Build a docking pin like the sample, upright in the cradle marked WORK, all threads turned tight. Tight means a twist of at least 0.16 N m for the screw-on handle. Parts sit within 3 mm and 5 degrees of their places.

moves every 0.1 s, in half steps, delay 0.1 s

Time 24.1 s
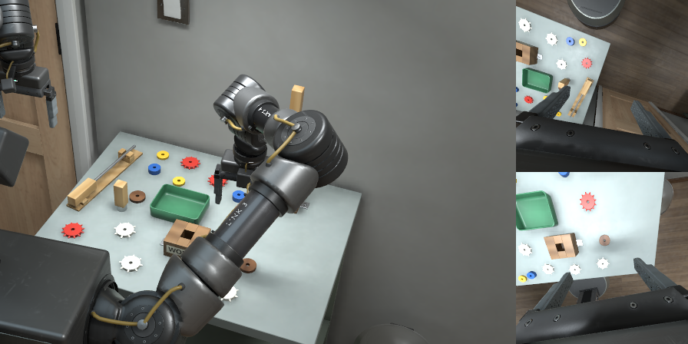C539 R513762538500600500598500481110e536678482 L391736568500600500402500519110e349662520

hold
B501500496
B503500486
B507500471
R504502498 L504500500 B510500456
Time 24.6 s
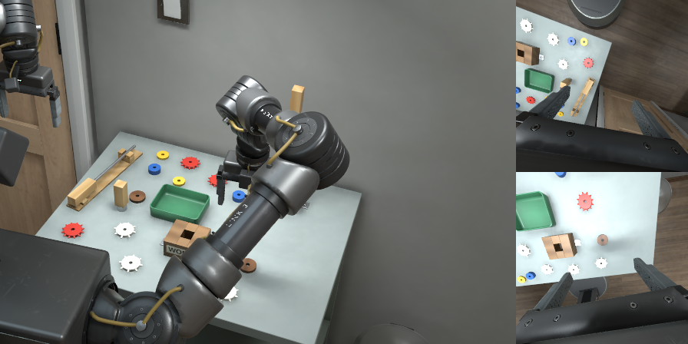C539 R516762536500600500598500479110e537678481 L394736569500600500402500521110e351662522

R506502499 L507500501 B513499444
L507500501 B515499435
R504500498 B517499430
B517499426
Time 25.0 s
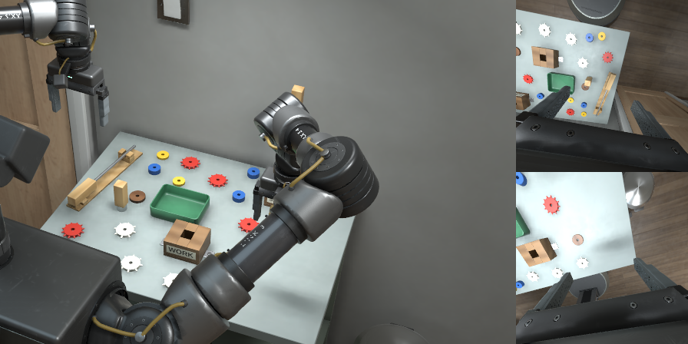C539 R534762524500600500594500465110e547678465 L419736575500600500406500535110e369662534

B517499424
B517499427
L501498497 B516499432
B514499442
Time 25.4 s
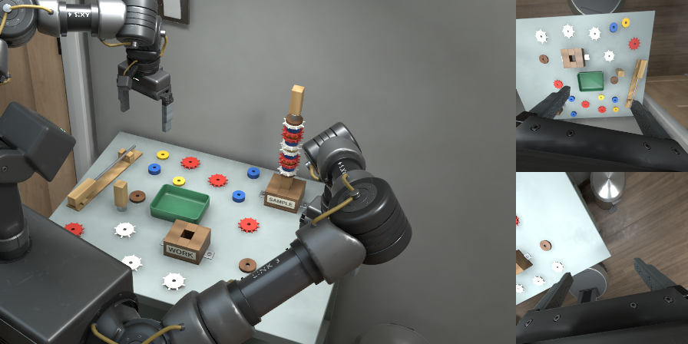C539 R558762499500600500582500443110e556678441 L459736576500600500418500557110e398662547

B511499452
L496500500 B508500466
L494500501 B505500480
R496498502
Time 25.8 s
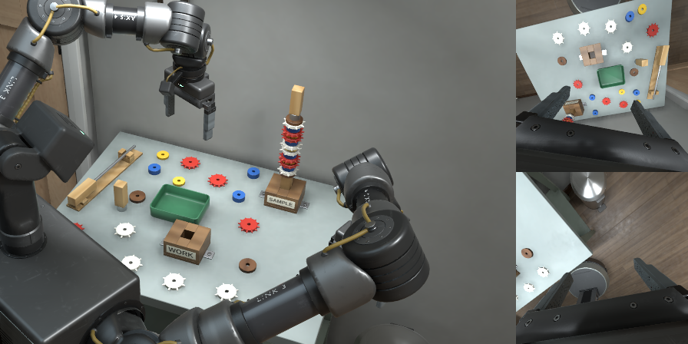C539 R569762483500600500574500433110e559678424 L480736572500600500426500567110e418662552

R496498504 L495500503
hold
hold
hold
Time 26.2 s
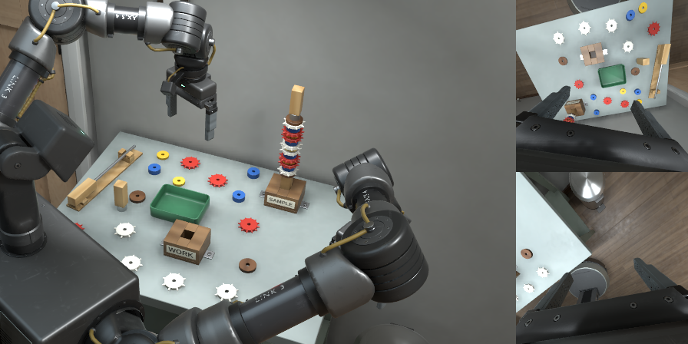C539 R568762483500600500574500433110e559678423 L480736573500600500426500567110e419662553

hold
hold
hold
L483512506502518499500
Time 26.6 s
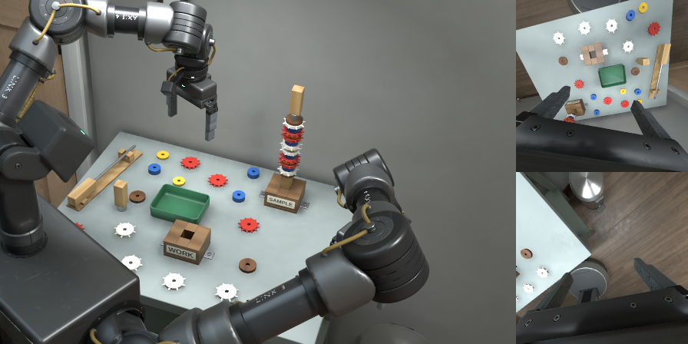C539 R568762483500600500574500433110e559678423 L480736572500600500426500567110e419662553

L467528514501536497500
L447544524503560496500
L435552530503574496500
L428558531502582495500
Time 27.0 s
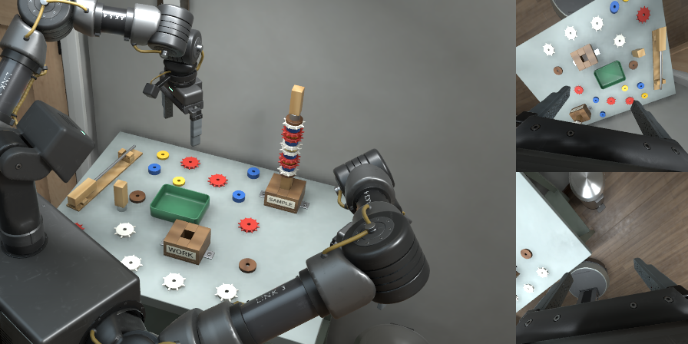C539 R568762483500600500574500433110e559678423 L473742576502600501448500585110e413663558

L429558529502582495460e419534552
L428558527499582494460e419548556
L429558529500584496460e420550551
L428560529499584494460e422554545
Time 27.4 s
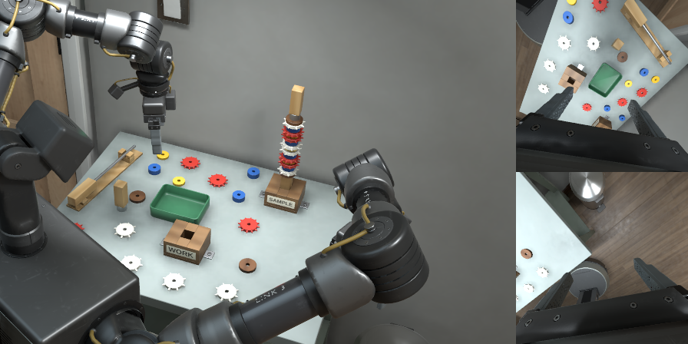C539 R568762483500600500574500433110e559678423 L459753581506600500500500600092e397669567

L428560529499584494469e427550537
L427560528497584495500e431556532
L428560527498584496500e437554527
L429562524497584495500e445554523
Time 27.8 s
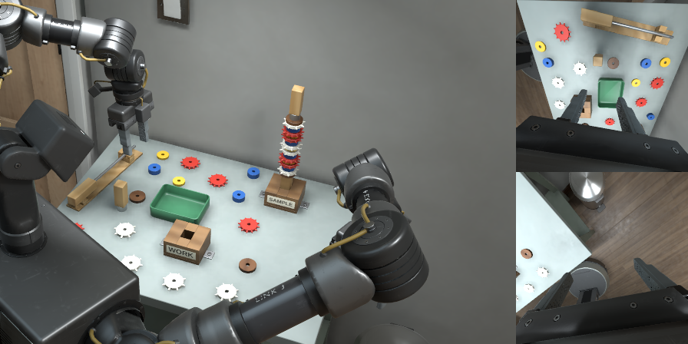C539 R568762483500600500574500433110e559678423 L445765587508599494554500584054e382679575

L428562525496584496500e450552520
L428562525494584496500
L429560524495584498500
L431560523495584498500e479540511
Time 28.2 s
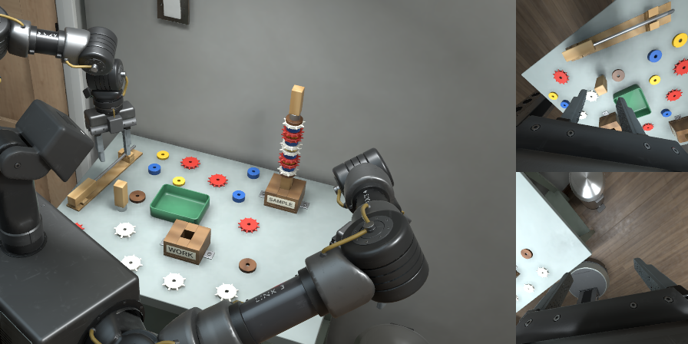C539 R568762483500600500574500433110e559678423 L431777592506599487591500543054e372689579

L431562523495586498500
L437564522495584498500
L443564520496582500500e505536511
L458560514496572502500
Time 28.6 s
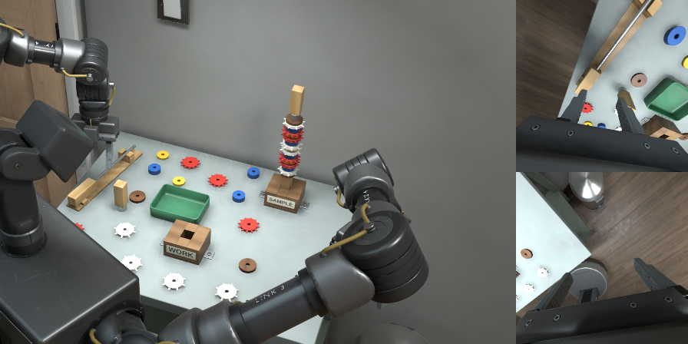C539 R568762483500600500574500433110e559678423 L418789596498598482599500487054e369696581

L473550509496558502500
L488536504498536501500
L496526502e507520505
L500516500500504500500e498524505
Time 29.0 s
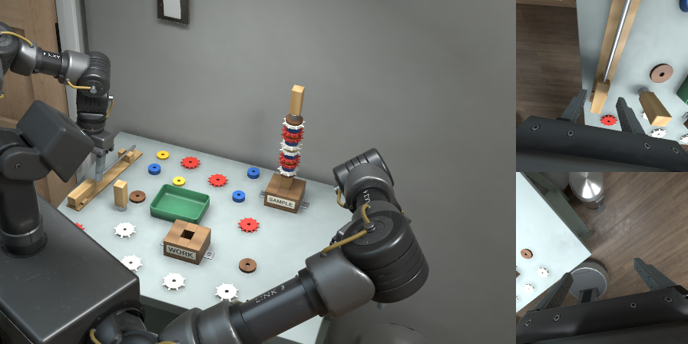C539 R568762483500600500574500433110e559678423 L414799598491598481589500455054e372701583

L500510500
hold
hold
hold
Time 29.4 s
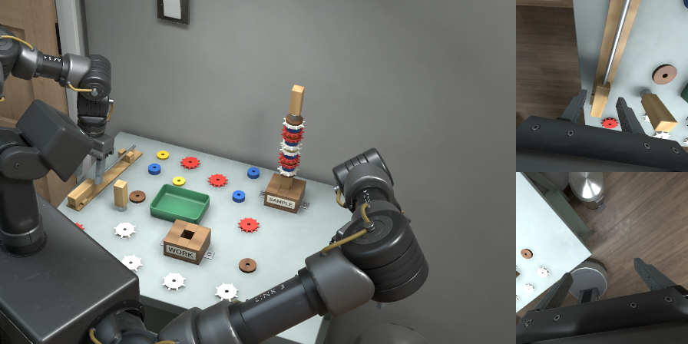C539 R568762483500600500574500433110e559678423 L414800598491598481589500454054e372705584

hold
hold
L498512501
L498524501
L498534501
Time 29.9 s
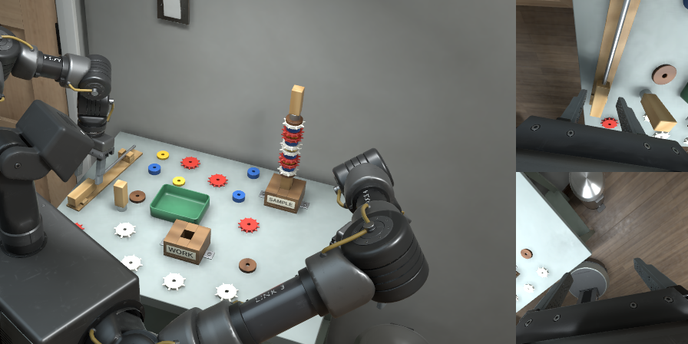C539 R568762483500600500574500433110e559678423 L414801598491598481589500454054e372705584

L500534500
L500528500
L500520500500500500460
L500512500
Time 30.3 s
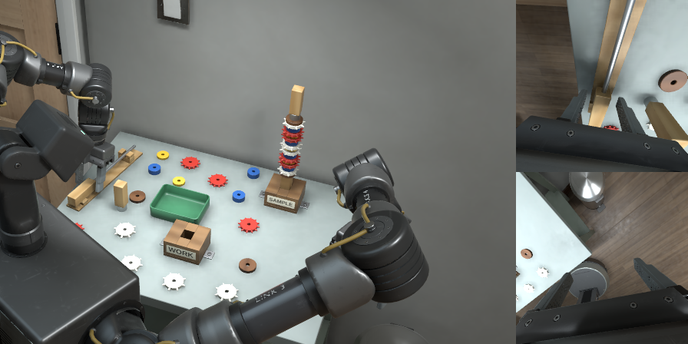C539 R568762483500600500574500433110e559678423 L413807598490598481589500454054e374709584

hold
hold
L500500500
hold
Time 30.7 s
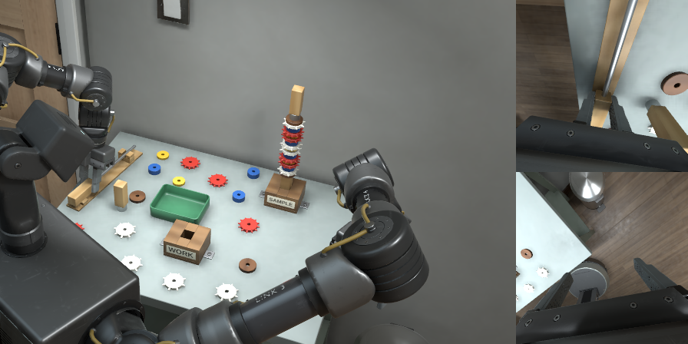C539 R568762483500600500574500433110e559678423 L413809598490598481589500454026e374710585

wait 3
L500482500
L502464499504502498500
L512448496515516490500
L524442490530530483500
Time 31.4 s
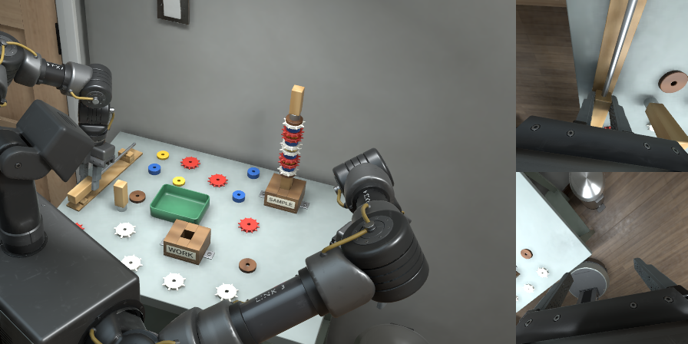C539 R568762483500600500574500433110e559678423 L414806598491598482589500454026e373708584

L549432478539542471500
L568428466541548466500e439482486
L581428457539548462500
L590432451536548460500
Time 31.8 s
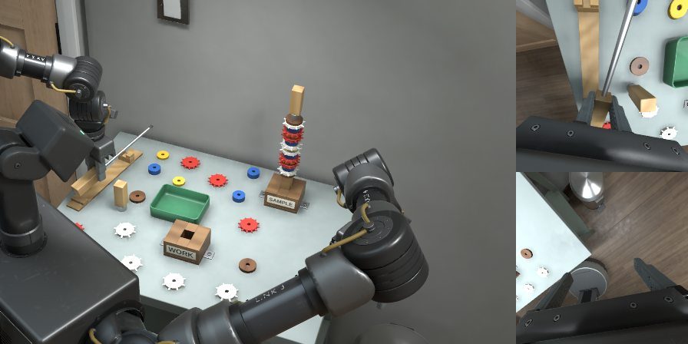C539 R568762483500600500574500433110e559678423 L420796595502600502577500437026e362702582

L594440446530546458500
L598446440527546455500
L600454437522546455500
L603462433519546453500e487528502
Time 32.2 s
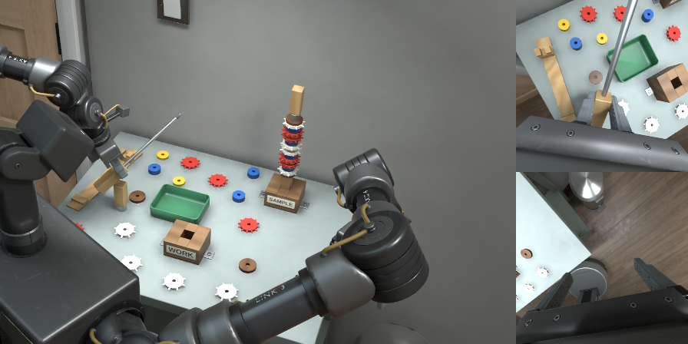C539 R568762483500600500574500433110e559678423 L440782584536591521550500413026e357702580

L604474430515546450500e487546504
L605482428512546447500e487564506
L603494424508548445500e493586508
L601502425505550442500e500598509
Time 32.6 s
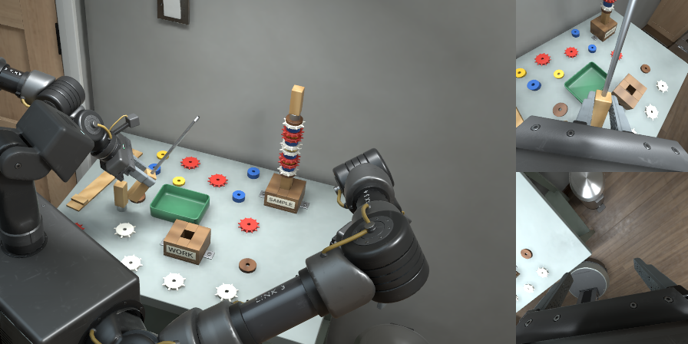C539 R568762483500600500574500433110e559678423 L460776571569571515521500402026e355710581

Re501498502 L594510429499550440500e514606506
L584516436495550440500e529608504
L558520451494544447500e530590501
L533518468494536456500
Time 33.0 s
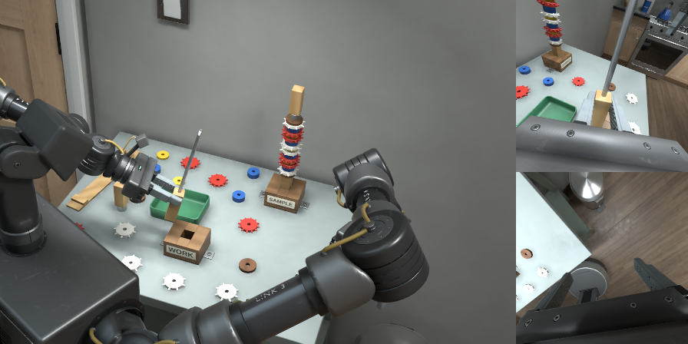C539 R568762483500600500574500433110e559678423 L479777557591541488488499401026e358728583

L513518485496522473500
L504520494
L501516497
L502510499
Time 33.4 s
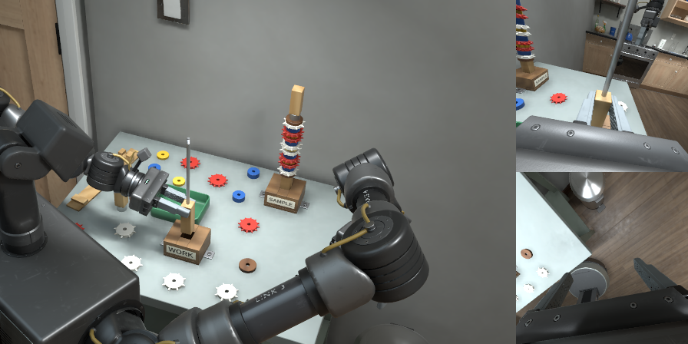C539 R568762483500600500574500433110e559678423 L483780552594521472471500404026e362738582

L500506500
L500502500
hold
hold
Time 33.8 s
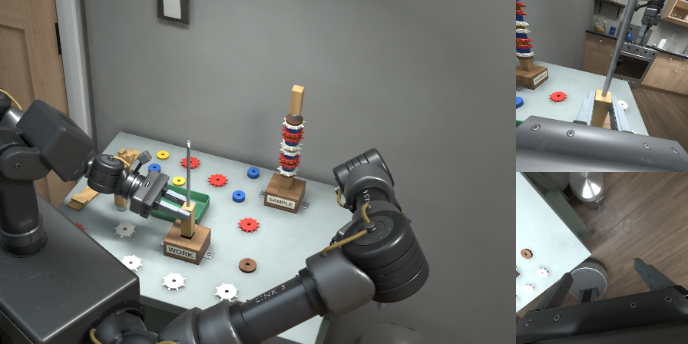C539 R568762483500600500574500433110e559678423 L483782552594521472471500404026e362739582

L499502498
L499504498
L497508499499502498500
L498508501
L500510500
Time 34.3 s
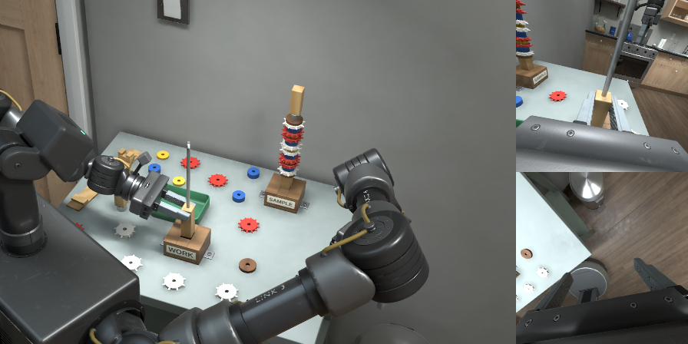C539 R568762483500600500574500433110e559678423 L483783552593521471471500404026e362740582

L500510500
hold
hold
hold
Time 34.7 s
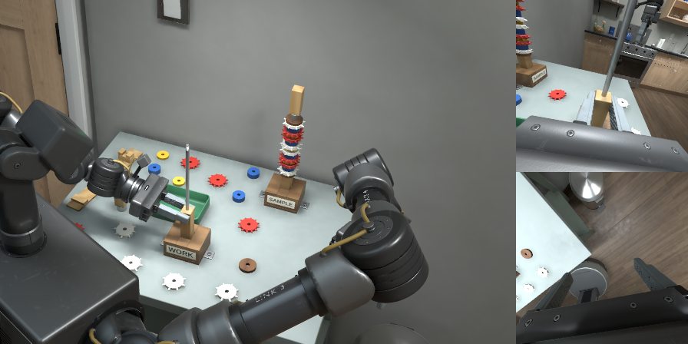C539 R568762483500600500574500433110e559678423 L483785552593520471470500405026e363741582

hold
hold
hold
L500510500
L500522500
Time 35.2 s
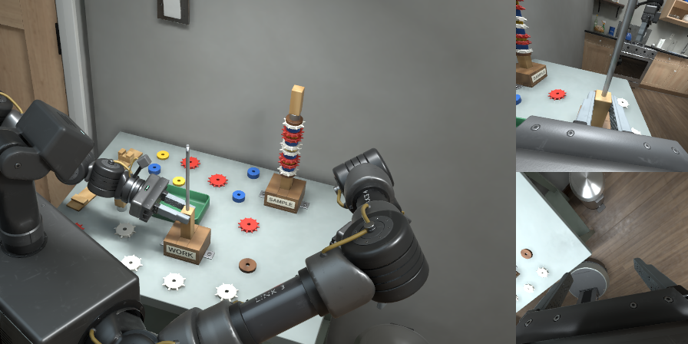C539 R568762483500600500574500433110e559678423 L483785552593520471470500405026e363741582

L500534500
L500536500
L499530498
L500522500
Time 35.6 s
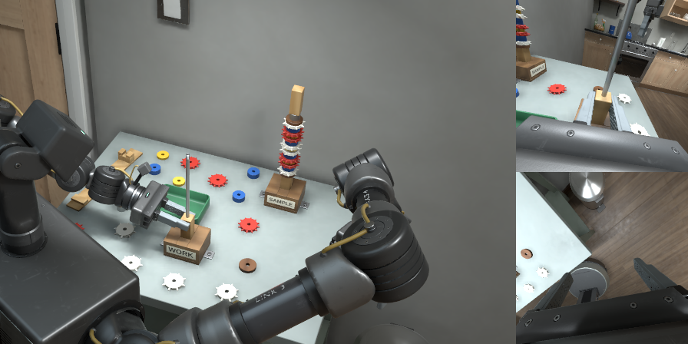C539 R568762483500600500574500433110e559678423 L483790552593520471470500405026e364744581

L500514500
L500510500501500502525
hold
L500504500
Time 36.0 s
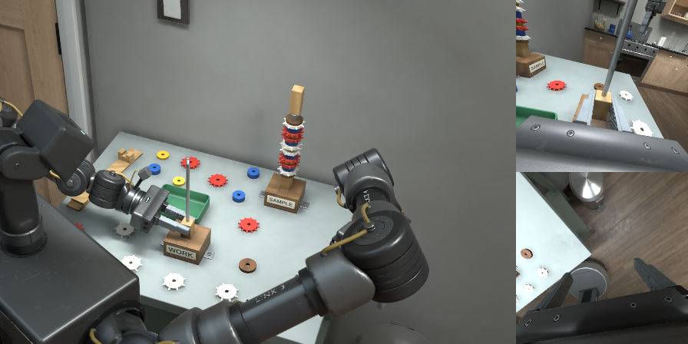C539 R568762483500600500574500433110e559678423 L483794552593521471470500405026e365746581

hold
hold
hold
hold
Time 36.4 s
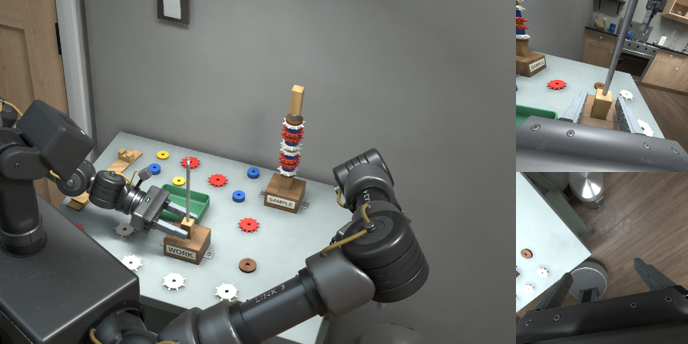C539 R568762483500600500574500433110e559678423 L483794552593521471470500405051e365746581

hold
L478494504500492500500
L455490509501486502500
L437484500502476508500
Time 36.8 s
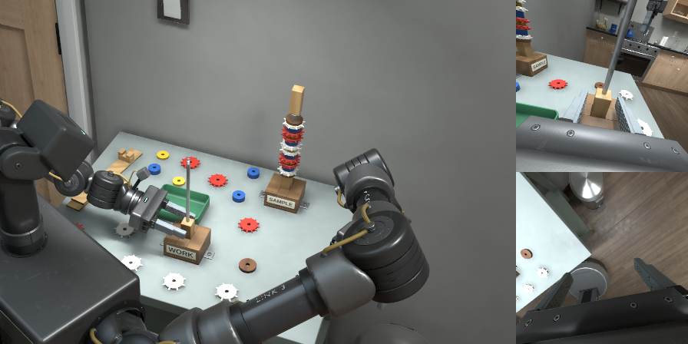C539 R569762483500600500574500433110e559678423 L481794553594521474473500404051e364746581

L441480485501468511505e443484488
L466476463502462513500
L500474451502462513500
L530470447500462513500
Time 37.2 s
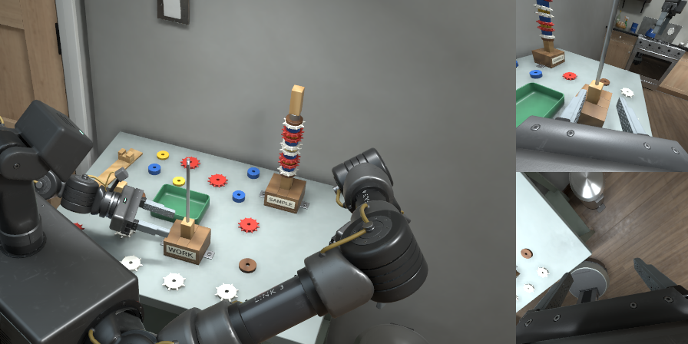C539 R568762483500600500574500433110e559678423 L472790549596528494494500400056e353744579

L547468454498462514500
L556468465498462514500
L564470477498462514500
L570476488496462515500
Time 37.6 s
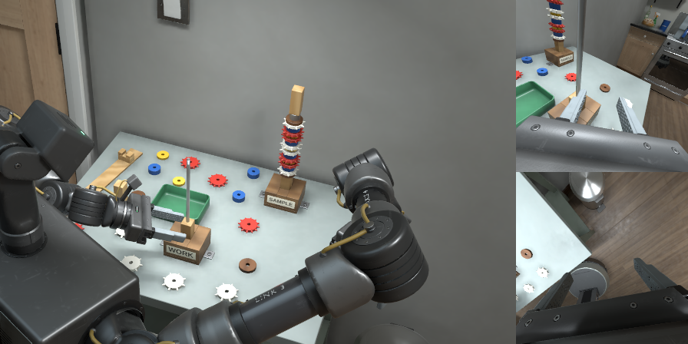C539 R568762483500600500574500433110e559678423 L481784541591537517519500402056e370753580

L572486497495462518500e673500488
L572500502494466519500e677488479
L572512505492468520500
L572534502488470521500
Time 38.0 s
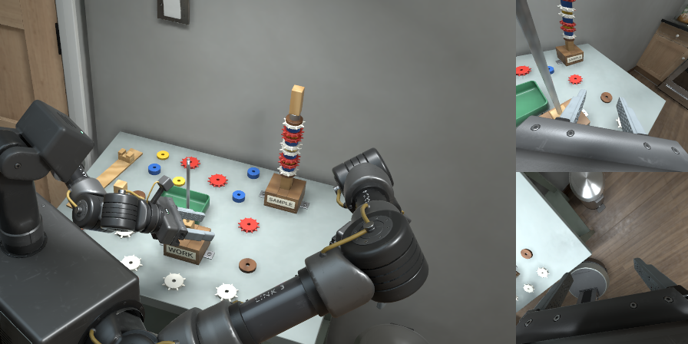C539 R568762483500600500574500433110e559678423 L494782539580548536541500409056e401757577

L574546505489470523500
L578560508487472524500
L578566513485472523500e559602390
L563572514484478521500e531610386
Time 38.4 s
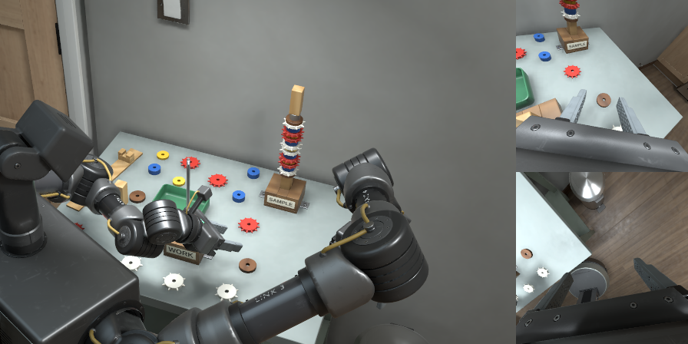C539 R568762483500600500574500433110e559678423 L509791540564562544557500418056e421770562

L539570516488486517500e506594401
L521556514494494510500e493566432
L510538511e488540459
L504522507
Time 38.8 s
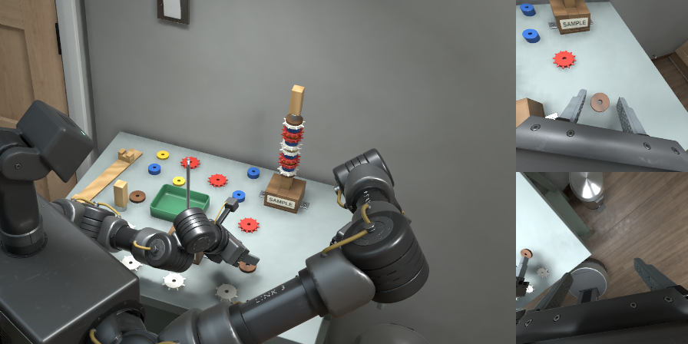C539 R568762483500600500574500433110e559678423 L517802542553572544564499423056e425789543

hold
hold
hold
hold
L503508501
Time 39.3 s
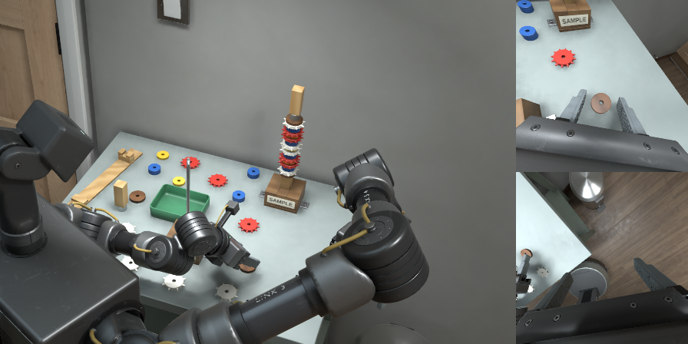C539 R568762483500600500574500433110e559678423 L517804542554572544564500423056e424791541

L504518500
L505528502
L505528502
L501500502500500500500
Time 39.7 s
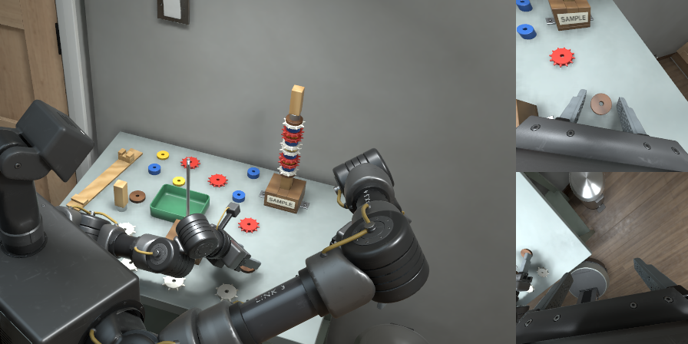C539 R568762483500600500574500433110e559677424 L518806543554571545564500423056e423793539

hold
hold
hold
R498496501 L497500499
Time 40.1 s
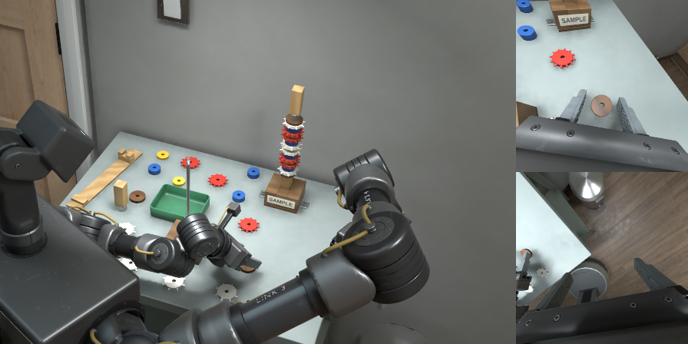C539 R569762483500600500574500433110e559678423 L518806543553571545564500423056e423793539

hold
hold
L502484495505504493500
L500464487511508486500
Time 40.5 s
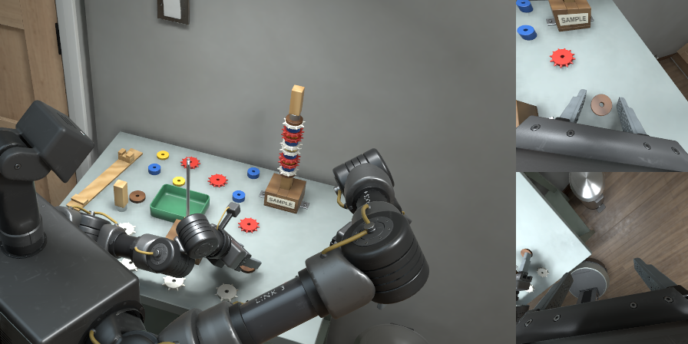C539 R568762483500600500574500433110e559678423 L518806543554571545564500423056e423793539

L499440476516514479500e484460562
L500428469517520476500
L500426464516524474500
L500428464516526474500
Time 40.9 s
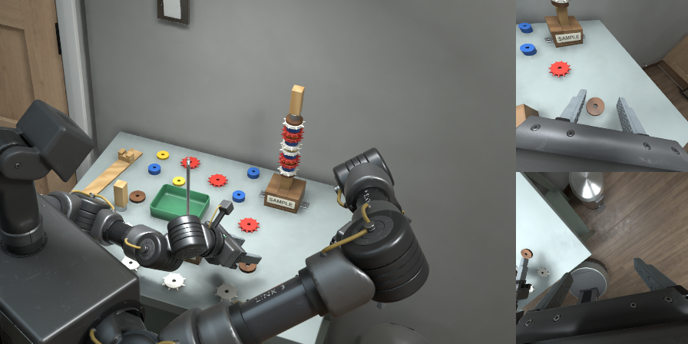C539 R568762483500600500574500433110e559677423 L518797539565560546558500418056e421785550

L499444471513524476500
L501458479511522477500
L500478487
L500490496504506494500
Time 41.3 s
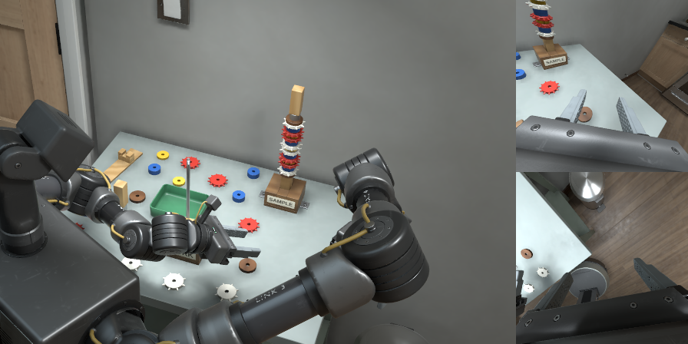C539 R568762483500600500574500433110e559677423 L518785534581544539544500410056e420775560

hold
hold
hold
Le501488506
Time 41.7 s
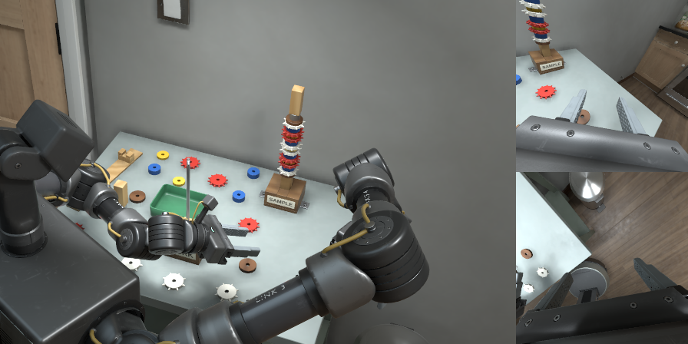C539 R568762483500600500574500433110e559677423 L518784533583541538542500409056e419773561

Le501470520
Le501456529
Le498458528
Le498462523
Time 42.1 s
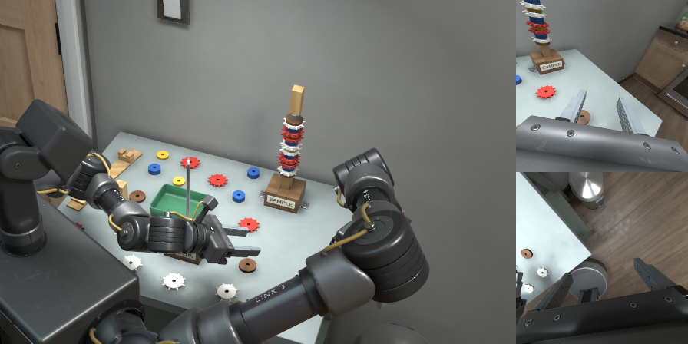C539 R568762483500600500574500433110e559677423 L518784533583541538542500409056e420768565

Le501466520
Le501470515
Le503476510
Le505480506
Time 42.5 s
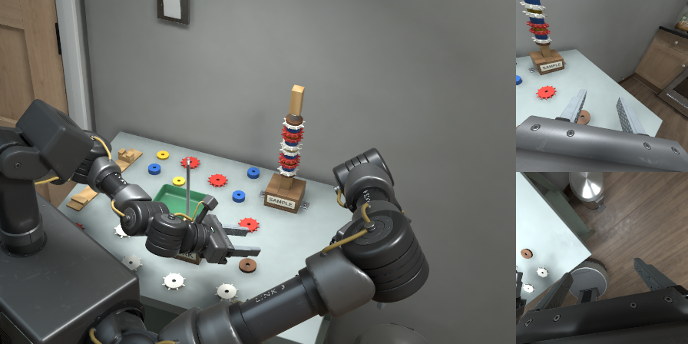C539 R568762483500600500574500433110e559677423 L518784533583540538542500409056e420759569

Le509478504
L499500498e515474504
Le521474501
Le523474497
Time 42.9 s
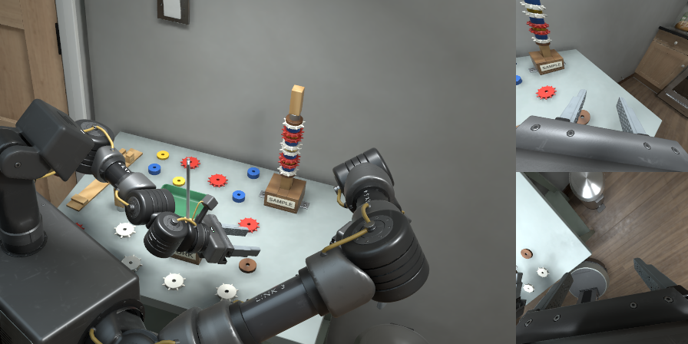C539 R568762483500600500574500433110e559677423 L518784533583540538542500409056e423753571

Le527470496
Le530466494
Le536460491
Le540454487
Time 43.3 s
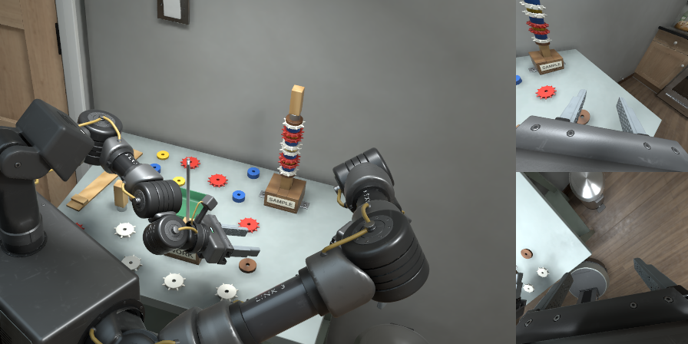C539 R568762483500600500574500433110e559677423 L518784533583540538541500409056e428746570

Le546444484
Le549432478
L501502502e553422471
Le541438475
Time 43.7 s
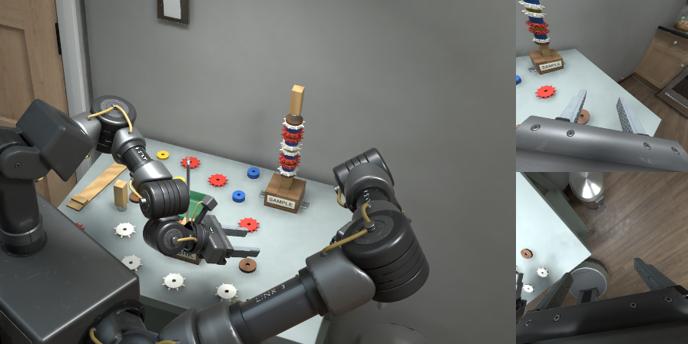C539 R568762483500600500574500433110e559677423 L518784533583540538541500409056e437734567

hold
hold
hold
hold
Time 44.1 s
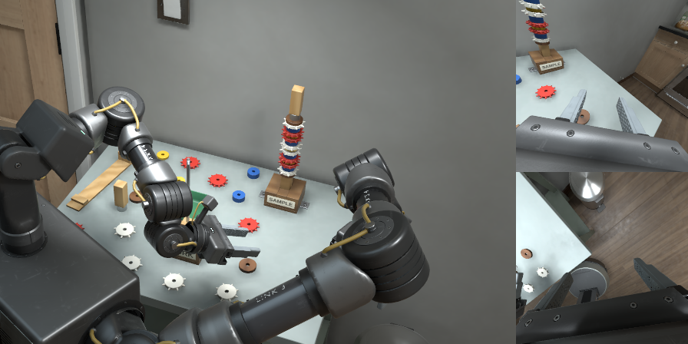C539 R568762483500600500574500433110e559677423 L518784533583541538542500409056e442726564

L500502500
L498508505498496505500
L498518514495492512500
L495532522489488519500e504526491
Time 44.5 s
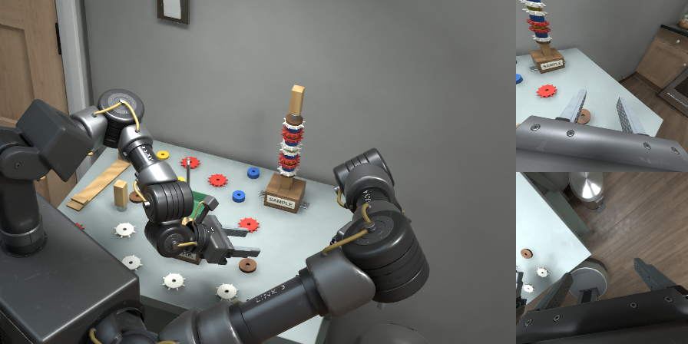C539 R568762483500600500574500433110e559677423 L518785533582543539543500410056e442728564

L498538528488484521500e520492481
L496542524487482524500e527478478
L494544523486480525500e526474480
L491546522485480523500e522472482
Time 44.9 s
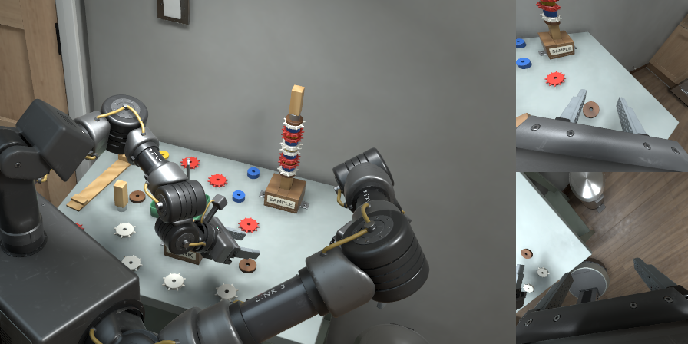C539 R568762483500600500574500433110e559677423 L517792538570557543552500415056e444730562

L492546520484480521500e520476481
L496540513487484518500e518480482
L497534508489488514500e514488488
L502526504496494509500e513490487
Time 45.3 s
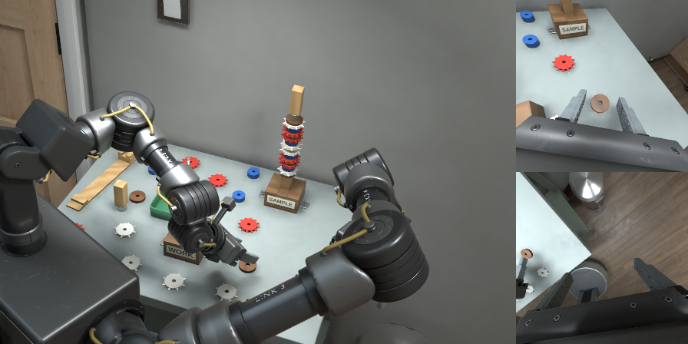C539 R568762483500600500574500433110e559677423 L516801542556570544562499422056e448725558

L503520501e512496492
L503512501e504502496
hold
hold
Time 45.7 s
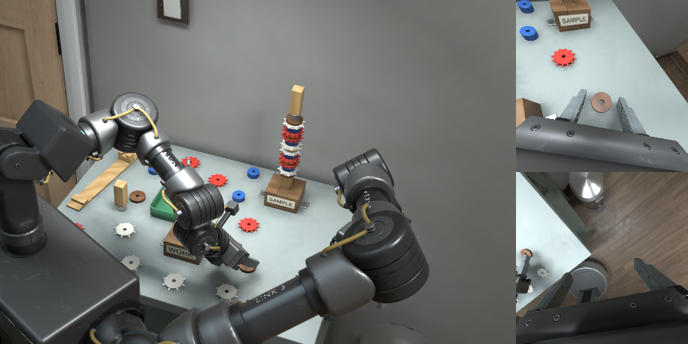C539 R568762483500600500574500433110e559678423 L517804542553572544564500423056e450724557

hold
L503510501
L505520502
L507528501
L507526501
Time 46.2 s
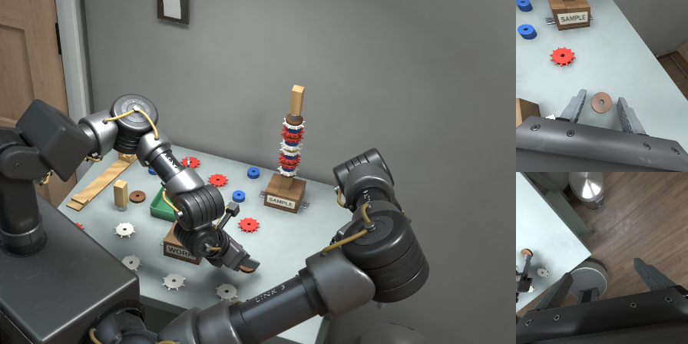C539 R568762483500600500574500433110e559677423 L517806542553572544564500423056e450726557

L507522501
L504514500499500498474
L502508499
L500504500
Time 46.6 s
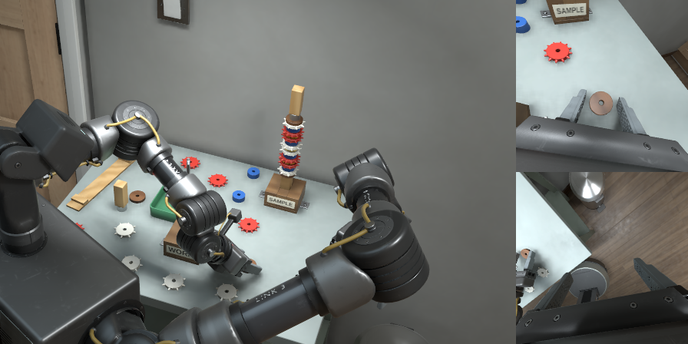C539 R568762483500600500574500433110e559677423 L519810543553572544564500423056e450729556

L501502502
hold
hold
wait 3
L495478498
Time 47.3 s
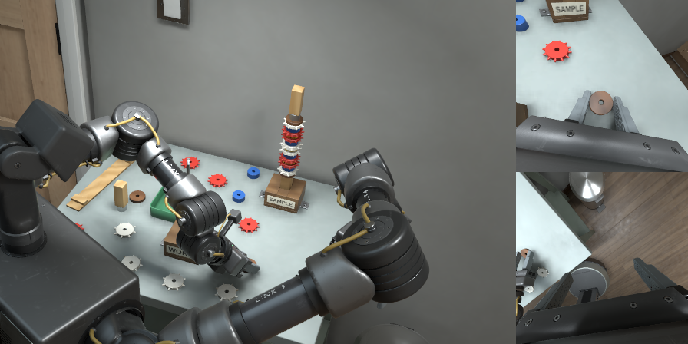C539 R568762483500600500574500433110e559677423 L519811542554572544564500423040e450730556

L487452496502500499500
L471422492504502496500e505426497
L455408491506504495500e507384487
L444398495506506495500e500352482
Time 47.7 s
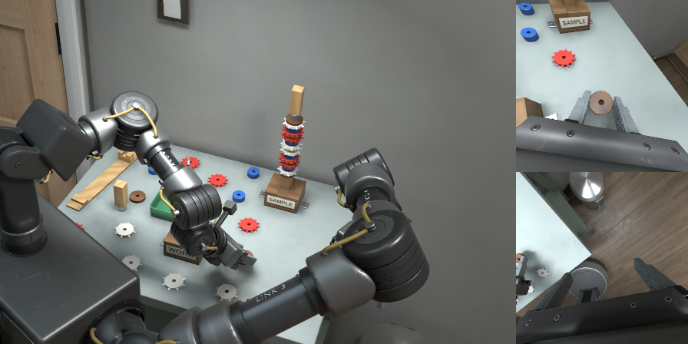C539 R568762483500600500574500433110e559677423 L516804542555571544563499422040e450724557

L440398501503508496500e482354487
L443400506502508499500e458374505
L445396510500510500500e438390515
L449394505499510503500e430382508
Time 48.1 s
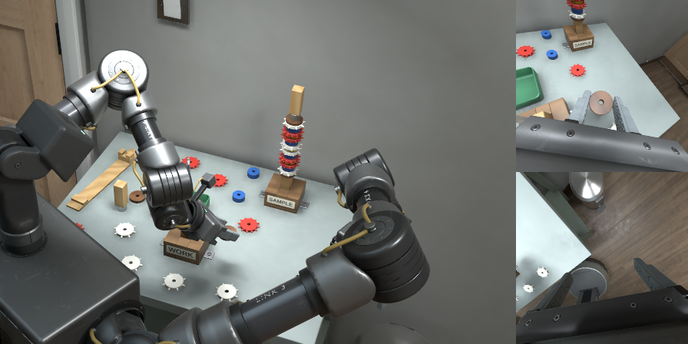C539 R568762483500600500574500433110e559677423 L506784541560568543559499419040e447697555

L450394498499510503500e424382500
L451394491499510503500e419392498
L450394489499510503500
L449396496498510501500
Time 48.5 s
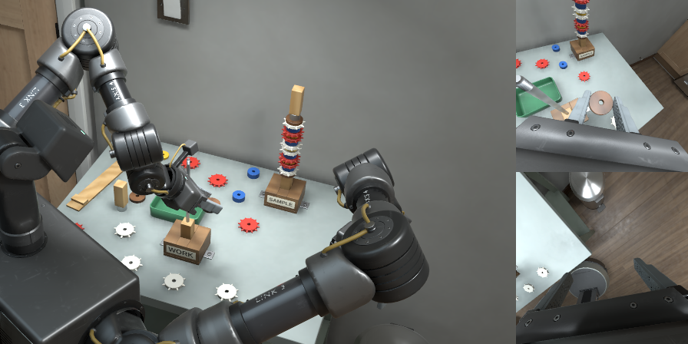C539 R568762483500600500574500433110e559678423 L495761541562568538553500415040e433676556

L445400507498510501500
L446410531499510503500
L454422552497512504500
L468446565498512505500
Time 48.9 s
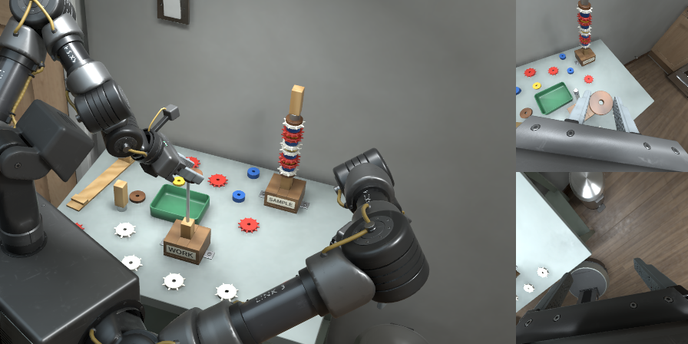C539 R568762483500600500574500433110e559677423 L484742544563570534547500412040e411664560

L480474563496510504500
L495500543
L504512516
L505514502503500501500
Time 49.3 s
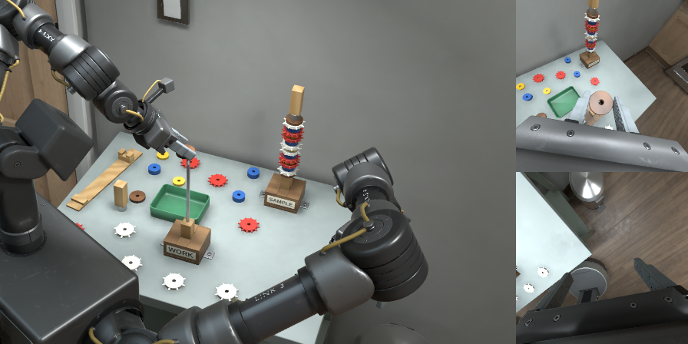C539 R568762483500600500574500433110e559677423 L481738554563572528542499409040e391669569

L504510498
hold
hold
hold
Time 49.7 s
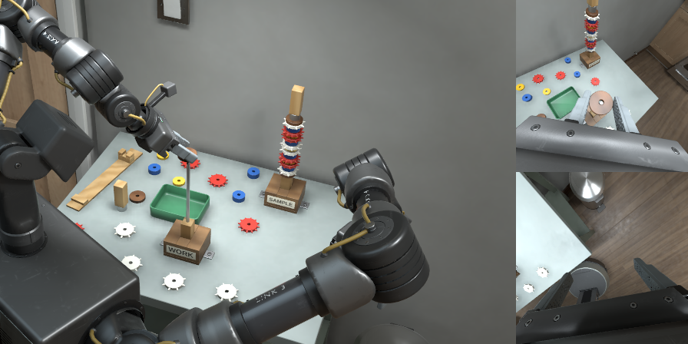C539 R568762483500600500574500433110e559677423 L482740554563572529542500409040e392670570

hold
hold
L503502496
L504506496
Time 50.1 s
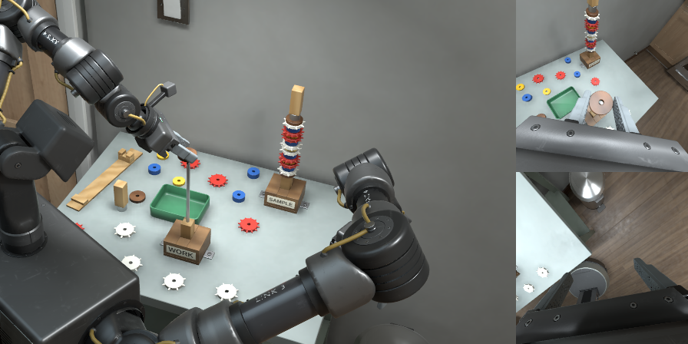C539 R568762483500600500574500433110e559677423 L482740554563572529542500409040e392670570

L504510498
L502512499
L500520500
L500534500
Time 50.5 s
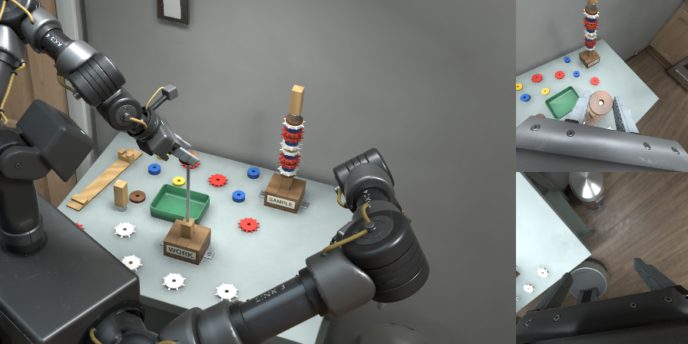C539 R568762483500600500574500433110e559677423 L482742554563572529542500409040e394671570

L500560500
L500582500
L500598500
L500602500
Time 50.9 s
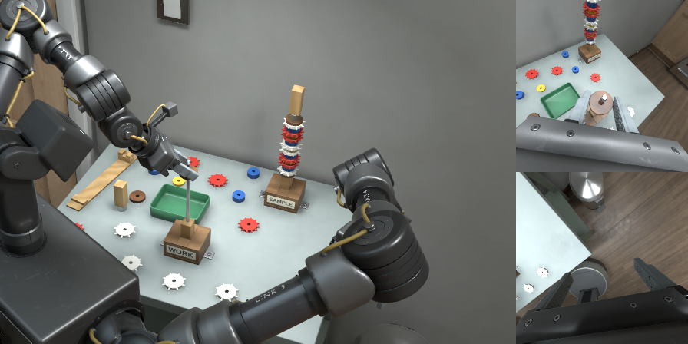C539 R568762483500600500574500433110e559677423 L482754554563572529542500409040e399678573

L499604498e535578525
L497602499e529582523
L499596498e520582521
L499588498
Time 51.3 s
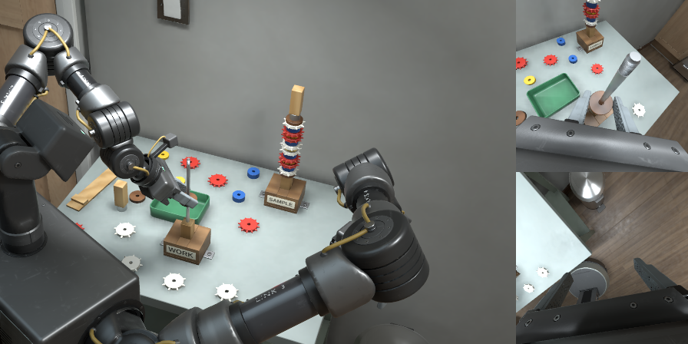C539 R568762483500600500574500433110e559677423 L482774554563572529542500409040e406693578

L500570500
L500548500
L499526498
L499512498500500500512
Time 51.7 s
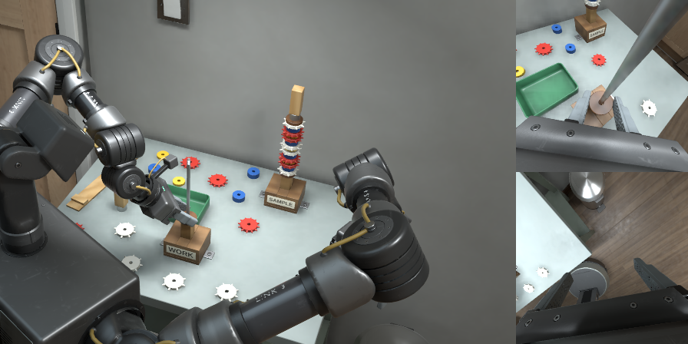C539 R568762483500600500574500433110e559677423 L482787554563572529542500409040e408707581

L500504500
hold
hold
hold
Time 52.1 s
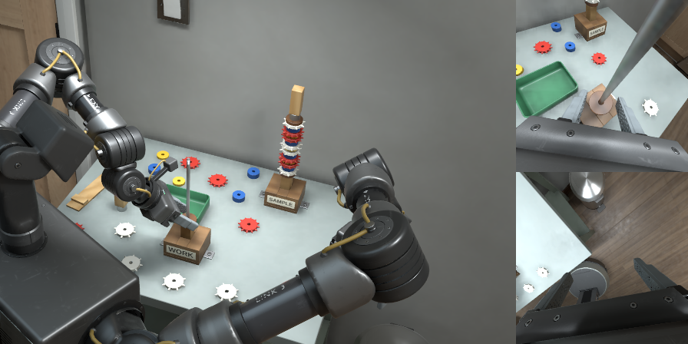C539 R568762483500600500574500433110e559677423 L482788554563572529542500409052e408709581

hold
hold
L487490487498500501500
L478480469498502501514
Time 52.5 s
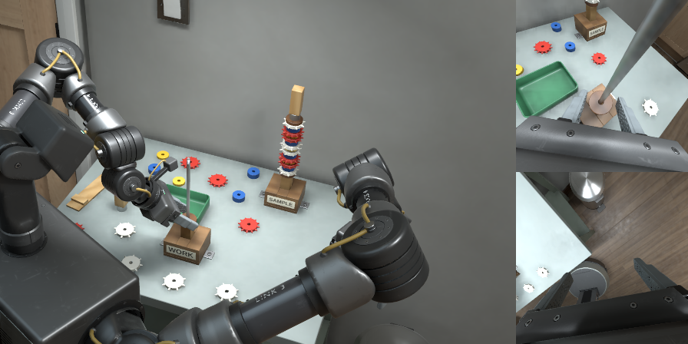C539 R568762483500600500574500433110e559677423 L482788554563572529542500409052e408709581

L480480438499504503500
L498490416500508504500
L531508413500510504500
L558524424499514503500e598508449
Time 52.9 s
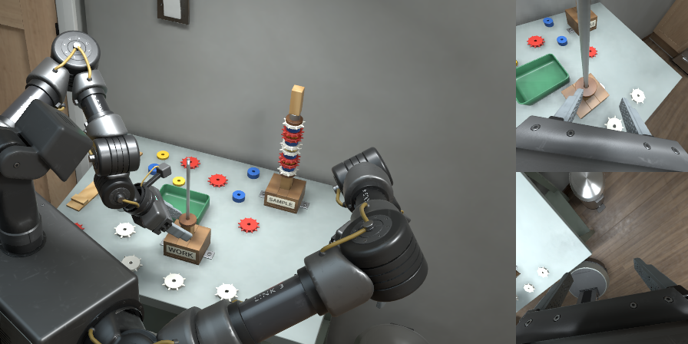C539 R568762483500600500574500433110e559677423 L480785541563573526538500408066e419701575

L573544441498516501500e564550475
L577552453499516498500
L577554453501516497500
L574550447500516496500
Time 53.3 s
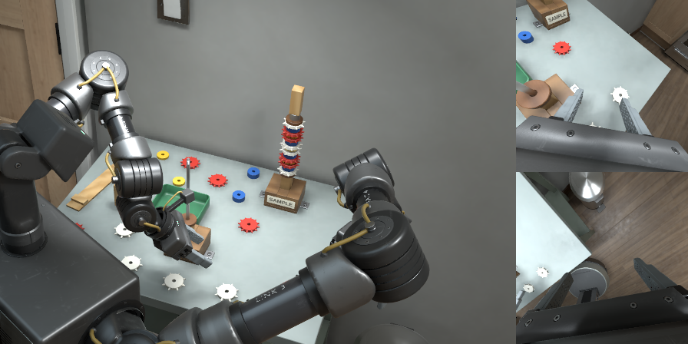C539 R568762483500600500574500433110e559677423 L492792531564574520530500405066e434707569

L562544449500514496500
L546540462500510496500
L526530480
L512524492
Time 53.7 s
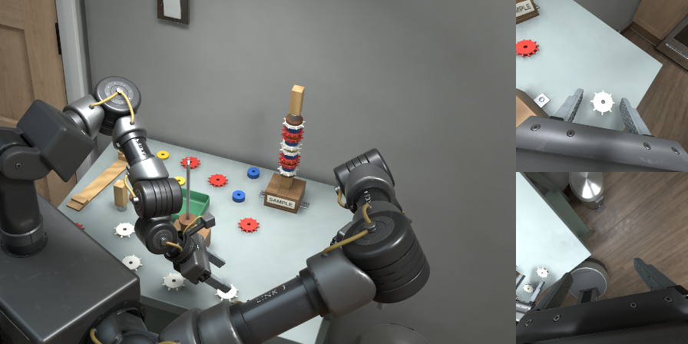C539 R568762483500600500574500433110e559677423 L505802521568572515521500402066e439721566

L504512498
L500506500
hold
hold
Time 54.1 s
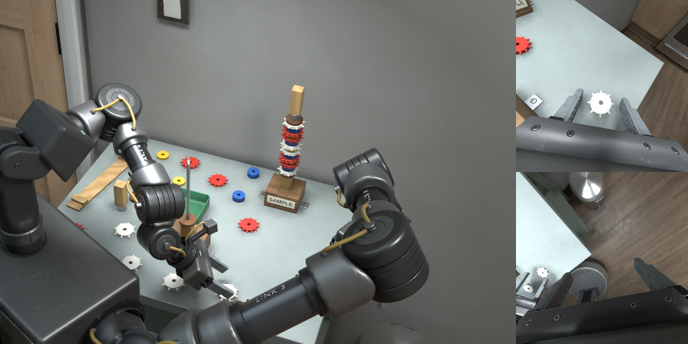C539 R568762483500600500574500433110e559677423 L506804521568572514521499402066e440725566

hold
L502506499500506500500e490502507
L503512496500514500500
L504520498500522500500
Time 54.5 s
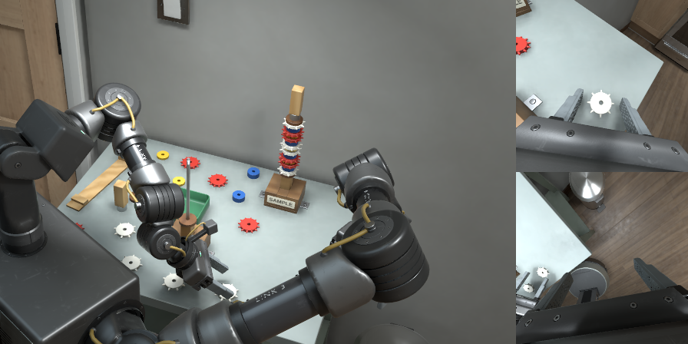C539 R568762483500600500574500433110e559677423 L506805520568572514520499402066e439725566

L505522497500528500500
L505522497500528500500
L504518496500524500500
L503514496500518500500
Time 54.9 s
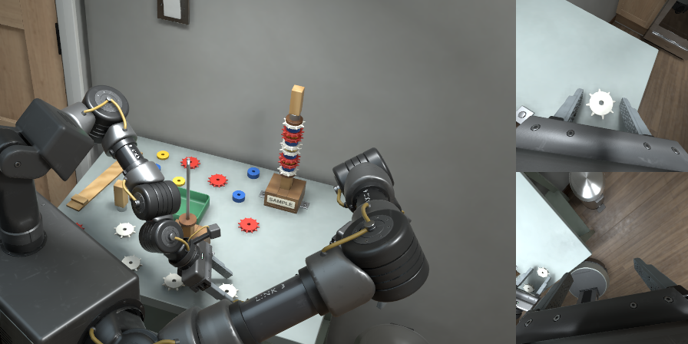C539 R568762483500600500574500433110e559677423 L507809520569572501502500400066e431731571

L502508499499512498465
L500504500
L499502498
hold
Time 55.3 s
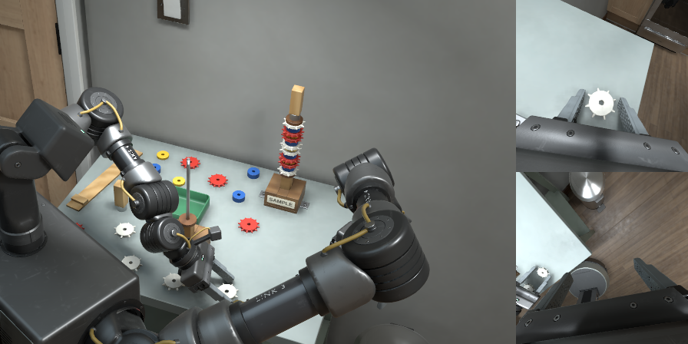C539 R568762483500600500574500433110e559677423 L508811520569572496495500400052e428733573

hold
L500500500
hold
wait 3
L497478504
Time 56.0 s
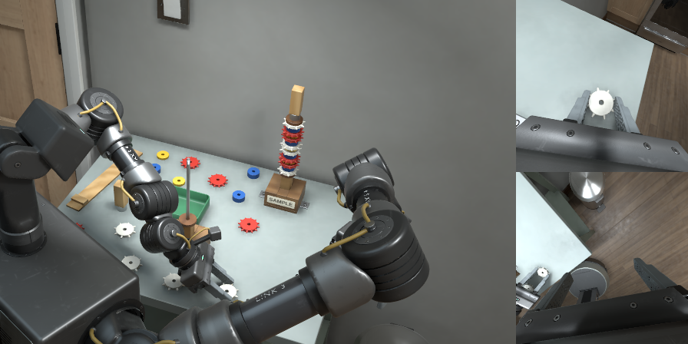C539 R568762483500600500574500433110e559677423 L508811520570572496495500400042e428734573

L494450505501498502500
L485418514
L475402521e481400512
L467392528501498502500e466388512
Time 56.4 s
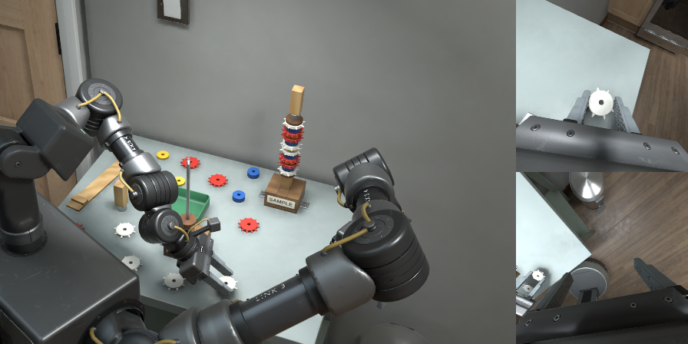C539 R568762483500600500574500433110e559677423 L507805520569572497496500400042e427726574

L463392529e460388509
L461392530e448394508
L461392529499498503500e443394502
L460394527e436400498
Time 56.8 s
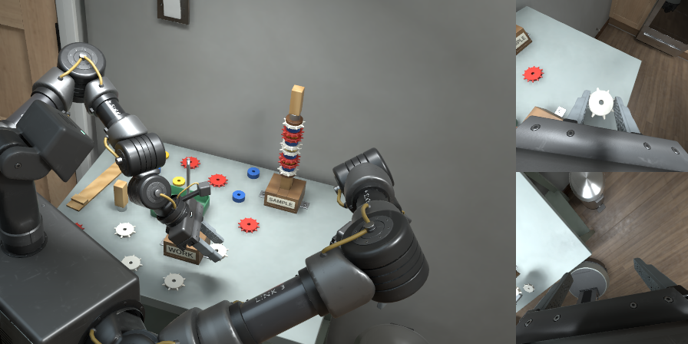C539 R568762483500600500574500433110e559677423 L500782526569572498497500400042e419705576

L461392526e428406495
L461392526500498500500e420416493
L463394529e415426491
L465396538500500500500e407442493
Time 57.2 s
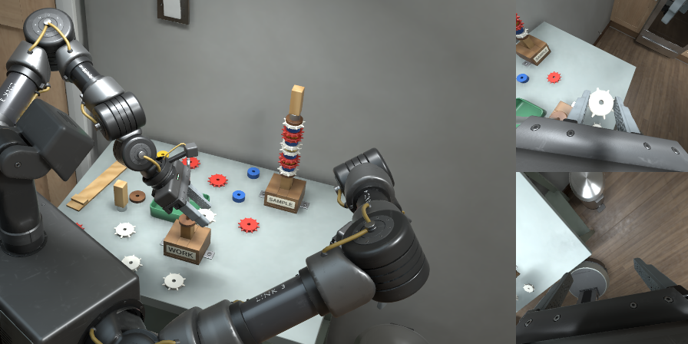C539 R568762483500600500574500433110e559677423 L492761531568573498498500400042e406687576

L466402548500502500500e400458496
L466414566501502497500
L469430580501504497500
L476458581
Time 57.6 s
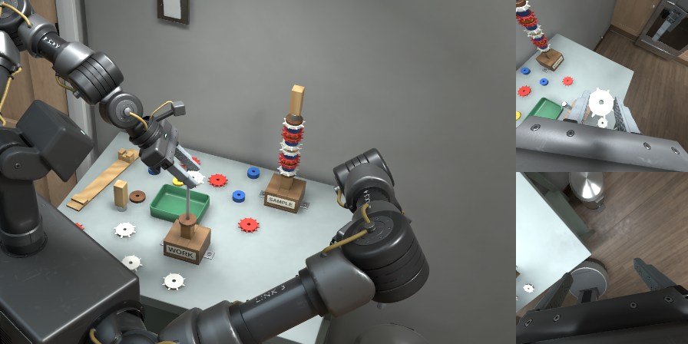C539 R568762483500600500574500433110e559677423 L485742540569573498497500400042e387678575

L485484568
L495508538500502500500
L503516514
L504516500
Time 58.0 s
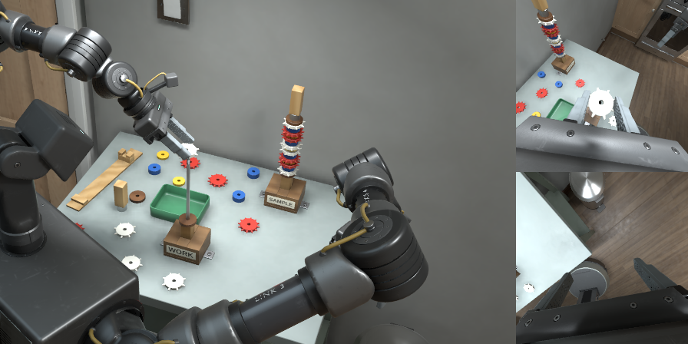C539 R568762483500600500574500433110e559677423 L481737554569572496495500400042e375682577

hold
L499504498
hold
hold
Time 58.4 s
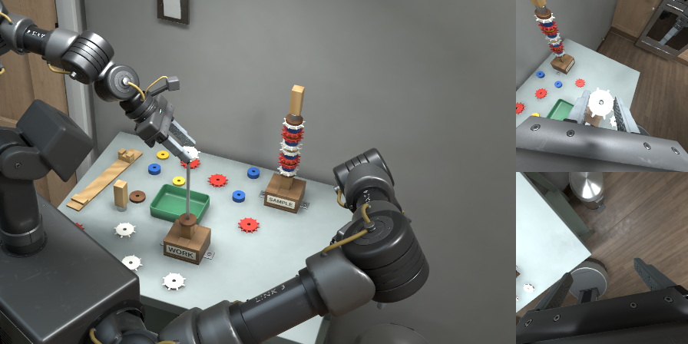C539 R568762483500600500574500433110e559677423 L482739554569572496495500400042e376684577

hold
L504504498
L504508496
L504514496
L501516497
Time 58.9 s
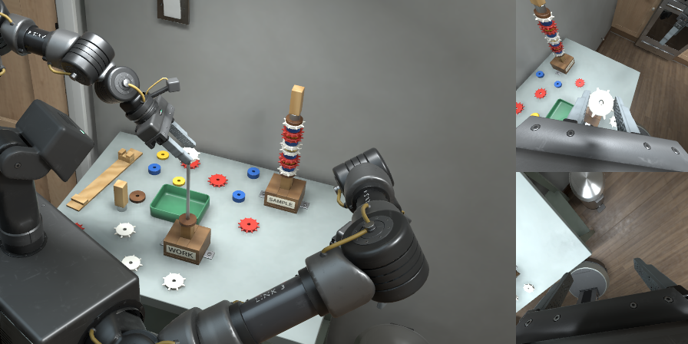C539 R568762483500600500574500433110e559677423 L482740553569572496495500400042e376684578

hold
L500504500
L500500500
hold
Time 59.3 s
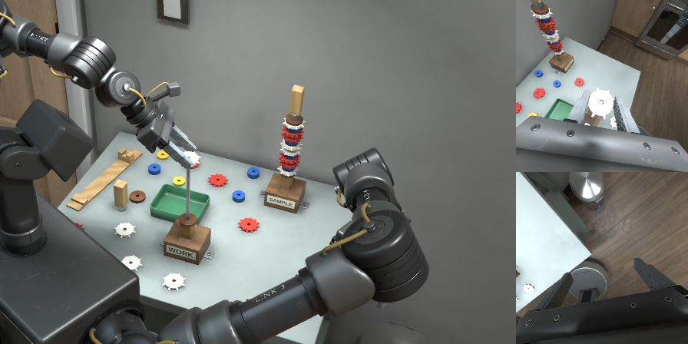C539 R568762483500600500574500433110e559677423 L482742553569572496495500400042e377685578

hold
L500516500e501504502
L500538500e506518508
L500572500e511540517
L500598500e513556522
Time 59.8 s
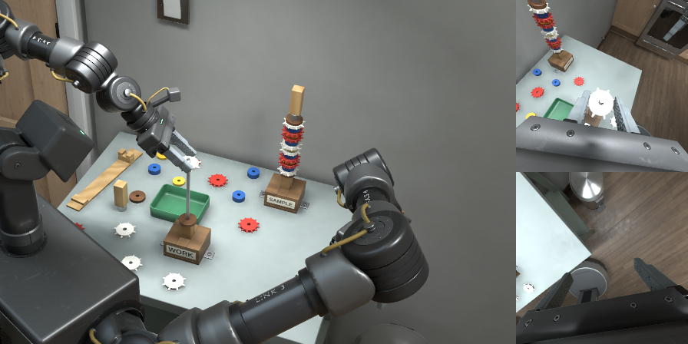C539 R568762483500600500574500433110e559677423 L483747553569572496495500400042e378686579

L500616500e517574525
L500620500e514580524
L497618499e512584521
L497606499e510578515
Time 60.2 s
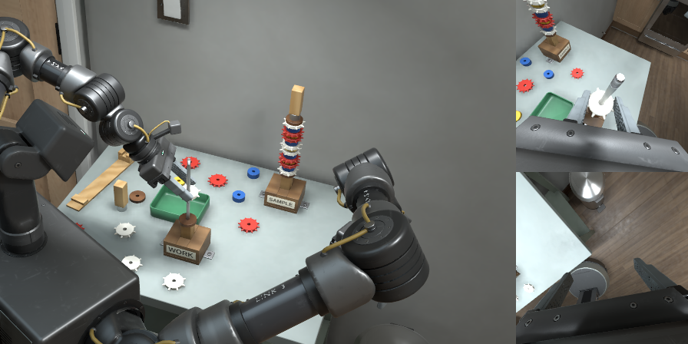C539 R568762483500600500574500433110e559677423 L483769553569572496495500400042e381699583

L497584499e507560510
L500556500
L500530500
L499514498500500500520
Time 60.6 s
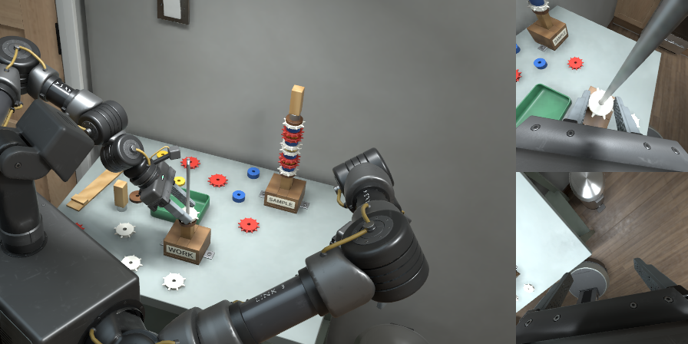C539 R568762483500600500574500433110e559678423 L482784553569572496495500400042e383712585

L500506500
hold
hold
hold
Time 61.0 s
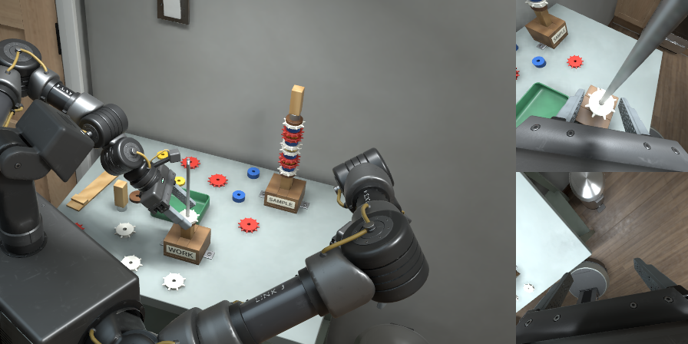C539 R568762483500600500574500433110e559677423 L482786553569572496495500400062e383713585

hold
L483486511
L466474526499498498500
L451474558499496498500
L447488587500494500486
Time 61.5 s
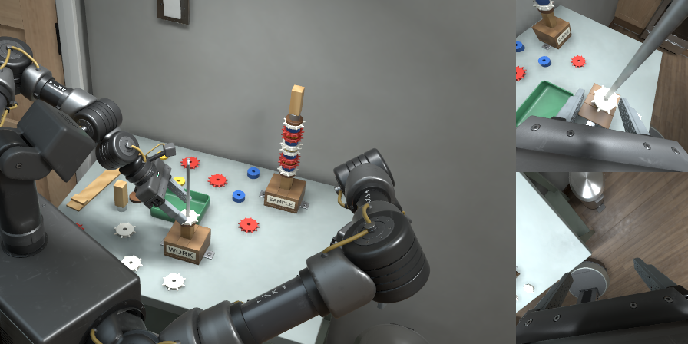C539 R569762483500600500574500433110e559677423 L479783556570572497496500400062e379712585

L449506608500492500500e417506490
L457520611500490500500
L462530613500490500500
L464532612500490500500
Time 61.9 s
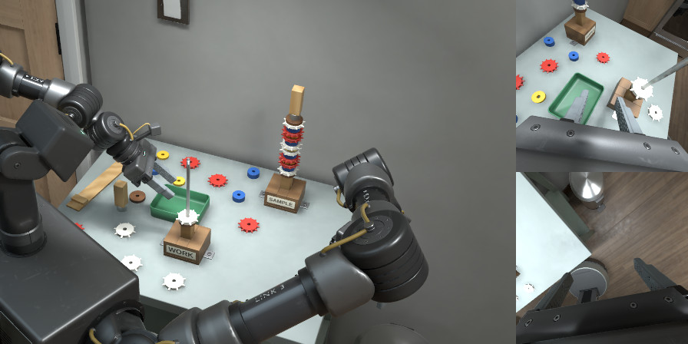C539 R568762483500600500574500433110e559678423 L470784574570572500500500400048e363713583

L462534613500488500500
L461534611500488500500
L459534610501488502500
L460534609503490501500e493510499
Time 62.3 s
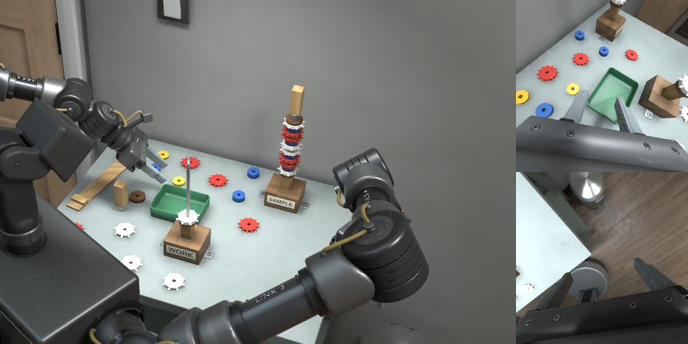C539 R568762483500600500574500433110e559677423 L462791598569572505508499400048e356718582

L460538607502490499500
L462540604500492500500
L468542588500492500500
L478536567500492500500
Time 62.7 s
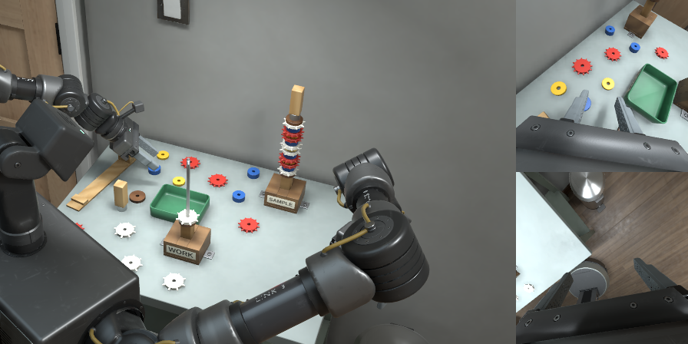C539 R568762483500600500574500433110e559677423 L454798619569572509514499401048e356721582

L489532537
L500522513
L502514499
L502506499
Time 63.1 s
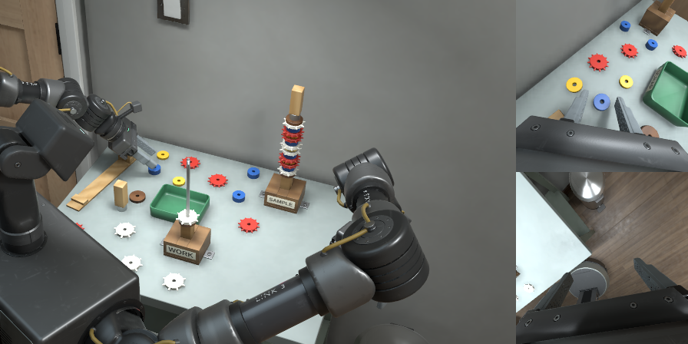C539 R568762483500600500574500433110e559677423 L452804625569572511517499401048e359725583

hold
hold
hold
L503508496
L505518497
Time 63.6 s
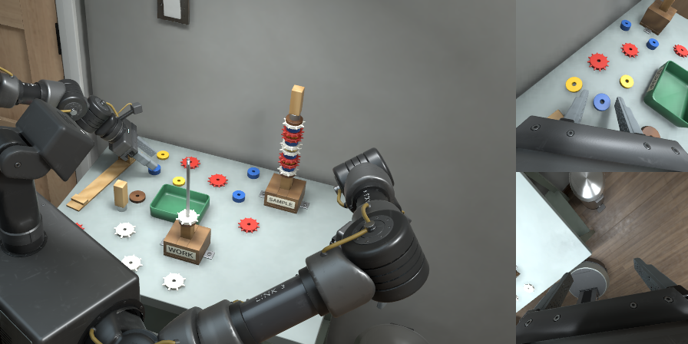C539 R568762483500600500574500433110e559677423 L452805625569572511517499401048e359725583

L507528496
L508528498
L505524497
L504514498502500499473
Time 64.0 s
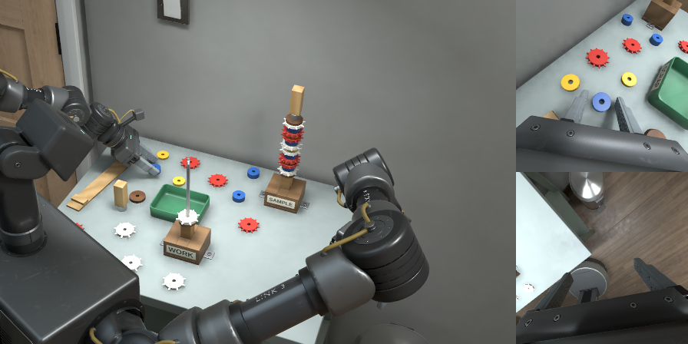C539 R568762483500600500574500433110e559677423 L454810625569572511517499401048e361728583

L502508499
hold
hold
L500500500
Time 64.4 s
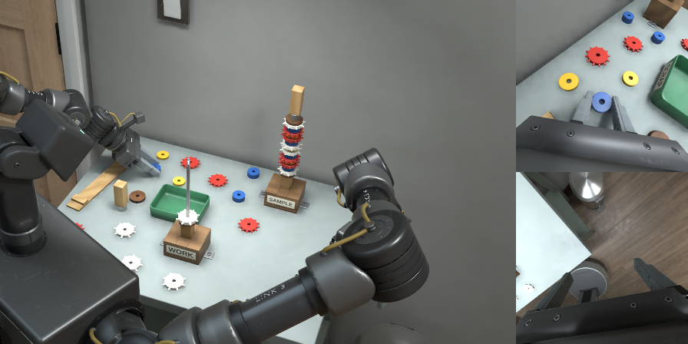C539 R568762483500600500574500433110e559677423 L454811625569572512517500401032e362729583

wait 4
L503478492
L505452479
L513426458
L520416437e473450495
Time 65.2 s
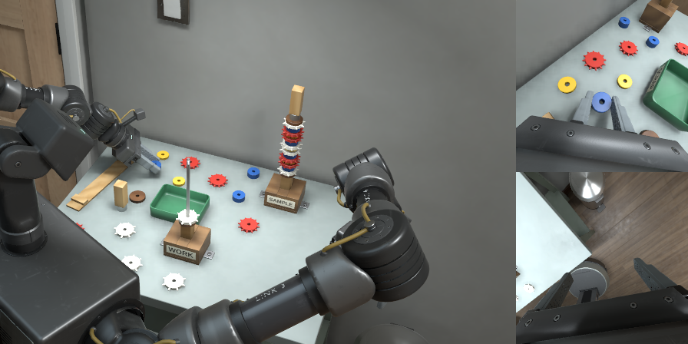C539 R568762483500600500574500433110e559677423 L454808623569572512517500401032e360727583

L528414421
L530416416
L530418416
L531416418
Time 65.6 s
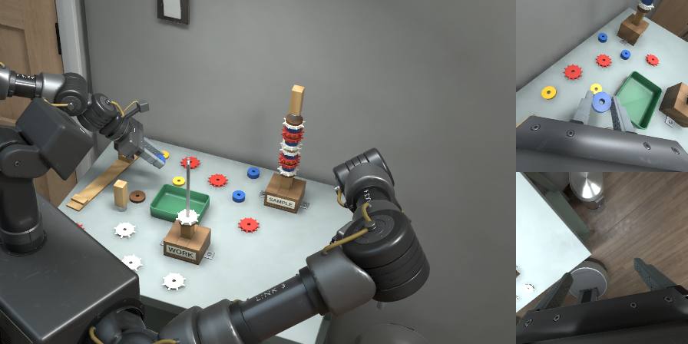C539 R568762483500600500574500433110e559677424 L460789607569572512517500401032e356718582

L527416420
L527412420
L523410421e516448496
L523410421e522442496
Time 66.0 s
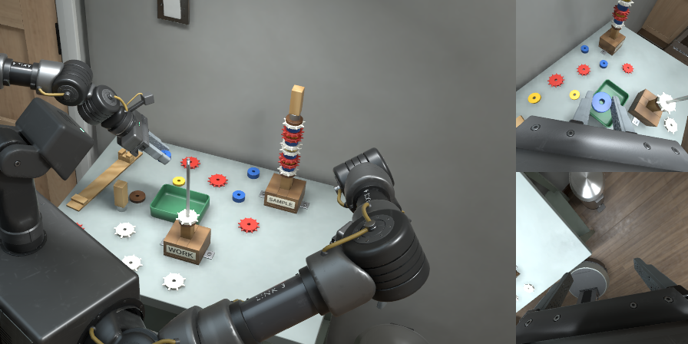C539 R568762483500600500574500433110e559677424 L465773592569571512517500401032e356711582

L523412421e526436494
L523414421500502500500
L526416418
L530420416
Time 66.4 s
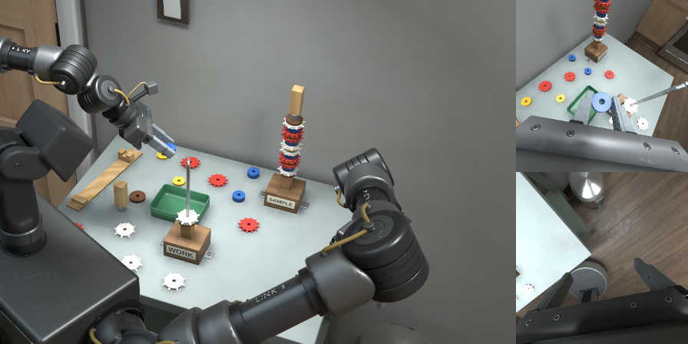C539 R568762483500600500574500433110e559677423 L470755576569571512516500401032e361699581

L538424414
L543430416
L543444425
L538462441499500503500e560440477
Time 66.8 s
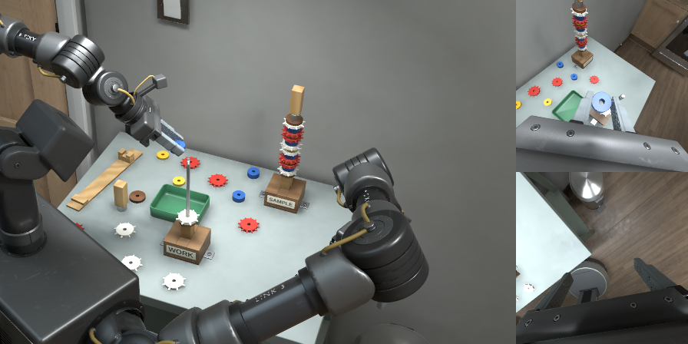C539 R568762483500600500574500433110e559677423 L476743562569571511516500401032e372686578

L524488463
L514506484
L504514496
L503510501499500498500
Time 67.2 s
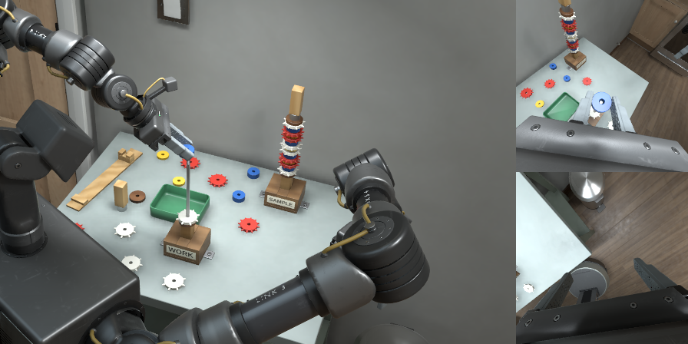C539 R568762483500600500574500433110e559677423 L482739554568572511516500401032e381678575

hold
hold
hold
hold
hold
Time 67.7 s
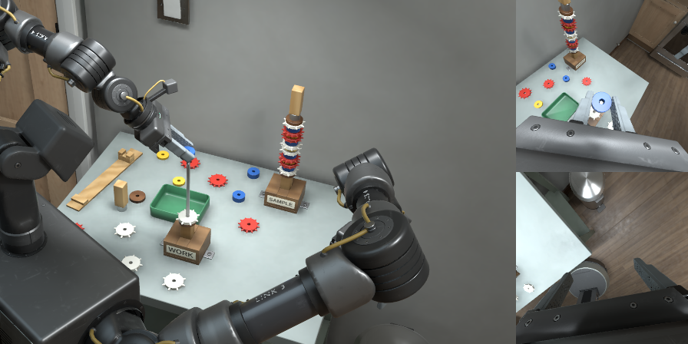C539 R568762483500600500574500433110e559677423 L482740554569572511516500401032e381679575

L502504499
L504506498
L504512498
L502516499
hold
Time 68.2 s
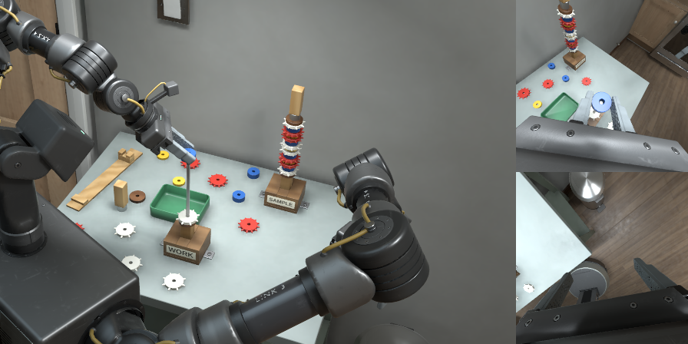C539 R568762483500600500574500433110e559677423 L482742554569572511516500401032e382680576

hold
hold
L499516498
L500536500
L500568500
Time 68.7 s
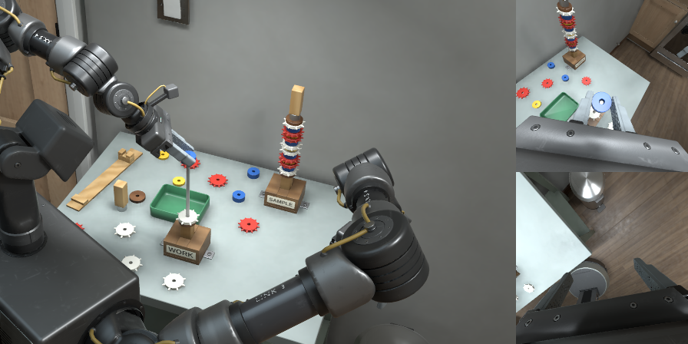C539 R568762483500600500574500433110e559677423 L482743553569572511516500401032e383681576

L500594500
L498612501e526574525
L498614501e522576522
L498608501e519580520
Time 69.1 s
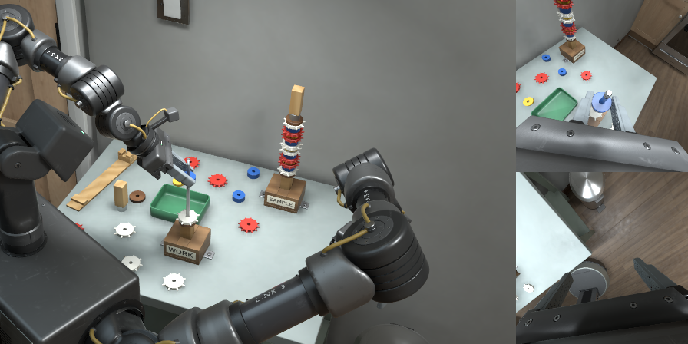C539 R568762483500600500574500433110e559677423 L482760553568572511516500401032e387692581

L499600498
L499576498
L498554501
L498530501
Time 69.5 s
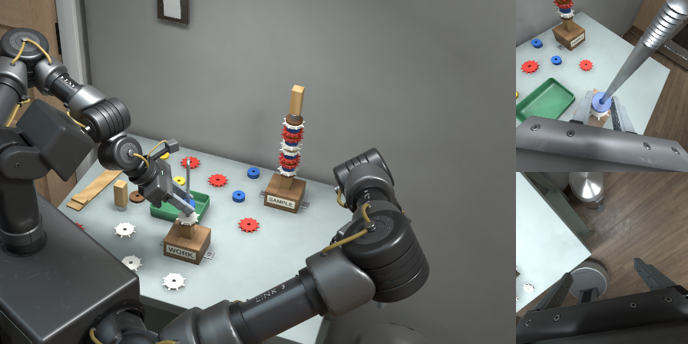C539 R568762483500600500574500433110e559677423 L482778553568572511516500401032e389707584

L500514500500500500512
L499504498
L500502500
hold
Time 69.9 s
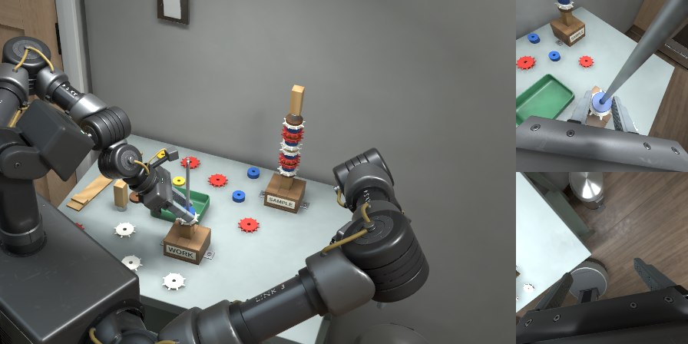C539 R568762483500600500574500433110e559677423 L482783554569572511516500401043e389711585

L500500500
hold
hold
L481486503
L462474514502502499500
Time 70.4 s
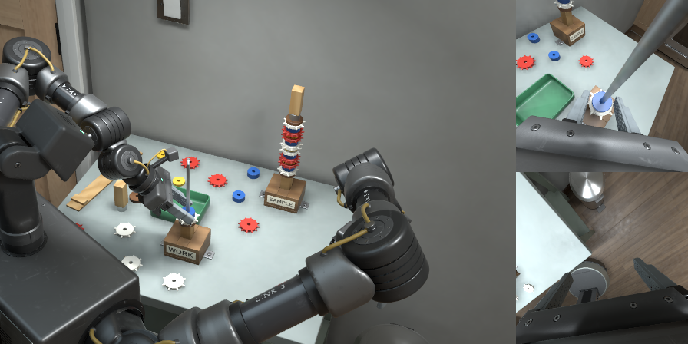C539 R568762483500600500574500433110e559677423 L482784554569572511516500401044e389711585

L449478546
L446494576500502500522
L457512602e394526494
L471524608500498500500e420526493
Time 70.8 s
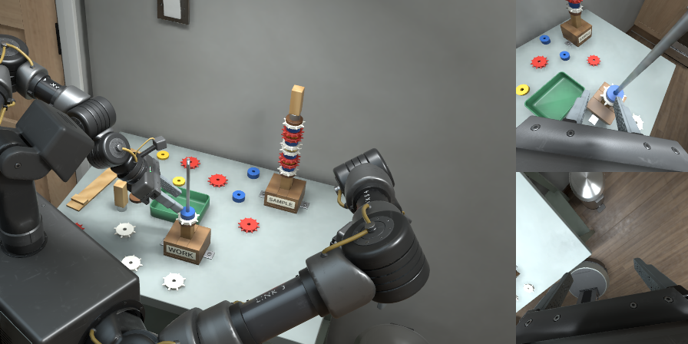C539 R568762483500600500574500433110e559677423 L474780561569572511515500401044e375712585

L485534613e453524495
L494534613500496500500
L500534612
L503530614500496500500
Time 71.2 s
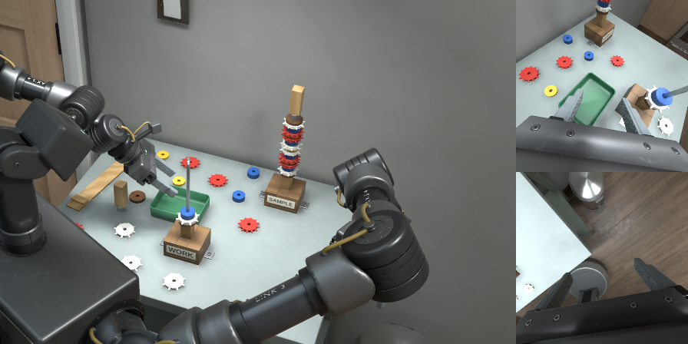C539 R568762483500600500574500433110e559677423 L470786583568572511516500401066e363716584

L505530614500496500500
L509528612500496500500
L510528614
L511528613502496499500
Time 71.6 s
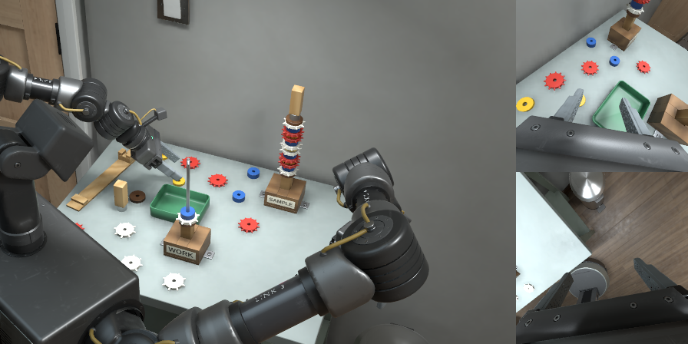C539 R568762483500600500574500433110e559677423 L471792605568572512519499402066e366720584

L513530612
L516530608
L516532590
L515532566
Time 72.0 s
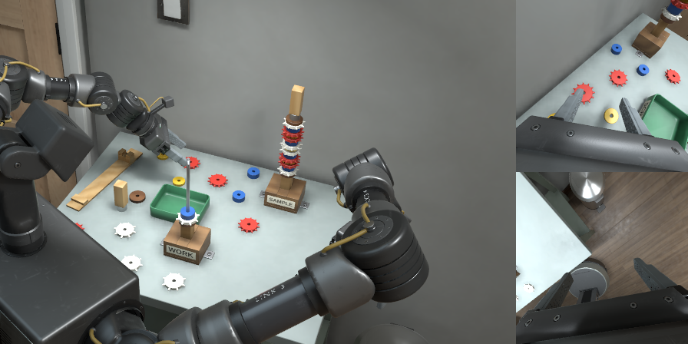C539 R568762483500600500574500433110e559677423 L473797624568572513520500402066e376725586

L513528536
L508524512
L503514501500496500500
hold
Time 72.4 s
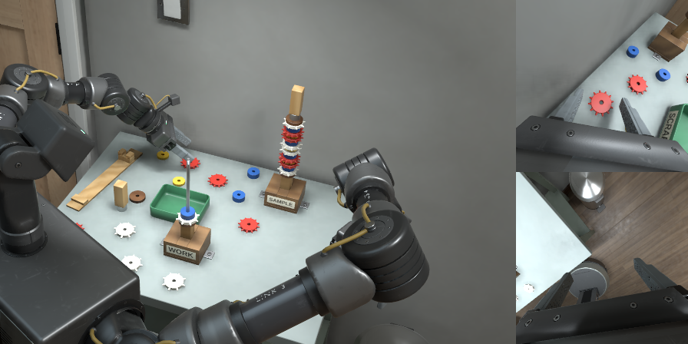C539 R568762483500600500574500433110e559677423 L476803636568572514520500402066e384729585

hold
L504508498
L506518499
L507528496500498500500
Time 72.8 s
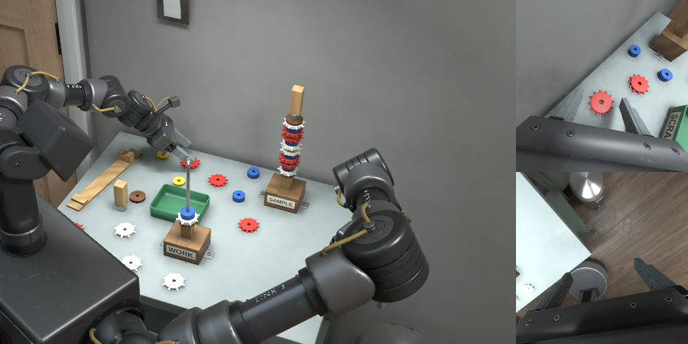C539 R568762483500600500574500433110e559677423 L476804635568572515522500402066e385730585

L505528497502496499500
L505524497
L504514500500498500465
L502508499
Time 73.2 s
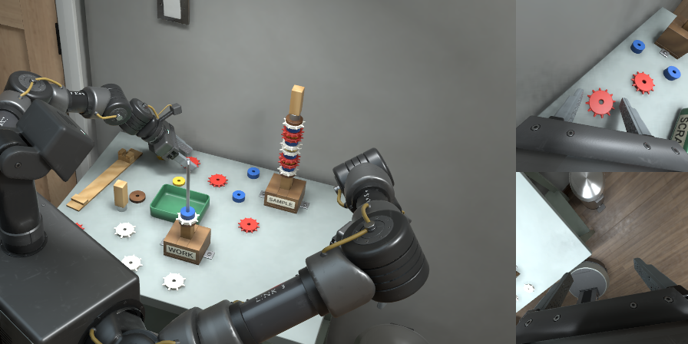C539 R568762483500600500574500433110e559677423 L477810635568572516523500403066e386733585

hold
L500502500
hold
hold
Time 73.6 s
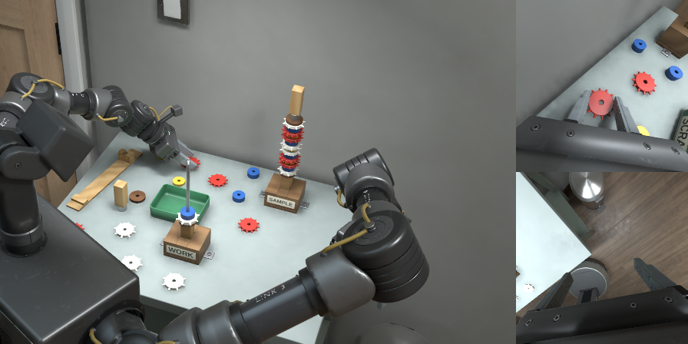C539 R568762483500600500574500433110e559677423 L477811635568572516523500403041e387734585

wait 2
L500478491500502500500e489476501
L500452478
L504424453500504500500
L503412429500506500500
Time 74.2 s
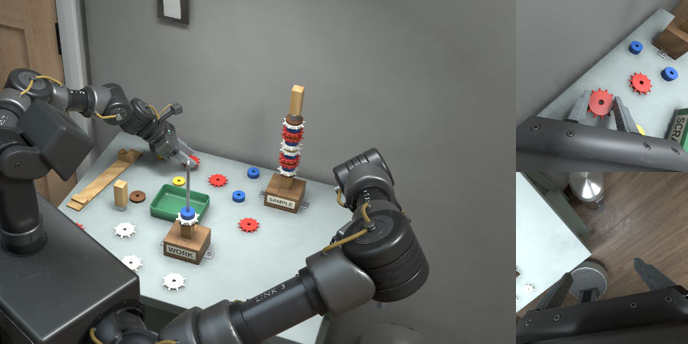C539 R568762483500600500574500433110e559677423 L477807633568572516523500403041e385730585

L504410413500508500500
L505412406500510500500
L506416403499510498500
L504414404499510498500
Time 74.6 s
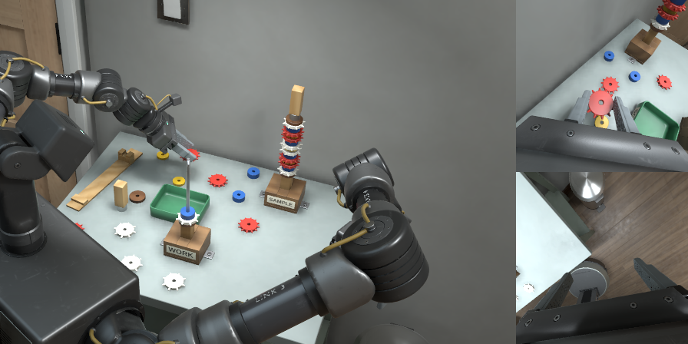C539 R568762483500600500574500433110e559677423 L478790618568572513519500402041e376720586

L505414406499510498500
L504410409500510500500e483448493
L505410411500508500500e489446492
L505408415500508500500e493442490
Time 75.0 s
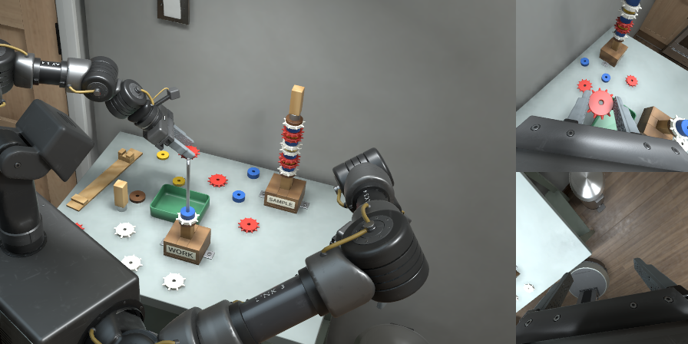C539 R568762483500600500574500433110e559677423 L479774600570571509512500401041e370711584

L505408415499510498500
L506406412499510498500
L504410409498510501500
L505414406498508501500
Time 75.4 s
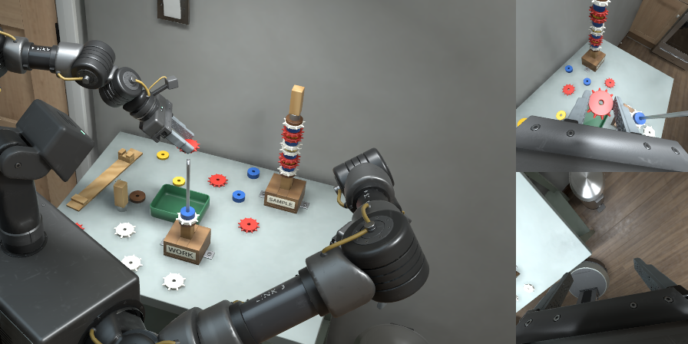C539 R568762483500600500574500433110e559677423 L480756583571570505507500400041e369701582

L504422400499508503500
L505432397501508502500
L505450406501508502500e527444482
L504472422499508503500
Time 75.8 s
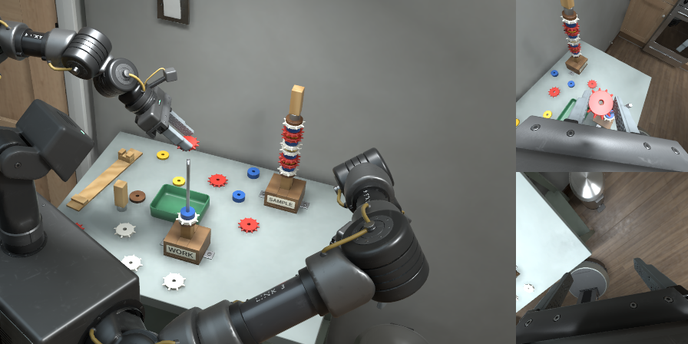C539 R568762483500600500574500433110e559677423 L481740564571571501502500400041e372690580

L505496453
L505512478499504503500
L504516496
L502512499
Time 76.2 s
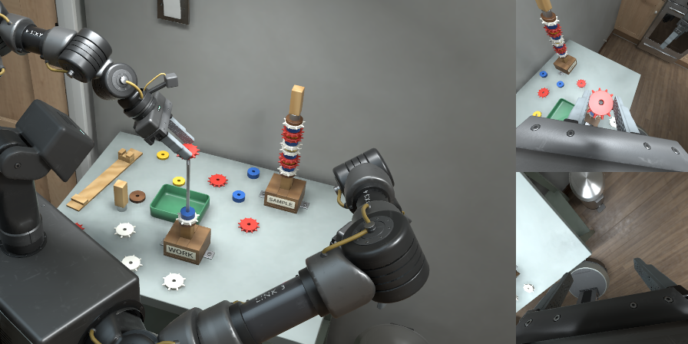C539 R568762483500600500574500433110e559677423 L482738553570572499498500400041e376685578

hold
hold
hold
hold
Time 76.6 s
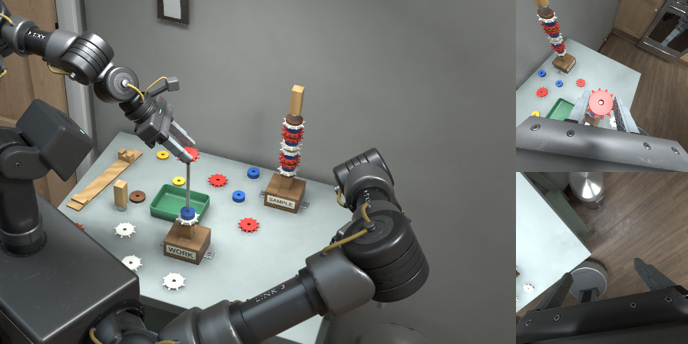C539 R568762483500600500574500433110e559677423 L482739553569572498497500400041e377685578

L503502501
L504506498
L504510498
L501514497
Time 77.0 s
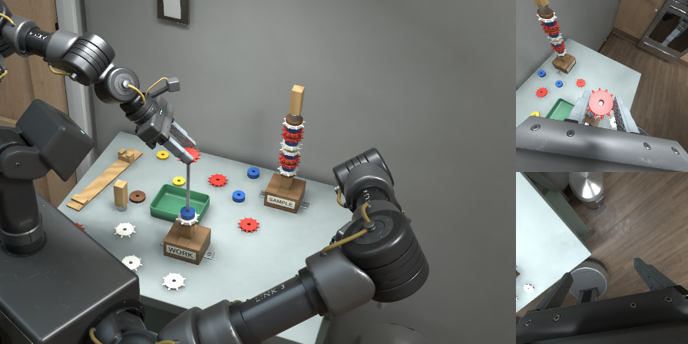C539 R568762483500600500574500433110e559677423 L482740553569572498497500400041e377686578

L500522500
L498536501
L498562501
L500586500
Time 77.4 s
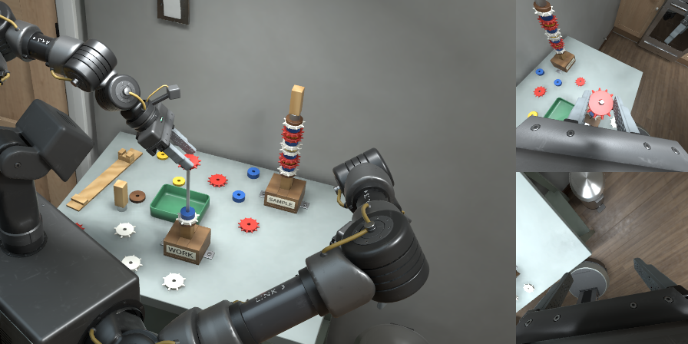C539 R568762483500600500574500433110e559677423 L482745553569572498497500400041e378688579

L500604500e514562520
L500608500e513566518
L499602498e508566516
L497594499
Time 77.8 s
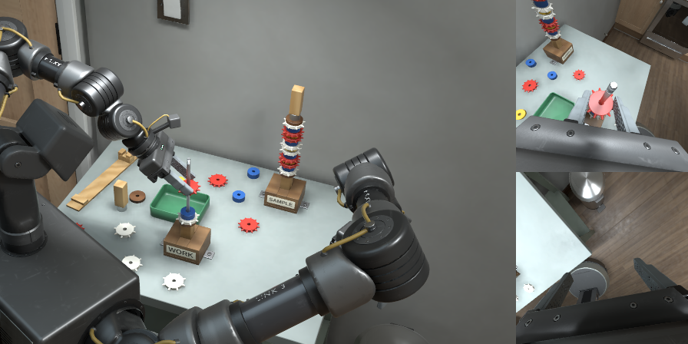C539 R568762483500600500574500433110e559677423 L482765553569572498497500400041e381699583

L498572501
L500550500
L500526500
L500512500500500500521
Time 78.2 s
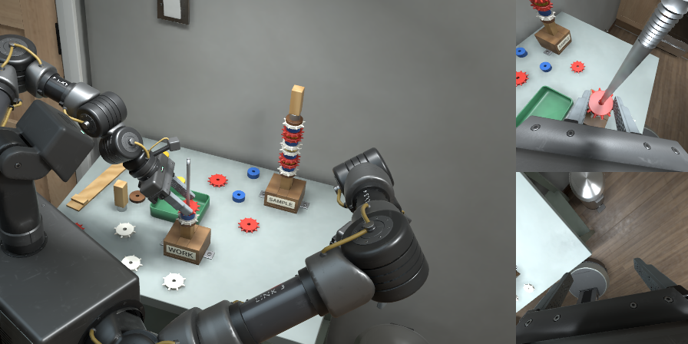C539 R568762483500600500574500433110e559678423 L482778553569572498497500400041e382711585

L500504500
L500502500
hold
hold
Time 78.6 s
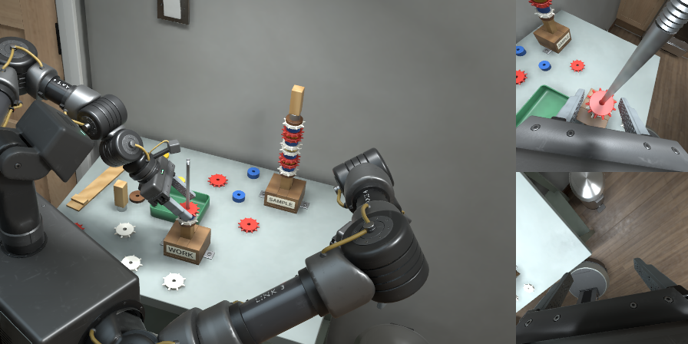C539 R568762483500600500574500433110e559678423 L482779553569572498497500400062e382712585

hold
L484488508500502500500
L469478522501506502500
L459478552500512504500
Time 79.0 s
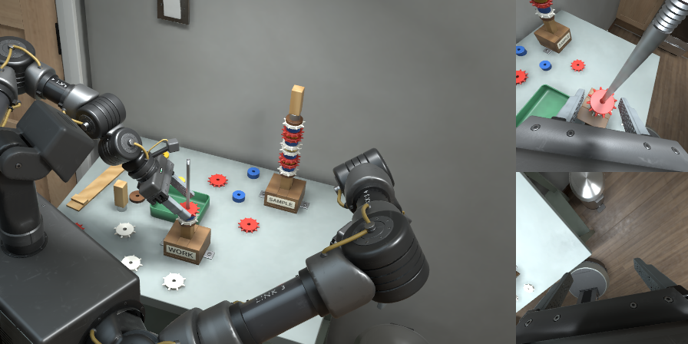C539 R569762483500600500574500433110e559678423 L481778554569572498497500400062e381712585

L459490579500514504486e426498495
L468508597500514504500e437508495
L476526599499514503500e464512495
L484542597499514503500e484522499
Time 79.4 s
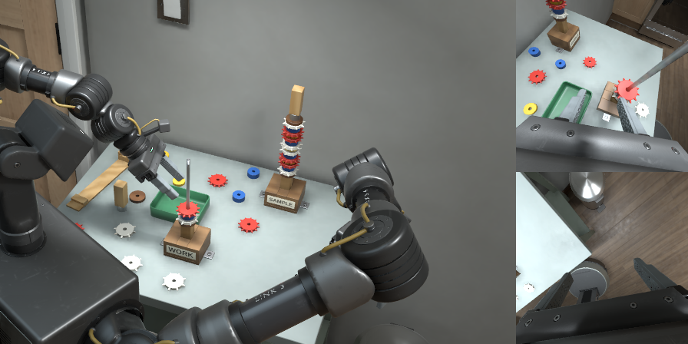C539 R568762483500600500574500433110e559677423 L474777567567574493489500401057e368711584

L491546594500512500500
L492552591502512499500
L492556591501512497500
L492554591501512497500
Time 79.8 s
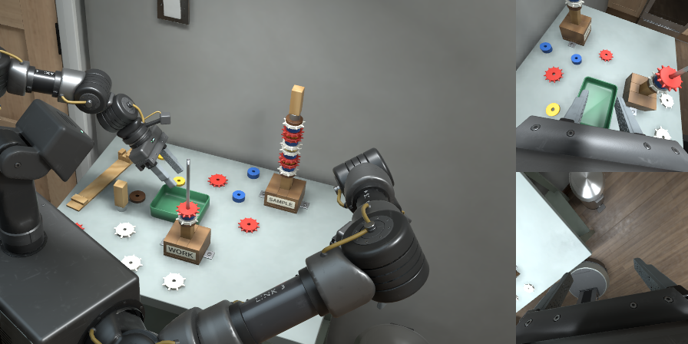C539 R568762483500600500574500433110e559677423 L471787587565574485479500402048e367716584

L493550593501512497500
L494544595501512497500
L495542594498512496500
L496540578498510496500
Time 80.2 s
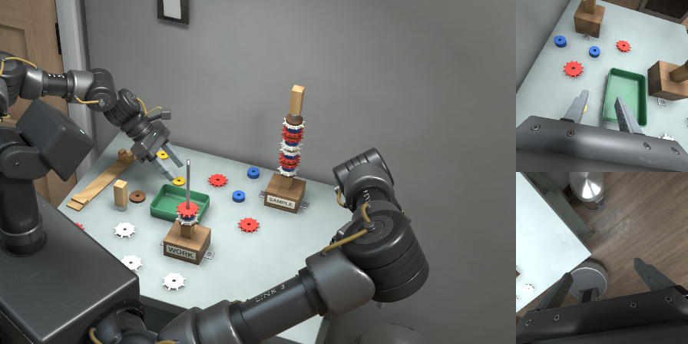C539 R568762483500600500574500433110e559677423 L470796606565573480470500405048e373721585

L501538555501508497500
L503532528502504499500
L504524509
L502514499
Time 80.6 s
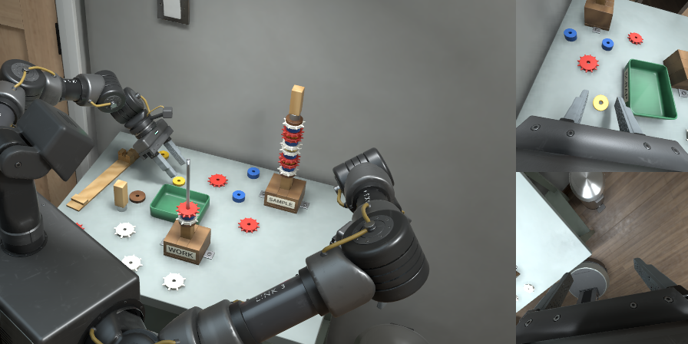C539 R568762483500600500574500433110e559677423 L470803615565572476465500406048e383726586

hold
hold
hold
L502508499
L503518496
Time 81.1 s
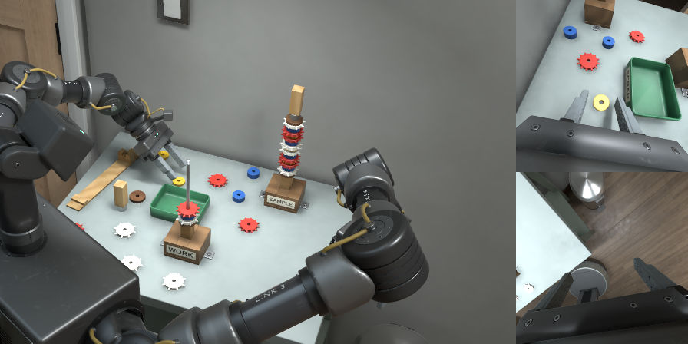C539 R568762483500600500574500433110e559677423 L470805615565572476465500406048e383728586

L504528494
L505528493
L504524494
L503514496500500500473
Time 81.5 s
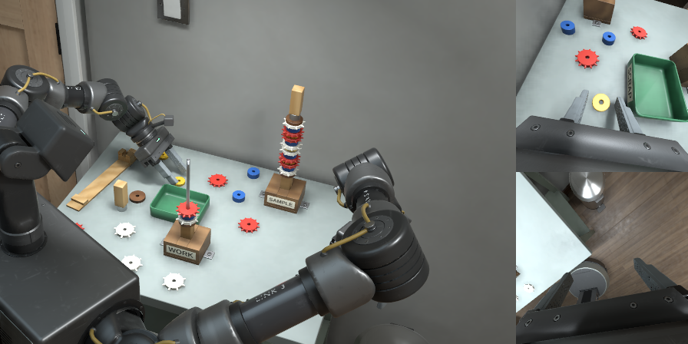C539 R568762483500600500574500433110e559677423 L471809614565572476465500406048e385730585

L501508497
hold
hold
L500500500
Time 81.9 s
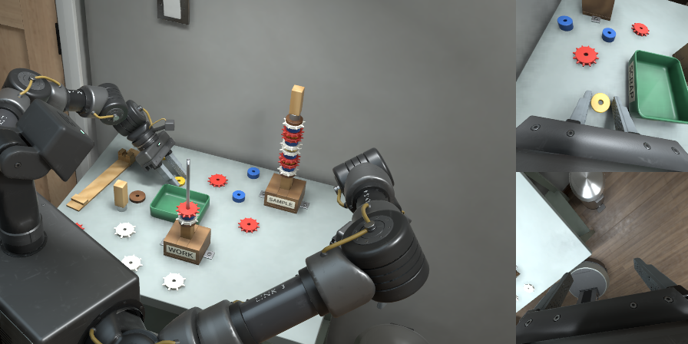C539 R568762483500600500574500433110e559677423 L471811613565572476465500406034e385732585

hold
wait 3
L502476495
L504448485
L507418465
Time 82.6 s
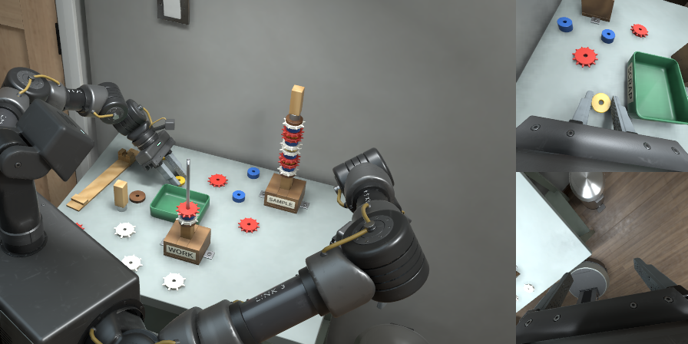C539 R568762483500600500574500433110e559677423 L472809613565572476466500406033e385731585

L510406444
L514400428
L514404424e459444498
L515402423499500498500e466446495
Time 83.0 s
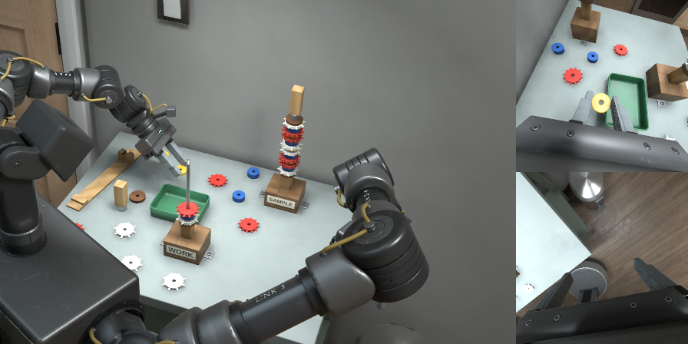C539 R568762483500600500574500433110e559677423 L474791602565572477466501406033e377721586

L515402423
L514400426
L513400427
L512400429
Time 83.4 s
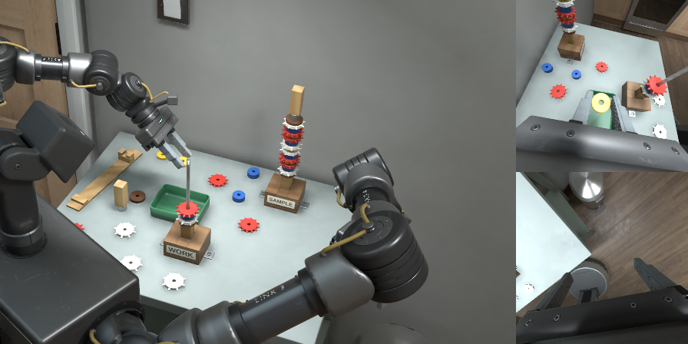C539 R568762483500600500574500433110e559678423 L476772587566572477466501406033e371711584

L512400429
L511402428
L511404423
L512410416e510446488
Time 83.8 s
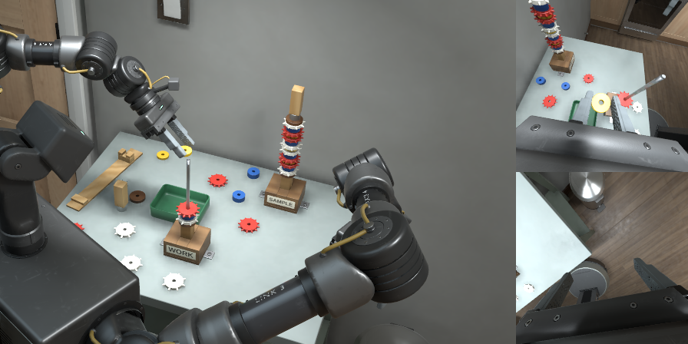C539 R568762483500600500574500433110e559678423 L479753573566572477466501406033e370702583

L512420411e514448488
L511440419e519454488
L510462430498502501500
L507488456
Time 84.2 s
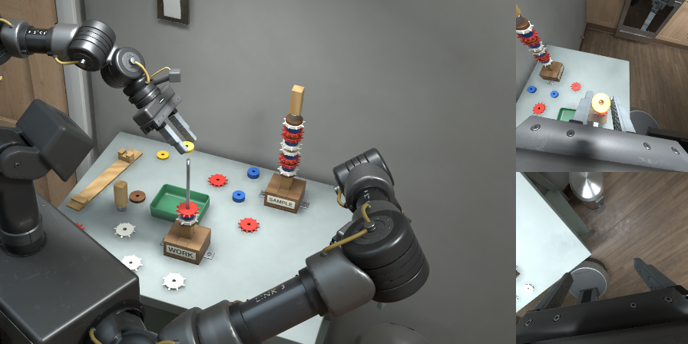C539 R568762483500600500574500433110e559677423 L481739557566572477466501406033e372692580

L505508479
L502516495
L502512499
hold
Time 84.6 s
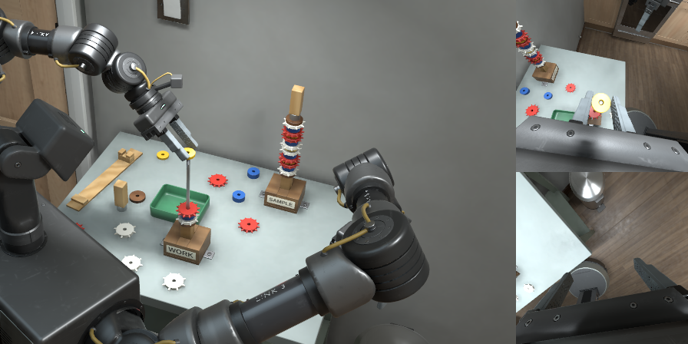C539 R568762483500600500574500433110e559677423 L482740553565572476465500406033e374691580

hold
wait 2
L502502499
L503506496
L503510496
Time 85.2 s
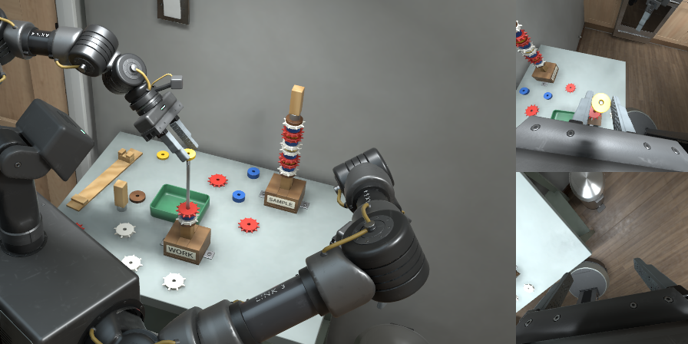C539 R568762483500600500574500433110e559677423 L482740553565572476465500406033e375692580

L501514497
L500520500
L498532501
L498558501
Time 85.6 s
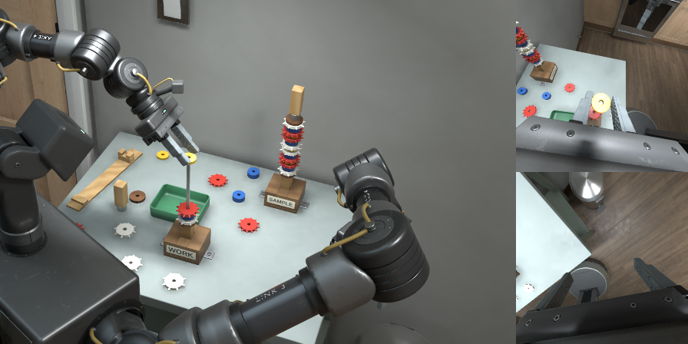C539 R568762483500600500574500433110e559677423 L482743552565572476465500406033e375693581

L500582500
L500598500e510546511
L500600500e510550511
L499596498
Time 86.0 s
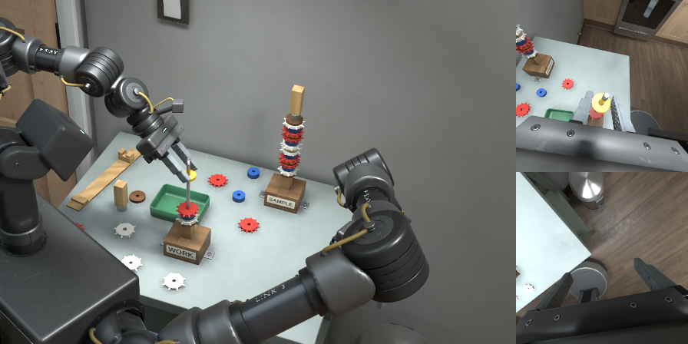C539 R568762483500600500574500433110e559677423 L482757553565572476465500406033e376701583

L499586498
L498566501
L498546501
L500526500
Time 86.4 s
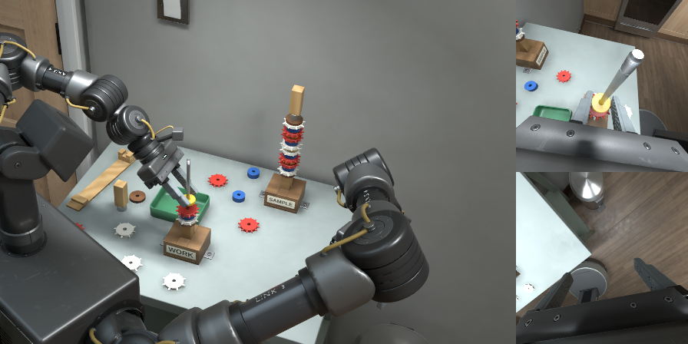C539 R568762483500600500574500433110e559677423 L482774552565572476465500406033e378710585

L499514498501500502511
L500506500
hold
hold
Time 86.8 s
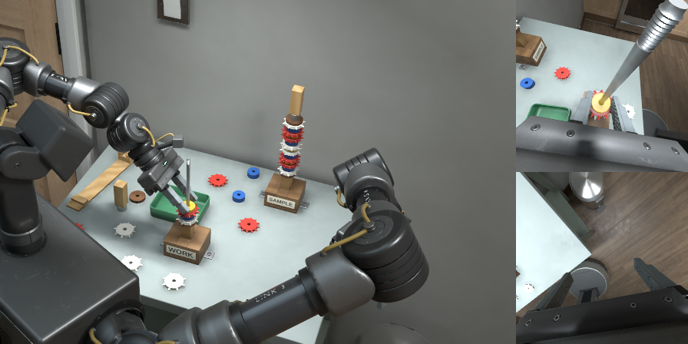C539 R568762483500600500574500433110e559677423 L482777552565572476465500406033e379713585

hold
hold
hold
hold
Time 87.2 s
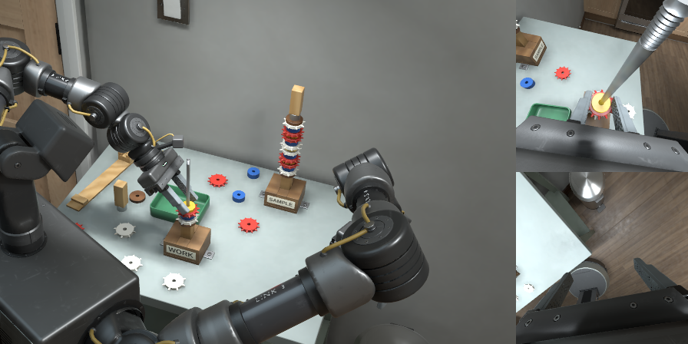C539 R568762483500600500574500433110e559677423 L482778553565572476465500406037e379713585

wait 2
L486490512
L473482531
L471488563501498502500
L483502591500492500522
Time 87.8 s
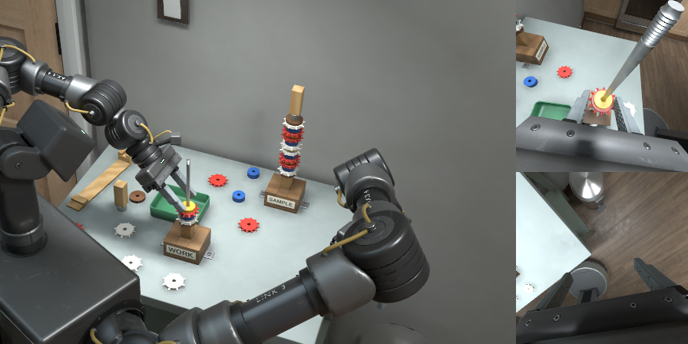C539 R569762483500600500574500433110e559677423 L480776555565572476465500406044e375712585

L502520606500488500500e487508500
L518530607500486500500e510510502
L532532605500486500500
L537534602500486500500
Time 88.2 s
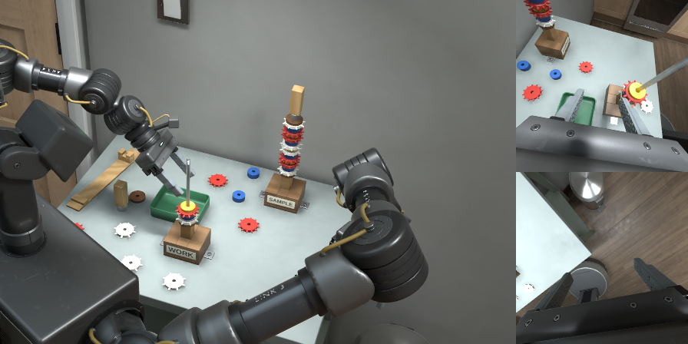C539 R568762483500600500574500433110e559678423 L479778574566572480471500404066e372713585

L538536599502486499500
L538540599502486499500
L537544596502486499500
L537548596502486499500
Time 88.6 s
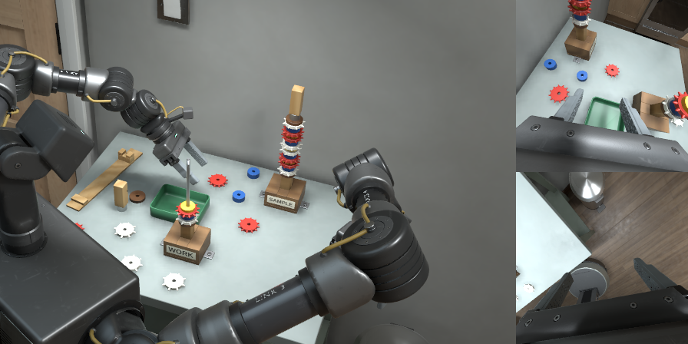C539 R568762483500600500574500433110e559677423 L485785591567572485479500402066e381718586

L534550595500486500500
L532554591500486500500
L526554574502488499500
L520552550502492499500
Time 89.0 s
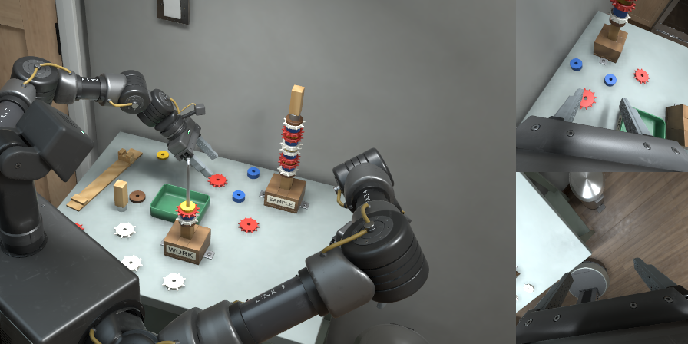C539 R568762483500600500574500433110e559677423 L493795612569572492488499401066e393725585

L514538524
L508526507
L504514498500498500500
hold
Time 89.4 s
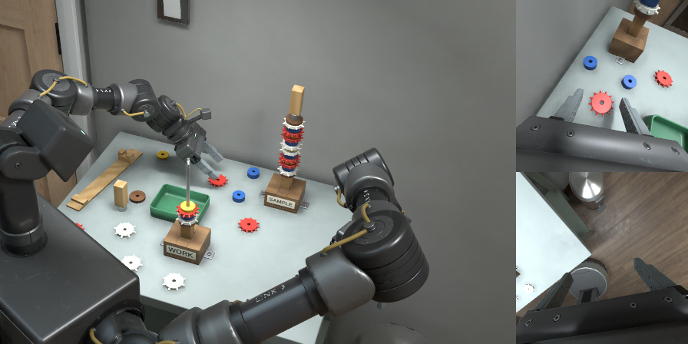C539 R568762483500600500574500433110e559677423 L496803619569572494492500400066e401731583

hold
hold
L502508499
L503518496
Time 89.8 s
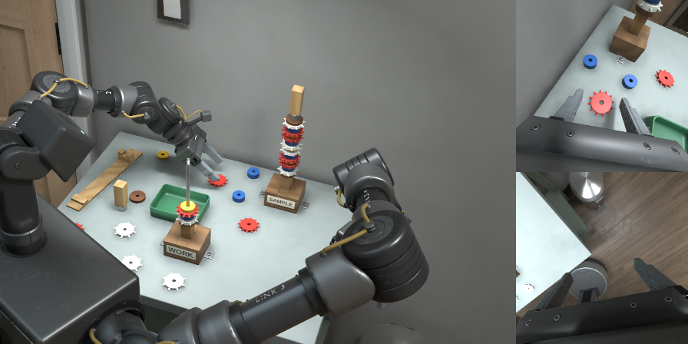C539 R568762483500600500574500433110e559677423 L496804618569572495493500400066e401731583

L506528495
L506530495500498500500
L506524495
L504514498502498499465
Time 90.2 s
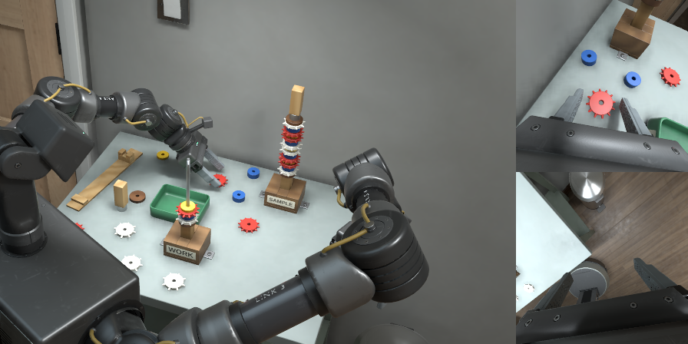C539 R568762483500600500574500433110e559677423 L497809617569572495493500400066e402734583

L502508499
L500504500500500500500
hold
hold
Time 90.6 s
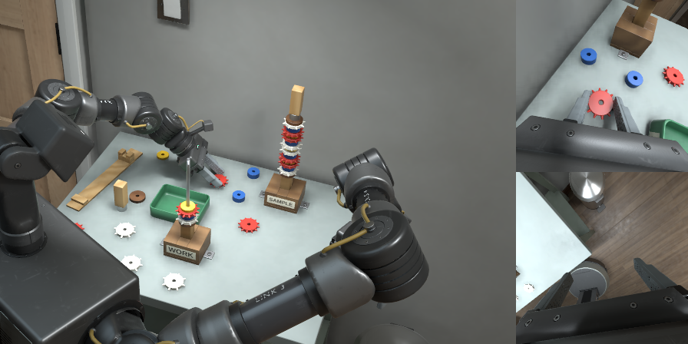C539 R568762483500600500574500433110e559677423 L498811617570572496493500400042e403736582

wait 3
L499480494
L496454484
L492424466
L485410447499500498500
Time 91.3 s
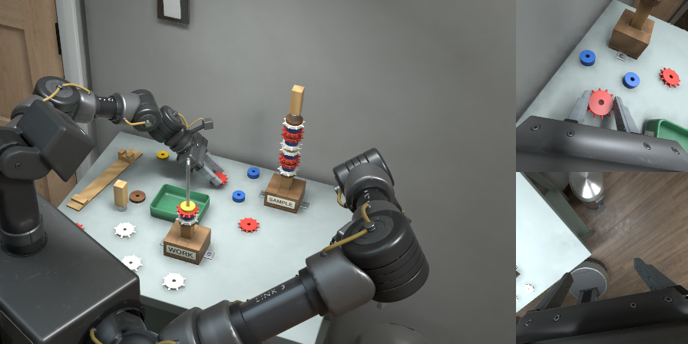C539 R568762483500600500574500433110e559677423 L497807616569572496494500400041e401733583

L481406436e437440513
L480408432499500498500e439440508
L481410431e448440503
L481410431499500498500
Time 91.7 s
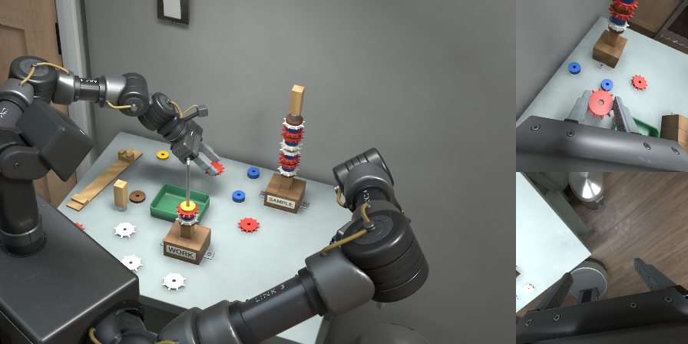C539 R568762483500600500574500433110e559677423 L494790605570571496494500400041e389722585

L482406433
L479406435499500498500
L480404436
L481406436
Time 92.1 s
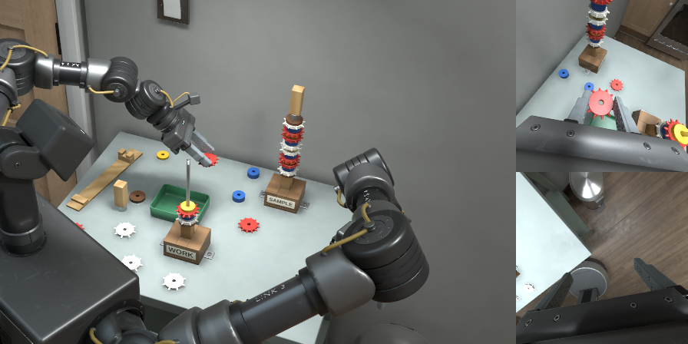C539 R568762483500600500574500433110e559677423 L490772592571570497495500400041e380712585

L482408433
L483410430500500500500
L482416424
L480422420e490444485
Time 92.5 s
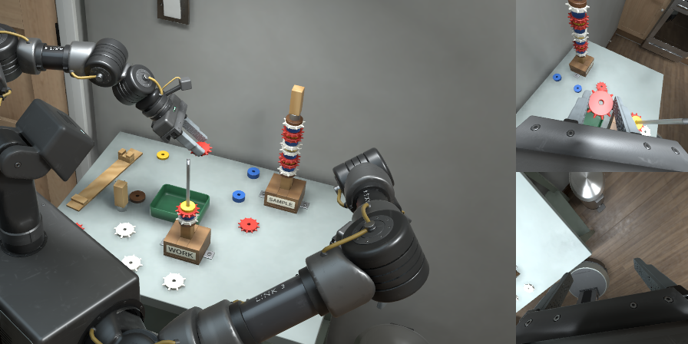C539 R568762483500600500574500433110e559677423 L487754579571570497495500400041e375703584

L480428414499502503500
L480436411
L483454417500502504500
L488478432500502504500
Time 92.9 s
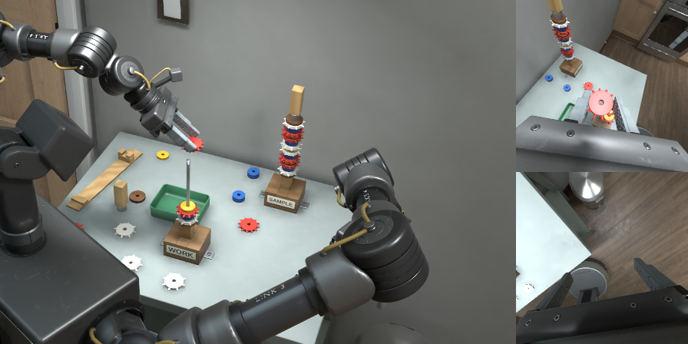C539 R568762483500600500574500433110e559677423 L483740563571571496494500400041e374692581

L495500458
L502514481
L504514496
L502510499
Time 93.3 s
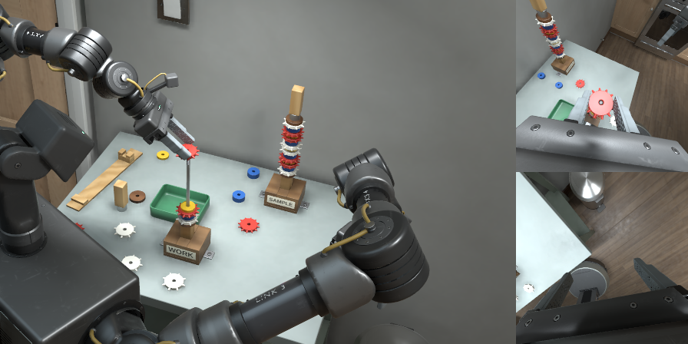C539 R568762483500600500574500433110e559677423 L481737553569572496494501400041e376688579

L502504499
hold
hold
hold
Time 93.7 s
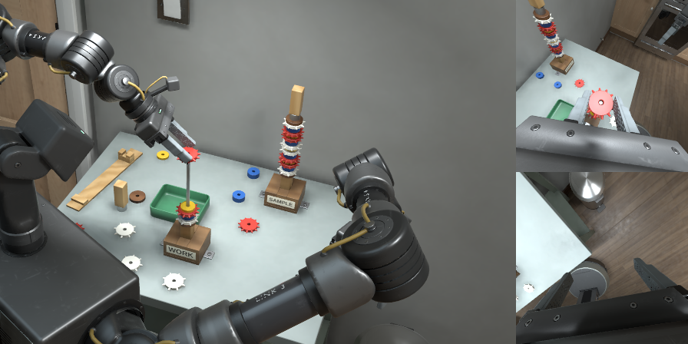C539 R568762483500600500574500433110e559677423 L482739553569572496494500400041e377689580

L502502499
L504504498
L502508499
L500512500
L499522498
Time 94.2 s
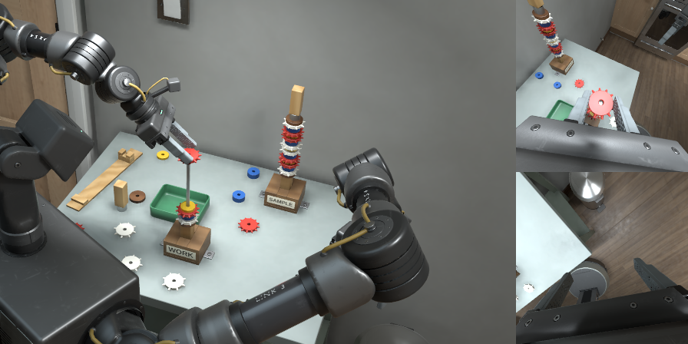C539 R568762483500600500574500433110e559677423 L482740553569572496494500400041e377690580

L499532498
L500556500e504526509
L498578501
L500592500
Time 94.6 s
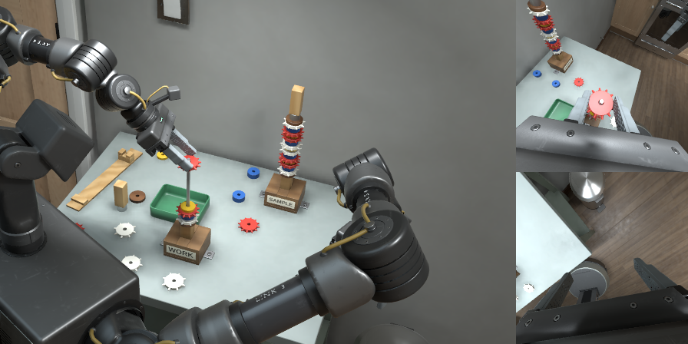C539 R568762483500600500574500433110e559677423 L482746553569572496494500400041e378693581

L500594500
L500592500
L497584499
L497564499
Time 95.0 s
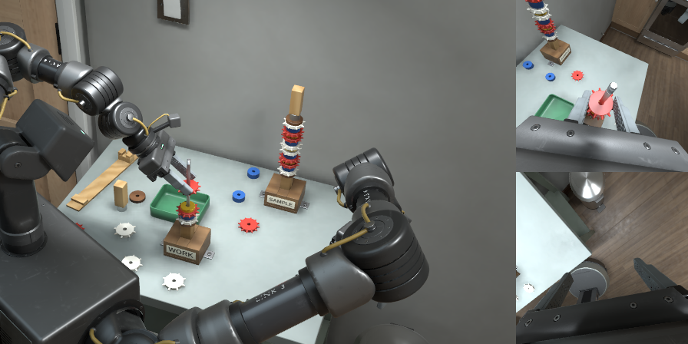C539 R568762483500600500574500433110e559677423 L483764553569572496494500400041e380704584

L500544500e500526504
L500524500
L500514500500500500521
hold
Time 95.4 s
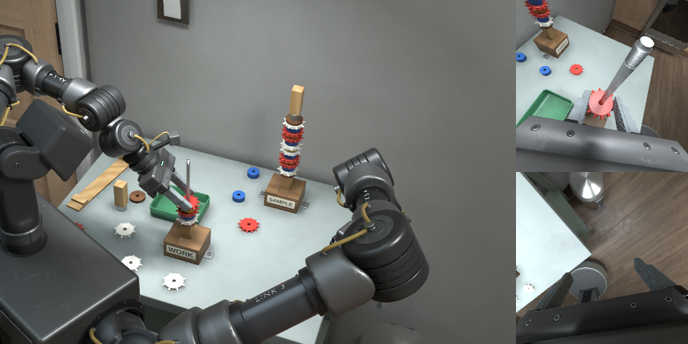C539 R568762483500600500574500433110e559677423 L482775553569572496494500400041e381711585

L500502500
hold
hold
hold
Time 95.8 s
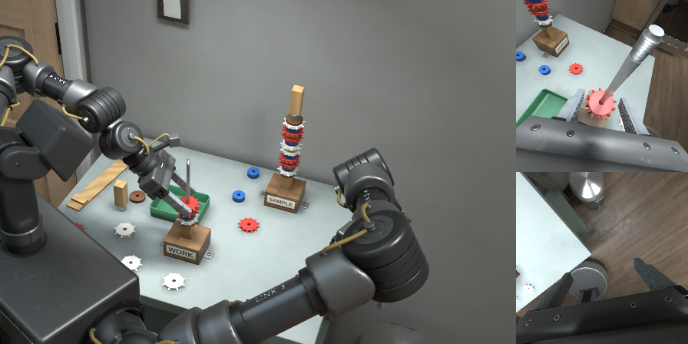C539 R568762483500600500574500433110e559677423 L482775553569572496494500400062e381712585

L485486510500498500500
L468474525501494502500
L459472556501486502500
L462484586501480502486
L483504605500476500500
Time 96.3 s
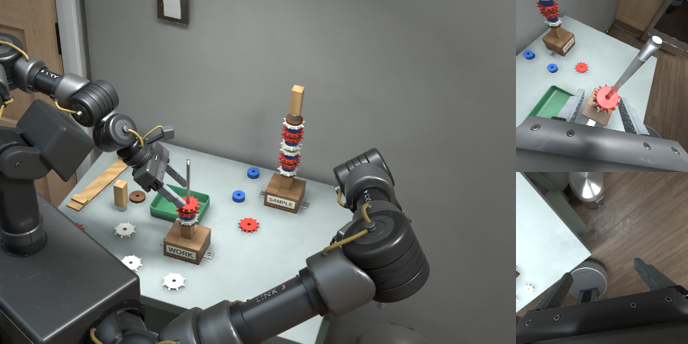C539 R568762483500600500574500433110e559677423 L478772558569572499498500400062e374710585

L504522612500476500500e482514500
L529536604500476500500e518520505
L547540595500476500500e541520506
L560544584500474500500e559524506
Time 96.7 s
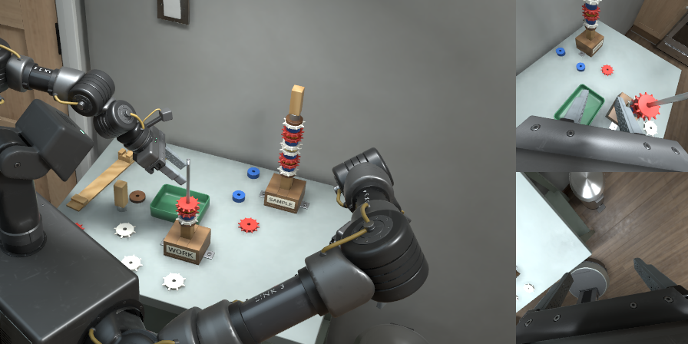C539 R568762483500600500574500433110e559677423 L477774579568572509513500401048e370712585

L569542580501474497500e574524505
L578540575501474497500e586520502
L581536573502474499500e592518497
L581534573502474499500
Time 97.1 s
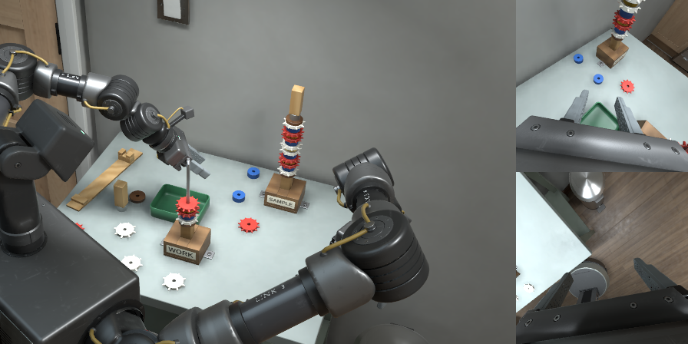C539 R568762483500600500574500433110e559677423 L488782593567572519528500404048e383716586

L579532574502474499500
L574534577500474500500
L571536581500474500500
L565544581500474500500
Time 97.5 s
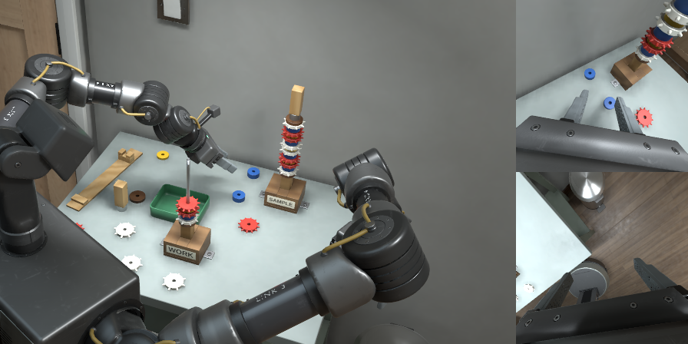C539 R568762483500600500574500433110e559677423 L505789610562572531545500411048e402721584

L562548579502474499500
L550550560502476499500
L536546540502480499500
L521538521
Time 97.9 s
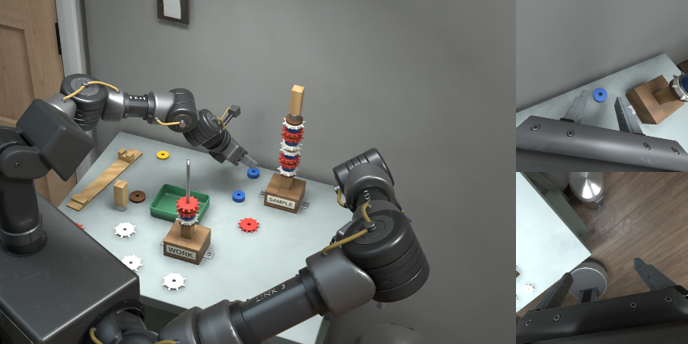C539 R568762483500600500574500433110e559677423 L516799625556572541560500420048e421729577

L513526509
L505514502
hold
hold
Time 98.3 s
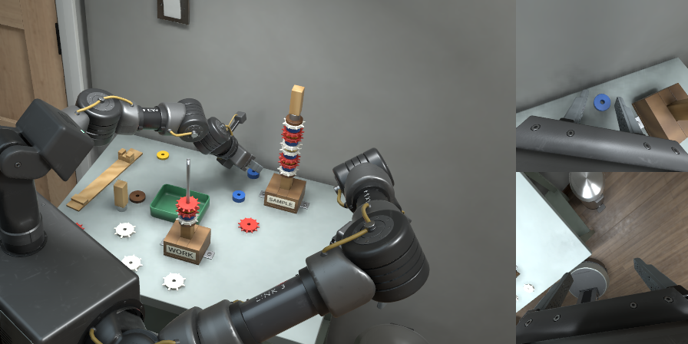C539 R568762483500600500574500433110e559677423 L519804628554572544563500423048e428734573

L502510499
L504520500
L509528500
L510528502
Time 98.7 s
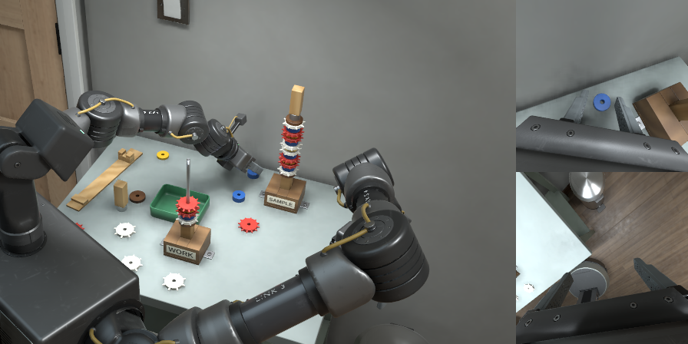C539 R568762483500600500574500433110e559677423 L519806628554572544563500423048e428736572

L507522501
L503514501500498500473
L502508499
L502506499500500500500
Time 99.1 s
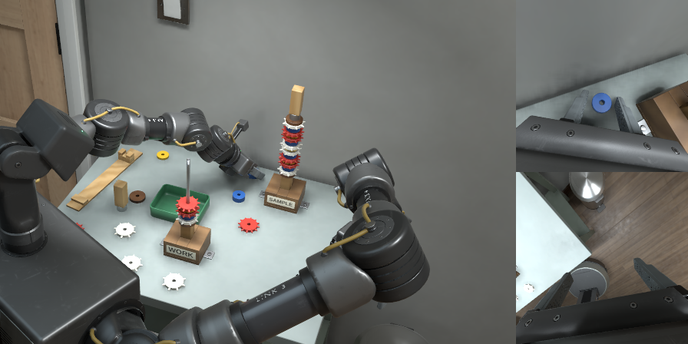C539 R568762483500600500574500433110e559677423 L521811628554572544564500423048e432739570

hold
hold
hold
hold
L495480494500504500500
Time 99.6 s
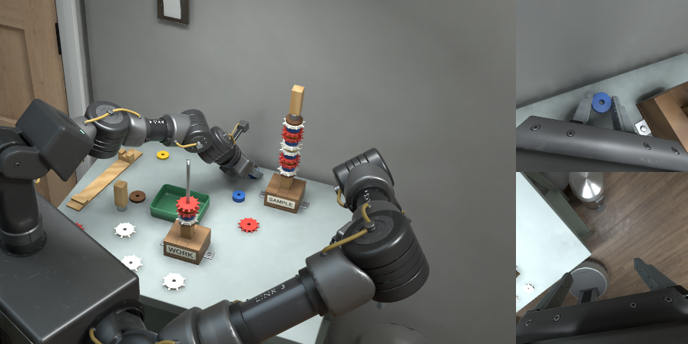C539 R568762483500600500574500433110e559677423 L521811628554572544564500423032e432739569

L489456483500506500500
L476430465500510500500
L465420444500514500500
L459416431500514500500
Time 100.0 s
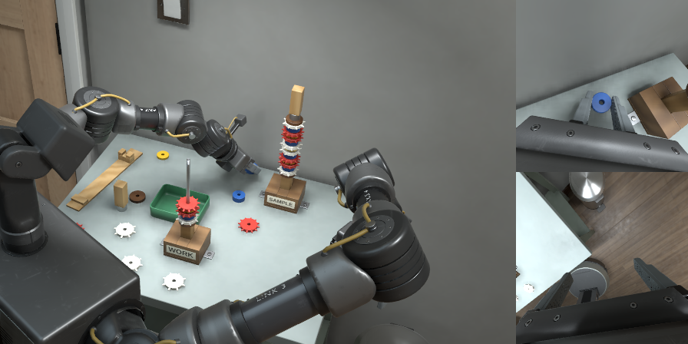C539 R568762483500600500574500433110e559677423 L518802623555572542560500420032e425734574

L456420426500514500500e425434533
L458424425498516501500
L458422425498516501500
L461420426498516501500
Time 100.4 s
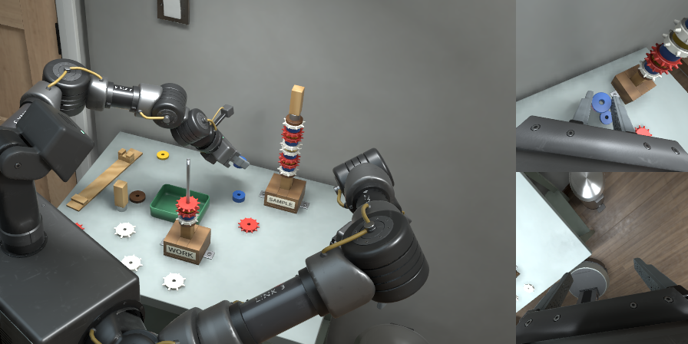C539 R568762483500600500574500433110e559678423 L510787609560572536552500414032e410721581

L461418426500516500500
L463418425500516500500
L463416427500516500500
L462416427498516501500
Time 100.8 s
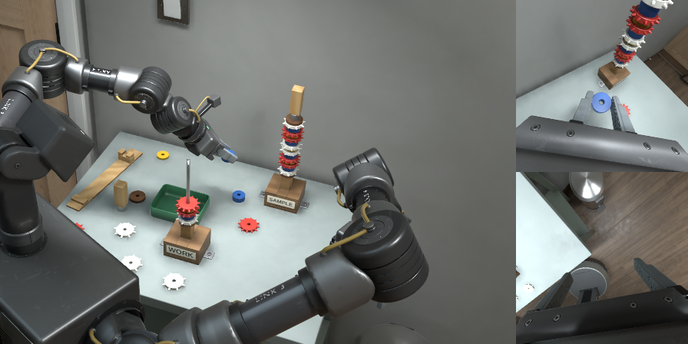C539 R568762483500600500574500433110e559677423 L503771595563571530543501410032e399712583

L460418428498516501500
L458422425498516501500e459442494
L457424423500516500500
L456426421500516500500
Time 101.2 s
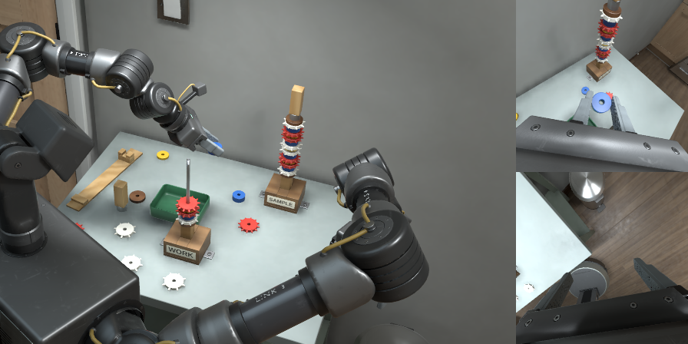C539 R568762483500600500574500433110e559677423 L495755581566571523533500406032e391702583

L455430419498514501500
L455434415498514501500
L455440413499514503500
L461456421499514503500
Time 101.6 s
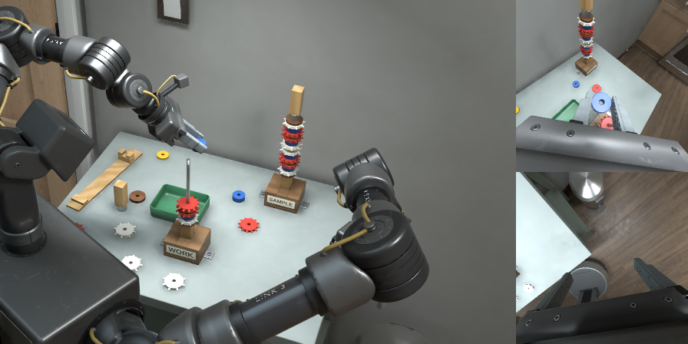C539 R568762483500600500574500433110e559677423 L486742565568571517524500403032e385692581

L470470435499512503500e488464486
L486494458499508503500
L497508481
L504516496
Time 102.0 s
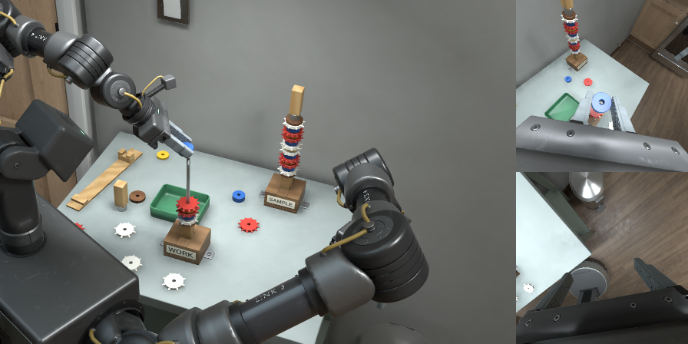C539 R568762483500600500574500433110e559677423 L481738554568572512517501401032e382685578

L503510501
hold
hold
hold
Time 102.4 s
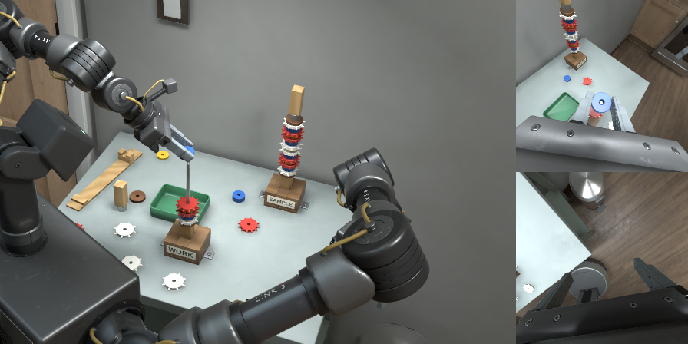C539 R568762483500600500574500433110e559677423 L481739554568572512517500401032e383686579

hold
hold
L506506499
L508510498
L507512496
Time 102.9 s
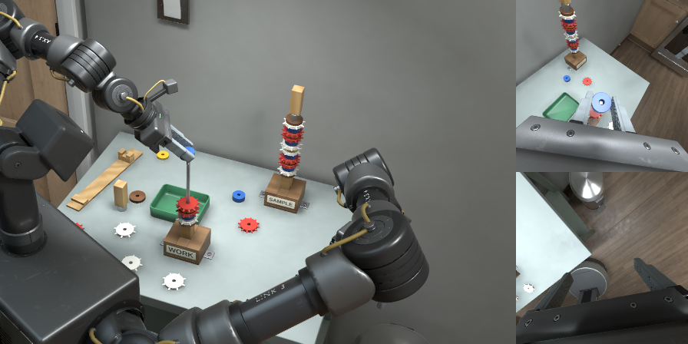C539 R568762483500600500574500433110e559677423 L482740554568572512517500401032e384686579

L504512498
L500518500
L498530501
L498552501
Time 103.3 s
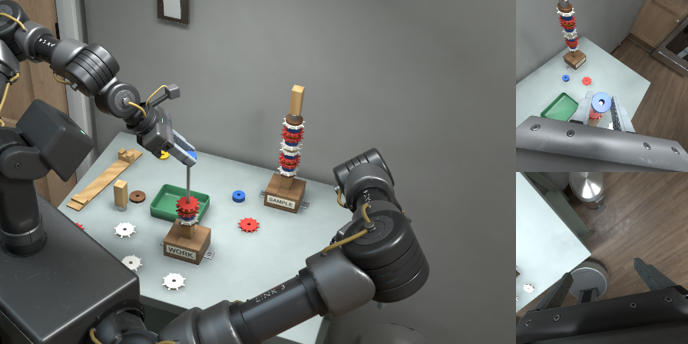C539 R568762483500600500574500433110e559677423 L483743553568572512517500401032e385688579

L500572500
L500586500e511556517
L500588500e511562517
L499584498e508564516
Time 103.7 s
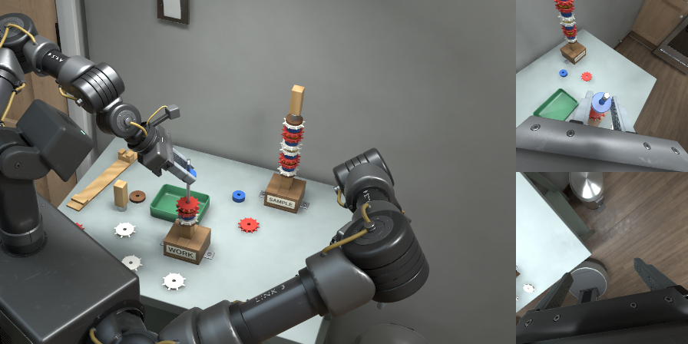C539 R568762483500600500574500433110e559677423 L483757553568572512517500401032e387696582

L499576498e506560513
L499560498e500546509
L500542500e498530505
L500522500e497518504
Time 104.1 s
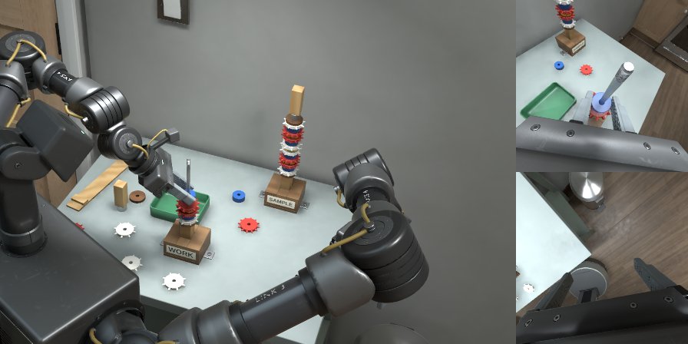C539 R568762483500600500574500433110e559678423 L483771553568572512517500401032e389707584

L500512500500500500512e501512502
Le498506501
L500504500
hold
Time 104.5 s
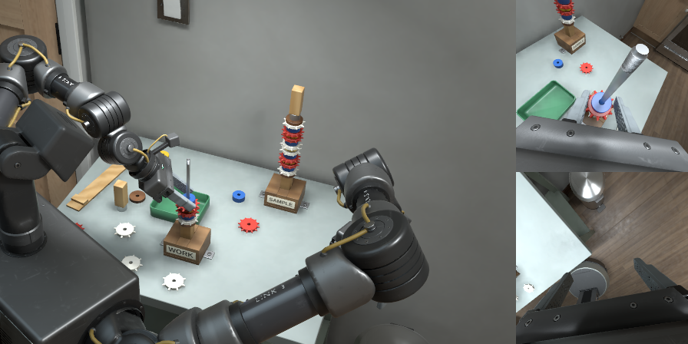C539 R568762483500600500574500433110e559677423 L483774553568572512517500401044e389710585

hold
hold
L480488496499502498500
L458482496499502498522
L433502504500502500500
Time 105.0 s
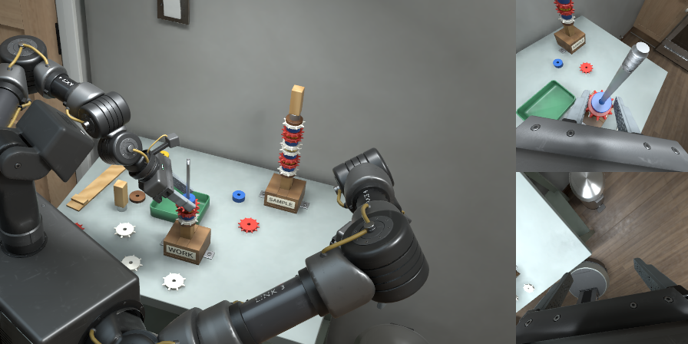C539 R568762483500600500574500433110e559677423 L483774553568572512517500401044e388710585

L419536513500502504500
L415562522498500510500
L417570530496498511500
L421570535496496511500e410540489
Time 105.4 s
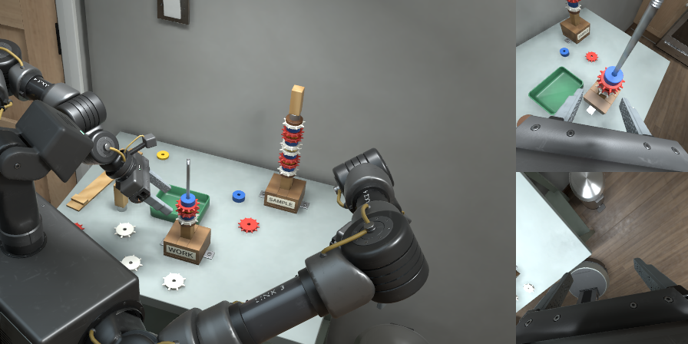C539 R568762483500600500574500433110e559678423 L468778555567574511516500401066e373715585

L419570536499496512500
L419570536499496512500
L421572535499496512500
L436564529498496510500
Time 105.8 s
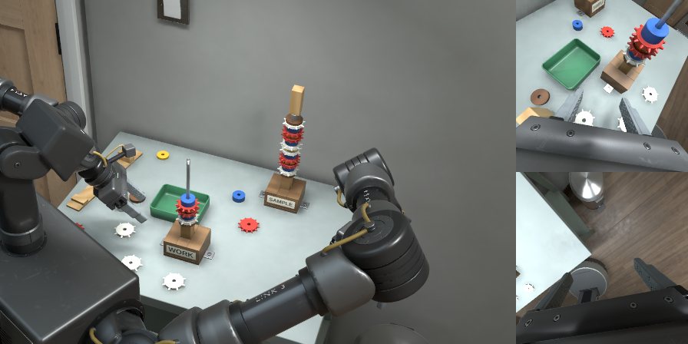C539 R568762483500600500574500433110e559677423 L454790561562578511518500402066e355723582

L454556520499498507500
L478540509
L492528502499500503500
L502514499
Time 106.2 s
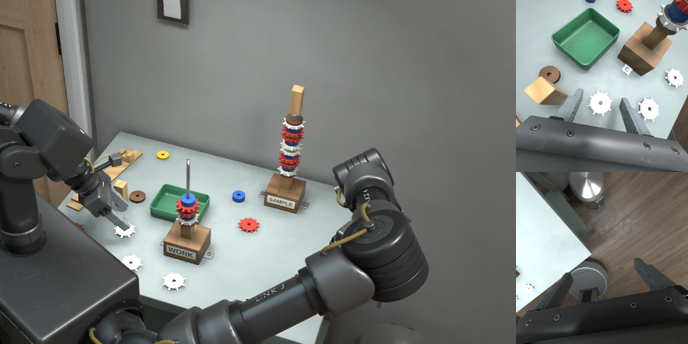C539 R568762483500600500574500433110e559677423 L442803566557582511520500402066e346728579

hold
hold
hold
L501508497
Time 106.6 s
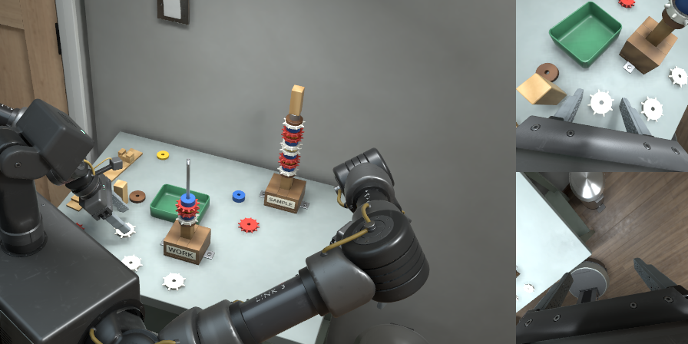C539 R568762483500600500574500433110e559677423 L442805566556582511520500402066e347729579

L501520497
L503528496
L504528498
L504522498
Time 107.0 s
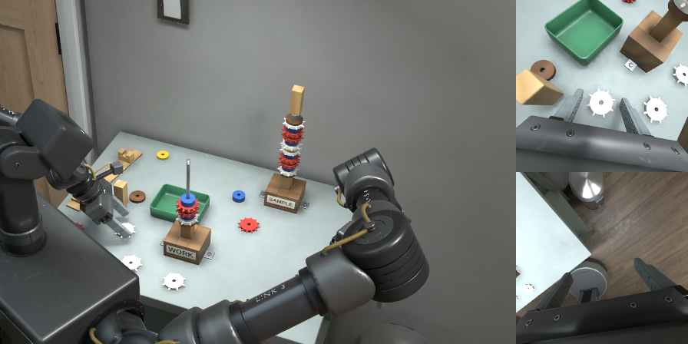C539 R568762483500600500574500433110e559677423 L443808566556582511520500402066e347731579

L502516499500498500465
L502508499
L499504498
L499502498
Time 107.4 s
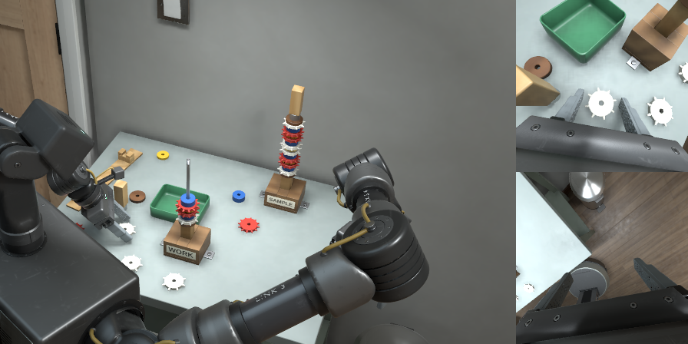C539 R568762483500600500574500433110e559677423 L443811566556582512520500402064e348733579

hold
hold
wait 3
L504478500500502500500
L508452498500504500500
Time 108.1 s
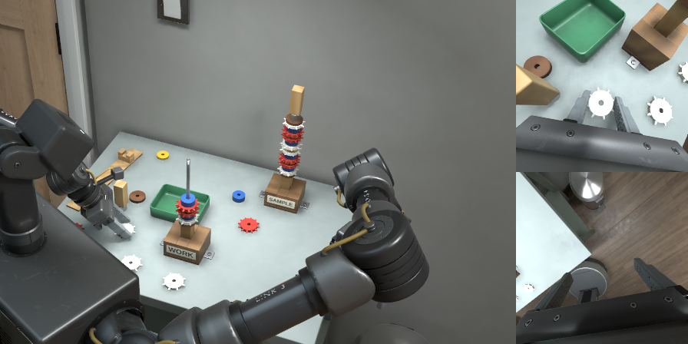C539 R568762483500600500574500433110e559677423 L443811565556582511520500402042e348733579

L520422495502506499500e519450511
L529404490500508500500
L538394488500508500500
L541394488501508502500
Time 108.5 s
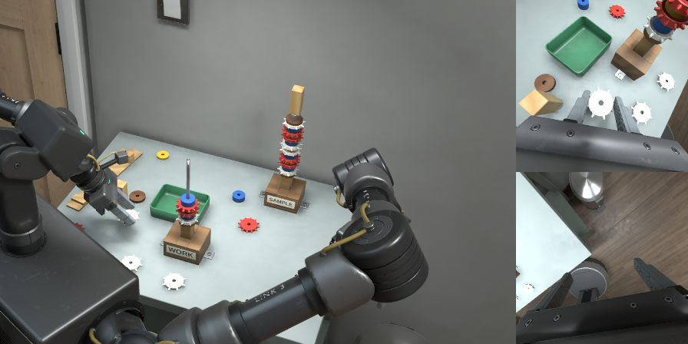C539 R568762483500600500574500433110e559678423 L447796564557582509516500401042e351725581

L541396488501508502500
L538394490500510500500
L536394491500510500500
L536394491500510500500e530428496
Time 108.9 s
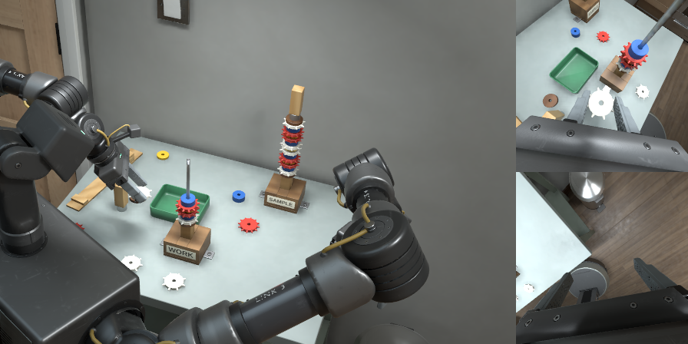C539 R568762483500600500574500433110e559677423 L455775562557582506510500401042e359713583

L538394490500510500500e532426493
L538396488500510500500
L547398486500510500500
L554404482500510500500
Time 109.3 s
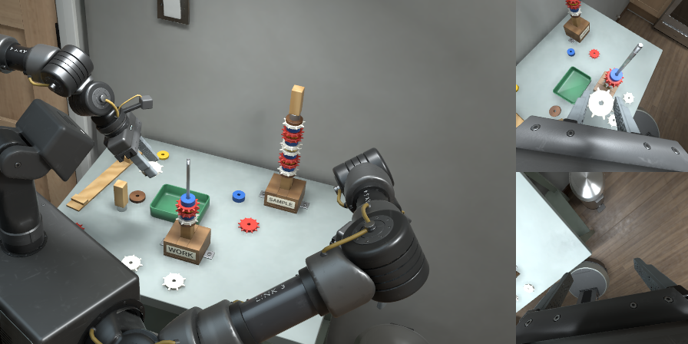C539 R568762483500600500574500433110e559677423 L462755560557582502504500400042e365699581

L568414480500510500500
L577428475500510500500
L574454474500508500500e572458487
L563476478500508500500
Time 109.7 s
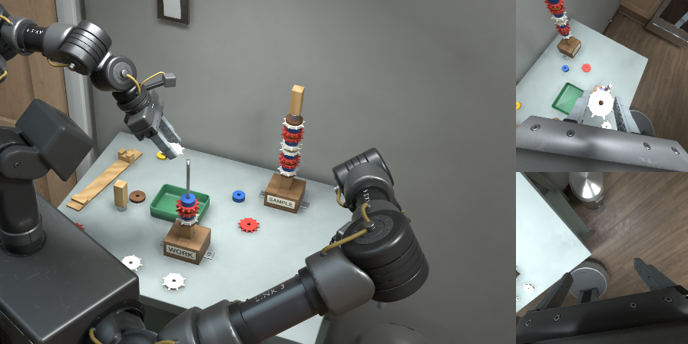C539 R568762483500600500574500433110e559677423 L475739556557582498497500400042e377688579

L538500486
L514514493
L501516497
L499510498
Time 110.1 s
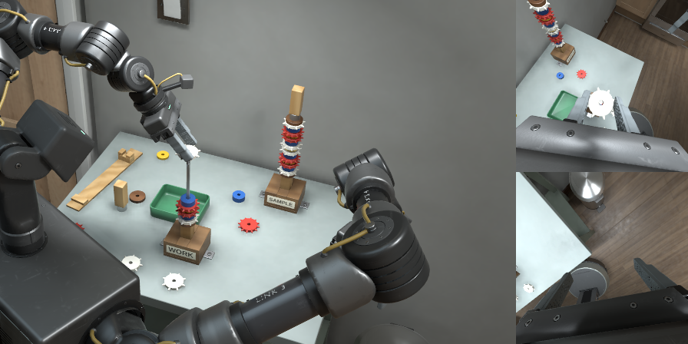C539 R568762483500600500574500433110e559677423 L482739553557582497494500400042e386685578

L500504500
hold
hold
hold
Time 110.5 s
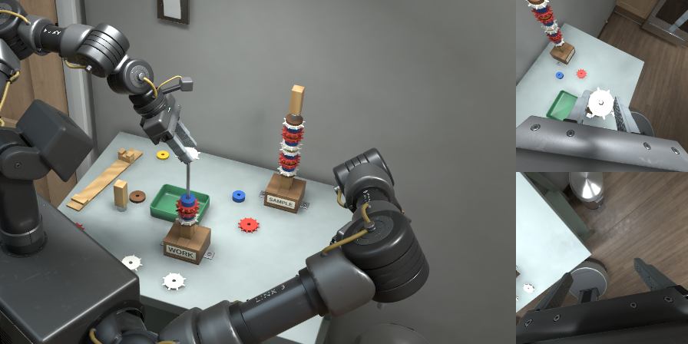C539 R568762483500600500574500433110e559677423 L482740553557582497494500400042e386686579

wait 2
L502502499
L504506498
L503510496
L501514497
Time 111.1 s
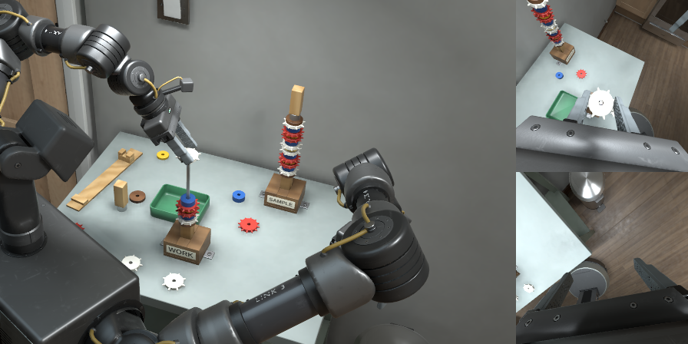C539 R568762483500600500574500433110e559677423 L483741553557582497494500400042e386687579

L499522498
L500536500
L500562500
L500588500
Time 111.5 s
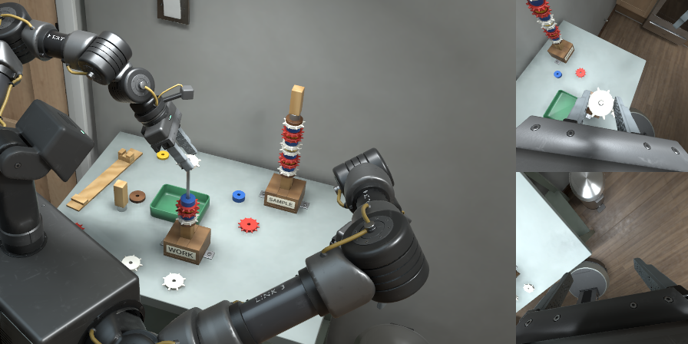C539 R568762483500600500574500433110e559677423 L483745553557582497494500400042e387689580

L498600501
L498596501e505556515
L500574500
L500550500
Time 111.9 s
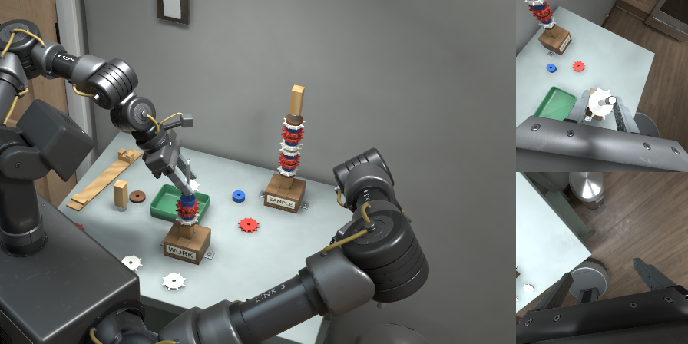C539 R568762483500600500574500433110e559677423 L483765553557582497494500400042e389700583

L499528498
L500514500500500500520
hold
L500502500
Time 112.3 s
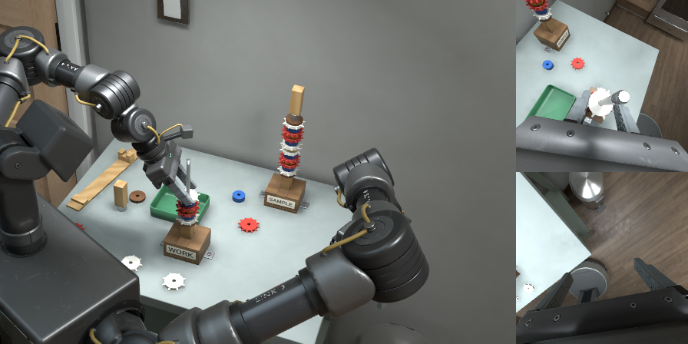C539 R568762483500600500574500433110e559677423 L483770553557582497494500400042e389704584

hold
hold
hold
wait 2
L482484509499498498500
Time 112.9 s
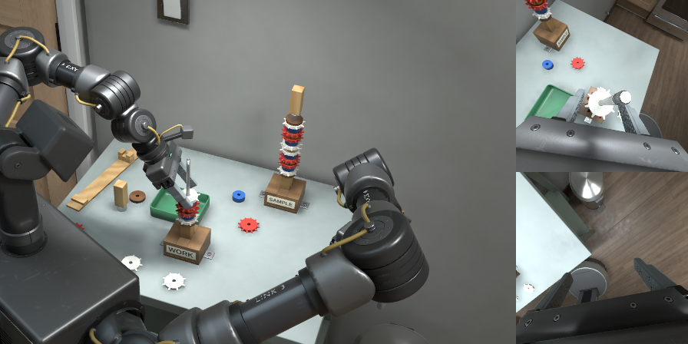C539 R568762483500600500574500433110e559677423 L483770553557582497494500400062e390705584

L467472523499496498500
L451474554501492497500
L445492583500490500486
L451510603500488500500
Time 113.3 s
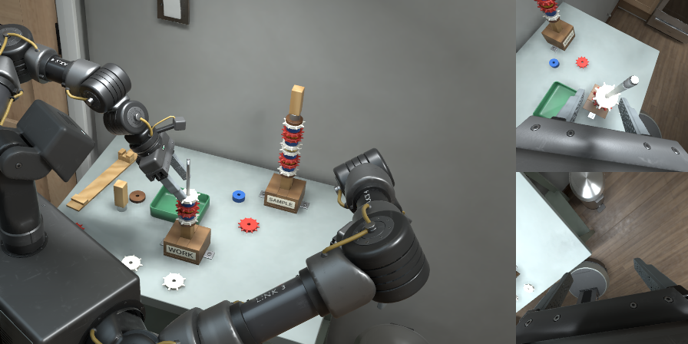C539 R568762483500600500574500433110e559677423 L478766557558582498497500400062e382704584

L460522607500488500500e432520498
L465532609500486500500
L470538606500486500500
L473544607501486502500
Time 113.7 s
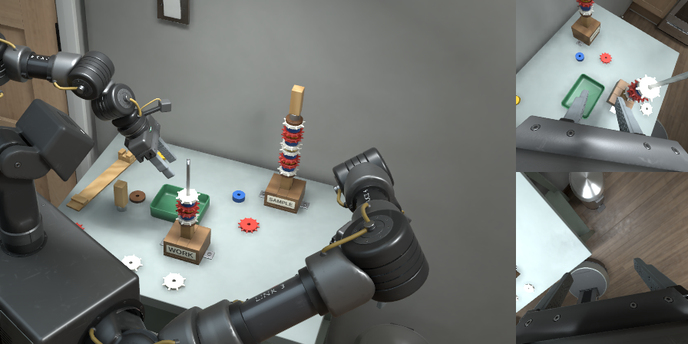C539 R568762483500600500574500433110e559677423 L469769578558581502505500400048e368708584

L477548607500486500500
L478552605500486500500
L480554604502486499500
L480554604503486501500
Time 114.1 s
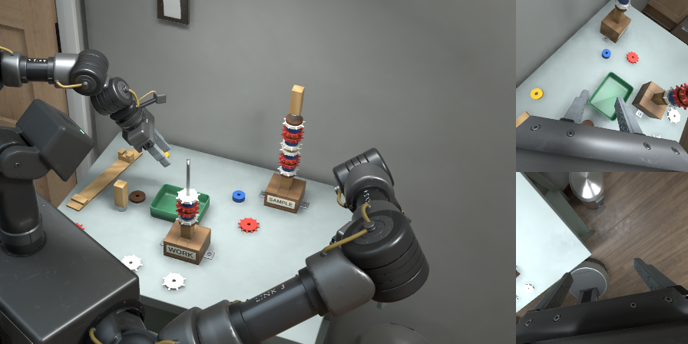C539 R568762483500600500574500433110e559677423 L464779599557582507514499401048e364714584

L483552605503486501500
L484552606500486500500
L484550606500486500500
L485548604500486500500
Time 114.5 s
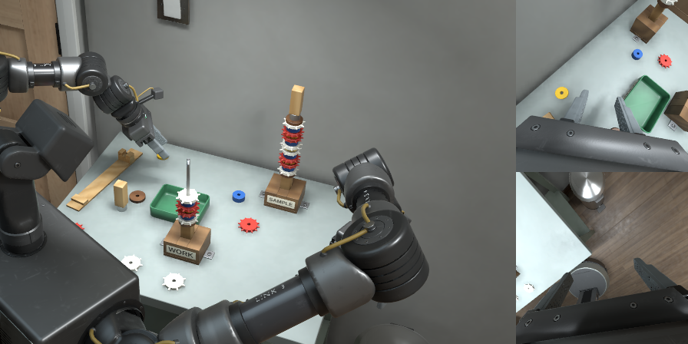C539 R568762483500600500574500433110e559677423 L460789619556582513523500403048e366720585

L486546601502486499500
L490546583502488499500
L495544561502490499500
L500536531
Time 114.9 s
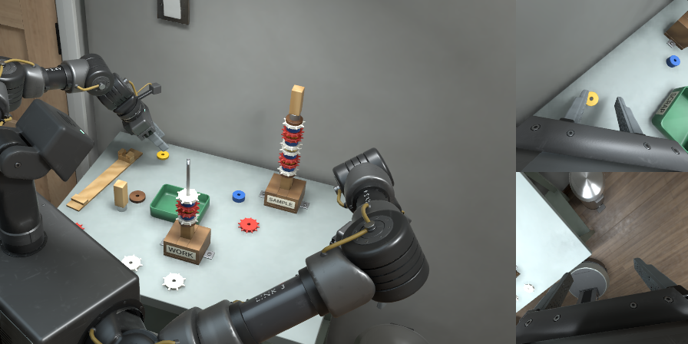C539 R568762483500600500574500433110e559677423 L457798637555582517530500405048e374725585

L503526510
L502514499
hold
hold
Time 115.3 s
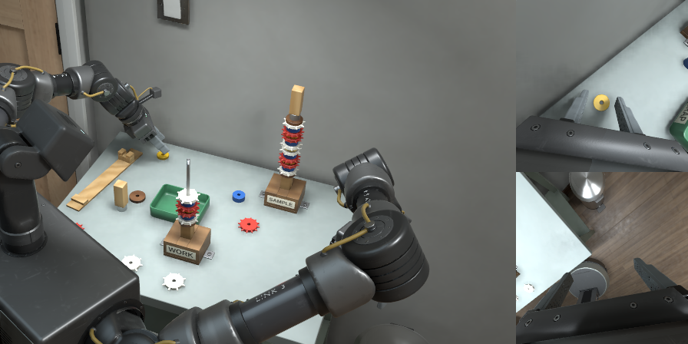C539 R568762483500600500574500433110e559677423 L457805643554582519533500406048e378729585

hold
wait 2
L502508499
L501518497
L503528496
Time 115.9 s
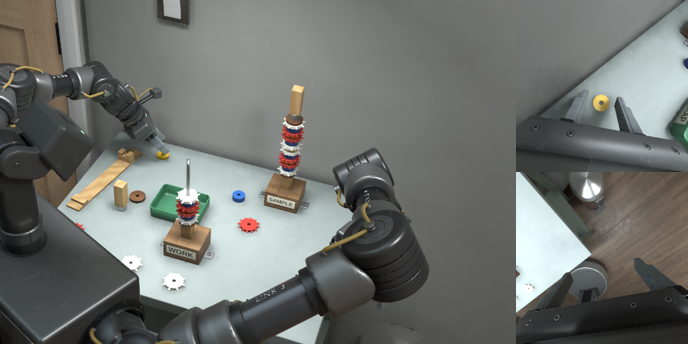C539 R568762483500600500574500433110e559677423 L457805643554582519533500406048e378729585

L503530496
L503524496
L502516499500500500473
L500510500
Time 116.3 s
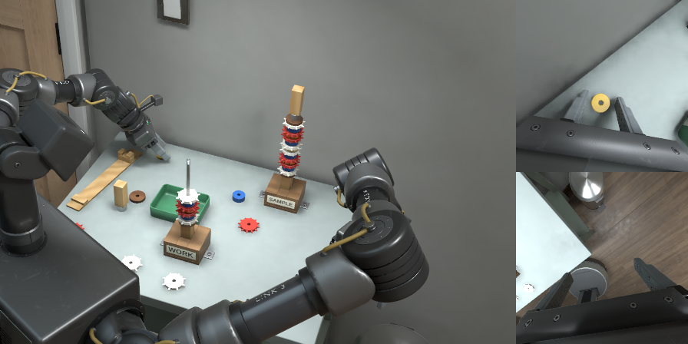C539 R568762483500600500574500433110e559677423 L458810642554582519533500406048e379732585

hold
hold
hold
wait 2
L502480490
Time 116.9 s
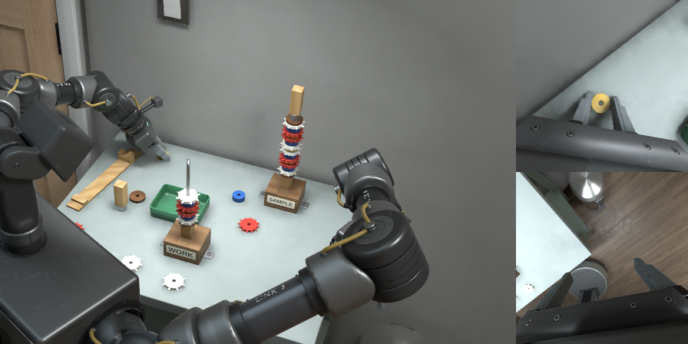C539 R568762483500600500574500433110e559677423 L458811642555582519533500406033e380733585

L505456478e479466504
L513428454
L519420430
L524418414
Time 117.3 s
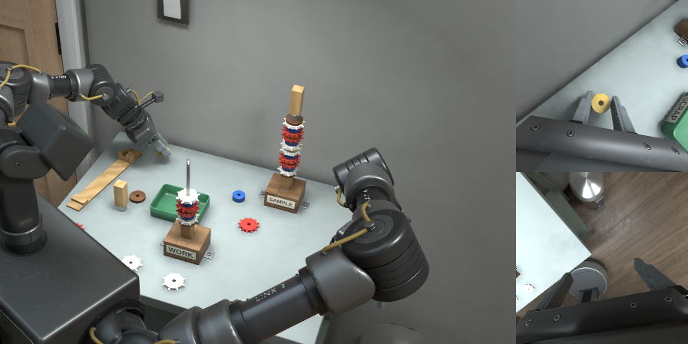C539 R568762483500600500574500433110e559677423 L459804638554582519533500406033e376728585

L524422410
L526424409
L524424410
L526420409
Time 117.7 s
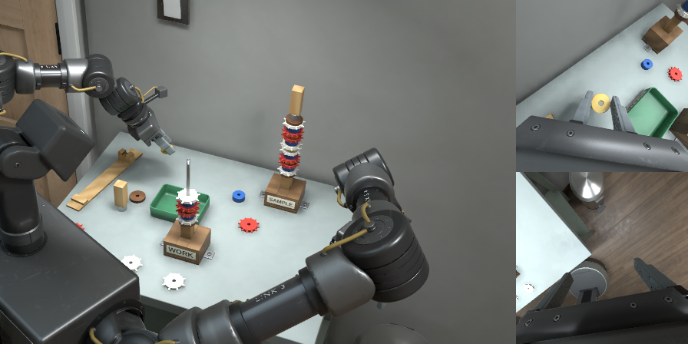C539 R568762483500600500574500433110e559677423 L464787619554582520534500406033e369720585

L524420410
L525420411e514452497
L525420411e522444496
L524418414
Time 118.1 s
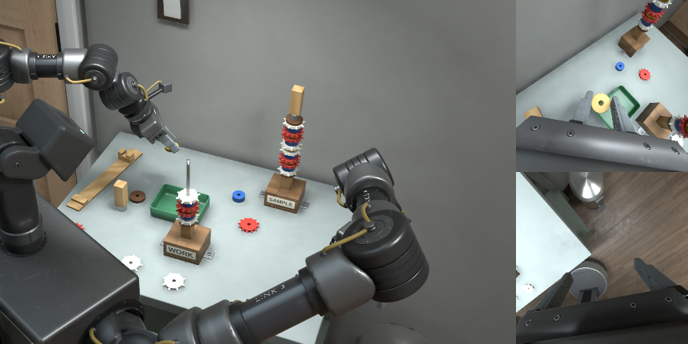C539 R568762483500600500574500433110e559677423 L469772601555581520534500406033e369712584

L524418414
L525420411
L526424409
L526428409
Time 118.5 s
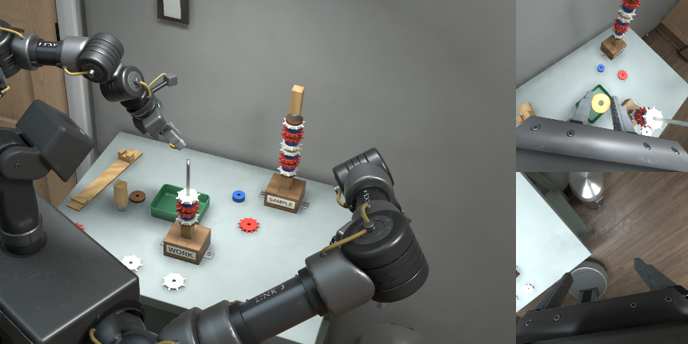C539 R568762483500600500574500433110e559677423 L473756584555581519534500406033e375701583

L525430407
L525432403e555424472
L527438402e554408460
L523452412e551418459
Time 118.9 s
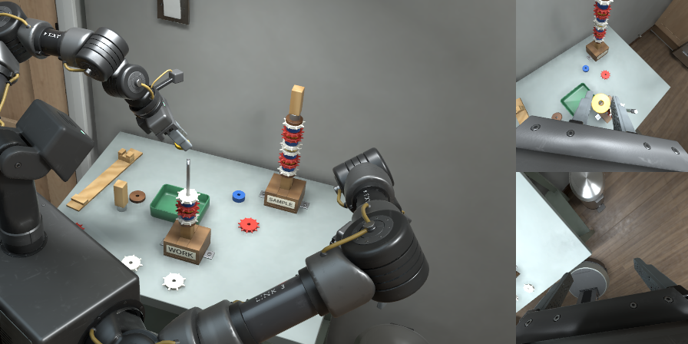C539 R568762483500600500574500433110e559677423 L479742566555581519534500406033e385689580

L521470429e544444467
L512494456498500501500e532478484
L506512481
L501516497
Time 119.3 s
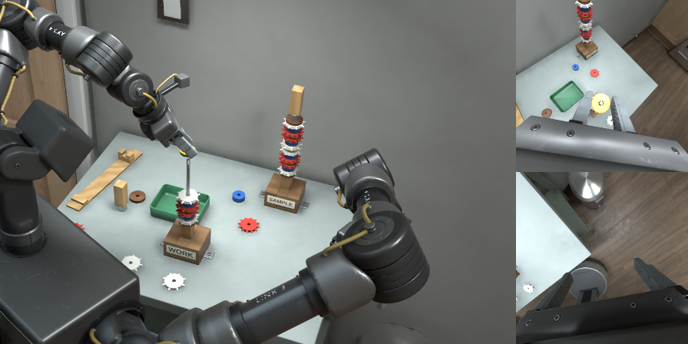C539 R568762483500600500574500433110e559677423 L482738554554582519534500406033e394676573

L501510502
L500504500
hold
hold
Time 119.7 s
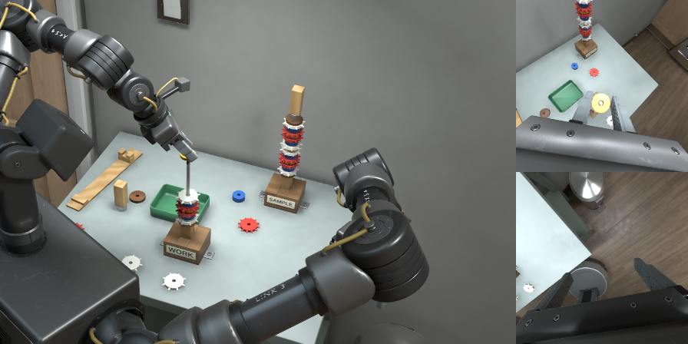C539 R568762483500600500574500433110e559677423 L482740554554582519534500406033e395678574

hold
L500504500
L501508497
L501510497
L502512499
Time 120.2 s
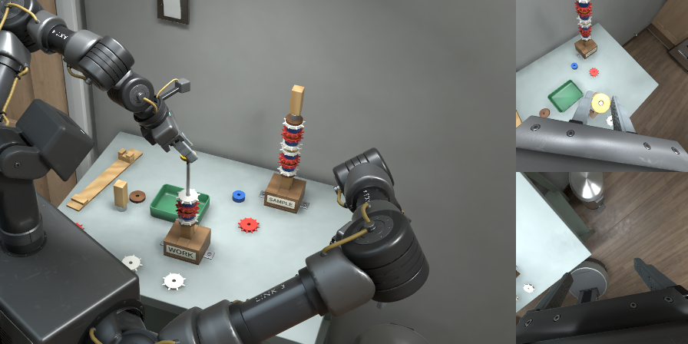C539 R568762483500600500574500433110e559677423 L482740554554582519534500406033e395678574

L500520500
L500534500
L500558500
L500580500
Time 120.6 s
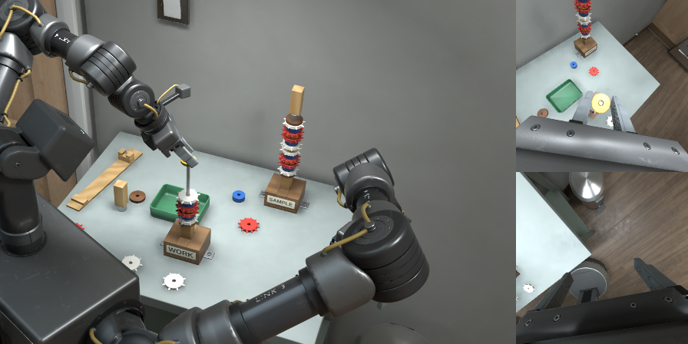C539 R568762483500600500574500433110e559677423 L483744554554582519534500406033e396680575

L500590500
L498586501e519552515
L497568499
L499548498
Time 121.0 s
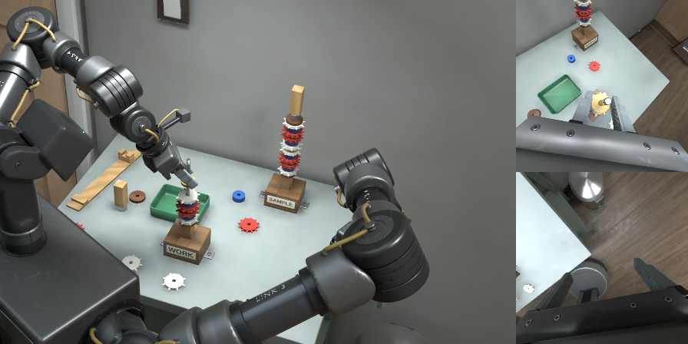C539 R568762483500600500574500433110e559677423 L483761554554582519534500406033e400691578

L499526498
L500514500500500500511
hold
L500502500
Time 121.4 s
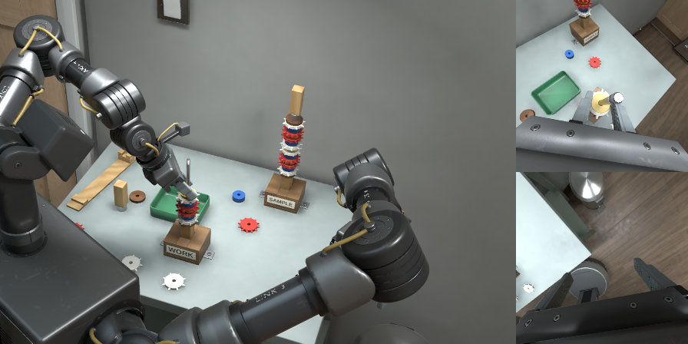C539 R568762483500600500574500433110e559677423 L483767554554582519534500406033e401695580

hold
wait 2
L482494491500504500500
L462490481500510500522
L438506466501518502500
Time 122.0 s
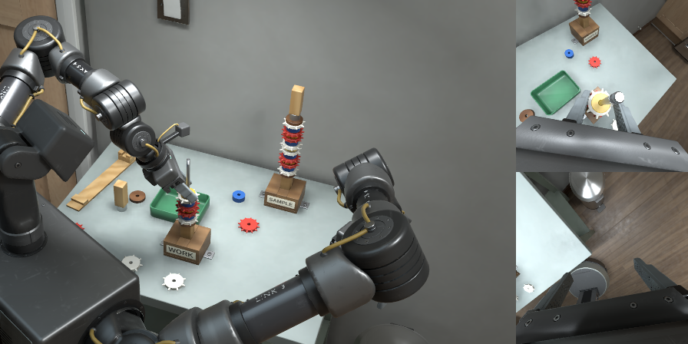C539 R568762483500600500574500433110e559677423 L483768554554582519534500406044e401695580

L430532454500524504500
L453560445497524508500
L486580440497520508500e542546504
L514588439498514505500
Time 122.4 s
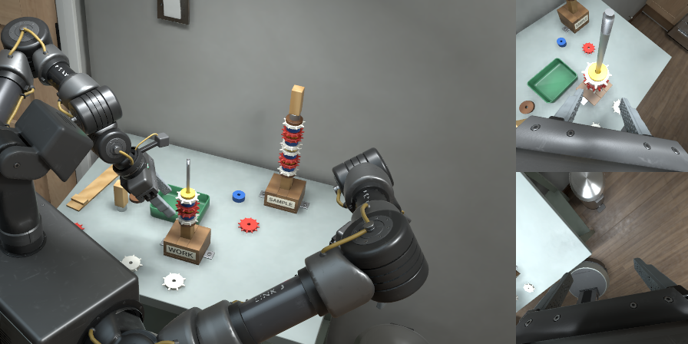C539 R568762483500600500574500433110e559677423 L471770547555583512522500402066e395699582

L525588438500512500500
L526588440500512496500
L522586445501514493500
L514578457499514494500
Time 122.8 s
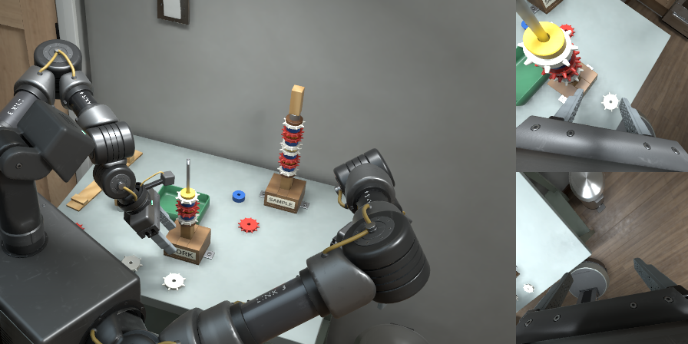C539 R569762483500600500574500433110e559677423 L474789533554584506510500401066e409712581

L509566469500512496500
L505546484
L503530492
L501512497
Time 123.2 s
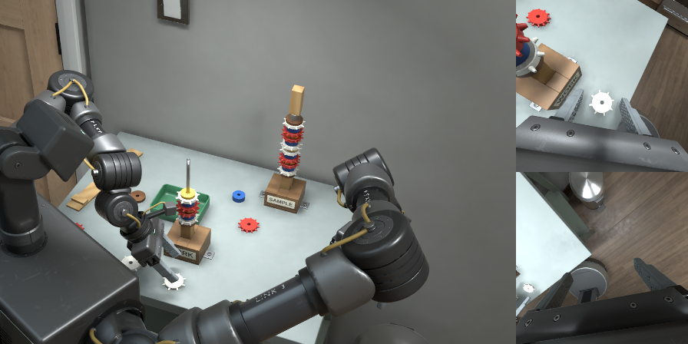C539 R568762483500600500574500433110e559677423 L477803527557582502503500400066e412729581

hold
L498500501
hold
hold
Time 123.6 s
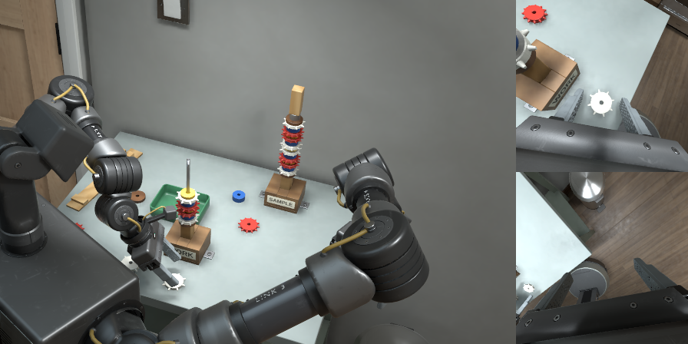C539 R568762483500600500574500433110e559677423 L477804526557582502503500400066e411731581

L501510497
L501520497
L500528496500502500500
L501528497
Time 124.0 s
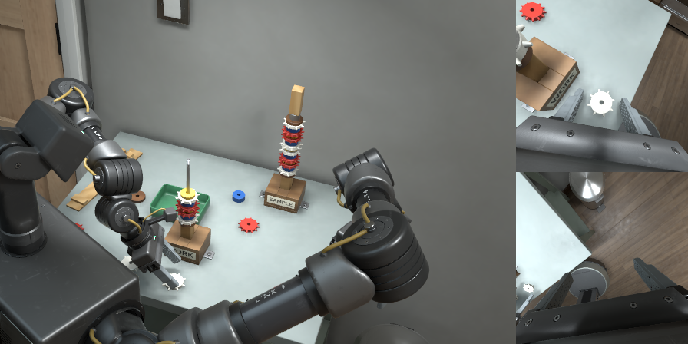C539 R568762483500600500574500433110e559677423 L477806526557582502503500400066e411734580

L501524497e491524500
L501516497499500498465e493514499
Le494506501
L499504498
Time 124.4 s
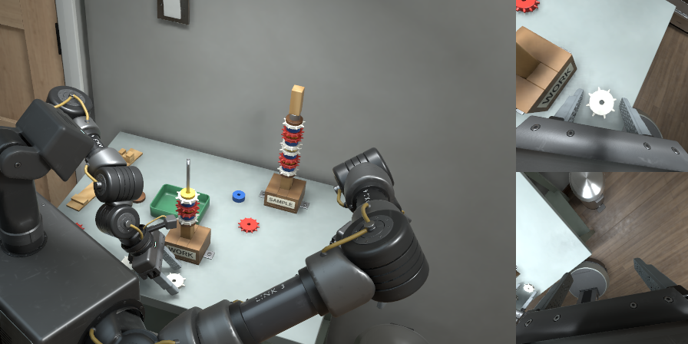C539 R568762483500600500574500433110e559677423 L477811526557582501502500400066e409738580

hold
L500502500
hold
hold
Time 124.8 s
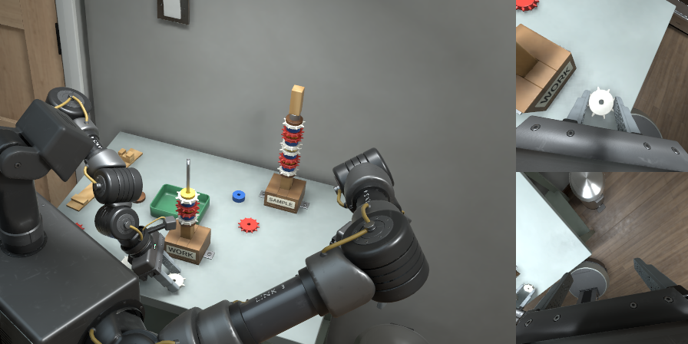C539 R568762483500600500574500433110e559677423 L477811526558582501502500400042e408739580

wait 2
L499476503
L499446507
L500410518501500502500
L499392525500500504500
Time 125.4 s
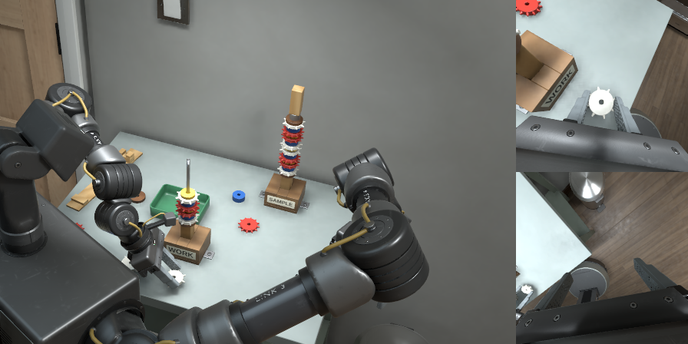C539 R568762483500600500574500433110e559677423 L477807526558582501502500400042e409735581

L499384530500500504500
L502380530500502504500
L504380525e466382495
L504376518e463388489
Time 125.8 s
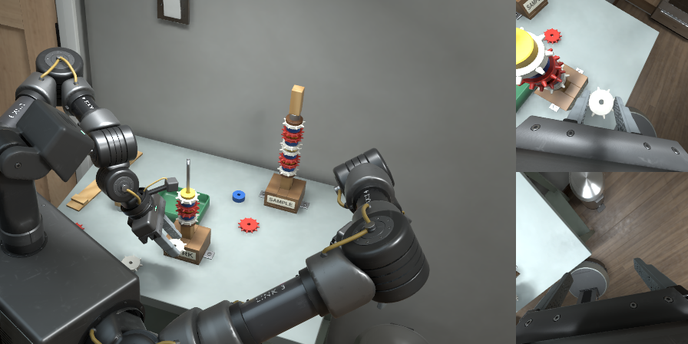C539 R568762483500600500574500433110e559677423 L477785531556583501502500400042e407712582

L506374513502502499500e462396483
L508376512501502497500e458414483
L511378521e450424485
L511384535499500498500e445440487
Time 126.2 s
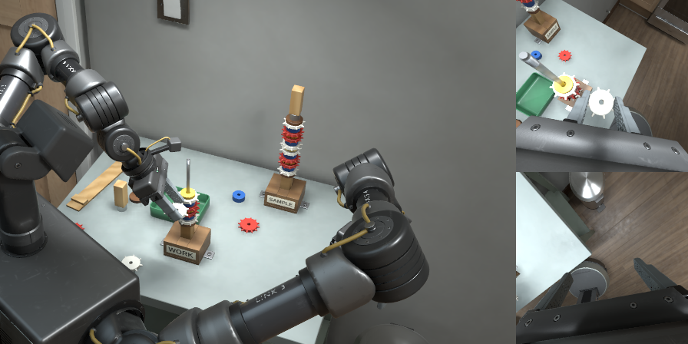C539 R568762483500600500574500433110e559677423 L478764534556583501501500400042e400692579

L512394556501500497500e444458490
L514408573501498497500
L514442578
L514476569
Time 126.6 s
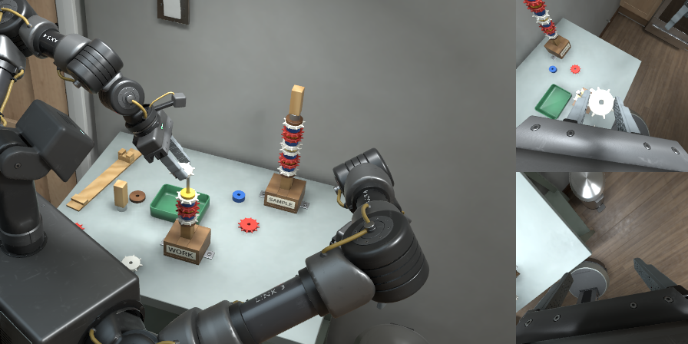C539 R568762483500600500574500433110e559677423 L480740544557582501501500400042e389683577

L510504542500498500500
L506516517
L502516499
L501512497
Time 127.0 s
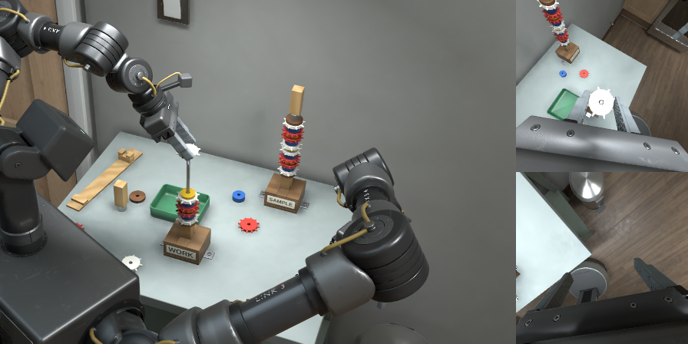C539 R568762483500600500574500433110e559677423 L482738554557582501502500400042e387685578

hold
hold
hold
hold
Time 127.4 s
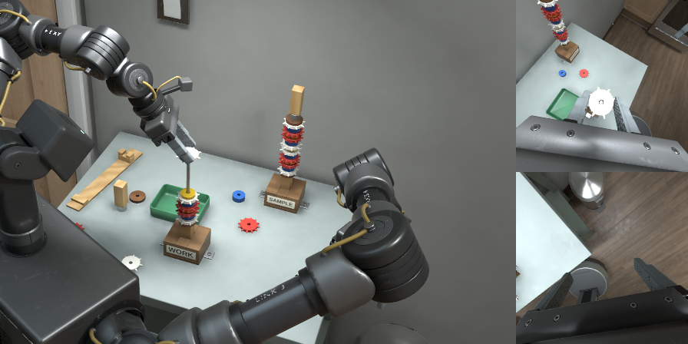C539 R568762483500600500574500433110e559677423 L482740553557582501502500400042e387686578

L498502496
L500506496
L501510497
L500512500
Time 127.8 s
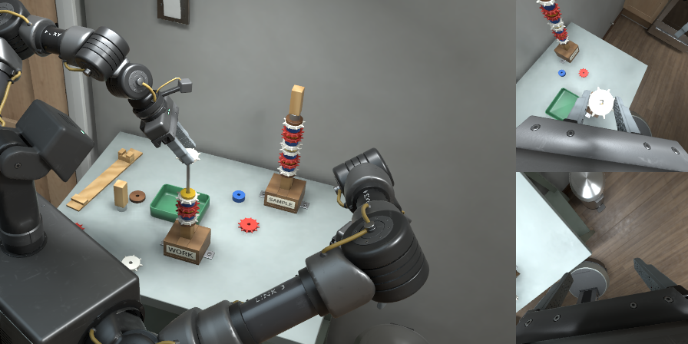C539 R568762483500600500574500433110e559677423 L482741553557582501502500400042e387686578

L500520500
L500530500
L499554498
L498574501e505542515
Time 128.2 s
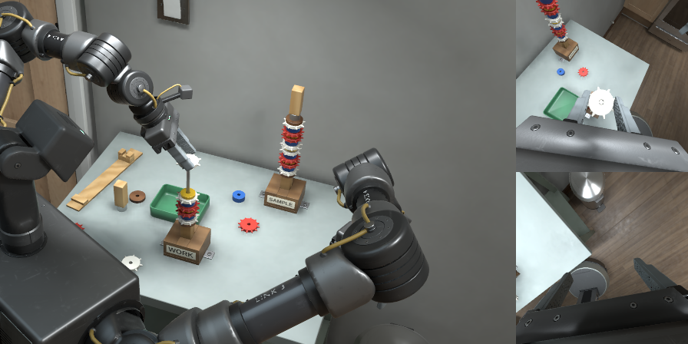C539 R568762483500600500574500433110e559677423 L482745553557582501502500400043e388688579

L498584501e507546514
L500580500
L499562498
L499544498
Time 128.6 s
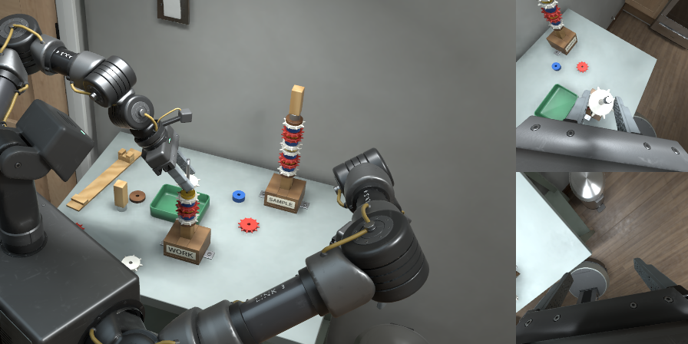C539 R568762483500600500574500433110e559677423 L482759553557582501502500400042e390696582

L500522500
L500512500500500500520
L500504500
L500504500
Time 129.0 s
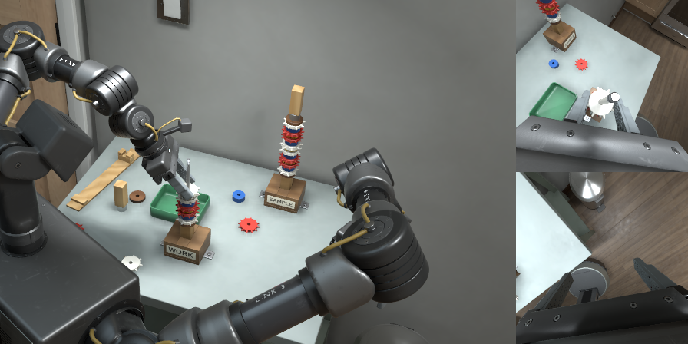C539 R568762483500600500574500433110e559677423 L482765553557582501502500400042e390701583

hold
hold
hold
L484484508500502500500
L469472522500504500500
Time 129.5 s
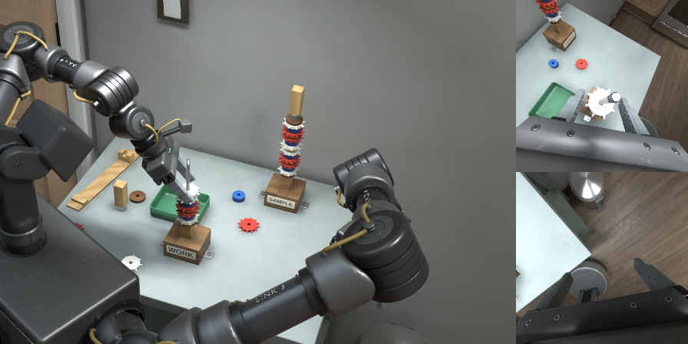C539 R568762483500600500574500433110e559677423 L482766553557582501502500400062e390701583

L457472553500504500500
L457486580501504502486
L473510598
L493530602e464526504
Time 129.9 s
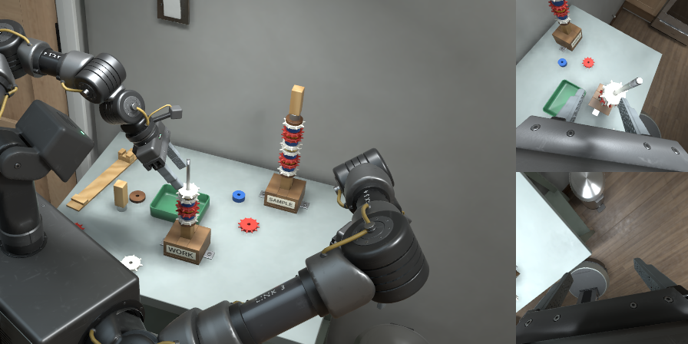C539 R568762483500600500574500433110e559677423 L476762559557582500500500400062e379701583

L518548594
L536556585499500498500
L553562574
L562566565
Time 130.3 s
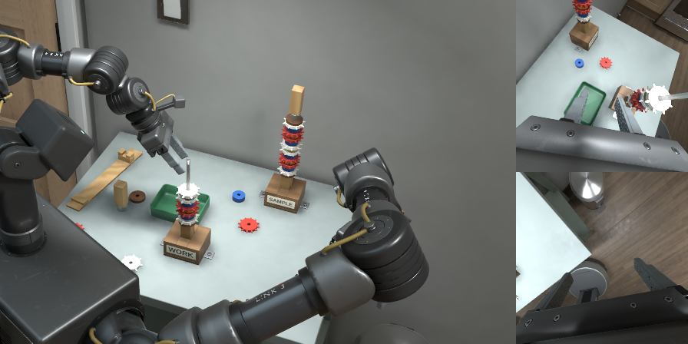C539 R568762483500600500574500433110e559677423 L477769580557582499498500400048e377707584

L572566556502498499500
L579566550
L581564547
L580562545
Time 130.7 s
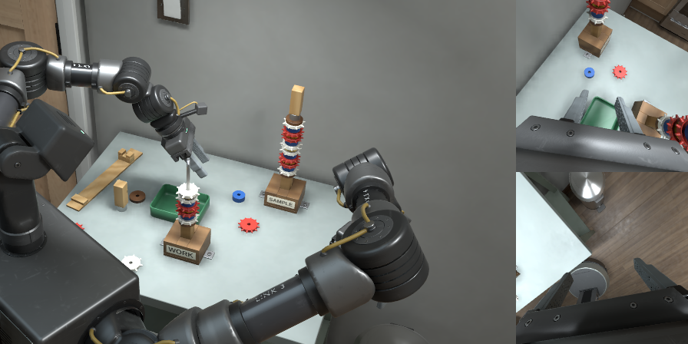C539 R568762483500600500574500433110e559677423 L488781591557582499499500400048e390715585

L581564542
L580566536
L565564523
L546556513
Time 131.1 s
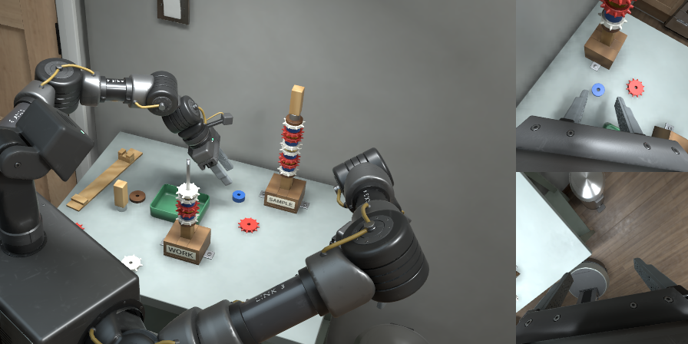C539 R568762483500600500574500433110e559677423 L505795601557582499499500400048e408723582

L524542504
L510528497
L504512498
hold
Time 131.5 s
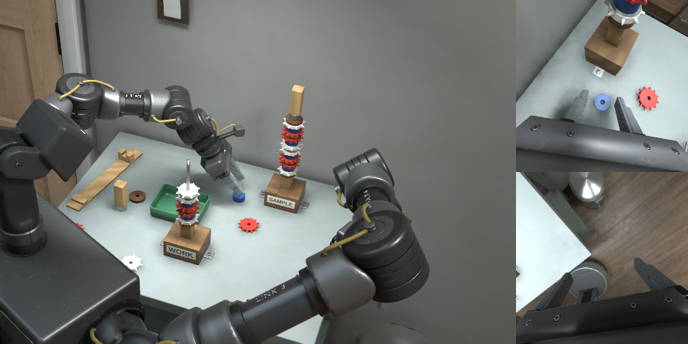C539 R568762483500600500574500433110e559677423 L511804603557582500499500400048e416729579

hold
hold
hold
L499510498
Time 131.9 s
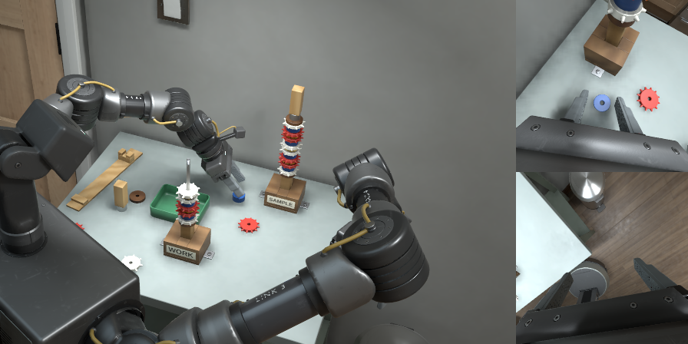C539 R568762483500600500574500433110e559677423 L512804603557582500499500400048e417729579

L501520497
L502530495
L504528496
L503524496
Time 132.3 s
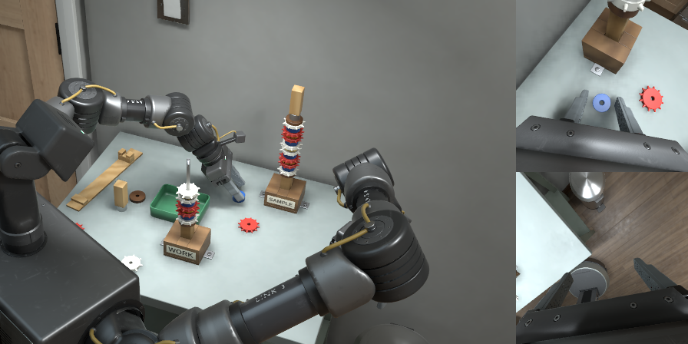C539 R568762483500600500574500433110e559677423 L512808602557582500499500400048e417731578

L501516497499500498473
L499508498
L499504498500500500500
hold
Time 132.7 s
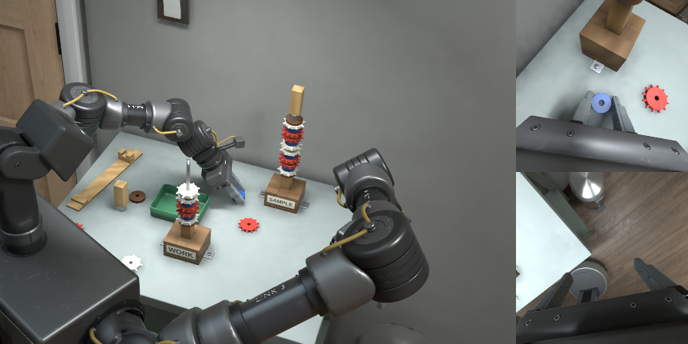C539 R568762483500600500574500433110e559677423 L512811602558582499499500400032e418734578

hold
hold
hold
L497478495
L493452486
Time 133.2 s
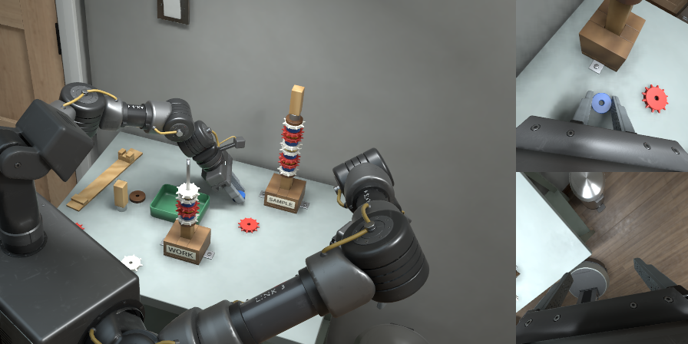C539 R568762483500600500574500433110e559677423 L512811601557582500499500400032e418734578

L483420470e461444520
L472406453e448436521
L463398444e441436520
L460398442499502498500e441438516
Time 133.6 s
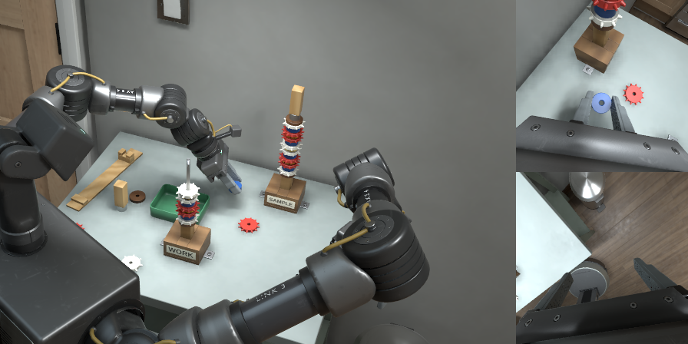C539 R568762483500600500574500433110e559677423 L508796595558582500500500400032e411725581

L458398443
L462398445
L463396444
L469396446
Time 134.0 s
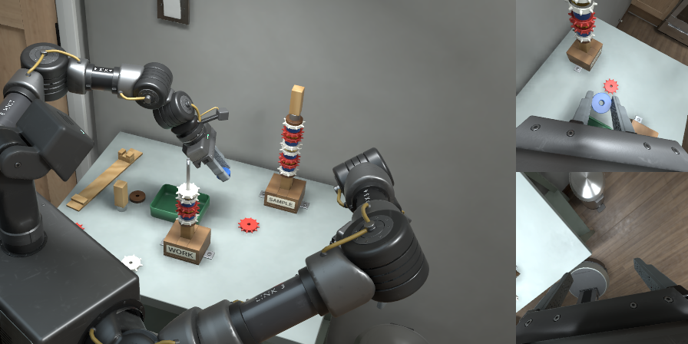C539 R568762483500600500574500433110e559677423 L501777584558581500499500400032e400713584

L472396445
L473396442
L469400437
L464404433500500500500
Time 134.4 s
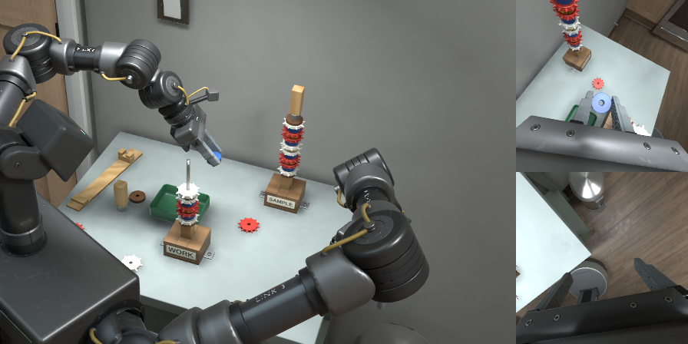C539 R568762483500600500574500433110e559677423 L495757573558581500499500400032e394702583

L455412428e472438485
L450420427e473440482
L451440433499500503500e474450484
L460464446e480466487
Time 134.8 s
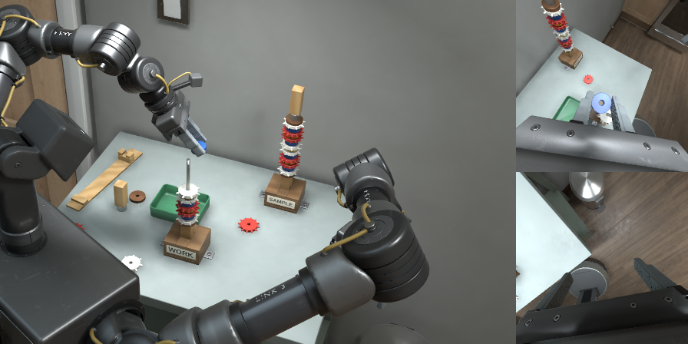C539 R568762483500600500574500433110e559677423 L486740559559581500499501400032e389690580

L476492465497500504500
L490510485
L500516496
L502512499
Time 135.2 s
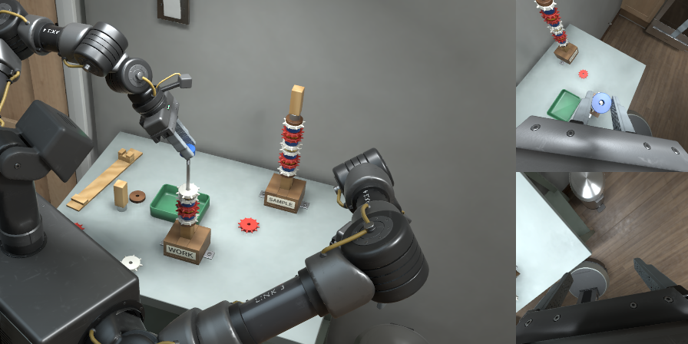C539 R568762483500600500574500433110e559678423 L482739553557582500499500400032e387686578

hold
hold
hold
hold
L502504499
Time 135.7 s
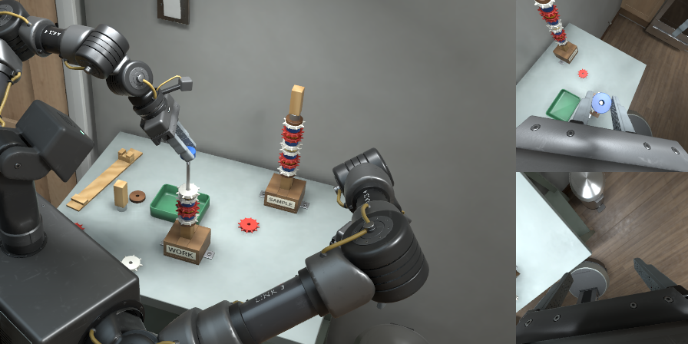C539 R568762483500600500574500433110e559677423 L482740553557582499499500400032e387687579

L501506497
L501510497
L501512497
L500520500
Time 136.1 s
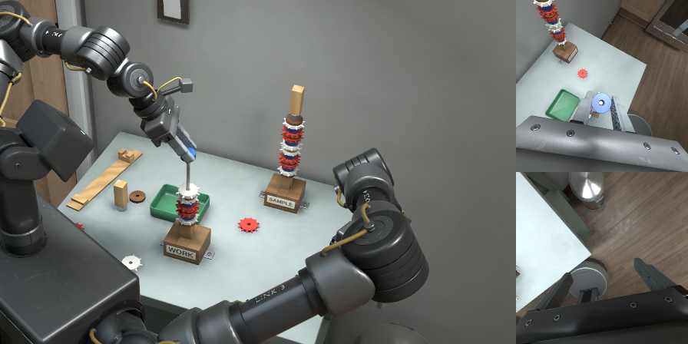C539 R568762483500600500574500433110e559678423 L482741553557582499499500400032e387688579

L500528500
L500548500
L500566500
L500576500
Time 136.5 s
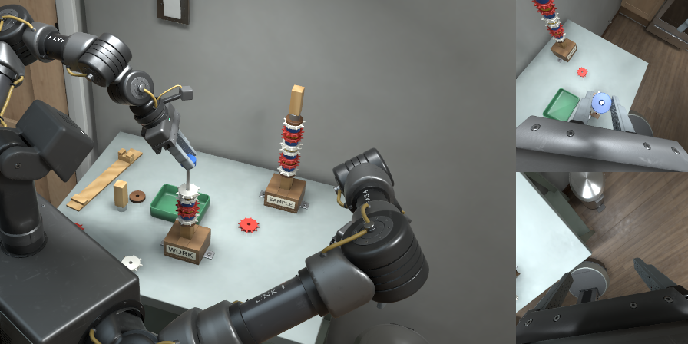C539 R568762483500600500574500433110e559677423 L483746553557582499499500400032e388691580

L500572500
L499556498
L497538499
L499520498
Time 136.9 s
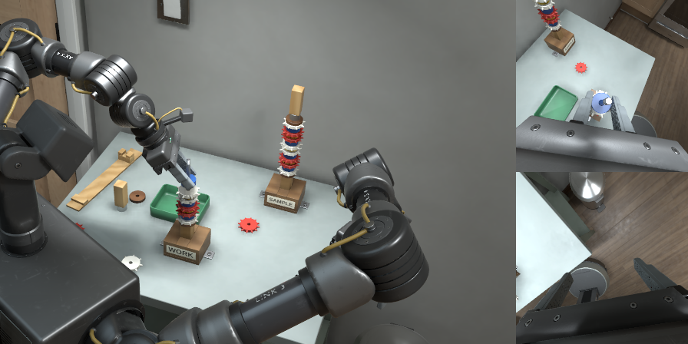C539 R568762483500600500574500433110e559678423 L483759553557582499499500400032e390700583

L500512500500500500512
L500506500
hold
hold
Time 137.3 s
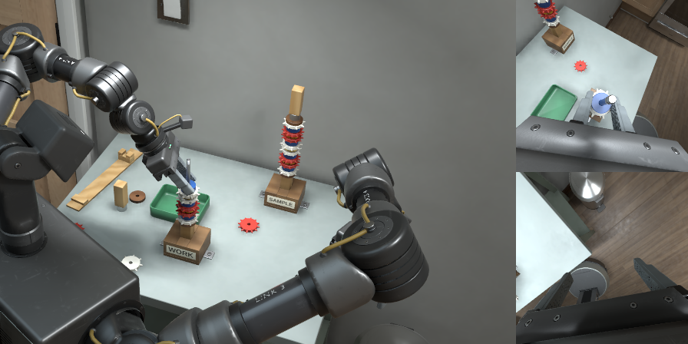C539 R568762483500600500574500433110e559677423 L483763553557582499499500400037e390702583

L500500500
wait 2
L509480500500500504500e514474493
L522460500500502509500e530452485
L554446509501504511500e555448480
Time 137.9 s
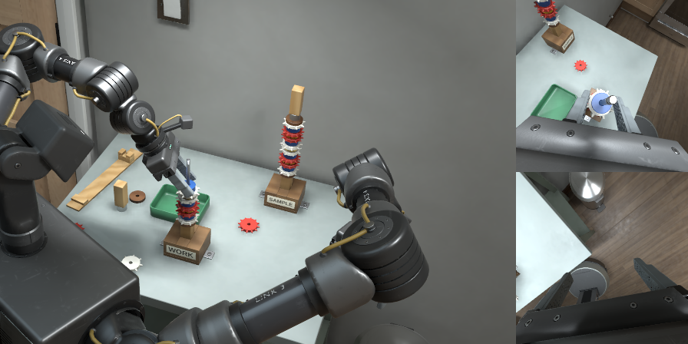C539 R568762483500600500574500433110e559677423 L483763553557582499499500400044e391701583

L578452522501508511522
L589478545501510506500
L583512564500514500500
L571548572500516496500
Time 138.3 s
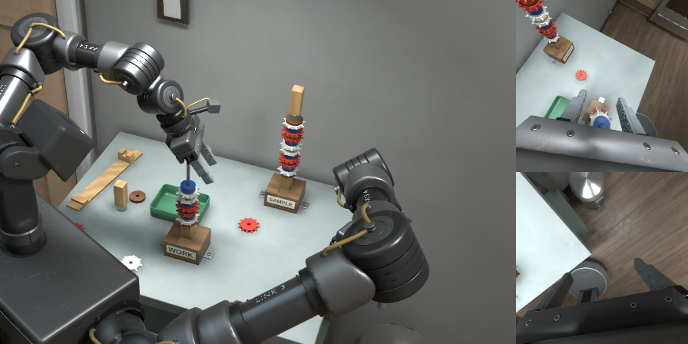C539 R568762483500600500574500433110e559677423 L496754557551586497495500400062e403694579

L563568567501516493500
L558584554500516491500
L559592542500520491500
L555600533499522494500
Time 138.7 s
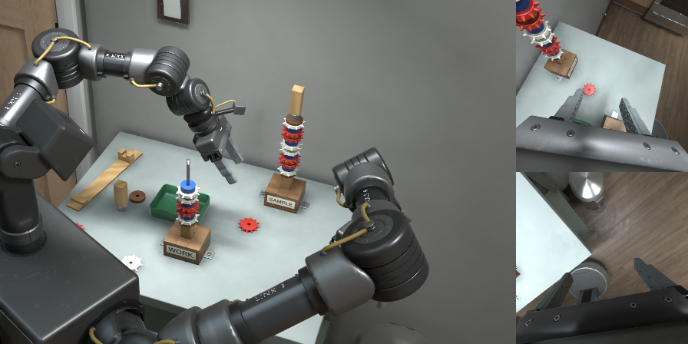C539 R568762483500600500574500433110e559677423 L509765570553584491484500401066e411703579

L549606527499526494500
L534612523500526496500
L518612518500526496500
L504600509501522497500
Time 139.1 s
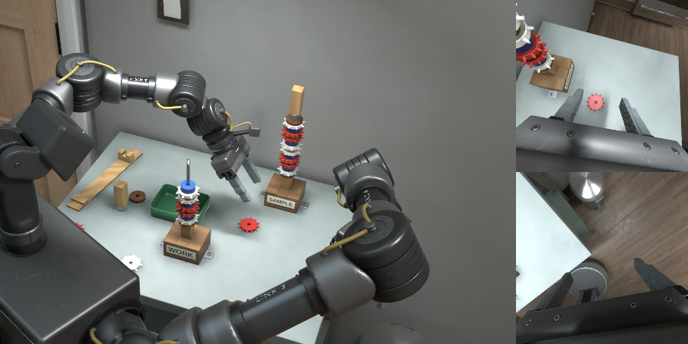C539 R568762483500600500574500433110e559677423 L519785575553582481467499405066e421717577

L496582502501514497500
L496556497500506500500
L498536496500502500500
L501516497
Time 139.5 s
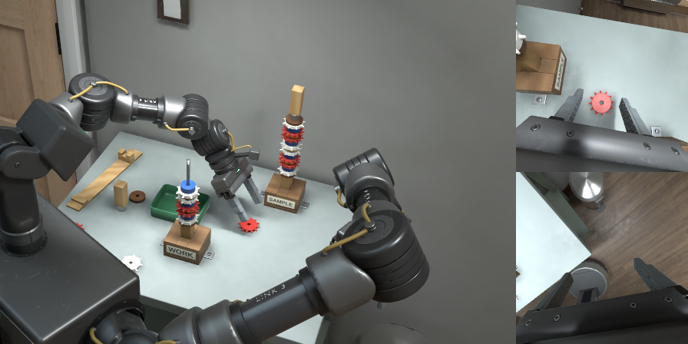C539 R568762483500600500574500433110e559677423 L519801577552582476458500409066e424726575

hold
hold
hold
hold
L499508498
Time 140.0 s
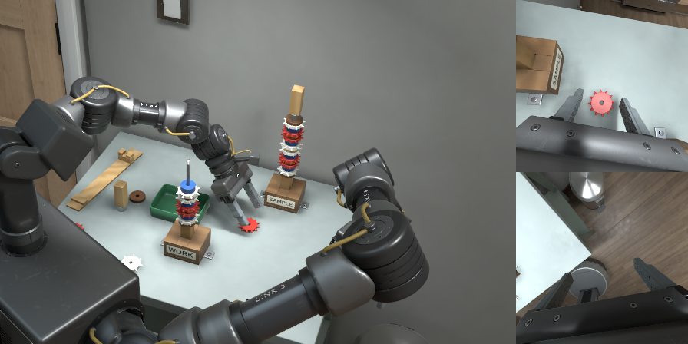C539 R568762483500600500574500433110e559677423 L519804576552582475457500410066e425728575

L498518496500502500500
L498528496
L500530496500502500500
L500526496
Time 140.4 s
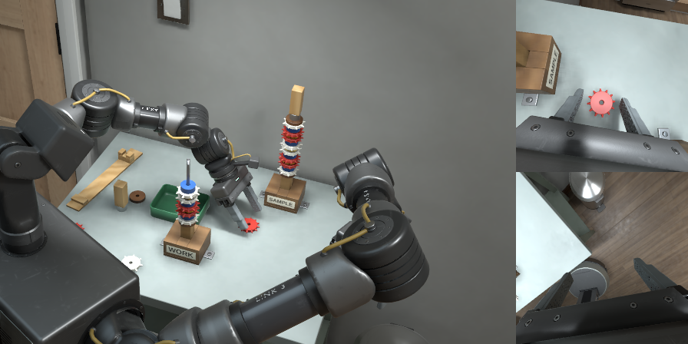C539 R568762483500600500574500433110e559677423 L519808576552582475456500410066e425730575

L500516496500502500465
L499508498
hold
hold
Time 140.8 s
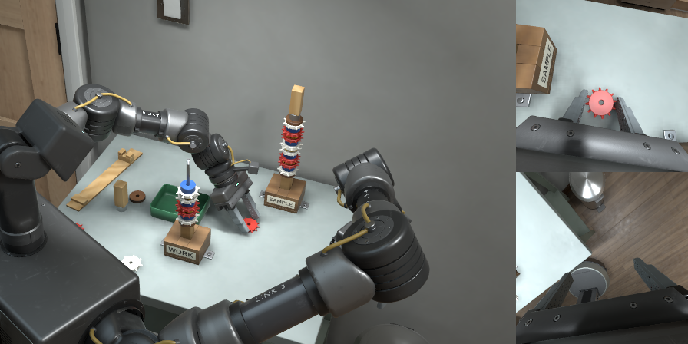C539 R568762483500600500574500433110e559677423 L519811575551582474455500411044e426732574

hold
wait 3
L496478497
L490452494501498502500
L479420490
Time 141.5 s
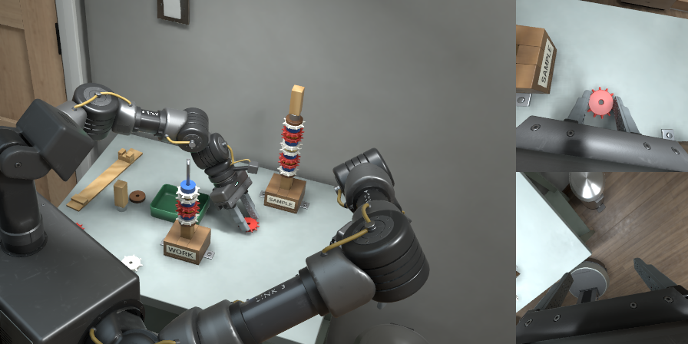C539 R568762483500600500574500433110e559677423 L519809575551582474455500410041e426731574

L466404486
L459394485
L456394484e445428520
L459392485
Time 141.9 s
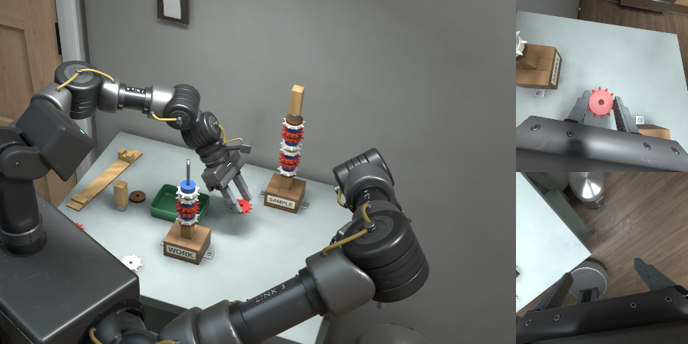C539 R568762483500600500574500433110e559677423 L512790572551582476456500410041e417721579

L462390486500502500500
L469390482
L474388479497502499500
L476390474496502497500
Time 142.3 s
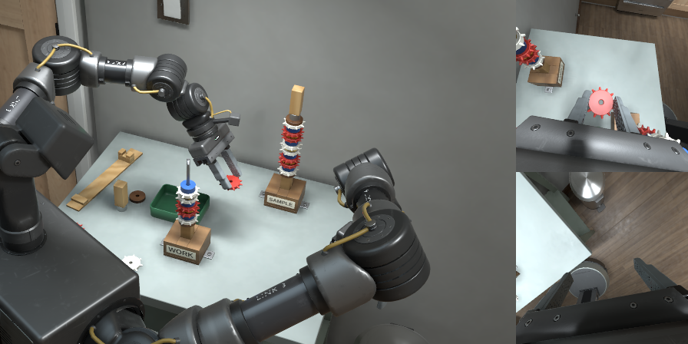C539 R568762483500600500574500433110e559677424 L506772570552582476456501410041e408707581

L473394469
L462400461
L451406455
L435418454e439454495
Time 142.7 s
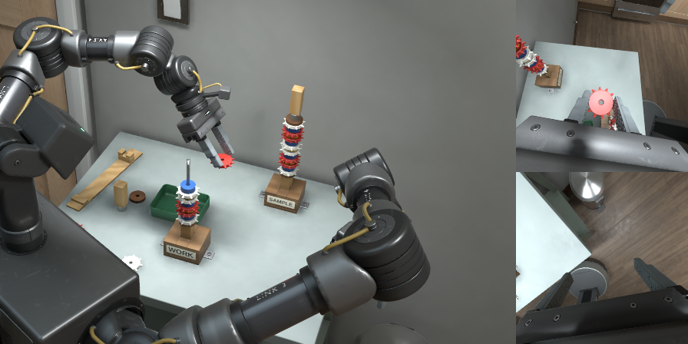C539 R568762483500600500574500433110e559677424 L499749563553581474455500410041e401697580

L426432454e432460494
L425454461501500502500
L436476469
L462500481499500503500
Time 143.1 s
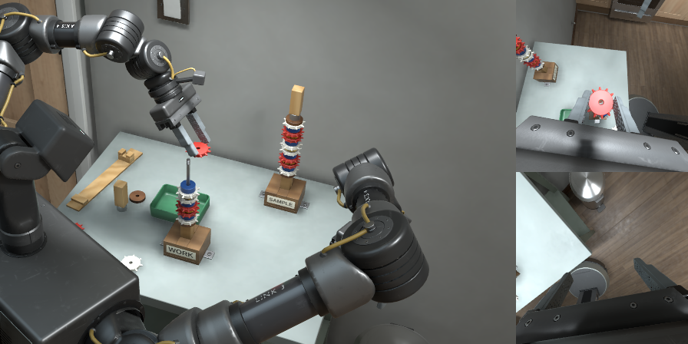C539 R568762483500600500574500433110e559677423 L485737554552581475456501410041e389689579

L487514491
L499516498
L502512499
hold
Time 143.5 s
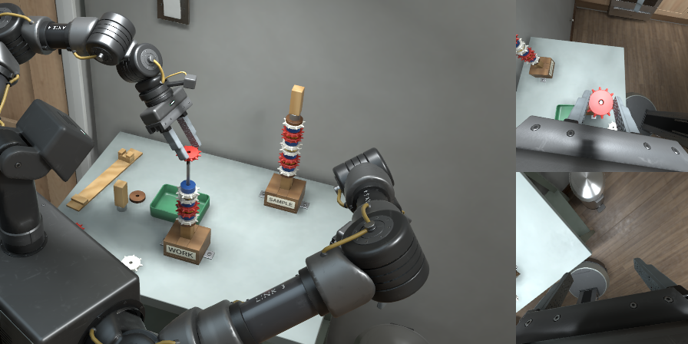C539 R568762483500600500574500433110e559677423 L482739553552582474456500410041e385690580

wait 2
L500500500
hold
L499502498
L499506498
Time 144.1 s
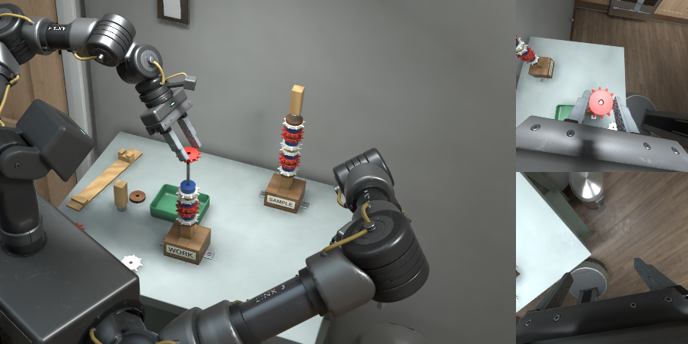C539 R568762483500600500574500433110e559677423 L482739553552582474456500410041e385690580

L499510498
L499512498
L500516500
L500526500
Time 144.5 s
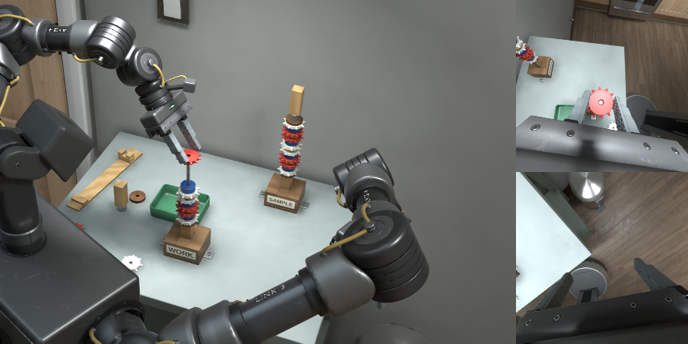C539 R568762483500600500574500433110e559677423 L482741552552582474456500410041e385691580

L498546501
L497572499
L500578500
L500564500
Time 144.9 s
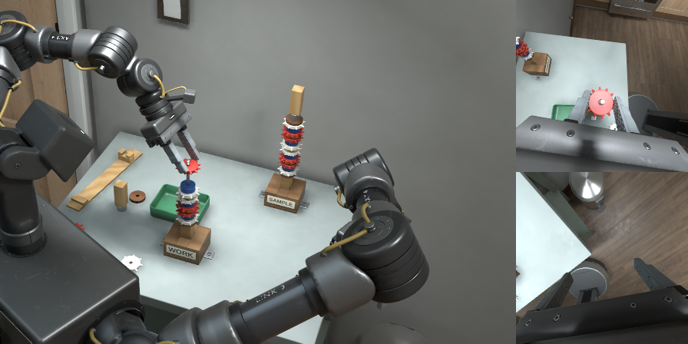C539 R568762483500600500574500433110e559677423 L482749552552582474456500410041e385696582

L500540500
L499520498
L499508498500500500521
L500504500
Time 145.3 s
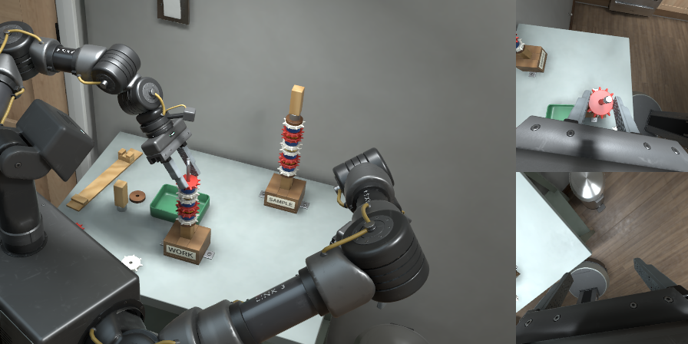C539 R568762483500600500574500433110e559677423 L482759552552582474456500410041e386702583

hold
hold
hold
hold
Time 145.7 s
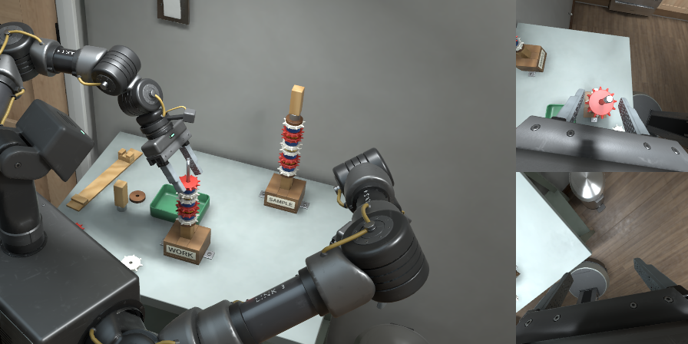C539 R568762483500600500574500433110e559677423 L482760552552582474456500410062e386702584

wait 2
L478494509500502500500
L453492517501506502500
L421508521500510500500e423502498
L403532517500512500486e408520499
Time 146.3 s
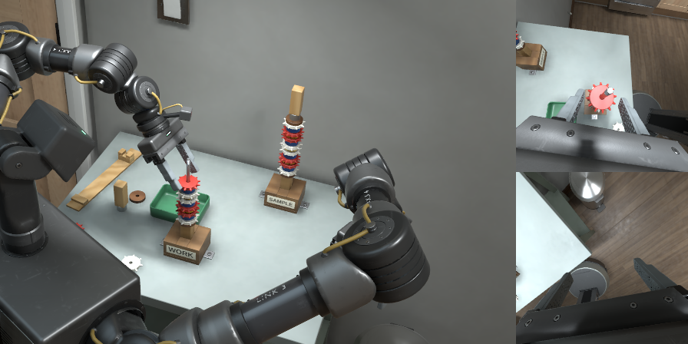C539 R569762483500600500574500433110e559677423 L478759554551582474454500411062e382702584

L395552505500514500500
L399564490500516500500
L403572477500518500500
L406574469500518500500
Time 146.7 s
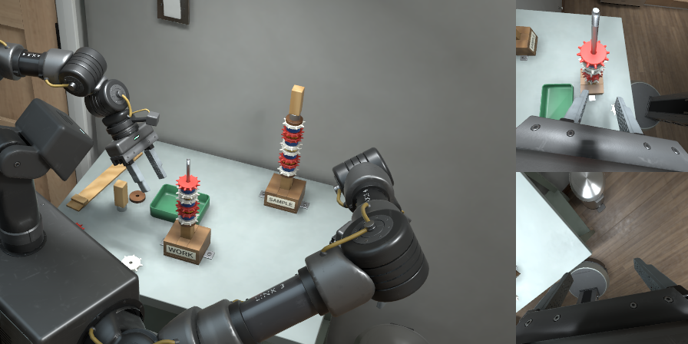C539 R568762483500600500574500433110e559677423 L459767555549582469446500416048e364708583

L408570463500518500500
L406572464500520500500
L405570467499520503500
L403568468499518503500
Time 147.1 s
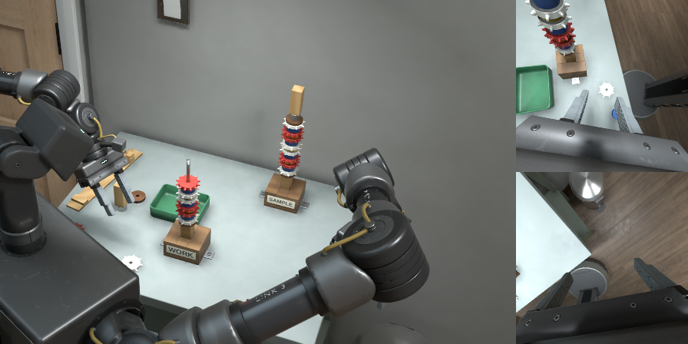C539 R568762483500600500574500433110e559677423 L441781549545582464436501423048e349717580

L401566467500518500500
L405566467500518500500
L426564472500516500500
L451558478498514501500
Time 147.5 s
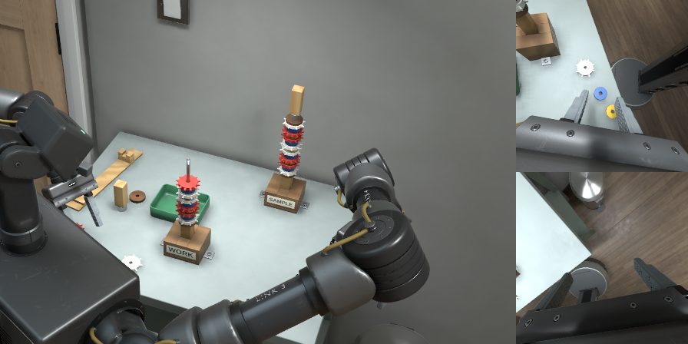C539 R568762483500600500574500433110e559677423 L422795542540582459427501431048e334723573

L475544486
L490530494501504502500
L496516497
hold
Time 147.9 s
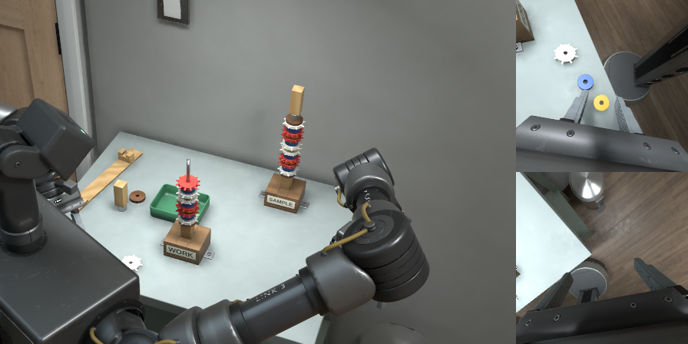C539 R568762483500600500574500433110e559677423 L416804539537582456423500436048e332726571

hold
hold
L500510500e504496503
L499520498
L498526496
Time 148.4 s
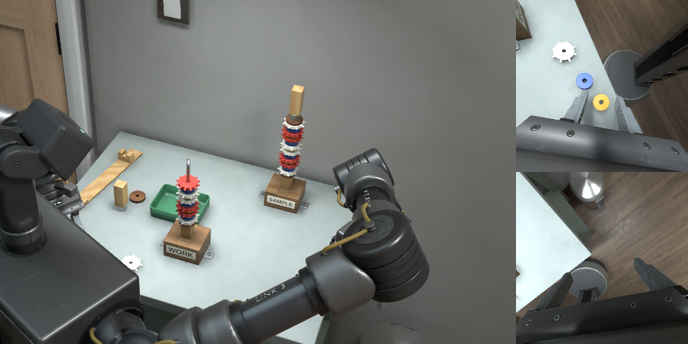C539 R568762483500600500574500433110e559677423 L415805539536582456423500436048e332726572

L497528495
L498524496
L499516498500500500473
L499508498
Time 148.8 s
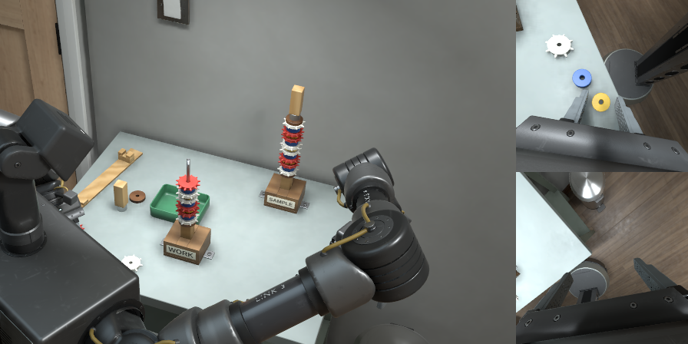C539 R568762483500600500574500433110e559677423 L415810538536582456423500436048e333728572

hold
L500502500
hold
hold
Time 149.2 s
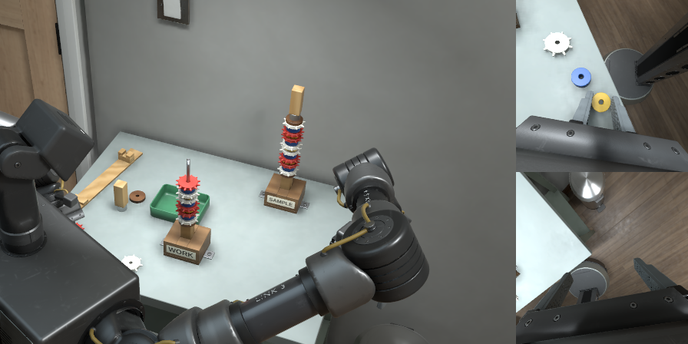C539 R568762483500600500574500433110e559677423 L415811538536582456423500437032e334728573

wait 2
L505478502
L515454504
L538428508
L557416512
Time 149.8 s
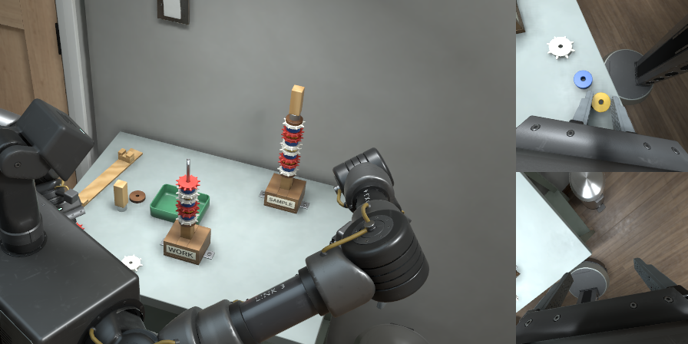C539 R568762483500600500574500433110e559677423 L416809538536582456423500436032e334727573

L572410518
L577414520e563458529
L577414520e563454529
L574412519499500498500e562450521
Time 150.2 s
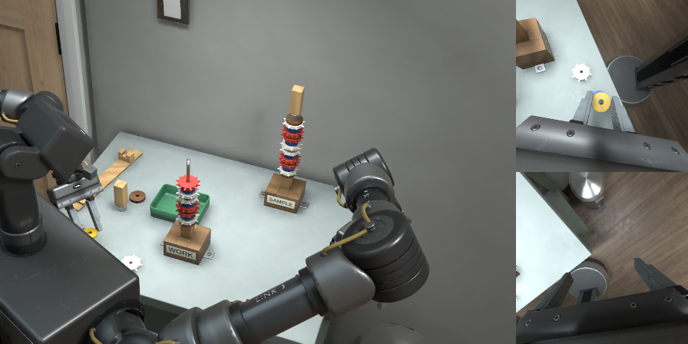C539 R568762483500600500574500433110e559678423 L427793541536582456423500436032e343721577

L573408517e558450518
L569412517
L569408517
L568408515
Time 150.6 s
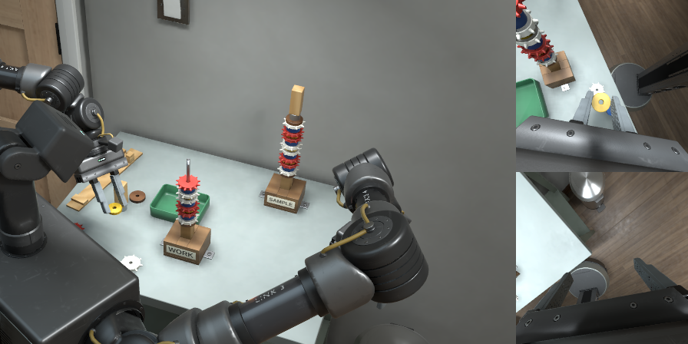C539 R568762483500600500574500433110e559678423 L443774545537582456423500436032e355711581

L570408514
L574410514
L577414515
L580420514
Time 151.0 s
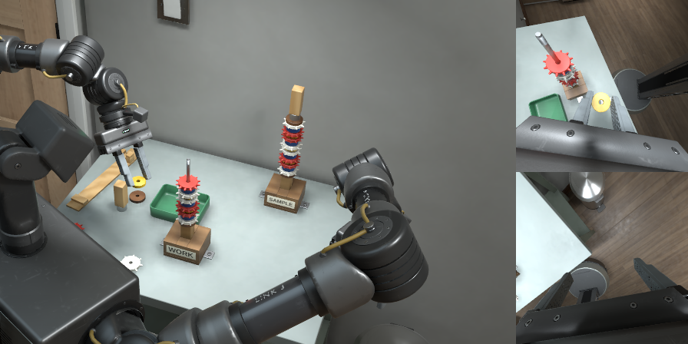C539 R568762483500600500574500433110e559678423 L456756548537582455423500436032e367701582

L585426514
L589434512
L582450513
L567470509e565466483
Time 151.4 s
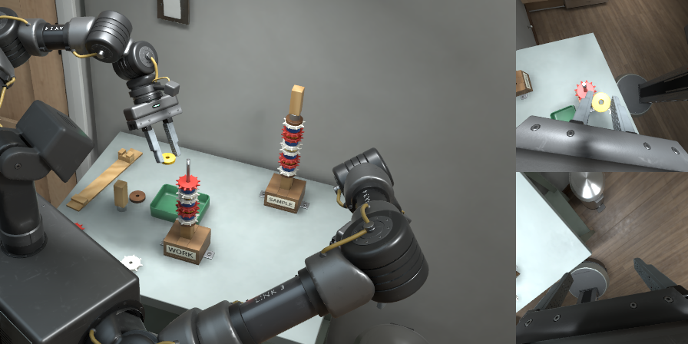C539 R568762483500600500574500433110e559678423 L473741551536582455423500437032e383692581

L540496505
L516512501
L499516498
L497510499
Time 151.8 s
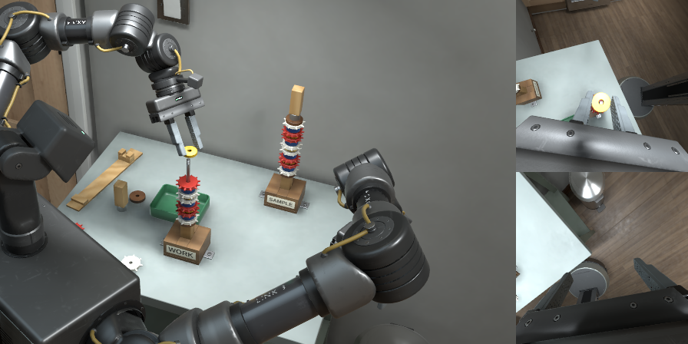C539 R568762483500600500574500433110e559678423 L482738552536582455423500437032e392688579

hold
L500502500
hold
hold
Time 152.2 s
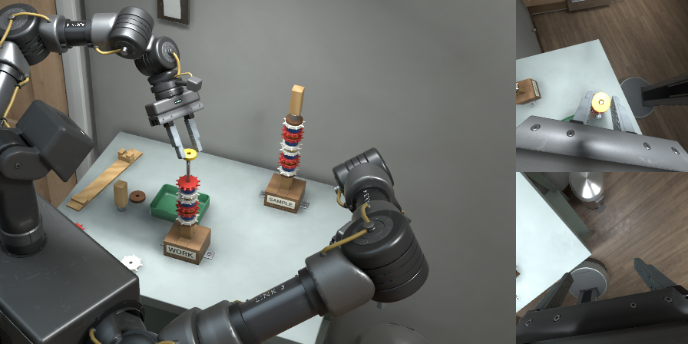C539 R568762483500600500574500433110e559678423 L482740552537582456423500436032e392689579

hold
L499502498
L498506496
L498510496
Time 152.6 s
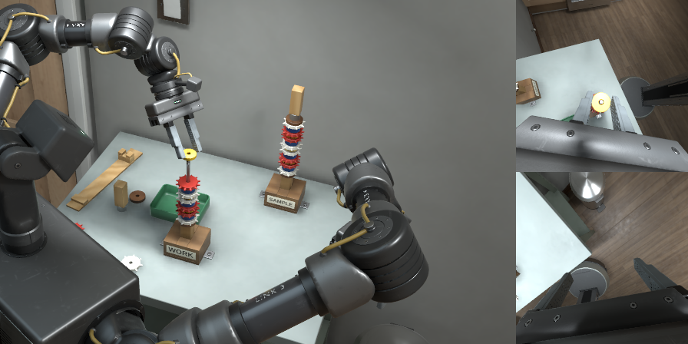C539 R568762483500600500574500433110e559678423 L482740552537582455423500436032e392689579

L499512498
L499520498
L500532500
L500552500
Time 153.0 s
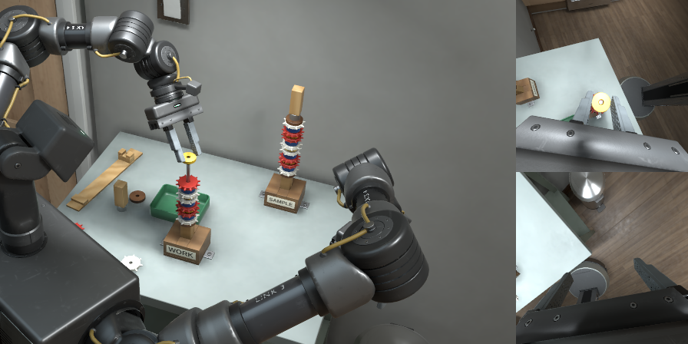C539 R568762483500600500574500433110e559678423 L482742552537582455423500436032e392691580

L500568500
L498562501
L498546501
L498524501
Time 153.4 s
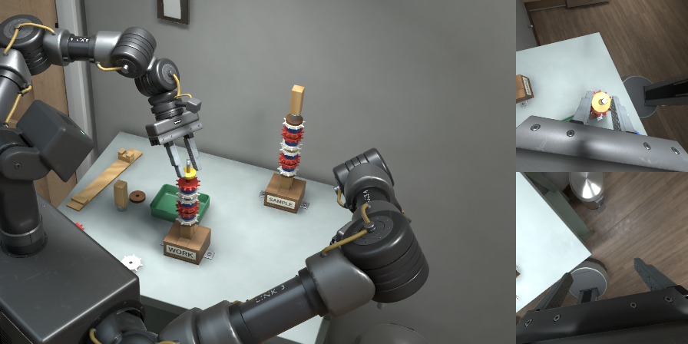C539 R568762483500600500574500433110e559678423 L482754552537582455423500437032e392697582

L500512500501500502512
L500506500
L502504499500500500500
hold
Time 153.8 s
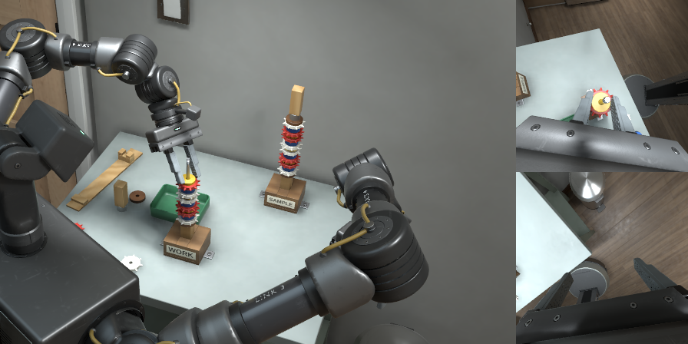C539 R568762483500600500574500433110e559677423 L482757552536582456423500437033e392699582

hold
hold
hold
L482488509
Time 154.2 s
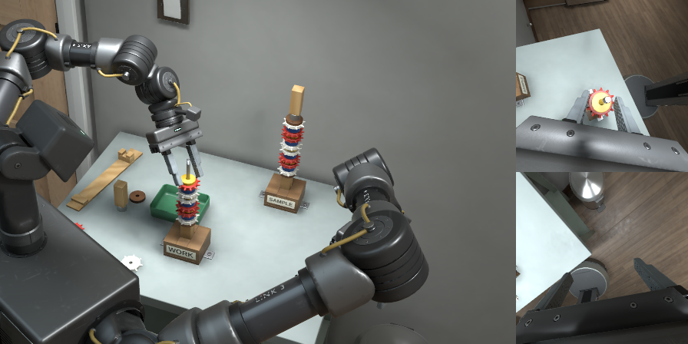C539 R568762483500600500574500433110e559678423 L482758552537582456423500436044e392699582

L461482520
L430492526
L410516525500502500522
L400536523
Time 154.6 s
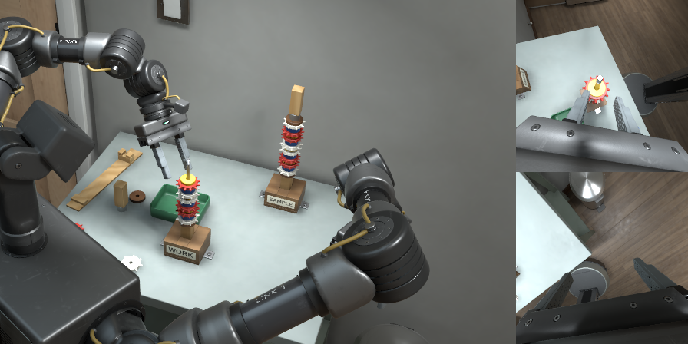C539 R568762483500600500574500433110e559678423 L473756555537582456423500436044e386699583

L404550519500504500500
L406560513500504500500
L409566510500504500500e420532493
L412566508500504500500
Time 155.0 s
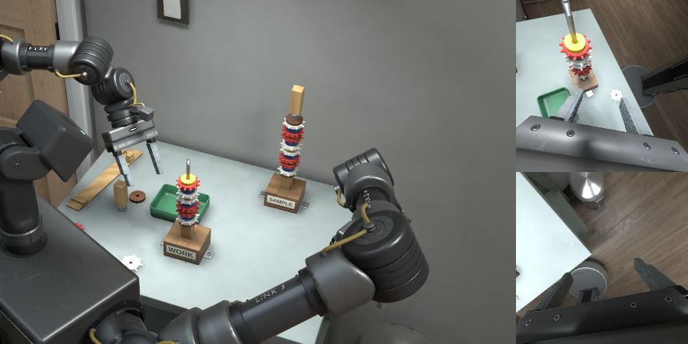C539 R568762483500600500574500433110e559678423 L454766559536582455421501438066e368705583

L412568508501504502500
L412568508501504502500
L410566507501504502500
L411566509500504500500
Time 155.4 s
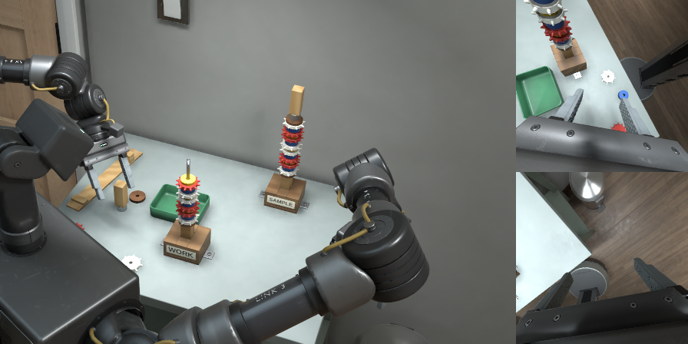C539 R568762483500600500574500433110e559677423 L439778560535582454420501440066e353712581

L411566509500504500500
L412566508
L417566508501502502500
L433566504501502502500
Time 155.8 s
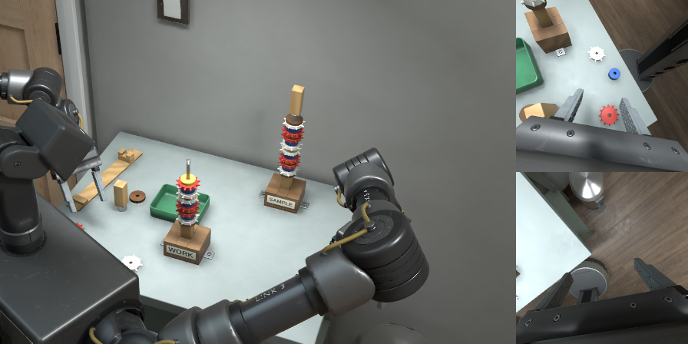C539 R568762483500600500574500433110e559677423 L420792562534582453419501442066e340718576

L456560502
L478544500500502500500
L493528499
L499514498
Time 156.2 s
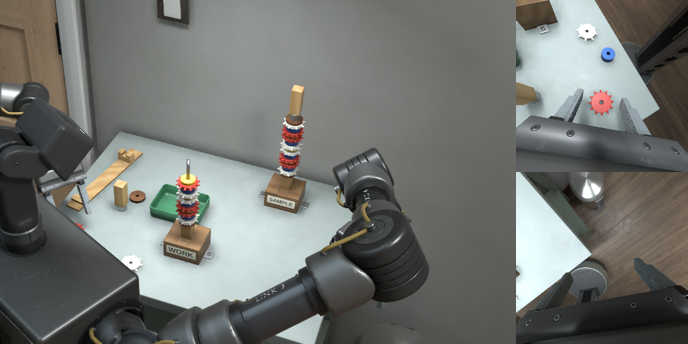C539 R568762483500600500574500433110e559677423 L412802562533582453418500443066e334722573

hold
hold
hold
L499510498
L498520496500502500500
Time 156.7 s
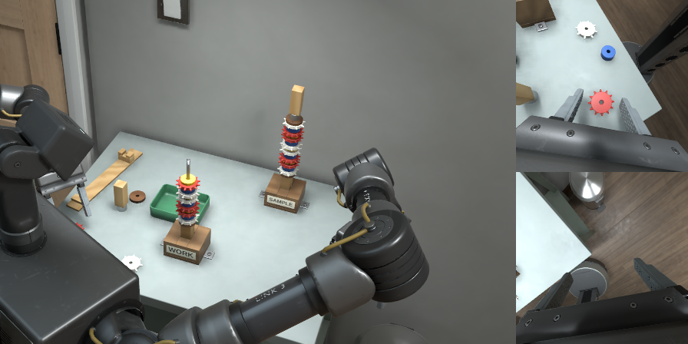C539 R568762483500600500574500433110e559677423 L411804562533582453418500443066e334723573

L497528495
L498528496500502500500
L498524496
L501514497500502500465
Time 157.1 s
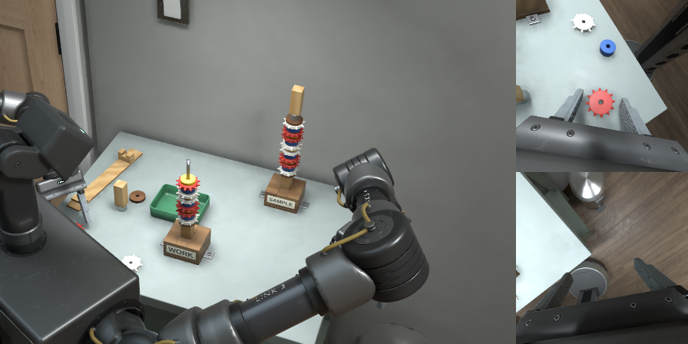C539 R568762483500600500574500433110e559677423 L411809561532582453417500444066e335724574

L501508497
hold
hold
hold
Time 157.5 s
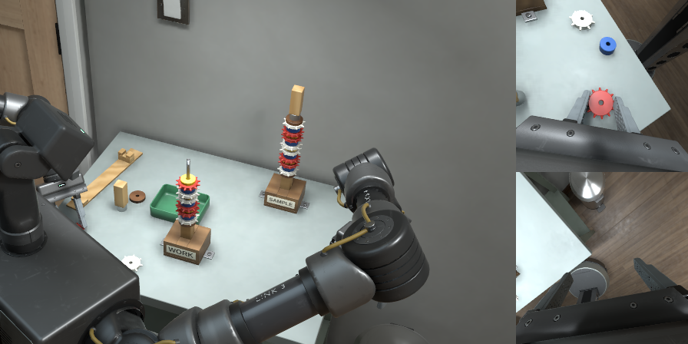C539 R568762483500600500574500433110e559677423 L411811561532582452417500445042e336725574

hold
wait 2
L506478499
L518452496501498502500e503476501
L538426492
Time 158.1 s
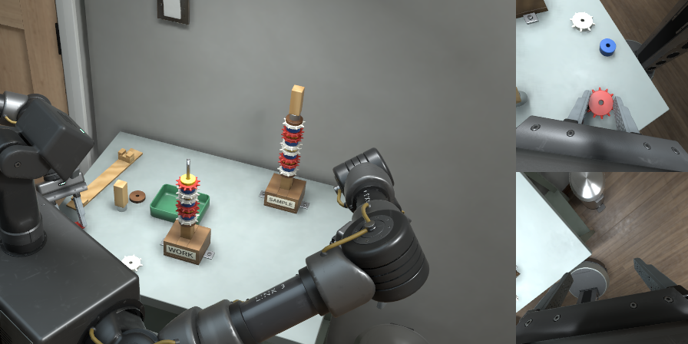C539 R568762483500600500574500433110e559677423 L411810561532582452417500445041e336725574

L559412488503496501500
L572408488
L577410488501498502500
L577410488
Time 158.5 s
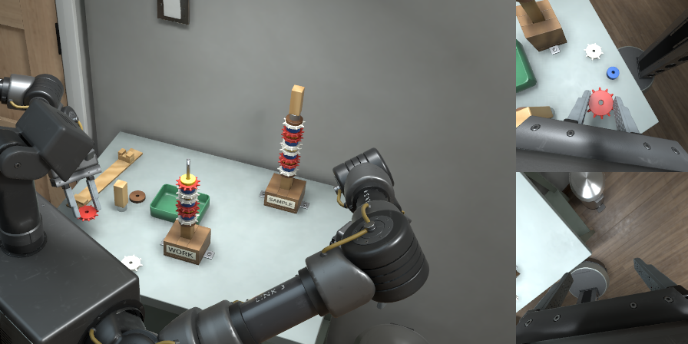C539 R568762483500600500574500433110e559677423 L423792559532583455418500443041e340719576

L577408488
L573406486
L571406485e557448512
L570404483
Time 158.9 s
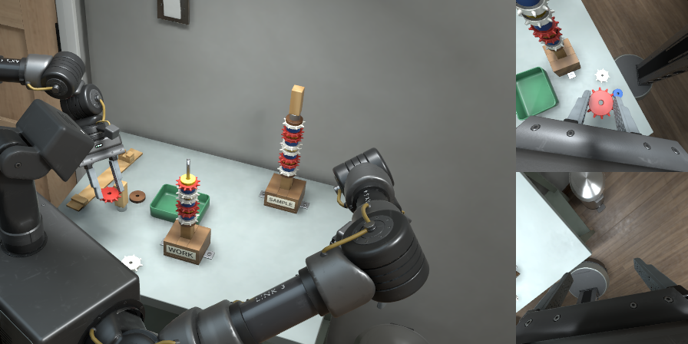C539 R568762483500600500574500433110e559677423 L438774556532583455418500442041e352711580

L572404482499502498500
L573406481
L577412484497502499500
L584418485497502499500
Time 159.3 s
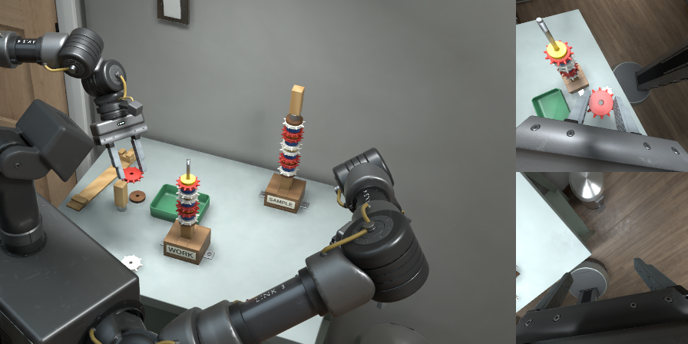C539 R568762483500600500574500433110e559677423 L450758554532583454418500443041e364700582

L590424489
L598430494499502498500
L600438499
L590458502
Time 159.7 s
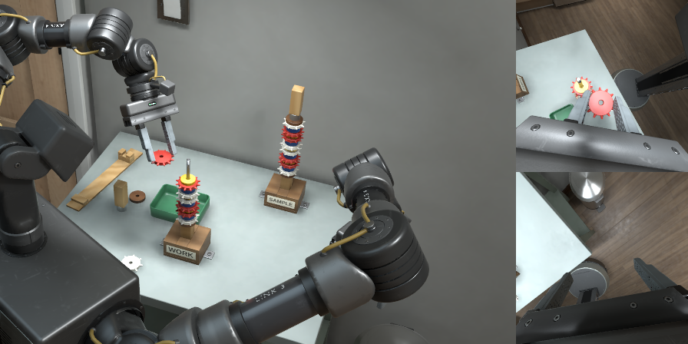C539 R568762483500600500574500433110e559677423 L467742552531582452417499444041e381691581

L572478505
L542500504
L516512501e513500498
L500516500
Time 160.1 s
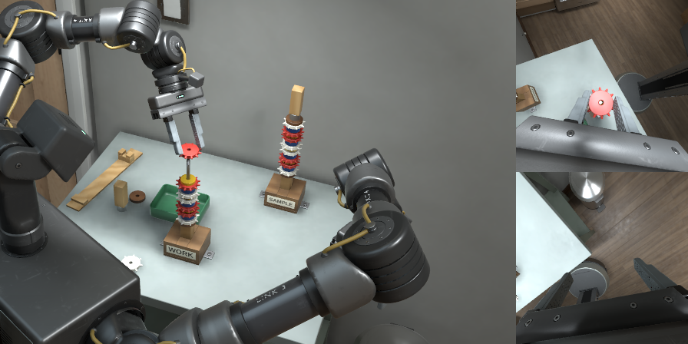C539 R569762483500600500574500433110e559677423 L482737552531582452417499445041e396686578

L497510499
hold
hold
L500500500
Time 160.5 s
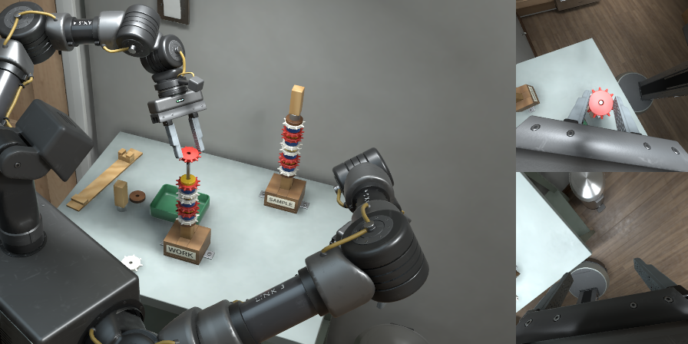C539 R568762483500600500574500433110e559677423 L482739552532582452417500444041e395687578

hold
hold
hold
L499502498
L498506496
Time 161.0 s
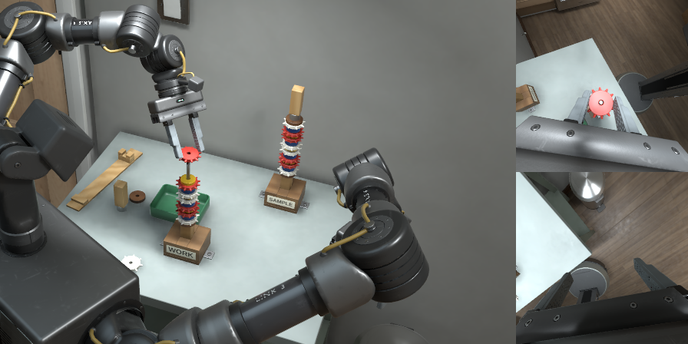C539 R568762483500600500574500433110e559677423 L482739552532582452417500444041e395687578

L498510496
L497512499
L498518501
L500528500
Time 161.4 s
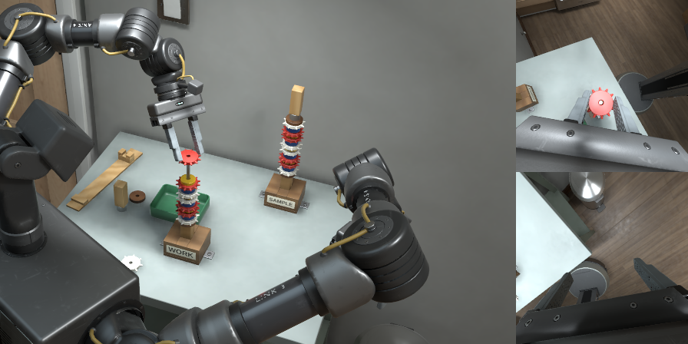C539 R568762483500600500574500433110e559677423 L482741552532582452417500444041e395688578

L500546500
L500558500
L500554500
L500540500
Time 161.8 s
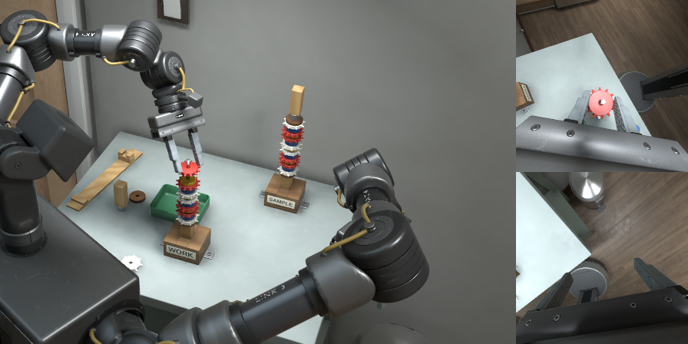C539 R568762483500600500574500433110e559677423 L482750552532582452417500444041e395693580

L500522500
L499512498500500500521
hold
L498502501
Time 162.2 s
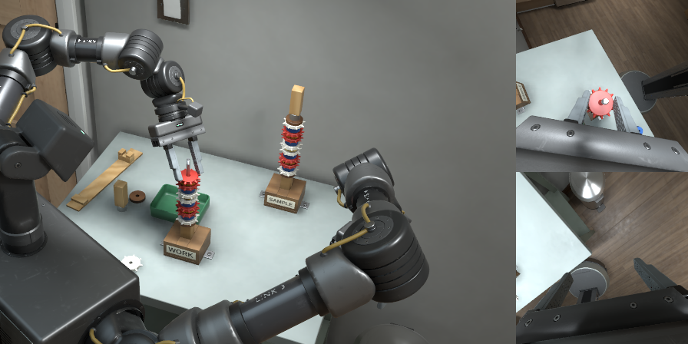C539 R568762483500600500574500433110e559677423 L482755551532582452417500445041e395696581

hold
hold
L500500500
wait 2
L483490511499500498500
L462482521496500497500
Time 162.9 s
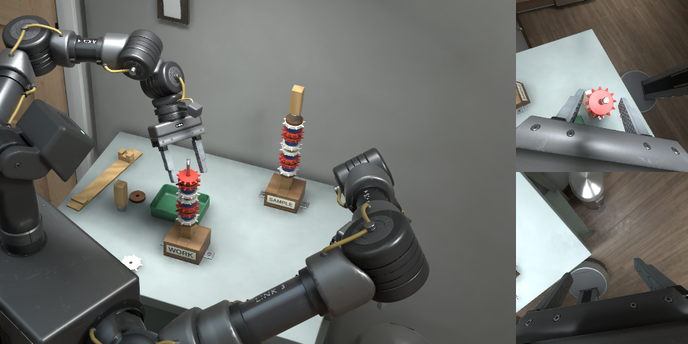C539 R568762483500600500574500433110e559677423 L481755552532582452417500445062e395696581

L429490529496500496500
L407510524494502496486
L405542507
L416568484
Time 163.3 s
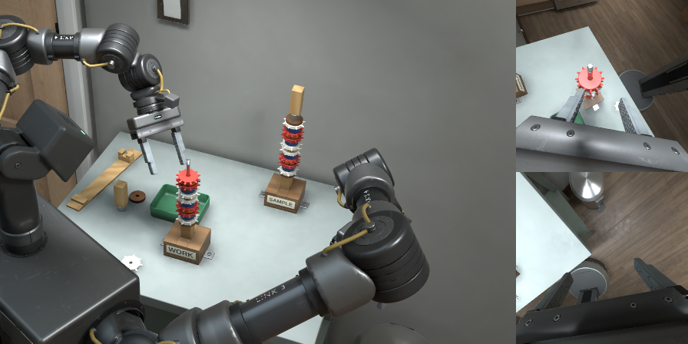C539 R568762483500600500574500433110e559677423 L467755556534580450417500445059e382698583

L429584466
L435586459500498500500e439548499
L431586461503496501500e436542496
L426584463503494501500
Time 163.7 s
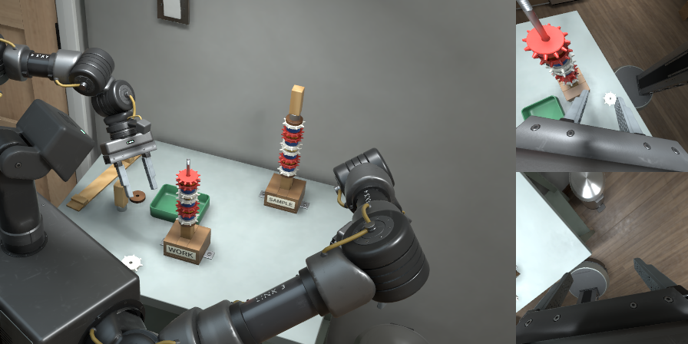C539 R568762483500600500574500433110e559677423 L454771550534580450417500444048e368708584

L421580468503494501500
L420580470501492502500
L425582470502490504500
L432584471502490504500
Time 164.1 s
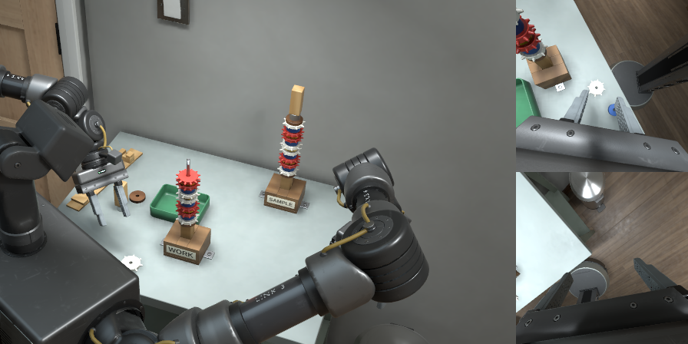C539 R568762483500600500574500433110e559677423 L438787544535581453420500440048e354716582

L451580473503492501500
L471568481503494501500
L487550488
L496532496
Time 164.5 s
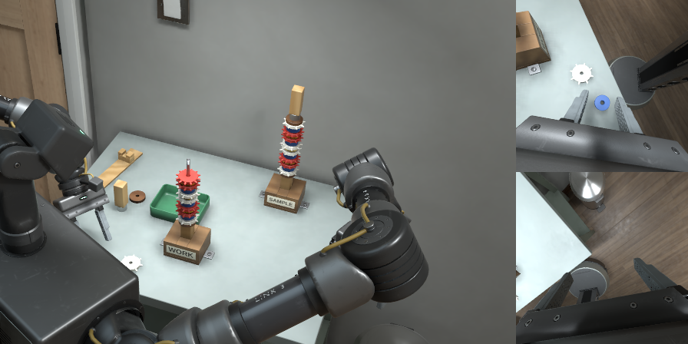C539 R568762483500600500574500433110e559677423 L430801539537582456423500436048e346724579

L501516497
hold
hold
hold
L499508498e506496504
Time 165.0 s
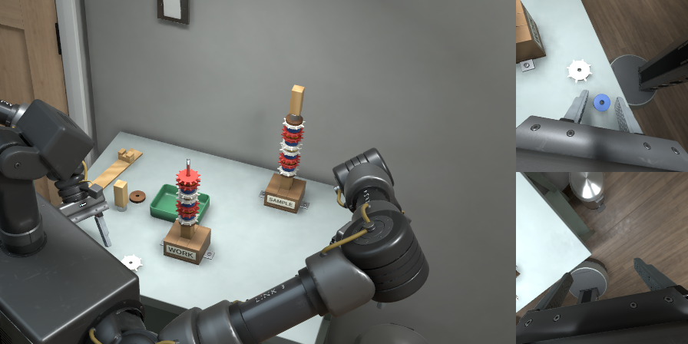C539 R568762483500600500574500433110e559677423 L430805539537582456423500436048e346726579

L498520496
L498528496
L498528496
L499522498
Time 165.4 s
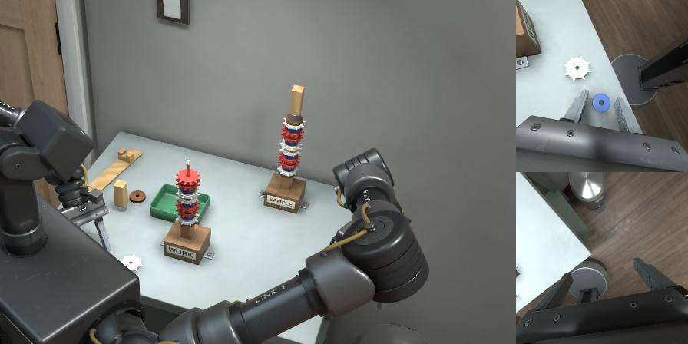C539 R568762483500600500574500433110e559678423 L429808538537582456423500436048e347727579

L499516498500500500473
L499510498
hold
hold
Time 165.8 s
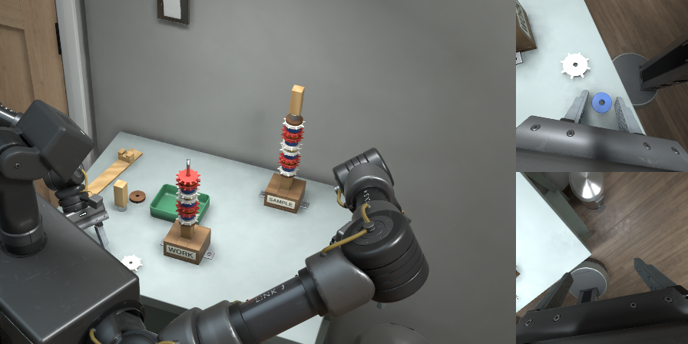C539 R568762483500600500574500433110e559677423 L429811538537582456423500436040e348729579

L500500500
hold
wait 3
L505476502
L515450504
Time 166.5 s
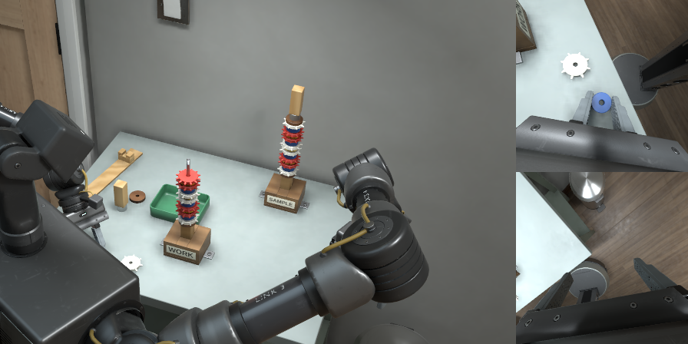C539 R568762483500600500574500433110e559678423 L429811538537582456423500436032e348729579

L532422511
L550408515
L562400521
L565402523e549446513
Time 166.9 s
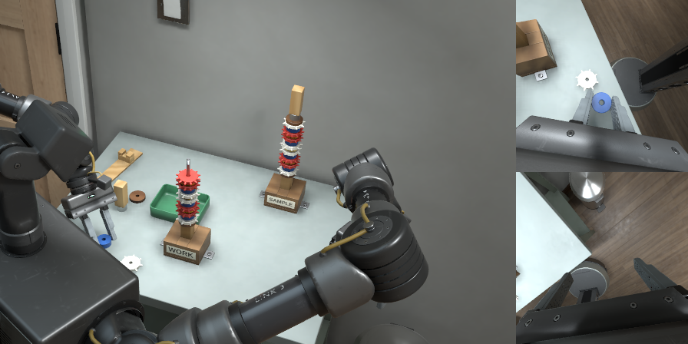C539 R568762483500600500574500433110e559678423 L435799540537582456423500436032e351723581

L565402523e550440511
L563402522
L560400522
L557398521
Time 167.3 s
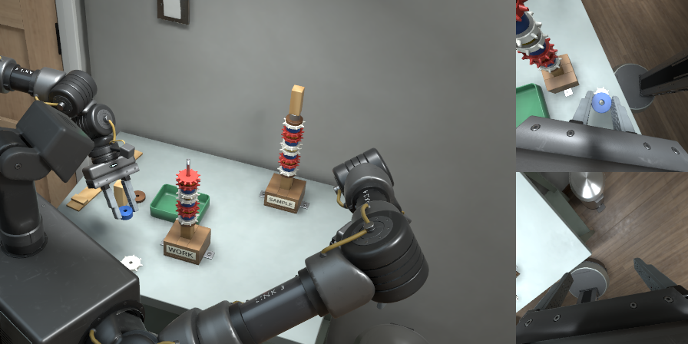C539 R568762483500600500574500433110e559678423 L449777545537582456423500436032e360712583

L555396520
L556398519
L562400516
L568404515e562436489
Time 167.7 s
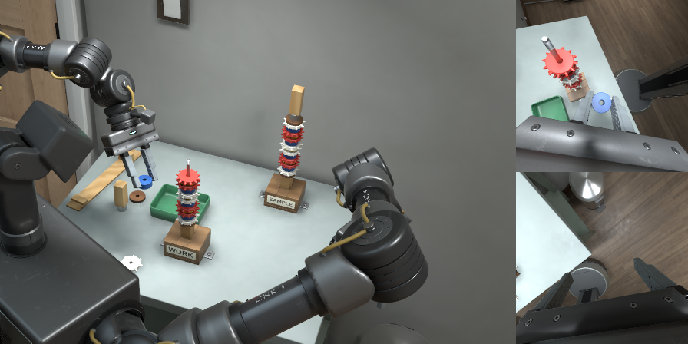C539 R568762483500600500574500433110e559678423 L460757549537582456423500436032e369702583

L577412515
L583422514
L581444511
L569466508
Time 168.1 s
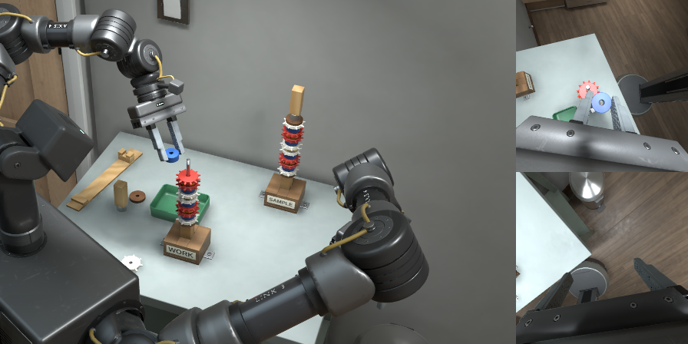C539 R568762483500600500574500433110e559677423 L475740552536582456423500436032e383690580

L542492504
L516510501
L502516499
L497512499
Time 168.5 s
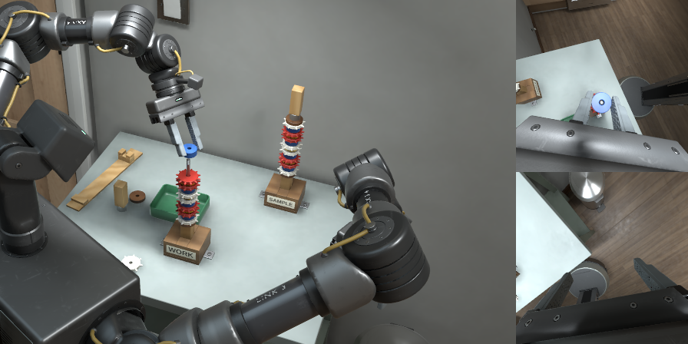C539 R568762483500600500574500433110e559677423 L482739552536582456423500436032e392687578

hold
hold
hold
hold
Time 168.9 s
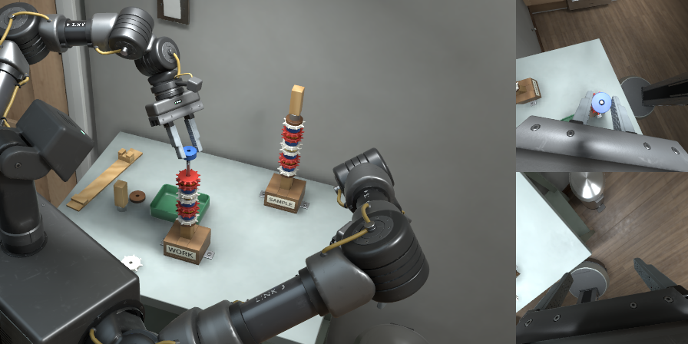C539 R568762483500600500574500433110e559677423 L482740552537582456423500436032e392688579

L498502496
L499506494
L500510496
L499512498
L500518500
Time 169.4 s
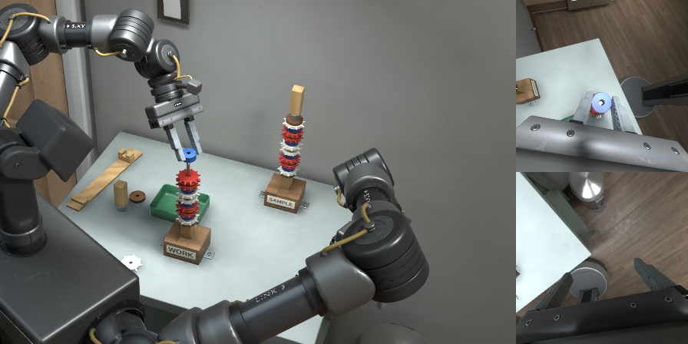C539 R568762483500600500574500433110e559677423 L482741551537582456423500436032e392689579

L500524500
L500536500
L500546500
L500544500
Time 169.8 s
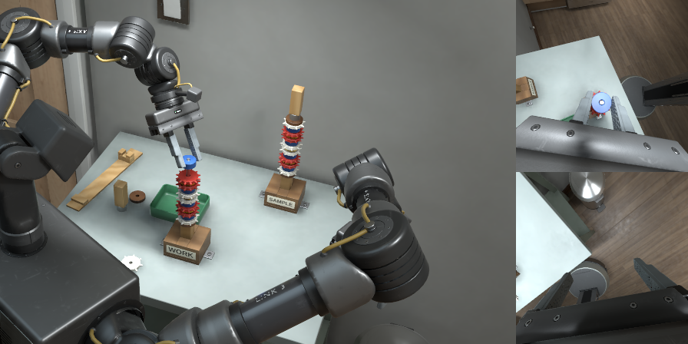C539 R568762483500600500574500433110e559677423 L482746552537582456423500436032e392692580

L499532498
L499518498
L499510498500500500512
L500506500
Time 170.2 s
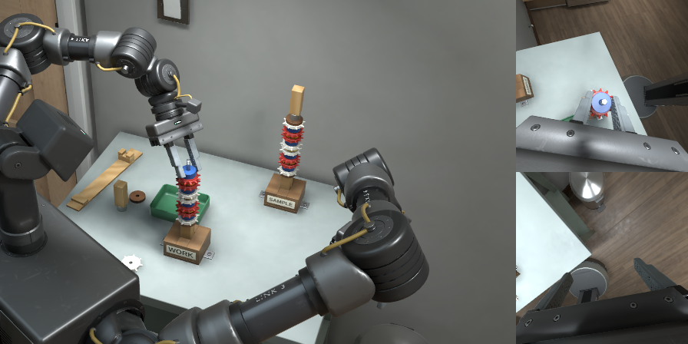C539 R568762483500600500574500433110e559677423 L482753551537582456423500436032e392696581

hold
hold
hold
hold
L484484512499496498500
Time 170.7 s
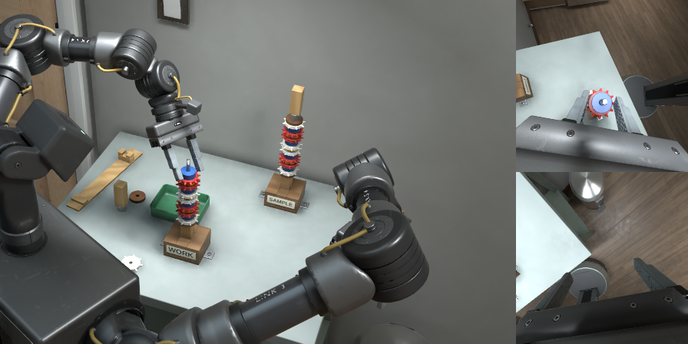C539 R568762483500600500574500433110e559677423 L482753551537582456423500436044e392696581

L465476524497492499500
L437496531497486499500
L422536523497482499522
L429576506500480500500
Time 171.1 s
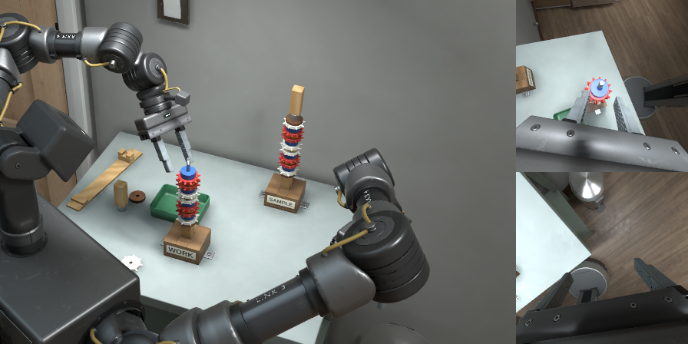C539 R568762483500600500574500433110e559677423 L474752556540581457427500431044e385696582

L449598483500480500500e437556509
L469606460500482500500e467556505
L478606446500484500500e477554507
L471604441501484502500
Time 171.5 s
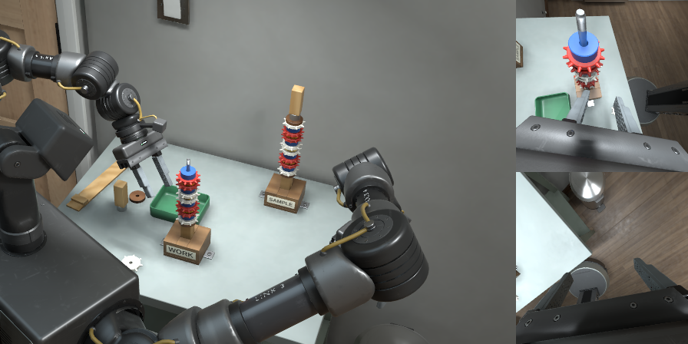C539 R568762483500600500574500433110e559677423 L465771552545581463437500423051e371707584

L461598444501482502500
L446596451500482500500
L440592461500482500500
L448586472500484500500
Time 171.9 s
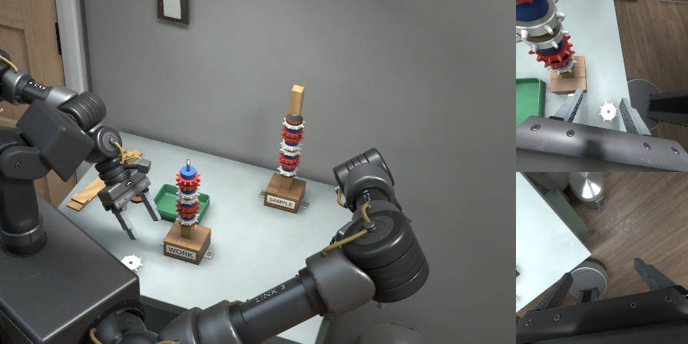C539 R568762483500600500574500433110e559677423 L458788542548582468445500417066e367718585

L464574482501488502500
L484552490
L496534496
L499516498
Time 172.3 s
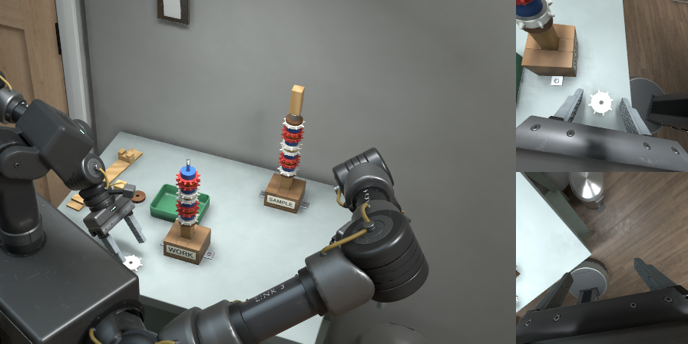C539 R568762483500600500574500433110e559677423 L450803538550582473452500412066e362728584

hold
hold
hold
hold
L502510499
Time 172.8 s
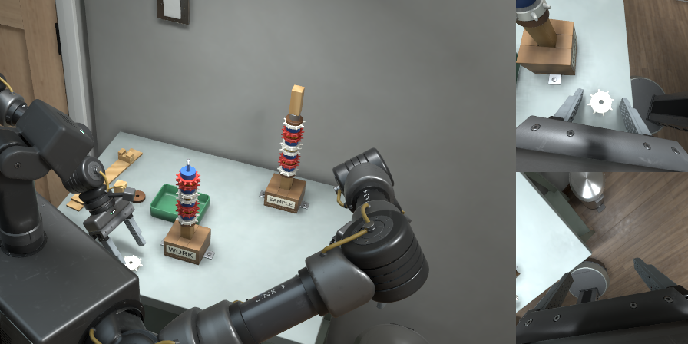C539 R568762483500600500574500433110e559677423 L450804538550582472452500412066e362730583

L501520497
L500528496
L497528495e504510500
L498524496e504508500
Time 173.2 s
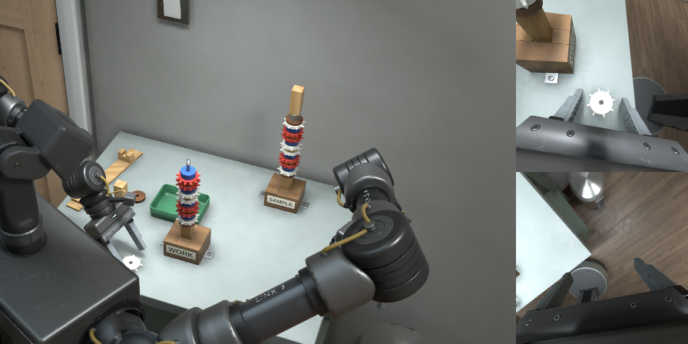C539 R568762483500600500574500433110e559677423 L450808537550582472452500412066e363732583

L499516498500500500465
L501510497
hold
hold
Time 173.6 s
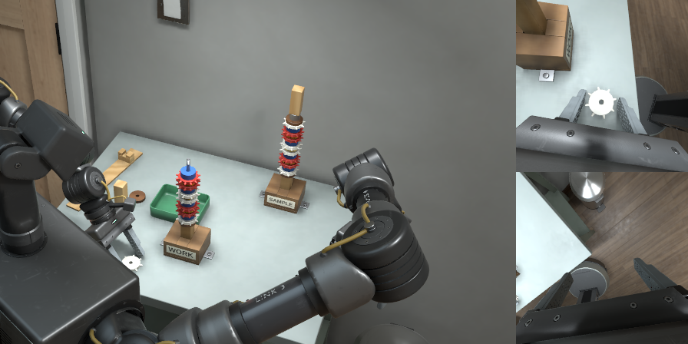C539 R568762483500600500574500433110e559677423 L450811537550582472452500412050e363733583

hold
hold
hold
L502478504
L505452506499500498500
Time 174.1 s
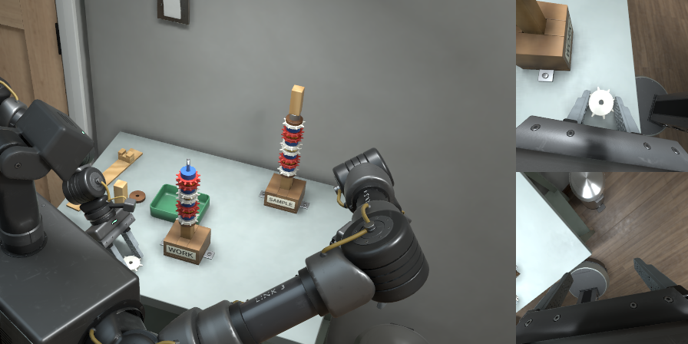C539 R568762483500600500574500433110e559677423 L450811537550582472452500412042e363734583

L515422513
L524404517499500498500
L530396521499498498500
L532394520e513430503
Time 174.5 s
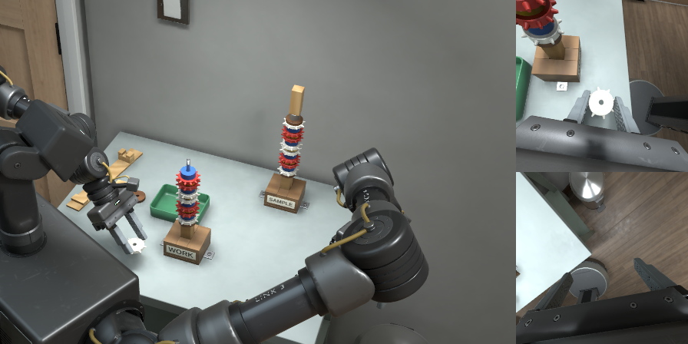C539 R568762483500600500574500433110e559677423 L453798539551581472452500412042e363726584

L534392519498498496500
L531392518
L525394519498498496500
L523392524
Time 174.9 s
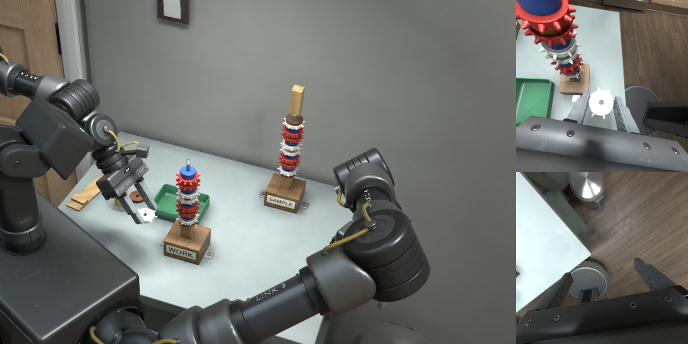C539 R568762483500600500574500433110e559677424 L460775543553580472453500412042e365713584

L521394530e498446492
L523396533499500498500e499442489
L531400536
L540404536
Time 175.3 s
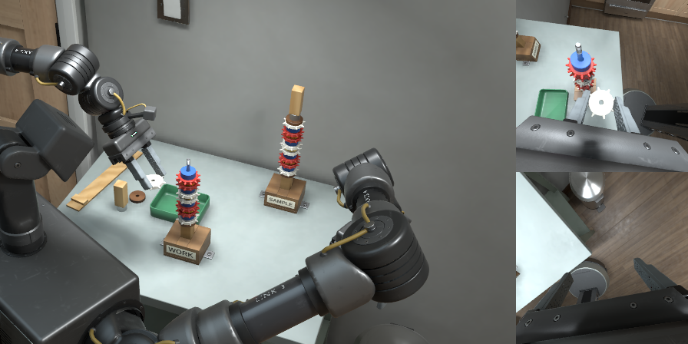C539 R568762483500600500574500433110e559677423 L464754549555579472454500411042e365703582

L559416529501500502500
L573430517502502504500
L575454503503504505500
L564480493505504506500
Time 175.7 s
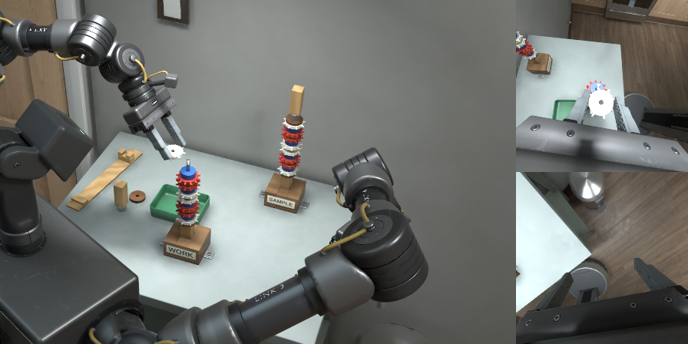C539 R568762483500600500574500433110e559677423 L476739554553580471453499412042e375693581

L538502490
L515512495
L499514498500500500500
L497510499
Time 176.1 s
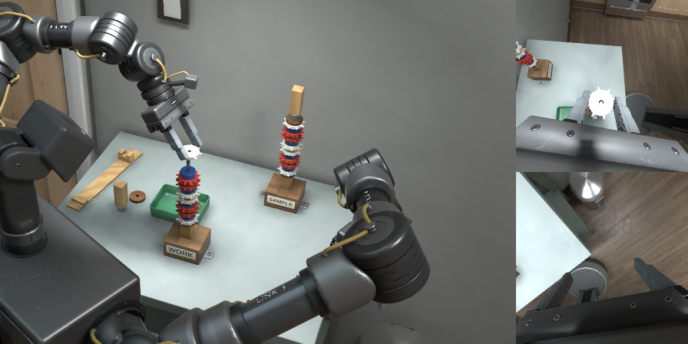C539 R568762483500600500574500433110e559677423 L482739553550582472452500412042e385689580

L500506500
hold
hold
hold
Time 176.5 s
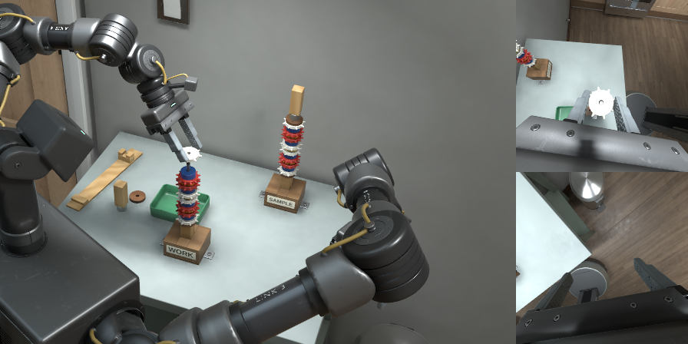C539 R568762483500600500574500433110e559677423 L482740553550582472452500413042e385690580

hold
L499502498
L498506496
L498510496
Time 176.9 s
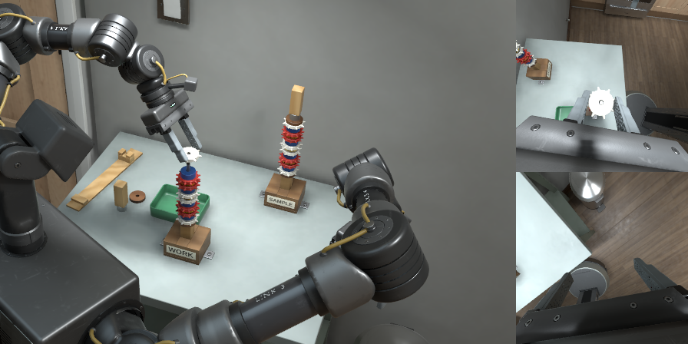C539 R568762483500600500574500433110e559677423 L482740552550582472452500412042e385690580

L499514498
L499522498
L500528500
L500534500
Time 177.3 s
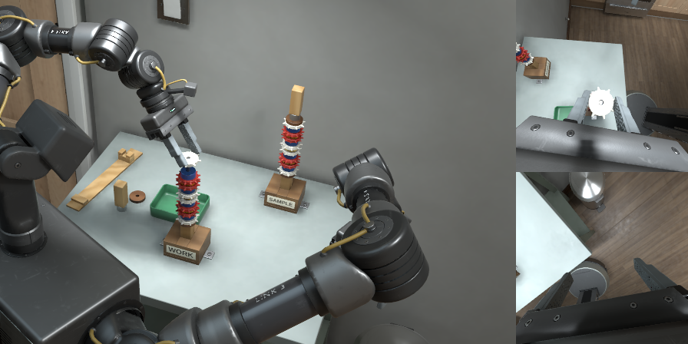C539 R568762483500600500574500433110e559677423 L482744552550582472452500413042e385691581

L500532500
L499524498
L500514500500500500520
hold
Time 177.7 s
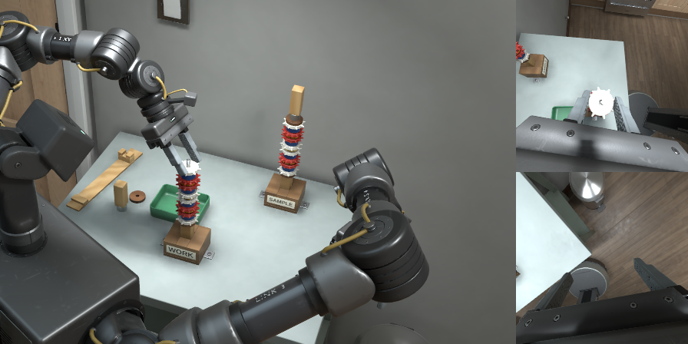C539 R568762483500600500574500433110e559677423 L482749552550582472452500412042e386695582

L500502500e497494499
hold
hold
hold
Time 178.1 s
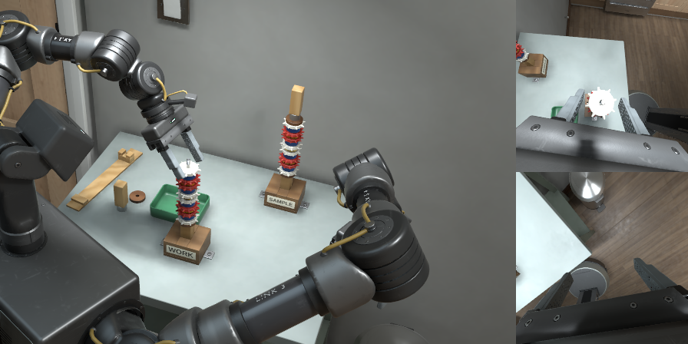C539 R568762483500600500574500433110e559677423 L482750552550582472452500413062e385694582

L479496511500506500500
L459496525500512500500
L439518544500518500500
L431546554500522500494
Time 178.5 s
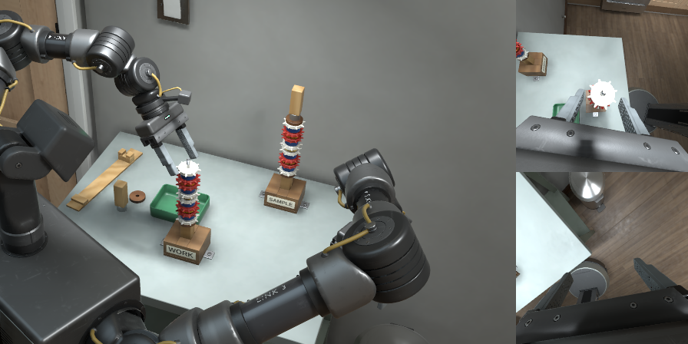C539 R568762483500600500574500433110e559677423 L477749555549582470447500415062e382695582

L436572565500524500500
L448580571500522500500
L460582576501522502500
L466582580501522502500
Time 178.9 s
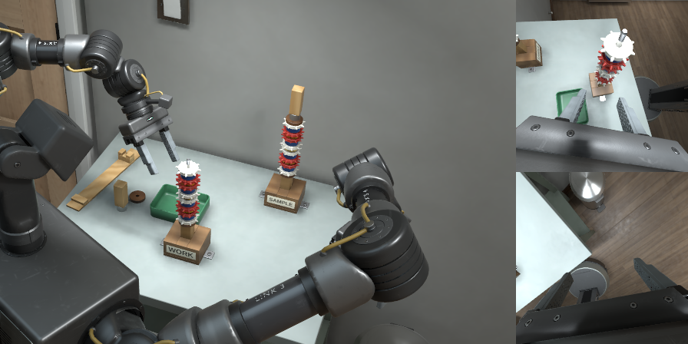C539 R568762483500600500574500433110e559677423 L466763568544582462435500424056e373702583

L471580581501522502500
L470580584503520501500
L467580581503520501500e544514503
L460582576503520501500e546516502
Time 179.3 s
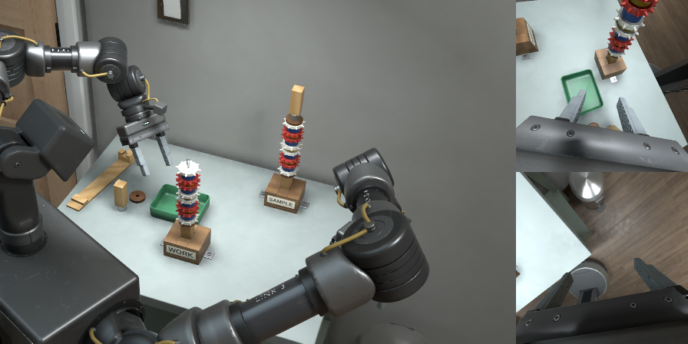C539 R568762483500600500574500433110e559677423 L460777582538582457426500433056e377707584

L450584565503522501500e541518502
L443586551502522499500
L449580528499520498500
L461568511497514499500
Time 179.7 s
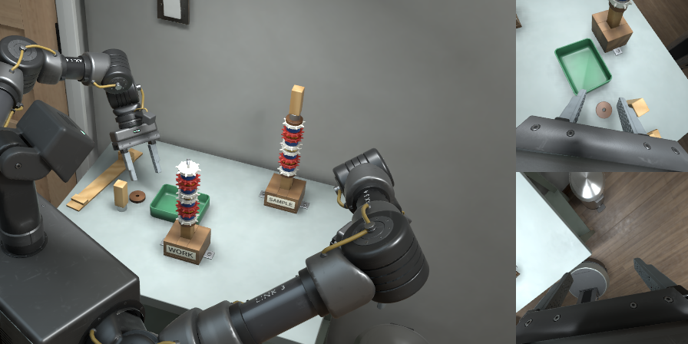C539 R568762483500600500574500433110e559678423 L450795596531582452416500446056e384711585

L479550499500508500500
L491532496
L498516496
L499504498500500500500
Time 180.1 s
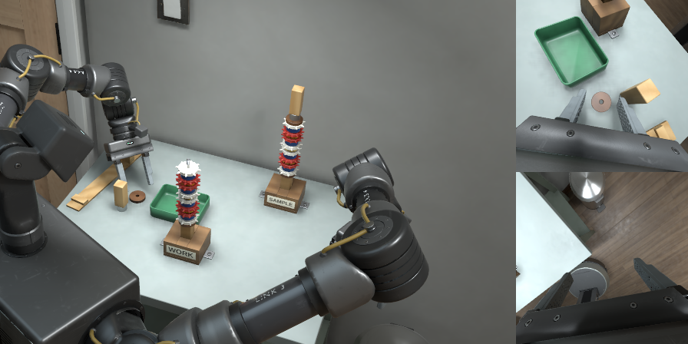C539 R568762483500600500574500433110e559678423 L446804596528582450413500451056e386717585

L500500500
hold
hold
L499508498
L498520496
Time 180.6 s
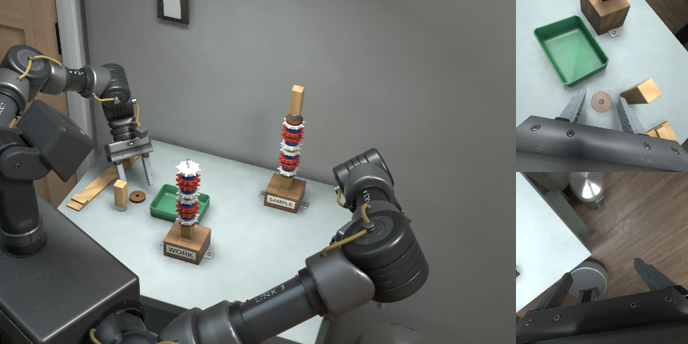C539 R568762483500600500574500433110e559678423 L446805596528582450413500451056e386717585

L497528495
L498528496
L498522496
L499516498500500500473
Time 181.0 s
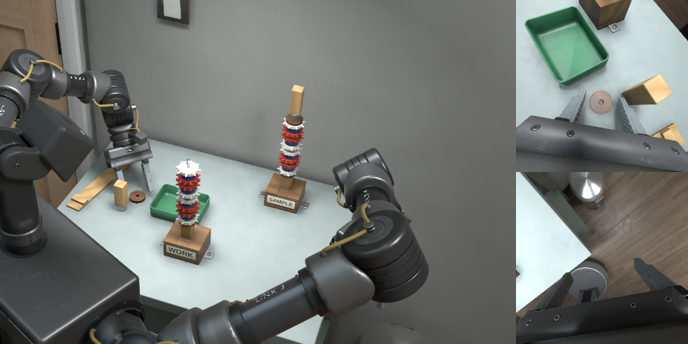C539 R568762483500600500574500433110e559678423 L445809595528582450413500451056e386720586

L499510498
hold
hold
L500500500
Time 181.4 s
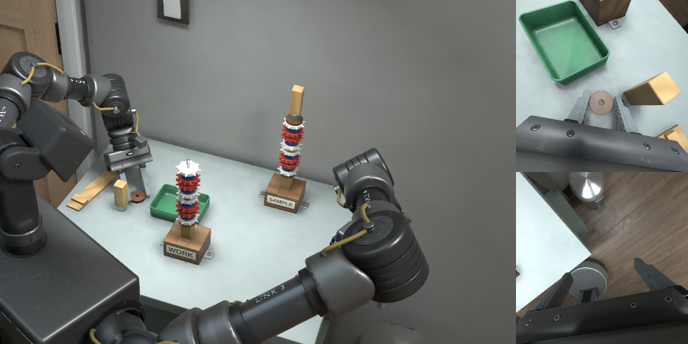C539 R568762483500600500574500433110e559678423 L445811595528582450413500451041e387721586

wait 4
L507476501
L518450500502502499500
L536420496
L550406484500504500500
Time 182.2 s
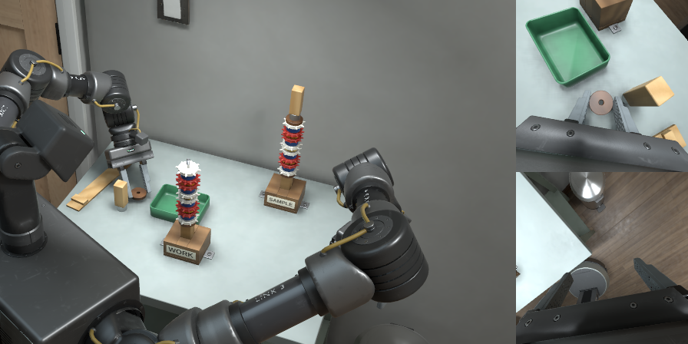C539 R568762483500600500574500433110e559678423 L447807595528582450413500451040e387719586

L556398468497504499500
L555400453496504500500
L547404443495504498500
L543404438495504498500
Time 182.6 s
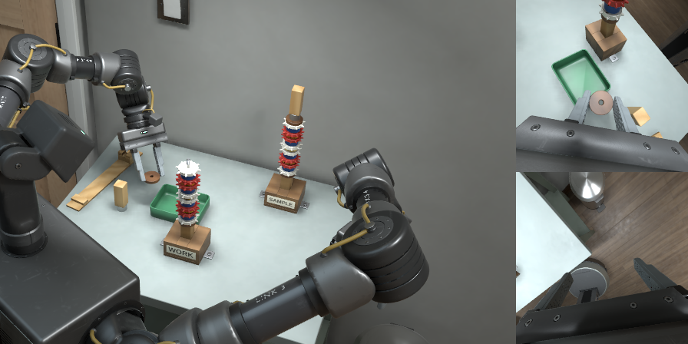C539 R568762483500600500574500433110e559678423 L457789590527582449412500453040e390708584

L539400436495502498500
L538398437496500497500
L538398441
L539396445497498499500
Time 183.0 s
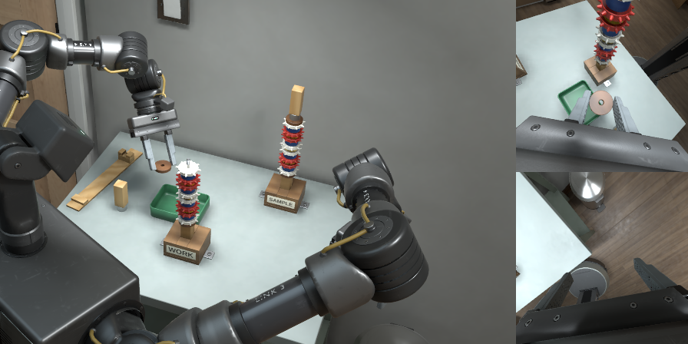C539 R568762483500600500574500433110e559678423 L465770578528580447411500454040e389700583

L543398447
L547402446500496500500
L549408437503496501500
L548418431504496503500
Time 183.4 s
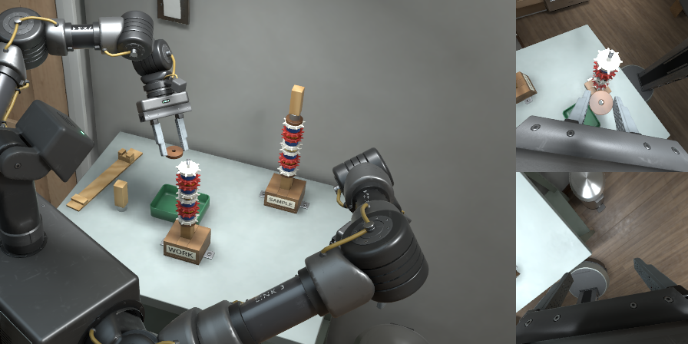C539 R568762483500600500574500433110e559678423 L473750567529580447412500453040e392691580

L539442431504498503500
L530466438504498503500
L516496461
L505512482
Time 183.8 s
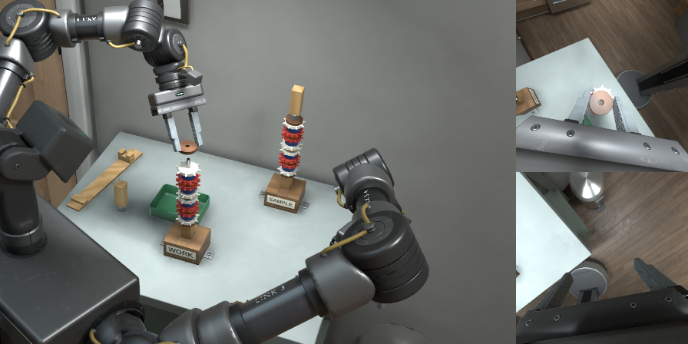C539 R568762483500600500574500433110e559678423 L481738554528582450413500451040e397685576

L498516496
L498510501
L500506500
hold
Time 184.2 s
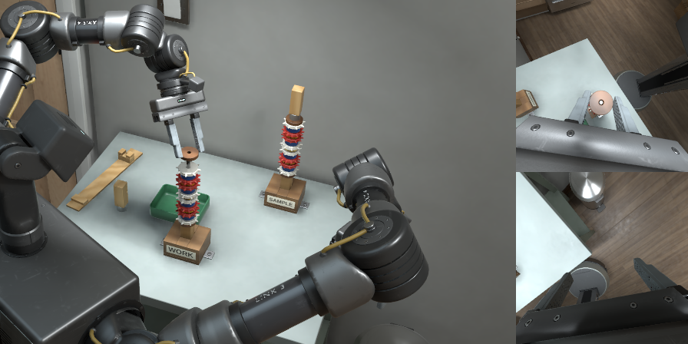C539 R568762483500600500574500433110e559678423 L482740552528582450413500450040e397686577

hold
hold
L497502499
L496506497
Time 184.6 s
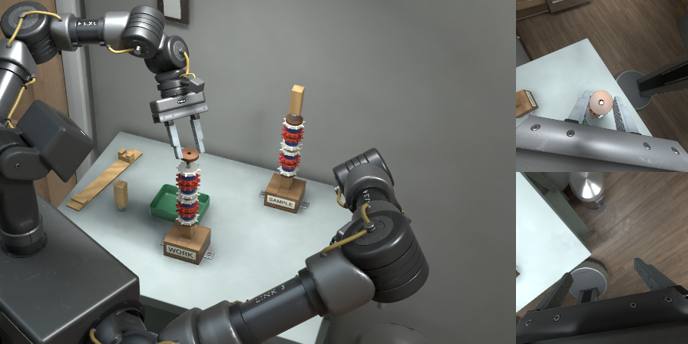C539 R568762483500600500574500433110e559678423 L482740552528582450413500451040e397686577

L496510497
L499512498
L500516500
L500520500
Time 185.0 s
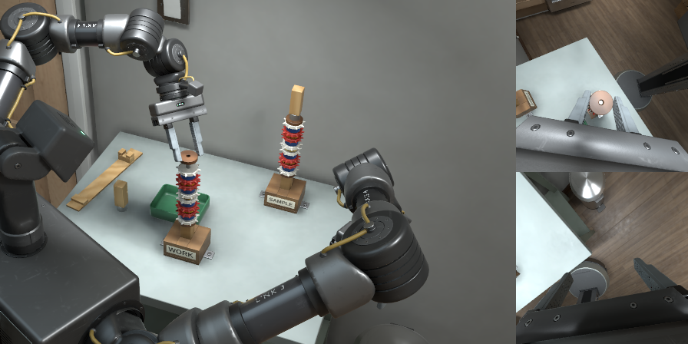C539 R568762483500600500574500433110e559678423 L481742551528582450413500451040e397688578

L500522500
L499522498
L500516500
L500510500502500499512
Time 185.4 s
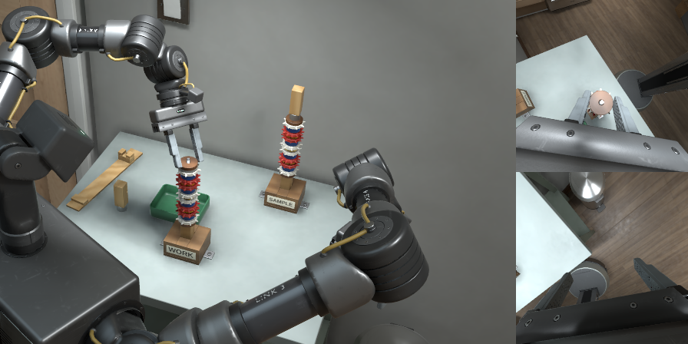C539 R568762483500600500574500433110e559678423 L481746551528582450413500451040e397690579

hold
L500502500
hold
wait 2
L494494510504482503500
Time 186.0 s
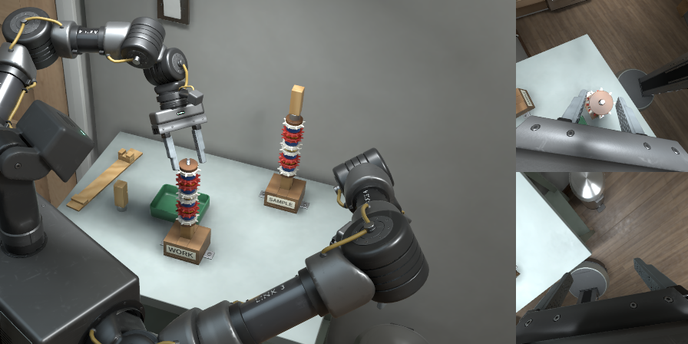C539 R568762483500600500574500433110e559678423 L482747551529582450413500451052e397691579

L484490521507464505500
L469496536512442510500
L453508546513428513497
L442524554513418518500
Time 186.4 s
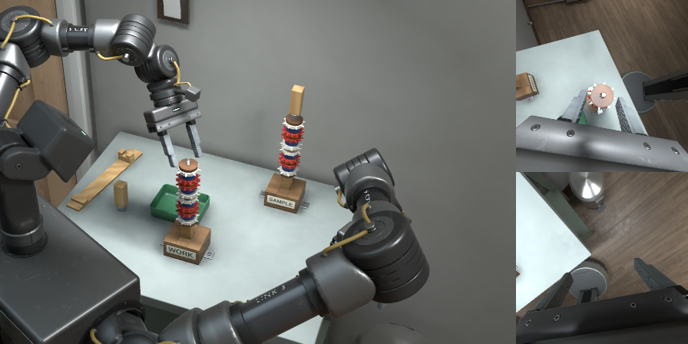C539 R568762483500600500574500433110e559678423 L479746555535585460425500434052e391691580

L434536555512418519500
L431546554509418522500
L429552555507416523500e470498499
L430556553503416523500e481484494
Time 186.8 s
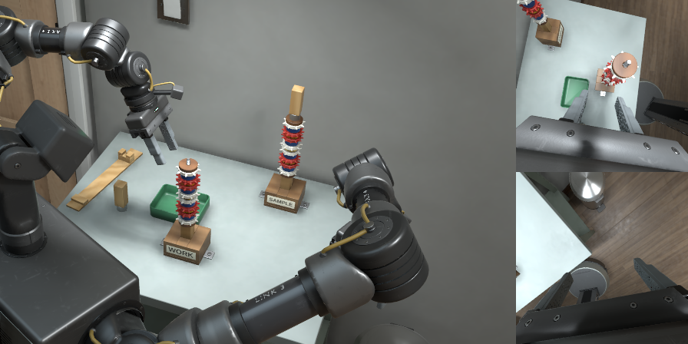C539 R568762483500600500574500433110e559678423 L467753566538592488471500404049e379692581

L431556550500418522500e489476492
L432558547495418522500e499482494
L433562545494416523500e506482495
L436566541490416521500e513498498
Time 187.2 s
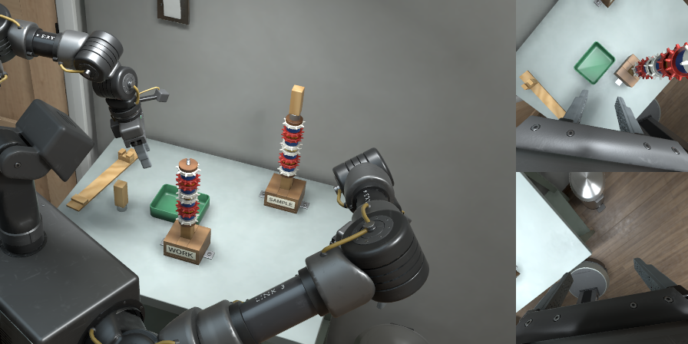C539 R568762483500600500574500433110e559677423 L453764576525597506526499404049e376689580

L441566538489418519500e510516506
L445570534486418516500e508532512
L452570529485420514500
L464564518486428512500
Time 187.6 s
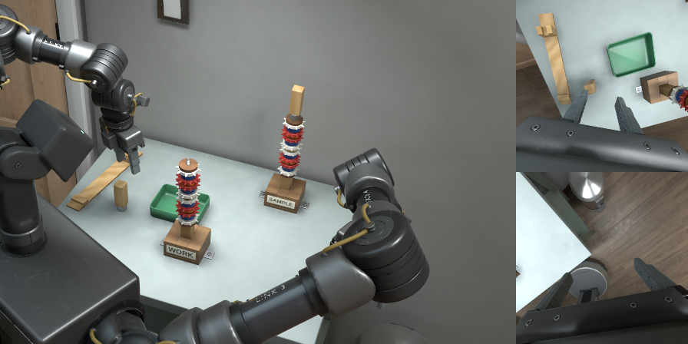C539 R568762483500600500574500433110e559677423 L441777583508599508574499432049e378691581

L478552509488444508500
L490538503493466504500
L497526499
L500516500
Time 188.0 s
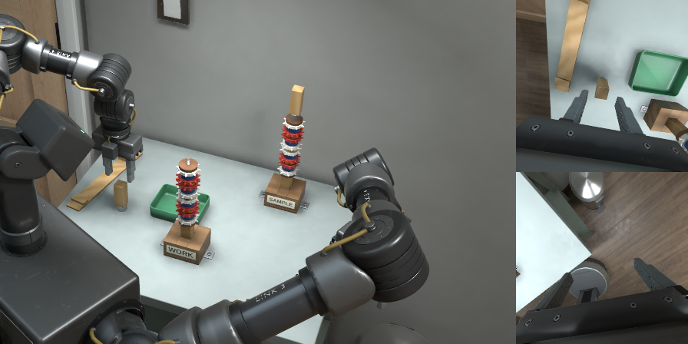C539 R568762483500600500574500433110e559677423 L436788586500600501594500466049e379698583

L502508499500500500500
hold
hold
hold
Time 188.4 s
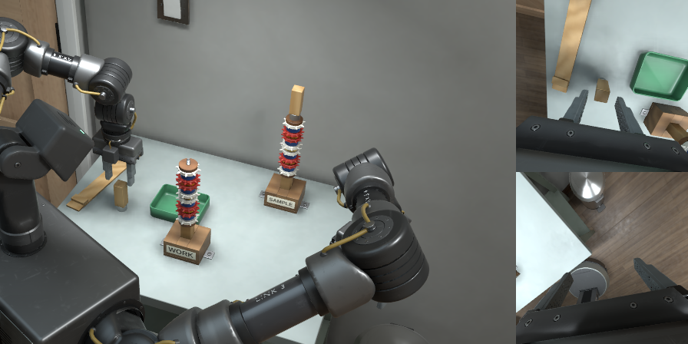C539 R568762483500600500574500433110e559677423 L436790586500600500595500468049e379700583

L500514500
L500532500500498500500
L500544500
L500546500
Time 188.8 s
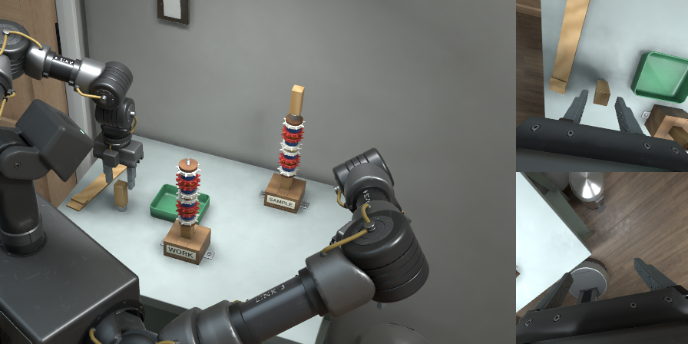C539 R568762483500600500574500433110e559677423 L436794586500600500595500468049e380701583

L498536501500498500500
L500526500500498500464
L500512500
L499506498
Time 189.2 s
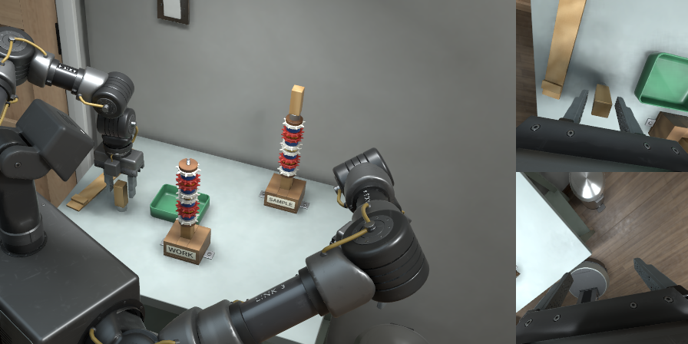C539 R568762483500600500574500433110e559677423 L436800586500600500595500470049e381706584

hold
hold
L500500500
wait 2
L504482498500490500500
L509460496500480500500e502470495
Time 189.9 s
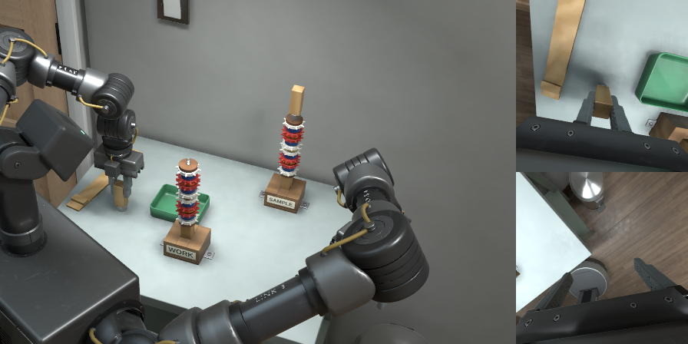C539 R568762483500600500574500433110e559677423 L436801586500600500595500470025e381706584

L521436488500470500500
L533422481500464500500
L543418474500460500500e532442484
L548420471498458501500e541434479
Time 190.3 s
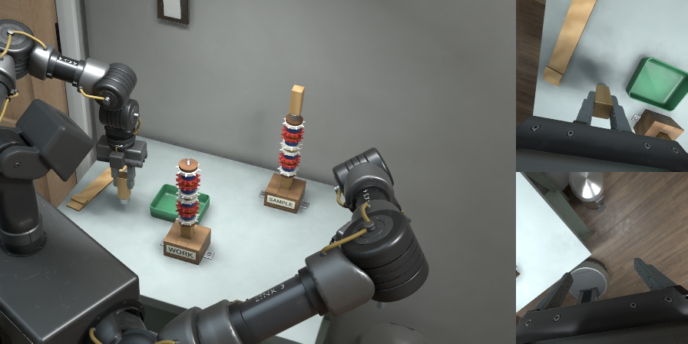C539 R568762483500600500574500433110e559677423 L440790584500600500599500487025e383700583

L550422471498458501500e544436476
L552420470500458500500e546432471
L551420472500458500500e543438470
L550420475500460500500e542434463
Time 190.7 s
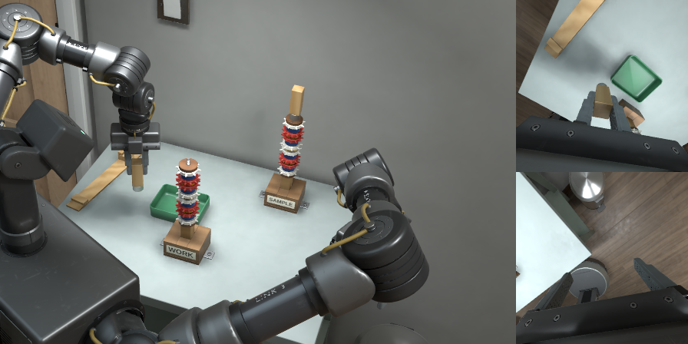C539 R568762483500600500574500433110e559677423 L449775578500600500599500515025e391687579

L551420477500458500500e540436460
L550418480500458500500e540440460
L552418479500458500500e541442457
L550420480500458500500e541442453
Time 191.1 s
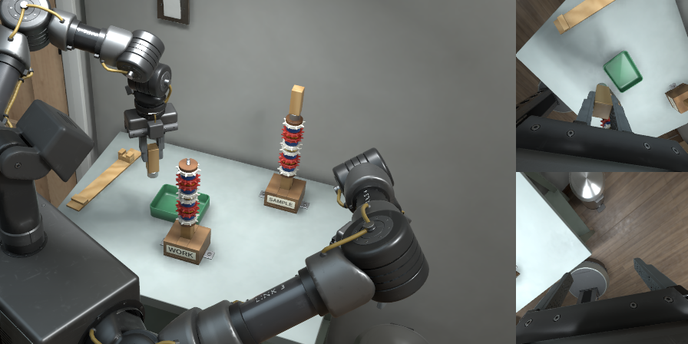C539 R568762483500600500574500433110e559677423 L459759574500600500591500543025e399675571

L552422479500458500500e542450450
L552422474500458500500e543452447
L552426470500458500500e545452442
L552430465500460500500e545452437
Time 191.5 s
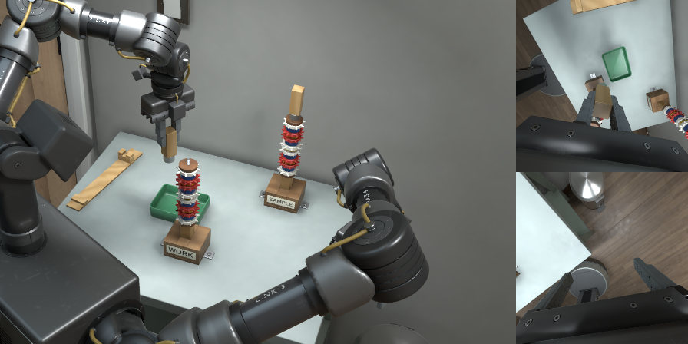C539 R568762483500600500574500433110e559677423 L468746570500600500577500564025e407665562

L550438457500460500500e543458438
L549444451500458500500e542466441
L544454445500458500500e536472446
L537464444500458500500e530478454
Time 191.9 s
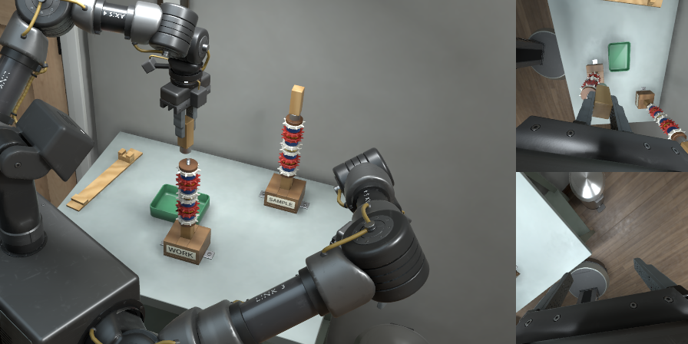C539 R568762483500600500574500433110e559677423 L478733563500600500557500582025e416656550

L524476454500464500500e521486470
L512488470500472500500e511496486
L502500486500482500500
L496508497
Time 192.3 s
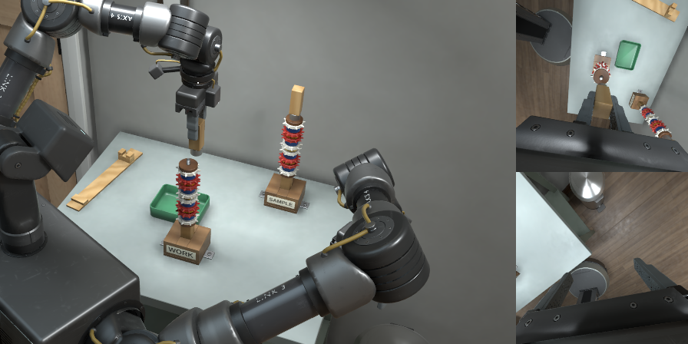C539 R568762483500600500574500433110e559677423 L485726552500600500531500595025e421653543

L496508500500496500500
L496506500
hold
L498500501
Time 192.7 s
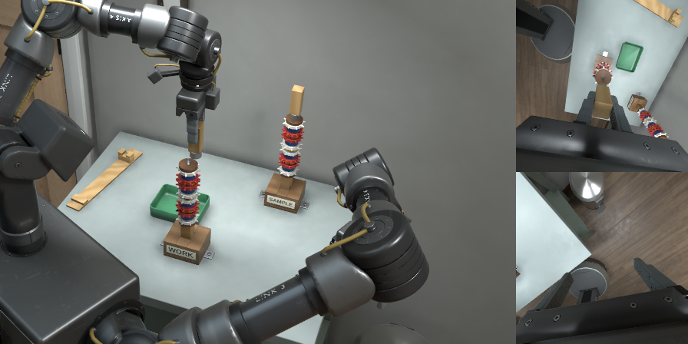C539 R568762483500600500574500433110e559677423 L484727552500600500527500596025e420654544

hold
hold
L485506505
L472514507497502499500
L474516506
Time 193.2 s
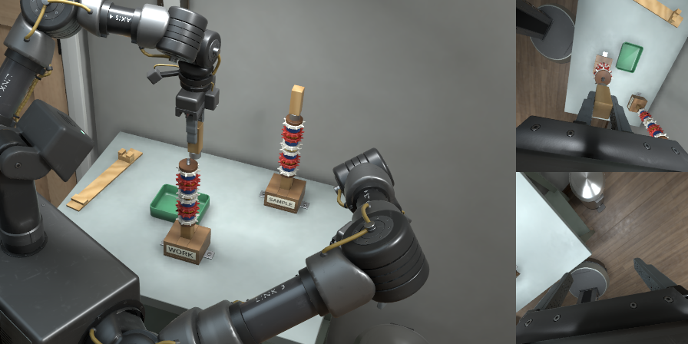C539 R568762483500600500574500433110e559677423 L484728552500600500527500596025e420654545

L487510504
L498508501
L502508499
L501510497
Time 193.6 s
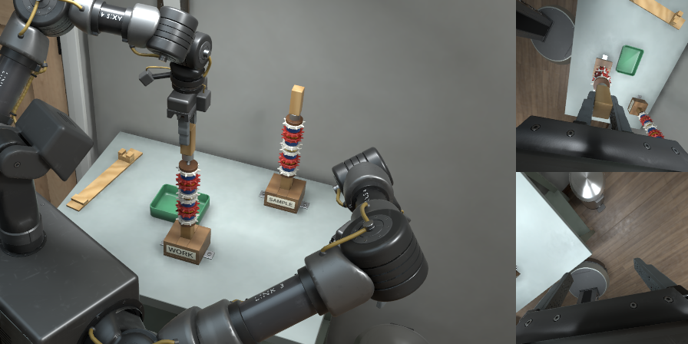C539 R568762483500600500574500433110e559677423 L480730553500600499528501596025e416655549

L500510500
L498508501
hold
hold
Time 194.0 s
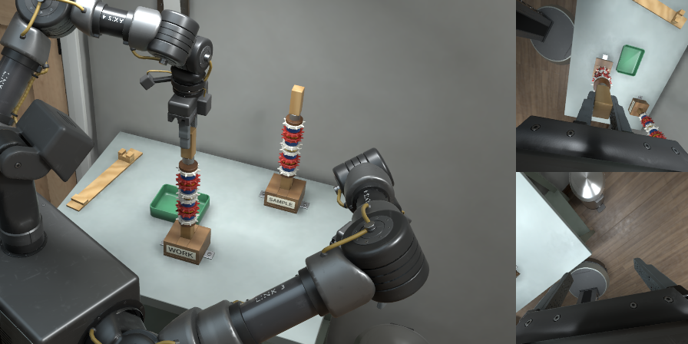C539 R568762483500600500574500433110e559677423 L480733553500600499528501596025e416656550

L501498497500500500500
hold
hold
hold
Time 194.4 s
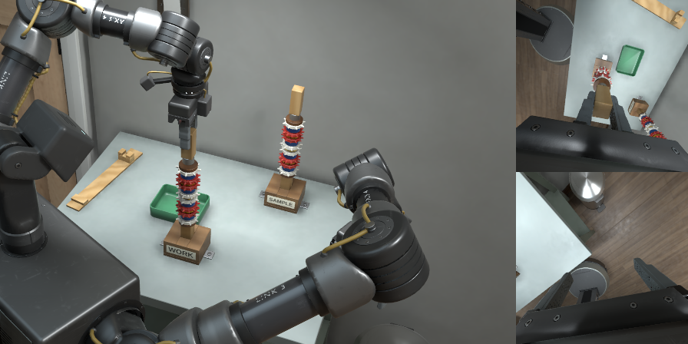C539 R568762483500600500574500433110e559677423 L480733553500600500528500596025e417656550

L500502500500504500500
L500502500500526500500
L500502500500554500500
L500502500499586498500e495484485
L500502500499608498500
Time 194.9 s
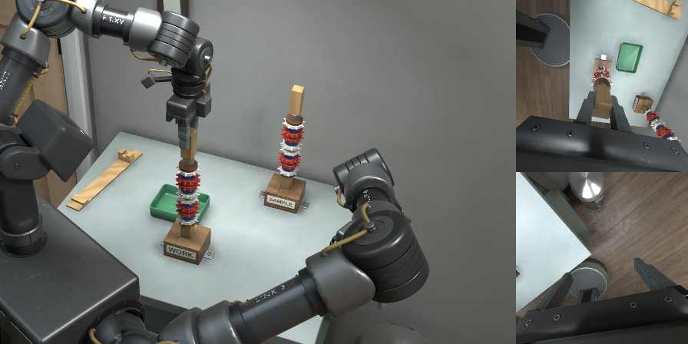C539 R568762483500600500574500433110e559677423 L480733553500600500543500590025e417656549

L499502498499618498500
L499502498500620500500
L500502500500622500500e497492490
L500502500500622500500
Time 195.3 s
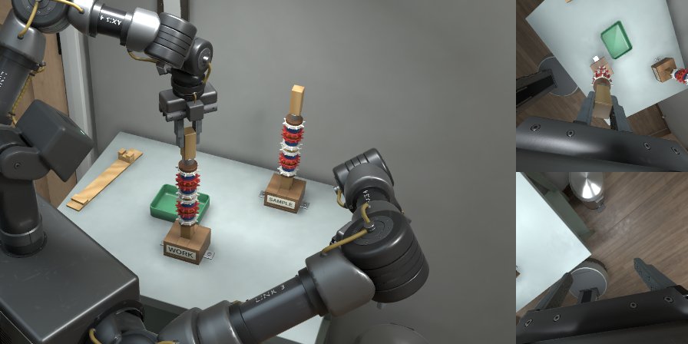C539 R568762483500600500574500433110e559677423 L480733553500600500593500537025e416652545

L498502501500620500500e500498500
L498502501500620500500
L498502501498620501500e500502504
L500502500498620501500e502504504
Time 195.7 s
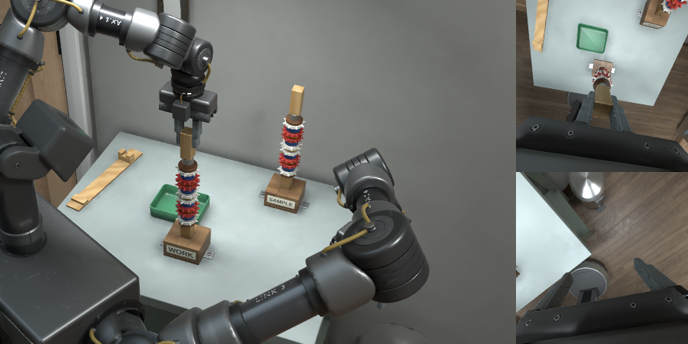C539 R568762483500600500574500433110e559677423 L480733553501600500591500458025e415651544

L500502500500620500500
L500502500500620500500e502502499
L497502499500620500500
L498502501500622500500e501506506
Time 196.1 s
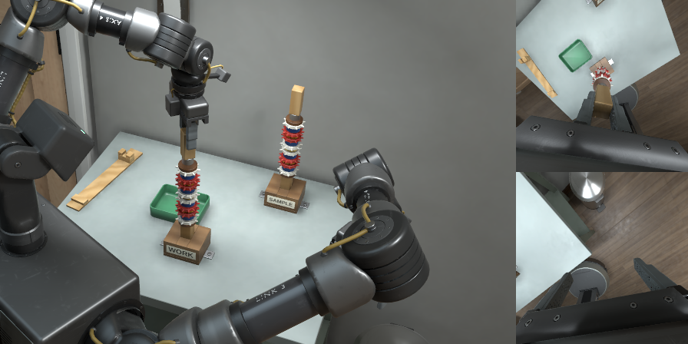C539 R568762483500600500574500433110e559677423 L480733553501600500533500405025e416651544

L498502501500622500500
L498502501500620500500e504504504
L500502500500620500500
L500502500500620500500e503502501
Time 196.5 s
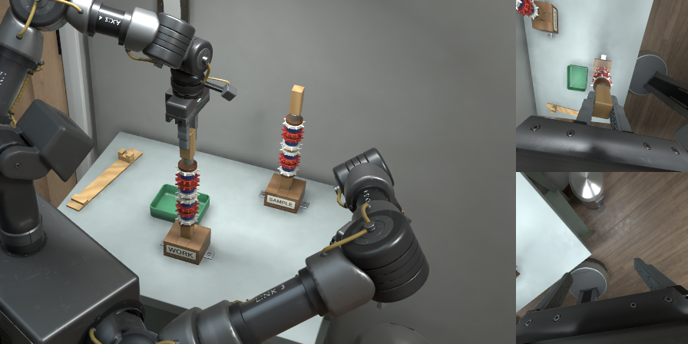C539 R568762483500600500574500433110e559677423 L480733553501600500454500411025e415651544

L500502500500620500500e503502501
L498502501500616500500e504502503
L499502503500602500500
L498502501500582500521
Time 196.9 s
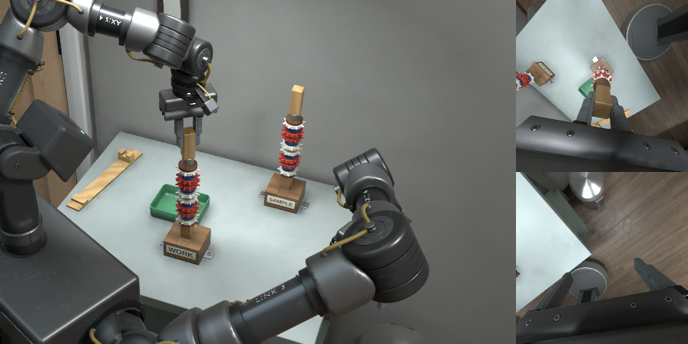C539 R568762483500600500574500433110e559677423 L480733553501600500404500472025e415651544

L500502500500552500500
L500502500500524500500
hold
hold
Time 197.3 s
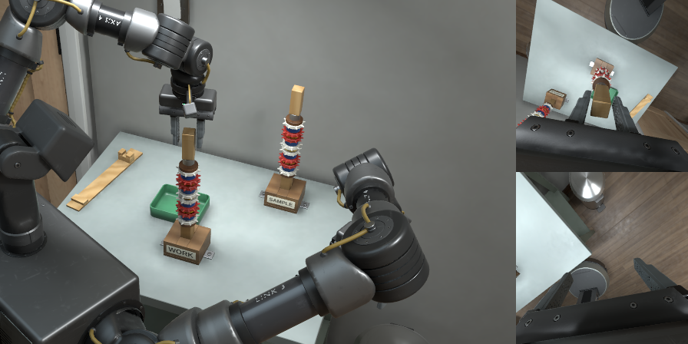C539 R568762483500600500574500433110e559677423 L480733553501600499401501510039e415650543

hold
hold
hold
L500500500501460502500
L500500500501418502500
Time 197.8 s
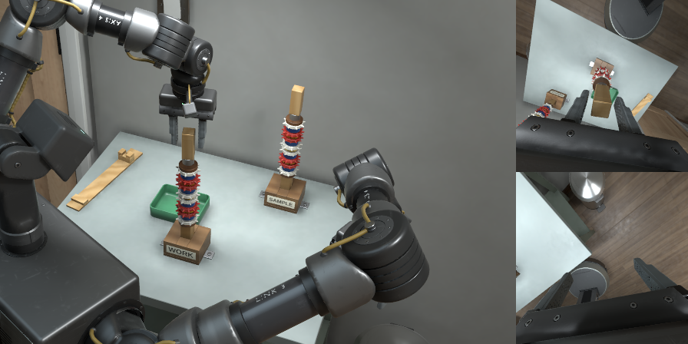C539 R568762483500600500574500433110e559677423 L480733553500600499401501510046e415650543

L500500500500390500500
L500500500500384500500
L498500501500380500500
L500500500500380500500
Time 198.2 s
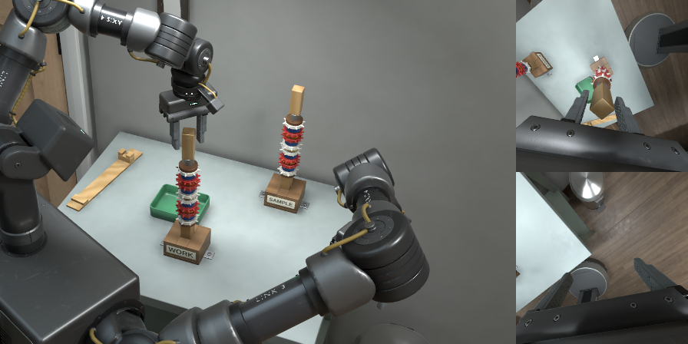C539 R568762483500600500574500433110e559677423 L480733553500600500419500442046e416653546

L500500500500378500500
L500500500500378500500e503510510
L500500500498380501500e501504502
L499500498498380501500e501498497
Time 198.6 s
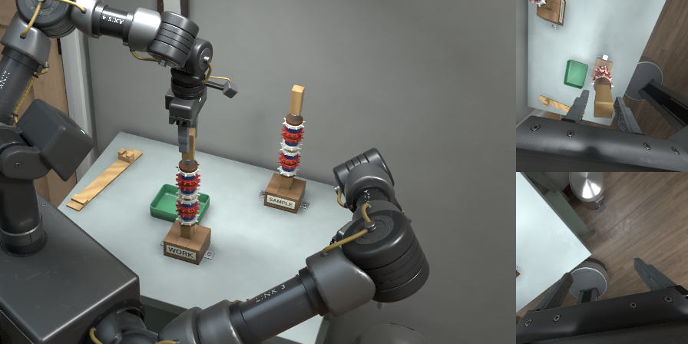C539 R568762483500600500574500433110e559677423 L480733553501600500487500401046e416657550

L499500498501380502500
L499500498501378502500e502498499
L500500500500378500500e500500500
L500500500500380500500e498496496
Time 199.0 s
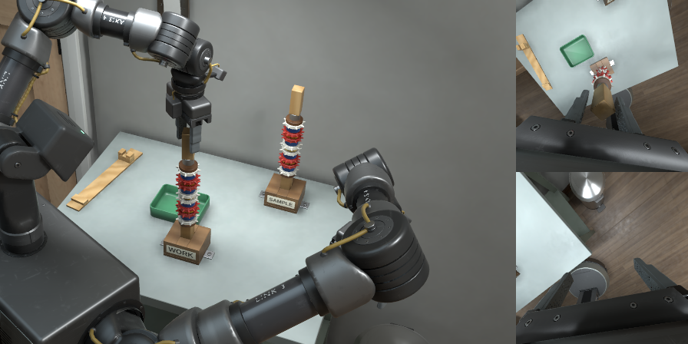C539 R568762483500600500574500433110e559677423 L480733553500600500563500422046e417657550

L498500501500380500500e500502500
L498498501500378500500e499498498
L500498500500378500500e500500500
L500500500498378501500e501496497
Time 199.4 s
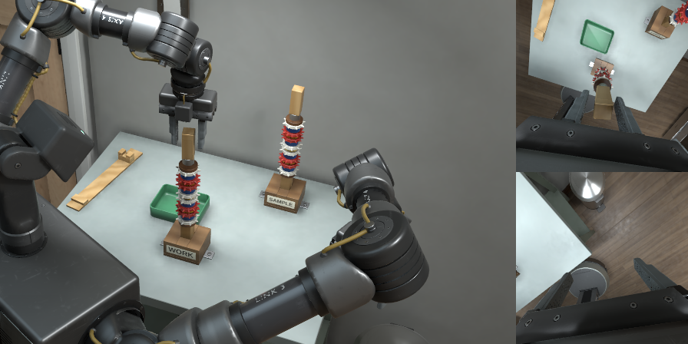C539 R568762483500600500574500433110e559677423 L480733553501600500600499493046e416657550

L499502498498380501500
L499500498500378500500e501498497
L500500500501378502500
L500498500501382502500e501496493
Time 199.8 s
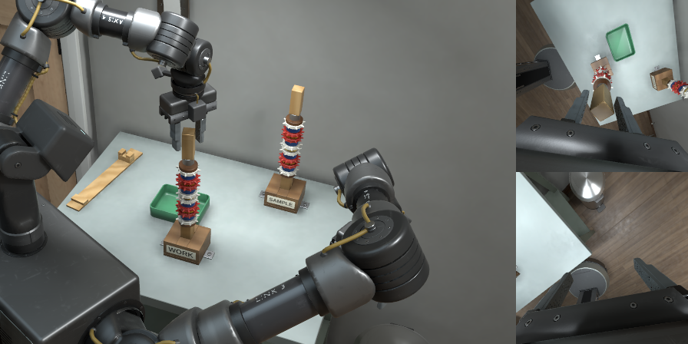C539 R568762483500600500574500433110e559677423 L480733553501600499580500560046e416657550

L500500500498396501500e500498500
L500500500500418500467
L498500501500448500500
L500500500500476500500
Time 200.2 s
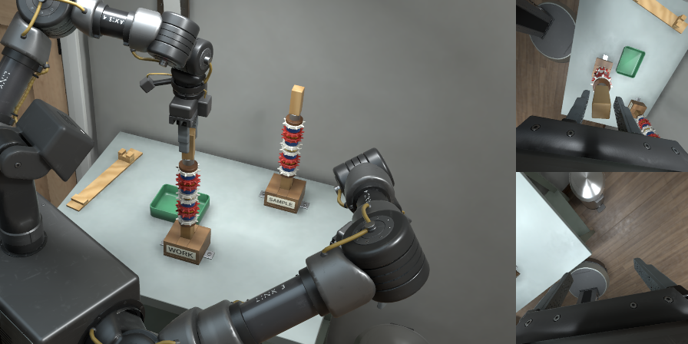C539 R568762483500600500574500433110e559677423 L480733553500600500523500597044e417657550

L500500500500500500500
L500500500500518500500
L500500500500544500500
L500500500500566500500
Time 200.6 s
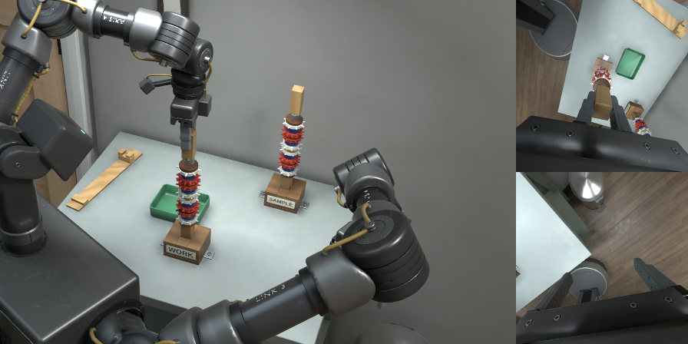C539 R568762483500600500574500433110e559677423 L480733553500600500520500598026e417657550

L499500498499590498500e495484485
L499500498499604498500
L499500498499612498500
L500500500500614500500
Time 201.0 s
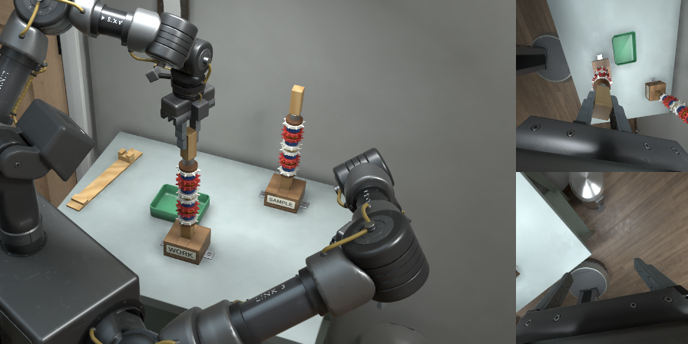C539 R568762483500600500574500433110e559677423 L480733553500600500573500569026e416654548

L500500500500616500500
L500500500500616500500
L500500500500614500500e498494492
L500500500500614500500e500500500
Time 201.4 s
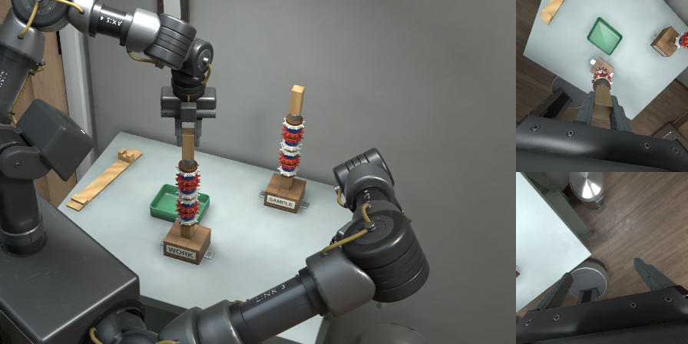C539 R568762483500600500574500433110e559677423 L480733553500600500600500498026e416652544

L498500501500614500500e500504504
L498500501498614501500
L497500499500616500500e500500500
L499500498500616500500
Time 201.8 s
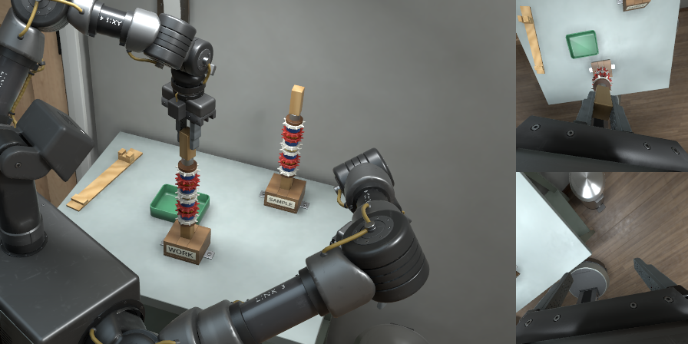C539 R568762483500600500574500433110e559677423 L480733553500600500571499430026e416652544

L499500498500616500500e501504506
L500500500500614500500
L498500501500614500500e502504504
L498500501500616500500
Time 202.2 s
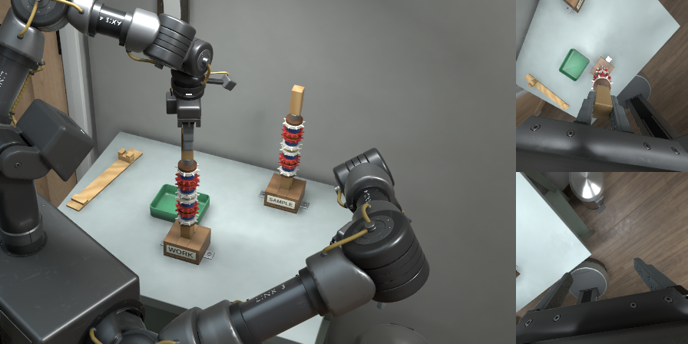C539 R568762483500600500574500433110e559677423 L480733553501600500511500401026e416651544

L498500501500616500500e502504504
L500500500500614500500
L500500500500614500500e503502501
L500500500500614500500e503502501
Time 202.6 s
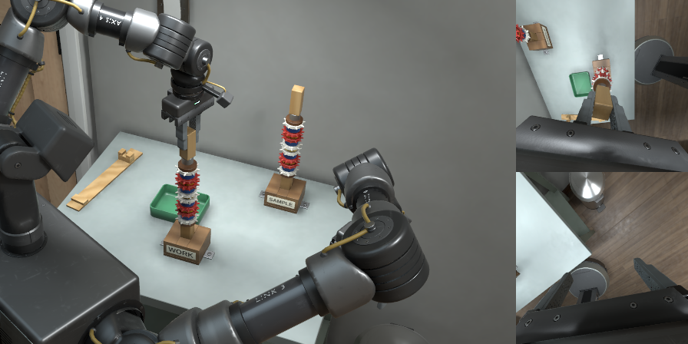C539 R568762483500600500574500433110e559677423 L480734553501600500432500427026e415652544

L500500500500614500500e501502502
L498500501500612500500
L497500499500600500500
L497500499500578500521
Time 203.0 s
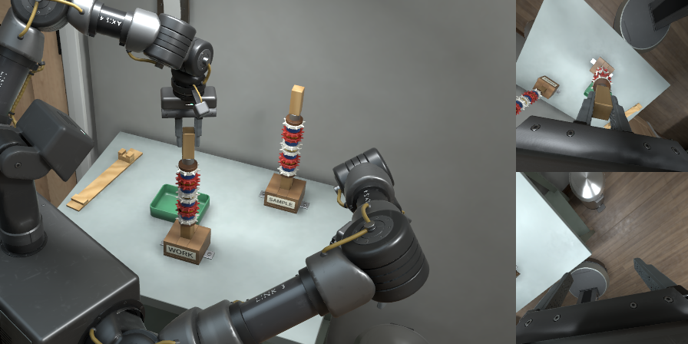C539 R568762483500600500574500433110e559677423 L480734553500600499401500485026e416651544

L500500500500548500500
L500500500500524500500
hold
hold
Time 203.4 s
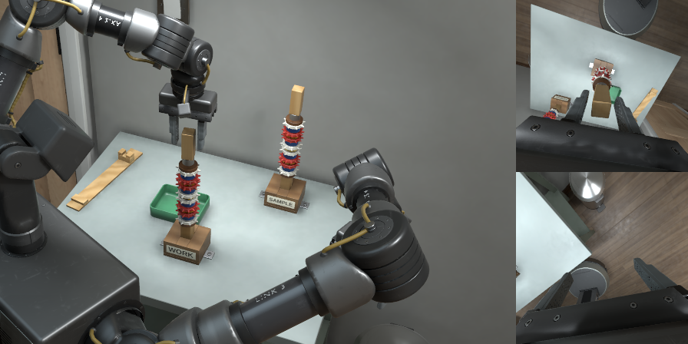C539 R568762483500600500574500433110e559677423 L480734553501600499403501524047e415650542

hold
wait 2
L500500500500460500500
L500500500501418502500
L500500500500390500500
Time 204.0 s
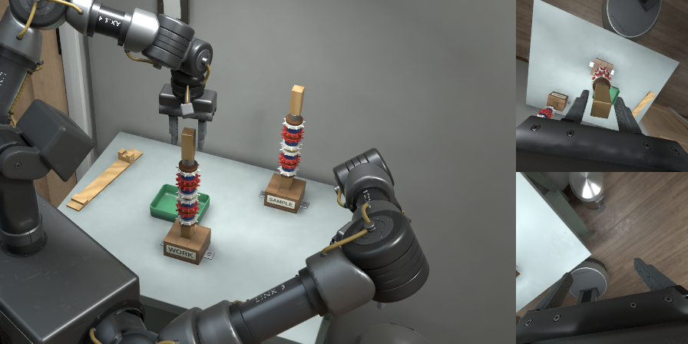C539 R568762483500600500574500433110e559677423 L480734553501600499401501516047e415650542

L500500500500382500500
L500500500498380501500
L500500500498378501500
L500500500500378500500
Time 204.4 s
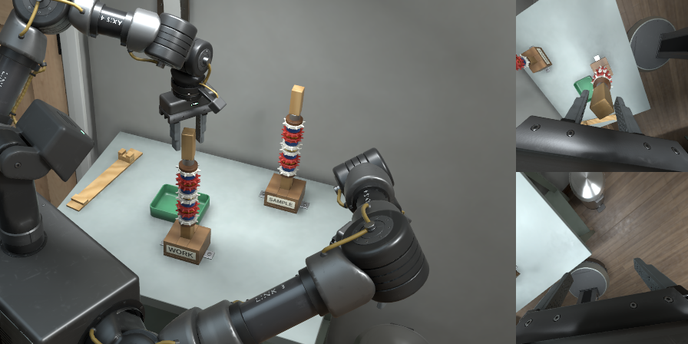C539 R568762483500600500574500433110e559677423 L480734553500600500417500444047e416654547

L500500500501378502500
L500500500501378502500e503506505
L499500498500380500500
L499500498500378500500e498496496
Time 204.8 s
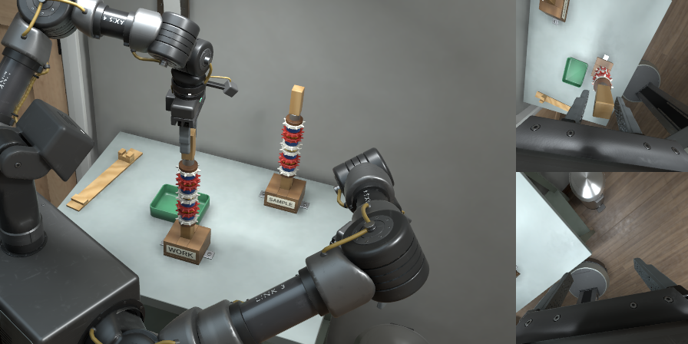C539 R568762483500600500574500433110e559677423 L480734553500600499484499401047e417657550

L497500499500378500500
L498500501498378501500e501494493
L500500500498378501500
L500500500501378502500e502496495
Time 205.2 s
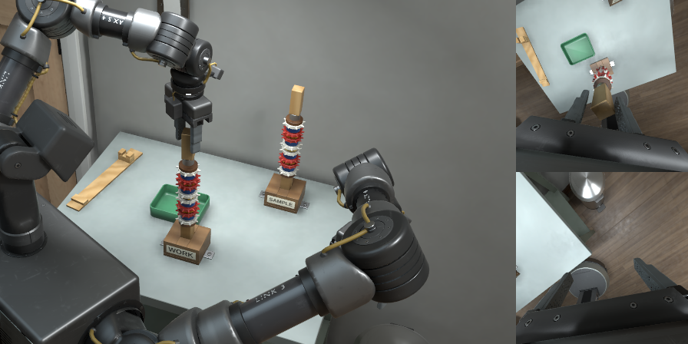C539 R568762483500600500574500433110e559677423 L480734553500600499561499421047e416657550

L500500500501378502500
L500498500500380500500e500496496
L500500500500380500500
L500500500500378500500e497494495
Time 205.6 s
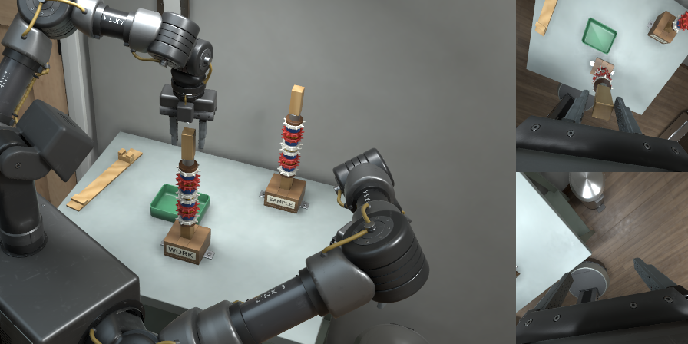C539 R568762483500600500574500433110e559677423 L480734553500600499600500500047e417657551

L500500500500376500500e499496498
L500498500500378500500e499492494
L499500498498382501500
L499500498498398501500e501498497
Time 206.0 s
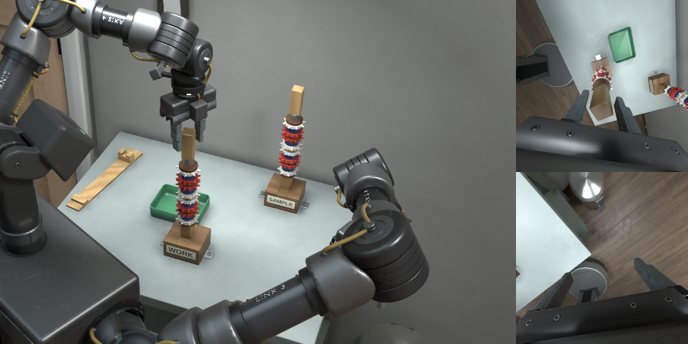C539 R568762483500600500574500433110e559677423 L480734553500600500568500573047e416657550

L498500501500418500467
L498498501501450502500
L499500498500476500500
L500500500500500500500
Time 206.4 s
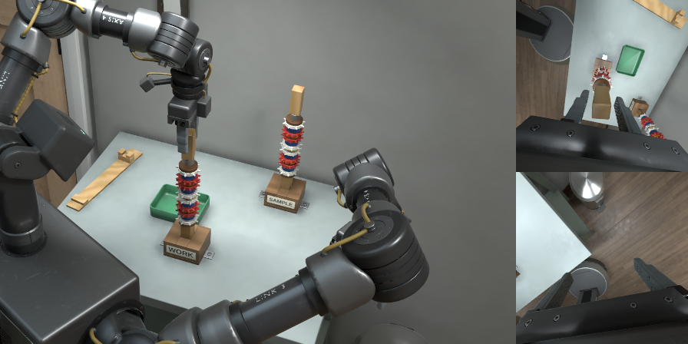C539 R568762483500600500574500433110e559677423 L480733553500600500526500596047e416657550

L500500500500518500500
L500500500500546500500e498488487
L500500500500572500500
L500500500500596500500
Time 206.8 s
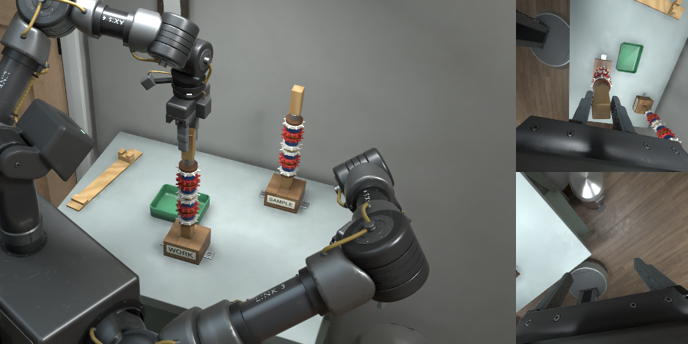C539 R568762483500600500574500433110e559677423 L480734553500600500543500590027e417656550

L500500500500612500500
L500500500499618498500e496480478
L497500499500622500500
L499500498500622500500e498490487
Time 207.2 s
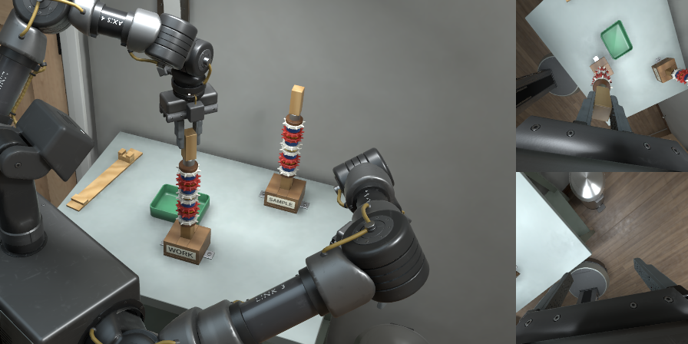C539 R568762483500600500574500433110e559677423 L480734553500600499593500537026e416653546

L499500498500620500500e499502503
L500500500500622500500
L498500501500622500500e499502503
L497500499500620500500
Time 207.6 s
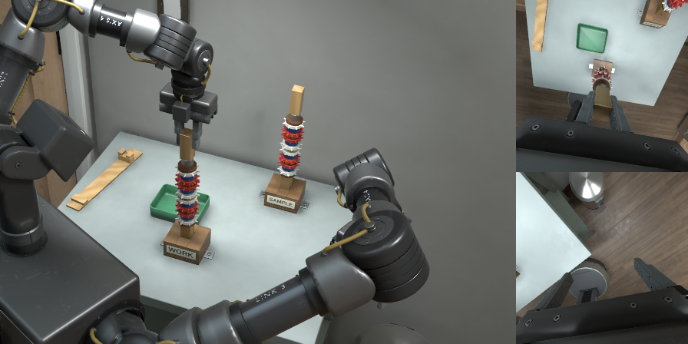C539 R568762483500600500574500433110e559677423 L480734553500600500590500457026e416652544

L500500500500620500500e500504504
L500500500500624500500
L500500500500622500500e501502502
L498500501500622500500e501502502
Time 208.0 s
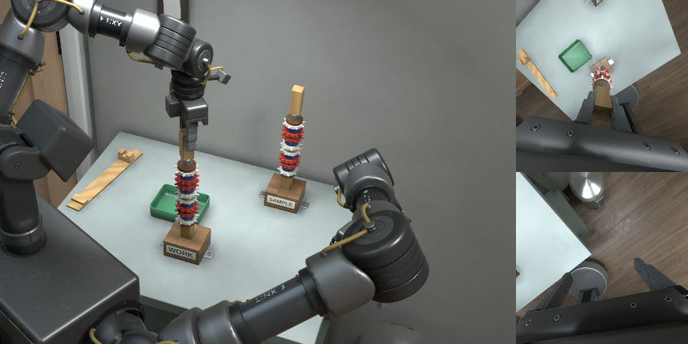C539 R568762483500600500574500433110e559677423 L480734553500600500541500409026e416652544

L498500501500622500500
L498500501500622500500e501502502
L499500498500622500500
L500500500500622500500e502504504
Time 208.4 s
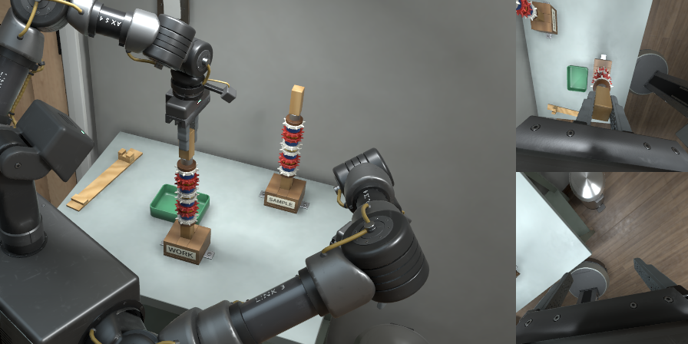C539 R568762483500600500574500433110e559677423 L480734553501600500452500412026e415652544

L500500500500622500500
L500500500500622500500e501500502
L500500500500620500500
L498500501500602500500
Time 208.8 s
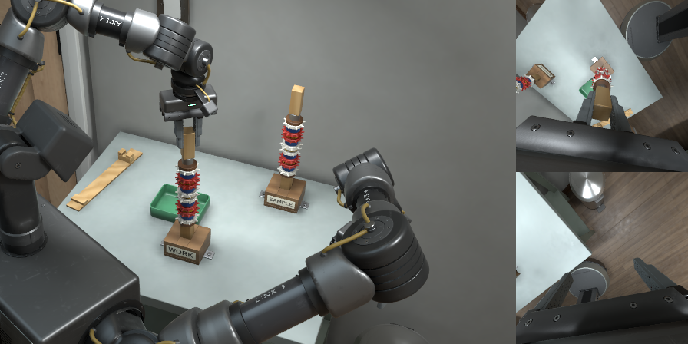C539 R568762483500600500574500433110e559677423 L480734553501600500403500475026e416651544

L498500501500582500521
L499500498500552500500
L500500500500526500500
L500500500500508500500
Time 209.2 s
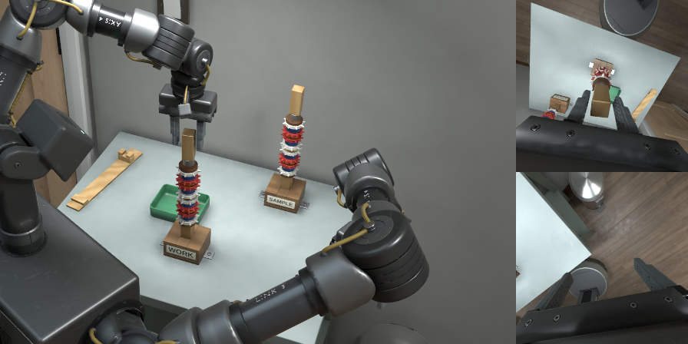C539 R568762483500600500574500433110e559677423 L480734553500600499403501524047e415650542

hold
hold
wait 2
L500498500500460500500
L500500500500418500500
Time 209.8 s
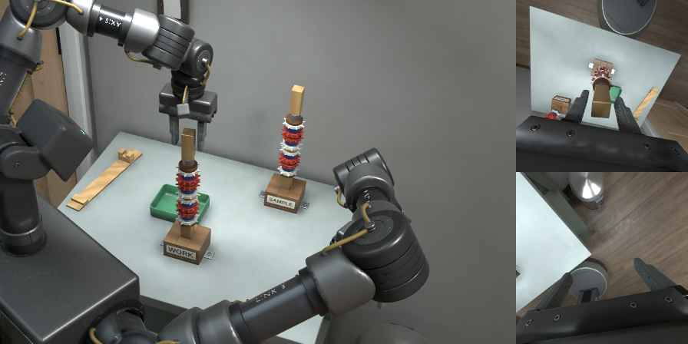C539 R568762483500600500574500433110e559677423 L480734553500600499403501524047e415650542

L500500500500388500500
L500500500500382500500
L500498500498380501500
L500500500499378503500
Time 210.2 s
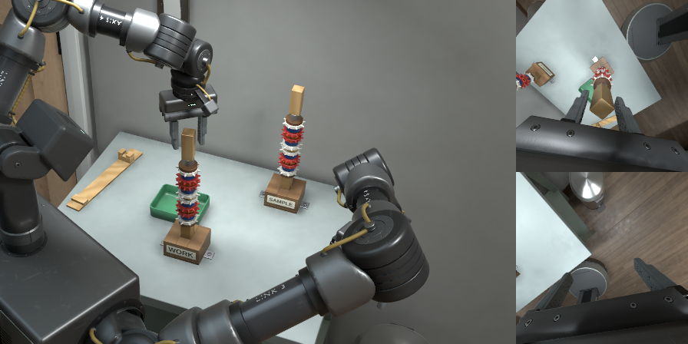C539 R568762483500600500574500433110e559677423 L480734553501600500411501454047e415652546

L500500500499378503500
L500502500501380502500
L498500501500380500500e499510512
L497500499500378500500e497502504
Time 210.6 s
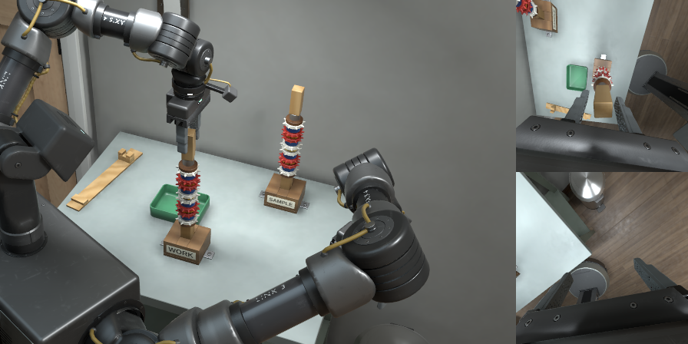C539 R568762483500600500574500433110e559677423 L480734553500600499473499404047e417657550

L497498499500378500500e497494495
L499500498501378502500
L502500499501380502500e501498497
L502500499500380500500
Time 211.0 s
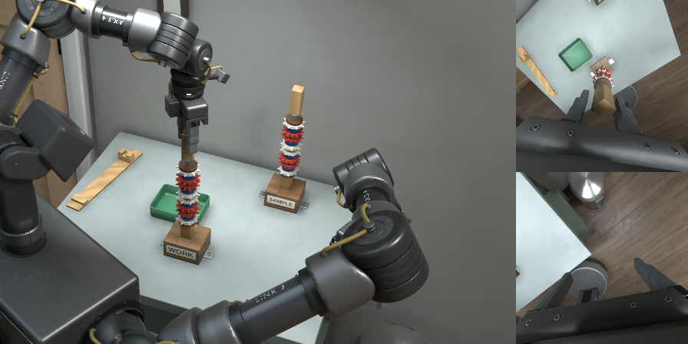C539 R568762483500600500574500433110e559677423 L480734553500600499552499415047e416657550

L500500500500380500500e498496496
L498500501500378500500
L498500501500380500500e499494494
L500500500500380500500
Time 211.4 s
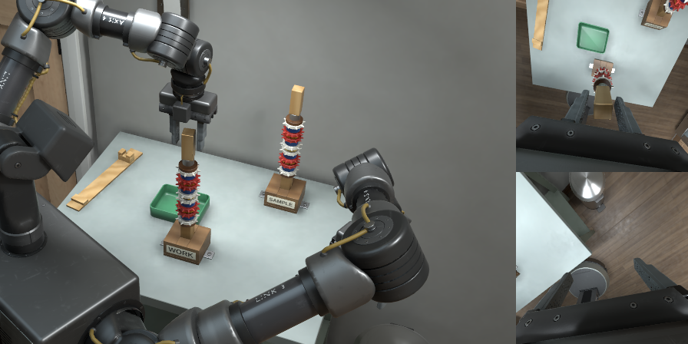C539 R568762483500600500574500433110e559677423 L480734553500600500598500479047e417657550

L500500500498380501500e500496496
L500500500498378501500
L498498501501378502500e500496496
L499500498501382502500e502500499
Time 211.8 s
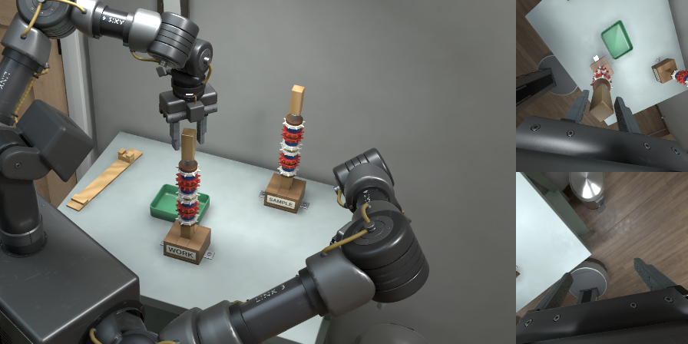C539 R568762483500600500574500433110e559677423 L480734553500600499582500557047e416657550

L499500498500398500500e500496496
L499500498500416500467e499498498
L500498500500448500500
L500500500500476500500
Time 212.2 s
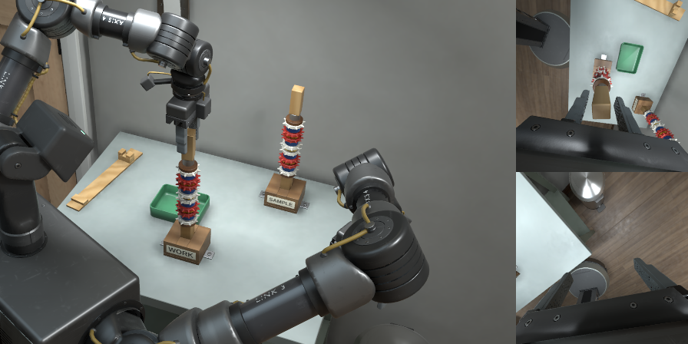C539 R568762483500600500574500433110e559677423 L480734553500600500531500595038e416657550

L500500500500502500500
L500500500500520500500
L500500500500546500500
L500500500500570500500e497486486
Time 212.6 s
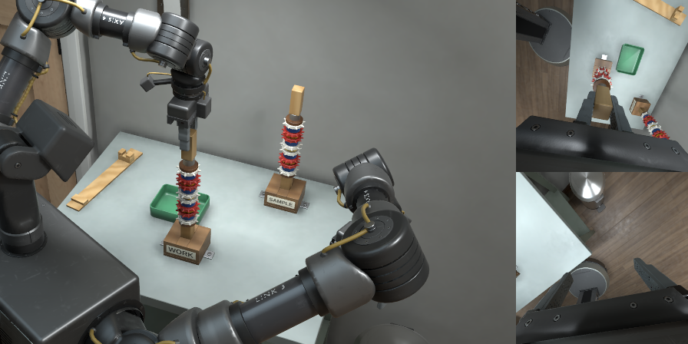C539 R568762483500600500574500433110e559677423 L480734553500600500535500594026e416657550

L500500500500594500500
L500500500500612500500
L500500500500618500500e496482479
L500500500500620500500
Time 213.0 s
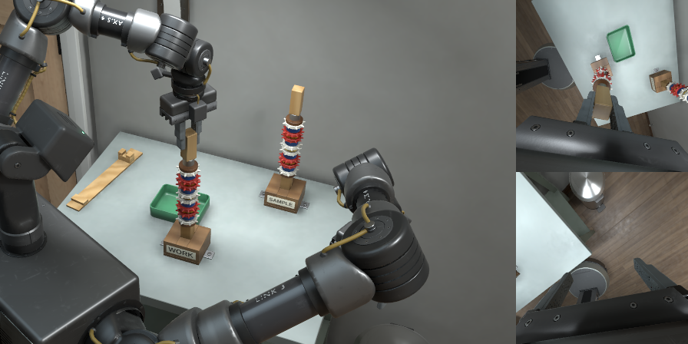C539 R568762483500600500574500433110e559677423 L480734553500600500579500562025e416654547

L497500499500620500500e497492490
L497500499500622500500
L498500501500620500500e500500500
L500500500500622500500e502502504
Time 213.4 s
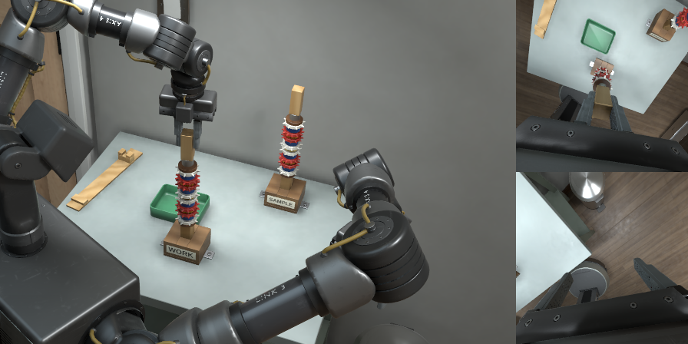C539 R568762483500600500574500433110e559677423 L480734553500600500597500476025e415652544

L500502500500620500500
L500502500500622500500e503502501
L499500498500622500500e502504504
L498502501500624500500
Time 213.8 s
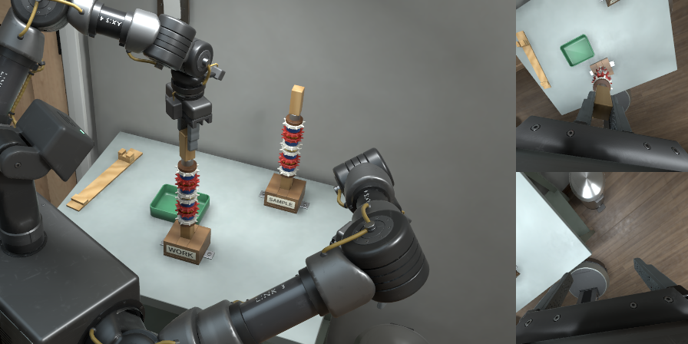C539 R568762483500600500574500433110e559677423 L480734553501600500549500413025e416651544

L498502501500622500500e500500500
L498500501500622500500
L500500500500622500500e502504504
L500502500500622500500
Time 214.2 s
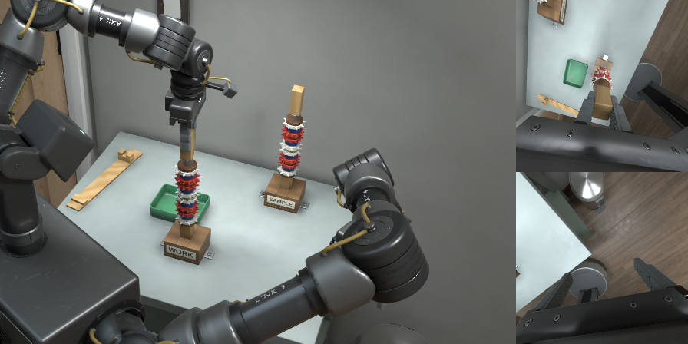C539 R568762483500600500574500433110e559677423 L480734553501600500470500405025e415652544

L500502500500622500500e502504504
L498502501500622500500
L498502501500620500500e502502504
L498502501500618500500
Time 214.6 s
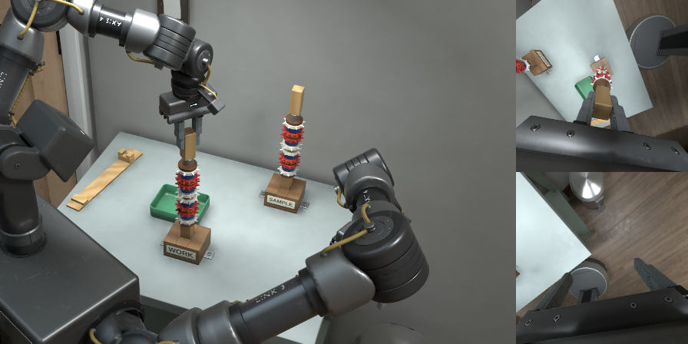C539 R568762483500600500574500433110e559677423 L480734553501600500410500456025e416652544

L500502500500604500500
L500500500500582500521
L500500500500552500500
L500500500500526500500
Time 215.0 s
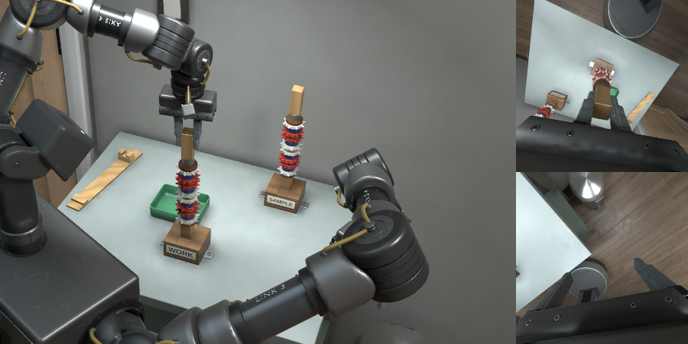C539 R568762483500600500574500433110e559677423 L480734553501600500402501519026e415650543

hold
hold
hold
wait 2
L500500500500460500500
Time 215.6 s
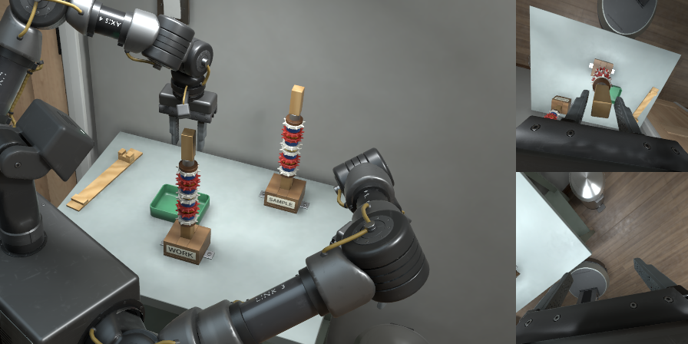C539 R568762483500600500574500433110e559677423 L480734553500600499403501525046e415650542

L500500500500418500500
L500500500500390500500
L498500501498382501500
L500500500498378501500
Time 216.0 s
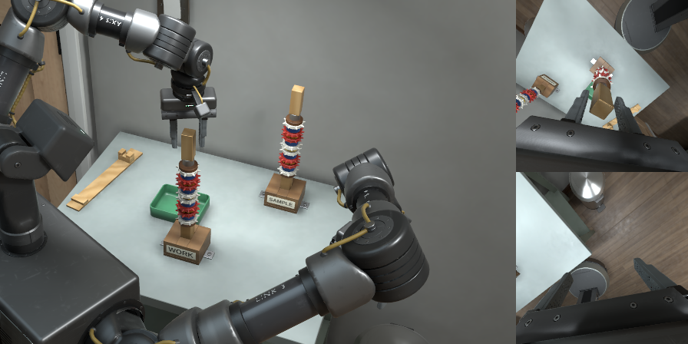C539 R568762483500600500574500433110e559677423 L480734553501600500402500482046e416652545

L500502500501380502500
L500500500501380502500
L500500500500378500500
L500500500500378500500e501510511
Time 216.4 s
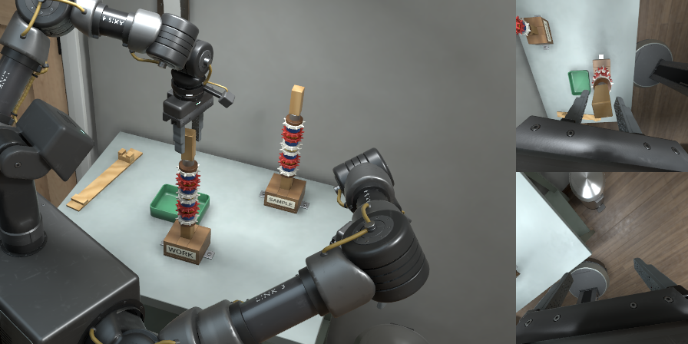C539 R568762483500600500574500433110e559677423 L480734553500600500454500411046e416656549

L498500501500380500500e501504502
L497500499501378502500e500498496
L499498498500378500500e500500500
L500500500500380500500e502498499
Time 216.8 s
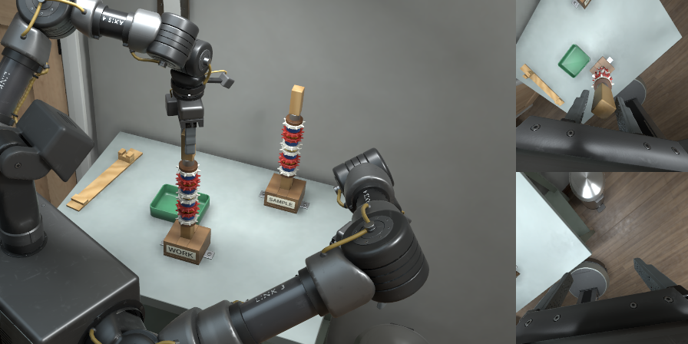C539 R568762483500600500574500433110e559678423 L480734553500600500533500406046e416657550

L500500500500380500500e501500502
L500500500498378501500e502500499
L500500500498378501500e500500500
L500500500500378500500e500496496
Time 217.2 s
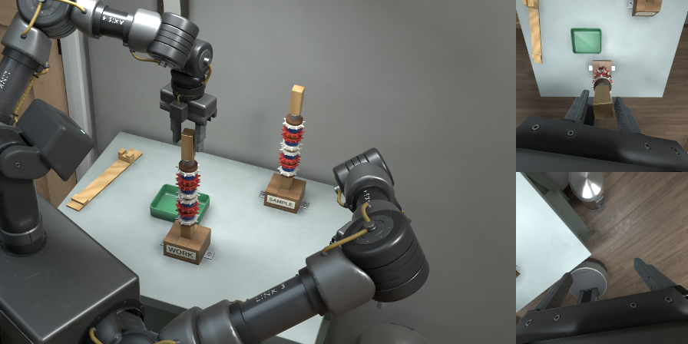C539 R568762483500600500574500433110e559677423 L480734553500600499592499460046e416657551

L499500498501380502500
L499500498500380500500e501498497
L500500500500378500500
L498500501500378500500e498496496
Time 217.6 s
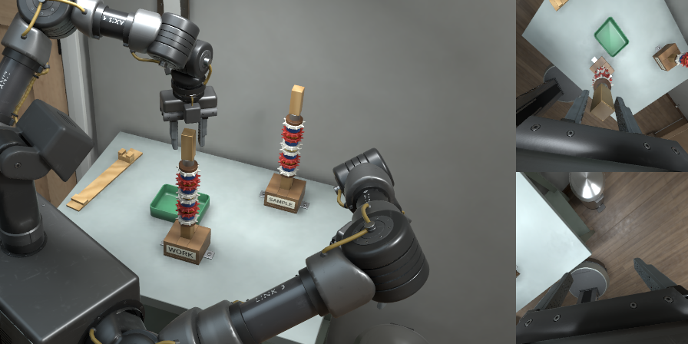C539 R568762483500600500574500433110e559677423 L480734553500600500596500529046e417657551

L500500500498382501500
L500500500498396501500e500496496
L500500500500418500467e499494494
L500498500500450500500
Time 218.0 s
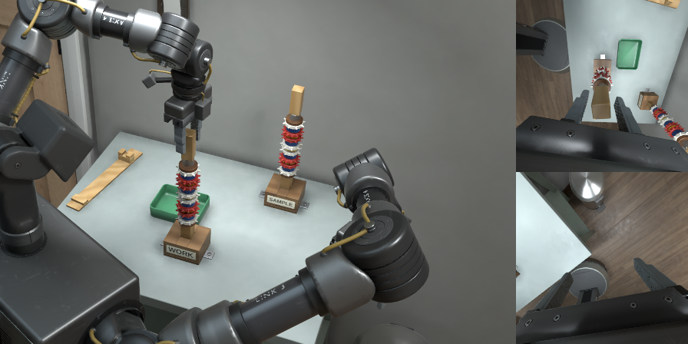C539 R568762483500600500574500433110e559677423 L480734553500600499542501591046e417657551

L499498498500476500500
L500500500500502500500
L498500501500520500500
L498500501500546500500
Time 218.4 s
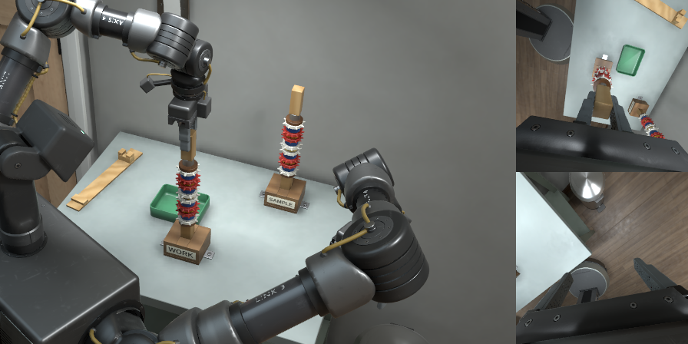C539 R568762483500600500574500433110e559677423 L480734553501600500529500596026e416657550

L500502500500570500500
L500502500500594500500e500484482
L500502500500612500500
L500502500500620500500
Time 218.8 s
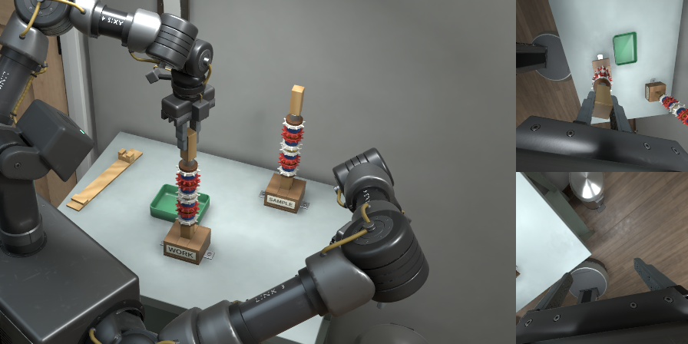C539 R568762483500600500574500433110e559677423 L480734553500600499565500576026e416655548

L500502500500622500500
L498502501500622500500e497492490
L498502501500620500500e498500501
L498502501500622500500
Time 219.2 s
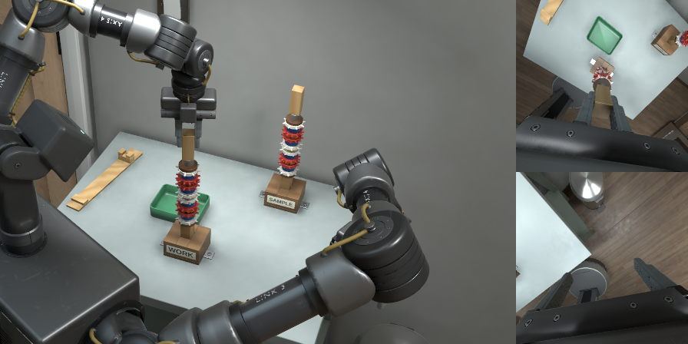C539 R568762483500600500574500433110e559677423 L480734553500600500600500496026e416652545

L500502500500620500500e500500500
L499502498500622500500
L499502498500622500500e498504505
L498502501499622498500e499504507
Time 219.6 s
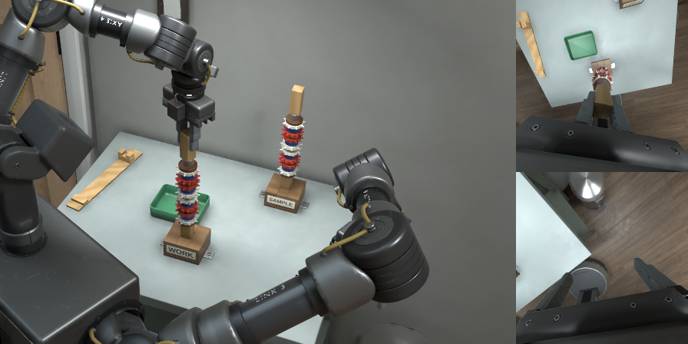C539 R568762483500600500574500433110e559677423 L480734553500600500566500425026e416652544

L498502501499622498500e498504505
L498502501500622500500e500500500
L500502500500622500500
L500502500500622500500e502502504
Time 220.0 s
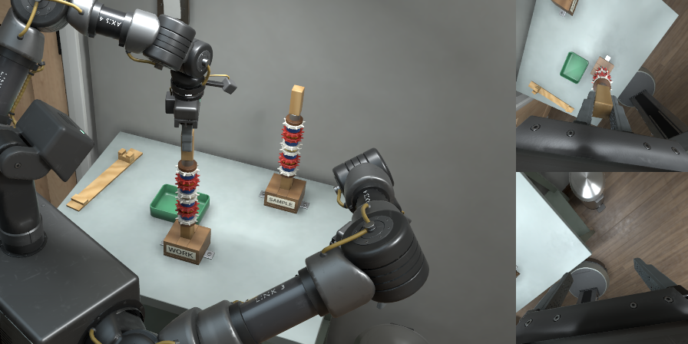C539 R568762483500600500574500433110e559677423 L480734553500600500500500400026e416652544

L500502500500620500500e502504504
L500502500500622500500e501506506
L501502502498622501500e502504504
L500502500498622501500
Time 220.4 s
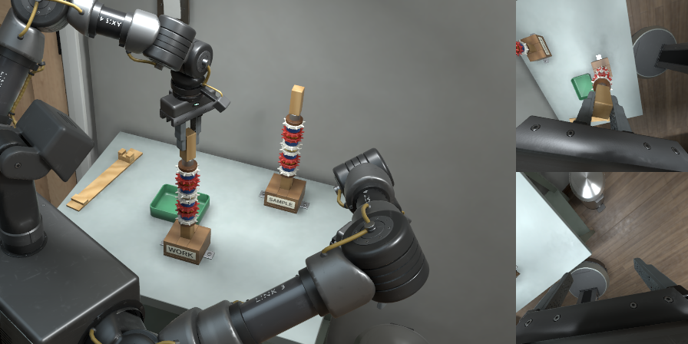C539 R568762483500600500574500433110e559677423 L480734553500600500420500439026e416652545

L500502500500618500500
L497502499500604500500
L498502501500582500521
L498500501498550501500
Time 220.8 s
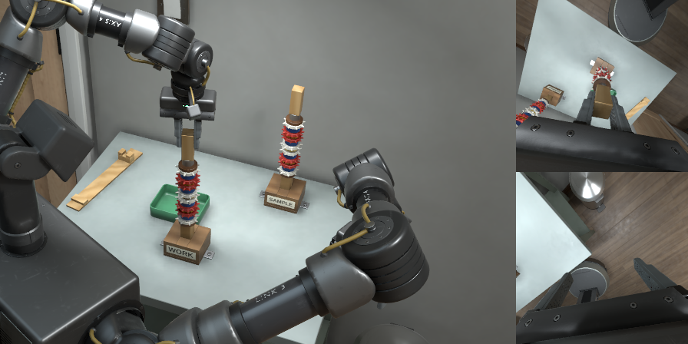C539 R568762483500600500574500433110e559677423 L480734553501600500400501509026e415650543

L500500500498526501500
hold
L500500500
hold
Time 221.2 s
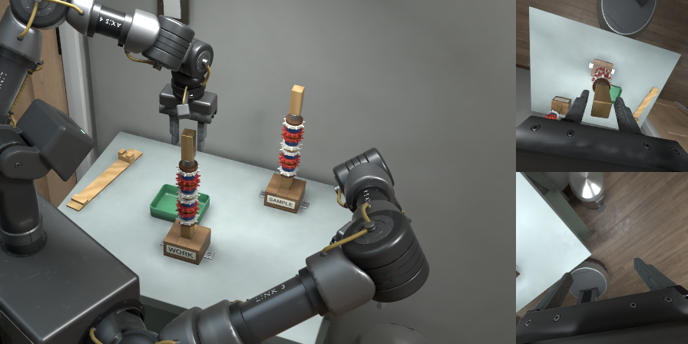C539 R568762483500600500574500433110e559677423 L480734553500600499403500526047e416649541

hold
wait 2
L500500500500458500500
L500500500500416500500
L500500500500388500500
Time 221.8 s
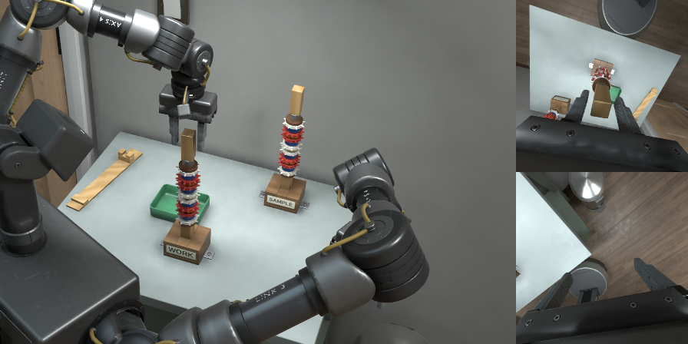C539 R568762483500600500574500433110e559677423 L480734553500600499402500518047e416650542

L500500500501380502500
L500500500501378502500
L500500500500376500500
L499500498500376500500
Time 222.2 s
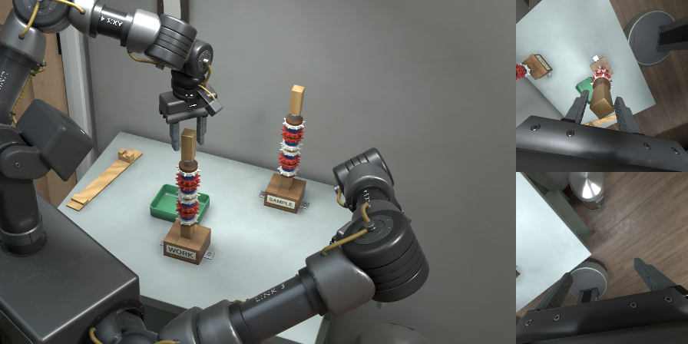C539 R568762483500600500574500433110e559677423 L480734553500600500417500444047e416653546

L500500500500376500500
L500500500500378500500e504512512
L500500500500376500500e503506505
L499498498500374500500e500496496
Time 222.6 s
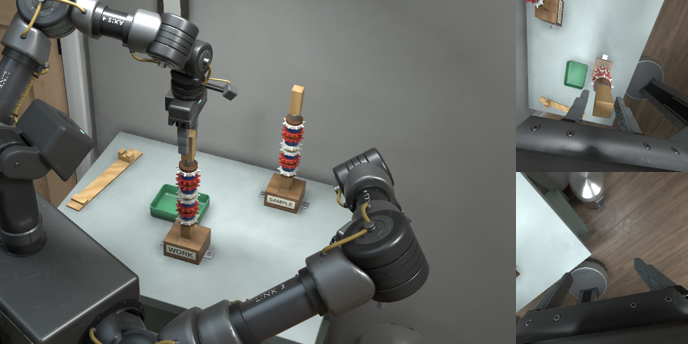C539 R568762483500600500574500433110e559677423 L480734553500600500485500401047e416657551

L499498498498374501500
L500500500498376501500e501498497
L501502502500382500500
L498500501501396502500e502496495
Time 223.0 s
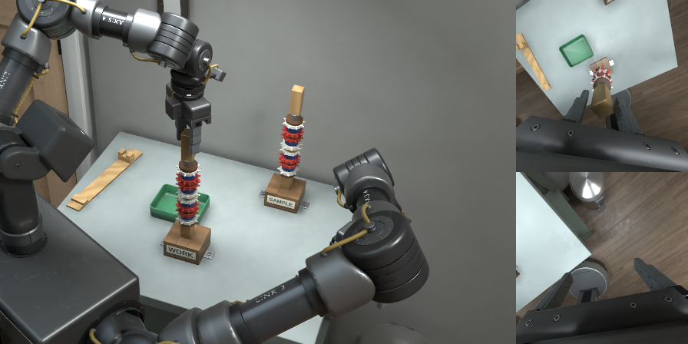C539 R568762483500600500574500433110e559677423 L480734553501600499564499423047e416657551

L499500498500418500467e500496496
L499498498500446500500
L500500500500474500500
L500500500500500500500
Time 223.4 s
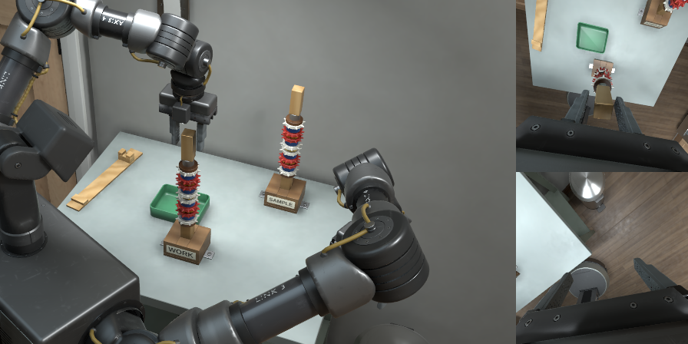C539 R568762483500600500574500433110e559677423 L480734553500600500596499471043e416657550

L500500500500516500500
L500500500500540500500
L500500500500560500500
L500500500500582500500
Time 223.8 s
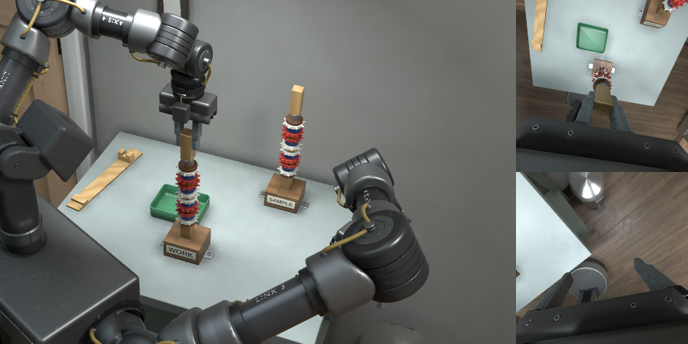C539 R568762483500600500574500433110e559677423 L480734553500600500594499467026e416656550

L500500500500594500500
L498500501500602500500e496480479
L498500501500602500500
L497500499500604500500
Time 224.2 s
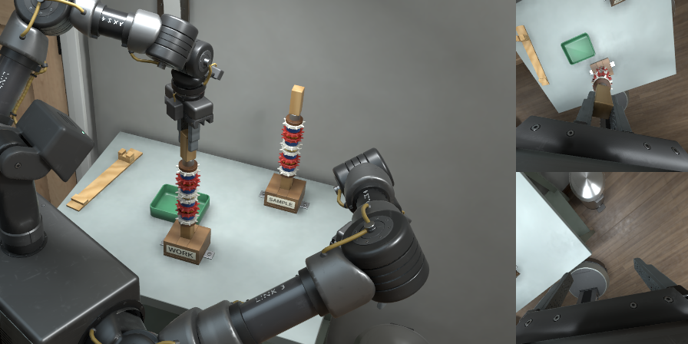C539 R568762483500600500574500433110e559677423 L480734553500600500556500417026e416654547

L499500498500600500500e499496494
L500500500500592500500
L500500500500576500500
L500500500500554500500e500502504
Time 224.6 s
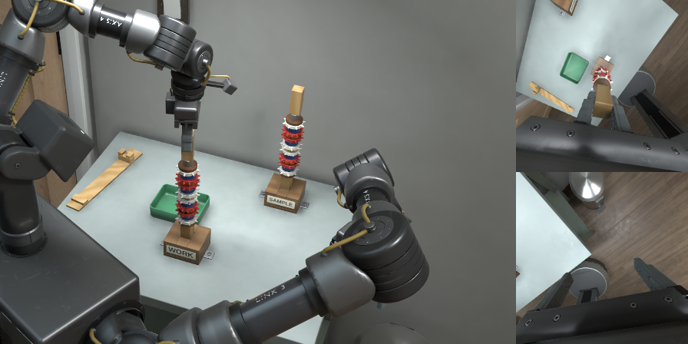C539 R568762483500600500574500433110e559677423 L480734553500600500493500400026e416652545

L498500501500536500500
hold
L498500501
hold
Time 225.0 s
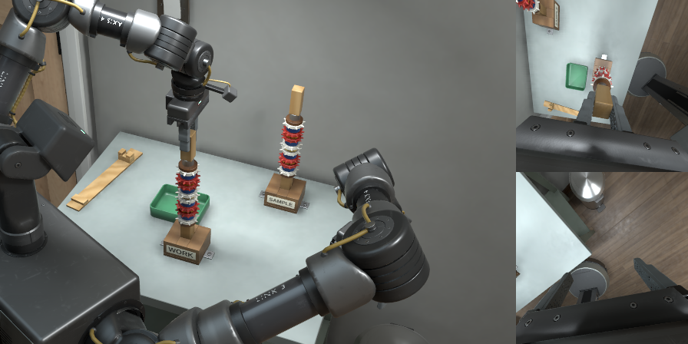C539 R568762483500600500574500433110e559677423 L480734553500600500468500405026e416652545

hold
L500500500500504500527
hold
hold
hold
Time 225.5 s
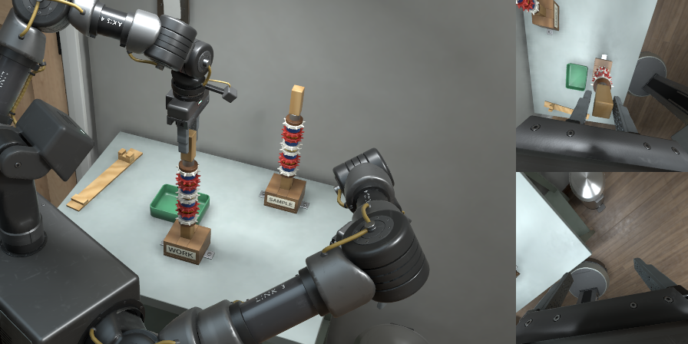C539 R568762483500600500574500433110e559677423 L480734553500600500467500406045e416652545

hold
hold
L498484501
L498456501
L488438495
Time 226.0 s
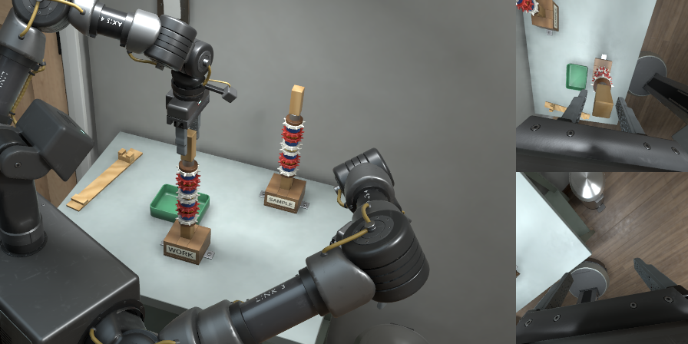C539 R568762483500600500574500433110e559677423 L480734553500600500466500406052e416652545

L470438484
L445454470
L424472455
L413486447
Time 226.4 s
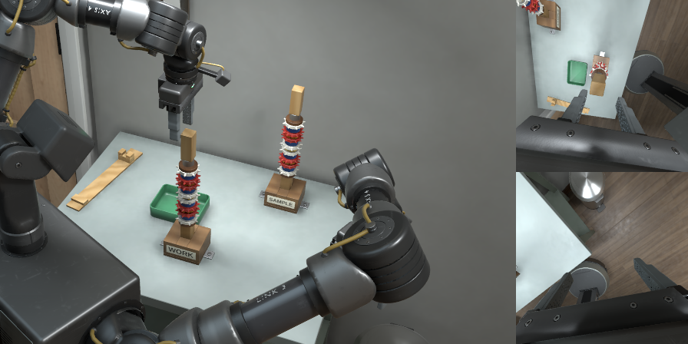C539 R569762483500600500574500433110e559677423 L475723550500600500466500406052e409646540

L411490442
L417494445
L429498452
L449502465
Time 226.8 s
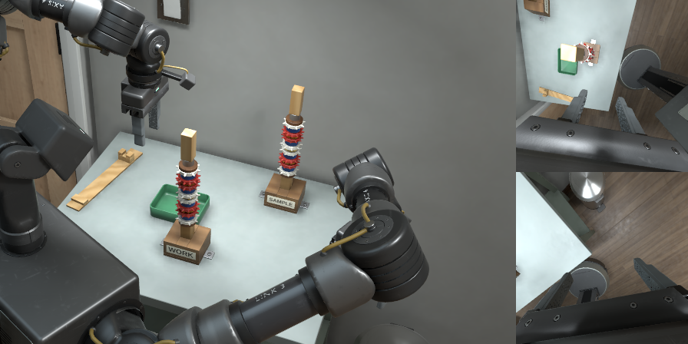C539 R568762483500600500574500433110e559677423 L459720540501600500466500406052e393643543

L467502478
L481502489
L493500495
hold
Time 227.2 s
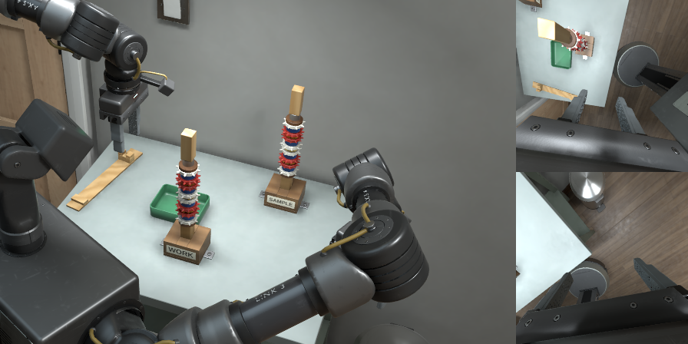C539 R568762483500600500574500433110e559677423 L451721535500600500466500406052e386643544

L499500498
hold
hold
hold
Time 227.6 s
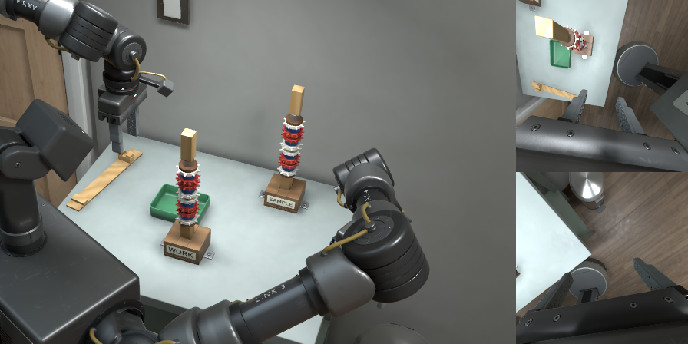C539 R568762483500600500574500433110e559677423 L451721535500600500466500406052e385643544

hold
hold
hold
hold
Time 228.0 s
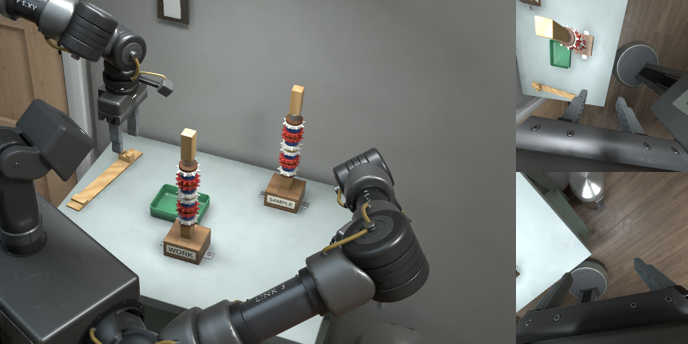C539 R568762483500600500574500433110e559677423 L451721535500600500466500406052e385643544

done
